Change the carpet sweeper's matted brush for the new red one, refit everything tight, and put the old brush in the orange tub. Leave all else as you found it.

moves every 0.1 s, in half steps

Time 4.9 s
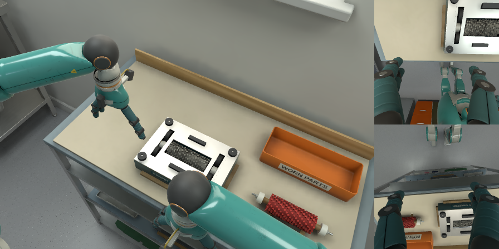C552 R503670301500600500416500554126t500425646i512574647m488574647e563625259 L457658373500600500585500447126t500575645i512426647m488426647e388615351

hold
B505500501
B517499502
B532498504
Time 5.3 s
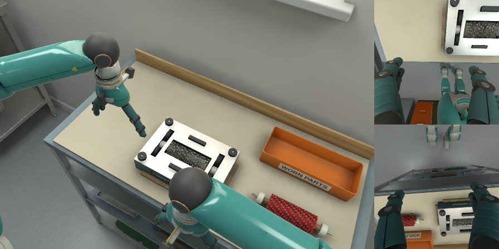C552 R505669304501600500415500553126t500425646i512574647m488574647e564625261 L458657376500600501585500448126t500575645i512426647m488426647e389615353

B545497506
B554497507
B555496507
B550497507
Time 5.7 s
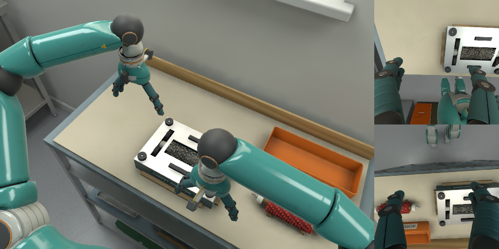C552 R517670325500600500414500552126t500425646i512574647m488574647e576625281 L469658396500600500586500449126t500575645i512426647m488426647e400615369

B540498506
B526498504
hold
hold
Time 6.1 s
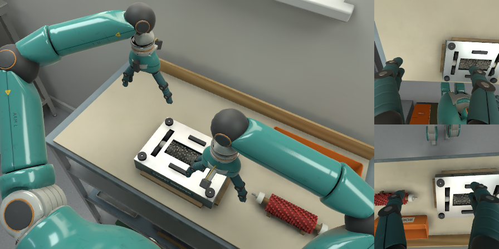C552 R522670334500600499414500551126t500425646i512574647m488574647e583625293 L474658404500600500587500450126t500575645i512426647m488426647e405615379

hold
hold
hold
hold
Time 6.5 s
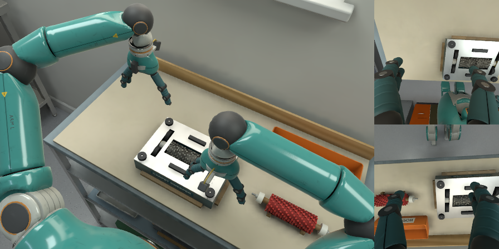C552 R522670333500600500414500551126t500425646i512574647m488574647e582625292 L473658403500600500587500450126t500575645i512426647m488426647e405615378

hold
hold
hold
R502502504500504500500t500501500i500499500m500499500 L500502500500502500500t500499500i500501500m500501500
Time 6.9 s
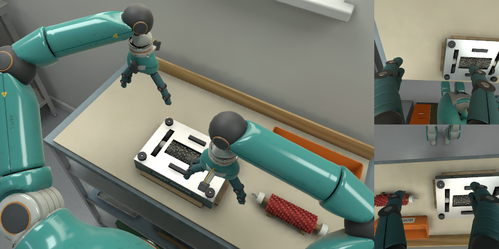C552 R522670333500600500414500551126t500425646i512574647m488574647e583625292 L473658403500600500587500450126t500575645i512426647m488426647e405615378

R508504513500524500500t500509500i500491500m500491500 L500508490500516500500t500491500i500509500m500509500
R512510524500550500500t500512500i500488500m500488500 L499516479500536500500t500488500i500512500m500512500
R518514539500574500500t500511500i500489500m500489500 L496524469500556500500t500489500i500511500m500511500
R523518550500592500500t500508499i500490499m500490499 L495530461500570500500t500491500i500511500m500511500
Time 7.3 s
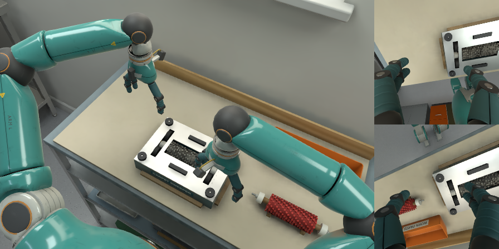C552 R525672339500600499442501582107t500437646i512561647m488561647e582625293 L472662398500600501567501426107t500563646i512438647m488438647e403617379

R526518552500600500500t500507500i500489500m500489500e492492507 L495534456500576500500t500493500i500511500m500511500e482512501
R526518552500600500500t500506500i500489500m500489500e490490507 L495536454500580500500t500494500i500511500m500511500e482510501
R526518552501600498500t500506500i500488500m500488500e490494510 L496534452498580499500t500494500i500511500m500511500e483512502
R526520552501600498500t500507500i500489500m500489500e489498514 L495534454497580500500t500494500i500511500m500511500e488514503
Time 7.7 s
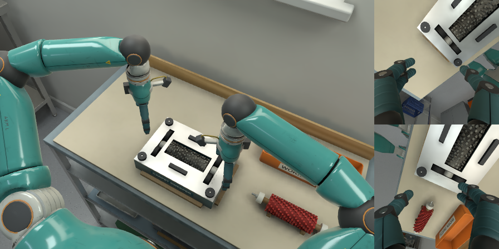C552 R530676350500600499514501599086t500445646i512548647m488548647e580624295 L472669388500600501514501401087t500555646i512451647m488451647e399620379

R526520552500600500500t500508500i500489500m500489500e488498516 L495536454499580502500t500493500i500511500m500511500e489514504
R526518552502600501500t500508500i500488500m500488500e486498515 L495536454500582500500t500492500i500511500m500511500e491514506
R524518551503600500500t500508500i500488500m500488500e484498518 L495536454498582499500t500491500i500512500m500512500e492514504
R524520551501600498500t500509500i500488500m500488500e483502522 L495536454498580499500t500491500i500512500m500512500e495514504
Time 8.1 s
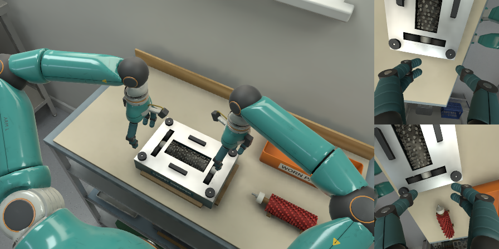C552 R536681361500600499577500564064t500454646i512535647m488535647e577624299 L471677378500600501455501411065t500546646i512464647m488464647e397623380

R526518552500600500500t500509500i500488500m500488500e481500521 L495532456500576500500t500491500i500512500m500512500
R524518551500596500500t500510500i500495500m500495500 L496530459500572500500t500491500i500506500m500506500
R519516542501578498500t500512500i500495500m500495500 L497526468499558502500t500489500i500506500m500506500
R515512529501558498500t500512500 L497518478499540502500t500488500
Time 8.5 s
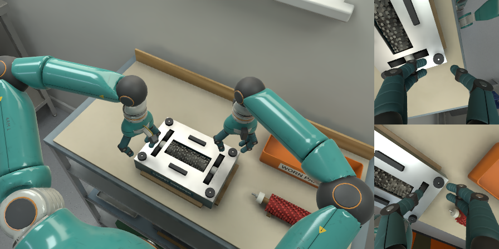C552 R540684371500600499600500506043t500466646i512526647m488526647e573624304 L470683370499600501419500441044t500535646i512473647m488473647e397625381

R508506516500532500500t500502499i500497499m500497499 L498508489498520499500t500498499i500503499m500503499
Rt500508498i500492498m500492498 Lt500492498i500508498m500508498
Rt500503499i500498499m500498499 L500500500500500500500t500497499i500502499m500502499
Rt500511498i500494499m500494499 Lt500488498i500506499m500506499
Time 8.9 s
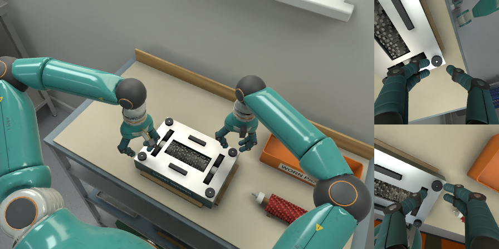C552 R541685372500600499600500496031t500473645i512521646m488521646e572625305 L470684369500600501416500446032t500528645i512479646m488479646e397626381

R500500500503504500500t500502501i500503501m500503501 L500502500500504500500t500498501i500497501m500497501
R500506500503522500500t500500501 L498508499500518500500
R500512500500544500500i500504501m500504501 L498514499500534500500
R499520502500564500500e494494501 L498520499500550500500e498508503
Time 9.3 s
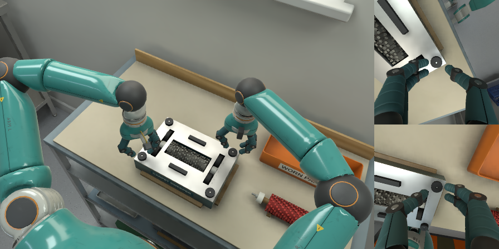C552 R541686373500600500596500474032t500475645i512524646m488524646e572625305 L470686369500600501408500462032t500526646i512476647m488476647e397627382

R498524503500576500500e493492502 L498524496498556499500e496508502
R497520500500566500500e495496504 L497522498498546499500i500499500m500499500
R499516502500548500500e497498500 L498518499500530500500
R500520500500526500500e500502500 L500518500500514500500
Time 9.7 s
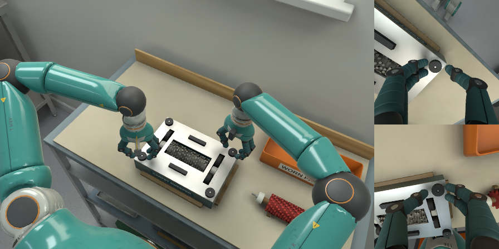C552 R541690373500600500578500438032t500475645i512524647m488524647e571624305 L469690369500600500401500489033t500526646i512476647m488476647e396629383

R500520500 L500518500
R500512500 L500510500
L498506499500500500500
hold
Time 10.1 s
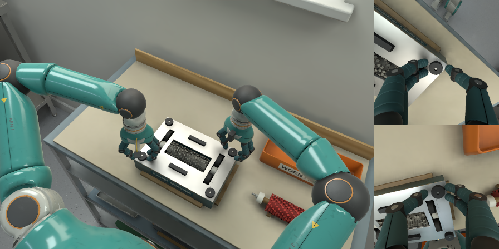C552 R541693373501600500576500435032t500475645i512524647m488524646e571624306 L469692368501600501400501491033t500526646i512476646m488476646e396630383

hold
R502502501t500505500i500495500m500496500 L498502499t500494500i500504501m500504501
R502498501500496500500 L498500499499498502500
Rm500496500 L498498499499496502500i500505500
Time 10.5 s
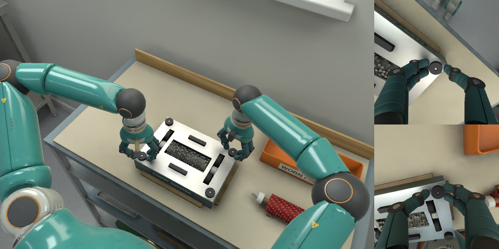C552 R541692373501600500577500436025t500478645i512521647m488521646e571625306 L469692368501600500400501491027t500522646i512478647m488477647e396630383

R500498500500496500500t500505500i500499500m500496500 Lt500499500i500506500m500501500
Rt500505500i500501500m500499500 L500500500502496501500i500506500
R500500500502496501500m500501500 L502502501500496500500i500505500
Rt500501500i500499500m500499500 L500500500500496500500t500495498i500502499m500504499
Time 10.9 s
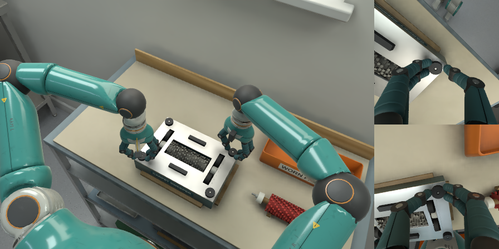C552 R541692373500600501578500438022t500482646i512521647m488521647e571625305 L469692368501600500401501488024t500522646i512483647m488478647e396630383

R500500500500498500500t500507497i500493498m500492498 Lt500492497i500504498m500506498
R500500500498496499500t500515493i500487496m500487496 L499502502500496500500
R500500500500488500500 L499502502500488500500t500494498i500505498m500505498
R501500498500452500500t500515494m500488496 L500500500500452500500t500493498i500505498m500506499
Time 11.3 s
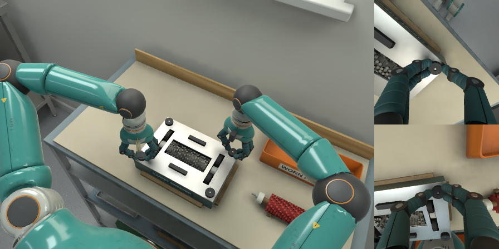C552 R541692373500600501583500444017t500484645i512517646m488519646e572625305 L469692368501600500402501480019t500518645i512483646m488481646e396630383

R500500497500410500500m500487496e507512500 L501500498499410502500i500506498e502488497
R500500497498388499500 L500500500499388502500t500492498i500507498m500507499
R501500496500384500500t500516493i500489496m500486495 L500500500500384500500t500492497i500508497m500508497
R502502497501384498500t500517493i500488496m500486495e510516500 L500502500500384500500t500491497e499488494
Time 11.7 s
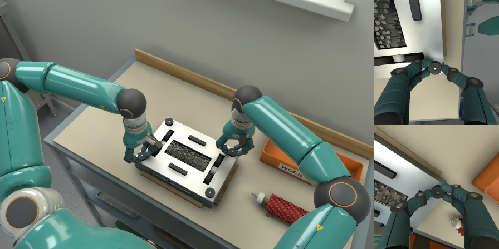C552 R540692373499600500598501522017t500483645i512517646m488519646e574629306 L470692368501600500446501416019t500518645i512483646m488481646e397628382

R502502497501384498500t500519491i500487495m500484494 L500502500499384502500t500490497i500509497m500509497
R504500498500384497500t500520491i500487495 L498500499499386502500t500489496i500510497m500509497
R504500498500386497500e506516502 L498500499499386502500e502488494
R506500499501386498500 L498502499499384502500t500488495i500512496m500511497
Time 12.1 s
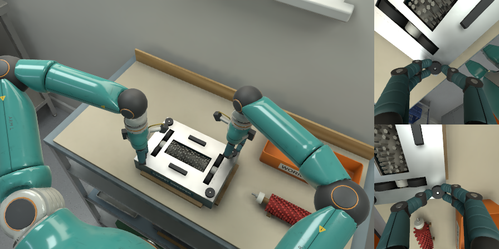C552 R541692372500600500548500588017t500484645i512516646m488519646e575632306 L470692368501600500527500404018t500517645i512483646m488481646e397625381

R506500499500384500500e507516500 L498502499499384502500t500487495m500512497
R506502502501384498500 L498502499499384502500t500486494i500513495m500512496
R506502502501384498500e503510502 L497502498499384502500e502486494
R505500504501384498500 L497502498499384502500t500484493i500514494m500513495
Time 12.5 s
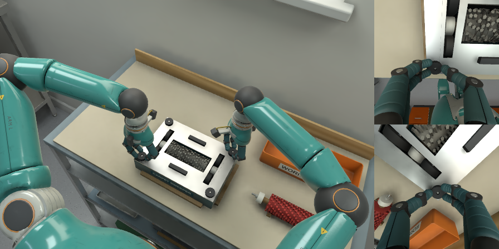C552 R541692372500600500465500594017t500484645i512516646m488519646e577635306 L471692369501600501590500457017t500517645i512483646m488482646e398623380

R505500504501384498500 L498502499499384502500
R505502504501386498500e503514502 L498502499499384502500t500482492i500515494m500514495e500486493
R504502505501386498500 L498500499499386502500
R504500505501384498500 L498500499499386502500t500481491i500515494m500515494
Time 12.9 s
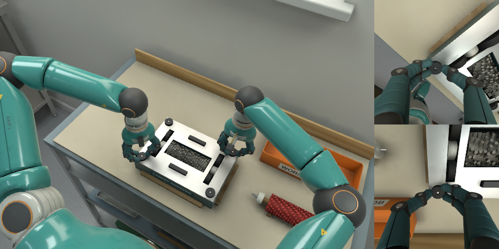C552 R542692372500600500407500536017t500484645i512516646m488519646e577638307 L470692369500600501592500539017t500517645i512484646m488482646e398620379

R502500507500384500500e500510503 L498502499500384500500e499484492
R501502506500384500500 L498502499500384500500
R501502506503384500500 L498500499498386499500
R498502506503384500500e502508501 L498500499497384500500
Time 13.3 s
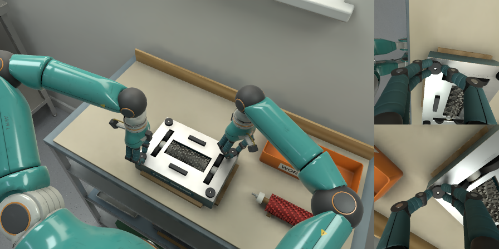C552 R542692373500600500412500453017t500484645i512517646m488519646e577641307 L470692369501600501531499595017t500517644i512484646m488482646e397618377

R496502505501384498500 L498500499497384500500e500500500
R496502505500384500500 L500502497499386502500
R498502503500384500500 L498502499500386500500e499506502
R496502502500384500500 L501500498500384500500
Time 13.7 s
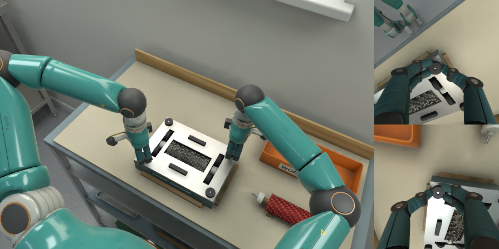C552 R542692373500600500477500403017t500484645i512516646m488519646e577643308 L469692369500600501449500586017t500517644i512484646m488482646e397618377

R496502502501392498500e499504502 L500500500498392499500
R497502500500432500500 L500500500500432500500e498496499
R497502500500474500500 L502502501500474500500
Rt500514494m500485495
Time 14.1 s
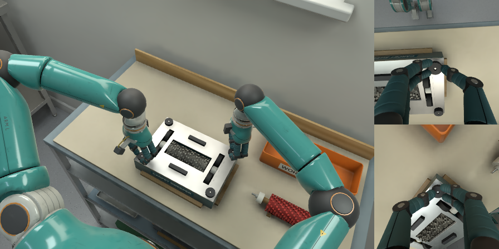C552 R541691373500600501519501402010t500490642i512515645m488518646e577644308 L469692369500600500419500558017t500517644i512484646m488482646e397617377

hold
Rt500509496i500491497m500489496 Lt500485494i500512496m500512496
Rt500503499i500497499m500496499 Lt500495498i500504499m500504499
Rt500499500i500501500m500501500 Lt500501500i500499500m500499500
Rt500498500i500502500m500502500 Lt500502500i500498500m500498500
R500508500497508500500t500496500i500504500m500503500 L502500501500508500500t500503500i500497500m500497500
R500506500499548502500t500495501i500505500m500504500 L500500500500546500500t500503500i500497500m500496500
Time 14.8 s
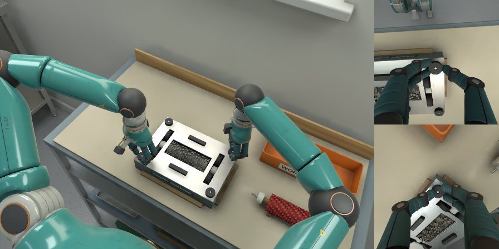C552 R541692373500600500517500401012t500489642i512517645m488520646e577644308 L469692369500600500420500560022t500520645i512482646m488480646e397618377

R502502501500592500500t500488503i500507501m500505500e500490497 L500498500500588500500i500497500m500497500e498506503
R504500501500614500500t500485504i500506501m500503500 L500496500500610500500t500502500i500497500m500499500
R503500500499616502500t500484504i500504501m500501500 L503496500500612500500t500502500m500499500
R501500498499616502500t500493502i500501501e500488497 L503500500500614500500i500498500e501508506
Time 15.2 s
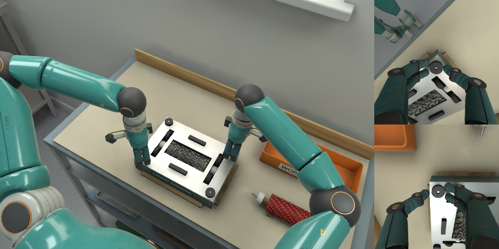C552 R542692373500600501455501411029t500477645i512523646m488524646e577642308 L469691369500600500470500595027t500522645i512479646m488478646e397620378

R501500498499616502500t500499500 L502500501500614500500
R502498497500616500500t500503499 L503498500501614498500t500501500i500499500
R501500498500616500500e499488494 L503500500501612498500
R501500498499614502500t500502500 L501502498500612500500
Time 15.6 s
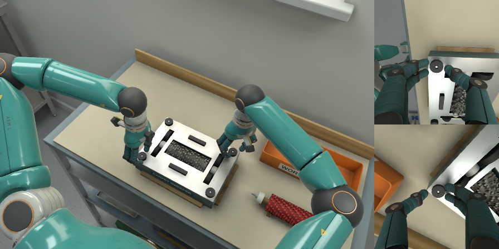C552 R542692373501600500401501486032t500475645i512523647m488524646e577640307 L470691369501600501559499580030t500524645i512477646m488477646e397622380

R500500497499614502500e498484496 L501502498500614500500e502508504
R500502497500616500500 L501500498500614500500
R498498499500616500500 L501498498501614498500
R498498499502614501500e498486496 L500500497501614498500e499510504
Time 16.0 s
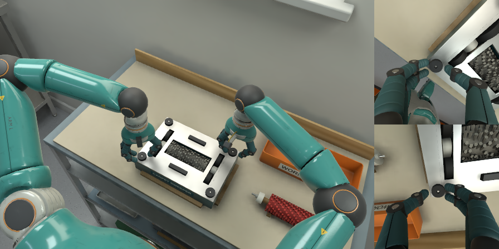C552 R542692372501600500417500556031t500476645i512523647m488524646e577637307 L470691368500600500598500520030t500524645i512477646m488477646e397625381

R498500499502614501500 L498502499500614500500
R498500499499616502500 L500500497500612500500
R497502500499616502500e494484498 L500500497500612500500e499508504
R497500500500614500500 L498500499500614500500
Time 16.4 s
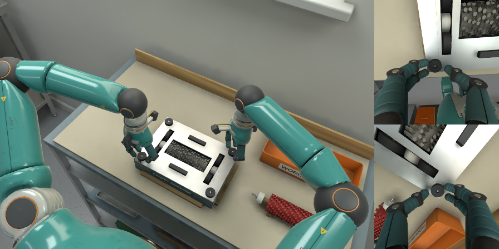C552 R541692372500600500498500600031t500476645i512523647m488524646e576634306 L470691368500600500574500433030t500524645i512477646m488477646e397627382

R497500500500614500500 L498500499500614500500
R499502502499616502500e494486498 L498500499501612498500e498510503
R499500502500616503500 L497500500501612498500
R499500502502614501500 L497500500500614500500
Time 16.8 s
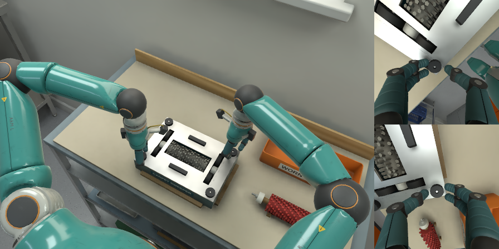C552 R541692372500600500566500575031t500476645i512523647m488524646e575631306 L470691368501600501510501401030t500524645i512477646m488477646e397629383

R499500502500614500500e491482498 L499502502500614500500e499510504
R499502502499616502500 L499502502500614500500
R499502502500616500500 L499502502500614500500
R502504501500614500500e490482500 L499504502500612500500e498510503
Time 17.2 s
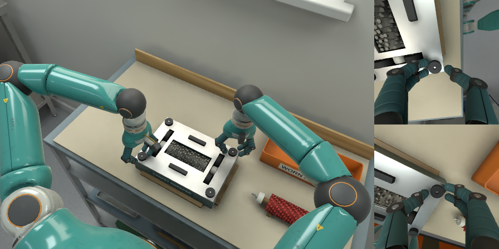C552 R541692373500600500600500499031t500476645i512523647m488524646e573628306 L469691368500600500432501426030t500524645i512477646m488477646e397632384

R500502503500606500500 L499502502500604500500
R500500500499568502500 L500500500500566500500
R500500500500526500500 L500500500500526500500
hold
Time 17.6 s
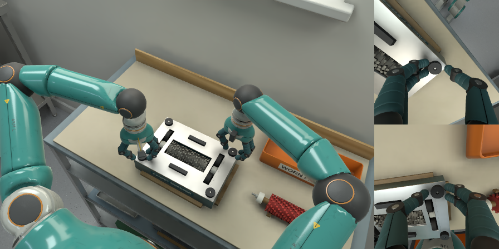C552 R541692373500600500581500441031t500476645i512523647m488524646e572625305 L469691368500600500402500478030t500524645i512477646m488477646e397633384

R500500500500500500500
Rt500504500i500496500m500496500 Lt500497500i500504500m500503500
R499502502500498500500t500505500i500495500 Lm500504500
Rt500505500i500495500m500496500 L502502501500498500500t500497500i500504500
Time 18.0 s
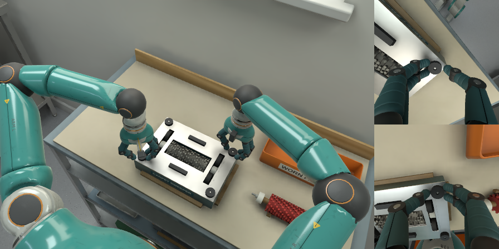C552 R541692373500600500581500442024t500479645i512520647m488521646e572625306 L469691368500600501402500478025t500522645i512480646m488479646e397633384

R499500502500496500500t500505500i500495500m500495500 L502502501500496500500t500497500i500505500m500504500
R500500500t500505500i500495500 L500500500500496500500t500497501m500504500
R500500500500496500500t500500499i500495500m500501500 Lt500497501i500499500m500504500
Rt500504499i500497499m500497499 L498500499500498500500t500499500i500502500m500501500
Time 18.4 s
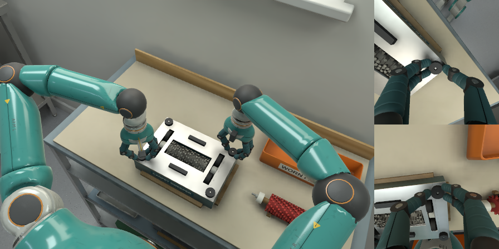C552 R541692373500600500583500444020t500481646i512517647m488520647e572625306 L469691368500600501403500476021t500520646i512481647m488481647e397633384

R500500500500498500500t500509496i500493497m500493497 L498500499500496500500t500495497i500506498m500505498
R500500500500498500500t500512495i500492496m500491497 Lt500493496i500509497m500507497
R500500500500496500500t500509497i500494498m500493498 L500500500500496500500t500493497i500508497
R500500500500488500500t500509497i500494498 L500500500500490500500t500492498i500509498m500508498
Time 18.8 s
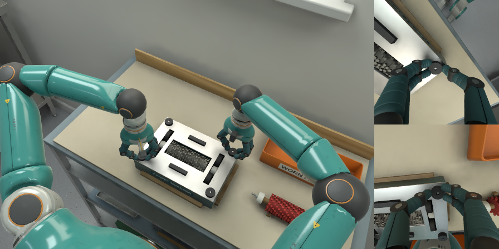C552 R541692373500600500584500446018t500482645i512517646m488519646e572626306 L469692368500600501404500473019t500519644i512483646m488482646e397633384

R498500499500452500500 L500500500500452500500t500491497i500509497m500509497
R498500499500412500500e506510499 L500500497498412499500t500490497e496488495
R500500497500390500500 L500500497498392499500i500510497m500510497
R500500497500386500500 L500500497499388502500t500489496
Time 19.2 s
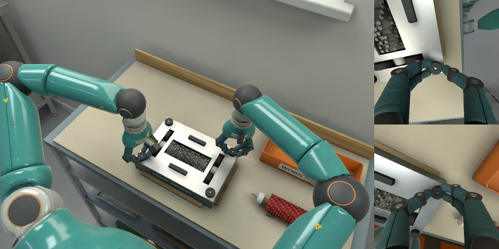C552 R541692373500600500600500508019t500482645i512517646m488519646e573628306 L470692368501600500439501421019t500518645i512483647m488482646e396632384

R501500498500386500500e508514499 L501500498499388502500e502490497
R502500497500386500500 L501500498499388502500i500511496
R502500497501386498500t500510497i500493498m500493498 L498500499499388502500e499486494
R504500498501386498500t500511496m500492498 L498500499499390502500
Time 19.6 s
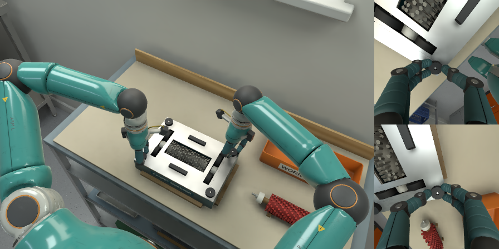C552 R541692372500600500561500579018t500482645i512516646m488519646e575631306 L470691368501600500516500401018t500518645i512483647m488482646e397629383

R504500498501386498500t500513495i500491497m500491497e506510499 L500500497499388502500
R504500501500386500500 L500500497499388502500
R504500501500386500500 L500500497499388502500e502486494
R504500501501386498500 L500500497499388502500
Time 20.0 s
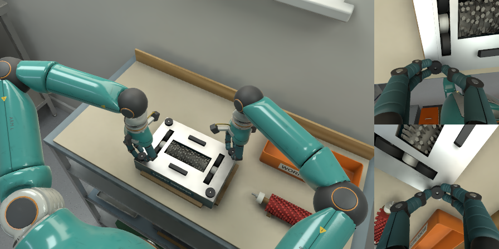C552 R541692372500600500481500598018t500482645i512516646m488518646e576635306 L470691368501600500583500445018t500518645i512483647m488482646e397627382

R506500502501386498500e503512502 L498500499499388502500
R505498504501386498500 L498500499499388502500
R505500504501386498500 L500500497500388500500
R505500504500386500500e503512502 L500502497500388500500e500486493
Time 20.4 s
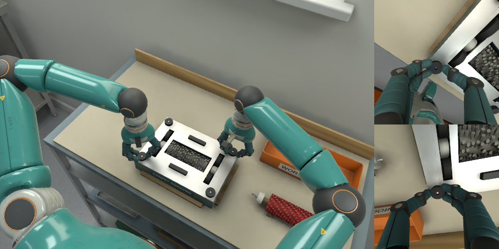C552 R541692372500600500414500551018t500482645i512516646m488518646e577638307 L470691369501600501597499524018t500519645i512483646m488483646e397625381

R504500505500386500500 L498500499499388502500
R502500504501388498500 L498500499497388500500
R501500506503388500500e500508503 L500500500497388500500e499490494
R501500506501386498500 L498500499499390502500
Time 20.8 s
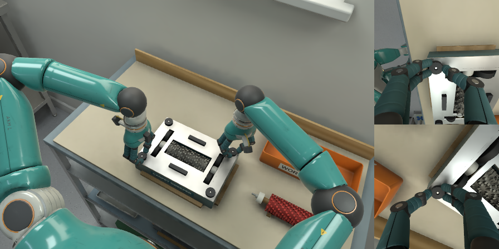C552 R542692373500600500404500471018t500483645i512517647m488519646e577640307 L470691369501600500548500588018t500519645i512484646m488483646e397623380

R499498504501386498500 L498500499499390502500
R499500504500386500500e499508504 L498500499500388500500e500486493
R498500503500386500500 L498500499500388500500i500509497
R498500503501386498500 L498500499500388500500t500492497i500506498m500505498
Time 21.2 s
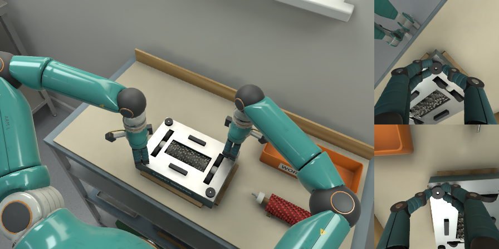C552 R542692373500600500458500409018t500483645i512517647m488519646e577642308 L469691369501600501469500595018t500519645i512484646m488483646e397620378

R498500503500386500500e500508503 L498500499499388502500e500486493
R496498502500392500500 L498500499497396500500m500506498
R497500500502432501500 L500500500500434500500
L500500500500474500500
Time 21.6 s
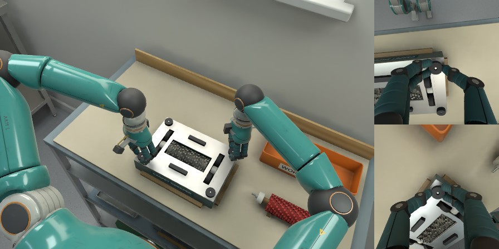C552 R541692373499600500518500402018t500483645i512517647m488519646e577644309 L469691368500600501421500561019t500519645i512483646m488482646e397618377

R499500502500496500500
Lt500491497i500507498m500507498
hold
Rt500509497i500492498m500492498 Lt500493498i500506498m500506498
Rt500503499i500497499m500497499 Lt500498499i500502499m500502499
Rt500499500i500501500m500501500 Lt500501500i500499500m500499500
Rt500498500i500502500m500502500 Lt500502500i500498500m500498500
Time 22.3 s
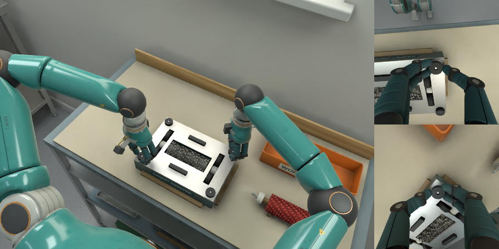C552 R541692373500600500518500402021t500482645i512518647m488521647e577644309 L469691368501600500420500560021t500520645i512482647m488481646e397618377

R500500500500508500500t500497500i500503500m500503500 L499500502500508500500t500503500i500497500m500496500
R500498500500546500500t500496500i500504500m500504500 L500500500500546500500t500503500i500497500
R500496500500590500500e500488497 L500498500500588500500i500497500e498506503
R503496500500612500500m500501500 L500496500500610500500i500497500m500498500
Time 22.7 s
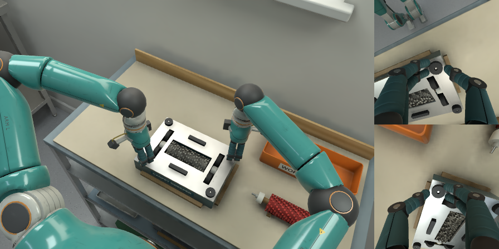C552 R541692374500600500475500403028t500478645i512522647m488524647e577643309 L469691369500600500453500588028t500523645i512479647m488478646e397619378

R501496498500614500500m500499500 L502496501501614498500
R501500498499614502500t500499500i500501500e501488496 L503498500501614498500t500501500i500498500e501510506
R501500498499616502500t500498500 L503500500500612500500
R504498498500616500500 L503500500500612500500
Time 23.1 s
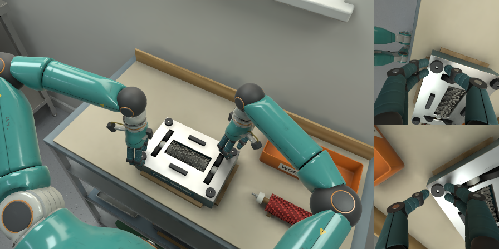C552 R542691373500600500411500455029t500476645i512523647m488523647e577641308 L470691368500600500534500594030t500524645i512477647m488477646e397621379

R502502497500616500500e501488496 L503500500500614500500e501508506
R501502498499616502500 L501500498501614498500
R498500499499614502500 L501500498501614498500
R498500499500614500500e498484496 L501502498501614498500e501512506
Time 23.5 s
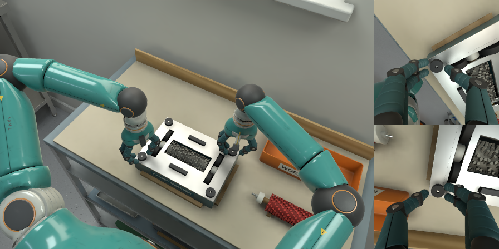C552 R542692373500600500407500537030t500476645i512523647m488523647e577639307 L470691368501600500593499537030t500524645i512477647m488477646e397624381

R498500499500614500500 L501500498500614500500
R500498497500616500500 L500500497500614500500
R500500497499616502500e498486496 L500500497501612498500e500508503
R498500499499614502500 L498500499501612498500
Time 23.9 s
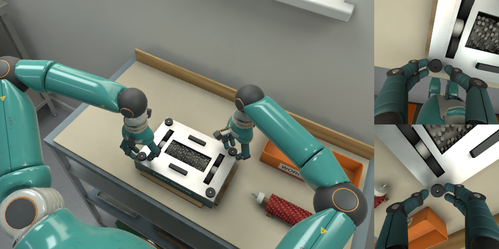C552 R542692372500600500467500594030t500476645i512523647m488523647e576635306 L470691368501600500590499456030t500524645i512477647m488477646e397626382

R497500500500616500500 L498500499500614500500
R496500499500616500500e494484498 L498502499500614500500e499510504
R497500500500614500500 L500500500501614498500
R499500502502614501500 L498498499501614498500
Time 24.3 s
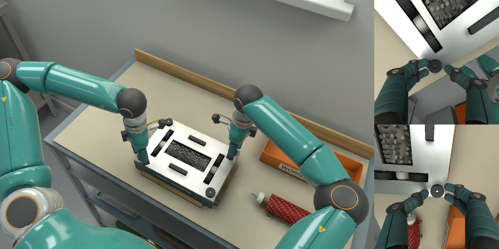C552 R541691372500600500549500587030t500476645i512523647m488523647e575632306 L470691368501600500527500404030t500524645i512477647m488477646e397628383

R499500502500616503500e494482498 L498500499500614500500e498508503
R499500502499616502500 L499500502500614500500
R499500502500616500500 L499500502501612498500
R499502502500614500500e491484498 L497502500501612498500e498510503
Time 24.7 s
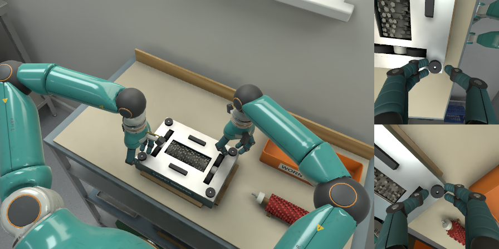C552 R541692373500600500598500520030t500476645i512523647m488523647e574629306 L470691368501600500447501415030t500524645i512477647m488477646e397631383

R500502503500614500500 L499504502500614500500
R500502503499616502500 L499502502500614500500
R500504503499608502500e490482500 L499504502500606500500e498510503
R500502500500568500500 L499502502501568498500
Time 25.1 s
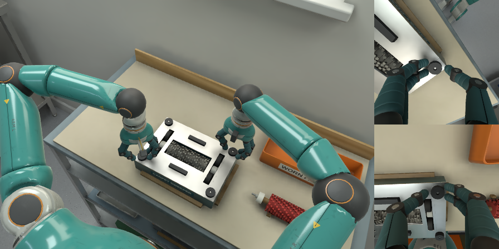C552 R541692373500600500587500451030t500476645i512523647m488523647e572626306 L469691368500600500404500470030t500524645i512477647m488477646e396633384

L500500500
R501500498500504500500
hold
Rt500504500i500495500m500496500 Lt500497500i500504500m500504500
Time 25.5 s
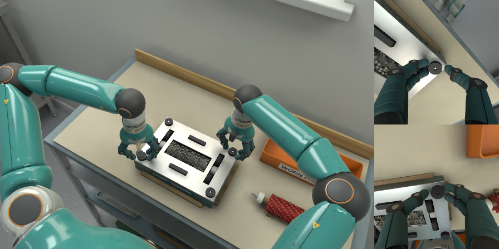C552 R541692373500600500581500441030t500476645i512523647m488523647e571625306 L469691368501600500402501481030t500524645i512477647m488477646e396633384

R500500500500498500500t500505500i500494500m500495500 Lt500496501i500505500m500505500
R498500499i500494500m500495500 L501500498500498500500i500505500
R498500499500496500500t500505500i500494499m500495500 L501500498499496502500t500496500i500505500m500505500
Rt500505500i500497500m500500499 Lt500495500i500505500m500499500
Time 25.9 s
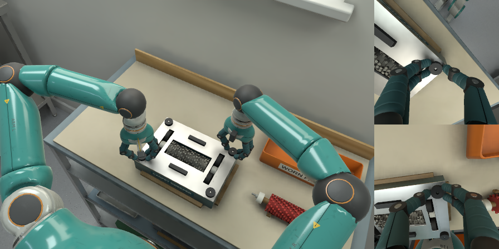C552 R541692373500600500582500443021t500480646i512518647m488519647e572625305 L469691368500600500402500479022t500520646i512482647m488481647e397633384

R499500502500496500500t500503499i500497499m500497499 L498500499500498500500t500499500i500505500m500499500
Rt500507497i500493498m500494498 L498500499500496500500t500497499i500502499m500503499
R500502500500498500500t500511495i500489496m500489497 Lt500493497i500506498m500509498
R500500500500498500500t500511495i500488495 L500500500500498500500t500491496i500507497m500510497
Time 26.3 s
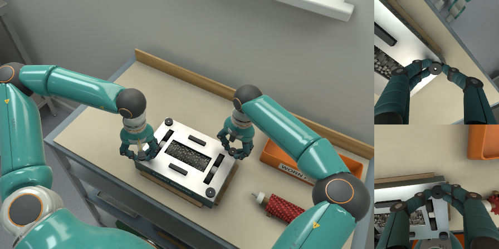C552 R541692373500600500583500444018t500482645i512517647m488519646e572625306 L469691368500600500403500478019t500519645i512483647m488481647e397633384

R500500500500496500500t500512496i500488496m500489497 L500500500500498500500
R498500499500488500500i500489496 L500500500500490500500t500491497i500507497m500509497
R498500499500452500500 L500500500500452500500
R498500499500412500500t500512495 L498500499500412500500
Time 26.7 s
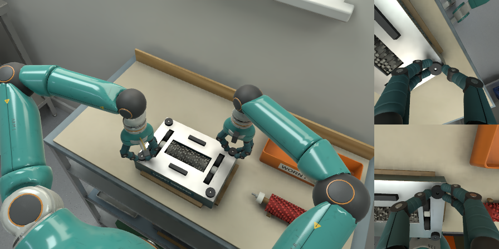C552 R541692373500600500594500466018t500482645i512516647m488518647e572626306 L470692368501600500411501455018t500518645i512484646m488481647e397633384

R498500499500390500500e509516502 L498500499499392502500e499488494
R500500497501386498500 L500500497499388502500t500490497i500507498m500510497
R500500497501386498500 L500500497499386502500t500489496i500509497m500512496
R500500497500386500500e507514500 L498500499499386502500t500488496i500510497m500513496e501488496
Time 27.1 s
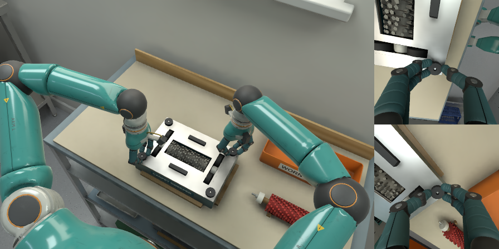C552 R541692373500600500588500547018t500482645i512516647m488518647e574630306 L470692368501600500473500404018t500517645i512483646m488481647e397631384

R501500498500386500500 L498500499499388502500
R501500498500386500500 L497500498499388502500e500484493
R501500498500386500500 L497500498499388502500
R501500498501386498500e504510501 L498500496499386502500
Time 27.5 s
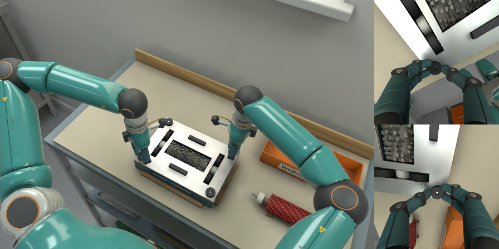C552 R541692372500600500524500597018t500482645i512516647m488518647e576633306 L471691368501600501552500415018t500517645i512483647m488481647e397628383

R503500500501386498500 L498500496499386502500
R503500500500386500500 L496500495499388502500
R503500500500386500500e503514502 L496500495499388502500e499488494
R502498501501386498500 L496500495497388500500
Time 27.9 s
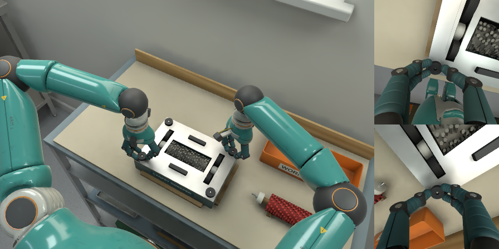C552 R541692372500600500443500582018t500482645i512516647m488518647e576636307 L471691369501600501598500481018t500517646i512483647m488481647e398626382

R502498501501386498500 L496500495497388500500
R503500502500386500500e503512502 L498500493497388500500e500486493
R503500502500386500500 L499500494499388502500
R500500503500386500500 L499500494499388502500
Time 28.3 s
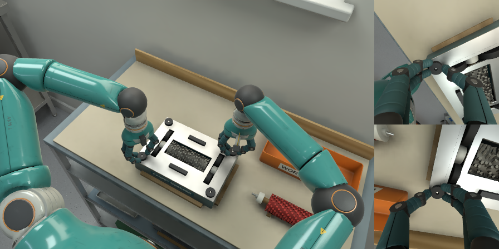C552 R541692373500600500401500513018t500482645i512516647m488518647e577639307 L470691369500600501580499560018t500518646i512485646m488482647e397624380

R500500503500386500500e500510503 L499500494497388500500e500486493
R500500503503386500500 L499500494497386500500
R499500504503386500500 L501500496500386500500
R499500504500388500500e499506504 L501500496500388500500
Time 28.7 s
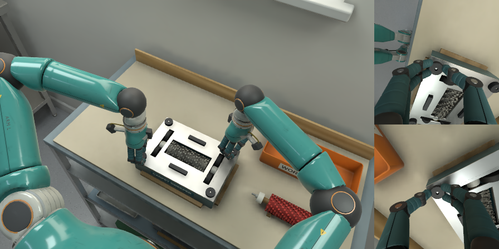C552 R541692373500600500424500435018t500482645i512516647m488518647e577642308 L469691369500600501510499600018t500519646i512485646m488483647e397621379

R499500504500386500500 L501500496498388499500e502486491
R498498503501386498500 L500500497497388500500
R498500503503386500500 L500500497499388502500
R498500503502394501500 L500500497499396502500e503486492
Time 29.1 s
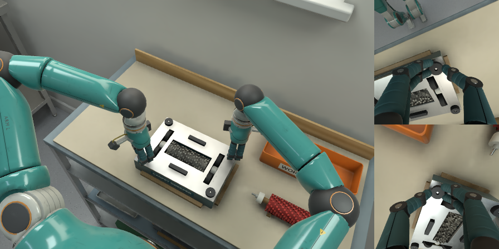C552 R541692373500600500497500400018t500482645i512516647m488518647e577643308 L469691368500600500434500575018t500519646i512485646m488483647e397619378

R499500502500432500500 L500500497500434500500t500490496i500504498m500507497
R499500502 L500500500500474500500m500508497
Lt500488495i500506498m500509497
Lt500490496i500505498m500509497
Rt500509497i500492498m500492497 Lt500493498i500504499m500506498
Rt500503499i500497499m500497499 Lt500498499i500501499m500502499
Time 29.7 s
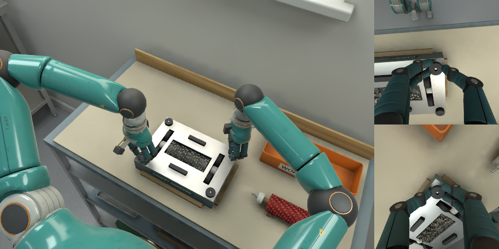C552 R541692373500600500517500402019t500482645i512517647m488519647e577644309 L469691368500600500420500560019t500519646i512484646m488481647e397617377

Rt500499500i500501500m500501500 Lt500501500i500499500m500499500
Rt500498500i500502500m500502500 Lt500502500i500498500m500498500
R499500502500508500500t500497500i500503500m500503500 L500500500500508500500t500503500i500497500m500497500
R500498500500546500500t500496500i500504500m500504500 L499498502500548500500t500504500i500495500m500496500
R501496498500588500500t500497500e501488496 L500498503500590500500t500504500i500494500
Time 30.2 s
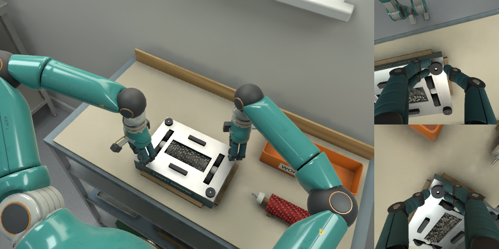C552 R541692373500600500494500400027t500478645i512521647m488523647e577644309 L469691368500600500437500577027t500523646i512480646m488478647e397618377

R503496500500610500500 L502498504500610500500
R503498500500614500500t500499500i500502500 L502498501498612499500e499510504
R503502500499616502500t500499500e501488496 L503498500498614499500
R501500498499616502500 L503498500501614498500
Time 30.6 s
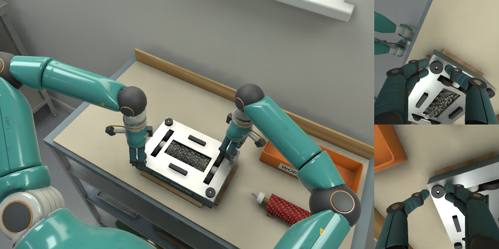C552 R542692373500600500422500438030t500477645i512523647m488524647e577641308 L470690369500600500515500599031t500525646i512477646m488477647e397620379

R501496498500614500500 L503500500501614498500
R501502496500614500500e501490496 L501502498500614500500
R500500497500616500500 L501500498501616498500
R500500497499616502500e498486496 L502500497501616498500e498508503
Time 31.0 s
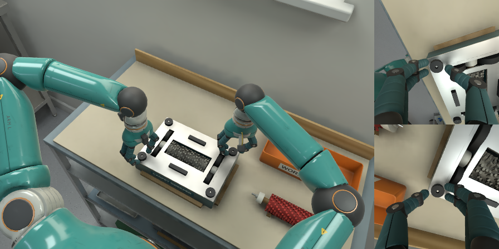C552 R542691373500600500402500518030t500476645i512523647m488524647e577639307 L470691368501600500584499554031t500525646i512477646m488476647e397623380

R500504497499614502500 L501502498500614500500
R498498499500614500500 L501500498500614500500
R497496500500614500500e497482498 L501498498501614498500e499508504
R498500499500616500500 L500500497501614498500
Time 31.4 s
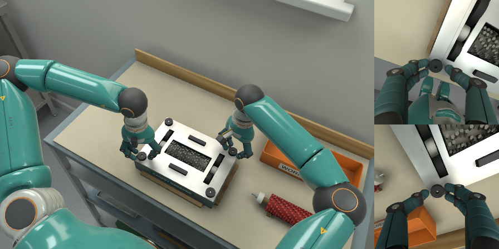C552 R541691372500600500448500585030t500476645i512523647m488524647e576636307 L470691368501600500596499474031t500525646i512477646m488476647e397625381

R498500499500616500500 L500500497500614500500
R498502499499614502500e497486498 L498502499500614500500e499512504
R497500500500614503500 L498500499500614500500
R497500500500616500500 L498500499501616498500
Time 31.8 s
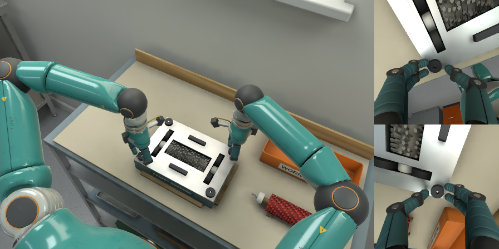C552 R541692372500600500530500595030t500476645i512523647m488524647e576633306 L470691367500600500545500410031t500525646i512477646m488476647e397628382

R499500502500616500500e493482500 L498500499501616498500e498510503
R499500502500614500500 L497500500500614500500
R499500502500614500500 L497500500500614500500e499506502
R499502502499614502500 L499502502500614500500
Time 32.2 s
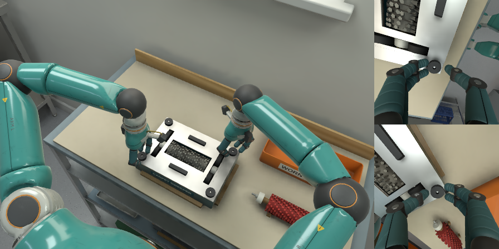C552 R541692373500600500591500541030t500476645i512523647m488524647e574630306 L469691368500600500462500407031t500525646i512477646m488476647e397630383

R499502502499614502500e491482498 L499502502501614498500
R499502502500616500500 L499504502500614500500
R499502502500616500500 L499504502500614500500e500508503
R502504501500606500500 L499504502500608500500
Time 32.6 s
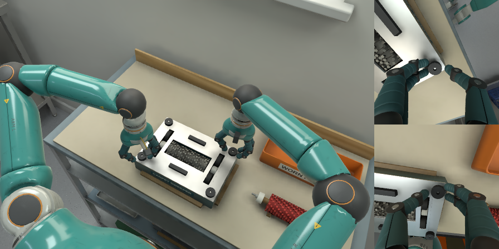C552 R540692373500600500591500459030t500476645i512523647m488524647e572627306 L469691368500600500406500466031t500525646i512477646m488476647e397633384

R502506501500568500500 L499504502500568500500
R500508500 L500506500500526500500
R500504500500504500500t500499501 L500506500
Rt500498501m500499500
hold
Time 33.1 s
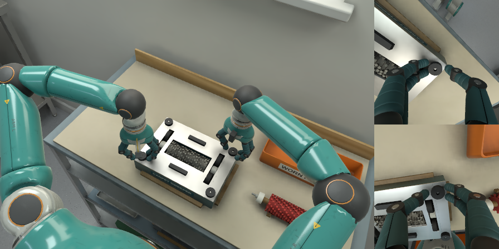C552 R541693373500600500581500441030t500477645i512523647m488524647e572626306 L469692368501600501401501486031t500525646i512477646m488477646e396634384

hold
R502502501t500504501i500494500m500494500 L500502500499498502500t500494500i500504501m500504501
R500498503500496500500 L500498500499496502500
Rt500505500i500494499m500499499 Lt500494500i500505500
R499500502500496500500t500506500i500499499 L500500500500496500500t500499500i500506500m500506500
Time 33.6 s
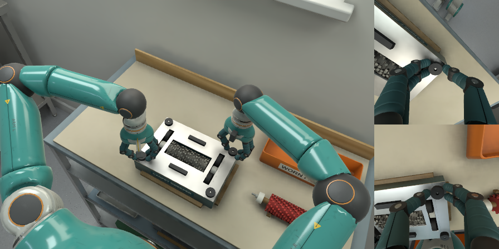C552 R541692373500600500582500442025t500480646i512521648m488523647e572626306 L469692368500600500401500485022t500520646i512481647m488480647e397634385

R499500502500496500500t500504500 L500500500500496500500i500506500m500501500
R499500502500496500500t500506498i500492498m500492499 L499500502500496500500i500506500
R500500500500496500500t500511495i500486496m500488497 Lt500495499i500503499m500505499
R500500500500496500500t500516493i500483495m500485496 L497502500500496500500t500489496i500507497m500510497
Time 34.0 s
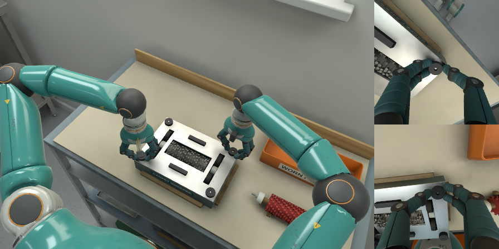C552 R541692373500600500583500444021t500482646i512521647m488519646e572626306 L469691368500600500402501482020t500519646i512483647m488481647e397634384

R500500500500496500500i500483494m500488496e497492498 Lt500483494i500511495m500514495
R499500502500488500500t500516493 L498500499500490500500t500483493i500513494m500515494
R498498499500450500500 L498500499499452502500i500513495
R498498499500410500500 L500500500499410502500m500516494e501486496
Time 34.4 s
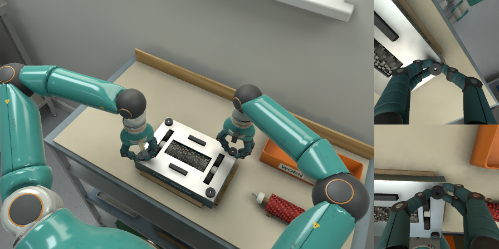C552 R541692373500600499591500458021t500482645i512523648m488518646e572626306 L469692368501600500405501468017t500517645i512484646m488481647e397634384

R498500499503390500500 L498500499499390502500
R498500499502386501500i500477492m500491497 L498500499500386500500m500515495
R498498499500384500500e508514499 L498500499499386502500
R501498496500384500500i500483494m500490497 L498500499499384502500
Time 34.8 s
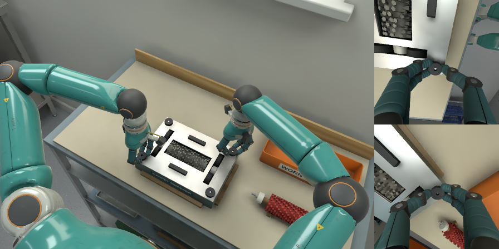C552 R540692373500600500588500548017t500482645i512515646m488518646e574630306 L470692368501600500468500405017t500517645i512484647m488481647e397631384

R502500497500386500500t500514494i500493498m500491497 L500500497499384502500e499484494
R504498498500386500500t500516494i500493498m500490497 L500500497499386502500
R504498498501386498500t500517493i500492497m500489496e506510499 L498500496499386502500
R506498499501386498500 L497500498499384502500
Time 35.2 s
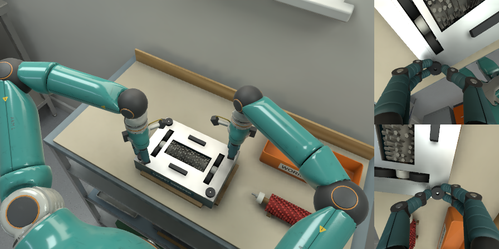C552 R541692372500600500523500597018t500482645i512516646m488518646e576633306 L470692368501600501549500413017t500517645i512484647m488481647e397629383

R504498501501386498500t500516493 L497500498499384502500
R504498501500386500500e503512502 L498498496499386502500e499486494
R506498502500388500500 L498498496499386502500
R503496502501388498500 L498498496499386502500
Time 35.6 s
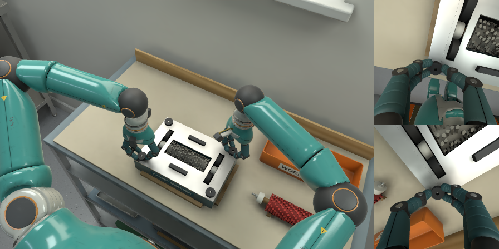C552 R541692372500600500443500582017t500483645i512516646m488518646e577636306 L470691369500600501598500479017t500517645i512484646m488482647e397626382

R503498502501386498500e502512504 L498498496500386500500e498486493
R502498504501386498500 L498500496498386499500
R502500504501386498500 L498500496497384500500
R502500504500386500500e499510504 L498500496497384500500e500486493
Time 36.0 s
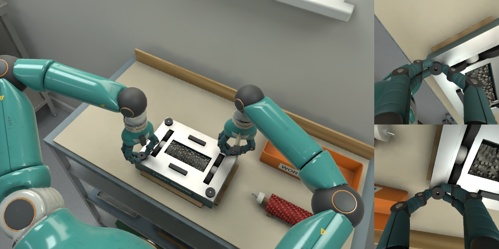C552 R542692372500600500402500522017t500483645i512516646m488519646e577639307 L470691369501600500587499549017t500518645i512485646m488482647e397625381

R501500506500386500500 L500498497499386502500
R499500504501386498500 L500498497499386502500
R499500504503386500500e500508503 L500500497500386500500e500486493
R499498504500386500500m500487495 L500500497500386500500
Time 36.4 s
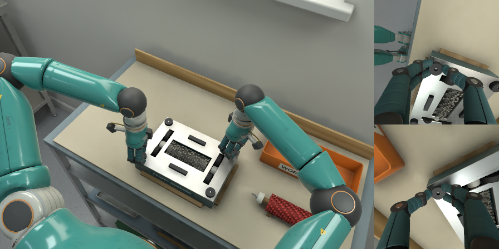C552 R542692373500600500425500434017t500484645i512517646m488519646e577641308 L469691369500600501511499599017t500518645i512485646m488482647e397622379

R498498503500386500500 L500498497500386500500i500511496
R496500502500386500500e500506503 L498496499498386499500e500486490
R497498500503386500500 L498496499500386500500
R497496500501394498500 L498496499500394500500
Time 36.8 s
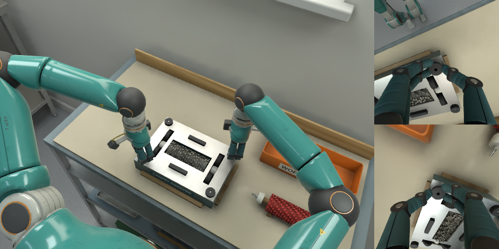C552 R541691373500600500499500400017t500484645i512517646m488519646e577643309 L469691368500600501434500575017t500518645i512485646m488482647e396619378

R499498502500432500500 L498500499500432500500
R499502502500474500500 L500500500
R500500500 L500500500500496500500t500486494i500509497m500513495
Lt500488496i500507498m500511497
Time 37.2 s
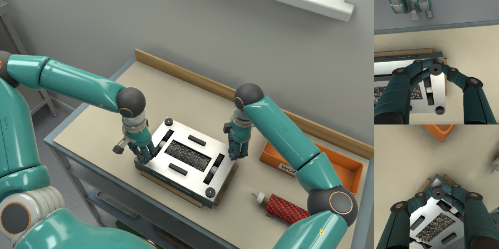C552 R541691373500600500519500402017t500484645i512517646m488519646e577644309 L469691368501600501420500560017t500518645i512485646m488482647e396618377

L500498500
R500494500 L500494500m500511496
R500488500 L502488501
R500482500 L502482501
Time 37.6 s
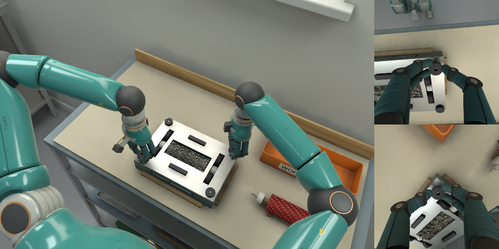C552 R541690374500600500519500402017t500484645i512517646m488519646e577643309 L469689368501600501420500560018t500518646i512484647m488482647e396618377

R501480498500502500500 L499480502500504500500
R507486490500512500500 L491486506500524500500
R517492480500528500500e515488481 L483492510500550500500e481506495
R526496469499544502500e524488468 L475496513500574500500e471512495
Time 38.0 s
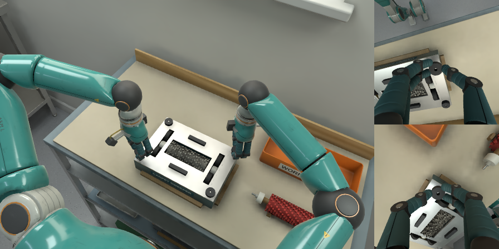C552 R543687372500600500509500400017t500484645i512517646m488519646e578641307 L467686370501600500433500574018t500518646i512484647m488482647e394618376

R533494460499556502500 L470496517500588500500e466516495
R538498453499566502500t500514495m500486495 L467496520500594500500t500486495i500509497m500513496
R538506453498568499500 L467496520500596500500t500485494i500510496m500514495
R531528463498552499500 L467502520500596500500t500483493i500511496m500515495
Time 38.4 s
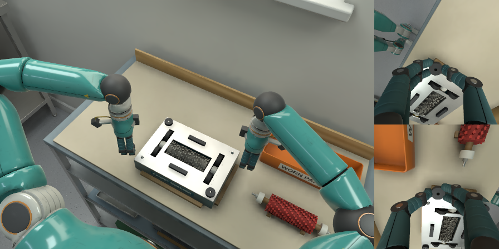C552 R551687361500600500460500409017t500483645i512517646m488519646e585640297 L460686374501600500502500600017t500518646i512484647m488482647e386623375

R519552475500534500500 L469514521502592501500m500515494
R508564489499518502500 L475542516502574501500
R502564497e507522498 L483566510500550500500e486520502
R500554500 L491574506500526500500t500486494i500509497m500513495e498516506
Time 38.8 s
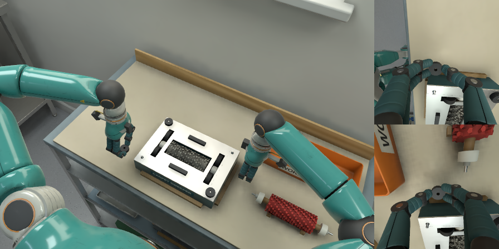C552 R553701359500600500449500414017t500483645i512517646m488519646e589645294 L455696377500600500548500588017t500517645i512485647m488482647e381628375

R500538500 L497568500t500488495i500508497m500512496e506512509
R500528500 L501552498i500507497m500511496
R500522500 L501536498
R500514500 L500518500i500507498
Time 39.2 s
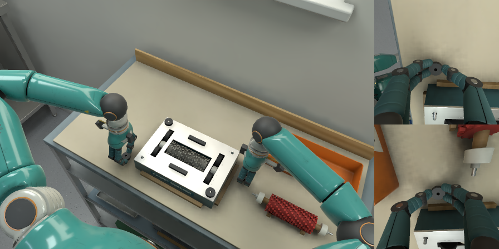C552 R553706359500600500450500414017t500483645i512517646m488519646e590648294 L455706377500600500549500587018t500518645i512484646m488482647e383630377

hold
Lt500487495i500509497m500513496
L500504500500500500500t500485494i500510497m500514495
Rt500511496i500493499m500489496 Lt500488495i500508497m500511496
Rt500504499i500498500m500496499 Lt500496499i500503499m500504499
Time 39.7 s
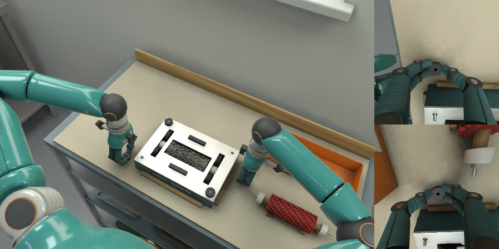C552 R553706359500600500450500414017t500483645i512517646m488519646e590648294 L455706377500600500549500587017t500517645i512484647m488482647e383630377

Rt500499500i500501500m500501500 Lt500501500i500499500m500499500
Rt500498500i500502500m500502500 Lt500502500i500498500m500498500
R499496502t500497500i500504500m500503500 L499498502t500504500i500496500m500496500
R499470502t500496500i500505500m500504500 L499476502t500505500i500495500m500495500
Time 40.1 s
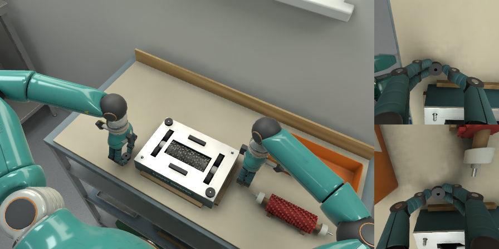C552 R553706359500600500450500414022t500481645i512519646m488522646e590648294 L455706377500600500549500587022t500520645i512482647m488480647e382631377

R500436500500502500500t500493500i500506500m500505500 L502448501t500507500i500492500m500494500
R495412496501516498500i500504500m500502500 L502420501500506500500t500504500i500494500m500497500
R490408493500536500500 L505410504500518500500
R481434488500564500500e491458496 L516428512500546500500i500499500
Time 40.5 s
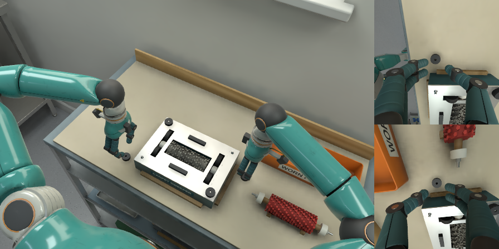C552 R552690358500600500439500421033t500475645i512524647m488525646e588641294 L455691377500600500554499584033t500525645i512475647m488475647e381627375

R475466483500588500500e493464492 L528456519500572500500
R472486481499600502500e494476495 L535480524500586500500e533488513
R472496481499604502500e495484496 L535492524500590500500e535492514
R470496483500604500500e495480496 L533496525501590498500e534498515
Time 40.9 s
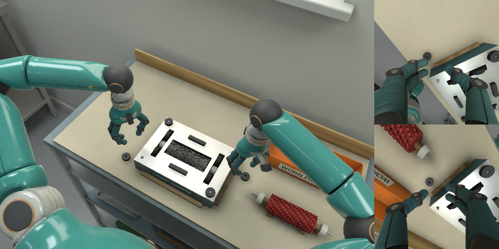C552 R546685355500600500402500478033t500474645i512524647m488525646e587635292 L462684382500600500592500540033t500525645i512475647m488475647e388625377

R469500481499602502500e494482498 L532502524501590498500e532504517
R470498483499602502500e494480498 L533500525501592498500e534502515
R472502481499602502500e494482498 L535500524500592500500e534504515
R470500480499602502500e492480497 L533500525500590500500e534506515
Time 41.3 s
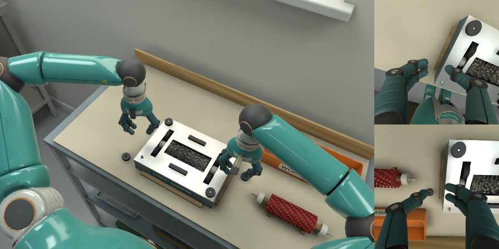C552 R540685351500600500410500543033t500474645i512524647m488525646e586631292 L468684387500600500598500482033t500525645i512475647m488475647e395626381

R472500481499604502500e492480497 L532500524501590498500e530506513
R470498483500604500500e491478498 L532498524501590498500e532506511
R470498480500602500500e490476497 L535500524501590498500e533508513
R470498480499602502500e490476497 L535500524501590498500
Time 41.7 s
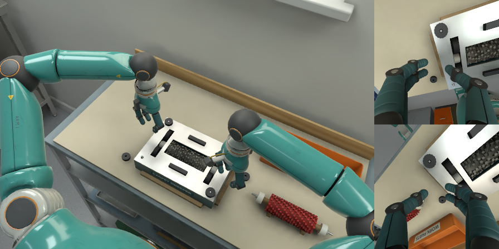C552 R533685346500600500473500596033t500474645i512524647m488525646e584626291 L476684393500600500560500420033t500525645i512475647m488475647e402627384

R472500481499604502500e487478500 L532498524501592498500
R470500483500604500500e486474499 L532500524501592498500
R470498483500602500500e486470495 L533500525501590498500
R472498481499602502500e485472496 L533500523502588501500
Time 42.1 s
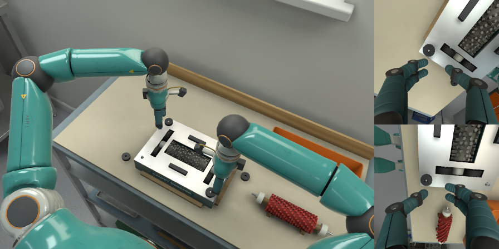C552 R527684343500600500546500589033t500474645i512524647m488525646e581620291 L483684398501600500497500400033t500525645i512475647m488475647e410629386

R472500481499600502500e484474498 L531500521502586501500
R476500485500584500500e484476498 L525500519501572498500
R481500488500564500500 L518500516501552498500
R489500494500536500500 L510498507500528500500
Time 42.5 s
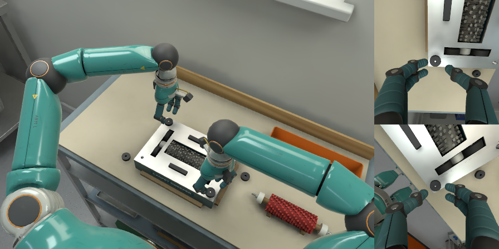C552 R522684339500600500589500545033t500474645i512524647m488525646e577615291 L489684402500600500447500415033t500525645i512475647m488475647e416632387

L504498501500510500500
hold
hold
R500506500500524500500 L498508499500518500500
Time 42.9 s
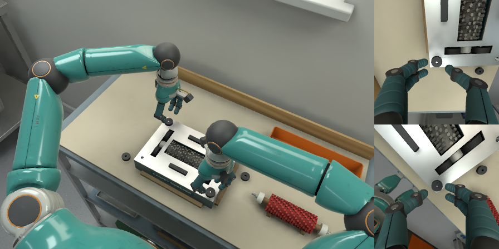C552 R521684339500600500591500541033t500474645i512524647m488525646e577615291 L489683402500600500443500417033t500525645i512475647m488475647e417632387

R500514500499548502500 L498518499500538500500
R499522502499568502500 L498524499501554498500
R498524503499578502500e492488501 L497526500501560498500
R499522502499570502500e490486500 L496524499500550500500
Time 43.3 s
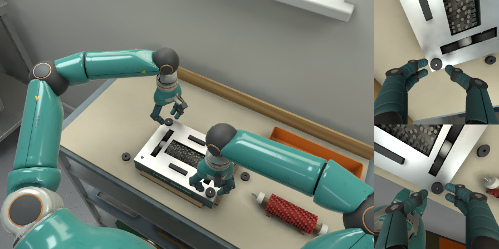C552 R521688339499600499600501496033t500474645i512524647m488525646e576614291 L489688402501600500418501443033t500525645i512475647m488475647e415635388

R500518500500550500500 L498518499500534500500
R498520499500528500500 L501520498500516500500
R500520500 L501518498
R500514500 L500512500500500500500
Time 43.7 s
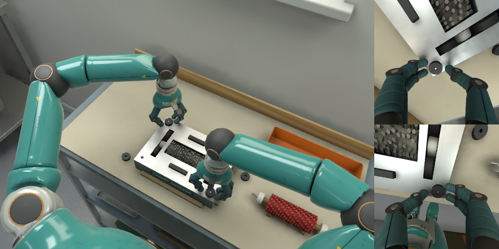C552 R521692339499600500596501472033t500474645i512524647m488525646e575613292 L489692402501600500410501456033t500525645i512475647m488475647e415637389

hold
hold
R500502503t500505500i500497501m500495500 L498504499t500496500i500505500m500505500
R500498503499496502500 L498500499500496500500
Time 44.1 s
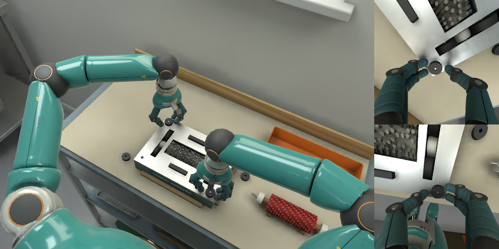C552 R521693339499600500596501471032t500475645i512524646m488524646e575613292 L489692402501600500410501456032t500525645i512476646m488476647e415637389

Ri500496501 Lm500505500
R500500500502496501500t500505500i500495500m500495500 L500500500500496500500t500496501i500505500m500500499
R500500500502496501500t500504500i500495500m500495500 Lt500496500i500505500
R500500500500496500500t500504500i500495500m500495500 L498500499500496500500t500496500i500505500
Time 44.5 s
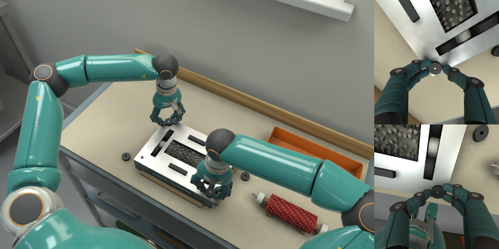C552 R521692339499600500597501474021t500481646i512519647m488519647e576614291 L488691402501600501411501454022t500519645i512482647m488478646e415637389

R500500500500496500500t500501500i500499500m500499500 L500500500t500495500i500502500m500499500
Rt500508497i500495498m500494498 L500500500500496500500t500495500i500499500
R500500500500498500500t500516493i500489495m500488495 Lt500497499i500503499m500501500
R500500500500490500500t500521490i500484493m500483493 L500500500500490500500t500490495i500511496m500508498
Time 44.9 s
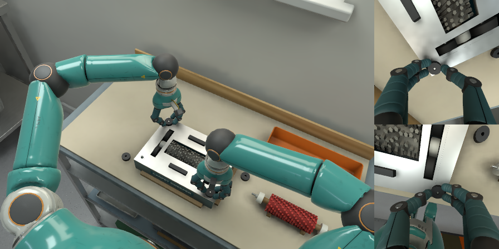C552 R521692339499600500597501477017t500483645i512517646m488518646e576614292 L488691402501600501413501451020t500517646i512482647m488477646e415637389

R500500500500450500500 L500502500500452500500t500487494i500515495m500511497e498488496
R501500498500408500500i500485495 L500500500498410499500t500489496i500512496m500509498
R501500498503388500500e514524505 L500500500497388500500t500488495i500512496m500510497
R501500498503386500500i500486495 L500500500499384502500t500486494i500514495m500511497
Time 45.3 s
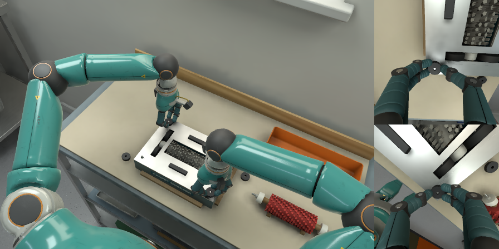C552 R521692339499600500591501541016t500484644i512516646m488517646e578618292 L489691401501600500460500408017t500515645i512483646m488479646e415635388

R501500498503386500500 L500500500499384502500t500484492i500516494m500513496
R503500500501384498500e512522504 L500500500499386502500t500482491i500517493m500514495e501486496
R503500500501384498500 L498500499499386502500
R503500500503384500500 L497500500499384502500t500483492
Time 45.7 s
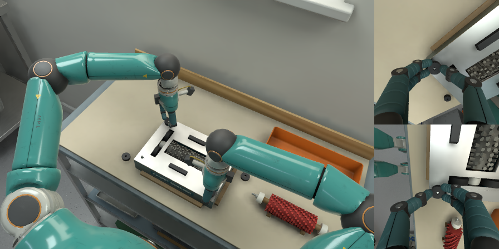C552 R521692339499600499529501596016t500484644i512516646m488517646e580623294 L490691402501600500542500409016t500515644i512483646m488479646e416632388

R504500501503384500500e510522503 L497500500499384502500
R503500502503386500500 L496500499499384502500
R503500502503386500500 L496500499497384500500e500482493
R503500502503384500500e506520505 L497500498497384500500
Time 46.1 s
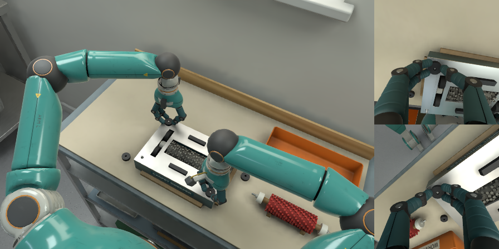C552 R522692339498600499447500585016t500484644i512516646m488517646e583628295 L490691403501600500596499472016t500515644i512484646m488480645e417630387

R502500504503384500500 L495500496499386502500
R502500504503384500500 L495500496499386502500
R502500504503384500500e502518507 L496500495499384502500
R501500506503384500500 L496500495497384500500
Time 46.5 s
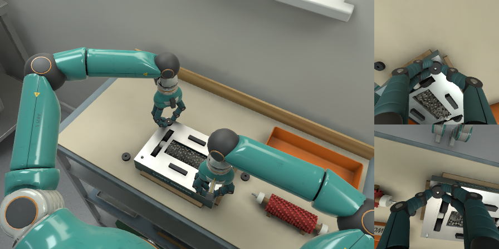C552 R522692339499600499401499516016t500484644i512517646m488517646e584632296 L489691403501600501584499554016t500516645i512485646m488481645e417626385

R499500504503386500500 L496500495497386500500
R499500504504386501500e504520505 L498500496497386500500e504480491
R499500504503384502500 L499500494499386502500t500481491i500514494m500511496
R498500503502384501500 L499500494499386502500
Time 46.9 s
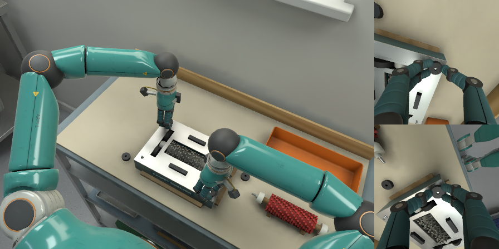C552 R522692339498600500423499436016t500484644i512517646m488517646e585637297 L489691403501600501516499599016t500517645i512485646m488481645e417623384

R498500503503384500500e500514507 L498500496497386500500
R498500503503384500500 L498500496498384499500
R496500502503384500500 L498500496498384499500
R496500502502384501500 L500500497497386500500e506480489
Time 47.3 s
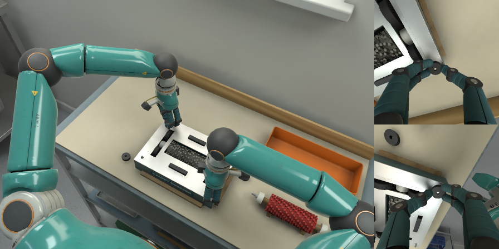C552 R522692340499600500497500400016t500484644i512517646m488517646e585641299 L488691402501600500436500577016t500516644i512485646m488480645e417620382

R497500500502384501500 L500500497497386500500
R497500500503392500500e502514504 L500500497500392500500t500487495i500510496m500508498
R497500500501432498500 L500500497500432500500m500507498
R500500500500476500500 L500500500500476500500
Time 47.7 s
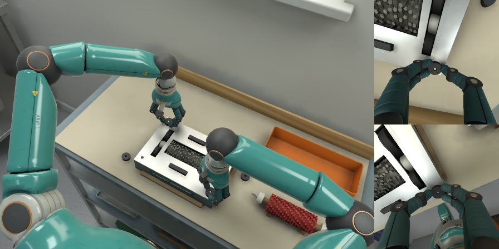C552 R521692340499600500556500417016t500484644i512517646m488517646e584644300 L488691402501600500404501526017t500516644i512484646m488480646e419617380

Li500511496m500509497
R500500500500500500500 L500500500500500500500m500508497
Rt500514495i500489496m500487495 Lt500491496i500508497m500506498
Rt500505499i500496499m500496499 Lt500497499i500503499m500502499
Rt500499500i500501500m500501500 Lt500501500i500499500m500499500
Rt500498500i500502500m500502500 Lt500502500i500498500m500498500
R500502500500506500500t500497500i500503500m500503500 L500500500500506500500t500503500i500497500m500497500
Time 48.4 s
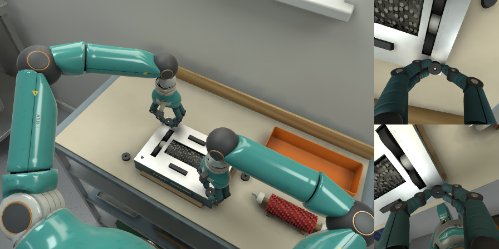C552 R521692340499600500556501417020t500482645i512518646m488519647e584644300 L488691402501600500403501526020t500518645i512483646m488478646e419617380

R500500500500544500500t500497500i500504500m500504500 L502498501500546500500t500503500i500497500m500497500
R502498501499588502500 L502498501500588500500i500497500e497510508
R502496501497608500500 L502498501500608500500t500503500i500496500m500501500
R503496500497610500500t500498500 L502496501501610498500t500502500m500503500
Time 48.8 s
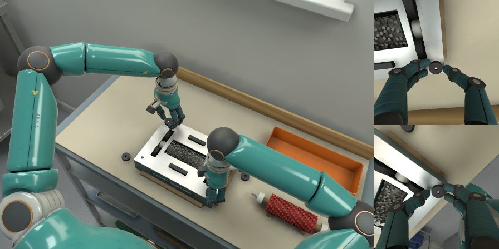C552 R522692340498600500517500401026t500479645i512522646m488522647e584641299 L488691402501600500423500564026t500521645i512480646m488475646e418618382

R501500498497610500500t500498500i500501500e498478493 L502500501500612500500i500498500
R503498500498612499500t500497500 L502500501502612501500t500501500m500501500
R503500500498612499500i500501500 L503500500503612500500t500502500
R501502498499612502500e499480492 L503500500501612498500t500502501i500499500m500499501e498514506
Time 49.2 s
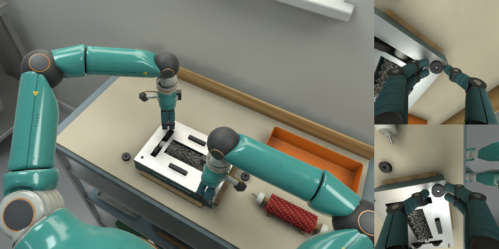C552 R522691340499600500439499421029t500477645i512523646m488523647e584638298 L489691402500600500495500600028t500522645i512478646m488478646e417623384

R501500498499610502500 L503500500500612500500
R501498498497610500500 L503500500500612500500
R500498497497612500500e496478492 L501500498500612500500e498512506
R500500497497612500500t500500501 L501500498503612500500
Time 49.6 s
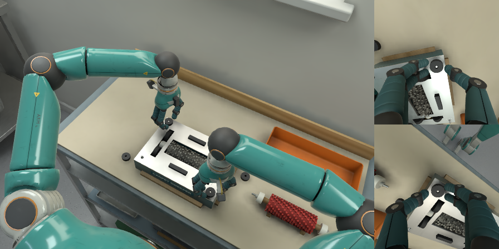C552 R522691339499600500400499500030t500476645i512523646m488523647e584633296 L489691402501600500577500564030t500524646i512477646m488477647e417626385

R500500497497610500500 L501500498501612498500
R498500499498610499500e495478494 L500502497500612500500e498514506
R498500499498612499500 L500500500500612500500
R498500499499612502500 L500498497501612498500
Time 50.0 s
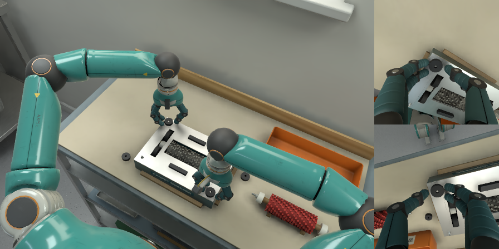C552 R522691339499600500432500573030t500476646i512523646m488523647e583629295 L489691402501600500599499487030t500524646i512477646m488477647e417629386

R498500499499612502500e493476492 L500500497501612498500e498510503
R498500499497610500500 L498500499503612500500
R498500499498610499500 L498500499503612500500
R497500500498612499500e488474496 L498500499500612500500
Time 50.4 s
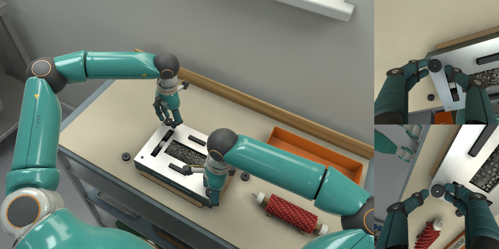C552 R522691339499600500507500600030t500476646i512523646m488523647e581624294 L489691401501600501557500418030t500524646i512477646m488477647e416631387

R499500502497612500500 L498500499500612500500
R499500502499610502500 L498500499500612500500e500508503
R499502502499610502500 L497502500502612501500
R499500502498612499500e486474495 L499502502501612498500
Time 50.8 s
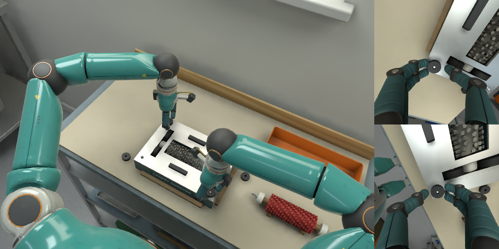C552 R521692339498600500578501563030t500476646i512523646m488523647e579619293 L489691401500600500478500402030t500524646i512477646m488477647e415634388

R499502502498612499500 L499504502501612498500
R499502502498604499500 L499504502500604500500e499506502
R499502502499566502500 L500502500500566500500
hold
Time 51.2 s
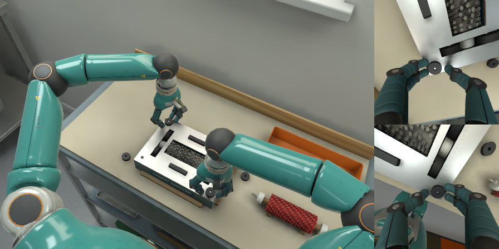C552 R521692339499600500600501498030t500476646i512523646m488523647e576615292 L489691402501600500421501439031t500524646i512477646m488477647e415636389

hold
hold
Rt500506500i500495500m500495500 Lt500495500i500505500m500505500
R500500500501498498500 L499500502500498500500
R500500500500496500500t500506500m500495500 L502500501500496500500t500494500m500505500
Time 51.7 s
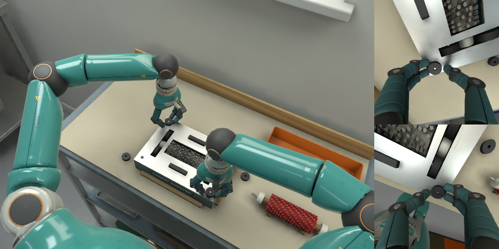C552 R521692339499600500600501497024t500480646i512520646m488521647e576615292 L489691402501600500420501439025t500521646i512480646m488479647e415636389

R500500500500496500500t500506500i500495500m500499500 L500500500t500494500i500505500m500500499
Rt500501499i500495500 L500500500500498500500t500495500i500505500
R500500500500498500500 L500500500500498500500t500500499
R500500500500496500500t500505498i500498499m500496499 L500500500500496500500t500496498i500502499m500505499
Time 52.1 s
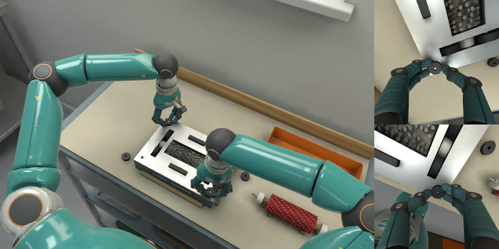C552 R521692339499600500600501499021t500481646i512517647m488520647e577615292 L489691402501600500422501438020t500518646i512482647m488479646e415636389

R500500500500496500500t500511497i500495498m500492498 Lt500491496i500505497m500508498
R498500499500496500500t500512496i500494497m500491497 L500500500500496500500t500489496i500506497m500509498
R500500500500490500500 L500500500500490500500
R500500500501454498500e503506502 L500500500500454500500t500491497
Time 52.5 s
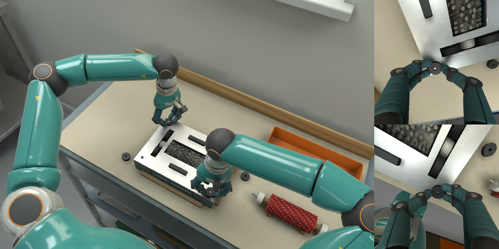C552 R521692339499600500600501503018t500483646i512517646m488519647e577616292 L489691402501600500424501435018t500517645i512483646m488481646e415636389

R501500498501414498500 L501500498500412500500
R501500498501394498500i500493498m500491497e512520504 L501500498499392502500
R501500498502390501500t500511496 L501500498499390502500
R503500500502390501500 L500500500499390502500t500490497i500508498m500509498
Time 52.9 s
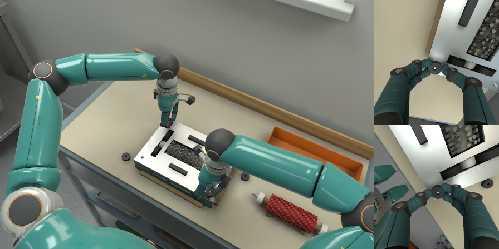C552 R521692339499600500580501560018t500483645i512517646m488519647e579620293 L489691402501600500476500403018t500516645i512483646m488480646e416634388

R503500500503390500500t500512495i500492497m500490497e510520503 L500500500499388502500t500489496i500509497m500510497e502484494
R503500500501390498500t500514495i500491497m500489497 L500500500500388500500t500488495i500510497m500511497
R503500500501390498500 L500500500500388500500
R503500502503390500500e509522504 L498500499497390500500
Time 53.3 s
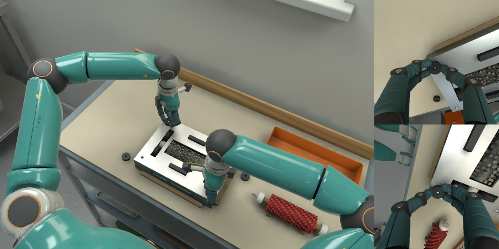C552 R521692339499600500511500599017t500483646i512517646m488519647e581625294 L490691402501600501555500416017t500516645i512483646m488481646e416631387

R503500502502390501500 L498500499497390500500
R503500502503390500500e506518505 L498500499499390502500e502484494
R503500502503388500500 L498500499499388502500
R502500504503388500500 L498500496500388500500
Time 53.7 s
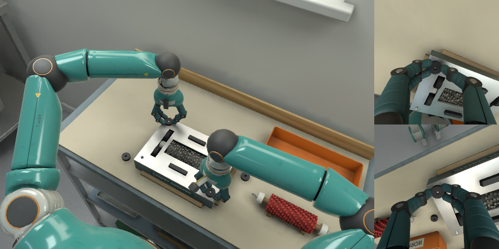C552 R522692339499600500435499576017t500483646i512516646m488518647e583629295 L490691402500600501598500482017t500516645i512483646m488481646e417629386

R502500504501390498500e502518507 L498500496498388499500e500482493
R501500506503390500500 L498500496497390500500
R499500504503390500500 L498500496497390500500
R499500504502390501500e502518507 L500500497497390500500
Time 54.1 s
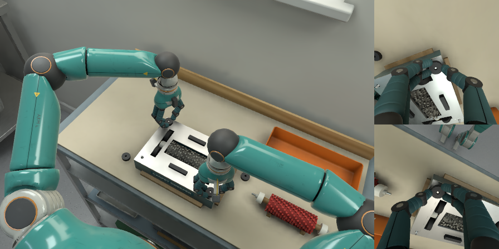C552 R522692339499600500400499495017t500483646i512517646m488519647e584634296 L489691403501600500573499568017t500517645i512484646m488482646e417626385

R499500504502390501500 L500500497500388500500
R498500503503390500500 L500500497500388500500
R498500503503390500500e500518510 L500500497498390499500e504480491
R498500503501390498500 L500500497497390500500
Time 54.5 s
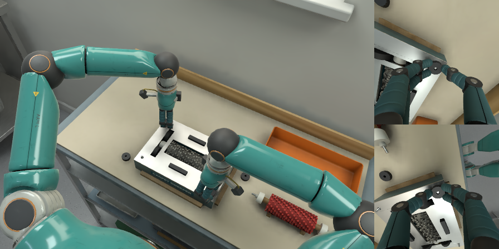C552 R522692339499600500428500431017t500483646i512517646m488519647e584638298 L489691403501600501510499599017t500517645i512484646m488482646e417622383

R496500502500390500500 L500500497497390500500
R496500502502390501500e501516506 L500500497500388500500
R497500500502390501500 L500500497500388500500
R497500500503390500500 L500500497500390500500
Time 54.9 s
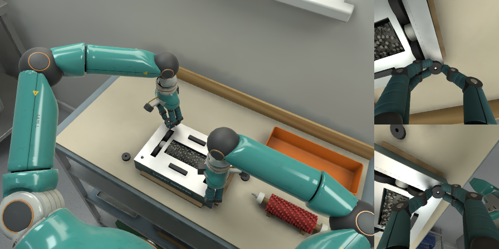C552 R522692340499600500500500400017t500484646i512517646m488519647e585642299 L488691402500600501434500576017t500517645i512484646m488482646e418619382

R497500500501396498500e500516507 L500500497498398499500e506480489
R498500499500434500500 L500500497498434499500
R498502499500476500500
L500500500500496500500t500491497i500504499m500506498
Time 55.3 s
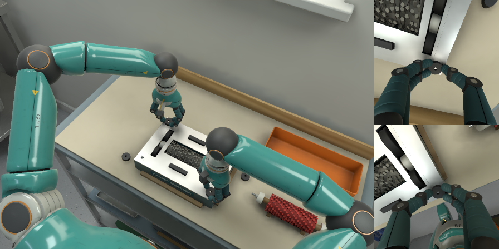C552 R521692340499600500556500417017t500484646i512517646m488519647e584644300 L488691402501600500403501526017t500517645i512484646m488482646e419616380

R500500500
hold
Rt500509497i500493498m500491497 Lt500493498i500504499m500505498
Rt500503499i500497499m500497499 Lt500498499i500501499m500502499
Rt500499500i500501500m500501500 Lt500501500i500499500m500499500
Rt500498500i500502500m500502500 Lt500502500i500498500m500498500
R500500500500506500500t500497500i500503500m500503500 L500500500500508500500t500503500i500497500m500497500
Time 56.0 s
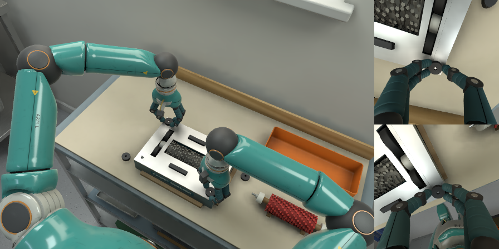C552 R521692340499600500556500417021t500482646i512518647m488521647e584644300 L488691402501600500403501526021t500519646i512482646m488480647e419616380

R500500500500546500500t500496500i500504500m500504500 L500498500500546500500t500504500i500495500m500496500
R502498501499588502500t500494500i500506500m500505500e502482494 L500498500500588500500t500505500i500495500m500495500
R503496500499608502500m500502500 L499498502502608501500m500498500
R503496500498612499500i500502500m500500499 L500496503502612501500
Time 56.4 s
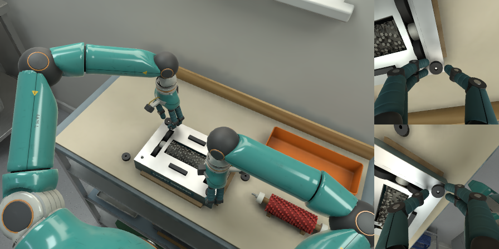C552 R522691340499600500496500400032t500476646i512524647m488525647e584641299 L488691402500600500438500578031t500524646i512477647m488476647e418619382

R503498500497612500500e498478493 L502498501500612500500m500501500e498512506
R502498501497612500500i500499500 L502500501500612500500
R501500498497612500500 L503500500501614498500
R501500498500612500500e499480492 L503500500501614498500
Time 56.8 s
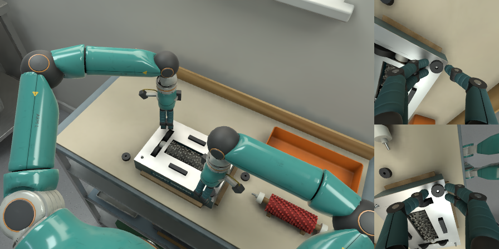C552 R522691340499600500424499435031t500475646i512524647m488524647e584637298 L489690402501600500516500599031t500525646i512477647m488476647e417623384

R501500498500614500500 L503502500502614501500
R501500498497614500500e496476492 L503500500502612501500
R501502498497612500500 L501502498500612500500
R500500497500612500500 L501500498501612498500e499510504
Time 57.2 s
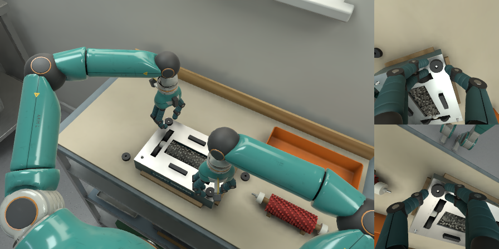C552 R522691339499600500401499513031t500475646i512523647m488524646e584632296 L489691402501600500584499554031t500525646i512477647m488476647e417626385

R500500497500612500500 L501500498500614500500
R500500497497612500500e495478494 L501498498500614500500
R498498499497612500500 L501500498500612500500
R497500500499612502500 L498500499501612498500
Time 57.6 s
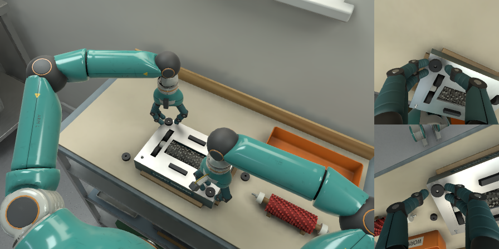C552 R522691339499600500442500582031t500475646i512523647m488524646e582628295 L489690402500600500597500474031t500525646i512477647m488476647e417629386

R498500499499612502500e493476492 L500502497501612498500e498512503
R498500499499612502500 L500500497501614498500
R497500500498612499500 L498500499502614501500
R497500500497614500500e488476496 L497502500502612501500e498510503
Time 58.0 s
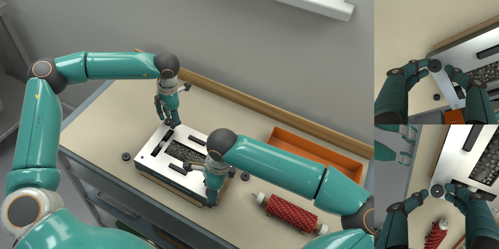C552 R521691339499600500521500598031t500475646i512523647m488524646e581624294 L489690401500600501546500411031t500525646i512477647m488476647e416632387

R497500500497614500500 L500500500500612500500
R499500502500612500500 L498500499500614500500
R499502502500612500500e488476496 L497502500500614500500e494510501
R499502502497612500500 L497502500501612498500
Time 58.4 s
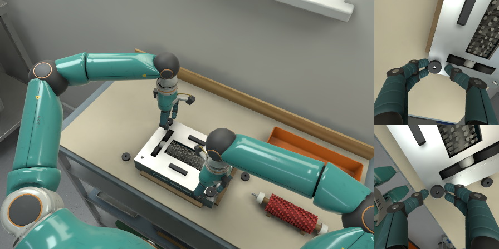C552 R521692339499600500587501550031t500475646i512523647m488524646e578618293 L489691402500600500465501406031t500525646i512477647m488476647e416634388

R499502502497612500500 L499502502501612498500
R499504502498604499500e486476495 L499504502500606500500
R499502502500566500500 L499502502500568500500
R500500500500526500500 L500500500
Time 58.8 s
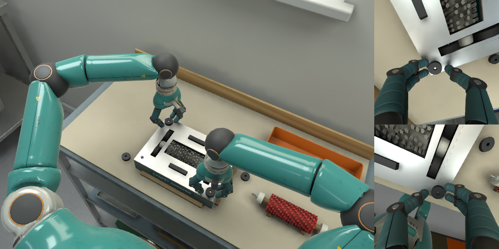C552 R521692339499600500600501492031t500475646i512523647m488524646e576614292 L488691402501600500417501444031t500525646i512477647m488476647e415637389

hold
hold
R500500500500498500500t500505500i500496500m500496500 Lt500495500i500504500m500504500
R500500500500496500500t500506500i500495500m500495500 L500502500500498500500i500505500m500505500
R500500500500496500500t500506500i500495500 L501500498500496500500t500495500m500505500
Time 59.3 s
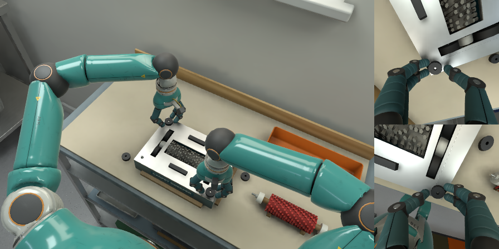C552 R521692339499600500600501492026t500479646i512521647m488522647e576614292 L489691402501600500418501443025t500521646i512479647m488479647e415637389

R500500500500496500500t500506500i500495500m500495500 Lt500495500i500505500m500505500
Rt500506500i500495500m500499500 L500500500500498500500t500495500i500505500m500500499
R500500500500498500500t500501499i500495500 L500500500500496500500t500499500i500505500
R500500500500496500500t500505498i500497499m500497499 Lt500496498i500502499m500504499
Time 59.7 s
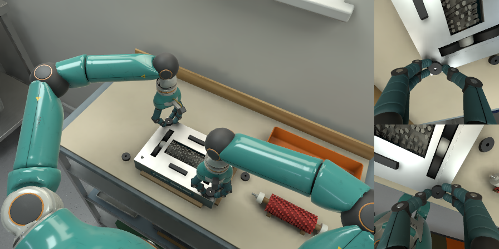C552 R521692339499600500600501494020t500482647i512518647m488520647e576614292 L489691402501600500419501441021t500519646i512483647m488480646e415637389

Rt500510496i500494498m500492498 L500500500500498500500t500492497i500505498m500508498
R500500500500498500500t500512496i500493497 L500500500500496500500t500490496i500506497m500510498
R500500500500490500500t500511496m500492498 L500500500500488500500m500508498
R501500498502452501500t500511496i500493497 L500500500499452502500i500506498m500508498e501486496
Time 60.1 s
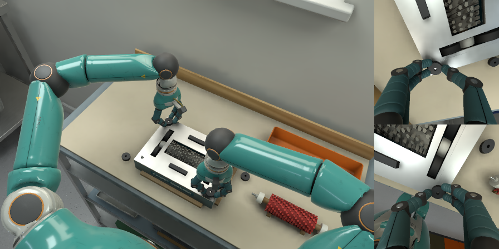C552 R521692339499600500600501498018t500483646i512517647m488519647e576615292 L489691402501600500422501438018t500518645i512483646m488481646e415637389

R501500498502412501500 L501500498499412502500
R501500498503392500500i500492497m500491497e512520504 L501500498499394502500
R501500498501388498500 L501500498500390500500t500490496i500507497m500509497
R502500497501388498500t500513495i500492497m500491497 L501500498500388500500t500489496i500508497m500510497
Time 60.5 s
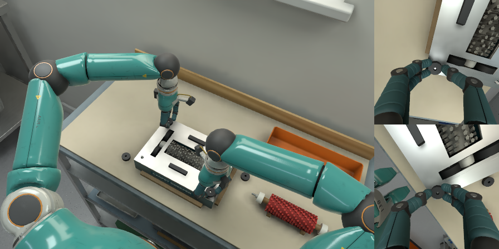C552 R521692339499600500576501565018t500482646i512517646m488519647e579619293 L489691402501600500482501402018t500517645i512483646m488481647e416634388

R504500498503388500500t500514495i500491497m500490497e510522503 L500500497499388502500t500487495i500509496m500511496
R503498500502390501500t500514494 L500500497497388500500i500510497
R503498500500390500500 L498500499498388499500e501486496
R504500501503388500500 L498500499500388500500t500489496m500512497
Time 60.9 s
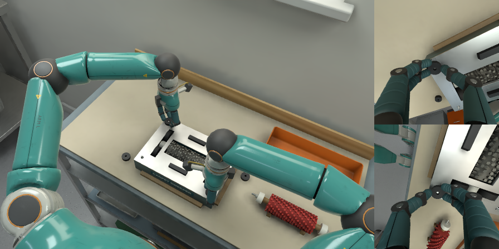C552 R521692339499600499505501600018t500483646i512517646m488519647e581624294 L490691402501600500560500420017t500517645i512483646m488481646e416632387

R504500501503388500500e510522503 L498500499499388502500
R503498502503390500500 L500500497497388500500
R503498502503390500500e506518505 L498500496497388500500e500484493
R502500504503388500500 L498500496497388500500
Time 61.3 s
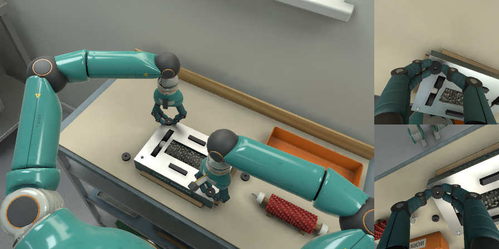C552 R522692339499600500430499571018t500483646i512517647m488519647e583629295 L490691403501600501600499490017t500517646i512484646m488482647e417629386

R502498504503388500500 L498500496499388502500
R501498506503388500500e501518508 L500500497500388500500t500487495i500509497m500509497
R501498506503388500500 L501500496500388500500
R499498504503388500500 L501500496498388499500e503482492
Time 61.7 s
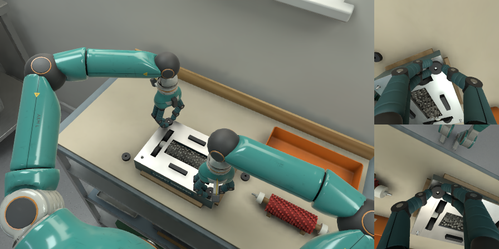C552 R522692339499600500400499497018t500483645i512517647m488519647e584633296 L489691403500600501575499567017t500518646i512484646m488483647e417626385

R499500504503390500500 L501500496497388500500
R499498504503390500500e500514507 L500500497498388499500
R498498503503388500500i500490496m500489496 L500500497498390499500
R498498503501388498500 L500500497498390499500e504480491
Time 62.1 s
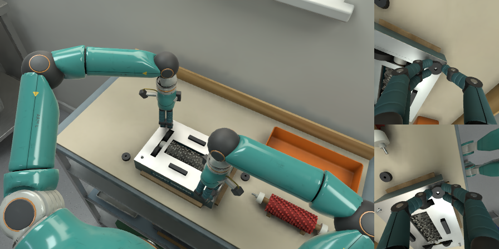C552 R522692339499600500434500425018t500483645i512517647m488519647e585637297 L489691403501600500502500600017t500518646i512484646m488483647e417623384

R498500503500388500500 L500500497499388502500
R496500502502388501500e500516507 L500500497499388502500
R497498500503388500500 L500500497500388500500
R497498500503388500500 L500500497500388500500
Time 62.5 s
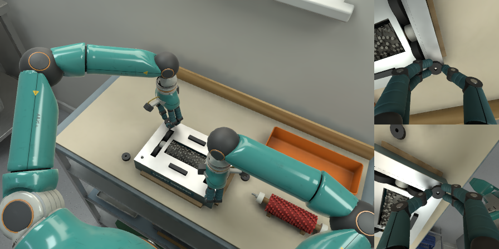C552 R522692340499600500511500401018t500483645i512517646m488519647e584641299 L488691402500600500428500569017t500518646i512484646m488482647e418619382

R497500500503396500500e501518506 L500500497498396499500
R498498499500434500500 L498500499500434500500
R498500499500476500500 L498500499500476500500
hold
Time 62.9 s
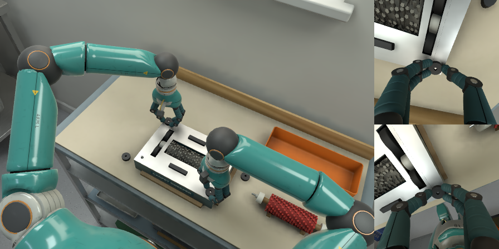C552 R522692340499600500557500417018t500483645i512517646m488519647e584644300 L488691402501600501404500526017t500518646i512484646m488482647e419617381

hold
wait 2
Rt500507498i500495499m500494498 Lt500493498i500504499m500505499
Rt500501500i500500501m500499500 L500500500500498500500t500501500i500501500m500501500
Rt500498500i500502500m500501500 Lt500502500i500499500m500499500
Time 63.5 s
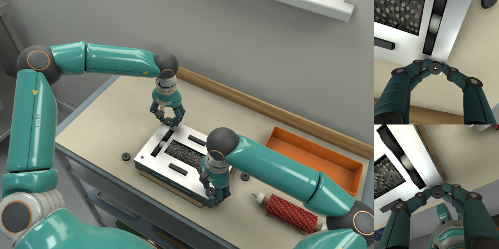C552 R521692340499600500557501418019t500482646i512517647m488520647e584644300 L488691402501600500403501526019t500518646i512483647m488481647e419617381

R500500500500508500500t500497500i500503500m500503500 L500500500500508500500t500503500i500497500m500497500
R500498500500546500500t500497499i500504499m500504499 L500498500500548500500t500503500i500496500m500496500
R502496501498588499500t500495500i500505500m500505500e499480494 L500498500500590500500t500505500i500494500m500495500e496510505
R502496501497608500500m500503500 L502498501500610500500
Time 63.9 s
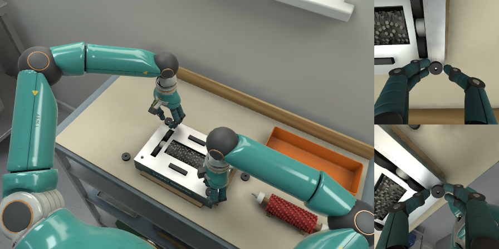C552 R522691340499600500527500404026t500479645i512521646m488523646e584642300 L488691402501600500417500556027t500522646i512480647m488478647e418618381

R503496500499614502500t500497500i500502500m500501500 L502496501500612500500m500499500
R503498500500614500500m500499500e499478492 L502498501501614498500
R503500500497612500500 L502500501501614498500
R501500498497612500500e499478492 L503500500502614501500
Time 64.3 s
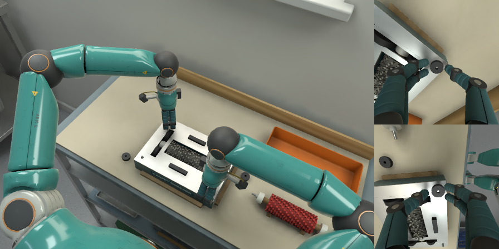C552 R522691340499600500438499421031t500476645i512523646m488524647e584638298 L489690402501600500497500600031t500525646i512477647m488476647e417622383

R501502498497614500500 L503502500502614501500e502514507
R501500498498614499500 L503500500500614500500
R501500498500614500500 L503500500500614500500
R500500497499614502500e497478490 L501502498500614500500e499512504
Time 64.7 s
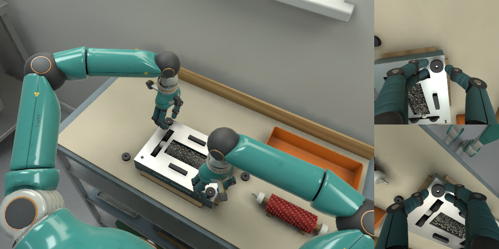C552 R522691339499600500400499494030t500476645i512523646m488524647e584634296 L489690402500600500573500569031t500525646i512477647m488476647e417626385

R500500497499614502500 L501500498501614498500
R500500497497614500500 L501498498501614498500
R498500499497612500500e494478495 L501500498500614500500
R498500499497612500500 L501502498500614500500
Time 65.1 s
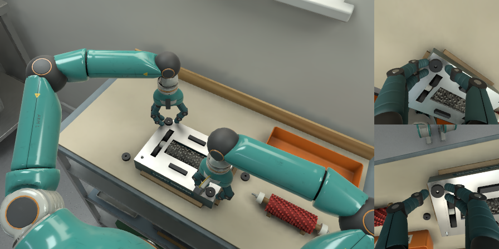C552 R522691339499600500421499562030t500476645i512523646m488524647e583629295 L489690402500600500600500502031t500525646i512477647m488476647e417629386

R498500499500614500500 L500500497501614498500e499510504
R498500499500614500500e493478492 L498502499501614498500
R497498500499614502500 L498498499501614498500
R497500500497612500500e488474496 L498500499500614500500
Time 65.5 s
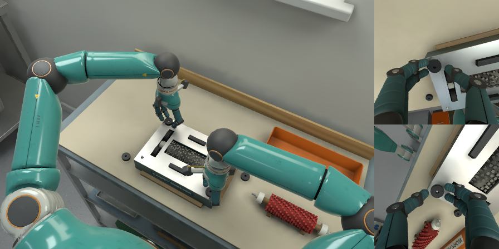C552 R521691339499600500504500600030t500476645i512523646m488524647e581624294 L489690401501600500560500420031t500525646i512477647m488476647e416631387

R499502502497612500500 L498502499502614501500
R499500502500614500500 L498500499500614500500e500508503
R497500500500614500500 L498500499500614500500
R497500500497614500500e486474495 L499500502501612498500
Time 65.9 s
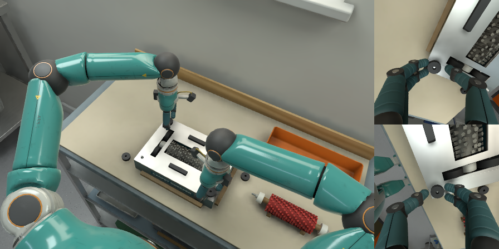C552 R521691339499600500577501564030t500476645i512523646m488524647e579619293 L489690401500600500480500402031t500525646i512477647m488476647e416634388

R499502502497612500500 L499504502501612498500
R500504503500614500500 L497504500500614500500e496508502
R500504503500606500500 L499504502502608501500
R500506500499566502500 L499504502500568500500
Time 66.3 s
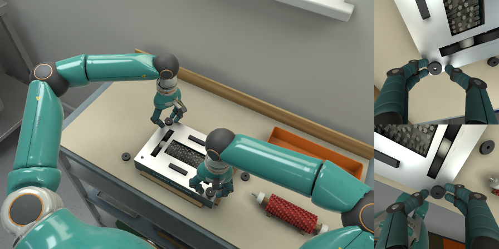C552 R521692339499600500600501492030t500476645i512523646m488524647e576615292 L489691402500600500417501444031t500525646i512477647m488476647e415636389

R500508500500524500500 L500508500500526500500
R500506500500504500500
Ri500501501 L500506500
hold
Ri500502501 Lm500500499
Rt500504500i500498501m500496500 Lt500496500i500504500m500501499
R500500500t500505500i500496501m500495500 L500502500500496500500t500495500i500505500
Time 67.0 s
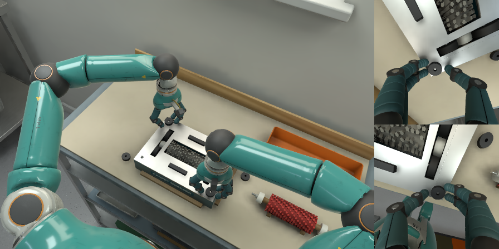C552 R521692339499600501599501486029t500476645i512522646m488523647e576614292 L489691402500600500414501448031t500524646i512477647m488476647e415637389

R500498500498496499500 L500498500t500495500i500505500
Rt500505500i500495500m500495500 L500498500500496500500t500495500i500505500m500499500
R499500502500496500500t500505500i500494500m500495500 Lt500495500i500505500
R500500500502496501500t500499500i500494500m500500499 L500498500500496500500t500495500i500501500
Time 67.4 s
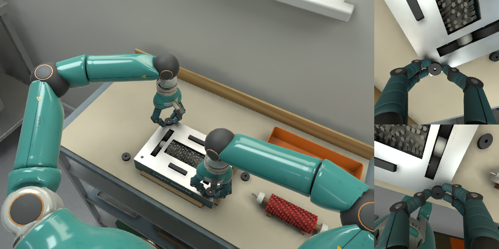C552 R521692339500600500599500489021t500481646i512518647m488519647e576614292 L489691402500600500416500446022t500519646i512482647m488476646e415637389

R500500500502496501500t500504499i500497499m500497499 Lt500497499i500503499m500502500
R500500500499496502500t500510496i500493497m500492497 L502500501500496500500t500494497i500506497m500505499
Rt500517493i500489495m500488496 Lt500490495i500510496m500508498
R498500499500496500500t500512495i500491496m500491497e494494501 L499500502501496498500m500507498
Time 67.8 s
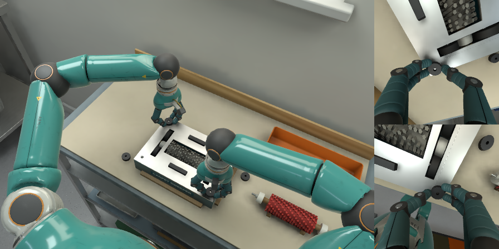C552 R521692339499600500600501491019t500482645i512517647m488519646e576615292 L489691402500600500417500444019t500517645i512483646m488479646e416637389

R498500499500488500500i500492497 L500498500501490498500t500491497i500507498m500504499
R498500499500452500500m500491497 L500498500500452500500t500490496i500508498m500505499
R500498497501412498500i500491497m500490497 L500498500497412500500t500488495i500509497m500507498
R501498498503392500500t500513495i500489496m500489496e513522502 L500498500498392499500t500490496i500508497m500506498e501486496
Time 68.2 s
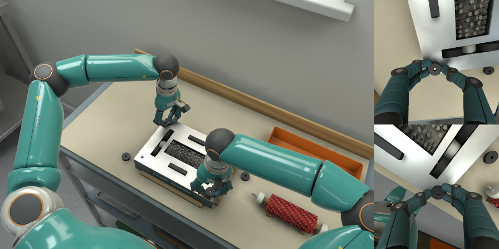C552 R521692339499600500597501525018t500482645i512517647m488519646e577616293 L489691401501600500440500420018t500517645i512483646m488479646e415636389

R501500498502388501500t500510496i500491497m500491497 L500498500500386500500t500489496i500510497m500507498
R501500498502388501500i500492497 L500498500499386502500t500487495i500511496m500508498
R501498498501388498500e512520504 L500500500499386502500t500486494i500512495m500509497
R503498500501388498500t500511496 L498500499499386502500
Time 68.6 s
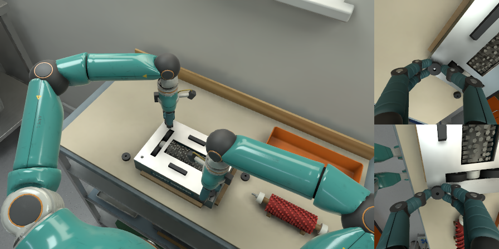C552 R521692339499600500547501588019t500482645i512517646m488518646e580622293 L490691402501600500519500402018t500516645i512483646m488480646e416633388

R503500500503388500500t500512495e510520503 L498498499499388502500t500485494i500513495m500510497e502484494
R503498500502388501500t500514495i500491497m500490497 L497498498499388502500
R503498500503388500500t500515494i500490496m500489496 L497498498499386502500
R503498502503388500500t500516494i500489496m500488496e508518503 L497498498497386500500e498484493
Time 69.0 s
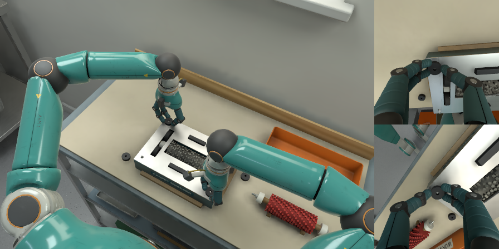C552 R522692339499600500467500594018t500482645i512516646m488518646e582627294 L490691402501600501586500449017t500516645i512483646m488480645e417631387

R503498502503388500500 L495498496498388499500
R503496502503388500500 L496498495499388502500
R502496504503388500500e506520505 L496498495499388502500
R502498504503388500500 L496496495499388502500
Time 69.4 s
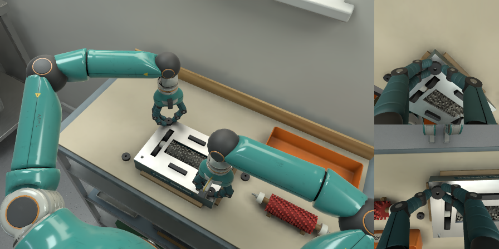C552 R522692339499600500408499539018t500482645i512517646m488518646e583631295 L490691403501600501596499529017t500517645i512484646m488481645e417628386

R500498503503388500500e501516508 L496498495497386500500e502482491
R499498504501388498500 L498500496497386500500
R499498504503388500500 L498500496497388500500
R499500504503386500500e500520510 L498500493497388500500
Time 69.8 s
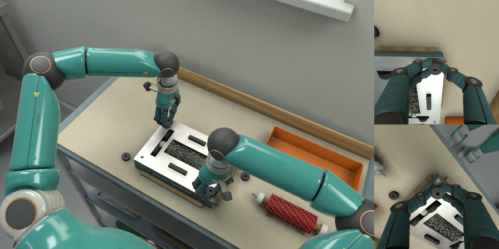C552 R522692339499600500409499459018t500483645i512517646m488518646e584635297 L489691403501600501543499590017t500517645i512484646m488481645e417625385

R498500503503386500500 L498500493499388502500
R498500503503388500500e500514507 L499500494499388502500
R498500503503388500500 L499500494498388499500
R496498502503388500500 L499500494498388499500e503480490
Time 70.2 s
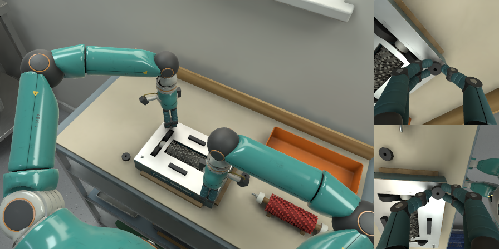C552 R522692340499600500470500405018t500483645i512517646m488519646e584639298 L488691403501600501462500593017t500517645i512484646m488481645e417622383

R496498502500388500500 L499498494498388499500
R497498500501388498500e500514507 L499498494499388502500
R497498500503396500500 L500498497499394502500
R498498499502434501500 L500498497500432500500
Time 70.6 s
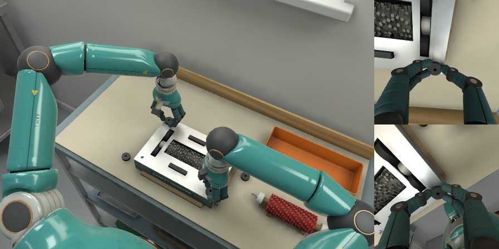C552 R522691340499600500548501412018t500483645i512517646m488519646e584643300 L488690402500600500407500536017t500517645i512484646m488481646e418617381

R498500499500474500500
R500500500 L500500500500496500500t500487494i500510497m500507498
Lt500489496i500508498m500505499
hold
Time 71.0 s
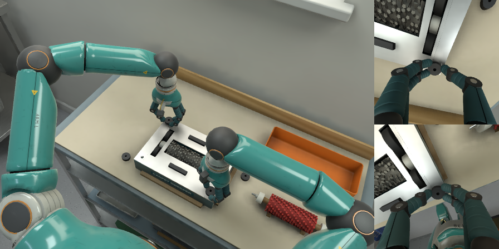C552 R521691340499600500557500418018t500483645i512517646m488519646e584644300 L488690402500600501403500525017t500516645i512483646m488480646e418617381

R500498500 Lm500506498
R500494500 L500494500
R500488500 L500488500
R500482500 L500482500
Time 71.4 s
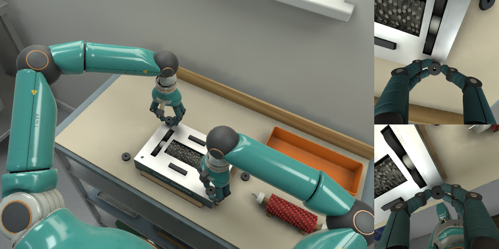C552 R521690340499600500557501418018t500483645i512517646m488519646e584643300 L488689402500600501403500525018t500516645i512483647m488479646e418616380

R501480498500504500500 L497480500500504500500
R508486496500516500500 L490486503500526500500
R516492492500532500500 L484494505500550500500
R524496485499550502500e517486470 L475498506500574500500e475510503
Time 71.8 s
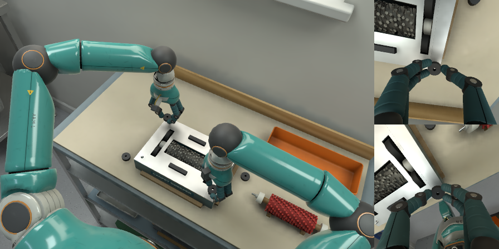C552 R523687339499600500547501412018t500483645i512517646m488519646e585641298 L486686402501600501410500543018t500516645i512483647m488479646e416617380

R529496482499564502500e519482462 L472496507500588500500e470510503
R534496478498572499500 L471496505500594500500i500510497m500508498e469514504
R534496478498574499500 L470498507500596500500t500488495i500512496m500509497e469516504
R535502481497574500500 L468500509500598500500t500486494i500513495m500510497e469516504
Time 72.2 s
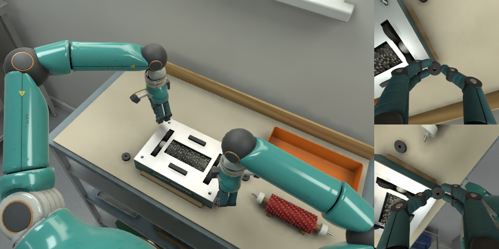C552 R530686334499600500498500400018t500483645i512517646m488519646e589638290 L480686404501600500457500590018t500516645i512483647m488480646e409620381

R535508481499572502500 L470500507500598500500t500485494e470514503
R529528482500562500500 L470504507502596501500i500513495m500510497
R521548486498548499500 L471516505502592501500
R510562493498526499500 L475542506500576500500
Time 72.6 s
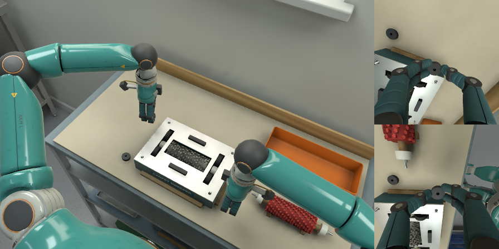C552 R536692331499600500454500411018t500483645i512517646m488519646e593639283 L474687405500600501526499597017t500516645i512483647m488480646e403623382

R503566500 L482568504500552500500
R500556500 L492576501500528500500t500488495i500511496m500509497
R500540500 L497568500t500491496i500509497m500507498e504516508
R498530499 L500552500e505512506
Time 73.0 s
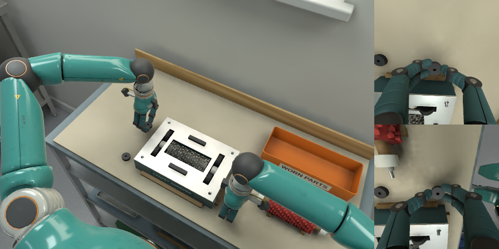C552 R537704331499600500451499413018t500483645i512517646m488519646e594645283 L471702406500600500549500587017t500516645i512483647m488480646e401629384

R498524499 L500534500e504510505
R500514500 L500518500t500490496
hold
Lt500488496i500510497m500508498
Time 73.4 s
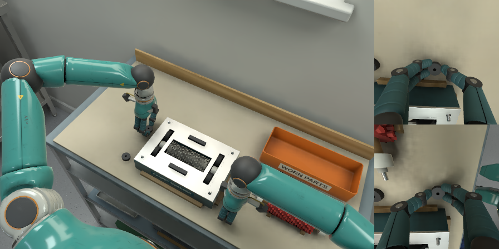C552 R536706330499600500451500413018t500483645i512517646m488519646e595646283 L471706406500600500549500587018t500516645i512484646m488480646e402630385

Lt500487494i500511496m500509497
Rt500511496i500491497m500490497 Lt500489496i500509497m500507498
Rt500504499i500497499m500496499 Lt500496499i500503499m500502499
Rt500499500i500501500m500501500 Lt500501500i500499500m500499500
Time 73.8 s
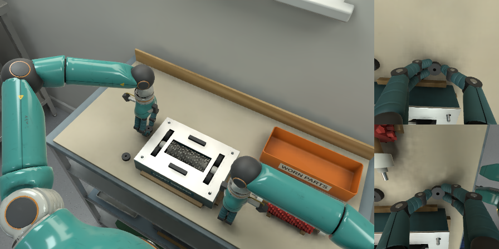C552 R536706330499600500451500413018t500483645i512517646m488519646e594646283 L471706406500600500549500587018t500516645i512483646m488480646e402630385

Rt500498500i500502500m500502500 Lt500503500i500498500m500498500
R502498501t500497500i500503500m500503500 L500500500t500504500i500497500m500497500
R502474501t500495500i500505500m500505500 L500480500t500505500i500495500m500496500
R502444501500502500500t500493500i500507500m500506500 L500452500t500516500i500485500m500487500
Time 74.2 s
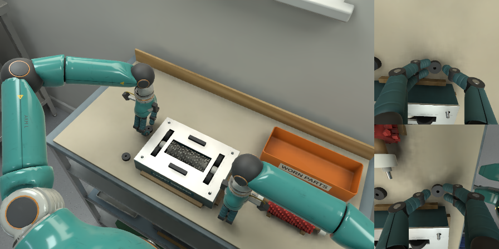C552 R537705331499600500451499413024t500479645i512520646m488522647e594645283 L471704406500600500549500587024t500520645i512480646m488476646e402630385

R502416501500504500500t500495500i500505500m500503500e493452490 L501422498t500522500i500479500m500480500
R506406505500512500500 L504410495t500526500i500474500m500474500
R518422519500542500500 L523420477t500527500i500473500m500472500
R533450533499574502500 L544442455t500527500i500472500m500472500e532466491
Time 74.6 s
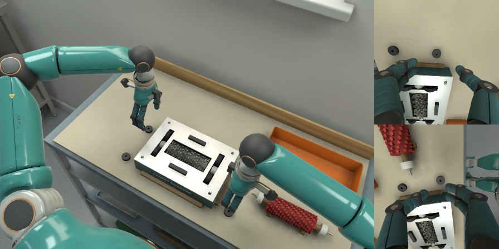C552 R539686333499600500433500426033t500474645i512525646m488525647e593636281 L474686402501600500548499587085t500551646i512450647m488447647e402624382

R540476540499590502500 L563468437t500528500i500472500m500480501
R541492541500592500500 L574486426t500519500i500480500m500484500
R541498541498592499500e495494506 L576496420
R541498541497594500500e494488505 L575498421t500503500
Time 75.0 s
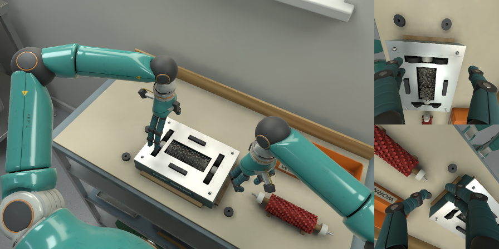C552 R548683342499600500401499485033t500474645i512525646m488525647e592634282 L490683386500600501548499587126t500574646i512426647m488427647e414619381

R540498540500592500500 L574498423
R537498538500588500500 L571498426t500501500e572482487
R531496531500572500500 L558496441e559482485
R523498523500552500500 L540498460
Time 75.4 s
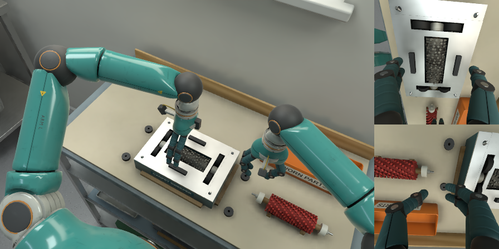C552 R556683349498600500409499543033t500474645i512525646m488525647e591633284 L503682373500600501548499587126t500575646i512426647m488426647e429615379

R510500513500528500500 L520500480
hold
hold
hold
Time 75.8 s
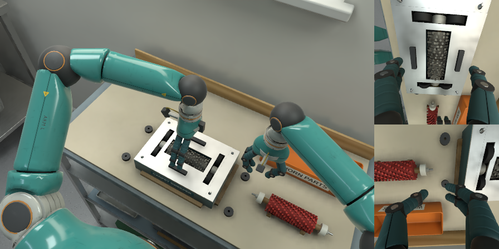C552 R556683351498600500413499550033t500474645i512525646m488525647e590633284 L505682371501600500548499587126t500575646i512426647m488426647e432615378

L500500500
Lt500504498i500495498m500495498
Lt500513491i500486492m500486492
Lt500522485i500477486m500477486
Lt500522482i500476484m500476484
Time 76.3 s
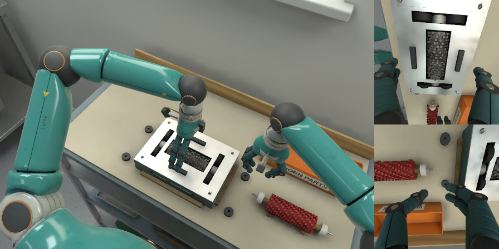C552 R556683350499600500413499549033t500474645i512525646m488525647e590633284 L505682371501600500548499587126t500586639i512415641m488415641e431615378

Lt500516487
Lm500491493
Li500497497
hold
Lt500496503i500504502m500504502
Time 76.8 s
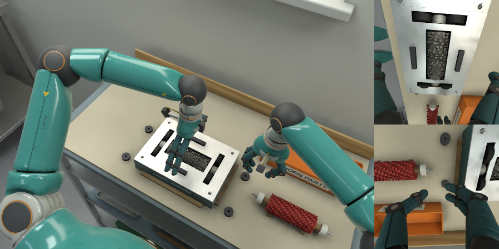C552 R556683350498600500413499549033t500474645i512525646m488525647e590633284 L505682371501600500548499587126t500602626i512398629m488398629e431615378

L500506500t500488510i500513508m500513508
L498512499t500488510
L498514499t500487510i500512508m500512508
L498512499t500487509i500510507m500510507
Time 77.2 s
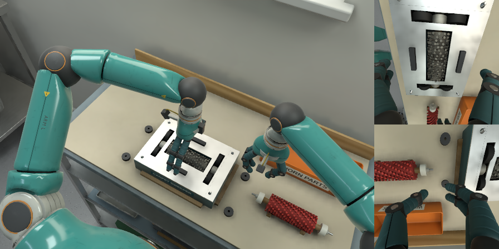C552 R556683350498600500413499549033t500474645i512525646m488525647e590633284 L505684371501600500549499587126t500590636i512410637m488410637e432615379

L498514499499502502500t500499501i500503502m500503502
L499514502t500496503i500505503m500506503
L499514502t500498502i500505503m500505503
L498514499t500495503m500505503
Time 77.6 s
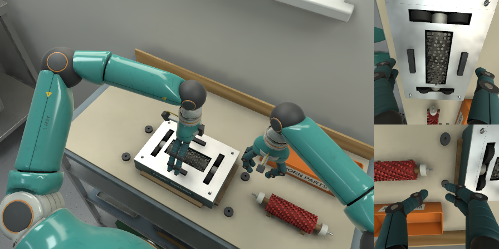C552 R556683350498600500413499549033t500474645i512525646m488525647e590633284 L505687371500600500549500587126t500584640i512417641m488417641e432617379

L498514499t500496503i500505503m500504503
L498514499t500494503i500504502
L500514500t500488505i500508503m500508503
L500512500t500499500i500501500m500501500
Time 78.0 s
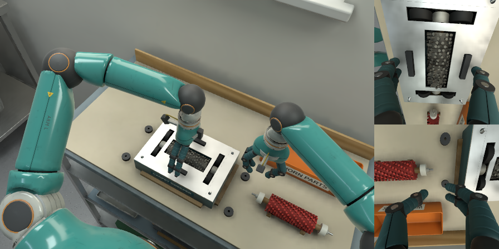C552 R556683350498600500413499549033t500474645i512525646m488525647e590633284 L504690371500600500549500587126t500577644i512423644m488422644e432618380

L497512500i500499500
L497514500t500506497m500497499
L498514499
L498510499500502500500t500501500
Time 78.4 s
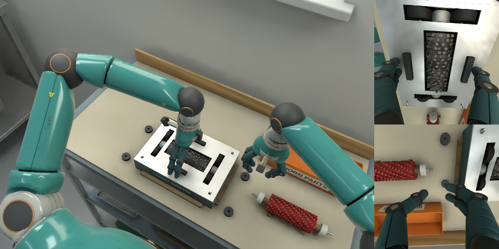C552 R556683350498600500413499549033t500474645i512525646m488525647e590633284 L504693371500600500549500587126t500580643i512421644m488421644e432619381

L500506500
hold
hold
Lt500492503i500506503m500504503
hold
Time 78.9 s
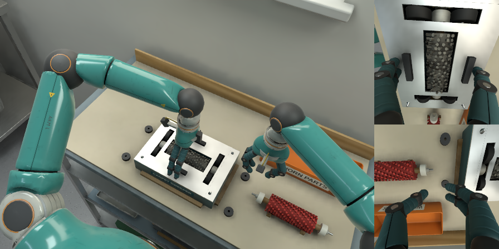C552 R556683350499600500413499549033t500474645i512525646m488525647e590633284 L504693371500600500550500587126t500580643i512421644m488421644e432619381

Lm500506503
Lt500498501i500507502m500509502
Lt500501500m500509502
Lm500506501
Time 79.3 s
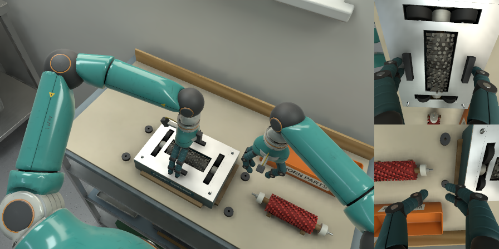C552 R556683350499600500413499549033t500474645i512525646m488525647e590633284 L504693370500600500550500587126t500580643i512426646m488427646e432619381

Li500505501m500507501
Li500507501m500507501
L500506503500500500500i500507501m500508501
Li500508501m500508501
Li500508501m500508501
Li500508501m500503501
Li500508501
L500506503t500495503i500504502m500504502
Lt500488505i500509503m500510503
Lt500481507i500514504m500516504
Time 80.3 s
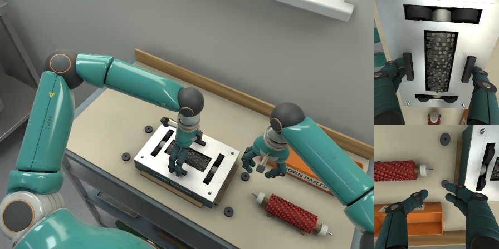C552 R556683350499600500413499549033t500474645i512525646m488525647e590633284 L504692371500600499550500587126t500579644i512431646m488431646e432619381

Lt500476507i500519503m500521503
Li500520504
Lm500520503
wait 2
L500500500
L500492500
L500480500
L499466502
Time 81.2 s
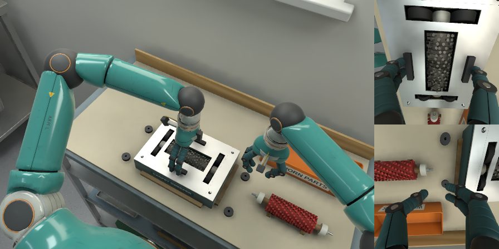C552 R556683351498600500413499549033t500474645i512525646m488525647e590633284 L504691371500600500550500587126t500577644i512433646m488433646e432618380

L486456509
L466450522
L435466543e427490500
L405486559
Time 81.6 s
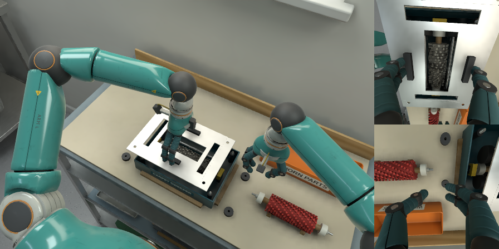C552 R556683350498600500413499549033t500474645i512525646m488525647e590633284 L496682375500600500550500587126t500577644i512433646m488433646e423616380

L391498568
L390500569
L391500568
R500500500 L391498568e405522483
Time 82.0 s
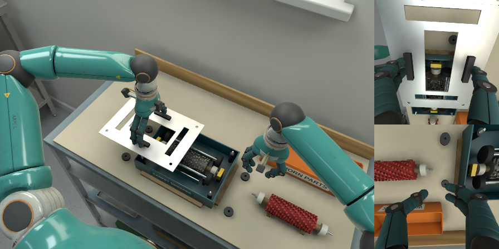C552 R556683351498600500413499549033t500474645i512525646m488525647e590633284 L473682390500600499550500587126t500577644i512433646m488433646e399621380

R491502506 L391498568e411524478
R478502513 L390498569e418526476
R466504522 L390498569e427528474
R457502527 L392500569e437528474
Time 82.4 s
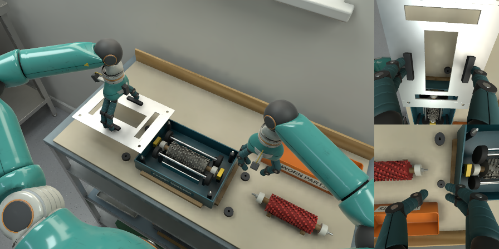C552 R553683352498600500413499549033t500474645i512525646m488525647e588632288 L452682403500600499550501587126t500577644i512433646m488433646e381627375

R451504531 L400514562e447528477
R447502533 L410530555t500479506m500520503e459524481
R443504535 L441554538
R445506533 L471576518
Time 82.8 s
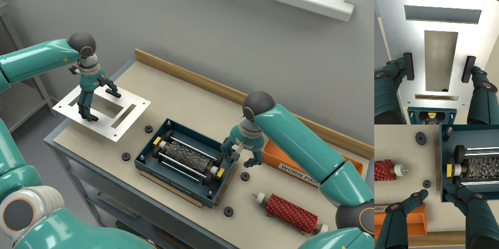C552 R541684360499600500413499549033t500474645i512525646m488525647e582632298 L430689416500600499550501587126t500578644i512433646m488433646e372632371

R451504531 L491578506
R459502527 L499568502
R468502519 L501548498
R478502513 L501530498
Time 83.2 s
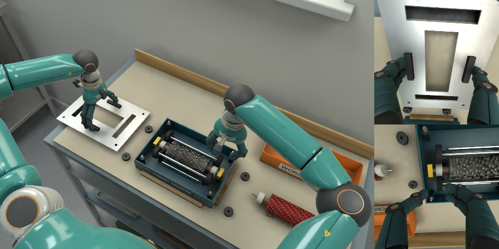C552 R532685366499600500413499549033t500474645i512525646m488525647e576632306 L429704417500600499550501587126t500578644i512433646m488433646e372635372

L501514498
R496500502
hold
hold
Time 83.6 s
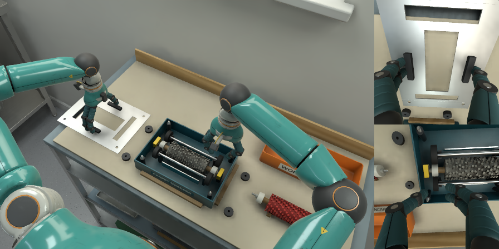C552 R530685367499600500413499549033t500474645i512525646m488525647e575633307 L429706416499600499550501587126t500578644i512433646m488433646e372636372

L500502500t500484506i500513503m500514503
Lt500495502i500504501m500505501
Lt500501500i500499500m500499500
L500498500t500502499i500498500m500498500
L500482500t500503498i500497500m500497500
L500466500t500503498i500496500m500496500
L500460500t500509494i500486495m500486495
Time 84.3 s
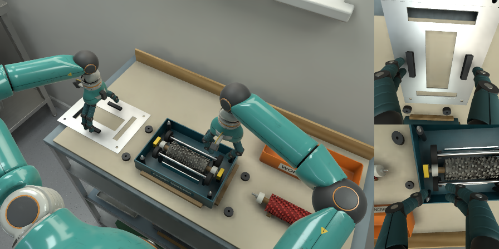C552 R530685367499600500413499549033t500474645i512525646m488525647e575633307 L429702416500600499550501587126t500582642i512429646m488429646e371635371

L500466500t500505497
L500480500t500501499i500491496m500491496
hold
Lm500499500
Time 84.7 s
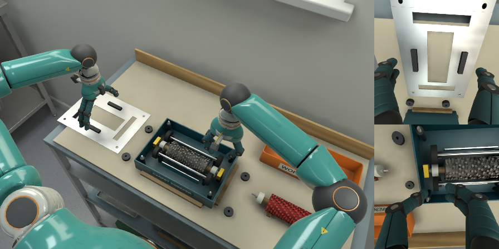C552 R530685367499600500413499549033t500474645i512525646m488525647e575633307 L429697416500600499550501587126t500585640i512418642m488418641e371635371

Lt500499501
Rt500504500i500496500m500496500 L500496500t500491506i500504503m500502502
Rt500503499i500498499m500497499 L500470500t500486505i500512505m500511505
Rt500502500i500498500m500497500 L507444498500506500500t500486504i500512505m500512505
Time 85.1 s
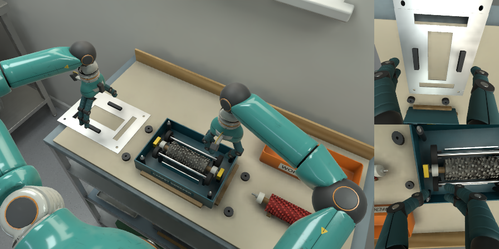C552 R530685367499600500413499549028t500477645i512522646m488522646e575633307 L429693416500600499550501586126t500575645i512424645m488422644e371634371

Rt500504499i500497499m500497499 L534436485500526500500t500490502i500512503m500512504e519476505
Rt500509497i500493498m500493498 L565444471500548500500t500498500i500511501m500510501
Rt500501500i500499500m500499500 L590466461500568500500t500501500i500513500m500513500
Rt500505499i500496499m500495499 L605490454500578500500t500499500i500512500m500512500
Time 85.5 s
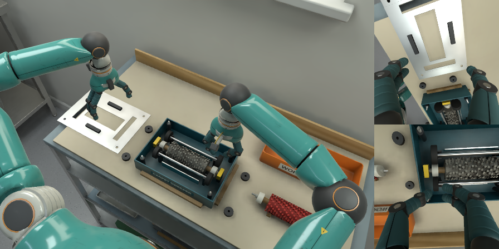C552 R530685367499600500413499549020t500482644i512519645m488519645e575633307 L444684410500600500580501560115t500570646i512439647m488438646e378629374

Rt500495503i500503502m500503502 L610502451500584500500t500493500i500511500m500512500
L611502449500584497500t500489500i500512500m500513500e575476527
Rt500496501m500503501 L611500449500584497500t500489500i500512500m500513500
Rt500498500 L610498451501584498500t500490500i500512500m500512500
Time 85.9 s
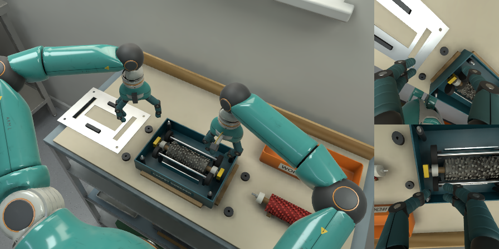C552 R530685367499600500413499549025t500478646i512521647m488520647e575633307 L468684399500600500600500502089t500559646i512453647m488452646e394625380

L603502453500580500500t500491500i500512500m500512500
L595502457498572499500t500491500i500512500m500512500
L574502466498556499500t500491500i500512500m500512500e567494508
L550500477501540498500t500490500i500512500m500512500
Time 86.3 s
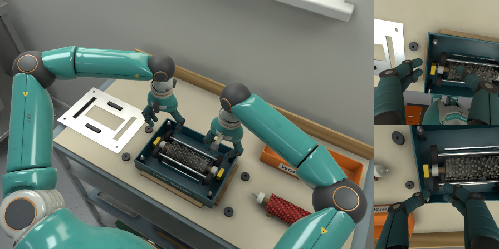C552 R530685367499600500413499549026t500478645i512521647m488521646e575633307 L487684391499600500589501455066t500549646i512466647m488466646e412623384

L526498489501520498500t500490500i500512500m500512500
Lt500490500i500511500m500512500
Lt500489500i500505500m500505500
Lt500488500i500504500m500505500
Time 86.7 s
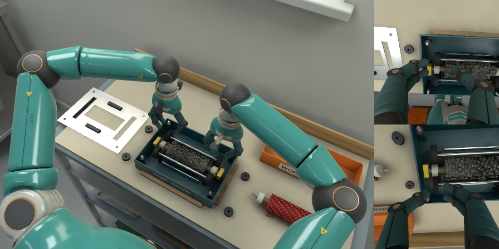C552 R530685367499600500413499549026t500478645i512521647m488521646e575633307 L489684390500600500587500450042t500536646i512477647m488477647e415623384

Lt500488500m500502500
Lt500491500i500501500m500501500
Lt500496499i500505499m500505499
Lt500496500i500501500m500501500
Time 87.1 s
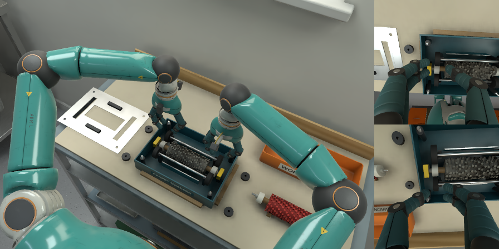C552 R530685367499600500413499549026t500478645i512521647m488521646e575633307 L489684390500600500587500450031t500526646i512479647m488479646e415623384

R500508500 L500508500t500495498i500503499m500503499
R501524498e503504500 L501526498t500488497i500507498m500506498
R501538498 L503540500t500498500i500499500m500499500
R502542497501500498500 L503544500m500497501
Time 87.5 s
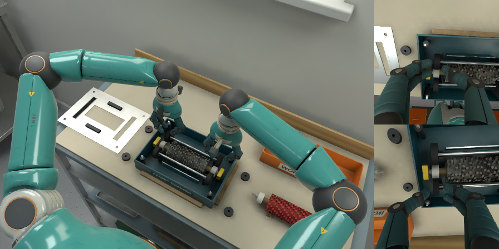C552 R530690367499600500413499549026t500478645i512521647m488521646e575634307 L489690390500600500587500450020t500519644i512483646m488482645e415625385

R500536497 L503536500500498500500
L500518500
R498504499
hold
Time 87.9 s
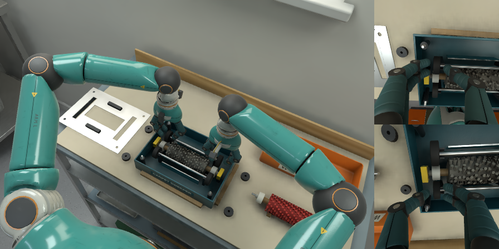C552 R530694366499600501413499549025t500478645i512520646m488521646e576636307 L489693390500600500587500451026t500522645i512480646m488479646e416627385

hold
R500502500
Rt500502500i500498500m500498500 Lt500498500i500502500m500502500
Rt500505500i500495500m500495500 Lt500495500i500504500m500505500
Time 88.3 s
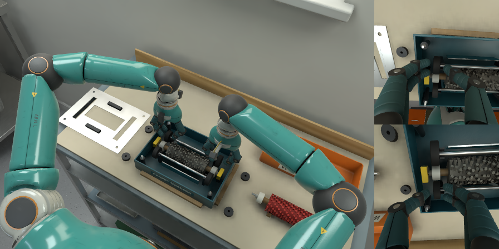C552 R530694366499600501413499549024t500479645i512519646m488520646e576636307 L489693390500600500587500451024t500522645i512480646m488480646e416627385

hold
Rt500505500i500495500m500495500 Lt500495500i500504500m500505500
Rt500505500i500501500m500499500 Lt500495500i500504500m500505500
Rt500505500i500501500m500501500 Lt500495500i500504500m500505500
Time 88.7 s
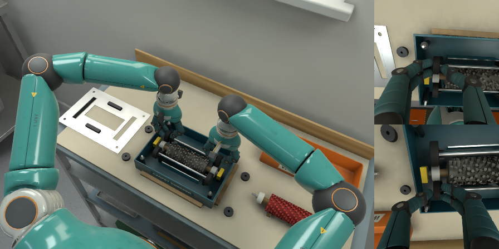C552 R530694366499600501413499549016t500484645i512517647m488517647e576636307 L489693390500600500587500451015t500516645i512484646m488485647e416627385

Rt500505500m500501500 Lt500495500i500504500m500505500
Rt500505500 Lt500499500i500501500m500501500
Rt500502499i500497499m500496499 Lt500494498i500504499m500505498
Rt500506497i500493498m500492498 Lt500490495i500507497m500509496
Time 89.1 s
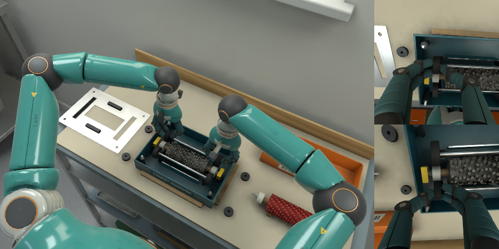C552 R530694366499600501413499549014t500487646i512518647m488518647e576636307 L489693390500600500587500451012t500515646i512486647m488486647e416626385

Rt500510494i500489496m500489496 Lt500487494i500510496m500511495
R500486500t500512494i500489496m500488496 L500488500i500509496m500510496
R502468501i500489496 L502470501t500486494i500509497m500511496
R508450513 L509450512t500488495i500509497
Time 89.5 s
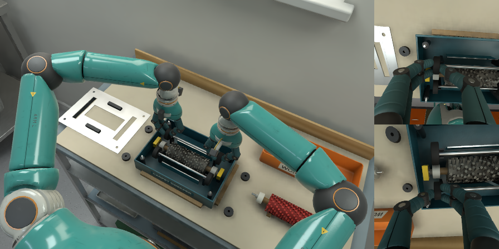C552 R531689367499600501413499549009t500488644i512515646m488515646e576635307 L490689391500600500587500451009t500513645i512487646m488487646e416626385

R515442529 L518442529
R532456560e470484520 L535458559
R551482589 L551482589e567506501
R555498597 L555498597e577514501
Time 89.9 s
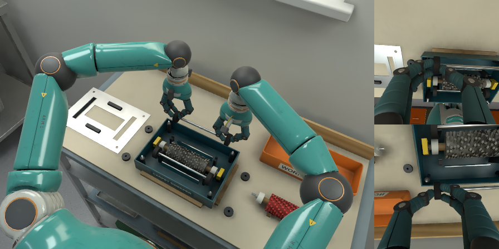C552 R537682378499600500413499549009t500488644i512515646m488514646e570632311 L496682402500600500587500451009t500513645i512487646m488487647e424625385

R551502589 L551500589
R545510579 L545510577503500500500
R537532563 L537532563
R527558548 L528558549
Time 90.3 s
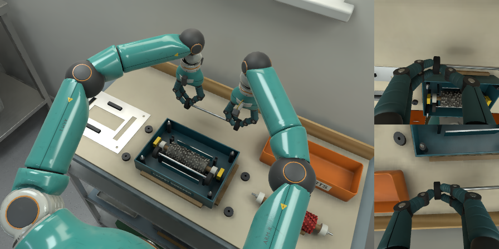C552 R547686396498600500413499549009t500488644i512515646m488514646e557638322 L506686420500600500587500451009t500513645i512487646m488487646e440631384

R515572526 L515572526
R504570508 L504570508
R499550502 L500552500
R499530502 L500532500
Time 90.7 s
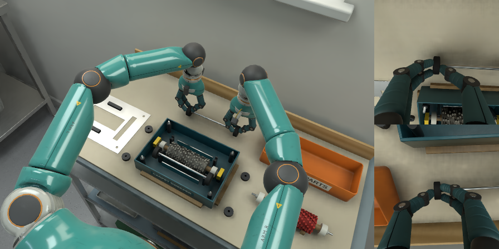C552 R549699398499600500413499549009t500488644i512515646m488514646e557646324 L507698422500600501587501451009t500513645i512487646m488487647e442638386

R500516500 L500514500
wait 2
Rm500492497
Rt500505498i500496499m500496499 Lt500495498i500505498m500505498
Rt500499500i500501500m500501500 Lt500501500i500499500m500499500
Rt500498500i500502500m500502500 Lt500502500i500498500m500498500
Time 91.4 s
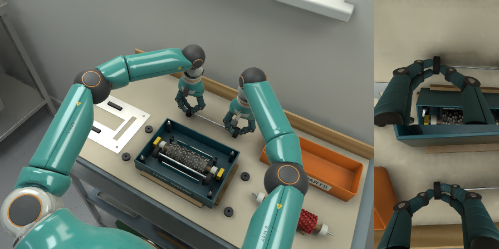C552 R549700398499600500413499549011t500487645i512516646m488515646e557647324 L507699422500600501587501451011t500514645i512486646m488486647e442639386

R500494500t500497500i500503500m500503500 L500498500t500503500i500497500m500497500
R500468500t500497500i500504500m500504500e492480501 L500472500t500504500i500496500m500496500
R496442495t500494500i500504500m500505500e491464498 L498442496t500507500i500494500m500494500
R483428472t500494500m500503500e519454479 L486426472
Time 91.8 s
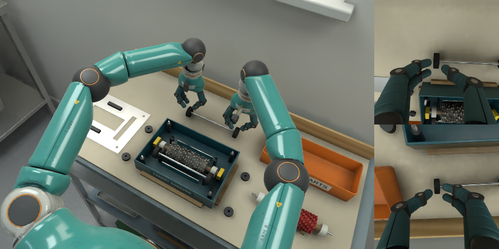C552 R548692397499600500413499549020t500482645i512520646m488520646e556643324 L507691421500600501587500451021t500519645i512481646m488481647e442636386

R471432445e545454461 L471430445i500497500m500497500
R458458423e560462450 L455456423e427452497
R449484411t500498500e563474447 L449482411
R444498402e557480448 L444498402
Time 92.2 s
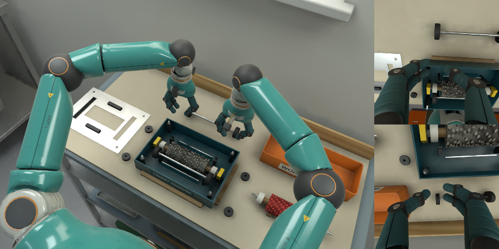C552 R539684381500600501413499549025t500479645i512520646m488520646e568634314 L497684404500600502587501451026t500522645i512479646m488479647e428626385

R441504395e548486453 L440504397
R439502391e538484456 L438502393
R438500393e530482460 L440500394497500500500
R446500409e518486473 L448500410
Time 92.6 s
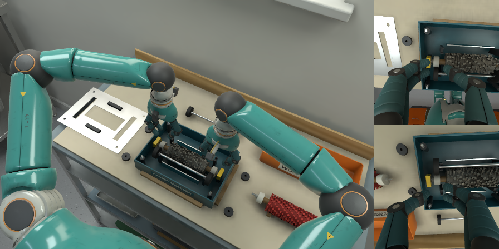C552 R526685358500600501413499549025t500478645i512520646m488520646e577631304 L485684382500600502587501451026t500522645i512479646m488479647e412622383

R459500431e512490481 L462500431
R477502460e504494491 L479502459
R491500486
L498500499
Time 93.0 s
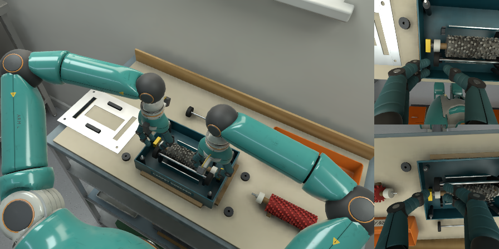C552 R522685351500600501413499549025t500478645i512520646m488520646e578629301 L481684375500600501587500451026t500522645i512479646m488479647e407620381

hold
R500500500
R500512500 L500512500
R499530502498500499500 L500530500
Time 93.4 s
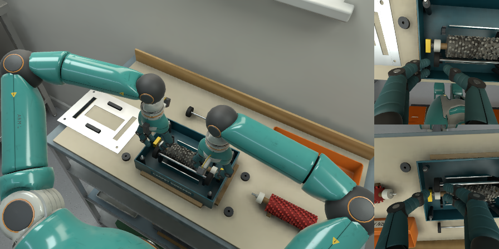C552 R522686351499600501413499549025t500478645i512520646m488520646e578629301 L481685375500600501587500451026t500522645i512479646m488479647e407621382

R499542502 L500542503
R499542502497502500500 L500542503
R499528502 L500528500
R500512500498500499500
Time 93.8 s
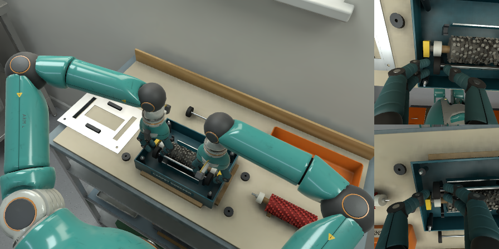C552 R521694351500600499413500550025t500478645i512520646m488520646e578633303 L481693375500600501587500451026t500522645i512479646m488479647e408624383

R500502500
Rt500500501i500500501
Rm500499501 Lt500499500i500501500m500502500
Rt500504500i500496500m500496500 Lt500496500i500505500m500505500
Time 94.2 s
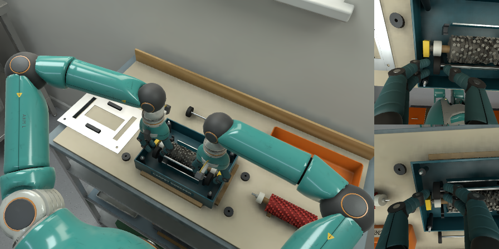C552 R521694351500600499413501550025t500478646i512521647m488520647e578633304 L481693375500600501587500451025t500522645i512479646m488480647e408624383

Rt500505500i500495500m500495500 Lm500505500
Rt500505500i500495500m500494500 Lt500496500i500505500m500505500
Rt500505500i500495500m500495500 Lt500496500i500505500m500505500
Rt500505500i500499500m500500499 Lt500496500i500505500m500505500
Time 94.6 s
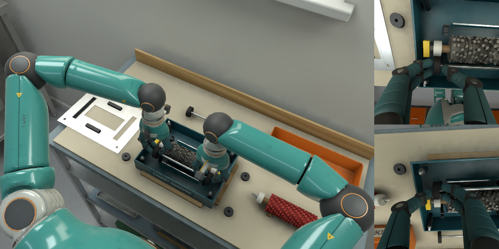C552 R521694351500600499413501550016t500484645i512517647m488516647e578633304 L481693375500600501587500451014t500516645i512485647m488486647e408624383

Rt500505500i500500499m500501499 Lt500496500i500505500m500505500
Rt500501499i500497499m500497499 Lt500496500i500502500m500501500
Rt500504498i500494498m500493499 Lt500497499i500503499m500504499
Rt500508496i500490497m500489497 Lt500493497i500507497m500507497
Rt500512495i500488496m500487496 Lt500488494i500510495m500511495
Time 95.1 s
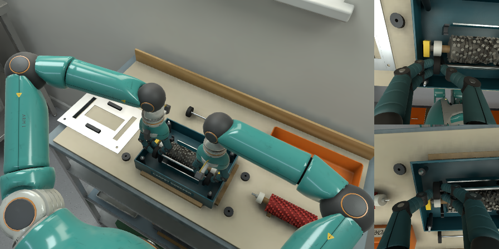C552 R521694351500600499413501550014t500486645i512517647m488516647e578633304 L480693375500600501587500451011t500515646i512487647m488487647e408624383

R503490500i500488496 L500490500
R503474500 L502474501t500487494i500510496m500511495
R506452509m500487495 L507454508t500488495m500511496
R510442520t500511495m500491497e488474499 L513442520
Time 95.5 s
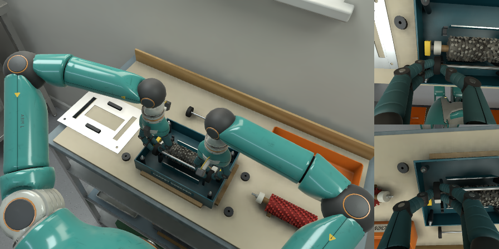C552 R522689352500600499413501550009t500487645i512513646m488513646e578631303 L481688376500600501587500451009t500514645i512488646m488488646e407623383

R527454548e485482506 L527454548
R544478578e481502521 L545478577
R555496597e476514532 L557496596
R558502602e469518537 L558500602502500501500
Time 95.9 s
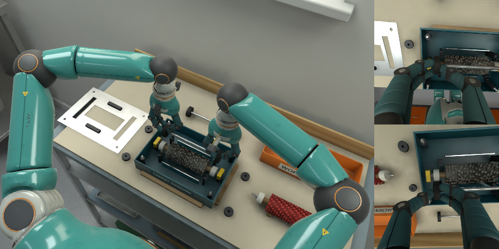C552 R530682366500600498413501550009t500487645i512513646m488513647e574631307 L489681390500600500587500451009t500514645i512488646m488488647e415622383

R555504602503500500500e460516543 L557502601
R553504598 L556504598
R543526575 L543526575
R525556544 L525554544e532526507
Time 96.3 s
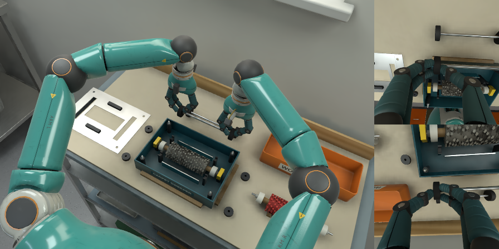C552 R541684386499600498413500550009t500487645i512513646m488513647e565635316 L500683410499600500587501451009t500514645i512488646m488488647e430628385

R510570520 L510570520e511526508
R504566505 L502566507
R500554500 L500556500
R500536500 L500536500
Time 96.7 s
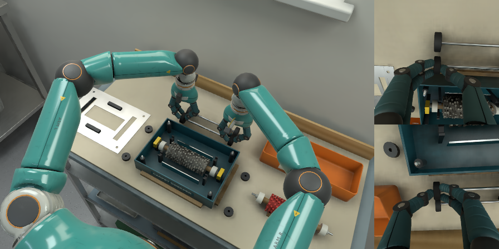C552 R543698388500600499413500550009t500487645i512513646m488513647e566642318 L501697412499600501587501451009t500514645i512488646m488488647e432633387

R500520497 L498518499
L498506499
R500500500
hold
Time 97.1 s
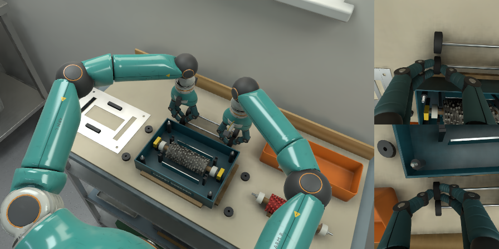C552 R543701388500600499413500550009t500487645i512513646m488513647e566643318 L501699412499600501587501451009t500514645i512488646m488488647e432634387

Ri500492497m500493497 Lt500489495i500508497m500509496
Rt500505498i500497499m500497499 Lt500495498i500504499m500504499
Rt500499500i500501500m500501500 Lt500501500i500499500m500499500
Rt500498500i500502500m500502500 Lt500502500i500498500m500498500
Rt500497500i500503500m500503500 Lt500503500i500497500m500497500
R500478500t500496500i500504500m500504500 L500478500t500504500i500496500m500496500
R500448500500498500500t500490500i500509500m500509500 L501444498t500507500i500494500m500493500
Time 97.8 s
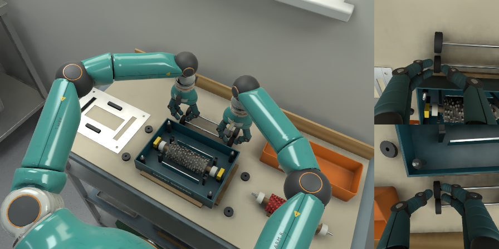C552 R543698388500600499413500550017t500483645i512517646m488517647e566643318 L501696412499600501587501451017t500518645i512484646m488484647e432634387

R493432482502480504500t500486501i500513500m500513500 L506424479501480498500t500504500i500494500
R485438461507454510500e536468462 L508428453500450500500e500478493
R481460443512436514500 L512454428500426500500e497454480
R478488436515426514500 L512484414500410500500e498446476
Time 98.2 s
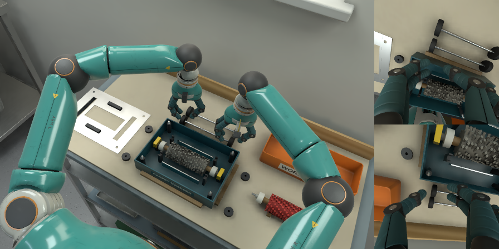C552 R539687379492600504402491516041t500471646i512529646m488529647e572637311 L503684401500600501599500489025t500522645i512479646m488479647e431626384

R475504433518422513500 L513498407500402500500e501456478
R474508432522422514500t500499500 L514506405498398499500e509466482
R475508431523422513500 L516506406498396499500e515464476
R476506432526422509500 L516502406500398500500e521462473
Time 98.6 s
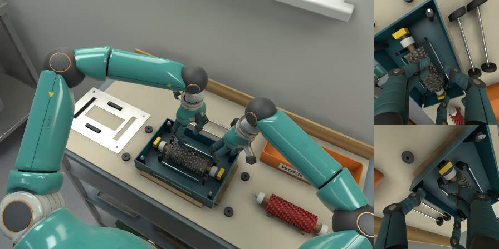C552 R533688365478597512411485457043t500470646i512529646m488530647e585641298 L507685381500600501580499560025t500522645i512479646m488479647e433617380

R478508440525432507500 L512502418500412500500e519466475
R484504455521448506500 L508500440498434499500e516472479
R489504474512468504500 L505504466497460500500
R494502491 L501502488
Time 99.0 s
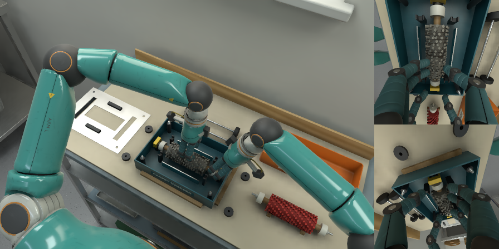C552 R530689357470594516431491429043t500470646i512529646m488530647e592645289 L508685369499600501549499587026t500522645i512479646m488479647e436611375

R498502499500498500500 L501500498500496500500
hold
hold
R502502501 L500504500
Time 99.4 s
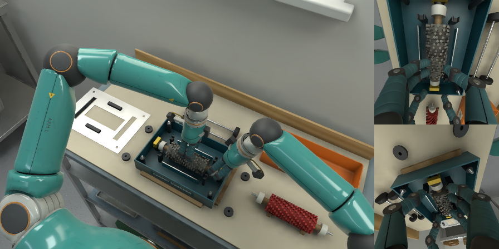C552 R530689357471594516430491429043t500470646i512529646m488530647e592645288 L508685369500600501549499587026t500522645i512479646m488479647e436611375

R502516501500500500500 L498520499
R501532498 L498536499
R501540498501500498500 L498536499
R503536500 L500528497
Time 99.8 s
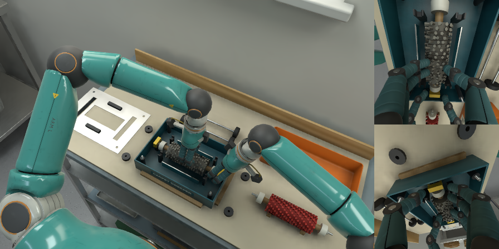C552 R530696357471594517430491429043t500469646i512529646m488530647e593648288 L508692369499600501549499587026t500522645i512479646m488479647e437613376

R500522500 L498514499
L500506500t500501501
R500500500
hold
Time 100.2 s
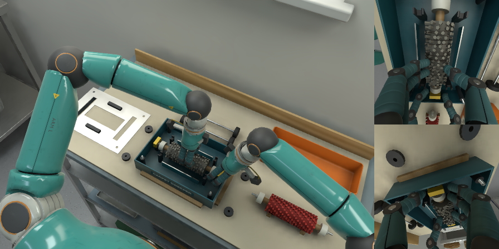C552 R530697356471594517430491429043t500469646i512529646m488529647e593649288 L508692369500600501549499587027t500522645i512479646m488479647e437614376

hold
Rt500505500i500496500m500496500 Li500500501
Rm500495500
Rt500505500i500496500m500495500
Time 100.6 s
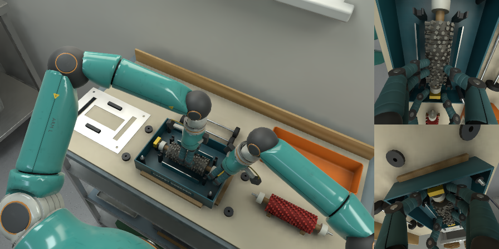C552 R530697356471594517430491429036t500473646i512526646m488526647e593649288 L508692369500600501549499587027t500523646i512479647m488479647e437614376

Rt500505500i500496500m500495500
Rt500505500i500496500m500495500
Rt500505500i500496500m500495500
Rt500500499i500496500m500495500 Lt500499500
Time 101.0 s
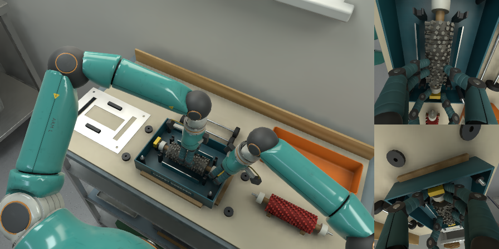C552 R530697357471594517430492429028t500477646i512523646m488521647e593649288 L508692369500600501549499587027t500523646i512479647m488479647e438614376

Rt500499499i500496500m500495500
Ri500496501m500499500
Ri500496500
Rt500508498i500495499m500493498 Li500500499
Rt500525490i500483493m500480492
Rt500538479i500471486m500469485 Lm500501500
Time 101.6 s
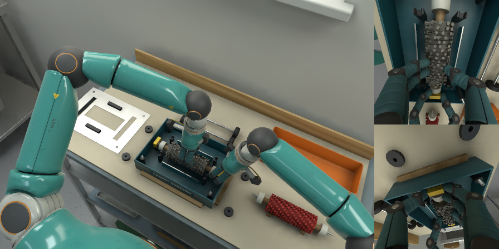C552 R530697356471594517431491429024t500477645i512519647m488518647e593649288 L508692369500600501549499587027t500522646i512479646m488479647e438614376

Rt500541474i500467482m500466481
Rm500465481
Rt500540475
Ri500467483 Li500500501
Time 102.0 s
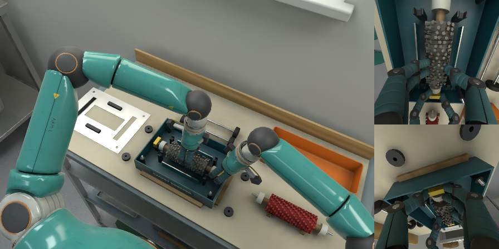C552 R530697357470594516431491428022t500479644i512518646m488518646e593649288 L508692369500600501549499587027t500523646i512479646m488479647e437614376

R502498501 L499508502
R502496501 L499512502
R500494500
R502498501t500536479i500462479m500471485 L499514502t500498499
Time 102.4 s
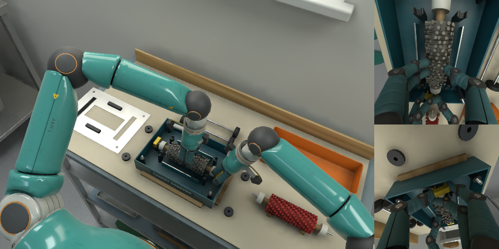C552 R530696356471594517431491428005t500490639i512528649m488495636e593649288 L508692369500600501549499587027t500523646i512478647m488478647e438614376

R500496503t500526485i500448470m500493499 L499516502
R502492501t500525486i500451473m500491496
R500490500 L499518502i500502500
R502490501t500527485i500451473m500490494 Lt500496499i500505499m500505499
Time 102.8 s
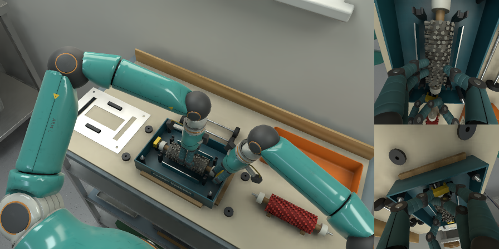C552 R530695356471594517430492429005t500488641i512527649m488494637e593648288 L508693369500600501549499587027t500522645i512477647m488477647e437614377

R502490501
R502488501
R500486503i500450472
R500486503
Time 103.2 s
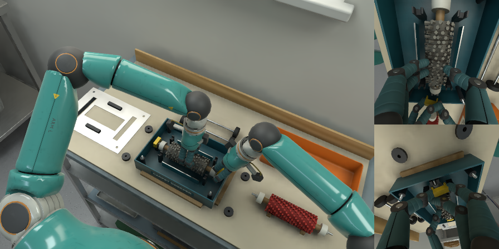C552 R530692356471594517430492429005t500488641i512527649m488493638e592647288 L508693369500600501549499587027t500521644i512478647m488477647e438614377

R502490501
R502496501
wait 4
R500502503
Rt500527486i500450471
hold
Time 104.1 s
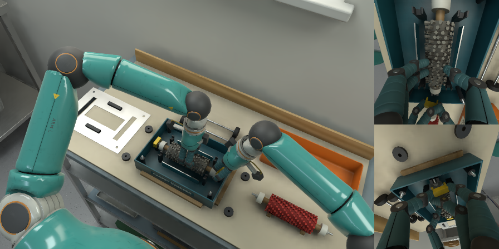C552 R530691357471594517430492429005t500488642i512527649m488493638e592646288 L508693369500600501549499587027t500521644i512478647m488477647e438614377

hold
Rt500529484i500448469m500490493
R506500499t500527485i500454475m500491494 L499514502t500497500i500504499m500504499
R517490490t500522490i500458479m500495497 L499492502t500499500i500501500m500501500
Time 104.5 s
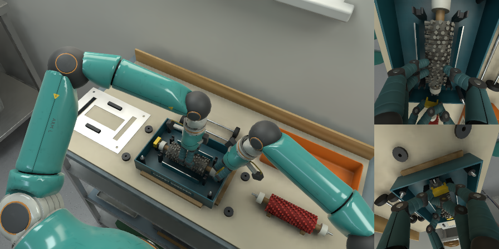C552 R531691356471594517430492429005t500487643i512526648m488492638e592646288 L508693369500600501549499587027t500522644i512478647m488477647e438614377

R533482477t500516494i500462482m500499499 L495468504498500499500t500501500i500499500m500499500
R553488457t500511497i500466485m500503501 L472456517494492491500t500503500i500497500m500497500
R564506446t500506499i500471489m500507503e529498422 L444462530489486484500t500508500i500491500m500491500
R551536456t500504499i500476492m500510505e522506434 L426484542484480478500t500508501m500493500
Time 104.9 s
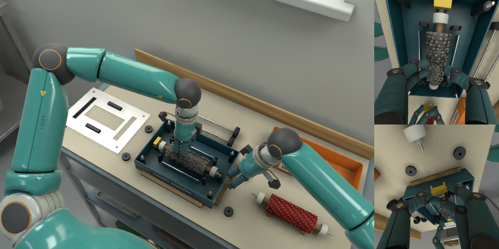C552 R541689348471594517430492429008t500483645i512524647m488494638e597646276 L502686372506600497544500590032t500524644i512476647m488475647e426613378

R530560477t500505498i500481495m500512506e513516462 L419504547483478477500
R512566491t500505498i500485496 L420514550481478478500i500498500e374536504
R504558498t500505498i500488497m500507503 L426512544483480480500t500502500
R500542500 L442510534486486485500t500501500
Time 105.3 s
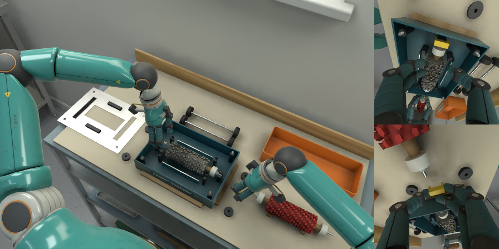C552 R545702345471594517430492429017t500479646i512520647m488505644e599649271 L486687382524596487530505595043t500530645i512470647m488471647e399620379

R498530499t500509497i500485495m500501500 L459510524490490490500
R500514500t500513495i500483494m500497498 L480504513494494495500
Rt500515495i500482494m500495498
Rt500517493i500479492m500494497
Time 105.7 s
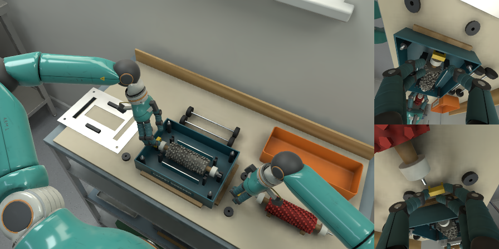C552 R545705345471594517431492429016t500479646i512520647m488505643e599651271 L481688385530594483526509596043t500531645i512470647m488470647e391624378

R500504500t500520492i500477491m500494497
Rt500515495i500482494m500497499
Rt500505499i500494499m500501501
Rt500499500i500501500m500504502
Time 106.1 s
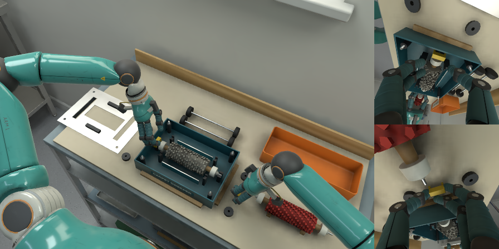C552 R545705345471594517430492429014t500479646i512521648m488501642e599651271 L481688385530594483526509596043t500531645i512470647m488470647e392624378

Rt500497500i500502500m500506502
R500498500t500496500i500503500m500506501
R499472502t500496500i500503500m500506501
R499440502t500489499i500510499m500521502
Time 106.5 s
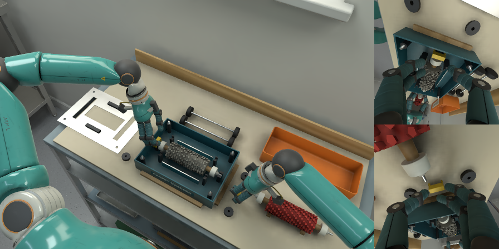C552 R545701345471594517431491429024t500475646i512525648m488508644e599650271 L481688385529594483526509596043t500531645i512470647m488470647e392624378

R492414504500498497500t500484500i500516499m500529503
R480408513498496496500t500488499i500512499m500526502
R449434534494490488500t500493500
R416468554493484480500t500498500m500508501e444468620
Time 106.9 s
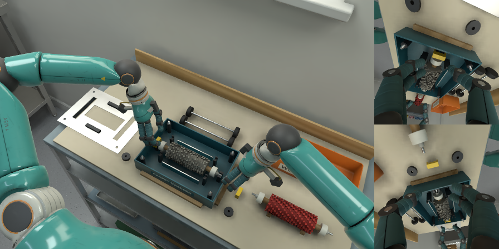C552 R537686350476596513434494425057t500462645i512538647m488535646e596644280 L481688384529594483526509596043t500531645i512470647m488470647e392624378

R398492565491482476500e420466638
R395500569491482473500m500502500
R396504567489480474500 L500500500
R403504562491482478500
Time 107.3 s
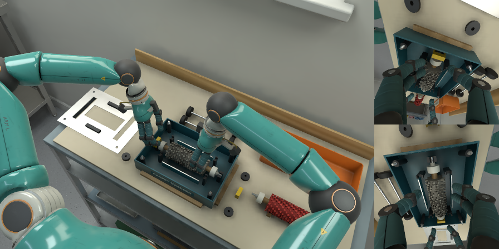C552 R516685364494600503445499417059t500461646i512538647m488537646e575638308 L481688385529594483526509596043t500531645i512470647m488470647e392624378

R424502548493486482500
R447502533494490488500e427490547
R474502518496494495500e463490519
Re489494504
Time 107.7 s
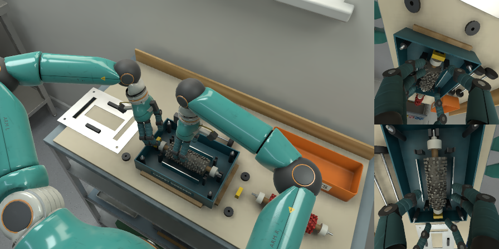C552 R506686370501600499450500413059t500461646i512538647m488537646e559636320 L481688385529594483526509596043t500531645i512470647m488470647e392624378

hold
hold
R500516500 L500512500
R500534500 L500524500
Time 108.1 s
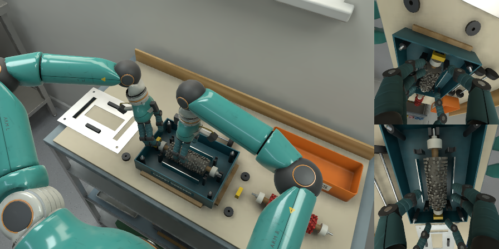C552 R506688370501600499450500413059t500461646i512538647m488537646e559636320 L481690385529594483525509596043t500531645i512470647m488470647e392624379

R502544501502500501500 L500530500
R502544501 L500530500500502500500
R501542498 L498528499
R501536498 L498524499
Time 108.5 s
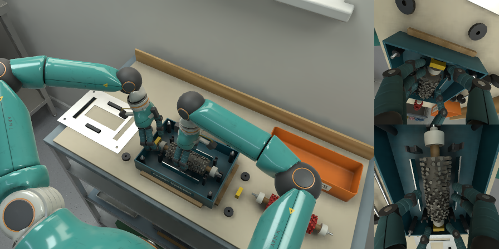C552 R506697370501600500450500413059t500461646i512538647m488537646e561642320 L481696385529594483526509596043t500531645i512470647m488470647e392626380

R500522500 L500514500
hold
R500500500
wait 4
R500498500
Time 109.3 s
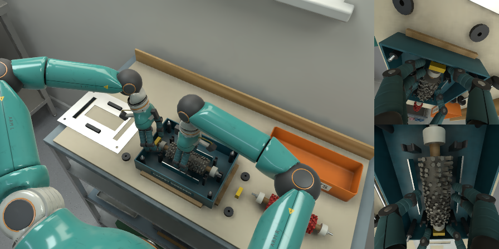C552 R506699370501600500450500413059t500461646i512538647m488537646e562643321 L481697385529594483526509596043t500531645i512470647m488470647e392626380

hold
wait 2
Rt500505500i500495500m500495500 Lt500496500i500505500m500505500
hold
Rt500505500i500495500 Lt500496500i500505500m500505500
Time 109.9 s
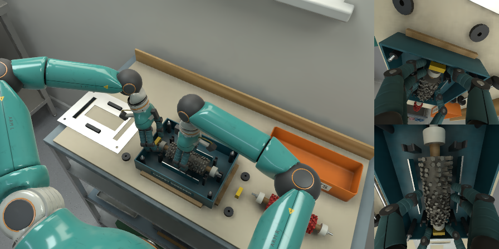C552 R506699370501600500450500413054t500464646i512535647m488535646e562643321 L481697385529594483526509596038t500528645i512473647m488473647e392626380

Rt500505500i500495500m500495500 Lt500496500i500505500m500505500
Rt500509498i500494499m500494499 Lt500496500i500505500m500505500
Rt500526492i500480496m500480496 Lt500496500i500505500m500505500
Rt500541481i500468489m500468489 Lt500501500i500505500m500505500
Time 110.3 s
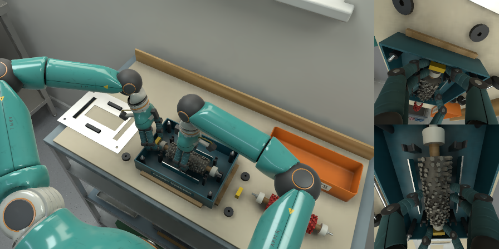C552 R506699370501600500450500413049t500467645i512533647m488533646e562643321 L481697385529594483526509596029t500524645i512479647m488479647e392626380

Rt500544478i500464487m500464487 Lt500501500i500505500m500502500
Rt500545477i500463486m500463486 Lt500499500i500501500
Rt500544478 Lt500481494i500512496m500513496
Lt500466484i500525489m500526489
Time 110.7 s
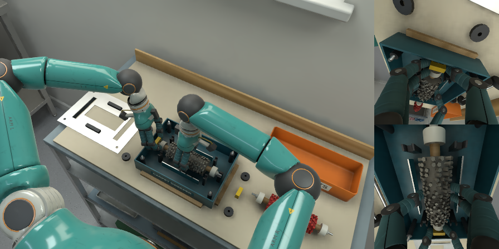C552 R507699370501600500450500413047t500468645i512533646m488533646e562643321 L481697385529594483526509596026t500524645i512481647m488480647e392626380

Lt500458474i500534482m500534482
Lm500534482
Lt500459474i500535481m500535481
R500502497 Lt500460475
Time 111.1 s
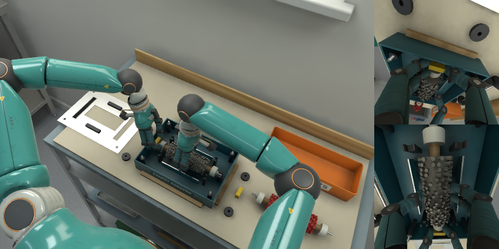C552 R507699371500600500450500413047t500468645i512533646m488533646e562643321 L481697385529594482527510596023t500521644i512482646m488481646e393627380

R500506497 L500496500
R500510497 L500494500
R500512497 L500492500
R500516497 L500488500
R498518499 L500492500i500537480m500530484
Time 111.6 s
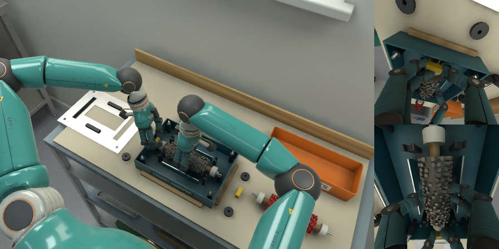C552 R506699370500600501450501413047t500468645i512532646m488532646e562644321 L481695384530594483527509596008t500512641i512474648m488500638e392626380

R500520500 L500496503t500472483i500549472m500510496
R500522497 L499492502t500474485i500552470m500501502
R500522497 L499490502
L502488501
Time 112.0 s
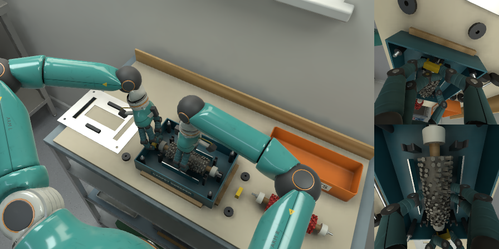C552 R506699370500600501450501413047t500468644i512533646m488533646e562644321 L481694384529594483526509596006t500511641i512473649m488504638e392626380

L502486501i500552469m500502499
L502484501
L499488502
L499494502
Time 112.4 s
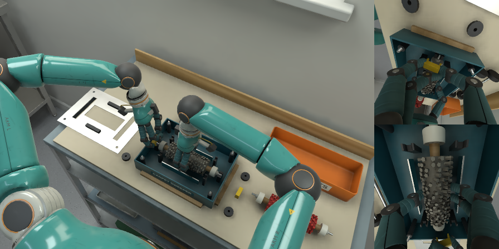C552 R506699371500600501450501413047t500468644i512533646m488533646e562644321 L481691384529594483526509596006t500511641i512473649m488504638e392625379

hold
hold
L474488518t500475486i500545476m500500501
R498520499 L447476533t500477488i500544477m500498502
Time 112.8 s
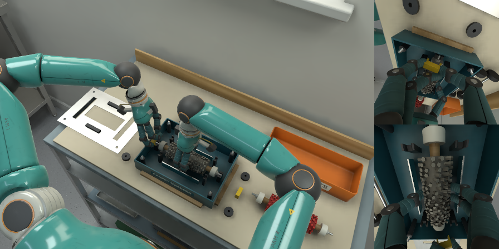C552 R507699371500600501450501413047t500469644i512533646m488533646e562644321 L479690386529594483526509596006t500511641i512473649m488504638e390625379

R498502499 L435470539t500479489i500545476m500496502
R500480497 L445474533t500480490i500542479m500495503e460504480
R500458500e495472496 L467484520t500482491i500538481m500494503
R504438501e496464492 Lt500484493i500539481m500494504
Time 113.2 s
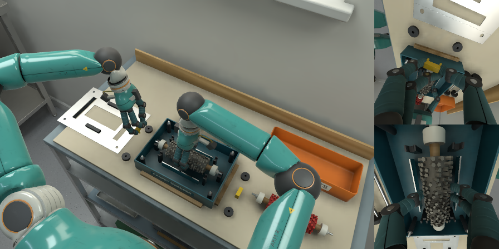C552 R506695370501600500450500413047t500468644i512533646m488533646e561641320 L468684392530594483526509596007t500512642i512473649m488503639e381627375

R523426500e504460485 Lt500484493i500540480m500494503
R548424499 Li500543477m500498501
R586450500 Lt500483492i500541479m500501499
R616480500500498500500 Li500539480
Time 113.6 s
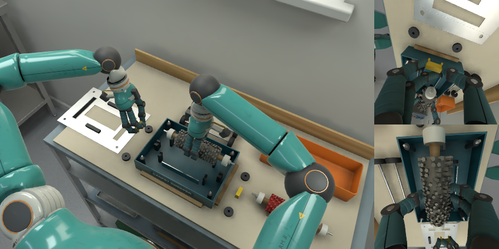C552 R516681370500600500450500413047t500468644i512533646m488533646e566635315 L467684392530594483526509596012t500516644i512476647m488498641e381627375

R631498499e565510451 Lt500480490
R632502498e559506449 Lt500477488i500539479m500502498
R631500499e549504452 Lt500473487i500542478m500505498
R631500499 Lt500473486m500506498
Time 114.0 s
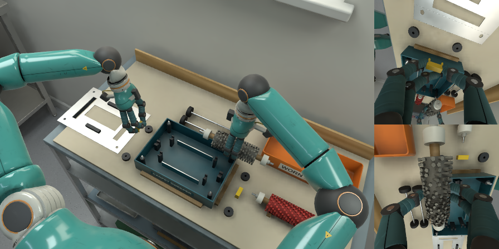C552 R545681370500600500451500413047t500468644i512533646m488533646e578636305 L468684392529594483526509596011t500516644i512477646m488500640e381627375

R631500499 Li500543477m500505498
R628500500501498498500 Lm500503499
R628500500 Lt500475488i500537483m500499500
R628500500e515504481 Lt500476489i500535484m500499501
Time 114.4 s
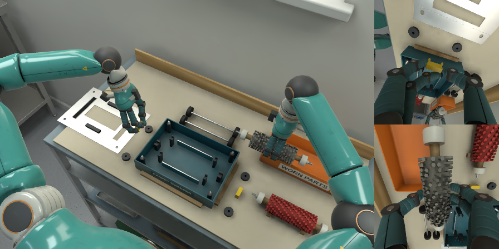C552 R573681370500600500452500412047t500469644i512533646m488533646e585639298 L468684392529594483526509596010t500516644i512477647m488501640e381627375

R631498499e506498492 Lt500478490m500498501
R626498500e499502502 Lt500479490i500537482
R604502499e493500512 Lt500481491i500534485
R574502498500498497500e492504514 Lt500481492m500498501
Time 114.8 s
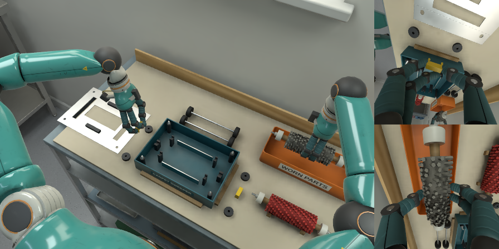C552 R599681369500600500452500412047t500469644i512533646m488533646e585640298 L468685392529594483526509596011t500516644i512476647m488500641e381627375

R537496501e494500508 Lt500482493
R512500501 Li500536484
Lt500483492i500535484
Lt500483492i500530487m500498500
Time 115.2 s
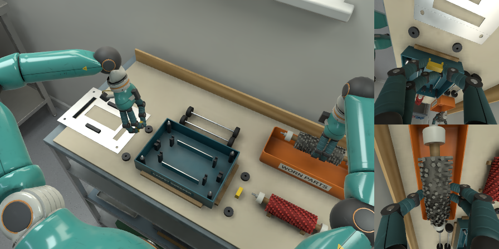C552 R604681369501600500452500412047t500469644i512533646m488533646e584640299 L467684392529594483526509596012t500517645i512477647m488498642e381627375

Lt500485493i500528488m500497501
Lt500486494i500527489m500496501
R498510499500502500500 Lt500485494i500531486m500503498
R499530494500506500500 Lt500481492i500533484m500506496
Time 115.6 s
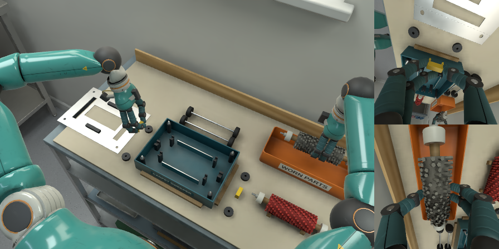C552 R604682369501600500452501412047t500469644i512533646m488533646e584640299 L467684392529594483526509596014t500518645i512478647m488496642e381627375

R500552493 Lt500479491i500535484m500508496
R502566497 Lt500477490i500536483m500506497
R501562498499502502500 Lm500503499
R500550500 Lm500501500
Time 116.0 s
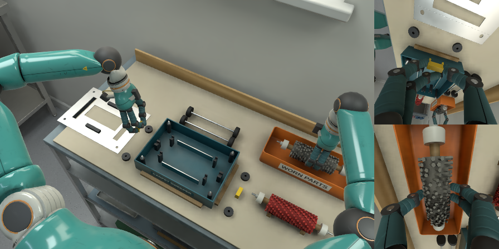C552 R604694368501600499450500414047t500469644i512533646m488533646e588646296 L468684392529594483526509596011t500518645i512478646m488502639e381627375

R499536502502500501500 Lt500478490i500532485m500499501
R500528500 Lt500479491i500530487
R498516499 Lt500480492m500499501
R500506500 Lt500481492i500531486m500499501
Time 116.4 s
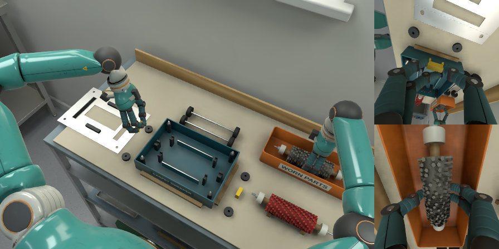C552 R604700368500600500450500414047t500469644i512533646m488533646e589649295 L468684392529594483526509596012t500518645i512478647m488501640e381627375

R500502500 Lm500498501
Lt500482493i500529488
Lt500483493i500528488m500498501
Rt500524492i500480495m500480495 Li500529487m500498501
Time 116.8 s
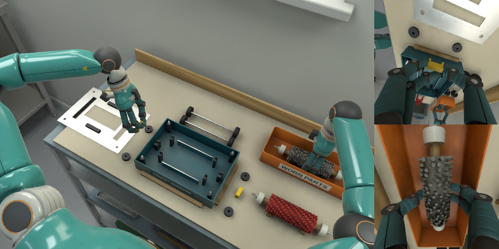C552 R604700368500600500450500414047t500469644i512533646m488533646e589649295 L467684392529594483526509596012t500518645i512478647m488500641e381627375

Rt500501500i500499500m500499500 Li500531486
Rt500499500i500501500m500501500 Lm500499500
Rt500498500i500502500m500502500
R500488500t500497500i500503500m500503500
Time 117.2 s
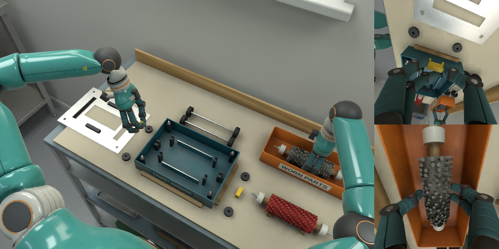C552 R604700368500600500450500414052t500465645i512535646m488534646e589650295 L467684392529594483526509596013t500518645i512478647m488499641e381627375

R500462500i500503500m500503500e494478501 Lt500481492i500532485m500501499
R495434494m500503500e495462496 Li500533485m500502499
R487420478t500498500m500501500 Lt500480491
R474434455
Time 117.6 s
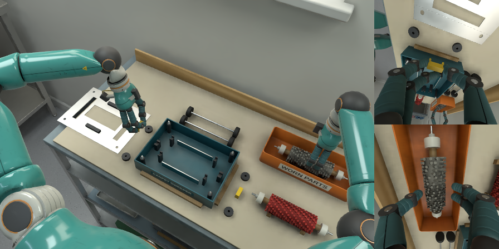C552 R603691367500600500450500414056t500463645i512537646m488537646e589643294 L467684392529594483526509596012t500518645i512478647m488499641e381627375

R457468427 Lm500501500
R446492409
R442502401t500499501e534490403
R441504402e525490408 Lt500481492i500531486
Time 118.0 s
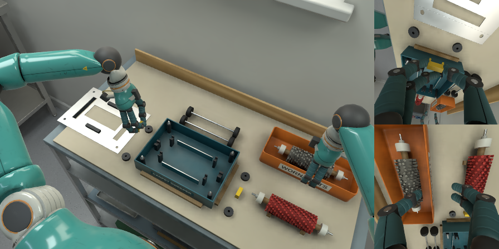C552 R592684349501600501450501414058t500462645i512537646m488537646e596640275 L468684392529594483526509596012t500518645i512478647m488499641e381627375

R441504402499498502500e518492410
R446504412e511492423 Lm500499500
R459502431e505492441
R473502457 Lt500482493i500530487
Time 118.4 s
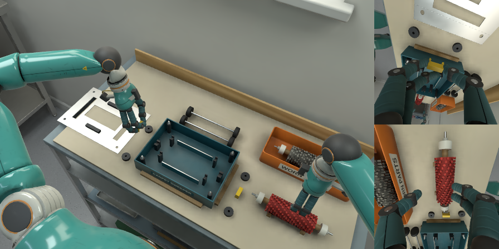C552 R582685332501600501450501413059t500461646i512537646m488537646e599638259 L467684392529594483526509596013t500518645i512478647m488499641e381627375

R487502480 Lt500482492i500532485
Lt500481492m500501500
hold
hold
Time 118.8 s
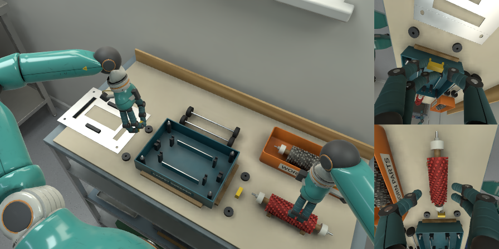C552 R580685328501600500450501413059t500461646i512537646m488537646e599638256 L467684392529594483526509596013t500518645i512478646m488499641e381627375

R498522499t500498500i500502500m500502500
R496544495500502500500 Li500531487
R499556494
R500554497 Lt500482492i500529487m500499500
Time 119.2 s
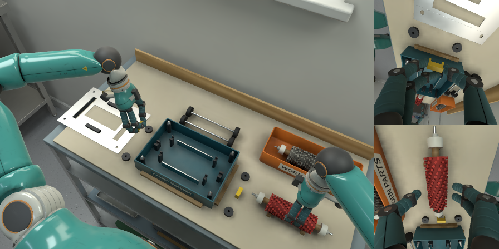C552 R579691327501600500450501414061t500460646i512539646m488538646e600641255 L467684392529594483526509596013t500518645i512478647m488499641e381627375

R500550500 Lt500482493i500529488
R500542500 Lt500483493i500528488
R500524500 Li500531486
R500508500 Lt500482492
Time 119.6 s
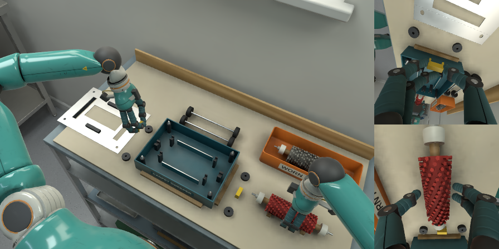C552 R579701327501600500450501414062t500460646i512539646m488539646e600643255 L468684392529594483526509596013t500518645i512478647m488499641e381627375

hold
Lt500481492i500532486m500501500
Rt500504500i500496500m500496500
Rt500505500i500495500m500495500
Rt500505500 Li500531486
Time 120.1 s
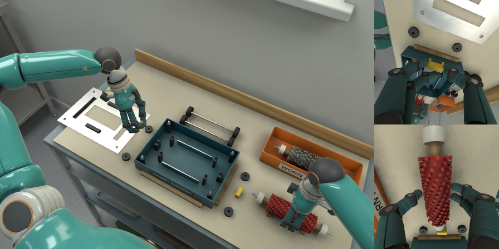C552 R579701327501600500450501414055t500463646i512536646m488536646e600643255 L467684392529594483526509596013t500518645i512478647m488499641e381627375

Rt500505500i500495500m500495500 Lt500482492i500528488
Rt500505500i500495500m500495500 Lt500482493i500527489m500499501
Rt500501500i500495500 Lt500483493i500528488
Rt500512498i500492499m500492499 Li500529487m500499500
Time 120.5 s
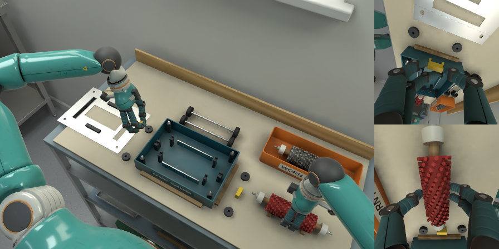C552 R579701327501600500450501414051t500464646i512533647m488533646e600643255 L467684392529594483526509596013t500518645i512478647m488498642e381627375

Rt500524492i500483496m500484496 Lt500484493i500527489
Rt500535487i500476493m500476493
Rt500533488 Li500530487
R500496500t500533488i500473493m500474493 Lt500482492i500531486m500501499
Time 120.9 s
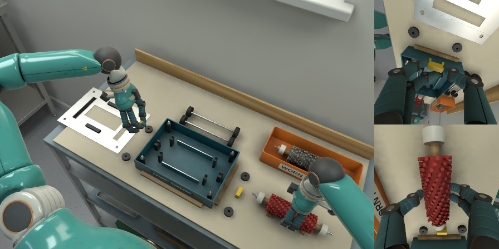C552 R579701327501600500450501414048t500468645i512533647m488532646e600643255 L467684392529594483526509596013t500519645i512478647m488498641e381627375

R500476500i500473492 Lt500480491i500532485m500502499
R497450500 Lt500479491m500504498
R488420506e493474512
R472404517e489464532
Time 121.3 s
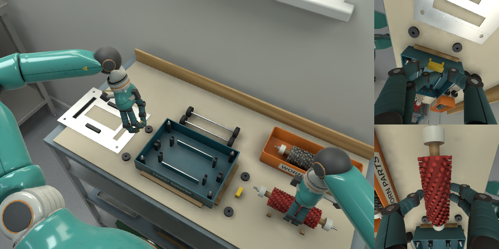C552 R578691327501600500449501414048t500468645i512532647m488532646e599640256 L468684392529594483526509596012t500518645i512478647m488500640e381627375

R438430538
R405470559 Lt500480491m500501500
R389494567
R386500567499500502500e465490609 Lm500499501
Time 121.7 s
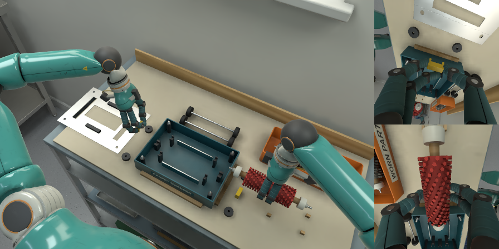C552 R561682338501600500450501414048t500468645i512532647m488532646e596637274 L468685392529594483526509596012t500519645i512478647m488500641e381627375

R386500567 Lt500481492i500530486m500499500
R386500567 Li500529487
R386500567
R388500568e426490597 Li500531486
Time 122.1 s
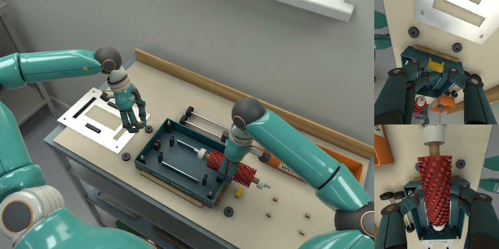C552 R536682353500600499450500414048t500468645i512532647m488532646e584635297 L468685392529594483526509596012t500518645i512478647m488500641e381627375

R389500567500498500500e417486590
R390500565e410494585 Lt500480491i500532485m500501500
R400508559e417502570
R415518549e429508554
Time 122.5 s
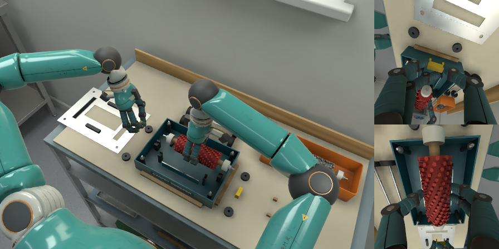C552 R511684368501600499450499413048t500468645i512532647m488532646e565634315 L467685392529594483526509596012t500518645i512478647m488500641e381627375

R451534528e461516531
R482544511e490520513
R499534502 Li500531486
R500512500
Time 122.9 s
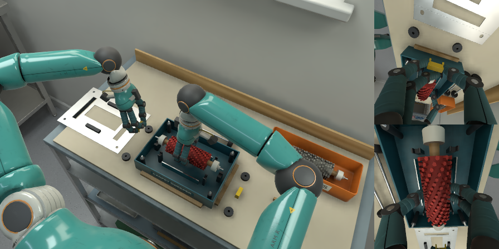C552 R506691370501600499450500413048t500468645i512532647m488532646e560638320 L468685392529594483526509596012t500518645i512478647m488500641e381627375

Lt500481492i500530486m500499500
hold
R500502500
R501512498500500497500 Li500531486
R501522498496500495500 Lt500479491i500532485m500501500
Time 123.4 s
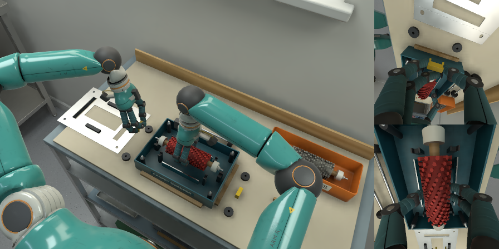C552 R506692370501600499450500413048t500468645i512532647m488532646e560638320 L468684392529594483526509596012t500518645i512478647m488499641e381627375

R501524498496500495500
R500520500498500496500
R500514500
R500510500 Lt500480491i500530487
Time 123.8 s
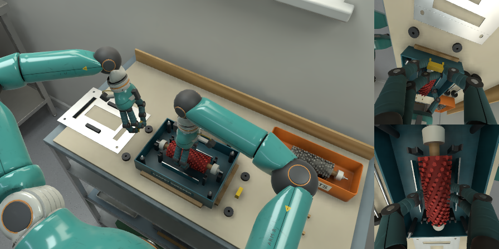C552 R507696370504600498450500413048t500468645i512532647m488532646e559640321 L467684392529594483526509596012t500518645i512478647m488500641e381627375

R500508500
R500508500 Lt500481492m500499500
R497504500
R496502502
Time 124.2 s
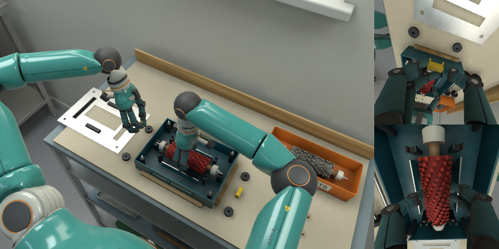C552 R506698370504600498450500413048t500468645i512532647m488532646e559641321 L468684392529594483526509596012t500518645i512478647m488499641e381627375

R496504502502500504500 Li500531486
R500508500504500508500 Lt500480491i500532485m500501500
R501508498504500508500
R501506498
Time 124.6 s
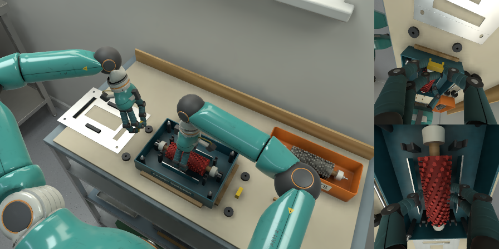C552 R506699370500600500450500413048t500468645i512532647m488532646e561642321 L468684392529594483526509596012t500518645i512478647m488500641e381627375

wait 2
Rt500517496i500486497m500486497 Li500531486m500499500
Rt500501500i500499500m500499500
Rt500499500i500501500m500501500
R502498501t500498500i500503500m500503500
R502474501t500497500i500504500m500504500 Lt500479491i500533485m500501500
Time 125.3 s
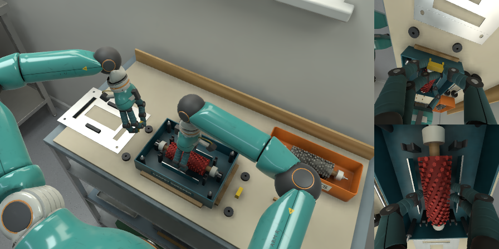C552 R506699370500600500450500413053t500465645i512535647m488535646e562643320 L467685392529594483526509596012t500518645i512478647m488499641e381627375

R504446498502502501500e500468493
R523432483504506505500t500497500e526464472
R548436466507510510500e559470449
R579464449508514516500e595496421 Li500530487
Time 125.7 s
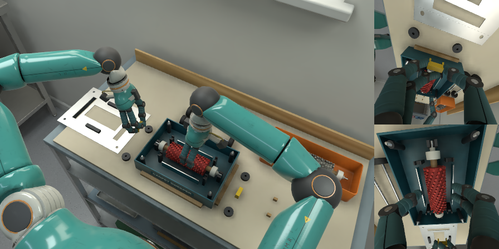C552 R513685366494600504446500416058t500462645i512537647m488537646e568636315 L467684392529594483526509596012t500518645i512478647m488500641e381627375

R597486438510518523500e611512396 Lt500480491i500529487m500499500
R605504431509520524500e611524376
R604506433509520524500e596526367 Lt500481492i500530487m500499501
R598516437507518523500e578530364 Li500532485
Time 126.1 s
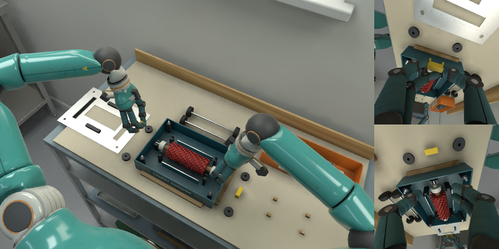C552 R535686352478597514434496425058t500462645i512537647m488537646e590640289 L468684392530594483526509596013t500518645i512478647m488499641e381627375

R588526444506516522500e556524374 Lt500479491i500533485m500501500
R555544464502510514500e533530420
R521548486501504506500e514522465 Lt500480491i500529487m500501499
R504534498 Lt500481492i500528488m500499500
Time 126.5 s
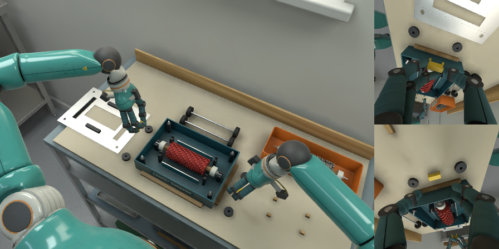C552 R544693345471594517431491429058t500462645i512537647m488537646e599646271 L468684392529594483526509596012t500518645i512478647m488499641e381627375

hold
Li500531486
Lm500501500
R499502502t500504500i500496500m500496500 Lt500480491i500532485m500502499
R500514500500504500500t500505500i500495500m500495500
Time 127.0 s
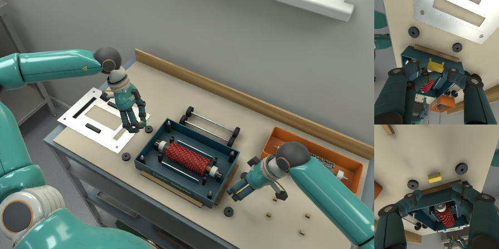C552 R544695345471594517431491429057t500462645i512537647m488537646e599646271 L468684392529594483526509596012t500518645i512478647m488499641e381627375

R501528498500508500500i500495500
R501534498500508500500t500505500i500495500m500495500
R500532500t500501500i500499500m500499500 Lm500499500
R498530499t500509499i500493499m500493499
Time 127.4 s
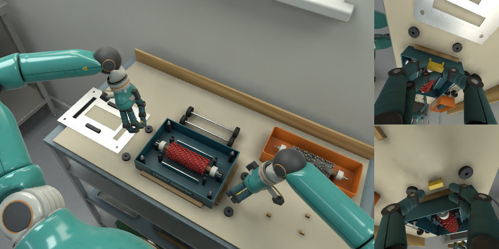C552 R545701345472594518427491432047t500467645i512532647m488532647e599649270 L468684392529594483526509596012t500518645i512478647m488500641e381627375

R499528502t500502500i500497500m500497500
R500518500t500511498i500491499m500492499 Lt500479491m500501500
Rt500498500i500501500m500500501 Lt500478490i500533484m500503499
Ri500501500
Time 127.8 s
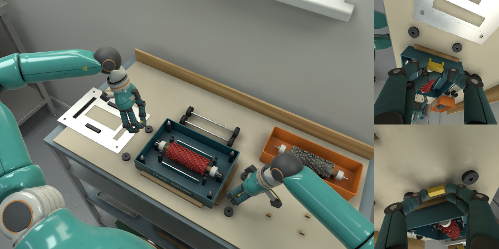C552 R545706345472594518427491432034t500475644i512526646m488526646e599651270 L468684392529594483526509596012t500518645i512478647m488499641e381627375

Rt500495501
Rt500507501i500491501m500497500 Lt500479491i500530487m500499500
Ri500488501 Lt500480491i500529487
Ri500489500
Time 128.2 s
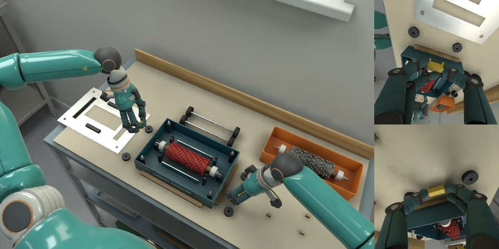C552 R545705345472594518427491432031t500476646i512522647m488526647e599650270 L467684392529594483526509596012t500518645i512478647m488499641e381627375

Lt500481492i500532486
Rt500505499i500491498 Lt500479491i500533485m500501500
Rt500507499i500488497
Rt500509498i500485495
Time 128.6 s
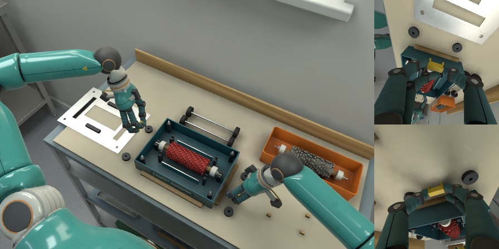C552 R545705345472594518427491432028t500477646i512520648m488525647e599650270 L467684392529594483526509596012t500518645i512478647m488500641e381627375

Rt500511497i500483494
Rt500512496i500480492 Li500529487
Rt500513495i500479492 Lt500480491i500528488m500499500
hold
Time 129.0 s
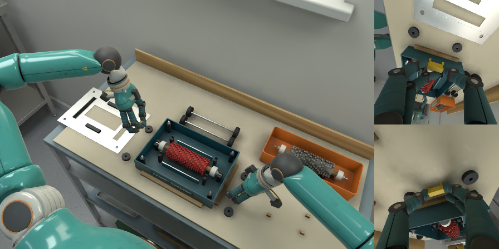C552 R545705345472594518427492432027t500478646i512519647m488525647e599650270 L467684392529594483526509596012t500518645i512478647m488500641e381627375

Lt500481492i500530487
Li500532485
Rt500502500i500495499 Lt500480491m500490505
Rt500503499i500493497 Lm500478505
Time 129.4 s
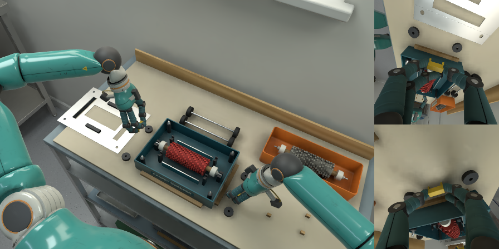C552 R545705345472594518427491432027t500478646i512519648m488525647e599650270 L467684392529594483526509596013t500518645i512478647m488498642e381627375

Rt500505499i500490496 Lm500478504
Rt500507498i500487495 Lm500479501
Rt500509497i500485494 Lm500489500
Rt500511496i500483494 Lm500495500
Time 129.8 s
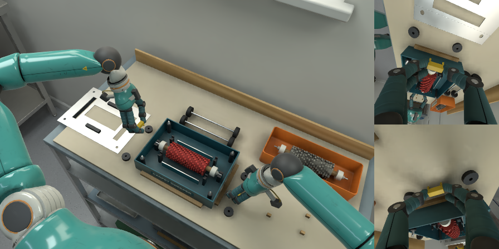C552 R545705345472594518427491432028t500477646i512519647m488525647e599650270 L467684392529594483526509596024t500518645i512478647m488475646e381627375

Lm500500501
hold
Rt500503500i500497500
Rt500504500i500495500
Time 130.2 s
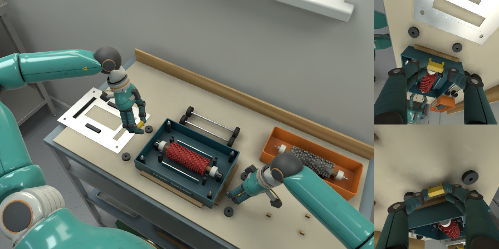C552 R545705345472594518427491432027t500477646i512519647m488525647e599650270 L467684392529594483526509596025t500518645i512478647m488473647e381627375

Rt500506499i500492498
Rt500508498i500488497
Rt500510497i500485495
R500496500t500511496i500482493 L503500500
R500476500 L513502492
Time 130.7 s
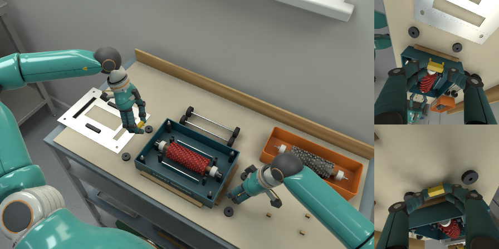C552 R545705345472594518427491432027t500478646i512519648m488525647e599650270 L468684392529594483526509596025t500518645i512478647m488474647e382627375

R499448502 L526504485
R492422507t500502500i500496499 L540506477
R480410517t500503499i500494498e485464529 L549508472
R450436543500496500500t500505499i500491497e476474565 L546512472
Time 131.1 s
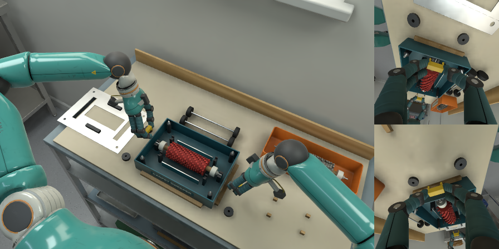C552 R543690347472594519427492432028t500477646i512520648m488525647e598645273 L475686388529594483526509596025t500518645i512478647m488474647e387625377

R427476560500492500500t500507497i500488495e467490590 L536516479
R439512551t500509496i500486494e473502572 L520522490
R465524529500496500500t500511495i500484493 L508522496
R487518510 L502514497
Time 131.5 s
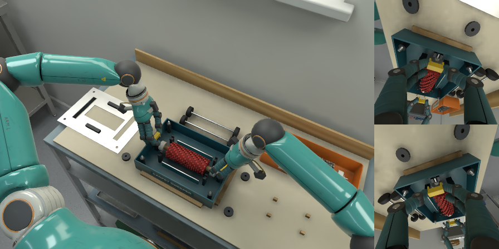C552 R531690357471594517430491429027t500477645i512519647m488525647e592644288 L481690385529594483526509596025t500518645i512478647m488474647e392625379

R496508502
hold
hold
R501510498499500502500 L502508504503498502500
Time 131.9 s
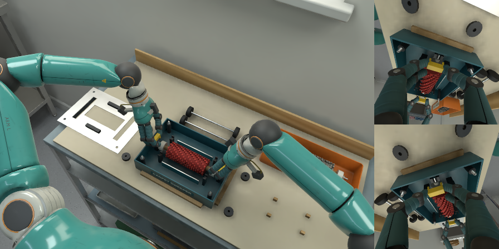C552 R530691357471594517431491429027t500478645i512519647m488525647e592645288 L481691385529594483526509596025t500518645i512478647m488474647e392625379

R502522497 L504514505505496504500
R501524498499502502500 L502518504504498505500
R500518500 L499518502
R500514500 L500516500
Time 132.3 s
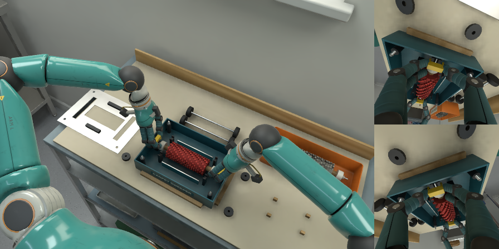C552 R530695357470594516430490429027t500478645i512519647m488525647e593647288 L481694386527595486525507597025t500518645i512478647m488474647e394625380

R500514500 L500514500
R500514500 L500514500
R500514500 L500514500
R500508500
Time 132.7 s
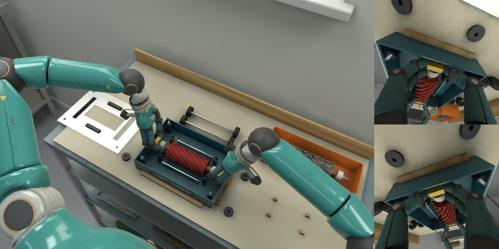C552 R530698357470594516430490429027t500478645i512519646m488525647e593649288 L481697386527595486525507597025t500518645i512478647m488474647e394626380

R500504500
Rt500503501i500495500
Rt500504502i500493500
Ri500493500 Lt500485494i500525490
Rt500502499i500497499 Lt500495498i500509498
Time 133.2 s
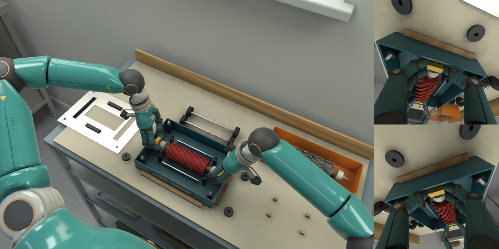C552 R530698357470594517430490429028t500477647i512520648m488525647e593649288 L481697385527595486525507597025t500518645i512478647m488474647e394626380

R500504500500498500500t500500498i500500499m500501500 Lt500501500i500499500m500499500
Rt500498498i500502499m500503500 Lt500502500i500498500m500497500
R500500500498500499500t500497499i500503499m500504500 L500500500t500503500i500497500m500496500
R498478499497498498500t500496499i500504499m500505500 L498480499500502503500t500504500i500497500m500495500
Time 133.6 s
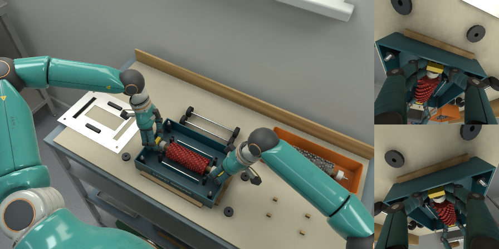C552 R530698357470594516431490429032t500475645i512522647m488527647e593649288 L481697386527595486525508597030t500521645i512475647m488471647e394626380

R496458495495494494500t500495500i500507500m500502500 L496460495502506504500t500510500i500495500m500496500e504478491
R493462490491486486500i500506500 L494462488505514514500t500508500i500496500m500499500
R489476484484478478500 L490476480507522523500i500498500m500502500
R489486482479474474500 L489486479508528529500
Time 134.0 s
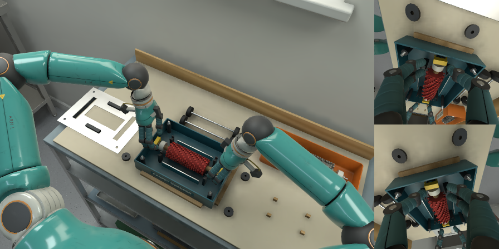C552 R529691354478597507437491423040t500471645i512528647m488529647e589644293 L479690383516598487533507594042t500529645i512471647m488469647e398621379

R489490482479474474500 L490488480505528529500
R489492484483476480500 L492490481503524525500
R491492488485482486500e473480529 L492494484503518520500m500501500e522492501
R496496492490490493500 L494498491502510511500e518492499
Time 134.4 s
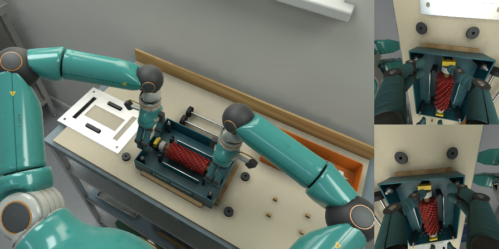C552 R527689351493599491449489414041t500471645i512528647m488529647e582639302 L477688379496599489548511587042t500530645i512471647m488471647e406618380

hold
hold
hold
hold
hold
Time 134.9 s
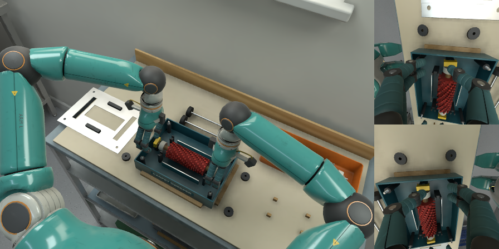C552 R527689350495599489451488414041t500471645i512528647m488529647e581638302 L476688379494599489549512586042t500530645i512471647m488471647e408617379

R500510500 L500508500
R502520501 L498518499501500498500
R500522503 L498522499
R499516502 L499518502
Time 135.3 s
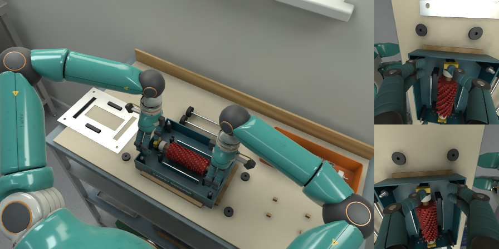C552 R527692350495599489451488414041t500471645i512528647m488529647e582640302 L476692379494599490549512587042t500530645i512471647m488471647e407618380

R500516500 L500516500
R501520498 L498520499
R501524498 L498524499t500501501
R500528497497500500500 L498528499t500502502
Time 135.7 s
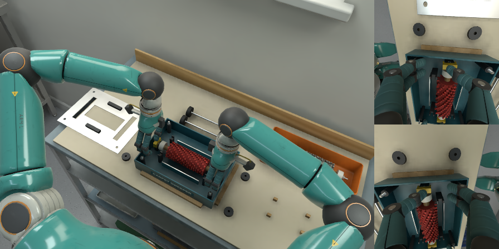C552 R528693351495600492450491414039t500473644i512528647m488529647e582641302 L477692379496600492549509587039t500527644i512471647m488471647e407618380

R500532497t500498502 L497532498
R500534497t500497503 L497534498t500504503
R500534497t500496503 L495536496t500506504
Rt500495504
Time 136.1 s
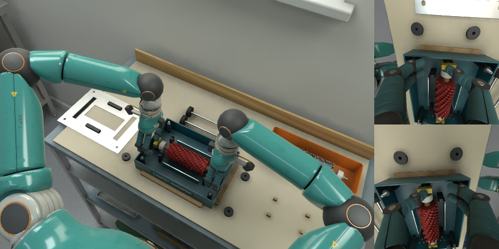C552 R528694351497600494450493414038t500474643i512528647m488529647e582641302 L477693380497600494549507587038t500526643i512471647m488471647e407618380

Rt500494504 Lt500508505
Rt500493504 Lt500509505
R498530496t500498503i500496500m500495500 L496530495t500502504i500505500m500504500
R500502497t500501502i500495500 L495504496490502507500t500499502i500506500m500505500
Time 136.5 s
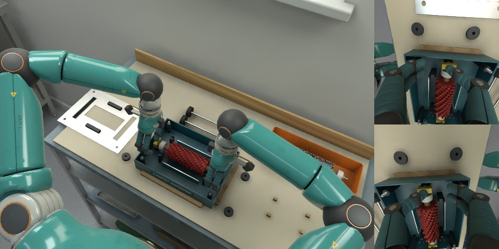C552 R528693351497600494450493414038t500473644i512528647m488528647e582641302 L477692379497600494549506587037t500526645i512472647m488472647e407618380

R502472504490506503500t500502502i500495500m500494500 L500474503490508507500t500497501i500506500m500505500
R511458531494538498500t500504500i500495500m500495500e483472510 L518460526494540501500t500498500i500501500m500502500e521492499
R521458559499572494500t500505499i500496499m500496499e475466516 L541458549498572493500t500488496i500509497m500508498e536498505
R530478576502592491500t500514495i500489497m500489497e470478523 L552478564500592490500t500478491i500517494m500517495e546514515
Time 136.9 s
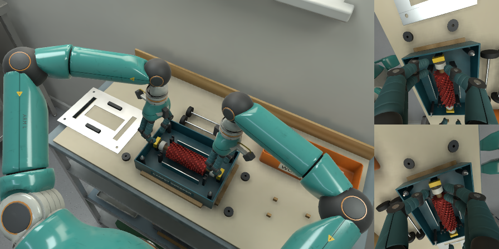C552 R531686359496600493423493437027t500477645i512521646m488521646e579637304 L482685386495600493576508564023t500520644i512480646m488479646e411618380

R534494584502598491500t500506499i500496499m500495499e468486529 L556496572500598490500t500495499i500504499m500503499e551524519
R534502584502600491500t500498501i500501501m500501501e464492531 L556504572502600491500t500507503i500495502m500497502e554524515
R533500583504598491500i500505502e461496535 L554502571504602491500m500492503
R533498583506598492500e459496531 L554500571506600492500
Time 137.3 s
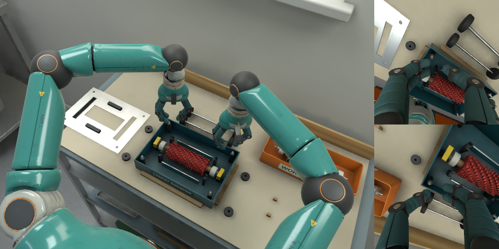C552 R538685377499600496400499505024t500479645i512520646m488520647e571635311 L494685402498600497600502496024t500521645i512480646m488480647e422623384

R531504579508592493500m500502500 L552504567506594492500
R525518559506570495500 L539520552504572495500t500501500
R515526536505544496500 L524528531504546498500
R508522516503522500500 L510520513504522498500
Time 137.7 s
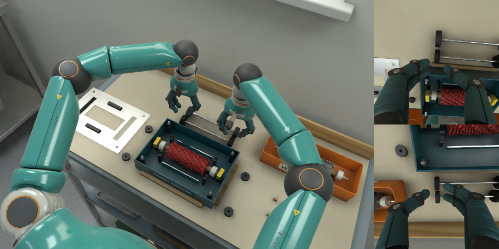C552 R542688388501600499412501547026t500478645i512521647m488521646e564636317 L501688411499600499589500454027t500522646i512479647m488479647e432629386

hold
L500502500
L500502500500500500500
hold
hold
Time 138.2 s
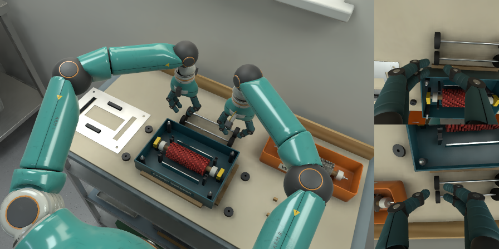C552 R543690388501600500413501550026t500478645i512521647m488521646e564637317 L501689412500600500587500451027t500522646i512478647m488479647e432630386

hold
hold
R498502499
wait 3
R500522500 L500522500
R500544503 L499544502
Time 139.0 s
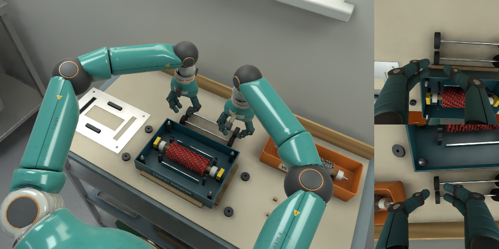C552 R543691388501600500413501550026t500478645i512521647m488521646e565638317 L501690412500600501587500451027t500522646i512478647m488479647e432630386

R500552503 L499554502
R499546502e504514501 L500546503
R500528500e502506501 L500530500
hold
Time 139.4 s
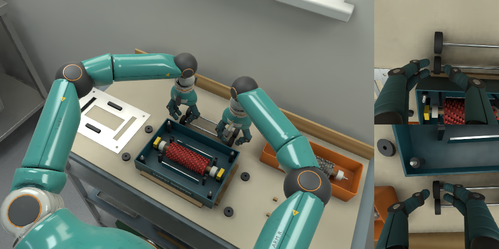C552 R543700389501600500413501550026t500478645i512521647m488521646e565641318 L501699412500600500587500451026t500522645i512478647m488479647e432634388

L500502500500498500500
hold
hold
R500500500500498500500t500504500i500495500m500496500 Lt500497500i500504500m500504500
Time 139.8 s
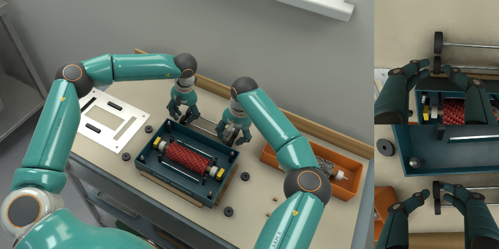C552 R543700389501600500413501550026t500478645i512521647m488521646e565641318 L501699412500600500588500452026t500522645i512478647m488479647e431634388

Rt500505500m500495500 Lt500496500i500505500m500505500
Rt500505500i500495500 Lt500495500i500505500m500505500
Rt500505500i500494500m500495500 Lt500495500i500505500m500505500
Rt500505500i500495500m500495500 Lt500495500i500505500m500505500
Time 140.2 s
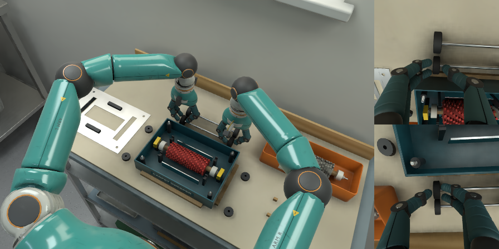C552 R543700388501600500413501549016t500483645i512516647m488516646e566641318 L502699412500600500588500452018t500519646i512483647m488484647e432634388

Rt500505500i500494500m500495500 Lt500495500i500505500m500505500
Rt500502500i500499500m500495500 Lt500494500i500505500m500501500
Rt500503499i500497499m500498499 Lt500494500i500500499
Rt500508497i500493497m500495498 Lt500493499
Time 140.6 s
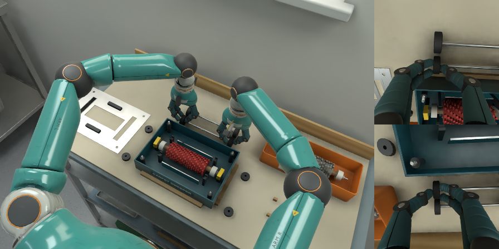C552 R543700388501600500413501549011t500485646i512514647m488513647e565641318 L501699412500600500588500452013t500515646i512486647m488485647e431634388

R502498501t500512494i500490495m500492496 L500500500t500493499
R500478500t500513494i500489495m500491496 L499482502t500496498i500505499m500505499
R498452499i500488496m500490496 L497454500t500492496i500510498m500509497
R498422493t500512495 L495422494t500488494i500513496m500513495e500460487
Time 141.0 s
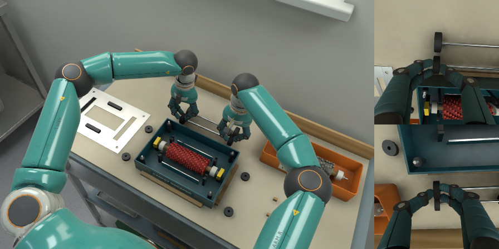C552 R543695389501600500413501549009t500487645i512513647m488513646e565639317 L501695412500600500588500452010t500514646i512486647m488486647e431633387

R489410482 L490408480t500486494
R470436450 L471434448m500510496
R451476415e541470456 L453474417t500486494
R443494399500502500500e545474451 L443494399
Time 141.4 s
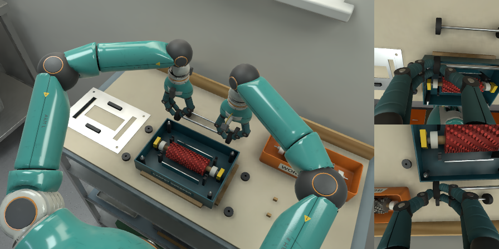C552 R538683381501600500413501549009t500487645i512513647m488513646e569631311 L497682404500600501588500452009t500513646i512487647m488487647e423624384

R441498395e537476455 L443496396
R442502398e528482463 L442498398
R447504405e521484469 L445502403497502500500
R460516427e516494479 L459514429
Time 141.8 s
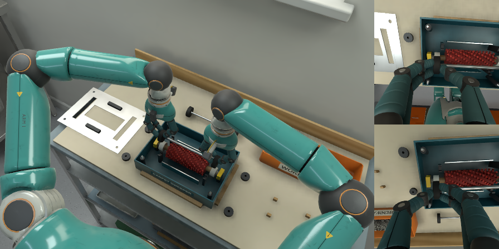C552 R526682360501600501413501550009t500487645i512513647m488513646e575627303 L485682383500600501587500451009t500513646i512487647m488487647e409621382

R475524456e509502492 L475524456
R490522483497500500500e503504500 L489520482
R498510496 L498508496
hold
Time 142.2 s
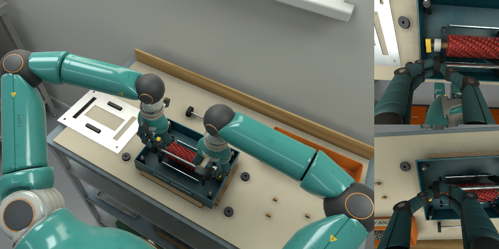C552 R521686351501600500413501550009t500487645i512512647m488513646e577627302 L480685375500600501587500451009t500513646i512487647m488487647e407621382

hold
R498504499 L499504502
R498508499 L499510504
R497508500 L499514504
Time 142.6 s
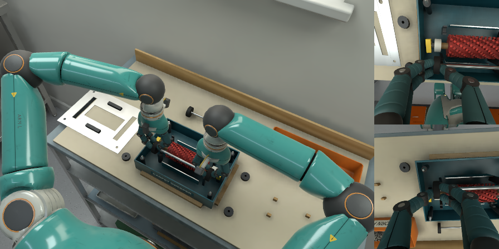C552 R521686351501600500413501550009t500487645i512513647m488513646e577627302 L480686375500600500587500451009t500513646i512487647m488487647e407622382

R500506500 L499516502
R503504500 L501512498
R505506496 L504508498
R505514496 L504510498
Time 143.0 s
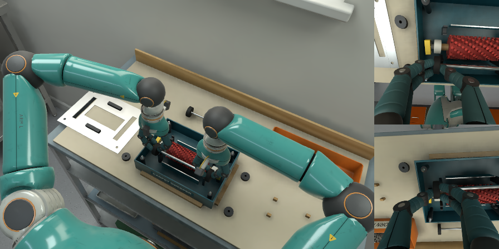C552 R521688351501600500413501550009t500487645i512513647m488513646e577628302 L481689375500600500587500451009t500513646i512487647m488487647e407623382

R501522498 L501514498
R500528500 L500520500
R500530500 L499522502
R500520500 L499514502
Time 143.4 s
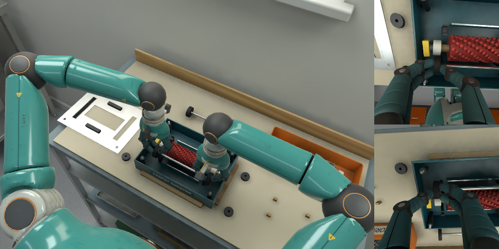C552 R522693351501600500413501550009t500487645i512513647m488513646e578631303 L481693375500600500587500451009t500513646i512487646m488487647e408624383

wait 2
L500502500
Rt500511496i500491497m500492497 Lt500488495i500509497m500509497
Rt500505499i500496499m500497499 Lt500495498i500504499m500504499
Rt500499500i500501500m500501500 Lt500501500i500499500m500499500
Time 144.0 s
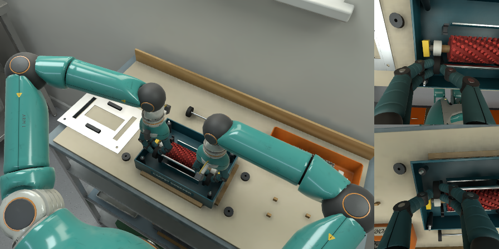C552 R521694351501600501413500550009t500486646i512512647m488513646e578631303 L481693375500600500587500451009t500513646i512487647m488487647e408624383

Rt500498500i500502500m500502500 Lt500502500i500498500m500498500
Rt500497499i500503500m500503500 Lt500503500i500497500m500497500
R503484502t500496499i500505500m500505500 L502482504t500504500i500496500m500496500
R506458509t500493500i500510501m500509501 L506456512t500509500i500493500m500493500e502482491
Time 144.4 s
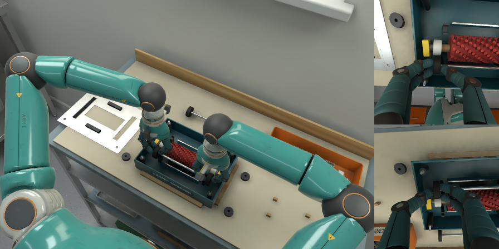C552 R522693351501600500413501550015t500483645i512515646m488515646e578631303 L481692375500600500587500451015t500517646i512485647m488484647e408624383

R521454539t500495500m500507500 L524454541e519484495
R540470573i500505500m500504500 L543474575t500504500e539498505
R555490597i500501500 L556492598e557510511
R559498605 L560500603e564516511
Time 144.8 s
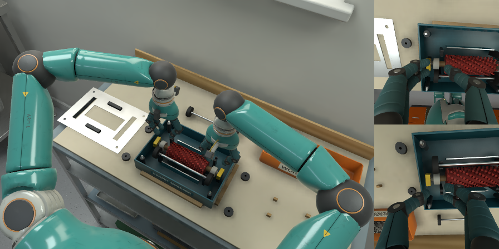C552 R529686365501600500413501550027t500478645i512522647m488522646e574630306 L489685389500600500587500451027t500523646i512479647m488479647e415623384

R559500605500500500500 L557502601503500500500e570520510
R557498601 L555500600e575520507
R553500593 L551500591
R547504583 L546502582
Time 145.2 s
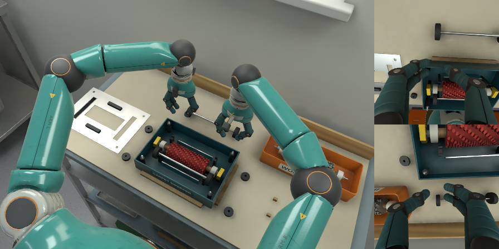C552 R540686383500600499413501550027t500478645i512522647m488522646e565635316 L499685408500600500587500451027t500523646i512479647m488479647e430627385

R540506573 L541504571
R530516553 L530518553
R519526535 L519526535
R510520517 L508520516
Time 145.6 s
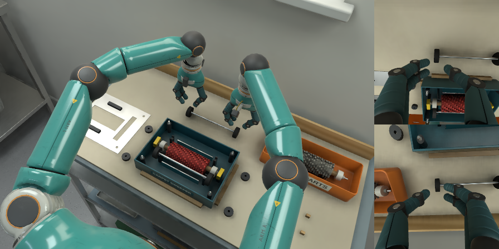C552 R548689397500600499413501550027t500478645i512522647m488522646e554640324 L507688422500600500587500451027t500523646i512479647m488479647e442633385

hold
hold
hold
hold
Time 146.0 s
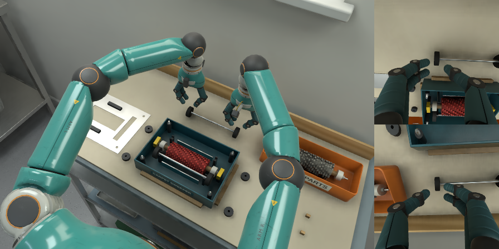C552 R548690398501600499413501550027t500478645i512522647m488522646e553641324 L507689422500600501587500451027t500523646i512479647m488479647e443634385

hold
R500498503
hold
hold
R500504500 L502504501
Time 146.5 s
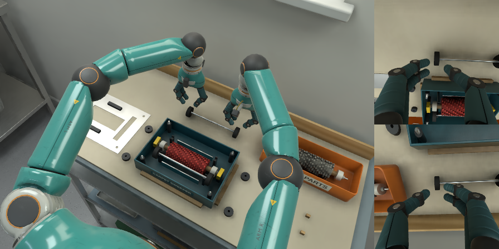C552 R549690398501600499413501550027t500478645i512522647m488522646e553641325 L507689422500600501587500451027t500523646i512479647m488479647e443634385

R499522502 L502520501
R499540502 L500540500
R499548502e510516500 L499550502
R499544502 L499544502
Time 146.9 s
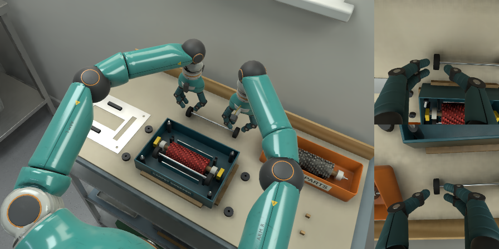C552 R548697399501600499413501550027t500478645i512522647m488522646e554644325 L507696422500600501587500451027t500523646i512479647m488479647e442637386

R499526502 L498526499
R500510500
L500502500
hold
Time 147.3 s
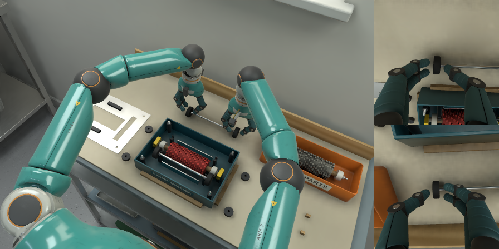C552 R548700399501600499413501550027t500478645i512522647m488522646e555645325 L507699422500600501587500451027t500523646i512479647m488479647e442638386

Lt500499500
Lt500499499
Rt500504500i500495500m500495500 L500502500502498501500t500494500i500505500m500506500
hold
Rt500504500i500495500 Lt500495500i500505500m500506500
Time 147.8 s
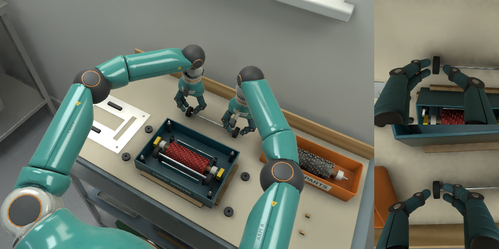C552 R548700399501600499413501550021t500481645i512519647m488519647e555645325 L507699422500600501588501452021t500520646i512482647m488482647e442638386

Rt500504500i500494500m500495500 Lt500494500i500506500m500506500
Rt500504500i500495500m500495500 Lt500494500i500505500m500506500
Rt500504500i500494500m500495500 Lt500494500i500506500m500501500
Rt500504500i500494500m500495500 Lt500493499i500500499m500500499
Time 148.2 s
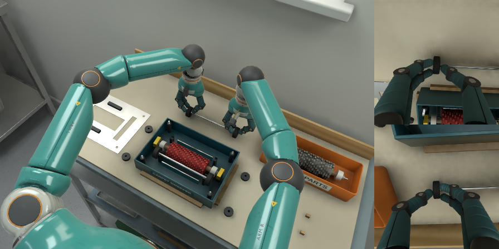C552 R548700399501600499413501550013t500484645i512514647m488514647e555645325 L507699422500600501588501452014t500516646i512486647m488486648e442638386

Rt500501500i500499499m500499500 Lt500493499
Rt500505498i500496498m500496498 Lt500497499i500503499m500503499
Rt500510496i500492496m500493497 Lt500494497i500509498m500508498
R502486501t500512495i500489496m500490496 L499490502t500489495i500513496m500512496
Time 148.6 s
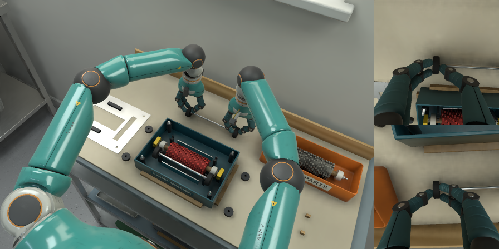C552 R548700399501600499413501550010t500486645i512513647m488513647e555645325 L507699422500600501588501452011t500514646i512486647m488485647e442638386

R500460500 L499464502t500486493i500514495m500513495
R494432491t500512495i500489496m500490496 L496432489i500511496m500511496
R483412472 L486410472m500510496
R472424454e533446467 L475422453e457446490
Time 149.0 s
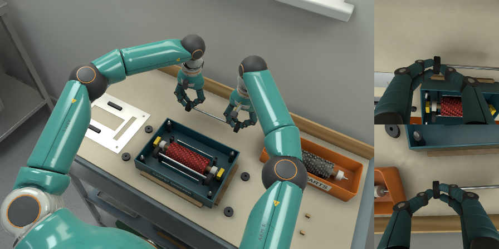C552 R547687396501600499413501550009t500486645i512512647m488512646e555639323 L506687420500600501588501452009t500513645i512487647m488487647e440632385

R463460437e553458457 L466458436e441456495
R457492425499500502500e561474453 L458490426e433470499
R451500415e558482454 L453500417497502500500
R444500402e554482448 L447498402
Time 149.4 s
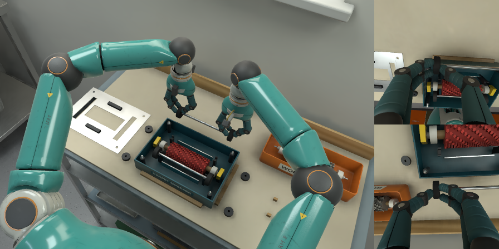C552 R538682381501600500413501550009t500486645i512512647m488512646e567631313 L497682405500600502587501451009t500513645i512487647m488487647e426624384

R451508410e543488457 L452506411
R464522435e527498475 L466522436
R481522468 L481522468
R493514490
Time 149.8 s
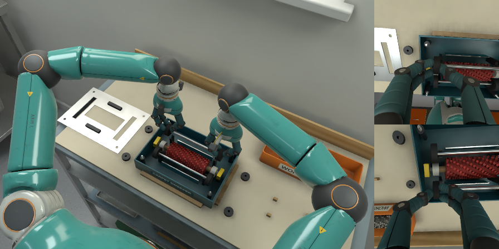C552 R530685367501600500413501550009t500486645i512512647m488512646e574630306 L489685390500600502587501451009t500513645i512487647m488487647e416622383

R498504499
L500500500
hold
R500502500 L500504500
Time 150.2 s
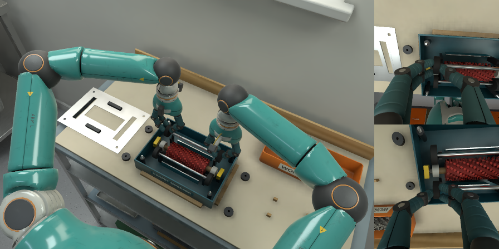C552 R530686366500600500413501550009t500486645i512512647m488512646e574630307 L489685390500600501587501451009t500513645i512487647m488487647e416623384

R499506502 L499508502
R498506503 L498512503
R499506502 L498514503
R500504500 L500512500
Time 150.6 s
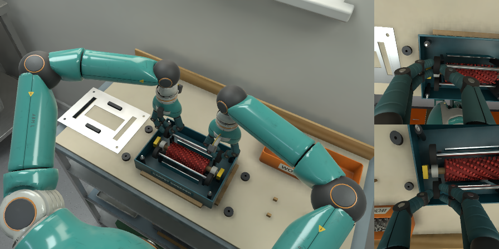C552 R530687367500600499413501550009t500486645i512512647m488512646e574631307 L489687391500600501587501451009t500513645i512487647m488487647e415624384

R504504498 L504508498
R505510496 L505508496
R502520497 L502512497t500487495i500512495
R501528498 L500518500
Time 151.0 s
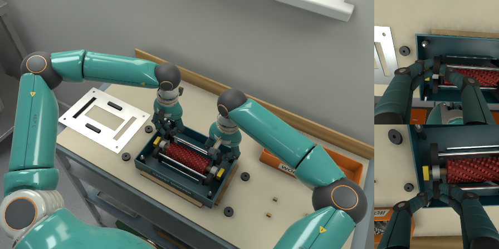C552 R530690366500600500413501550009t500486645i512512647m488512646e575632307 L490690390500600501587501451009t500513646i512487647m488487647e416625384

R500532500 L500524500
R499524502 L500518500
hold
L499502502
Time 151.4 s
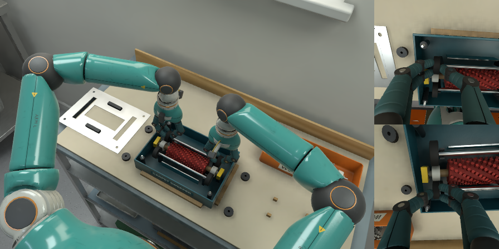C552 R530694366500600500413501550009t500486645i512512646m488512646e575634307 L490693390500600501587501451009t500513646i512487647m488487647e416626385

hold
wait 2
R500504500t500510495i500492497m500493497 Lt500489495i500509496m500508497
Rt500504498i500497499m500497499 L500502500500498500500t500496499i500504499m500503499
Rt500499500i500501500m500501500 Lt500501500i500499500m500499500
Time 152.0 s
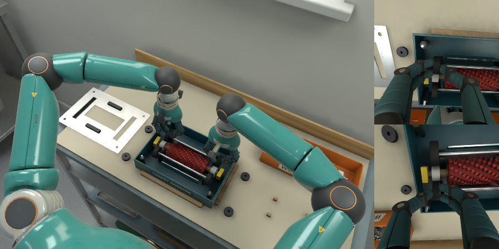C552 R530694366500600500413500550010t500485645i512512646m488512646e575634307 L489693390500600501588500452010t500514646i512487647m488487647e416626385

R500500500t500498500i500502500m500502500 L500498500t500502500i500498500m500498500
R501476498498498499500t500497500i500504500m500504500 L500478500500498500500t500503500i500497500m500497500
R505450496500490500500t500496500i500505500m500504500e496474492 L500454500500488500500t500504500i500496500m500496500
R517452480500460500500t500493500i500509500m500508500e513480477 L495454496500458500500t500509500i500492500m500492500
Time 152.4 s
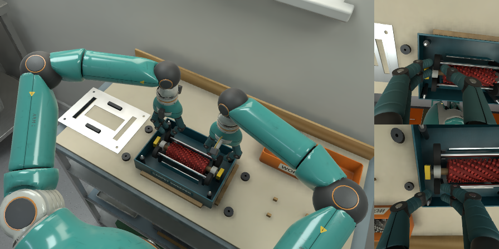C552 R531687366501600500410501544018t500481645i512516646m488516646e575632306 L489687390500600501591500458017t500518646i512484647m488483647e416624384

R531472466500426500500i500507500e529494465 L492470491500426500500t500507500
R537488458499410502500 L492486491500412500500
R540492457499408502500 L492490491500410500500
R541496456499406502500 L489494492500408500500e494480488
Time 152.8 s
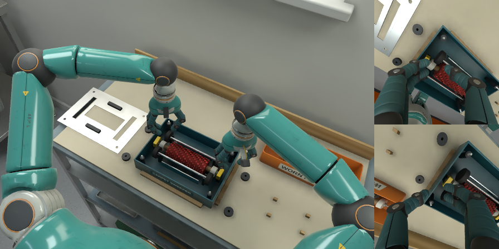C552 R539684357500600499402500480028t500477645i512522646m488522646e582633298 L487684388500600501598500521029t500524646i512478647m488477647e414620382

R539498455500406500500e534510455 L489494492500408500500e495476486
R538498456500406500500e532510454 L490494490500408500500
R536496459500410500500e527508458 L492496491500412500500
R530498467500426500500 L492498494499426502500
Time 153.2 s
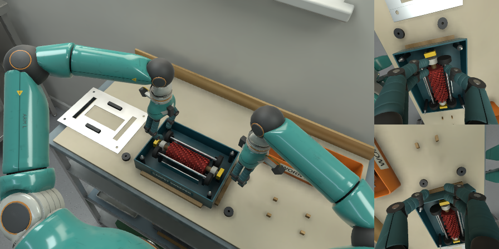C552 R547684348500600499435499424028t500477645i512522646m488522646e589635289 L485683386500600501565500576029t500524646i512477647m488477647e412616380

R523498477500448500500 L494498495500446500500
R511500488498472499500 L497500498500470500500
R502500497498490499500
hold
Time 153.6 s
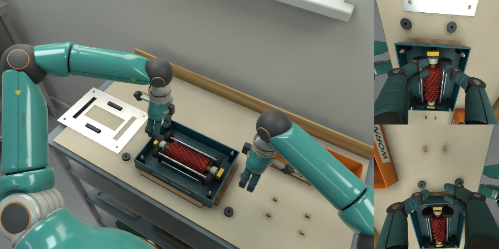C552 R549684345500600499450499413028t500477645i512522646m488522646e591636285 L485682386500600501549500587029t500524646i512477647m488477647e412615379

hold
R500500500t500496500i500504500m500504500 L479500511t500503500i500497500m500497500
L452500527t500512500i500488500m500489500
L427502540t500520500i500480500m500481500
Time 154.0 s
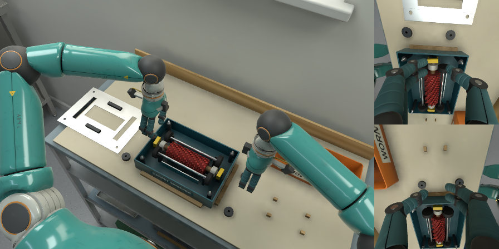C552 R549684345500600499450499413035t500473645i512525646m488525646e591636285 L478683389500600501549500587041t500530646i512472647m488472647e407616379

L413504549t500525500i500475500m500475500
L406504554t500527499i500472499m500472499e420522487
L405502553t500528499i500472499m500471499e423522482
L405500553t500527498i500475499m500475499e427526480
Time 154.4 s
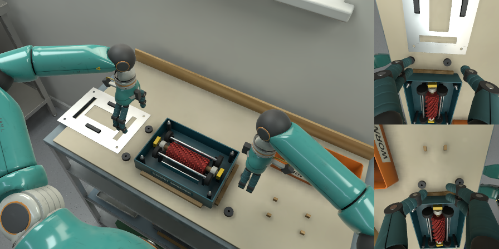C552 R549684345500600499450499413036t500473645i512526646m488526646e591636285 L458683400500600500549500587106t500562646i512439647m488439647e390621376

L405502553t500519498i500478497m500478497e433528479
L405502553502500501500t500512498
L407508553t500508498
L414526548t500504498m500497499
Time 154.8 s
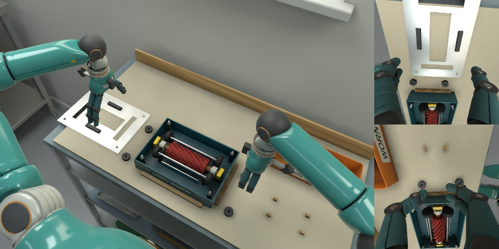C552 R549684345500600499450499413036t500473645i512526646m488526646e591636285 L437685412500600501549500587126t500580643i512422644m488422644e376628372

L427544540t500501499
L455552526
L482548511
L496528502
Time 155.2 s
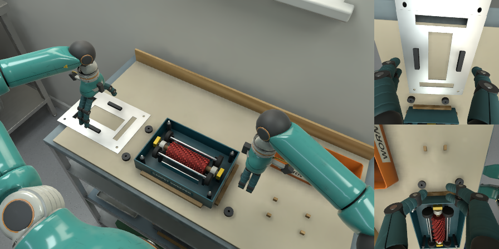C552 R549684345500600499450499413036t500473645i512526646m488526646e591636285 L429695416499600500549500587126t500580643i512422644m488421644e371633370

L500510500
hold
hold
L502514501
L502530501
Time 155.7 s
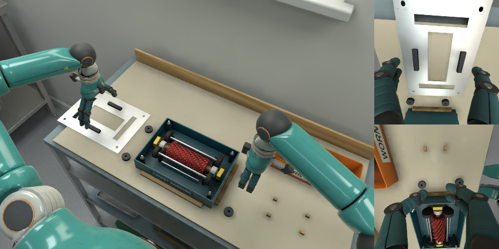C552 R549684345500600499450499413036t500473645i512526646m488526646e591636285 L429696416499600501549499587126t500580643i512422644m488421644e371633370

L502538501497500500500
L502536501
L502534501
L502532501e506500505
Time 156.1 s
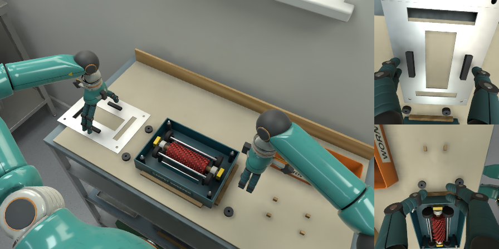C552 R549684345500600499450499413036t500473645i512526646m488526646e591636285 L430704417499600500549501587126t500580643i512422644m488421644e372634372

L502520501e506494502
Le503494500
hold
hold
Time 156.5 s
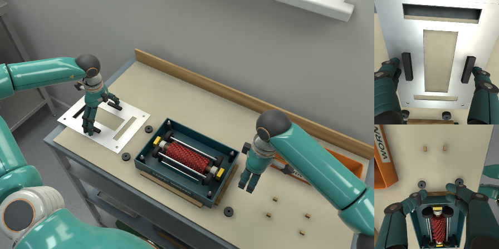C552 R549684345500600499450499413036t500473645i512526646m488526646e591636285 L430706417499600500549500587126t500580643i512421644m488421644e373633372

Lt500493503i500505503m500506503
hold
Li500506503
Lt500497502i500508502m500507502
Lt500501500i500508502
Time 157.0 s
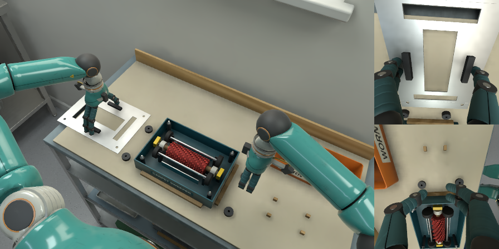C552 R549684345500600499450499413036t500473645i512526646m488526646e591636285 L430706417499600500549500587126t500578644i512425646m488425646e373633372

Li500506501
Li500507501m500506501
Li500507501m500507501
Li500507501m500507501
Li500508501m500507501
Lm500508501
Li500503501
Lt500497501i500504501m500503501
Lt500488505i500509503m500508503
Lt500481507i500515504m500514504
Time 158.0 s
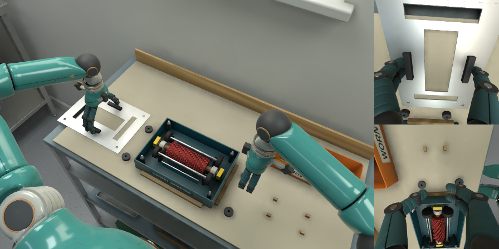C552 R549684345500600499450499413036t500473645i512526646m488526646e591636285 L430706417499600499549501587126t500578644i512431645m488430645e373633372

Lt500476507i500520504m500519504
Li500520504m500520504
hold
Lt500479506i500520504
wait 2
L498498499
L498488499
L500468500
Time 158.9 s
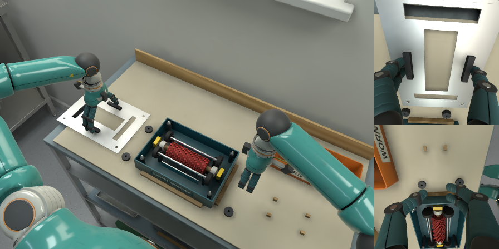C552 R549684345500600499450499413036t500473645i512526646m488526646e591636285 L430704417499600499549501587126t500576645i512432646m488432646e373633372

L502444501
L504414498
L513396492
L550420470
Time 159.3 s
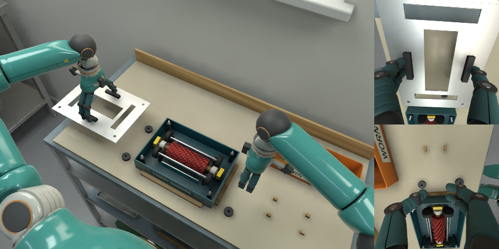C552 R549684345500600499450499413036t500473645i512526646m488526646e591636285 L432686415500600500549500587126t500577645i512432646m488432646e373631370

L587460448
L605488434e556468522
L608498431e566464522
L609500429e574462521
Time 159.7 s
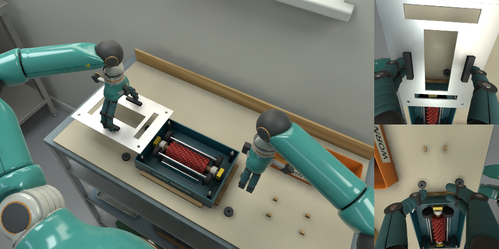C552 R549684345500600499450499413036t500473645i512526646m488526646e591636285 L454684402499600500549501587126t500577645i512432646m488432646e384624375

L610500431498500499500e583466520
L609500432e588468516
L606500433e593472513
L608498431e600472508
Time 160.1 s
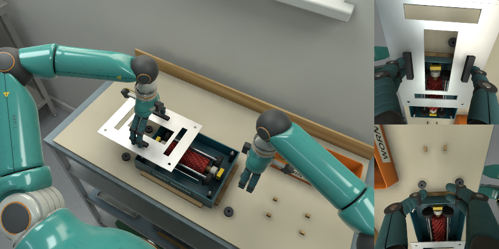C552 R549684345500600499450499413036t500473645i512526646m488526646e591636285 L478684387499600500549501587126t500577645i512432646m488432646e403617378

L608500431e604476501
L608498434e606480495
L600500438e603486490
L576508452e577494491
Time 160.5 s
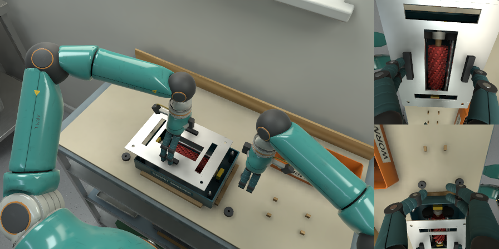C552 R549684345500600499450499413036t500473645i512526646m488526646e591636285 L500684373499600500549501587126t500577645i512432646m488432646e426612378

L547518468e552502494
L521514486e524504498
Le506502499
L499498502
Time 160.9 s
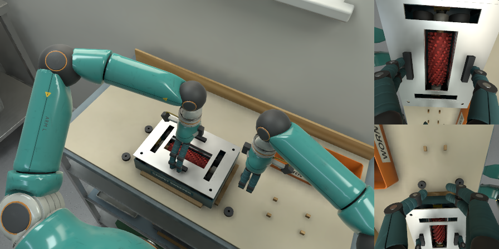C552 R549684345500600499450499413036t500473645i512526646m488526646e591636286 L504687371499600500549501587126t500577645i512432646m488432646e433613377

hold
hold
hold
L499508502
L497516500
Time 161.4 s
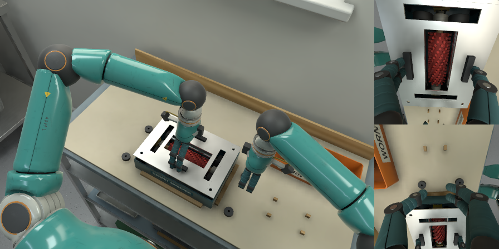C552 R549684345500600499450499413036t500473645i512526646m488526646e591636285 L504687371499600500549501587126t500577645i512432646m488432646e432613377

L498518499
L500512500
L500510500
L500510500
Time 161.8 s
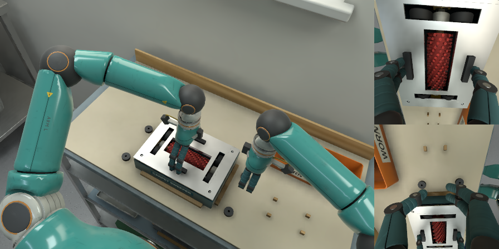C552 R549684345500600499450499413036t500473645i512526646m488526646e591636285 L504690371499600500549501587126t500577645i512432646m488432646e433614378

L500510500t500480506
L500510500
L500508500
L498506499
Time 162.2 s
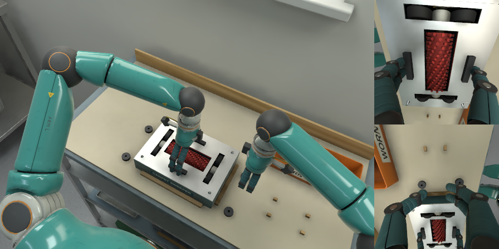C552 R549684345500600499450499413036t500473645i512526646m488526646e591636285 L504692371500600500549500587126t500577645i512432646m488432646e433615378

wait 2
L500506500
hold
L500508500t500485505i500515503m500514503
Lt500495502i500505501m500505501
Lt500501500i500499500m500499500
Lt500502499i500498500m500498500
L497504500t500503498i500497500m500497500
L497492500t500503498i500496500m500496500
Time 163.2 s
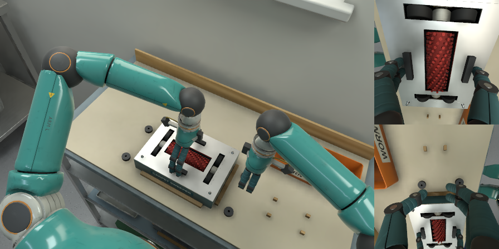C552 R549684345500600499450499413036t500473645i512526646m488526646e591636285 L504692371499600500549501587126t500580643i512429646m488429646e433615378

L497480500t500510494i500485495m500486495
L500470500t500507495i500488495
L500472500t500502498i500492496m500492496
L500484500t500498501
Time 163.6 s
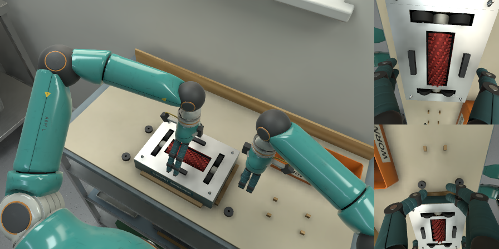C552 R549684345500600499450499413036t500473645i512526646m488526646e591636285 L504687371499600500549501587126t500587638i512417642m488417642e432614377

Lt500497502
hold
hold
R504502511 L469496504t500495503i500504502m500504502
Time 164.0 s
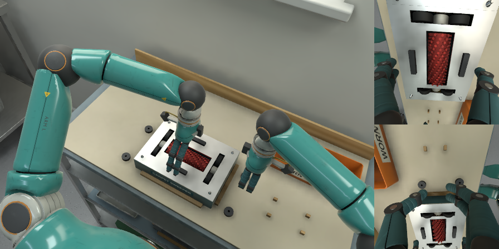C552 R549684345500600499450499413036t500473645i512526646m488526646e591636285 L503687371499600500550501587126t500584640i512417641m488417641e432613377

R507506523t500504499i500497499m500497499 L433492509t500488505i500512505m500511505e433490502
R507508538t500500501i500500501m500500501 L400494517m500511505
R508510546t500505499i500496499m500496499 L380498517t500491503i500509504m500509504
R511522548502500501500t500499501i500500501m500500501 L371500518i500510502m500509502e366530501
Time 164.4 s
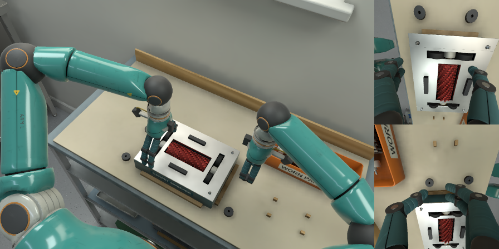C552 R551686354500600499450499413032t500475645i512524646m488524646e589638290 L481686374500600500549500587126t500572645i512428646m488428646e412613378

R513532545 L370500519i500514501m500514501e365542493
R510540530 L373510519t500497500i500513500m500513500
R505542514t500499500i500501500m500501500 L387522517t500492500i500511500m500511500
R500536503 L428542508t500489500i500511500m500511500
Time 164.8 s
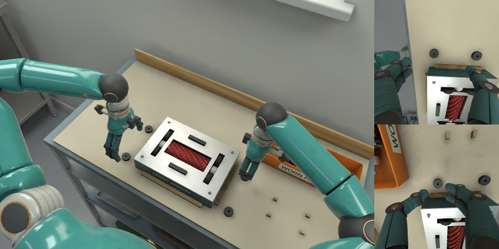C552 R553693359499600499450499413034t500474646i512525647m488525647e588642294 L458688377500600500549500587109t500568646i512442647m488442647e384623374

R500526500 L473554502t500490500i500512500m500512500
R502514501 L494540501t500491500i500512500m500511500
Lt500492500i500512500m500511500
R498500499 Lt500491500i500512500m500512500
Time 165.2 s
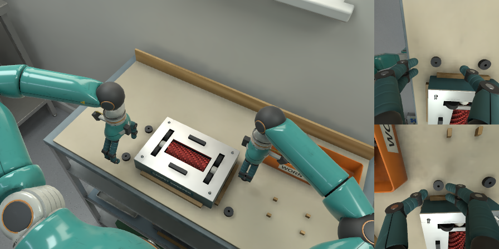C552 R553697359500600499450499413034t500474646i512525647m488525647e589644294 L454696377499600500549501587081t500555646i512457647m488456647e381627374

Lt500491500i500512500m500512500
Lt500490500i500512500m500512500
Lt500490500i500512500m500512500
Lt500490500i500505500m500506500
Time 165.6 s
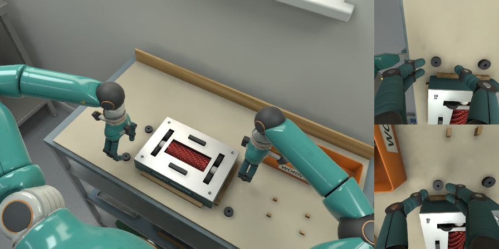C552 R553697359500600500450499413034t500474646i512525647m488525647e589644294 L454696377499600500549501587056t500543646i512471647m488470647e381627374

Lt500490500i500505500m500506500
Lt500488500i500503500m500504500
Lt500488500
Lt500497499i500504499m500504499
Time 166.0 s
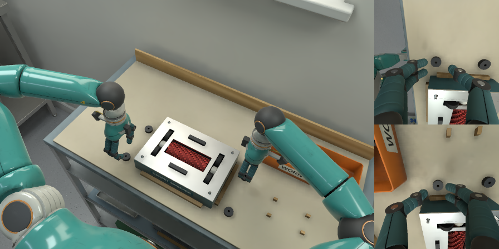C552 R553697359500600499450499413034t500474646i512525647m488525647e589644294 L454696377499600500549501587039t500530646i512474647m488474647e381627374

Lt500498500i500501500m500501500
R500502500 L500502500t500497499i500502499m500502499
R498514499 L501514498t500489498i500506499m500506499
R497526498e502502497 L502526497t500496500i500499500m500499500
R497532498e501504498 L502534497t500496499i500502499m500503499
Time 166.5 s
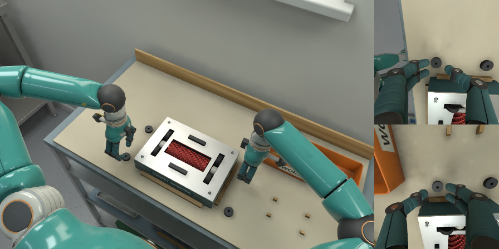C552 R552699359500600499450499413034t500474646i512525647m488525647e589645294 L454698377499600500549501587030t500525645i512478646m488478646e382627375

R497530498e503512500 L501532496t500503501i500496501m500497501
R497528498 L501528496t500502501
R498524499 L500522497m500497501
R500512500 L500514500
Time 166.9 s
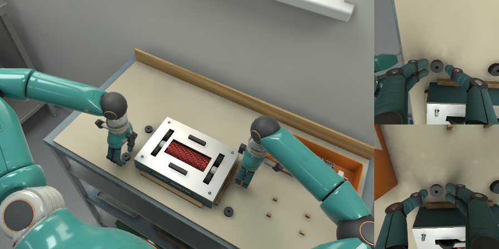C552 R552705359500600499450499413034t500474646i512525647m488525647e589647294 L455705376499600500549501587033t500526646i512475647m488476647e383628376

R500512500 L500514500
R500508500
L500506500500500500500
hold
hold
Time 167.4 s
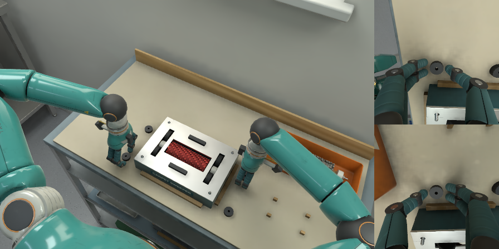C552 R552706358500600500450500413034t500474645i512525646m488525647e589648294 L455706377500600500549500587034t500526645i512475647m488475647e383629377

R500504503t500505500i500495500m500495500 L500504503t500495500i500505500m500505500
R502502504 L502502504
R502502504t500505500
Rt500505500i500495500m500495500 Lt500495500i500505500m500505500
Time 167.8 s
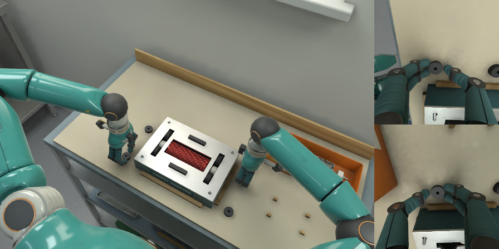C552 R552706359500600500450500414026t500478646i512522647m488521647e589648294 L455706377500600500549500587026t500522646i512479647m488480647e383629377

Rt500505500i500495500m500495500 Lt500495500i500505500m500505500
Rt500505500i500495500m500495500 Lt500495500i500505500m500505500
Rt500506500i500495500m500495500 L498502499t500494500i500505500m500505500
Rt500501500i500495500m500500499 Lt500499499i500505500m500500499
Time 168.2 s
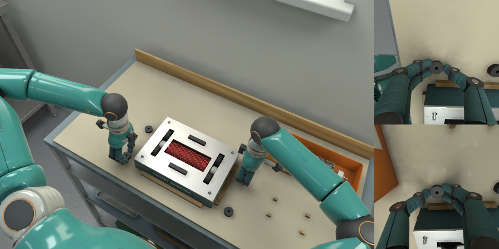C552 R552706359500600500450500414021t500479647i512517647m488517647e589648294 L455705377500600501549499587021t500521647i512484647m488483647e383629377

Rt500504498i500498499m500497499 Lt500495498i500502499m500503499
Rt500509497i500495498m500494498 Lt500490496i500505497m500507497
Rt500515495i500493497m500490497 Lt500484494i500508496m500510496
Rt500516494i500491496m500489496 Li500509497m500510497
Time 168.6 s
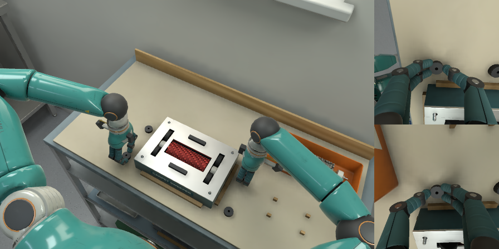C552 R552706359500600500450500414019t500480646i512516646m488517647e589648294 L455706377500600500549500587019t500520645i512485646m488483646e383629377

Lm500510497
R498500499i500491497 L500498500
R498488499t500514495m500489496 L500482500t500488496i500508497e499488494
R500474500 L501460498t500491497i500506498m500508497
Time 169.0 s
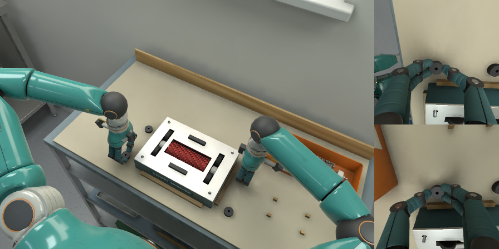C552 R552705359500600499450499413018t500481645i512516646m488517647e589647294 L455703377499600500549500587018t500519645i512485646m488483647e383628376

R500456500t500510497i500494498m500491497 L500432497
R498444499 L502414497500494500500
R495428504500494500500 L518422493500466500500
R487422510500486500500 L534448488500434500500t500490496i500507497m500509497
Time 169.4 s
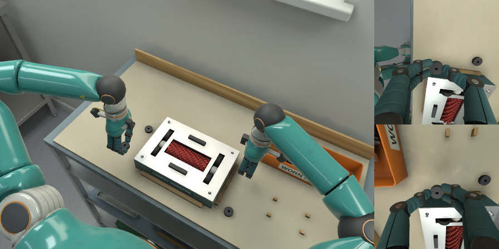C552 R551691359500600500453500412019t500481646i512516646m488517647e588642294 L457687376500600500534500594019t500519645i512485646m488483647e382624374

R468448529498464499500e468474536 L544476485502414501500t500491497i500506498m500508497
R449478547500444500500e457486553 L548494483502408501500t500490496i500507497m500509497
R446498552500440500500 L548502486500406500500t500488496i500508497m500510497
R453500545501448498500 L545504487498410499500t500487495i500509496m500511496
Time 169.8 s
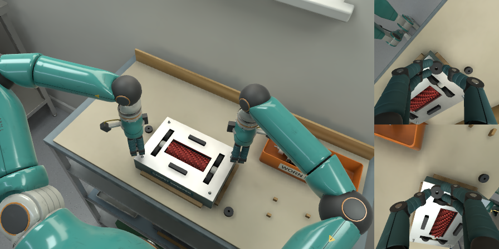C552 R541687369500600499488499401019t500481646i512516646m488517647e580639304 L467686373499600500468499595018t500519645i512485646m488483646e393618376

R466504532501460498500 L537504488500426500500i500509497
R476502522502472501500 L527502491500446500500
R489502512502486501500 L515500494500470500500t500489497i500507498m500510497
Lt500491497i500506498m500508497
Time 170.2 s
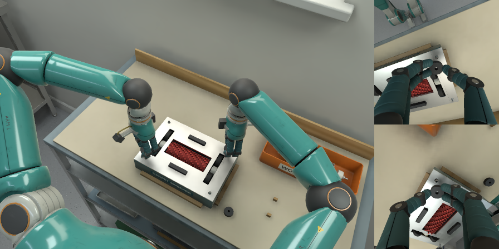C552 R537687373500600500506500400019t500481646i512516646m488517647e575640310 L472686371499600500438499579018t500519645i512485646m488483646e400616377

R500500500
hold
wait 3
R501500498
hold
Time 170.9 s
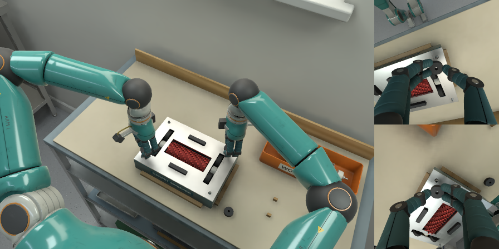C552 R537687373500600500506500400019t500481646i512516646m488517647e575640309 L472686371499600500439499579019t500520645i512485646m488483646e400616377

hold
hold
R516504502 L490506493
R529508502 L481510485e481518505
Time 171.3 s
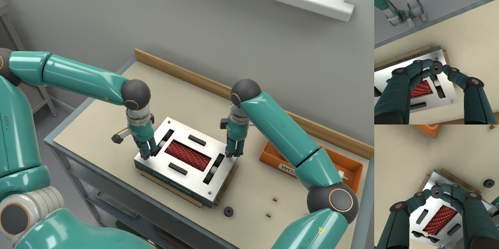C552 R539688373500600500505500400019t500481646i512516646m488517647e576641309 L471687370499600500439499579019t500520645i512485646m488483646e399616377

R522512501 L486514489
R506514502 L495514496
R502514501 L498514499
R500512500 L500512500
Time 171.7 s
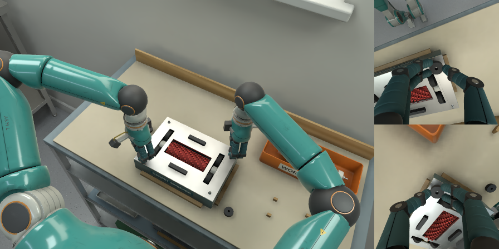C552 R541690373500600500506500400019t500481646i512516646m488517647e577642308 L470689369499600500439499579019t500520645i512485646m488483646e397619378

R500512500 L500512500
R500512500 L500512500
R500508500 L500508500
hold
Rt500512496 Lt500489497i500507498m500509498
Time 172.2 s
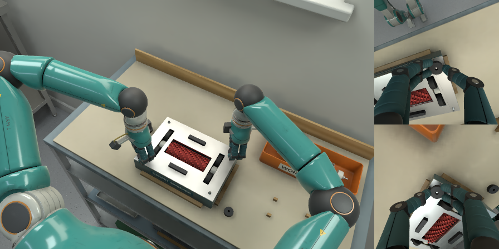C552 R541692373500600500506500400019t500481646i512516646m488517647e577643308 L470691369499600500439499579019t500520645i512485646m488483646e398619378

Rt500513495i500493498m500490497 Lt500488496i500508497m500510497
R500504500500508500500t500515494i500491497m500488496 L500504500500506500500t500486495i500510497m500512497
R500504500500546500500t500516494i500490497m500487496 L502504501500544500500t500485494i500510496m500512495
R501502498500588500500e501488496 L502502501498586499500m500512496
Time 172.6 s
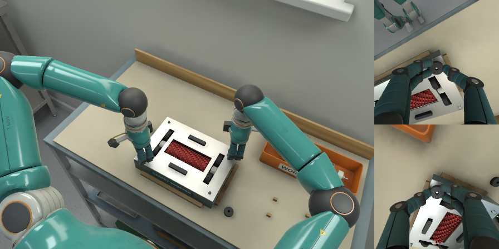C552 R541692373500600500483500401018t500481646i512515646m488517647e577643308 L470691369499600500457499590018t500520646i512485646m488484646e398620379

R501502498499610502500 L502504501497608500500
R502504501499614502500 L502504501500612500500
R503504500499614502500t500514494i500492497m500488496e498490499 L502502501500612500500e501510506
R501502498500614500500t500516494i500490497m500487495 L503502500498612499500
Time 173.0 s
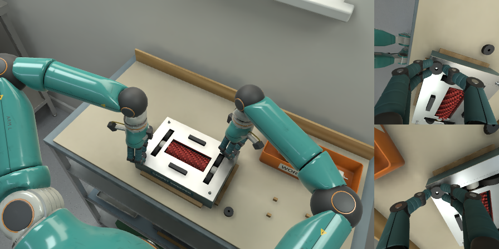C552 R541692373500600500415500447018t500481645i512515646m488517647e577641308 L470691369499600500536500593018t500519645i512485646m488484646e397623380

R501502498500614500500 L503502500498612499500
R502504501500612500500e497488498 L503502500498612499500e502510504
R503504500499612502500 L503502500500610500500
R501502498499614502500 L503502500500610500500
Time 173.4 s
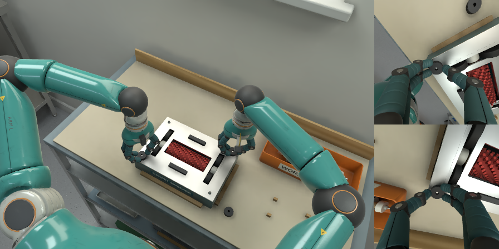C552 R541692372499600500404499527018t500482645i512516646m488517647e577638307 L470691369499600500592500538018t500519645i512485646m488483646e397625381

R500502500497614500500e496486499 L504504498498612499500e502512507
R500502500498614499500 L502502497498612499500
R501502498500614500500 L501502498498612499500e502508504
R501504498500614500500 L501502498500612500500
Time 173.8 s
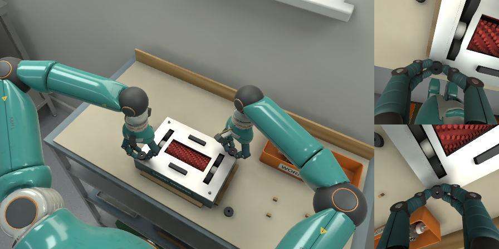C552 R541692372500600500455500589018t500482645i512516647m488517647e576636306 L470691369499600500591501459018t500519645i512485646m488483646e398627382

R501504498500614500500e496486499 L501502498500612500500
R500502500499614502500 L501502498498612499500
R503502500499614502500e494482498 L501502498498612499500e499510504
R503502500499614502500 L501502498498610499500
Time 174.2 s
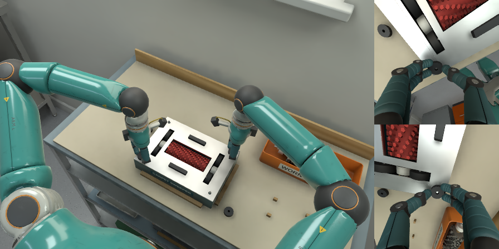C552 R541692372500600500537500593018t500482645i512516647m488517647e576633306 L470691369499600500532500405018t500519645i512485646m488483646e398630383

R501502498498614499500 L500502500498610499500
R501504498498614499500e491482498 L500502500498610499500e498510503
R500504500500614500500 L500502500498610499500
R501502498499614502500 L500502500500612500500
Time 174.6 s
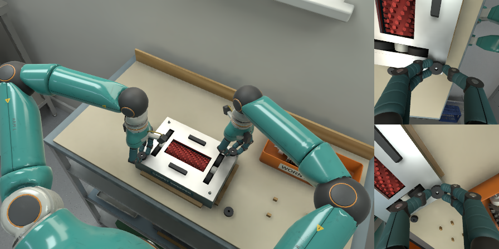C552 R541692373500600501594500535018t500482645i512516647m488517646e574629306 L470691369499600500453500412018t500519645i512485646m488483646e398632384

R501502498499612502500e491482498 L500502500500612500500e499508504
R501504498497614500500 L500502500498610499500
R501502498500614500500 L502502501498610499500
R501502498499606502500e491482498 L500502503498604499500e500510503
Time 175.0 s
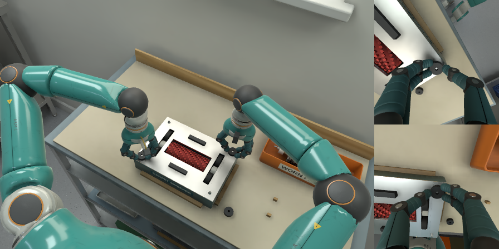C552 R541692373500600501589500454018t500481646i512516647m488517646e572626305 L470692369499600500404499474018t500519645i512485645m488484646e398635385

R501502498499566502500 L502502501500564500500
L502502501500524500500
R500502497500504500500
hold
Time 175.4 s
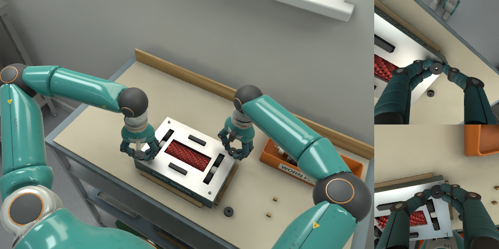C552 R541692373500600500578500437018t500481646i512515646m488517646e571624305 L470692369499600500400499493018t500520645i512485645m488484646e398635385

hold
Rt500512496i500492497m500490497 Lt500488496i500507498m500509497
Rt500504499i500497499m500497499 Lt500496499i500502499m500503499
Rt500499500i500501500m500501500 Lt500501500i500499500m500499500
R498502499498492499500t500498500i500502500m500502500 L502502501500490500500t500502500i500498500m500498500
R498502499498454499500t500497500i500504500m500503500 L500500500501454498500t500503500i500497500m500496500
R497500500498414499500t500497500i500504500m500505500 L497498500501414498500t500504500i500495500m500496500
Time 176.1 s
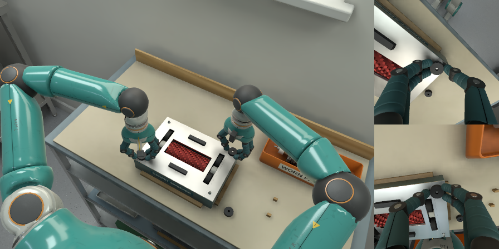C552 R541692373500600500586500449023t500478646i512518647m488519646e572625305 L470692369500600500402500480023t500523646i512484646m488482646e398635385

R498496499500396500500t500495499i500508500m500506500e507512500 L498496499501396498500t500504499i500493500m500494500e493486492
R498496499500392500500i500506500 L501496498500392500500t500502500i500494501
R501496498500392500500t500498499i500504500 L501496498500392500500
R501500498500392500500i500501500e510514500 L501500498500390500500i500497501e502486494
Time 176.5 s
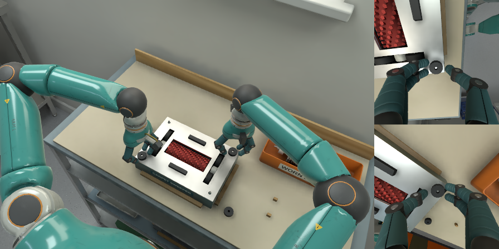C552 R540692372501600499599500514033t500474645i512524647m488524647e573628306 L470691369500600501437501422032t500526645i512477646m488477646e397633384

R501500498500392500500 L501500498500390500500
R501500498500392500500 L503500500500392500500
R503500500500392500500e507514500 L502500501497392500500e501490496
R503500500500392500500 L502500501498392499500
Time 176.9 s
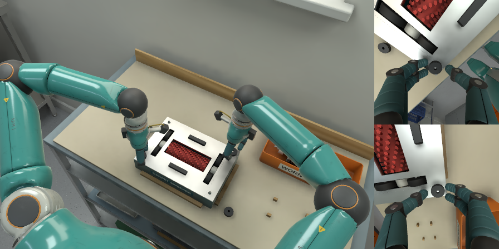C552 R541692372500600500559500581034t500474645i512525647m488525647e575631306 L470691368500600501512501401033t500526646i512476647m488476646e397630383

R500498500500390500500 L502500501500392500500
R501500498500390500500e504512501 L502500501500392500500e501488496
R503502500500392500500 L502500501500392500500
R503500502500392500500 L500500500500392500500
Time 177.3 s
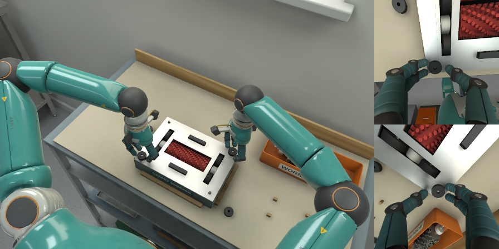C552 R541691372500600500473500596034t500474645i512525647m488525647e576634306 L471691369501600501585500448033t500526646i512475647m488476646e397628382

R502500501500392500500e502512504 L499500502499392502500e501488496
R502500501501392498500 L500500503499390502500
R502500501501392498500 L500500503500390500500
R500502503498392499500e499512504 L499500502500392500500e499490494
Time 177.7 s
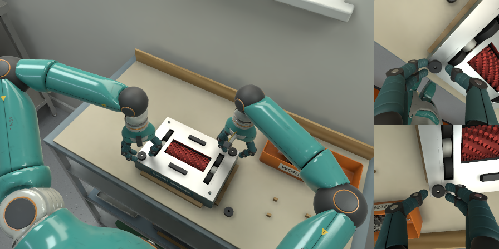C552 R542692372500600500412500547034t500474645i512525647m488525647e577637307 L470691369500600501597499526033t500526646i512475647m488476646e397626382

R500500503498392499500 L499500502500392500500
R499500502500392500500 L499500502500392500500
R499500502500392500500e500510503 L497500500500392500500e498488493
R500500503500390500500 L497498500499392502500
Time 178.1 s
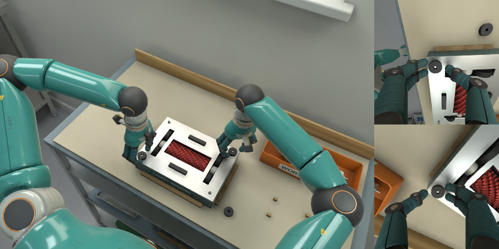C552 R542692373500600500402500480034t500474645i512525647m488525647e577640307 L470691369501600501558499582033t500526646i512475647m488476646e397623380

R499500502500390500500 L498498499500392500500
R499500502500392500500e500506503 L499500502500390500500e498488493
R499500502501392498500 L497502500500390500500
R499500502501392498500 L498502499500392500500
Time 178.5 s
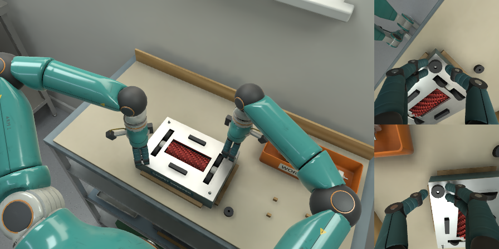C552 R542691373500600500455500410034t500474645i512525647m488525647e577641308 L470691369500600501471499596033t500526646i512475647m488476646e397621379

R498504499498392499500e500510503 L498502499500392500500e500486493
R498504499500398500500 L498504499498398499500
R498508499500436500500 L498506499498436499500
R500510500500476500500 L500510500
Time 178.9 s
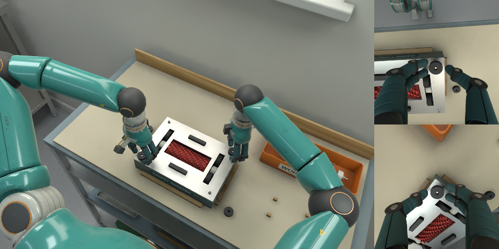C552 R541692373500600500520500402034t500474645i512525647m488525647e577644309 L469692369501600500418500557033t500526646i512475647m488476646e397619378

R499506502 L500508500500496500500
hold
hold
R500500503500502500500t500503501i500495500m500497501 L499500502500502503500t500495500i500503501m500503501
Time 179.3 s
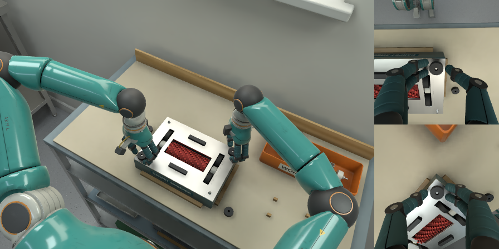C552 R541693373500600500523500403034t500474645i512525647m488525646e577644309 L470692369501600500417501555032t500526646i512476646m488476646e396619378

R500496503500504500500t500504501m500496501 L497496500500504503500i500504501m500504501
R499496502t500504500i500495500 L498496499t500494500
R499498502500504500500t500506500i500495500m500494500 L498498499500504500500t500494500i500506500m500506500
R500500500500504500500t500506500i500495500m500494500 L500498500500504500500t500495500i500506500m500506500
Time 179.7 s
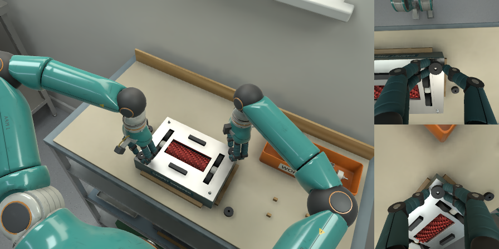C552 R541692373500600500521500402025t500478646i512520647m488521647e577644309 L469691369500600500418500557022t500520646i512480647m488480647e397619378

R500500500500504500500i500494500m500494500 L500500500500504500500t500497500i500506500m500501500
R500500500500504500500t500501499i500498499m500498499 L500500500500504500500t500500499i500506499m500501499
Rt500506497i500496498m500495498 Lt500494498i500504499m500506498
R499500502500502500500t500511495i500492496m500491496 L500500500500502500500t500489496i500506497m500510497
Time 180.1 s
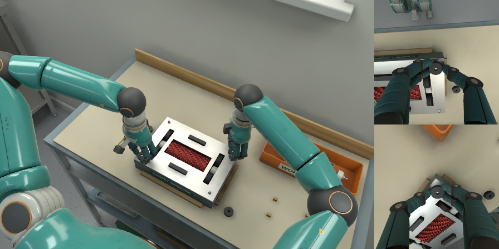C552 R541692373500600499518499402021t500480646i512518647m488519647e577644309 L469691369500600500419500559020t500519646i512484647m488480647e397619378

R499500502501512498500t500514495i500490497m500489496 L500500500500510500500t500488496
R500500500501550498500i500490497e500488497 L502500501501550498500i500507497
R502498501500590500500m500489496 L503500502501592498500
R500498500502610501500 L503500502500612500500m500509497e501508506
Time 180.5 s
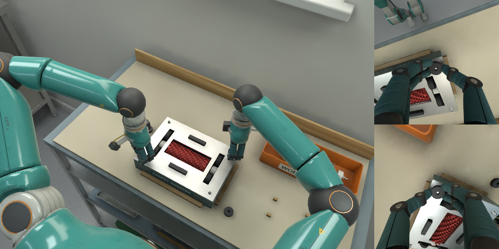C552 R541692373501600499483500401018t500482645i512517647m488519647e577642309 L469691369501600501445500583018t500518646i512484646m488481647e396621379

R500500500502616501500 L504500501500616500500t500487495i500507497m500510497
R501500498502616501500e501488498 L504500501500616500500t500486495i500508497m500511497
R500498500500616500500 L506500499501616498500i500509497m500511496
R500498500500616500500 L504500498501618498500t500485494e504508505
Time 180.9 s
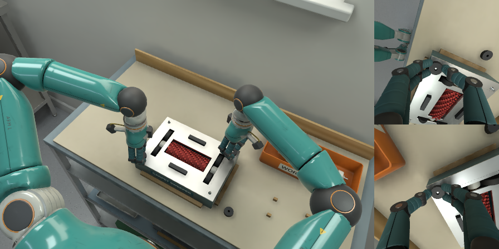C552 R542692373501600500415501448018t500482645i512517647m488518647e577640308 L470691369500600501526499597018t500518646i512485646m488482647e397623380

R500500500502616501500 L505500496500618500500t500486494
R501500498502616501500e498484496 L505500496500616500500
R500498497502616501500 L504500495500616500500
R498498499500616500500 L502500497500618500500e502508504
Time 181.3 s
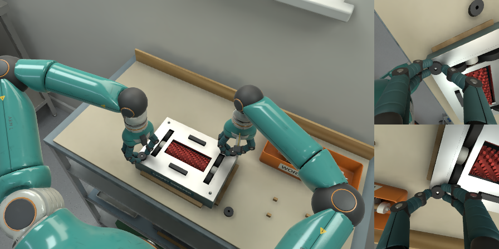C552 R541692372501600500405501530018t500482645i512516646m488518647e577638307 L470692369500600501590499544017t500517645i512484646m488481647e397626381

R498500499500616500500 L502500497500618500500
R498500499502616501500e496484499 L501498496500616500500
R498498499502616501500 L499500494500616500500
R498500499500616500500 L499500494500616500500e498506503
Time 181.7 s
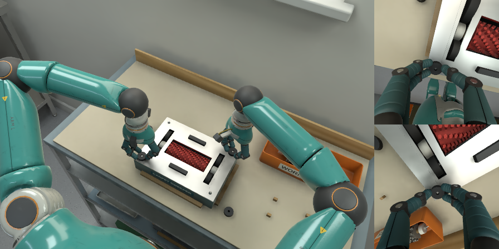C552 R541692372500600500460500591018t500482645i512516646m488518647e576635306 L470692369500600501592500460017t500517645i512484646m488481647e398628383

R498500499500618500500 L498500496498618499500
R498498499500616500500e494484498 L497500498500616500500
R498500499500616500500 L497500498500616500500
R497500500500616500500 L494500498500616500500e496508502
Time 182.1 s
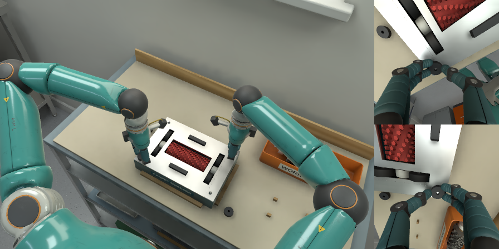C552 R541692372501600500533500595018t500482645i512517647m488518647e575632306 L470692368500600501540501408017t500517645i512484646m488481647e397630383

R499500502500616500500 L496500499500616500500
R499500502500616500500e494482495 L494500501500616500500
R500500500500616500500 L496500502500618500500
R499500502500616500500e492480497 L496500502500616500500e496508502
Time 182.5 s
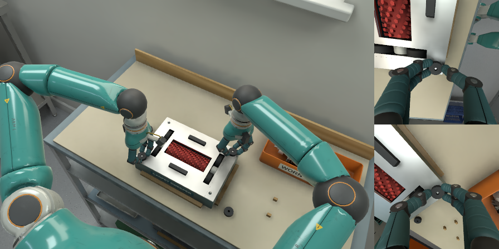C552 R540692373501600500596500527018t500482645i512517647m488518647e573629306 L470692368501600500447501415017t500518645i512484646m488481647e397633384

R499500502500616500500 L498500503500616500500
R499500502500616500500 L496500505501616498500
R500500500500608500500e490480497 L499500504501608498500e499508502
R500500500500568500500 L499500504502568501500
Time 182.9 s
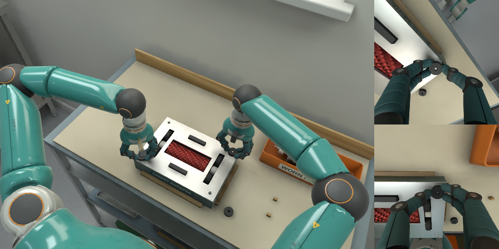C552 R541692373500600499585499447018t500482645i512517647m488518647e571625306 L469692368501600500402501482017t500518645i512485646m488482647e396635385

R500500500500526500500 L499498504502526501500
hold
L500500503
hold
Rt500509497i500493498m500492498 Lt500491497i500506498m500507498
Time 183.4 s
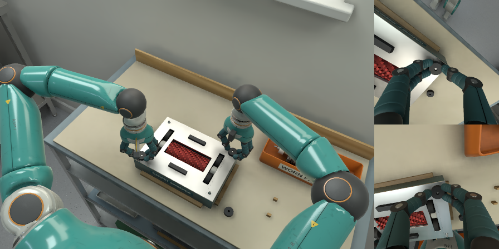C552 R541692373500600499578499438018t500482645i512517647m488519647e571624306 L469692369500600501400500493018t500518646i512485646m488481647e397634385

Rt500503499i500498499m500497499 Lt500497499i500502499m500503499
Rt500499500i500501500m500501500 Lt500501500i500499500m500499500
Rt500498500i500502500m500502500 Lt500502500i500498500m500498500
R498500499500494500500t500497500i500503500m500503500 L500500500500492500500t500503500i500497500m500497500
R498498499500456500500t500496500i500504500m500504500 L500498500500456500500t500504500i500495500m500496500
R498496499500416500500t500496500i500505500m500504500 L498496499500416500500t500505500i500494500m500496500
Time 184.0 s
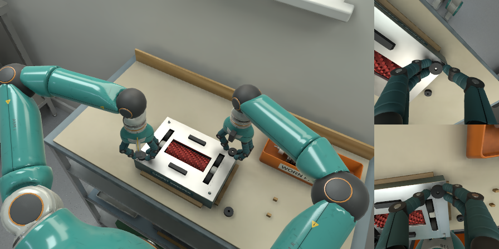C552 R540692373501600500586499448025t500479646i512520647m488522647e571625306 L469691369500600501402500480025t500521646i512481647m488478647e397634385

R500496497500396500500m500502500e510514500 L498496499500396500500m500498500e496488495
R501498498500392500500i500502500 L500496497498392499500t500502500
R501498498500392500500 L501498498498392499500
R501500498500392500500e507514500 L501500498499392502500e502488497
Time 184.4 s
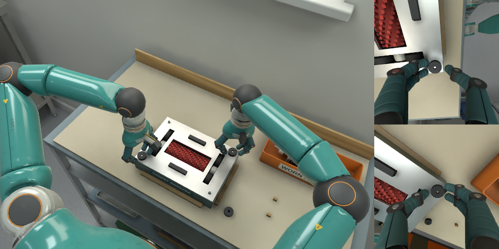C552 R540692372501600500597500524031t500476646i512524647m488524647e573629306 L469691368501600501445501417031t500525646i512477647m488476647e396632384

R501500498500390500500 L503500500499390502500
R501500498500390500500 L503500500500390500500
R501500498500392500500e504512501 L501500498500392500500e501488496
R500500500500392500500 L500500500500392500500
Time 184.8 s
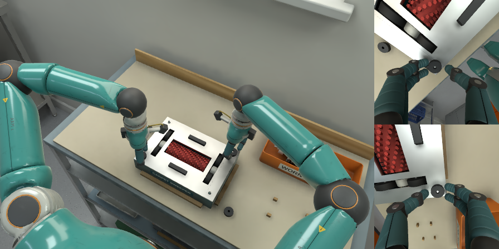C552 R541692372500600500558500581031t500476646i512524647m488524647e575632306 L470691368500600501512501401032t500525646i512477647m488476647e397630383

R503500500500392500500 L502500501500392500500
R503500500500392500500e504514501 L502500501500392500500e501488496
R502500501500392500500 L503500502500392500500
R502500501500392500500 L502500501500390500500
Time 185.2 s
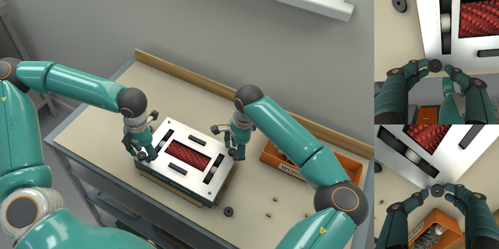C552 R541691372500600500473500596031t500476646i512524647m488524647e576635306 L470691368501600501585500447032t500525646i512477647m488476647e397628382

R502502501498392499500e503512502 L499500502499390502500e501488496
R502500501501392498500 L500500503500392500500
R502498501500390500500 L500500503500392500500
R502502501500390500500e500510503 L499500502500392500500e498488493
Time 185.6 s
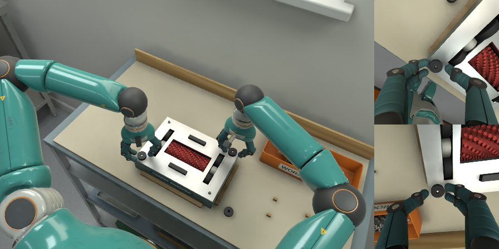C552 R542691372500600500412500547031t500476646i512524647m488524647e577638307 L470691369500600501597499525032t500525646i512477647m488476647e397626382

R500500503500392500500 L499500502500392500500
R499500502501392498500 L497500500500392500500
R499500502500392500500e499508504 L497500500500392500500e499488494
R499500502498392499500 L499500502498390499500
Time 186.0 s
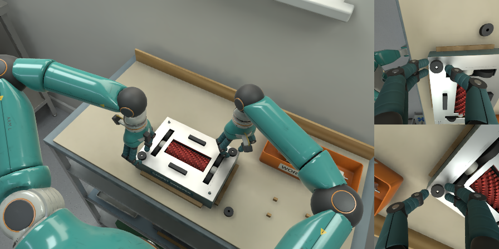C552 R541692373500600500405500470031t500476646i512524647m488524647e577640308 L470691369500600501550499587032t500525646i512477647m488476647e397623380

R500498503500392500500 L500498500498390499500
R499502502500392500500 L497500500499392502500e500488493
R499502502500392500500e500504503 L497500500499392502500
R499502502501390498500 L498502499500392500500
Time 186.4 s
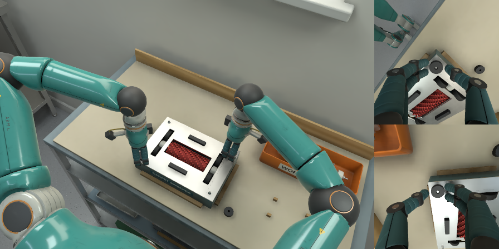C552 R541692373500600499455499411031t500476646i512524647m488524647e577642309 L469691369500600500472500596032t500525646i512477647m488476647e396621379

R499500502501390498500 L498502499500392500500e499488494
R497502500500398500500 L498502499500398500500
R498502499500436500500 L498502499500436500500
L500502500500476500500
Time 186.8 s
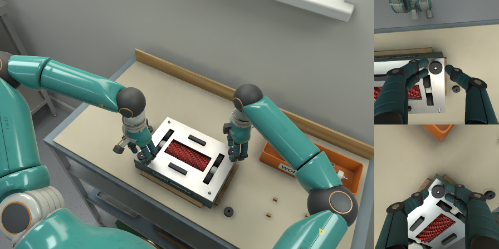C552 R541692373500600500521500402031t500476646i512524647m488524647e577644309 L469691369500600501418500558032t500525646i512477647m488476647e396619378

R500500500500496500500 L500500500
hold
hold
R500500500500502500500t500504500i500495500m500495500 Lt500495500i500504500m500505500
R500500500500504500500t500505500i500494500m500494500 L500500500500502500500t500494500i500505500m500506500
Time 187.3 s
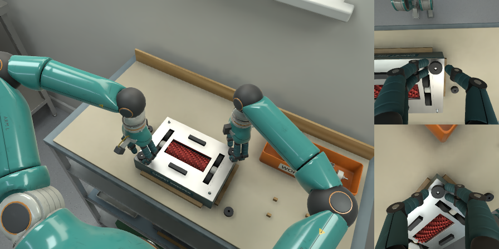C552 R541692373500600500522500402030t500476646i512523647m488523647e577644309 L469691369501600501417500556030t500524646i512477647m488477647e396619378

Rt500505500m500494500 L500502500500504500500t500494500i500505500m500506500
R500500500500504500500t500505500i500494500m500494500 L500502500500504500500t500494500i500505500m500503500
Rt500505500i500499500m500499500 Lt500494500i500505500m500501499
R500500500500502500500t500504498i500496498m500495498 L500500500500502500500t500499499i500505500
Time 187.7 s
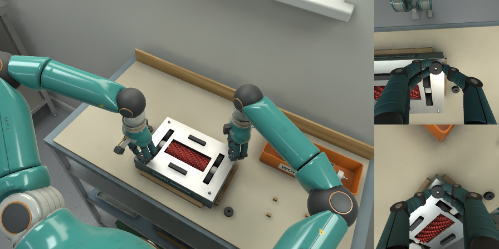C552 R541692373500600500520500402021t500481646i512518647m488519648e577644309 L469691369501600501419500558020t500519646i512483647m488480647e396619378

R500500500500502500500t500509496i500492497m500492497 L500500500500504500500t500500499i500505500
R500500500500504500500t500513494i500489495m500488495 Lt500493498i500503499m500506499
Ri500490496m500489496 L500500500500504500500t500488496i500506497m500509498
R500498500500510500500i500490497m500489496 L499500502500512500500t500487496
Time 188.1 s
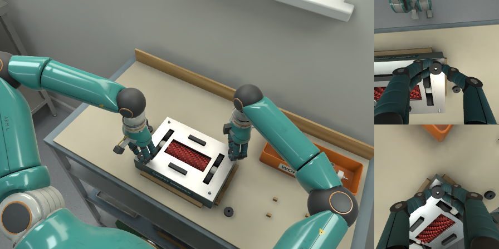C552 R541692373500600500518500402018t500482645i512517646m488518647e577644309 L469691369500600501420500560018t500518646i512484647m488481647e396619378

R500498500500550500500t500508497i500493498m500492497 L500500500500550500500i500506497
R500498500500592500500e500488497 L502500501500590500500t500489496m500509497e502506504
R500498500500610500500i500494498 L502500501500610500500i500507498
R500498500500614500500t500509497i500493498m500491497 L503500500500616500500t500487495i500508497m500510496
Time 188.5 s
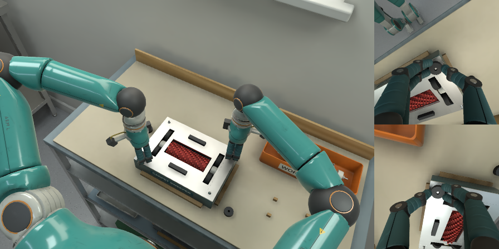C552 R541692373501600500463500407019t500482645i512517646m488519647e577642308 L469691369500600501464500593018t500517646i512485646m488481647e396621379

R501500498502616501500t500510496i500492497m500490497e500488497 L504500498500616500500t500486494i500509497m500511496e502510507
R501498498502616501500t500512496i500491497m500489497 L504500498500616500500t500485494
R501498498500616500500i500490497 L504500498500618500500
R500500500500616500500t500510497i500492498m500490497e497488498 L504500498500616500500e501508506
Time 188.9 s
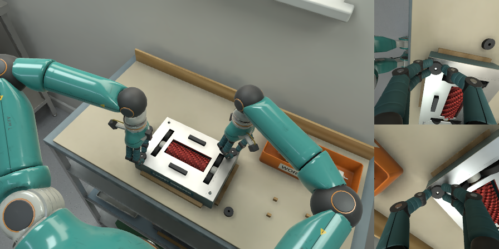C552 R542692373501600500406500467018t500482645i512517646m488518647e577641308 L470692369500600501547499589017t500517646i512485646m488481646e397624380

R498500499500616500500t500508497i500494498m500491497 L502500497498616499500
R500498497502616501500t500509497 L502500494500616500500
R500500497502616501500t500511496i500493498m500490497e498486496 L501500496500618500500e502506504
R498500499500616500500t500509497i500494498m500492497 L501500496500618500500
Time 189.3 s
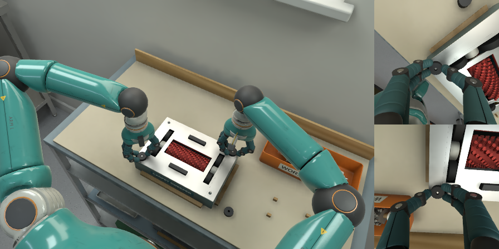C552 R541692372500600500413500549019t500482645i512517647m488518647e577638307 L470692369500600501597500523017t500517646i512485646m488481646e397626381

R498500499500616500500 L499500494500616500500
R498500499500616500500e495482496 L499500494500616500500
R498500499500616500500 L496500495500616500500e498508503
R498498499500616500500 L496500495500616500500
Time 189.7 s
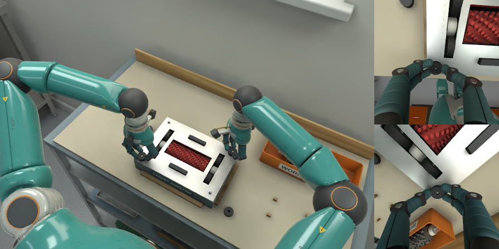C552 R541692372501600500480501598019t500482645i512517647m488518647e576634307 L470692369500600501581500442017t500517646i512485646m488481646e397628383

R498500499502616501500t500510496m500491497 L495500496500616500500
R498500499502616501500t500509497 L495500496500616500500e496510502
R498498499500616500500 L494500498500616500500
R498500499500616500500t500510496i500493497m500490497e493484500 L493500500500616500500
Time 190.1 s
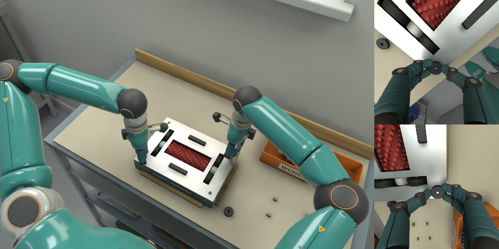C552 R541692372500600500552500586019t500482645i512517647m488519647e575632306 L470692368501600501520500402017t500517646i512485646m488481646e397630383

R500500500500616500500t500511496i500492497m500489497 L493500500500618500500
R499500502500616500500t500513495i500491497m500488496e491480498 L494500501502616501500e498508503
R499500502500616500500 L494500501502616501500
R499500502500616500500t500511496i500493498m500490497 L495500504500616500500e496510502
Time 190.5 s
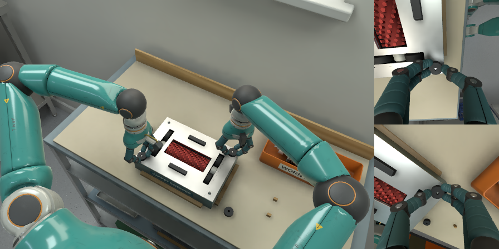C552 R540692373501600500600499506018t500482645i512516646m488518647e573628306 L470692368501600501431501428017t500517646i512485646m488481647e397633384

R499500502500616500500t500509497i500495499m500492498 L496500505500616500500
R500498500500608500500i500495498m500492497e490480497 L496500505501608498500
R500500500500570500500i500494498 L498500503500568500500
R499500502m500491497 L499500502502526501500
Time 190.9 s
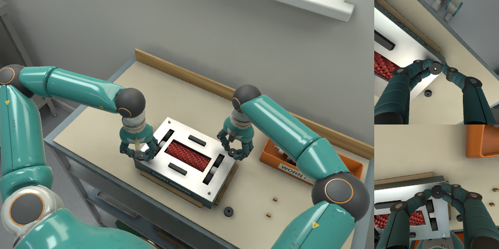C552 R541692373501600500579499439019t500482645i512517647m488519647e571625306 L469692369501600500400501490017t500517646i512484646m488481647e396635385

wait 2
Rt500506498i500495499m500493498 Lt500490496i500507497m500509497
Rt500502499i500498499m500498499 Lt500496499i500503499m500503499
Rt500499500i500501500m500501500 Lt500501500i500499500m500499500
R498500499500492500500t500498500i500502500m500502500 L500500500500492500500t500502500i500498500m500498500
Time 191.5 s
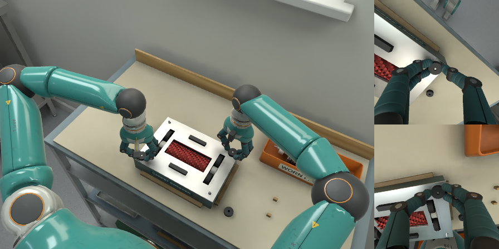C552 R541692373501600500578499438021t500481645i512518647m488520647e571625306 L469692369500600501400500493019t500518646i512483647m488479647e396635385

R498498499500454500500t500497500i500503500m500503500 L500498500500452500500t500503500i500497500m500497500e498488496
R500496497500412500500t500495500i500504500m500504500 L501496498500410500500t500504500i500496500m500496500
R500496497500392500500i500504499e512516497 L501496498500390500500t500506500i500493500m500495500
R502498497500388500500t500497500m500501499 L501498498497384500500i500493500m500499500
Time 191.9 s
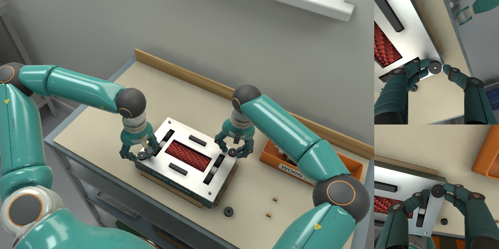C552 R540692372501600500599499487029t500477645i512522647m488524647e573627306 L469691368500600501419501442028t500522646i512479647m488475647e397633384

R501500498500388500500i500501500e507512500 L501498498498384499500i500496500e499486494
R501500498500386500500t500499500 L501500498500384500500i500499500
R501498498500386500500 L501500498500384500500i500501500
R503502500498388499500e506516502 L503500500499384502500m500501500e502490497
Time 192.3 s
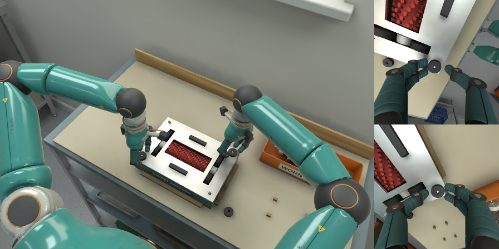C552 R540691372500600500576500565031t500476645i512524647m488523646e575631306 L470691368501600501491501400032t500525646i512475647m488476647e397631383

R503502500498388499500 L502500501499384502500
R500500500500386500500 L502500501500384500500e502486494
R501500498500386500500 L502500501500384500500
R503500500500386500500e504512501 L502500501500384500500
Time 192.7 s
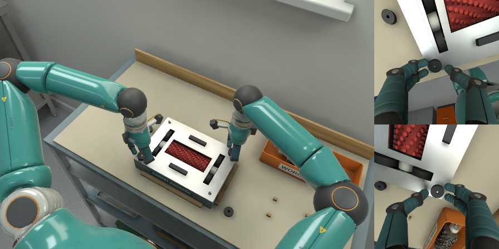C552 R541692372500600500514500599031t500475645i512524647m488523646e576634306 L470691368501600500561500421032t500525646i512476647m488476647e397628382

R503500500500388500500 L502500501500384500500
R503500502500388500500 L500500503499384502500e502486494
R503500502500386500500e502508501 L500500503499384502500
R502500501500386500500 L499500502500384500500
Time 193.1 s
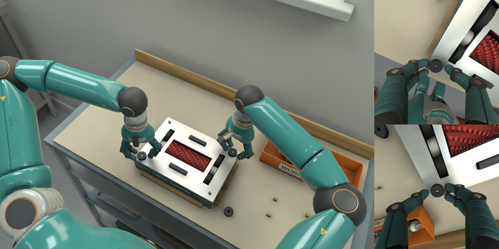C552 R542692372500600500428500569031t500475645i512524647m488523646e577637307 L470691369500600500600500505032t500525646i512476647m488476647e397626381

R499500502500386500500 L499500502500384500500e499488494
R499500502498388499500 L499500502500384500500
R500500503501388498500 L499500502499384502500
R500504503500386500500e500512503 L497502500499384502500e500486493
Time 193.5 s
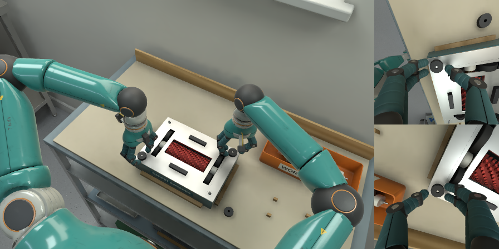C552 R541692372500600500400500494031t500475645i512524647m488523646e577640307 L470691369500600500562500579032t500525646i512476647m488476647e397624380

R500500503500386500500 L499500502500384500500
R499502502500386500500 L498502499500384500500
R499504502500386500500e500510503 L497504500500384500500
R499504502501394498500 L497504500499392502500
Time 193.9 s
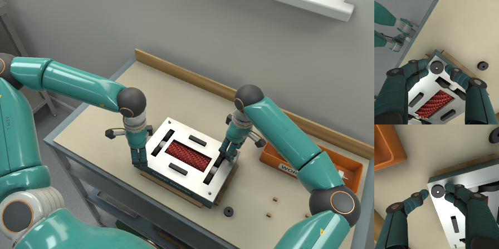C552 R541692373500600499438500421031t500475645i512524647m488523646e577642308 L469692369501600500481500598032t500525646i512476647m488476647e396621379

R499504502501434498500 L498504499500432500500
R498506499500476500500 L500506500500474500500
R500506500
hold
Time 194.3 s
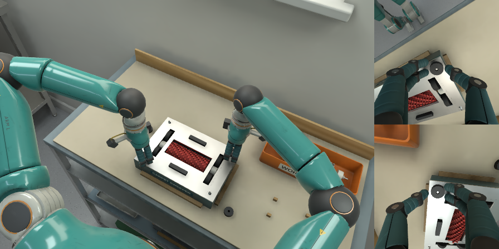C552 R541693373500600500464500407031t500475645i512523646m488523646e577643308 L469692369501600500452500588031t500525646i512476647m488477646e396621379

hold
R503502500t500504500i500496500m500497500 L500502503t500495500i500504500m500503501
R501500498500504500500t500505500m500496500 L499500504502504501500t500494500i500505500m500504501
R501498498i500496500 Lt500494500i500505500m500505500
R500498500500504500500t500505500i500496500m500496500 L499502502500504500500t500494500i500506500m500506500
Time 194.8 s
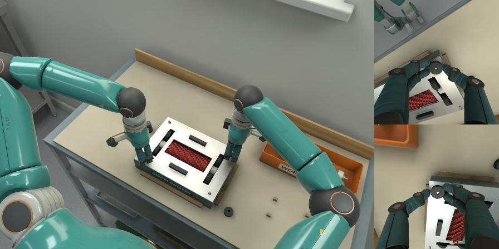C552 R541692373500600500463500407023t500480645i512520646m488520646e577643308 L469692369501600501453500588024t500521646i512480647m488479647e396621379

Rt500505500i500495500m500496500 L500502500499504502500t500499500i500505500m500506500
R500500500500504500500t500501500i500500501m500496500 L500500500499504502500t500500499i500505500m500502500
Rt500504499i500497499m500498500 L500502500500504500500t500493498i500503499m500504499
R500500500500502500500t500512495i500491496m500492497 L499502502500504500500t500484494i500508496m500509496
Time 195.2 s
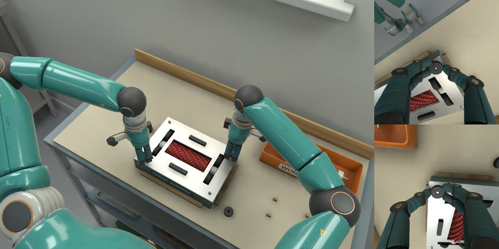C552 R541692373500600500461500408021t500481646i512519647m488519647e577643308 L469692369500600500455500589021t500521646i512483647m488482647e396621379

R500500500500504500500t500519491i500485494m500487495 L499502502500504500500t500476490i500514494m500515494
R500500500500510500500 L500502500500512500500t500476489i500515493m500517493
R501500498500546500500t500519492i500486495m500487495 L501500498500548500500t500478490i500515494m500518493e503498500
R501500498500586500500i500485495m500486495 L503500500500588500500
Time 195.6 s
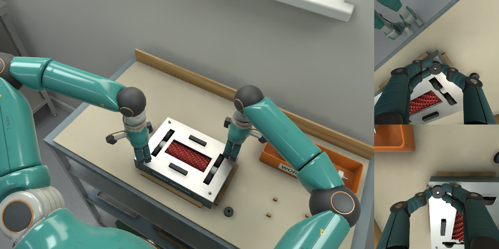C552 R541692373500600500454500411017t500483645i512517646m488518646e577642308 L469692370500600500463500593017t500517645i512484646m488482647e396621379

R501500498500604500500e500488497 L503500500500608500500
R501500498500608500500i500485494 L502500497501614498500
R501500498500608500500t500519492i500484494m500485495 L502500497501614498500e502508504
R501500498500608500500 L502500497500614500500
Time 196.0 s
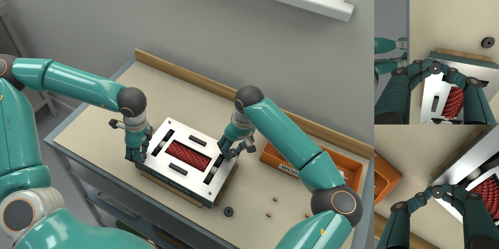C552 R542692372501600499403500477017t500483645i512517646m488517646e577640307 L470692370501600501548499588016t500517645i512484646m488483646e397623380

R500500497500608500500t500520491m500485494e498488496 L501500496500614500500
R500500497500610500500 L501500496500614500500
R500500497500610500500e499484494 L499500494500614500500e502508504
R500500497500608500500 L499500494500614500500
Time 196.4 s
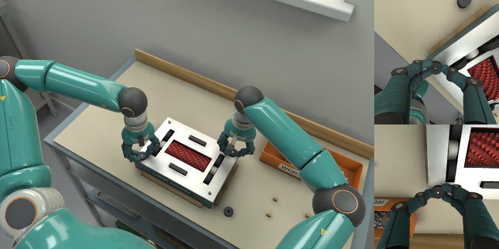C552 R542693372500600499416501554017t500484645i512517646m488517646e577638307 L470692369501600501597499524016t500517645i512484646m488483646e397626381

R498500499500608500500 L499500494500614500500
R500500500500608500500e498488496 L499500494500614500500e502508504
R500500500500610500500 L496500495500614500500
R500500500501610498500 L496500495500614500500
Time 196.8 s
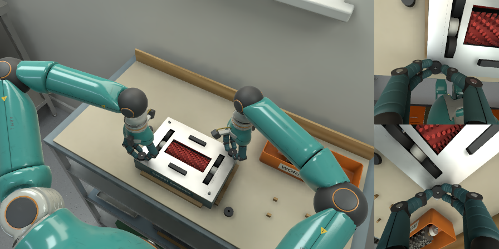C552 R541693372500600499479501598017t500484645i512517646m488517646e576635306 L470692369501600500583500444016t500517645i512484646m488483646e397628382

R500500500501608498500e495484496 L495502496500614500500e500510503
R500500500500602500500 L497500498500606500500
R501500498500566500500 L497500498500568500500
R503500500
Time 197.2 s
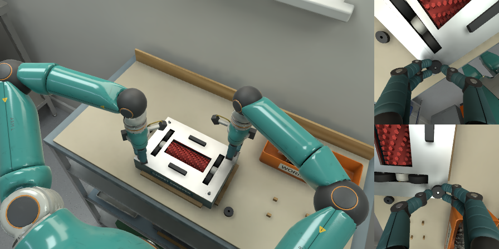C552 R540692372500600499544500590017t500483645i512518646m488518646e575633306 L470692368500600500528500404016t500516645i512483646m488484646e397630383

L500500500500506500500t500480491i500517494m500515494
hold
hold
R503500500500542500500 L500500500500542500500
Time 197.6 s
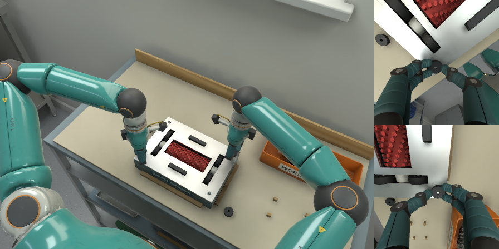C552 R540692372501600500546500589017t500483645i512518646m488518646e575633306 L470692368501600500526500403016t500517645i512483646m488484646e397630383

R503500500500582500500e497486498 L498500499500582500500e499506502
R503500500500600500500t500519492m500483494 L498502499501598498500
R503502500500602500500m500480492 L498502499501600498500
R501508498500600500500t500512495i500490496m500486496e494488498 L500502500500602500500i500519492m500514494e500506503
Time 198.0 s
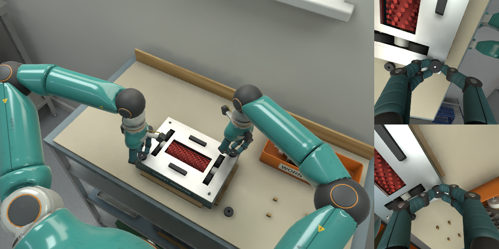C552 R540691372500600500590500543008t500490643i512513645m488517646e574630306 L469692369501600501462501407016t500516645i512481647m488486646e396632384

R500508497498594499500e492486501 L503502500500596500500i500521492m500512495
R501510496498560499500t500513494i500489496m500485495e496492499 L505502496500562500500i500523491m500508496
R502510494499524502500 L508502493m500504499
Li500525490m500501500
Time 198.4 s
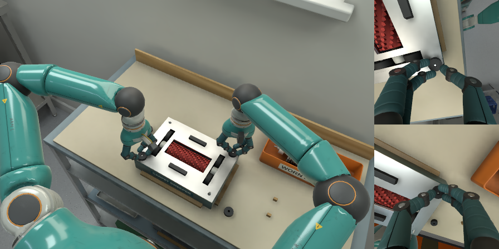C552 R540691373501600501600499499007t500490643i512511645m488518646e573628306 L468692370500600501426501433012t500515645i512479647m488492643e396632384

hold
Ri500490495 Lt500486494i500519493
Rt500507496i500496497m500490496 Lt500495498i500507498
Rt500494501i500506500m500500499 Lt500501500i500499500m500499500
Rt500485503i500513502m500507501 Lt500502500i500498500m500498500
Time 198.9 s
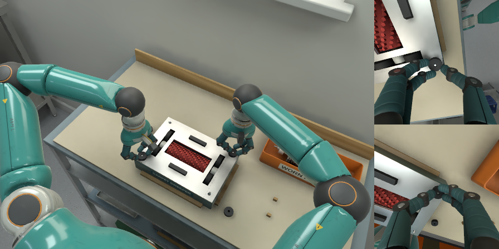C552 R541691373500600501600500499009t500489642i512512644m488518645e573628305 L468692370500600501426501433014t500516645i512478647m488492643e396632384

R500506490497498500500t500483503i500515502m500508501 L506500492t500503500i500497500m500496501
R500486490498486499500t500482504i500512502m500509502 L506482495498496499500t500504500i500496500m500494501
R498464489500470500500t500491501m500504500 L506464502498484499500t500509500i500493500m500485503
R499466479500442500500t500498500i500502500m500501500 L506466515500456500500t500507500i500497499m500482503
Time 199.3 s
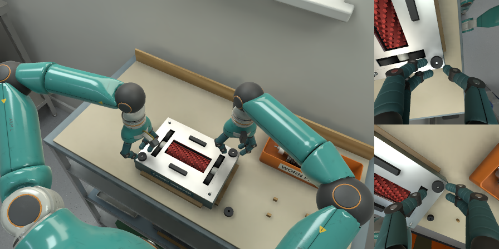C552 R540687370500600500599500514037t500471646i512526647m488526647e574627304 L469687370500600500432501427027t500523645i512473647m488484644e396631383

R497484470500416500500t500502500e516498482 L503482525500430500500i500501499m500488502
R497498468498402499500i500499500e520504480 L501494531500418500500
R495500466498400499500e520506480 L502498534500416500500t500501501i500502500m500499501
R497500465500400500500 L503500532500416500500
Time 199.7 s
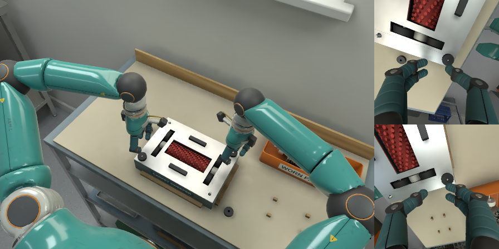C552 R540686363501600500565499576035t500474646i512525647m488526647e578627300 L469686376500600500485500401034t500526645i512475646m488475646e395630383

R498500466499400502500 L503500530500416500500
R498500466497400500500 L503500530500416500500e500494497
R495502466498400499500 L501502531500416500500e502492497
R495500466500402500500 L500500533500414500500e501496498
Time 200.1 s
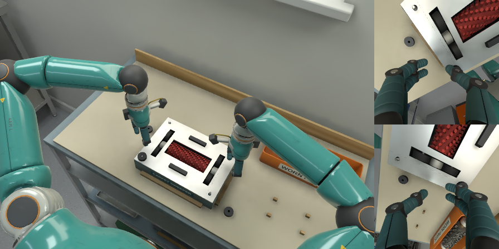C552 R539686356501600500497500600035t500474646i512525647m488526647e582630297 L470686383501600500546500411034t500526646i512475646m488475647e395629382

R498500466500402500500 L501500531500414500500e503496500
R498500466500400500500 L501500531502416501500e506494499
R495500466500400500500 L503500532502418501500e506494499
R497502465498402499500 L501500531500416500500e507498500
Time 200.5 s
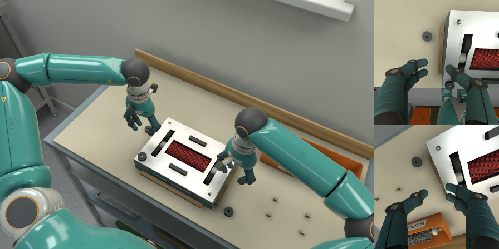C552 R538686349501600501431500572035t500474646i512525647m488526647e586633292 L470686390500600501589500455034t500526646i512475646m488475647e396628382

R498500466498402499500 L501500531500416500500e504498501
R497500468497400500500 L501500531500416500500e507496500
R497500468497400500500 L503500532500416500500e507496500
R497502465500400500500 L501500531500416500500e507496500
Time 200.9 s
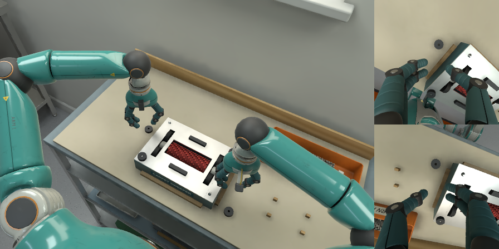C552 R538686342501600500401501516035t500474646i512525647m488526647e589635289 L470685396500600500600500508034t500526646i512475646m488475647e397628382

R497500465500400500500 L501500531500416500500e507496500
R495500466500400500500 L503502530500416500500e509496502
R497504468498402499500 L501508531500416500500e510498503
R497514468498402499500 L501520531500420500500e509504504
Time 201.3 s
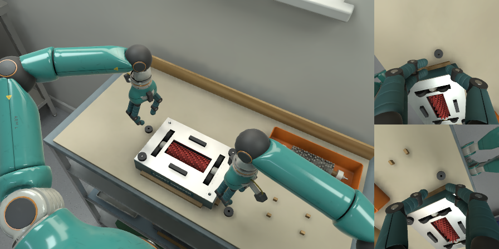C552 R537687334501600500421501438035t500474646i512525647m488526647e592637285 L471686403501600500571499571034t500526646i512475646m488475647e399627383

R499528469499408502500 L501536526500430500500e508510506
R499544479499440502500 L501544516500456500500e508510506
R499550492500474500500 L501542506
R500536497500492500500 L500528500
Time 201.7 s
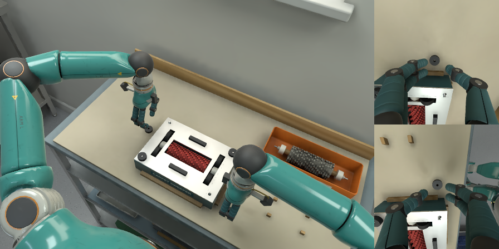C552 R537696330500600500449500414034t500474646i512525647m488526647e594643284 L471695406500600500550500587034t500526646i512475646m488475647e400629384

R500512500500498500500 L500510500500500500500
R500500500 L500500500
hold
R500504500 L500504500
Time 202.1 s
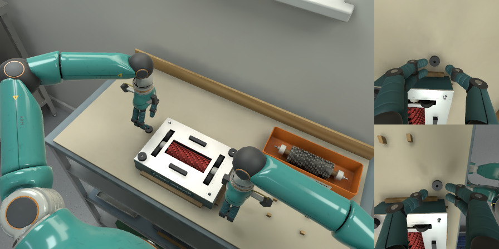C552 R537696330500600500450500414034t500474646i512525647m488526647e594644283 L471696406500600500549500587034t500526646i512475646m488475647e400629384

R499518502 L500518497
R497534500 L498534493
R498538499e502512501 L499538492
R498536499 L499536494
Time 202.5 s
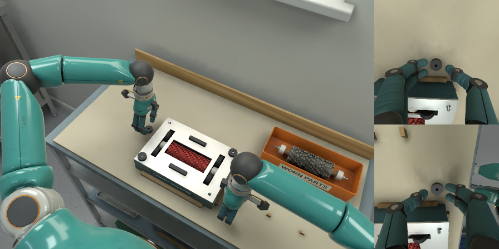C552 R536703330501600500450500414034t500474646i512525647m488526647e594647284 L471702405500600500550500587034t500526646i512475646m488475647e400631385

R498528499 L500528497
R498522499 L498522499
R499512502 L500512500
hold
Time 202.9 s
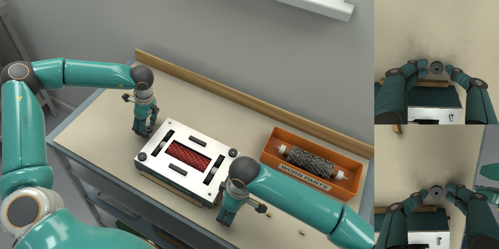C552 R536706330501600500450500414034t500474646i512525647m488526647e595648284 L471705405501600500550499587034t500526646i512475646m488475647e400633385

hold
R500502503t500506500i500495500m500495500 L502504501t500494500i500505500m500505500
R502502504 L502502504
R502502504m500495500
Rt500506500i500495500m500495500 Lt500494499i500505500m500505500
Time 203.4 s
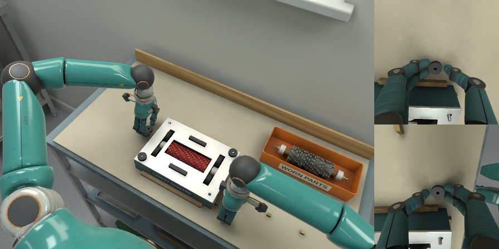C552 R536706331501600500449500414027t500477646i512521647m488521647e595649284 L471705405501600501550499587027t500523646i512479646m488479647e401633385

Rt500506500i500495500m500495500 L498502499t500494499i500505500m500505500
Rt500506499i500495500m500495500 Lt500494499m500505500
Ri500495500m500495500 Lt500497500i500505500m500505500
Ri500498499m500498499 Lt500498499i500501499m500502499
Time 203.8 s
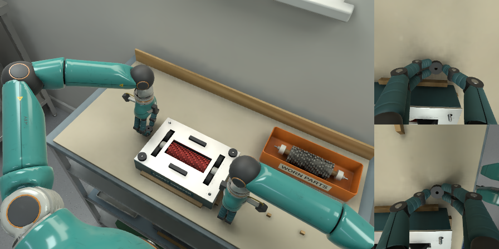C552 R536706331501600500449501414021t500479646i512518647m488518647e595648284 L471705405501600500550500587020t500519646i512482647m488482647e401633385

Rt500509497i500495498m500495498 Lt500493497i500505498m500505498
Rt500514495i500492497m500492497 Lt500488495i500507497m500509497
Rt500516494i500490497m500490497 Lt500486495i500509497m500510497
Rm500490496 L500500500
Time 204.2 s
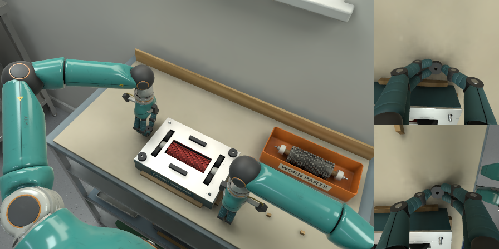C552 R536706331501600500449500414019t500481646i512517646m488517647e595649284 L471706405500600500550500587018t500518645i512483646m488482646e401633385

Rm500489496 Lt500489496m500510496
R500498500 L500496500i500509497
R500488500 L500482500m500511496
R500472500t500512496i500492497m500491497 L500460500
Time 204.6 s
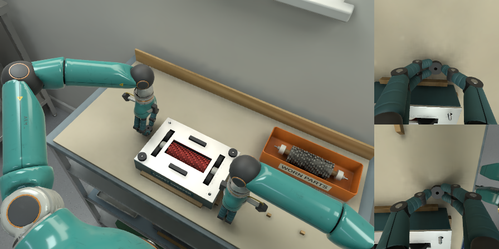C552 R536705331500600500450500414018t500481646i512516647m488517647e594648284 L471704405500600500550500587017t500517645i512484646m488483646e400632385

R498454499t500510497i500494498m500492498 L498430499
R497438498500498500500 L502412497500494500500
R493426500500488500500 L517424498500462500500e516466489
R485424504500476500500m500492497 L532450501500428500500
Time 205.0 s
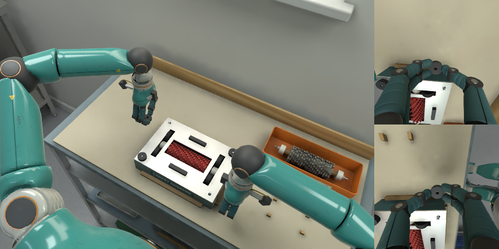C552 R535693330500600500453500412019t500481646i512516647m488518647e593643284 L472688405501600500539499592017t500517645i512484646m488483646e401627383

R473450509500454500500e482478527 L539476502499412502500
R462478517500436500500e475492543 L542494501499408502500
R457496520498426499500e475504549 L542502501500404500500
R455502519500426500500e475506546 L542504501500404500500
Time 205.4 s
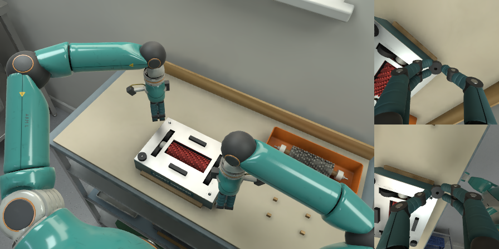C552 R529686333500600500486500401019t500481646i512516647m488518647e589640292 L480685405500600500482500598017t500517645i512484646m488483646e410623383

R458504516500428500500 L540502503500406500500
R461502515500432500500 L539502502500408500500
R470502513500446500500 L532502501500424500500
R478502509502464501500 L523502503501444498500
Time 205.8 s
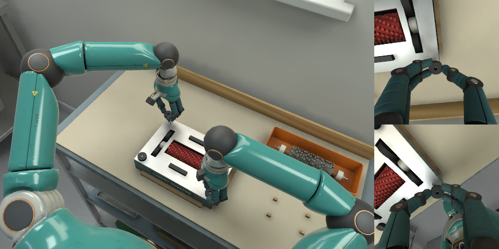C552 R520686337501600500541499409019t500481646i512516647m488518647e583642301 L489686405500600500421500561017t500517645i512484646m488483646e418621383

R489502504502482501500 L514500501501468498500
hold
hold
hold
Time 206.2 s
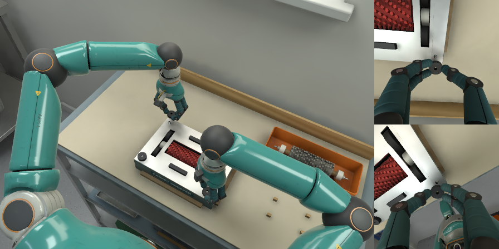C552 R519687337500600500548500412019t500481646i512516647m488518647e583643302 L491686406501600501413500549017t500517645i512484646m488483646e420621383

R511504506498500499500 L492506487
R519508512 L488510473
R516512509 L490512480497500500500
R506514502 L498512493
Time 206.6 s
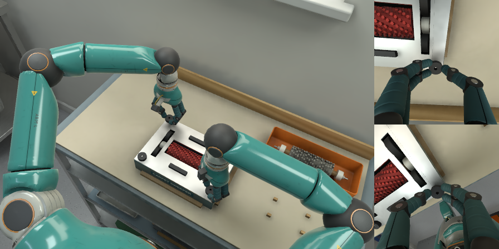C552 R521688339501600499548499412019t500481646i512516647m488518647e584644302 L489687402501600500413500549017t500517645i512484646m488483646e418621383

R500514500 L500514500
R500512500 L500512500
R500512500 L500512500
R500512500 L500512500
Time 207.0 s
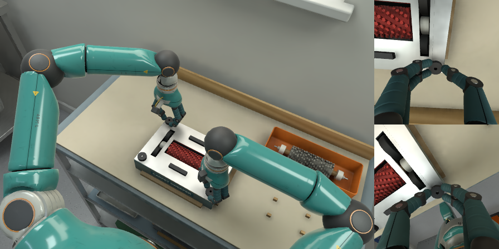C552 R521691339501600499548499412019t500481646i512516647m488518647e584646302 L489690402501600499413501549017t500517645i512484646m488483646e418622383

R500508500 L500510500
hold
R500502500i500493497m500491497
Rm500492497
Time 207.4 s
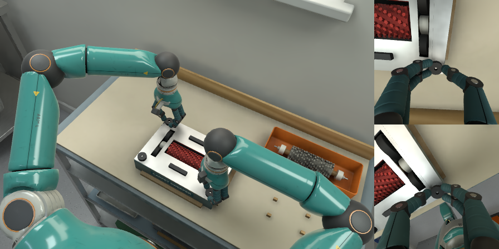C552 R521692339501600500548499412019t500481646i512516646m488518646e584646302 L489691402501600500413501549017t500518645i512484646m488483646e418622383

R500502500500508500500t500512496i500492497m500490497 L500502500500508500500t500487495
R500502500500546500500t500514494i500490496m500489496e500488497 L500502500500546500500i500509497m500511496e500500500
R502502501500586500500t500516494i500489496m500487496 L500502500500586500500t500486495
R502502501501608498500 L502502501500606500500
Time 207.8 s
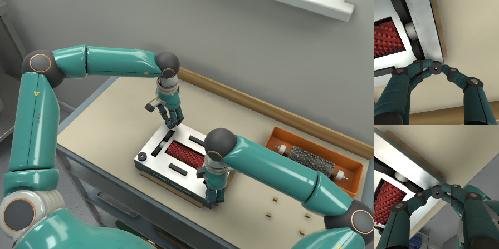C552 R522692339501600499508499400018t500482646i512516646m488518646e584645301 L489691402500600500440501580017t500518645i512485646m488483646e418623384

R502500501501612498500t500515494m500487495e498480496 L502502501500610500500
R503500500500612500500 L502502501501612498500
R501502498502612501500 L503502500501612498500e498514506
R500502500500612500500t500513495i500491497m500489496 L503502500500612500500
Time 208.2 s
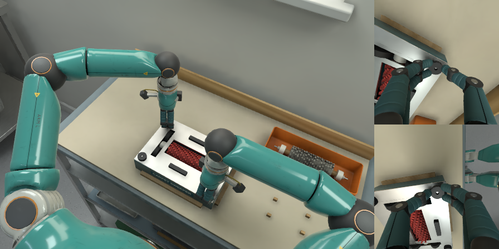C552 R522692339501600500432500427018t500482646i512516646m488517646e584641300 L489691403500600500518500598017t500518645i512485646m488483646e417626385

R500500500500612500500t500511496i500492497m500490497e496478495 L503502500500612500500
R500502500501612498500 L504502498501610498500
R501500498501612498500t500512495i500491497 L504502498501610498500
R501500498500612500500t500514495i500490497m500488496e499478492 L502502497500612500500e500510503
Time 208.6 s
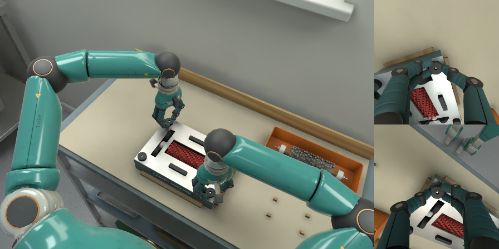C552 R522692338501600499400501500018t500482646i512516646m488518646e584637298 L490691403500600500584500555017t500518645i512485646m488483646e417630387

R501502498502612501500t500512495i500491497m500489496 L502502497500612500500
R501500498503612500500t500511497i500493498m500490497 L502502497500610500500
R500500500500612500500t500512495i500491497m500489496e494478495 L502502497500610500500
R500502500500612500500t500514495i500490497m500488496 L501502496498612499500
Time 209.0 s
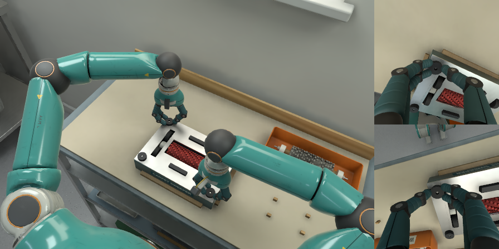C552 R522692338501600499432501574018t500482646i512516646m488518646e583632297 L490691402500600500597500476017t500517645i512484646m488483646e417632388

R501502498500612500500t500515494i500489496m500487495 L501502496500612497500e498508503
R501500498500612500500t500514495i500490497m500488496 L500504497501610498500
R501502498501612498500t500515494i500489496m500487495e494480495 L500502497500610500500
R500502500501612498500 L500502497500612500500
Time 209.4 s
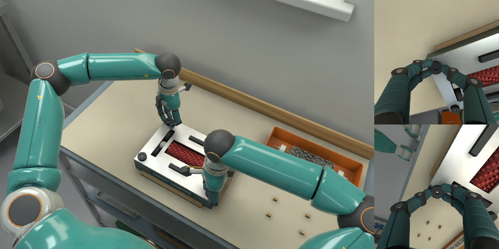C552 R521692338501600500509500600018t500482646i512516646m488517646e582628296 L490691402500600500549500413017t500517645i512484646m488483646e417634388

R500502500500612500500e492476494 L500504497500612500500
R500500500500612500500 L498504499500610500500
R501500498500612500500 L498504499500610500500e496508502
R500502500500612500500 L498504499498612499500
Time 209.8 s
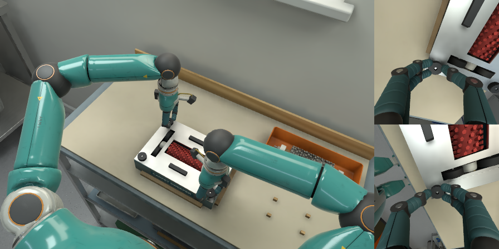C552 R521692338501600499579500561018t500482646i512516646m488517646e580623295 L489691402500600500470500405017t500517645i512484646m488483646e416637389

R500500500501612498500e489476494 L498504499498612499500
R500500500501612498500 L500504500500610500500
R500502500500604500500t500513495i500491497m500489496e488474493 L500504500500602500500
R501502498500566500500t500514495i500490497m500488496 L500504500500566500500
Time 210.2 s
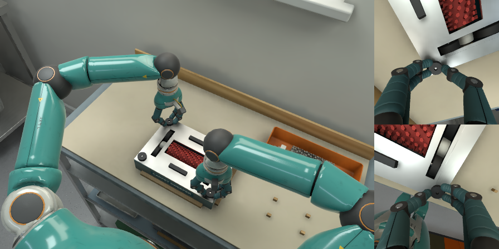C552 R521692339501600499599499489018t500482646i512516646m488517646e578618293 L489691402500600500413500451017t500517645i512484646m488483646e416639390

Rt500515494i500489496m500487495
L500502500500504500500
hold
Rt500511496i500492497m500490497 Lt500490496i500507498m500509498
Rt500504499i500497499m500497499 Lt500497499i500503499m500503499
Rt500499500i500501500m500501500 Lt500501500i500499500m500499500
Rt500498500i500502500m500502500 Lt500502500i500498500m500498500
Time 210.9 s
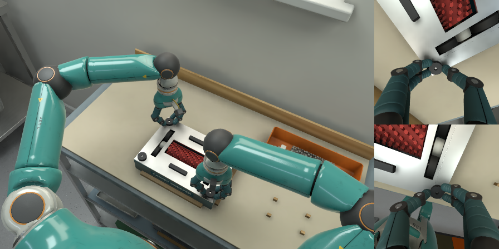C552 R521692339501600500599499485021t500480646i512517646m488518646e577617293 L489691402500600500410500456019t500519645i512483646m488482646e416640390

R500500497500492500500t500497500i500504500m500503500 L500504500500492500500t500503500i500497500m500497500
R498500499499452502500t500496500i500504500m500504500 L501502498500454500500t500504500i500496500m500496500e500490497
R498498499499408502500t500495499i500507500m500505500 L501498498500414500500t500506500i500493500m500494500
R500496500499388502500i500505500 L501496498500396500500t500506500i500493500
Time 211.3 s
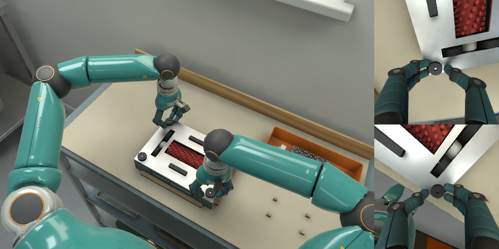C552 R521692338501600499596500529030t500475646i512522646m488523646e578620294 L489691402501600500436500423029t500524645i512478646m488477646e416638389

R501496498500386500500 L500496500500392500500t500503500i500496500m500497500
R501498498500384500500e509520504 L502496501500392500500e501486496
R501500498500384500500 L503498500500392500500
R503500500499384502500t500501500 L503500500500392500500
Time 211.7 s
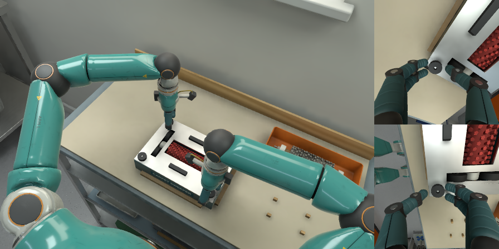C552 R521691338501600499541500591034t500474645i512525646m488524646e581625295 L490691401501600501510501401033t500526645i512475646m488475646e416636389

R503500500499384502500e508522506 L502500501497392500500e502488494
R502500501500384500500 L502500501498392499500
R502500501500384500500 L500500500500392500500
R502500501499384502500e505522506 L500500500499392502500
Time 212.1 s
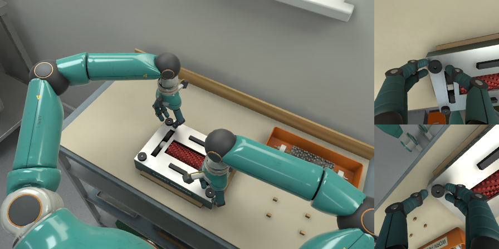C552 R522691338501600499468501595033t500475645i512525646m488524646e583630296 L490691402501600501572500430033t500526645i512475646m488475646e416634388

R502500501499384502500 L502500501499392502500
R502500501500384500500 L500500503500392500500e502482494
R502500501500384500500 L500498503500390500500
R500500503500384500500e502518507 L500498503500390500500
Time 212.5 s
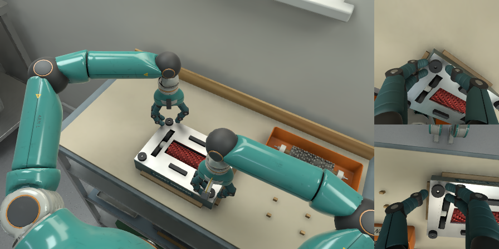C552 R522691338501600499404501527033t500475645i512525646m488524646e584635297 L490691402500600500599499514033t500526645i512475646m488475646e417631387

R500500503500386500500 L499502502500392500500
R500500503500386500500 L499500502500392500500
R500500503500384500500e500516507 L499498502498392499500
R499500502499384502500 L499500502498392499500
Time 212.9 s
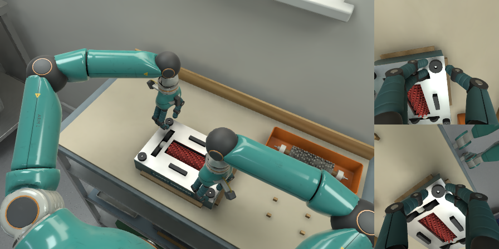C552 R522691339501600499416500446033t500475645i512525646m488524646e584639299 L490691402501600500559499580033t500526645i512475646m488475646e417629386

R499500502500384500500 L497500500499392502500e502486494
R499502502500384500500 L497500500499392502500
R497500500500384500500e500516507 L500500500500392500500
R497500500500384500500 L498500499500392500500
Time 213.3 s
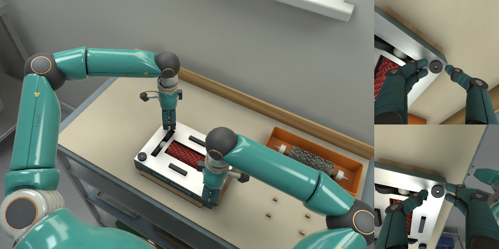C552 R522691339501600499486500401033t500475645i512525646m488524646e584643300 L489691402501600501484499599033t500526645i512475646m488475646e417626385

R497502500500384500500 L498500499500392500500e502480491
R497504500499384502500 L498500499498392499500
R500504500500392500500 L498500499498392499500
R500508500500432500500 L498504499499392502500
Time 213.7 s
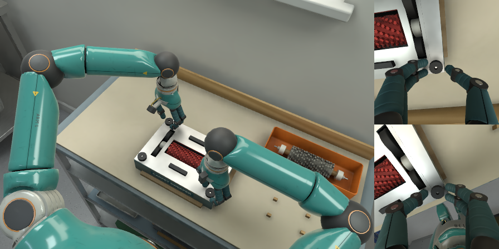C552 R521692339501600499561499421033t500475645i512525646m488524646e584648302 L489691402501600500418500557033t500526645i512475646m488475646e417623384

R498508499 L498504499499400502500
R498506499500496500500 L498506499500436500500e502488494
R500504500 L498508499
L500508500500496500500
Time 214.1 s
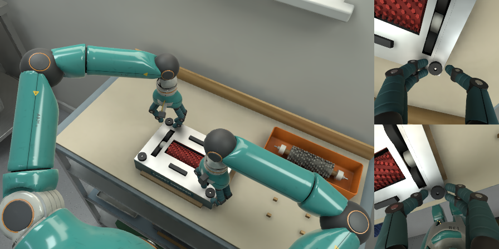C552 R521693339501600500565499424032t500475645i512525646m488524646e584649302 L489692402501600501402500522033t500526645i512476646m488475646e418620383

Rt500499501m500501501 Li500500501
Li500499501m500500501
Lm500499501
R500504500t500503500i500496500m500497500 L499504502t500496500i500502501m500502501
R500500500498502499500t500505500m500495500 L497500500500502500500i500504501m500504501
R498496499498504499500i500496500 L497498500500504500500t500496500
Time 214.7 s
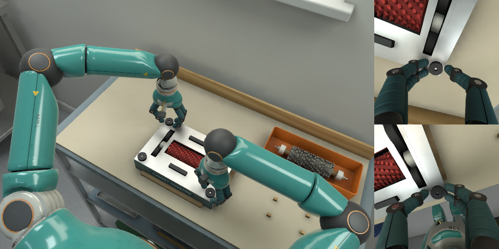C552 R521692339501600499564499424029t500477645i512522646m488522647e584649302 L489692402501600500402501522029t500523645i512477647m488477647e418621383

R497496500500504500500t500505500i500496500m500495500 L497498500t500496500i500505500m500505500
R499498502500504500500t500505500i500496500m500495500 L500498500502504501500t500496501i500506500m500506500
R500500500500504500500t500505500i500496500m500499500 Lt500496500i500506499m500501499
R500500500500504500500t500499500i500495500 L500500500499504502500t500495500i500501499m500501499
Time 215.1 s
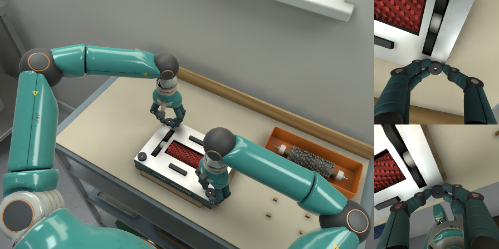C552 R521692339501600499562499422021t500481646i512519647m488519647e583648303 L489691402501600501403501524021t500519646i512482647m488480647e418620383

Rt500505498i500497499m500495498 Lt500497499i500502499m500504499
R500500500500502500500t500509496i500494498m500491497 L500500500500504500500t500493497i500506498m500509498
R500500500500504500500t500510496 Lt500492496i500509497m500511497
R500500500500512500500e500488497 L500500500500510500500
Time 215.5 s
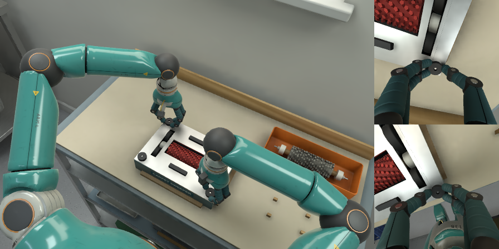C552 R521692339501600499560499420019t500482645i512518646m488519647e584648303 L489691402500600500404500527018t500518645i512483646m488481647e418621383

R500498500500548500500t500509497 L499498502500550500500t500491497i500507498
R502498501500590500500 L499498502500592500500
R502500501500610500500i500494498m500491498 L502500501500610500500e498512506
R503500500501614498500t500510497i500493498 L502500501501614498500t500490496i500507498
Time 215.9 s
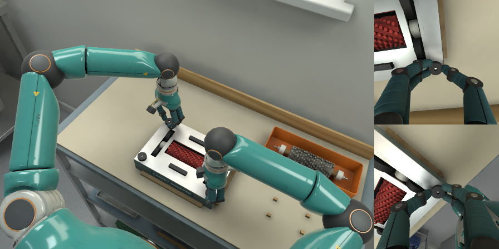C552 R521692339501600499510499400019t500482645i512518646m488519647e584645301 L489691402500600500432500573018t500518645i512484646m488482647e417623384

R501500498501614498500m500491497 L502500501501616498500m500509497
R501500498501616498500m500491497e503478492 L503498500500616500500
R501500498500616500500 L503498500502616501500
R501498498500614500500 L504500498503616500500e502510504
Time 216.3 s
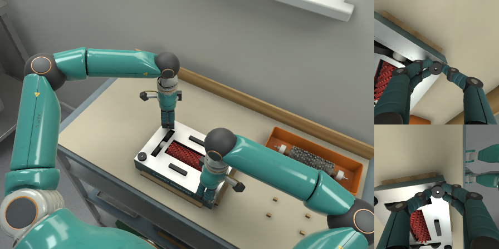C552 R522692339501600499432500427018t500482645i512517646m488518647e584641300 L489691403500600500511500599018t500518645i512484646m488482647e417627386

R501500498500614500500e500476490 L504500498500616500500t500487495i500508497m500510496
R500500497501616498500 L502498497500616500500i500509497m500510497
R500500497501616498500t500511496 L504500495500616500500
R500500497500614500500 L504500495501616498500
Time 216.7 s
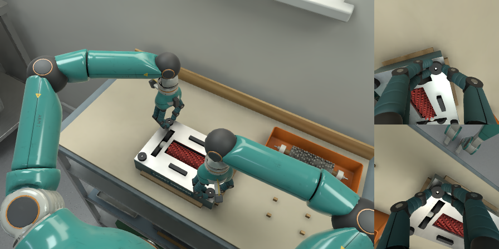C552 R522692339501600499400501503018t500482645i512517646m488518647e584637298 L490692403500600501582499557017t500518645i512485646m488483647e417630387

R500500497500614500500e496478492 L502500494500616500500e499510504
R498500499500614500500 L502500494500616500500
R498500499501616498500 L500500493500616500500
R497500498501616498500e495476494 L499500494500616500500e498510503
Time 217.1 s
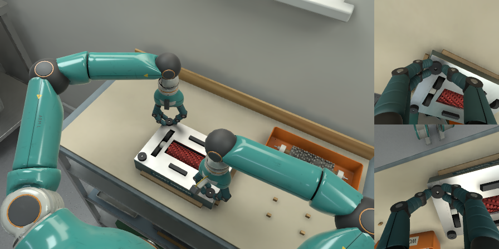C552 R522692338501600499436501577018t500482645i512517646m488518647e583633297 L490691402500600501597500476017t500518645i512484646m488483647e417633388

R497500498501614498500 L499500494500616500500
R498500499500614500500t500512495i500493497m500490497 L498500493500616500500
R497500500500616500500e495478494 L496500495500616500500
R497500500500616500500 L496500495500616500500
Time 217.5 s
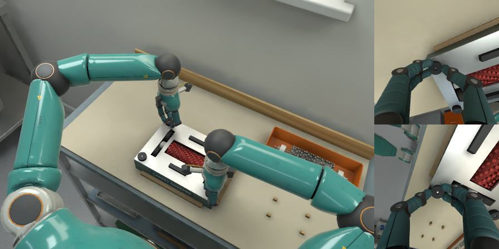C552 R521692338501600499515501599018t500482645i512517646m488518647e582628296 L490691402500600501546500411017t500517645i512484646m488483647e416635389

R497500500501614498500 L495500496500616500500e494504501
R497500500501614498500 L497500498500616500500
R497498500501614498500e489474494 L497500498500616500500
R499500502500614500500 L496500499500616500500
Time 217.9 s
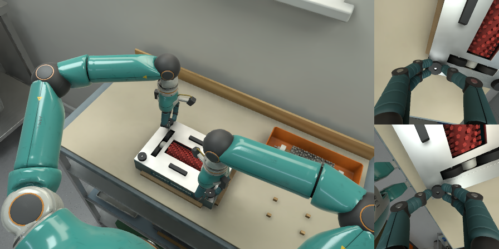C552 R521692338501600499584500554018t500483645i512517646m488518647e580623295 L489691402501600501463501407017t500517645i512484647m488482647e416637389

R499500502500616500500e488472493 L496500499500616500500t500489496i500508497
R499498502501608498500 L497500500500608500500t500488495i500509497
R500500500501568498500 L497500500500568500500
R500500500 L499500502500526500500
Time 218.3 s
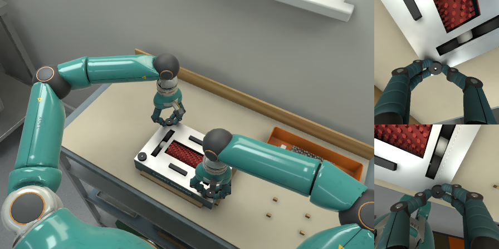C552 R521692339501600499599499487018t500483645i512517646m488518647e577618294 L489691402501600501411501454017t500517645i512484647m488482647e415639390

R500498500500504500500 L500500500
hold
Rt500509496i500494498m500492497 Lt500491497i500507498m500508498
Rt500503499i500498499m500497499 Lt500497499i500502499m500503499
Rt500499500i500501500m500501500 Lt500501500i500499500m500499500
Rt500498500i500502500m500502500 Lt500502500i500498500m500498500
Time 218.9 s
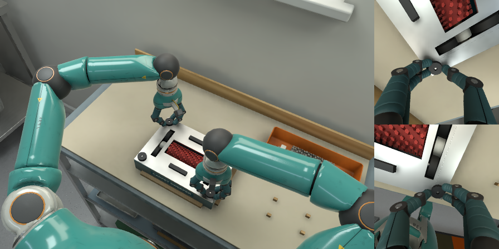C552 R521692339501600499599499485020t500482645i512518646m488519647e577618294 L489691402501600501410501455019t500518645i512483647m488482647e415639390

R498500499500492500500t500497500i500503500m500503500 L500500500500494500500t500503500i500497500m500497500
R498498499500452500500t500496500i500504500m500504500 L498498499500456500500t500504500i500496500m500496500
R500496500499410502500 L498496499497416500500t500505500i500493500m500495500e498486496
R501496498499390502500 L500496500497396500500
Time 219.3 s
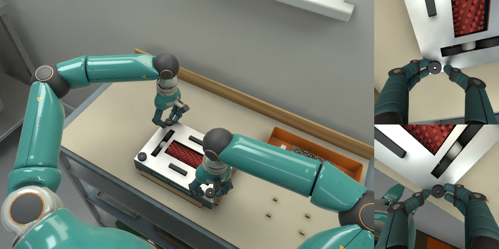C552 R521691339501600499596500529028t500477645i512522646m488523647e578620294 L489691402501600500436500423029t500523645i512478647m488477647e415638389

R501498498500386500500t500498500e510520503 L501498498500392500500m500498500
R501500498500384500500 L502500497500392500500i500499500
R501500498499384502500 L501498498500392500500i500501500m500501500
R503500500499384502500e509520504 L502498501500392500500e504486495
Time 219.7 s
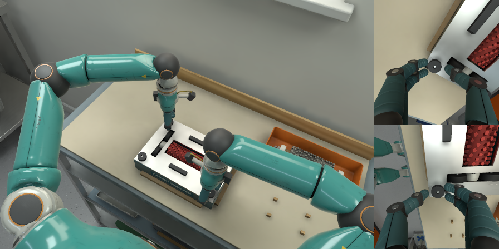C552 R521691338501600499541501591030t500476645i512523646m488524647e581626295 L489691401501600501510501401032t500525645i512476647m488476647e416636389

R503500500500384500500 L502500501499392502500
R503500500500384500500i500501500 L502500501498392499500
R503502500499384502500e506522505 L502502501498392499500e501488496
R502500501499384502500 L502500501500392500500
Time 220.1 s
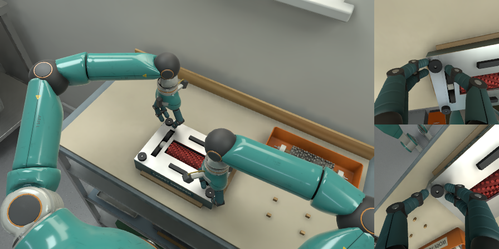C552 R522691338500600499458501591031t500476645i512523646m488524647e582630296 L490691402501600500578499438031t500525645i512476647m488477647e416634388

R502500501500384500500 L502498501499390502500
R500500503500384500500 L502500501500392500500
R500500503500384500500e502518507 L500500503500392500500e501488496
R502500501500384500500 L499500502500392500500
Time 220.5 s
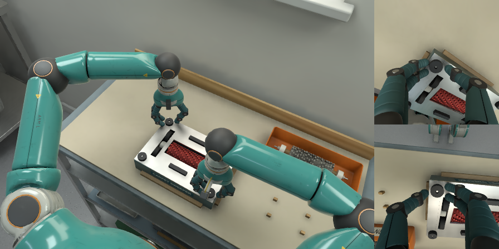C552 R522691339501600499404501528031t500476645i512524646m488524647e583635298 L490691402501600501599499513031t500525645i512476647m488477647e417631387

R502500501500384500500 L499498502500392500500
R500500503499384502500e501518508 L499500502497392500500e502486494
R499500504499384502500 L499500502498392499500
R499500502500384500500 L499500502500392500500
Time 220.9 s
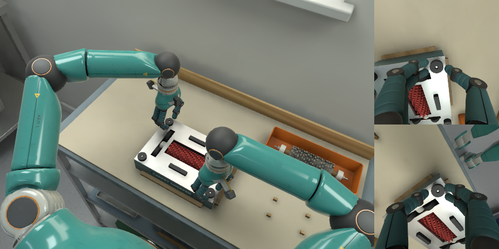C552 R522691339500600499416500446031t500476645i512524646m488524647e584639299 L489691402501600501560499580031t500525645i512476647m488477647e417628386

R497500500500384500500e500518510 L499500502500392500500
R497500500500384500500 L499500502499392502500
R499500502500384500500 L497500500499392502500e503482492
R499502502500384500500 L497500500500392500500
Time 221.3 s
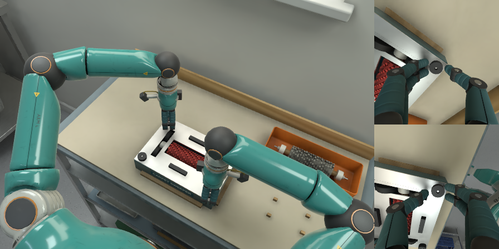C552 R522691339501600499486499401031t500476645i512524646m488524647e584644301 L489691402500600500484500599031t500525645i512476647m488477647e417626385

R497502500500384500500e501518506 L498500499500392500500
R498504499500384500500 L498502499498392499500
R498502499500392500500 L498502499498392499500
R498502499499432502500 L498502499500392500500
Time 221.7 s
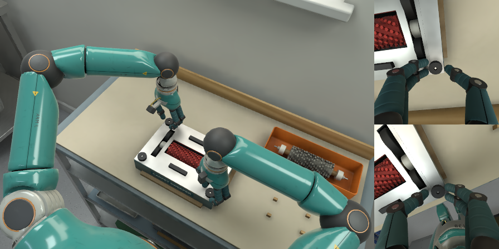C552 R521692339501600499555499417031t500476645i512524646m488524647e584648302 L489691402501600500425500566031t500525645i512476647m488477647e417623384

R500500500500474500500 L498502499500398500500
L500502497500436500500e503488492
Re501496498 L500500497500476500500
hold
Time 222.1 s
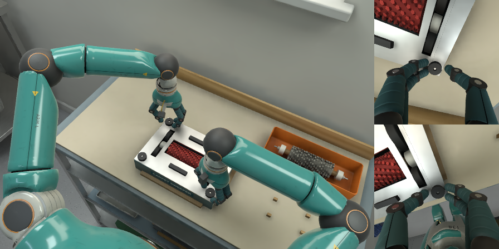C552 R521692339501600500565499424031t500476645i512524646m488524647e584649303 L489691402501600501403500522031t500525645i512476647m488477647e418620382

hold
hold
hold
R498500499500502500500t500505500i500496500m500494499 L500500503500502500500t500495500i500505500m500506500
R498502499 L500502503
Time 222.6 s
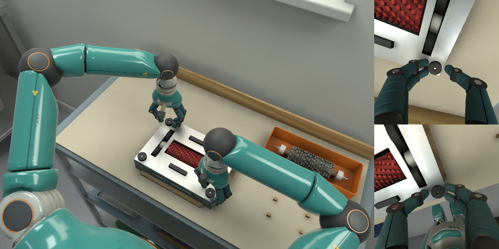C552 R521692339501600499564499423031t500476645i512524646m488524647e584648303 L489691402501600501403500523031t500525645i512476647m488477647e418620382

R500502500500502500500t500505500i500496500m500494500 L500502500500504500500t500495500i500506500m500506500
R500500500500504500500t500505500i500496500m500495500 Lt500495500i500506500m500501500
R500500500t500505500i500496500m500501500 L500500500500502500500t500495500i500506499
R500500500500504500500t500499500i500496501 L499500502500502500500t500499500i500502499m500502499
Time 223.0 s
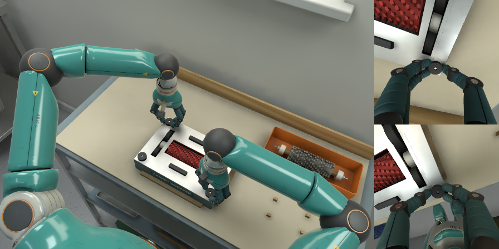C552 R521692339501600500563499422021t500481646i512519646m488520647e584648303 L489691402501600501403501525020t500519646i512482647m488480647e418620383

Rt500503499i500499500m500496499 L500502500500504500500t500496498i500504498m500507498
R500500500500502500500t500507497i500496498m500491498 Lt500492496i500508497m500510497
R500500500500502500500t500509497i500496498m500492498 L500500500500504500500
R499500502500510500500t500507497m500494498 L499500502500512500500t500492497
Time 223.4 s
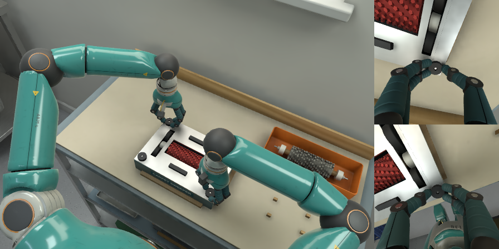C552 R521692339501600499561499421019t500482645i512518646m488519647e584648302 L489692402501600501404501527018t500518645i512483646m488482647e418621383

R502500501500550500500t500508497i500495498m500494498 L499500502500548500500t500492497
R502500501500590500500t500509497i500494498m500492498e503482492 L499500502500590500500t500491497
R502500501500610500500 L500500503500610500500m500509497
R502500501500614500500t500509497 L502500501500614500500
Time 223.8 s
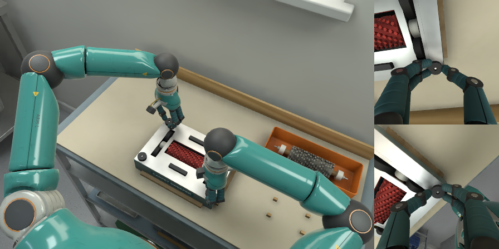C552 R521692339501600499510499401019t500482645i512518646m488519647e584646302 L489692402501600500432501574018t500518645i512483646m488482647e417624384

R503500500500616500500e500480493 L502500501502616501500t500490496i500508497e501510506
R501500498500616500500 L503500500502616501500
R501500498501614498500m500491497 L503500500500616500500m500510497
R501500498500614500500t500510496i500494498e499480494 L501500498500616500500t500489496
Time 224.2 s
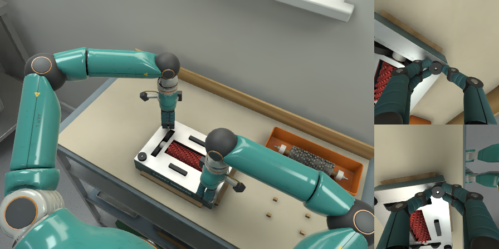C552 R522692339501600499432500427018t500483645i512518646m488519647e584642300 L489692403500600500511500599017t500518645i512484646m488483646e417627386

R500500497500614500500 L501500498501616498500t500488496i500508498
R500500497500614500500i500493498 L502500497501616498500
R500500497500614500500e495476494 L502500497500616500500t500487495i500509497
R498500499498616499500t500511496m500491497 L502500497500616500500i500508497e503510502
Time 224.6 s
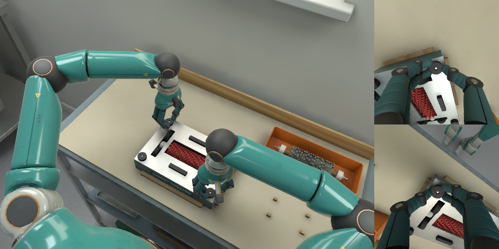C552 R522692339500600499400500491018t500482645i512517646m488518646e584637298 L490692402501600500576499565017t500518645i512484646m488483646e417631387

R498500499500616500500t500512496 L501500496501616498500
R498500499501614498500t500513495i500493497m500490497 L501500496501616498500
R497500498501614498500 L501500496501616498500e499510504
R497500498500616500500 L499502494500616500500
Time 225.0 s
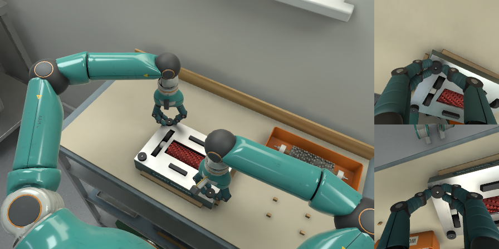C552 R522692338501600499427501569018t500482645i512517646m488518646e583633297 L490692402501600500599499486017t500518645i512484646m488483646e417633388

R498500499500616500500i500493498 L499502494500616500500
R497500500500614500500e492476494 L498500496501616498500e498510503
R497500500501614498500 L498500496501616498500
R497500500501614498500 L498502496501616498500
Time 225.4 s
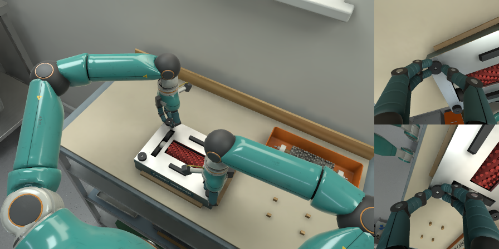C552 R521692338501600499514501599018t500483645i512517646m488518646e582628296 L490692402501600501546500411017t500518645i512483646m488483646e416635388

R497500500500616500500 L497502498500616500500e498510503
R496500502500616500500 L497502498500616500500
R496500502501614498500e492474494 L497502498500616500500
R498500503501614498500 L496502499500616500500
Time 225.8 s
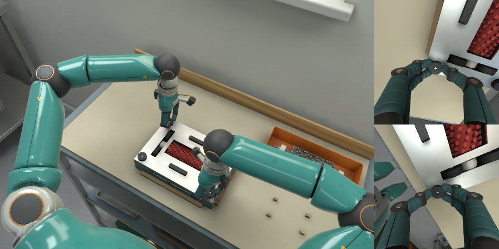C552 R521692338501600499584500555018t500483645i512517646m488518647e580624295 L489692402500600501463501407017t500517645i512483646m488483646e416637389

R499500502500614500500e488474493 L497502500500616500500
R499500502500608500500 L497502500500608500500e499506502
R499500502500568500500 L497502500500568500500
R499500502500526500500 L497502500498526499500
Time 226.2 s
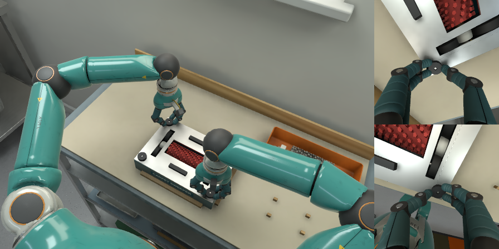C552 R521692339501600499599499488017t500483645i512518646m488518647e578619294 L489692402500600501411501454017t500517645i512483646m488483646e416639390

hold
hold
Rt500509497i500494498m500492497 Lt500491497i500507498m500507498
Rt500503499i500498499m500497499 Lt500497499i500502499m500503499
Rt500499500i500501500m500501500 Lt500501500i500499500m500499500
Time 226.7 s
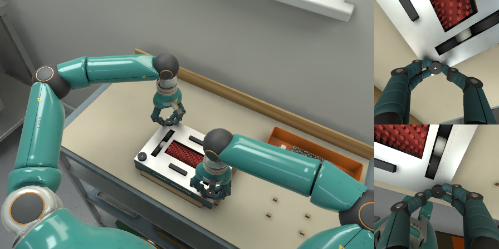C552 R521692339501600499599499485019t500483645i512518646m488519647e578619294 L489692402501600500410501456018t500517645i512483647m488482647e415639390

R500500500500492500500t500498500i500502500m500502500 L500502500500492500500t500502500i500498500m500498500
R500498500500452500500t500497500i500503500m500503500 L500500500500452500500t500504500i500497500m500497500
R500498497500410500500t500496500i500504500m500504500 L500498500499410502500t500505500i500496500m500496500
R500496497500390500500t500495500i500504500 L500498500499388502500t500506500i500495500m500496500e502488497
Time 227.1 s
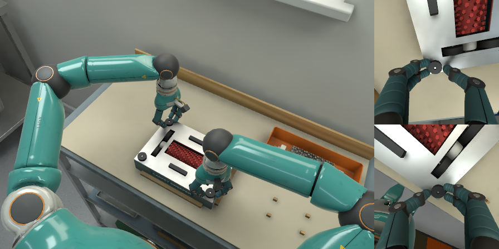C552 R521692338501600499598499519025t500480645i512521646m488522647e579621295 L489691402501600500430501429025t500521645i512479647m488479647e415639389

R501498498500384500500m500502500 L501498498500384500500t500504500
R501498498499384502500i500501500e510520503 L503496500500384500500i500498500
R501500498499384502500 L503498500498384499500
R503500500499384502500 L503500500498382499500e501486496
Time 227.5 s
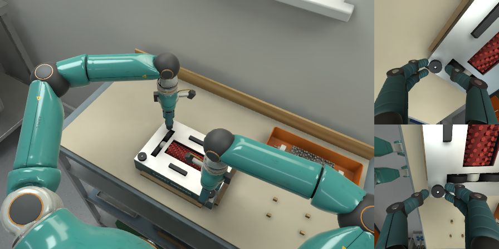C552 R521692338501600499540501591031t500476645i512524646m488524647e581626295 L489691402501600500519500402032t500525645i512476647m488476647e416636389

R503502500500384500500e508520503 L502502501499382502500
R503500500500384500500 L502498501499384502500
R502500501500384500500 L502498501500384500500
R502500501499384502500 L500502503500384500500e499484494
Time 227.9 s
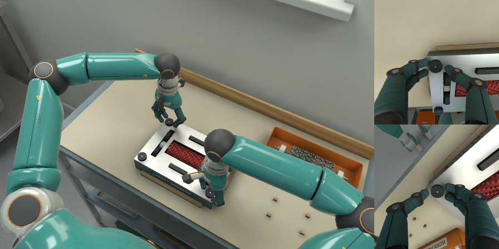C552 R521692338501600499457501590031t500476645i512524646m488524647e583631297 L490691402501600500587500451032t500525645i512476647m488476647e416634388

R502500501499384502500 L500502503500384500500
R502500501500384500500e505516504 L502498501500384500500
R502502501500384500500 L500500500497384500500
R500500503500384500500 L499500502497384500500
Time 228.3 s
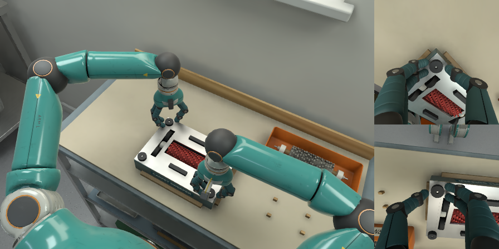C552 R522692338501600499404501527031t500476645i512524646m488524647e584636298 L490691402501600500594499533032t500525645i512476647m488476647e417631387

R500500503499384502500e501522508 L499500504500382500500
R500500503500384500500 L500500503500382500500
R499500502500384500500 L498500499499384502500e500482493
R499500502500384500500 L497502500499384502500
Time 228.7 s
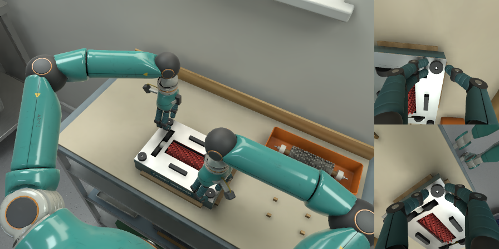C552 R522692339501600499411500454031t500476645i512524646m488524647e584640300 L489691402501600500546500589032t500525645i512476647m488476647e417628386

R499502502499384502500e500518507 L499500502500384500500
R499504502499384502500 L497502500500384500500
R497502500500384500500 L498500499500384500500e499482492
R497502500500384500500 L498502499497384500500
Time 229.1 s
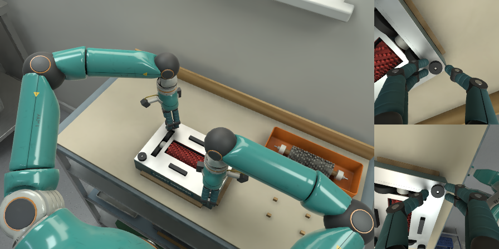C552 R521692339501600499487499401031t500476645i512524646m488524647e584645301 L489691402501600501453500588032t500525645i512476647m488476647e417625385

R497502500500392500500e501518506 L498504499497392500500
R500506500500432500500 L498506499500432500500
R500508500500474500500 L500508500502474501500
L499508502
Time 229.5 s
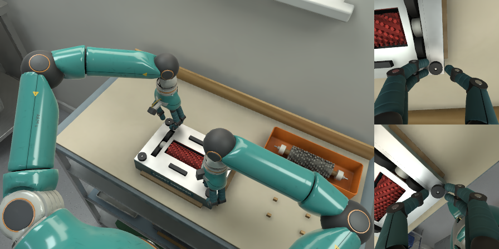C552 R521692339501600499528499404030t500476645i512524646m488523647e584648302 L489692402501600500421500562031t500525645i512477646m488476646e417623384

Rt500499500
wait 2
R502502501500502500500t500504500i500495500m500495500 L499504502500502500500t500496500i500504500m500504500
R502498501500504500500 L499500502500504500500
Lt500496500m500505500
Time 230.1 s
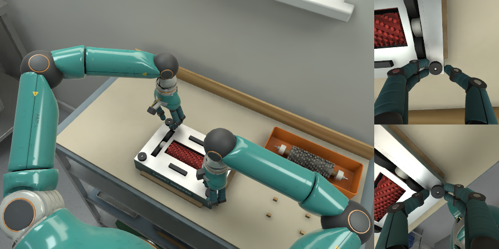C552 R521692339501600499527499404025t500478645i512521646m488521647e584648302 L489692402501600500422501562027t500522645i512478646m488478646e417623384

R500498500500504500500t500504500i500495500m500495500 L499500502502504501500t500496500i500499500m500504500
R500500500500504500500t500504500i500499500m500499500 L500498500502504501500t500496500m500499500
R500500500500504500500i500501500m500501500 L500500500500504500500t500496500m500499500
R500500500500504500500t500503499i500496499m500496499 L500500500500504500500t500501500i500500501m500501500
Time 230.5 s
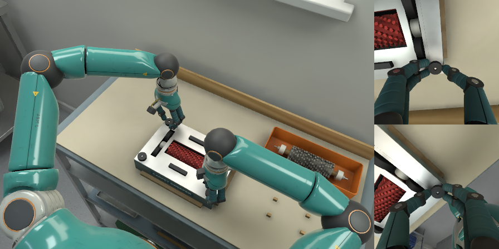C552 R521692339501600499525499403021t500481645i512520647m488519647e584647302 L489691402501600501423500564023t500519645i512478646m488479647e417623384

R500500500t500510496i500489497m500489497 L500500500500504500500t500494497i500506498m500507498
R500500500500502500500t500518492i500483494m500483494 Lt500489496i500510497m500511497
R500500500500510500500t500519491i500482493m500483493 L500500500500510500500
R502500501500550500500t500520491 L502500501500548500500t500488496i500507498m500510497
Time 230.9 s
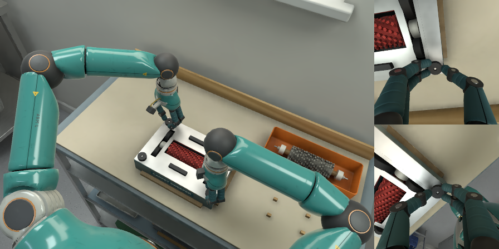C552 R521692339501600499523499403018t500483645i512518647m488517646e584647302 L489692402501600501425500566019t500517645i512482645m488481646e417623384

R502500501500590500500m500484494e499480494 L502500501500590500500t500487495i500508498m500511496
R502500501500610500500 L502500501500610500500
R503500500501614498500 L503500500500614500500t500486494i500509497m500513496e502510504
R501500498501616498500 L503500500500614500500t500483493i500510497m500514496
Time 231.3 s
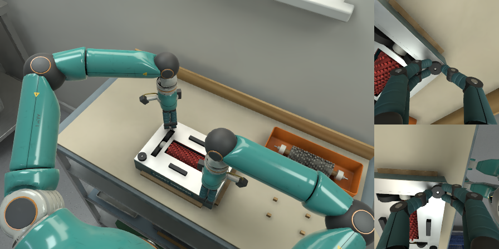C552 R522692339501600499459499409017t500483644i512518646m488517646e584643300 L489692403501600500480500598018t500517645i512483645m488481646e417626385

R501500498500614500500e500480493 L504500498501614498500t500481492i500511496m500516495
R501500498500614500500 L502500497501614498500t500480491i500512496m500516494
R501500498500616500500 L502500497500614500500
R501500498500616500500e499478492 L502500497500614500500
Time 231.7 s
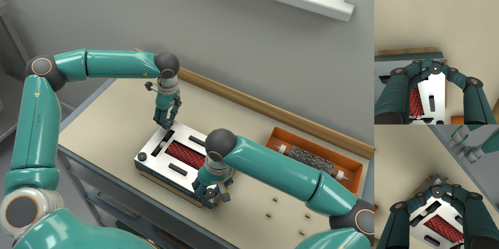C552 R522692339501600499402500480017t500483644i512518646m488516646e584640299 L489691403501600500567499574017t500517645i512484645m488482646e417629387

R500500497500614500500 L502500494500614500500
R498500499501614498500 L500500493500614500500e499506502
R498500499500614500500 L499502494500614500500
R498500499500614500500e495476494 L498500493500614500500
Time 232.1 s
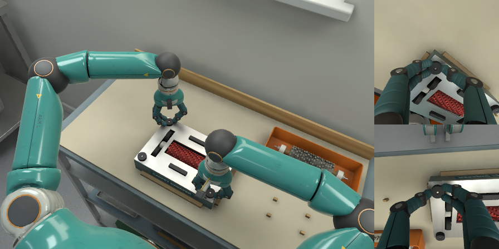C552 R522692338501600499420501560017t500483644i512518646m488516646e584635298 L490692403501600500600499499017t500517645i512484646m488482646e417631387

R498500499500616500500 L498500493500614500500
R498500499501616498500 L496502495500614500500
R497500500501606498500 L496502495502606501500
R497500500500566500500e494484498 L495502496502566501500
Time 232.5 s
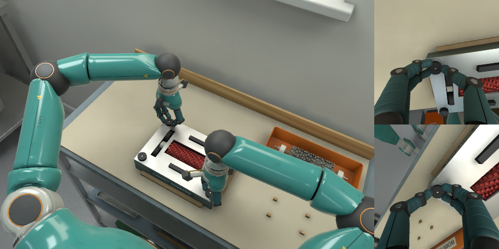C552 R522692338501600499490501599017t500483644i512518646m488516646e583631297 L490691402501600501568500427017t500517645i512483646m488482646e416635388

R500500500500526500500 L495502496500526500500
R500500500
hold
R500500500500506500500 L494502498499506502500
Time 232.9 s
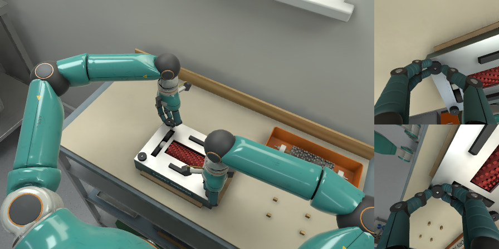C552 R521692338501600499501501600017t500483644i512518646m488516646e582629296 L490691402501600501559500419017t500517645i512483646m488482646e416635389

R497500500500540500500 L494502498499540502500e498498499
R497500500500578500500 L494502498500576503500
R497500500500596500500 L493502500502596501500
R499500502501600498500e490478497 L494502501501600498500t500482492i500515494
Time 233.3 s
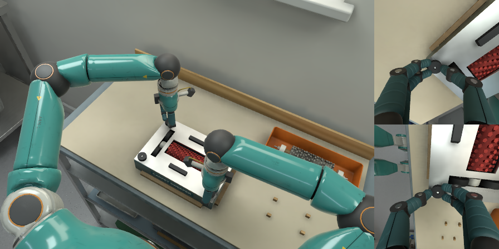C552 R521692338500600499546501589017t500483644i512517646m488518647e582628296 L489691401501600500516500401016t500515644i512481646m488483646e416636389

R499500502501600498500 L496502502500600500500
R500502500500594500500i500485494m500481492 L499502502502594501500
R501504498500560500500t500514494i500490496m500479491 L502502501502560501500i500518493m500511496
R501508496498524499500t500511495i500489496m500483494
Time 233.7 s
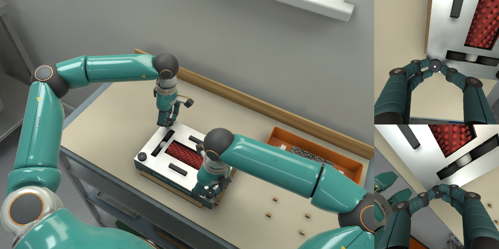C552 R521691339500600500589500546008t500489642i512512645m488516646e580624295 L488691402500600500457500410015t500515644i512481646m488485646e415638389

L503504500
R501508496 Lt500486495i500516494m500508497
Lt500491497i500513495m500505498
Rt500506497i500495497m500490496 Lt500495498i500510496m500501499
Rt500495501i500504500m500500499 Lt500497499i500507497m500499500
Rt500487503i500511501m500506500
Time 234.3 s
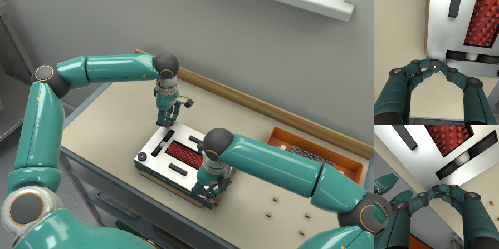C552 R521691339501600500590499544009t500489642i512512645m488517646e580624295 L489691402500600500456500410016t500516644i512481646m488485646e415638389

R501508496497492500500t500485504i500512502m500507501
R501506496497452500500t500483504i500511502m500507501e503508502
R500502497500410500500t500486504i500505501m500504501 Lt500496499
R501496498500390500500t500497501i500501500e509516502
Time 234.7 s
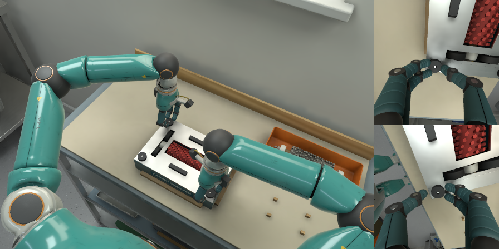C552 R521692338501600499562500578035t500472646i512524646m488524647e581626295 L489691402500600501456501410017t500516644i512481646m488484646e415638389

R503498500500386500500t500502500
R503500500499388502500t500504499
R503500500499386502500e508520503
R503500502499386502500m500499500
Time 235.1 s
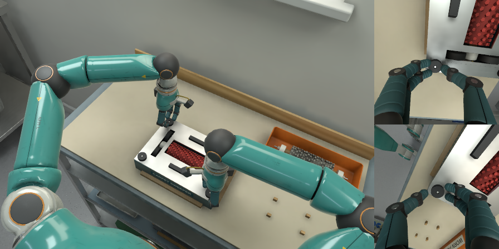C552 R521692338500600499483501599032t500475646i512524646m488524647e582630296 L489691402500600501455501410017t500517644i512481646m488484646e415638389

R503502502500386500500
R502504501500386500500e505522506
R502504501500394500500
R502506501500434500500
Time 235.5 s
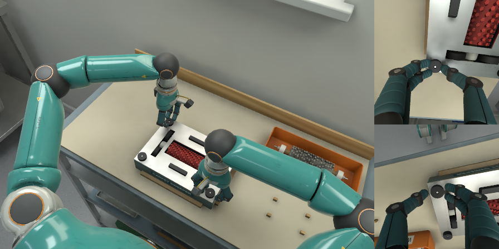C552 R522692338501600499419501559031t500475645i512524646m488523647e583635298 L489691402500600501455501410017t500517644i512481645m488484646e415638389

R502506501500476500500 Lt500498500i500505499m500499501
hold
Rm500501500
R501504498
hold
Rt500504500i500497500m500497500 L501506498500508500500
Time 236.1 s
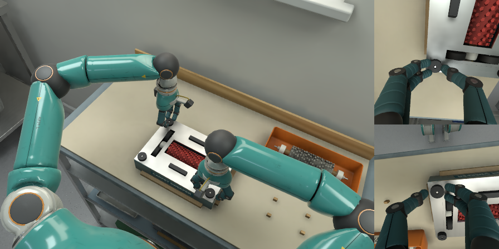C552 R522693339501600500416501555031t500475645i512524646m488523646e584636298 L489691402500600501455501411017t500517645i512481646m488484646e415638389

R500502497t500505500i500496500m500496500 L500506500500542500500e500500500
R500500497t500505500 L500506500500578500500
R500498497500504500500t500505500i500496500m500496500 L503504500500598500500
R501500498500504500500t500500499i500496501m500496501 L502504497500596500500t500495499i500507498
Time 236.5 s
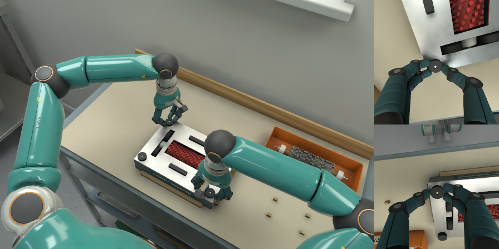C552 R522692338501600499417501556023t500480646i512520646m488519646e584636298 L489691402501600501419501441019t500517645i512480646m488483647e415639390

R500500500500504500500t500499500i500496501m500499501 L498504499500560500500t500494498i500509497m500503499
R500500500t500501500i500501500m500499500 Lt500492498m500505498
R500500500498504499500t500510498i500495498m500494498 Lt500492497m500506498
R501502498500504500500t500518493i500489495m500488495 L501502498t500491497i500509497m500506498
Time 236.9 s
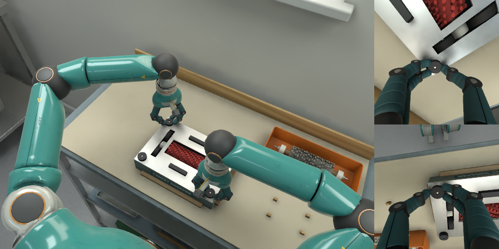C552 R522692338501600499418501558021t500481646i512518647m488519647e584635298 L489691402501600501407501464018t500517645i512481646m488483646e415640390

R500502500500504500500t500522490i500484493m500483493
R500500500500510500500i500485494m500483493 L501502498500502500500t500490496i500511497m500507498
R500500500500542500500t500514494i500489496m500487495e498488496 Lt500489496m500508498
R498500499500578500500t500513495i500490497
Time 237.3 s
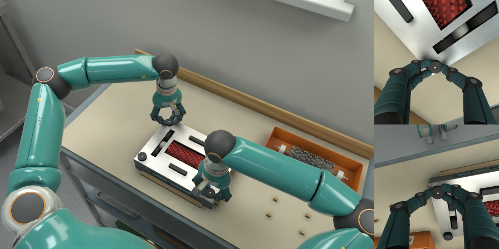C552 R521692338501600499427501569017t500483644i512516645m488519647e583635297 L489691402501600501407501464017t500517645i512482646m488483646e415640390

R500500500500596500500t500514495m500485495 Lt500487495i500512496m500509497
R500500500500600500500t500516494i500491497m500482494e495478494
R500502500500600500500t500518493i500491497m500480493 Lt500486494i500514495m500511496e498496499
R502504501501594498500t500518492i500491496m500479491
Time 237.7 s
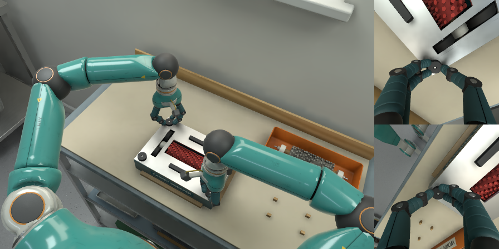C552 R520692338500600499490501599011t500488643i512511645m488520647e582630296 L488691402501600501407501464017t500516645i512482646m488483647e415640390

R504506501501560498500t500514494i500492497m500482494 Lt500485493i500515494m500512495
R507508498498524499500t500512495i500493497m500481494
Rt500510496i500497499m500485495 Lt500483493i500516494m500513495
Rt500506498i500501501m500488497
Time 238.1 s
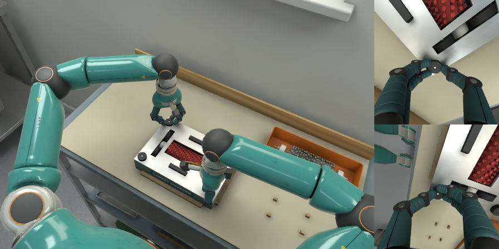C552 R520691338500600500516500599006t500491643i512507644m488519647e582628296 L488692402501600501407501464016t500516645i512482646m488483646e415639390

Rt500502500i500505502m500491498 Lt500482492i500517493m500514495
Rt500499501i500507503m500493499 Lt500486494i500513495m500511496
Lt500495498i500505499m500504499
Lt500501500i500499500m500499500
Rm500491498 Lt500502500i500498500m500498500
L501500498499492502500t500503500i500497500m500497500
L501500498499452502500t500504500i500496500m500496500
Ri500508503 L504498498500410500500m500496500
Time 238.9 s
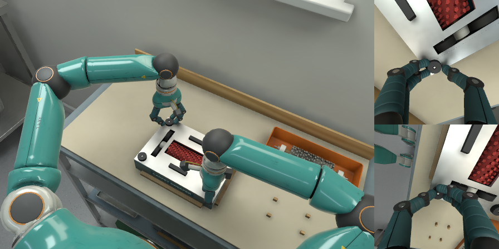C552 R520691338500600500516500599006t500491643i512508644m488520647e582628296 L488692402500600500413500451024t500519645i512478646m488479646e415639390

L504496498500390500500i500497500m500497500e501484496
L503496500498384499500t500503500i500499500
L503498500498384499500i500501500
L504500501499384502500t500503500
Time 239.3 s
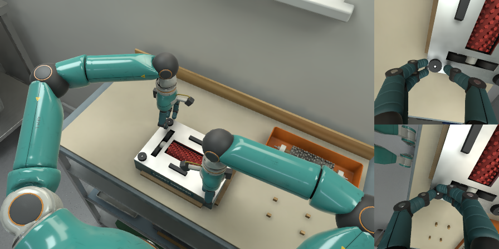C552 R520691338500600500516500599006t500491643i512508644m488520647e582629296 L489691402501600500477501403030t500523645i512476646m488477647e415637389

L504500501499384502500e508484496
L504500501499382502500
L503498500500382500500
L504500501500384500500i500499500
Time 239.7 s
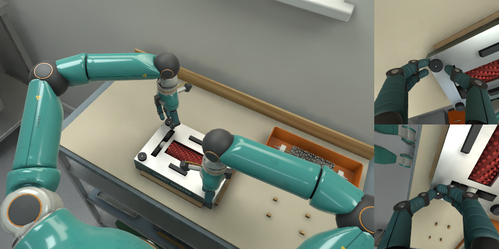C552 R520691338500600500516500599006t500490643i512508644m488520647e582628296 L489691402501600500559500419031t500525645i512477646m488477647e416634388

L503500502500384500500e499484494
L503502502499384502500
L503500502499384502500
L503500502500384500500
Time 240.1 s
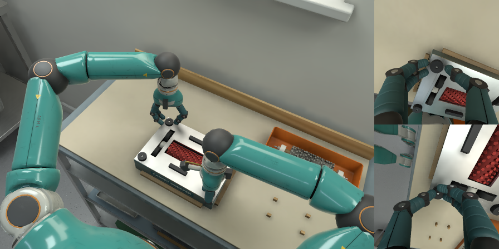C552 R520691338500600500516500599006t500490643i512508644m488519647e582628296 L489691402500600500598500481031t500525645i512476646m488477647e417632387

L502500501500382500500e498482493
Ri500504501 L500500500500382500500
Ri500499499m500493498 L502502501500384500500
L499504502497384500500
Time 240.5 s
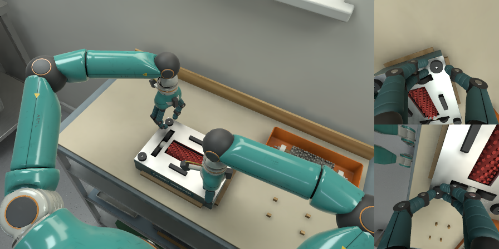C552 R520691338500600500517500599009t500490643i512514646m488519647e582628296 L489691402501600501571499570031t500525645i512476646m488477647e417629386

L499504502497384500500e502486494
L500502500500392500500
L502502501500432500500
L502506501500474500500
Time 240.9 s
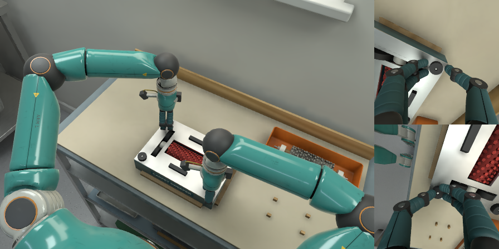C552 R520691338500600500517500599009t500490643i512513645m488519647e582628296 L489692402501600500507500600031t500525645i512476646m488477646e417627385

hold
Li500500501
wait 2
L502502501t500496501i500504501m500504501
L500500503500504500500
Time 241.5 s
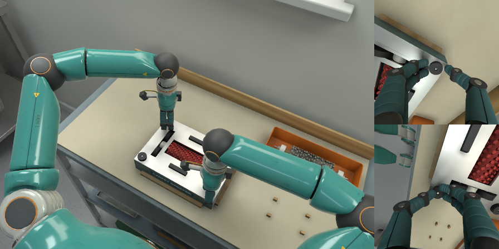C552 R520691338500600500517500599009t500490643i512513645m488519647e582628296 L489692403501600500505500600028t500523645i512477647m488478647e417627385

Lt500496500i500505500m500505500
L502502501500504500500t500494500i500506500m500506500
Lt500499500i500506500m500501500
L500502500502504501500i500505500
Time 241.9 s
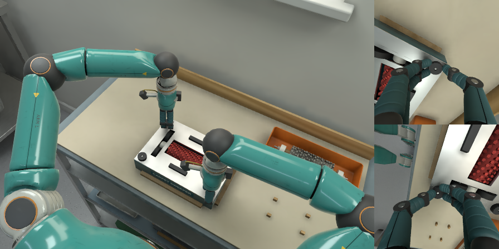C552 R520691338500600500517500599009t500490643i512513645m488519647e582628296 L489691403501600500508500600021t500520646i512483647m488480647e417627385

Lt500498499i500501499m500503499
L502502501500504500500t500490496i500505497m500509497
Lt500482493i500511496m500515495
L502502501500510500500t500477490i500515494m500519493
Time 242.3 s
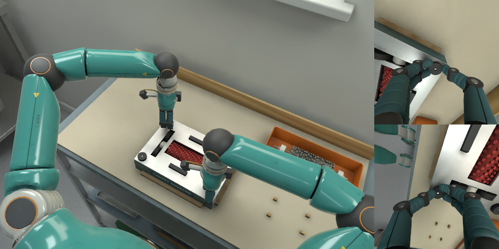C552 R520691338500600500517500599009t500490643i512513645m488519647e582628296 L489692403501600500511500599017t500518645i512485646m488481647e417627385

L503500500500542500500t500479491
L503500500502578501500
L503502500502596501500
L500502500502600501500i500516494e498508503
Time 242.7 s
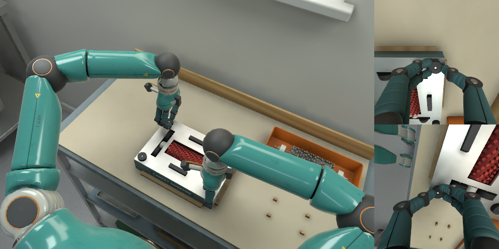C552 R520691338500600500517500599009t500490643i512513645m488519647e582628296 L490691403501600501561499579016t500517645i512483646m488483646e417629386

L498502499500600500500
L497504500500596500500
L500508500499562502500t500484493i500513495m500513495
hold
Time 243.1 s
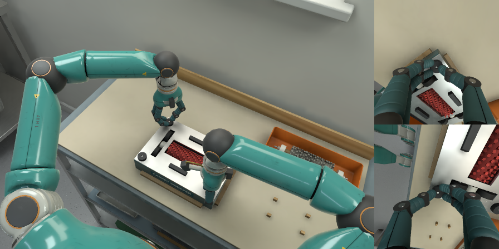C552 R521691338501600500517500599008t500490643i512513645m488519647e582628296 L489690402501600500593498538008t500512643i512487646m488486645e416630387

R504510498 Lt500486494i500513495m500513495
Lt500485493
hold
Lt500492497i500508497m500508497
Lt500504501i500498500m500498500
Lt500512502i500490501m500491501
L500510500499494502500t500514503i500489501m500489501
L502508501499454502500t500516503i500489501m500489501
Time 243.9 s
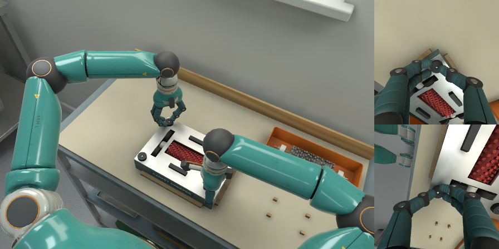C552 R521691338501600499517500599008t500490643i512513645m488519647e582628296 L489691402501600500593499538016t500514642i512480646m488480646e416631387

L502506504500412500500t500517504i500495500m500495500e504486495
L500504503499390502500t500515503i500499500m500499500
L500496500499386502500t500502501
L500498500500386500500t500496500
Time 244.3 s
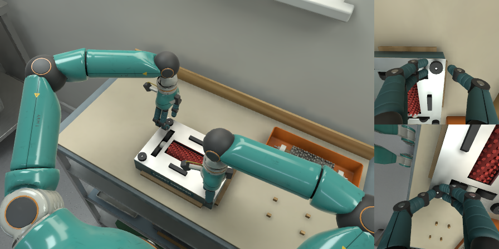C552 R521691338500600499517501599009t500490643i512513645m488518647e582628296 L489691403501600500544500590038t500531646i512476646m488476646e417628386

L499500502500386500500e500484493
L497502500499386502500
L500502500499386502500
L500502500500388500500
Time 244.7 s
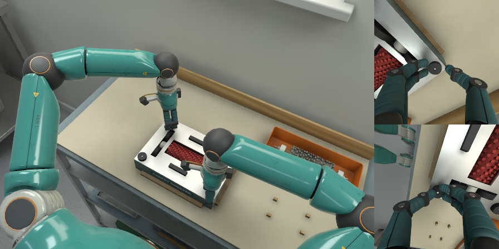C552 R521691338500600499517501599009t500490643i512513645m488518647e582628296 L488691403500600500472500596033t500526646i512476646m488476646e417625385

L498504499500394500500e503482492
L501506498500432500500
L503506500
hold
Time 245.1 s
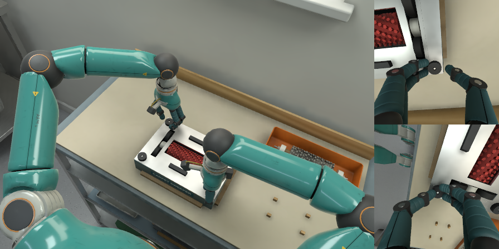C552 R521691338500600499517500599008t500490643i512513645m488518647e582628296 L489692402501600501422500563032t500526646i512477646m488476646e417623384

hold
L501502498t500494499i500504500m500504500
L502500497500502500500
L502500497500504500500t500494500
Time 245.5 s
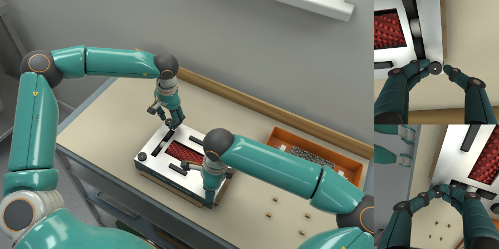C552 R521691338500600499517501599009t500490643i512513645m488518647e582628296 L489692402501600501422500563025t500521645i512480646m488479646e417623384

L503500500500504500500t500495500i500504500m500504500
L502500501500504500500t500496500i500504500m500504500
L502500501500504500500t500499500m500499500
Lt500501500i500504501m500499500
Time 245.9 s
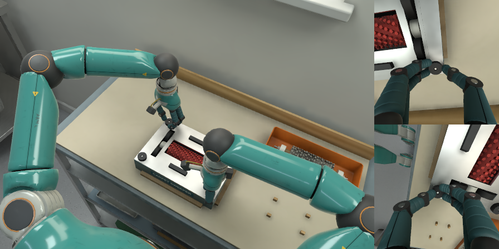C552 R521691338501600499517501599009t500490643i512513645m488518647e582628296 L489692402501600500424500565021t500519646i512483646m488479647e417623384

L500502500500504500500t500495499i500502500m500504499
Lt500487495i500507497m500510497
L502502501499510502500t500486495i500508497m500511497
L502502501499542502500t500486494i500509496m500511496
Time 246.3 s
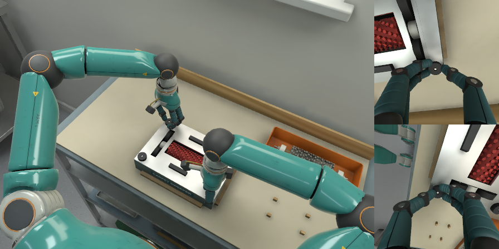C552 R521691338501600499517501599009t500490643i512513645m488518647e582628296 L489692402501600500429500571018t500517645i512484646m488481646e417623384

L504500501500578500500t500485494i500510496m500512496
L504500501501596498500t500483493i500512496m500513496
L507500500501600498500t500481492m500515495e499510504
L504500498502602501500t500479490i500512495m500515494
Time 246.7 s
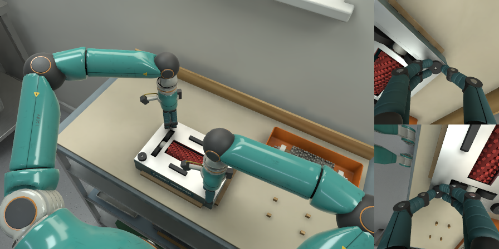C552 R521691338500600499517501599009t500490643i512513645m488518647e582628296 L489691403501600500490500599016t500517645i512484646m488484646e417626385

L501502498502596501500i500515494m500513495
L500504497500562500500i500517493m500511496
L496506499499524502500t500483493m500507498
Lt500486494i500515495m500509497
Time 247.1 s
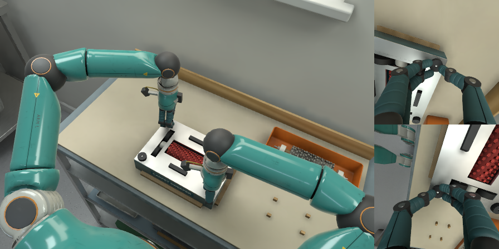C552 R521691338500600499517500599008t500490643i512513645m488518647e582628296 L490690402501600501526499597009t500512643i512485645m488488645e417627386

Lt500485493i500515495m500510496
Rt500501500m500496499 Lt500486493i500513495m500509496
Rt500501500m500499500 Lt500502502i500497502m500494503
Rt500499500i500501500m500501500 Lt500537508i500467506m500465507
Rt500497500i500502500m500502500 Lt500558504i500443502m500442503
R504506498t500495501i500504500m500503500 L496508502t500566499i500446498m500448499
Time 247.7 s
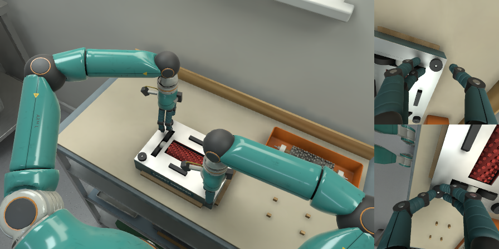C552 R521691338501600499517501599010t500490642i512514645m488520647e582628296 L490690403502600501526498597075t500549651i512448652m488467651e417627386

R504488498t500494501i500505500m500504500 L496488499499502502500t500543493i500466494m500454494
R502464497500492500500t500481503i500515501m500512500 L490464487498508503500t500517495m500448489
R506442495502474501500t500474502i500521501m500518500 L475446471499526502500t500504499m500446484
R515432494500454500500t500470502i500527501m500524500 L458436463503546500500m500482493e455472483
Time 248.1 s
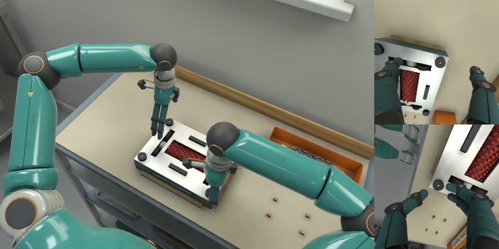C552 R522683337500600499504501600045t500470645i512530646m488533647e582626294 L486681399501600500538500592126t500577645i512426646m488414641e415625385

R525430494500436500500t500471501i500528501m500527500 L442434454502564501500t500499500m500504501e440474480
R528428493500424500500t500471500i500529500m500528499 L434430445500574500500m500512506e434480478
R530428490500420500500t500472500i500526500m500528499 L432430441500578500500m500510504
R528426489498418499500t500480500i500523499m500520499e505490484 L432428441500580500500
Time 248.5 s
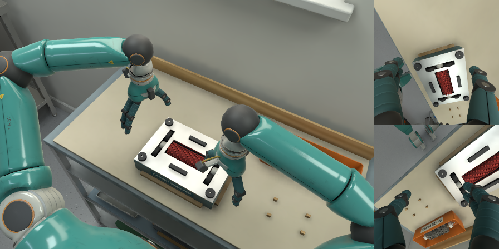C552 R528667335500600500451500587114t500434646i512564647m488567647e584624289 L472667387501600501581498559126t500576645i512426646m488424645e400621380

R527432491498422499500i500514499e501486486 L435432443499576502500
R525438494498428499500t500494500m500504500e499482484 L440440450499568502500
R519452495500444500500e496478482 L455454461499552502500
R514466495500462500500t500497499e497478480 L468468473499536502500
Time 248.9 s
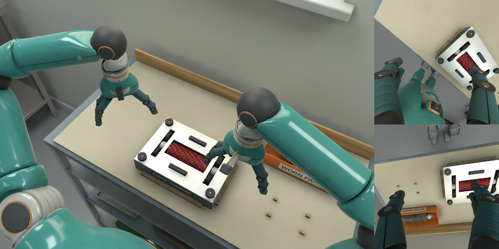C552 R533655334500600499419501558126t500426646i512574646m488574647e584621286 L462656378501600501598499521126t500576645i512426646m488425646e390619375

R508484499498482499500e496486492 L484484488499518502500
R502496501500494500500e496492499 L495494496500506500500
hold
hold
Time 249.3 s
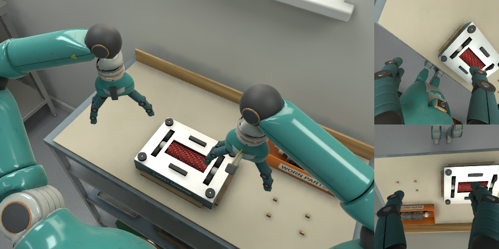C552 R534653334500600499414501551126t500425645i512574646m488574647e583619284 L459654376501600501599499512126t500576645i512426646m488425646e389619375

hold
hold
hold
hold
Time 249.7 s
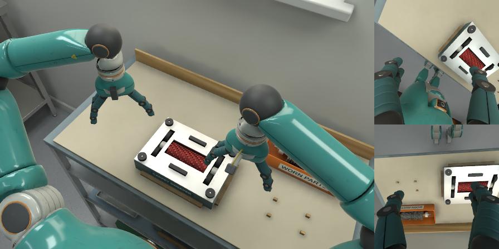C552 R533653334500600499414501551126t500425645i512574646m488574647e583619284 L459653376501600500599499513126t500576645i512426646m488425646e389619375

hold
hold
hold
hold
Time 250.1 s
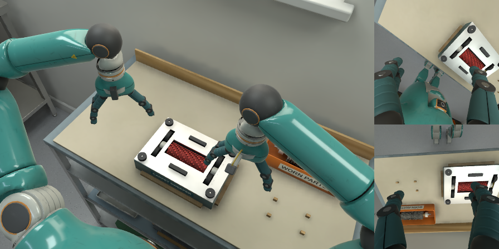C552 R533653334500600499414501551126t500425645i512574646m488574647e583619284 L459653376501600500599499513126t500576645i512426646m488425646e389619375

done
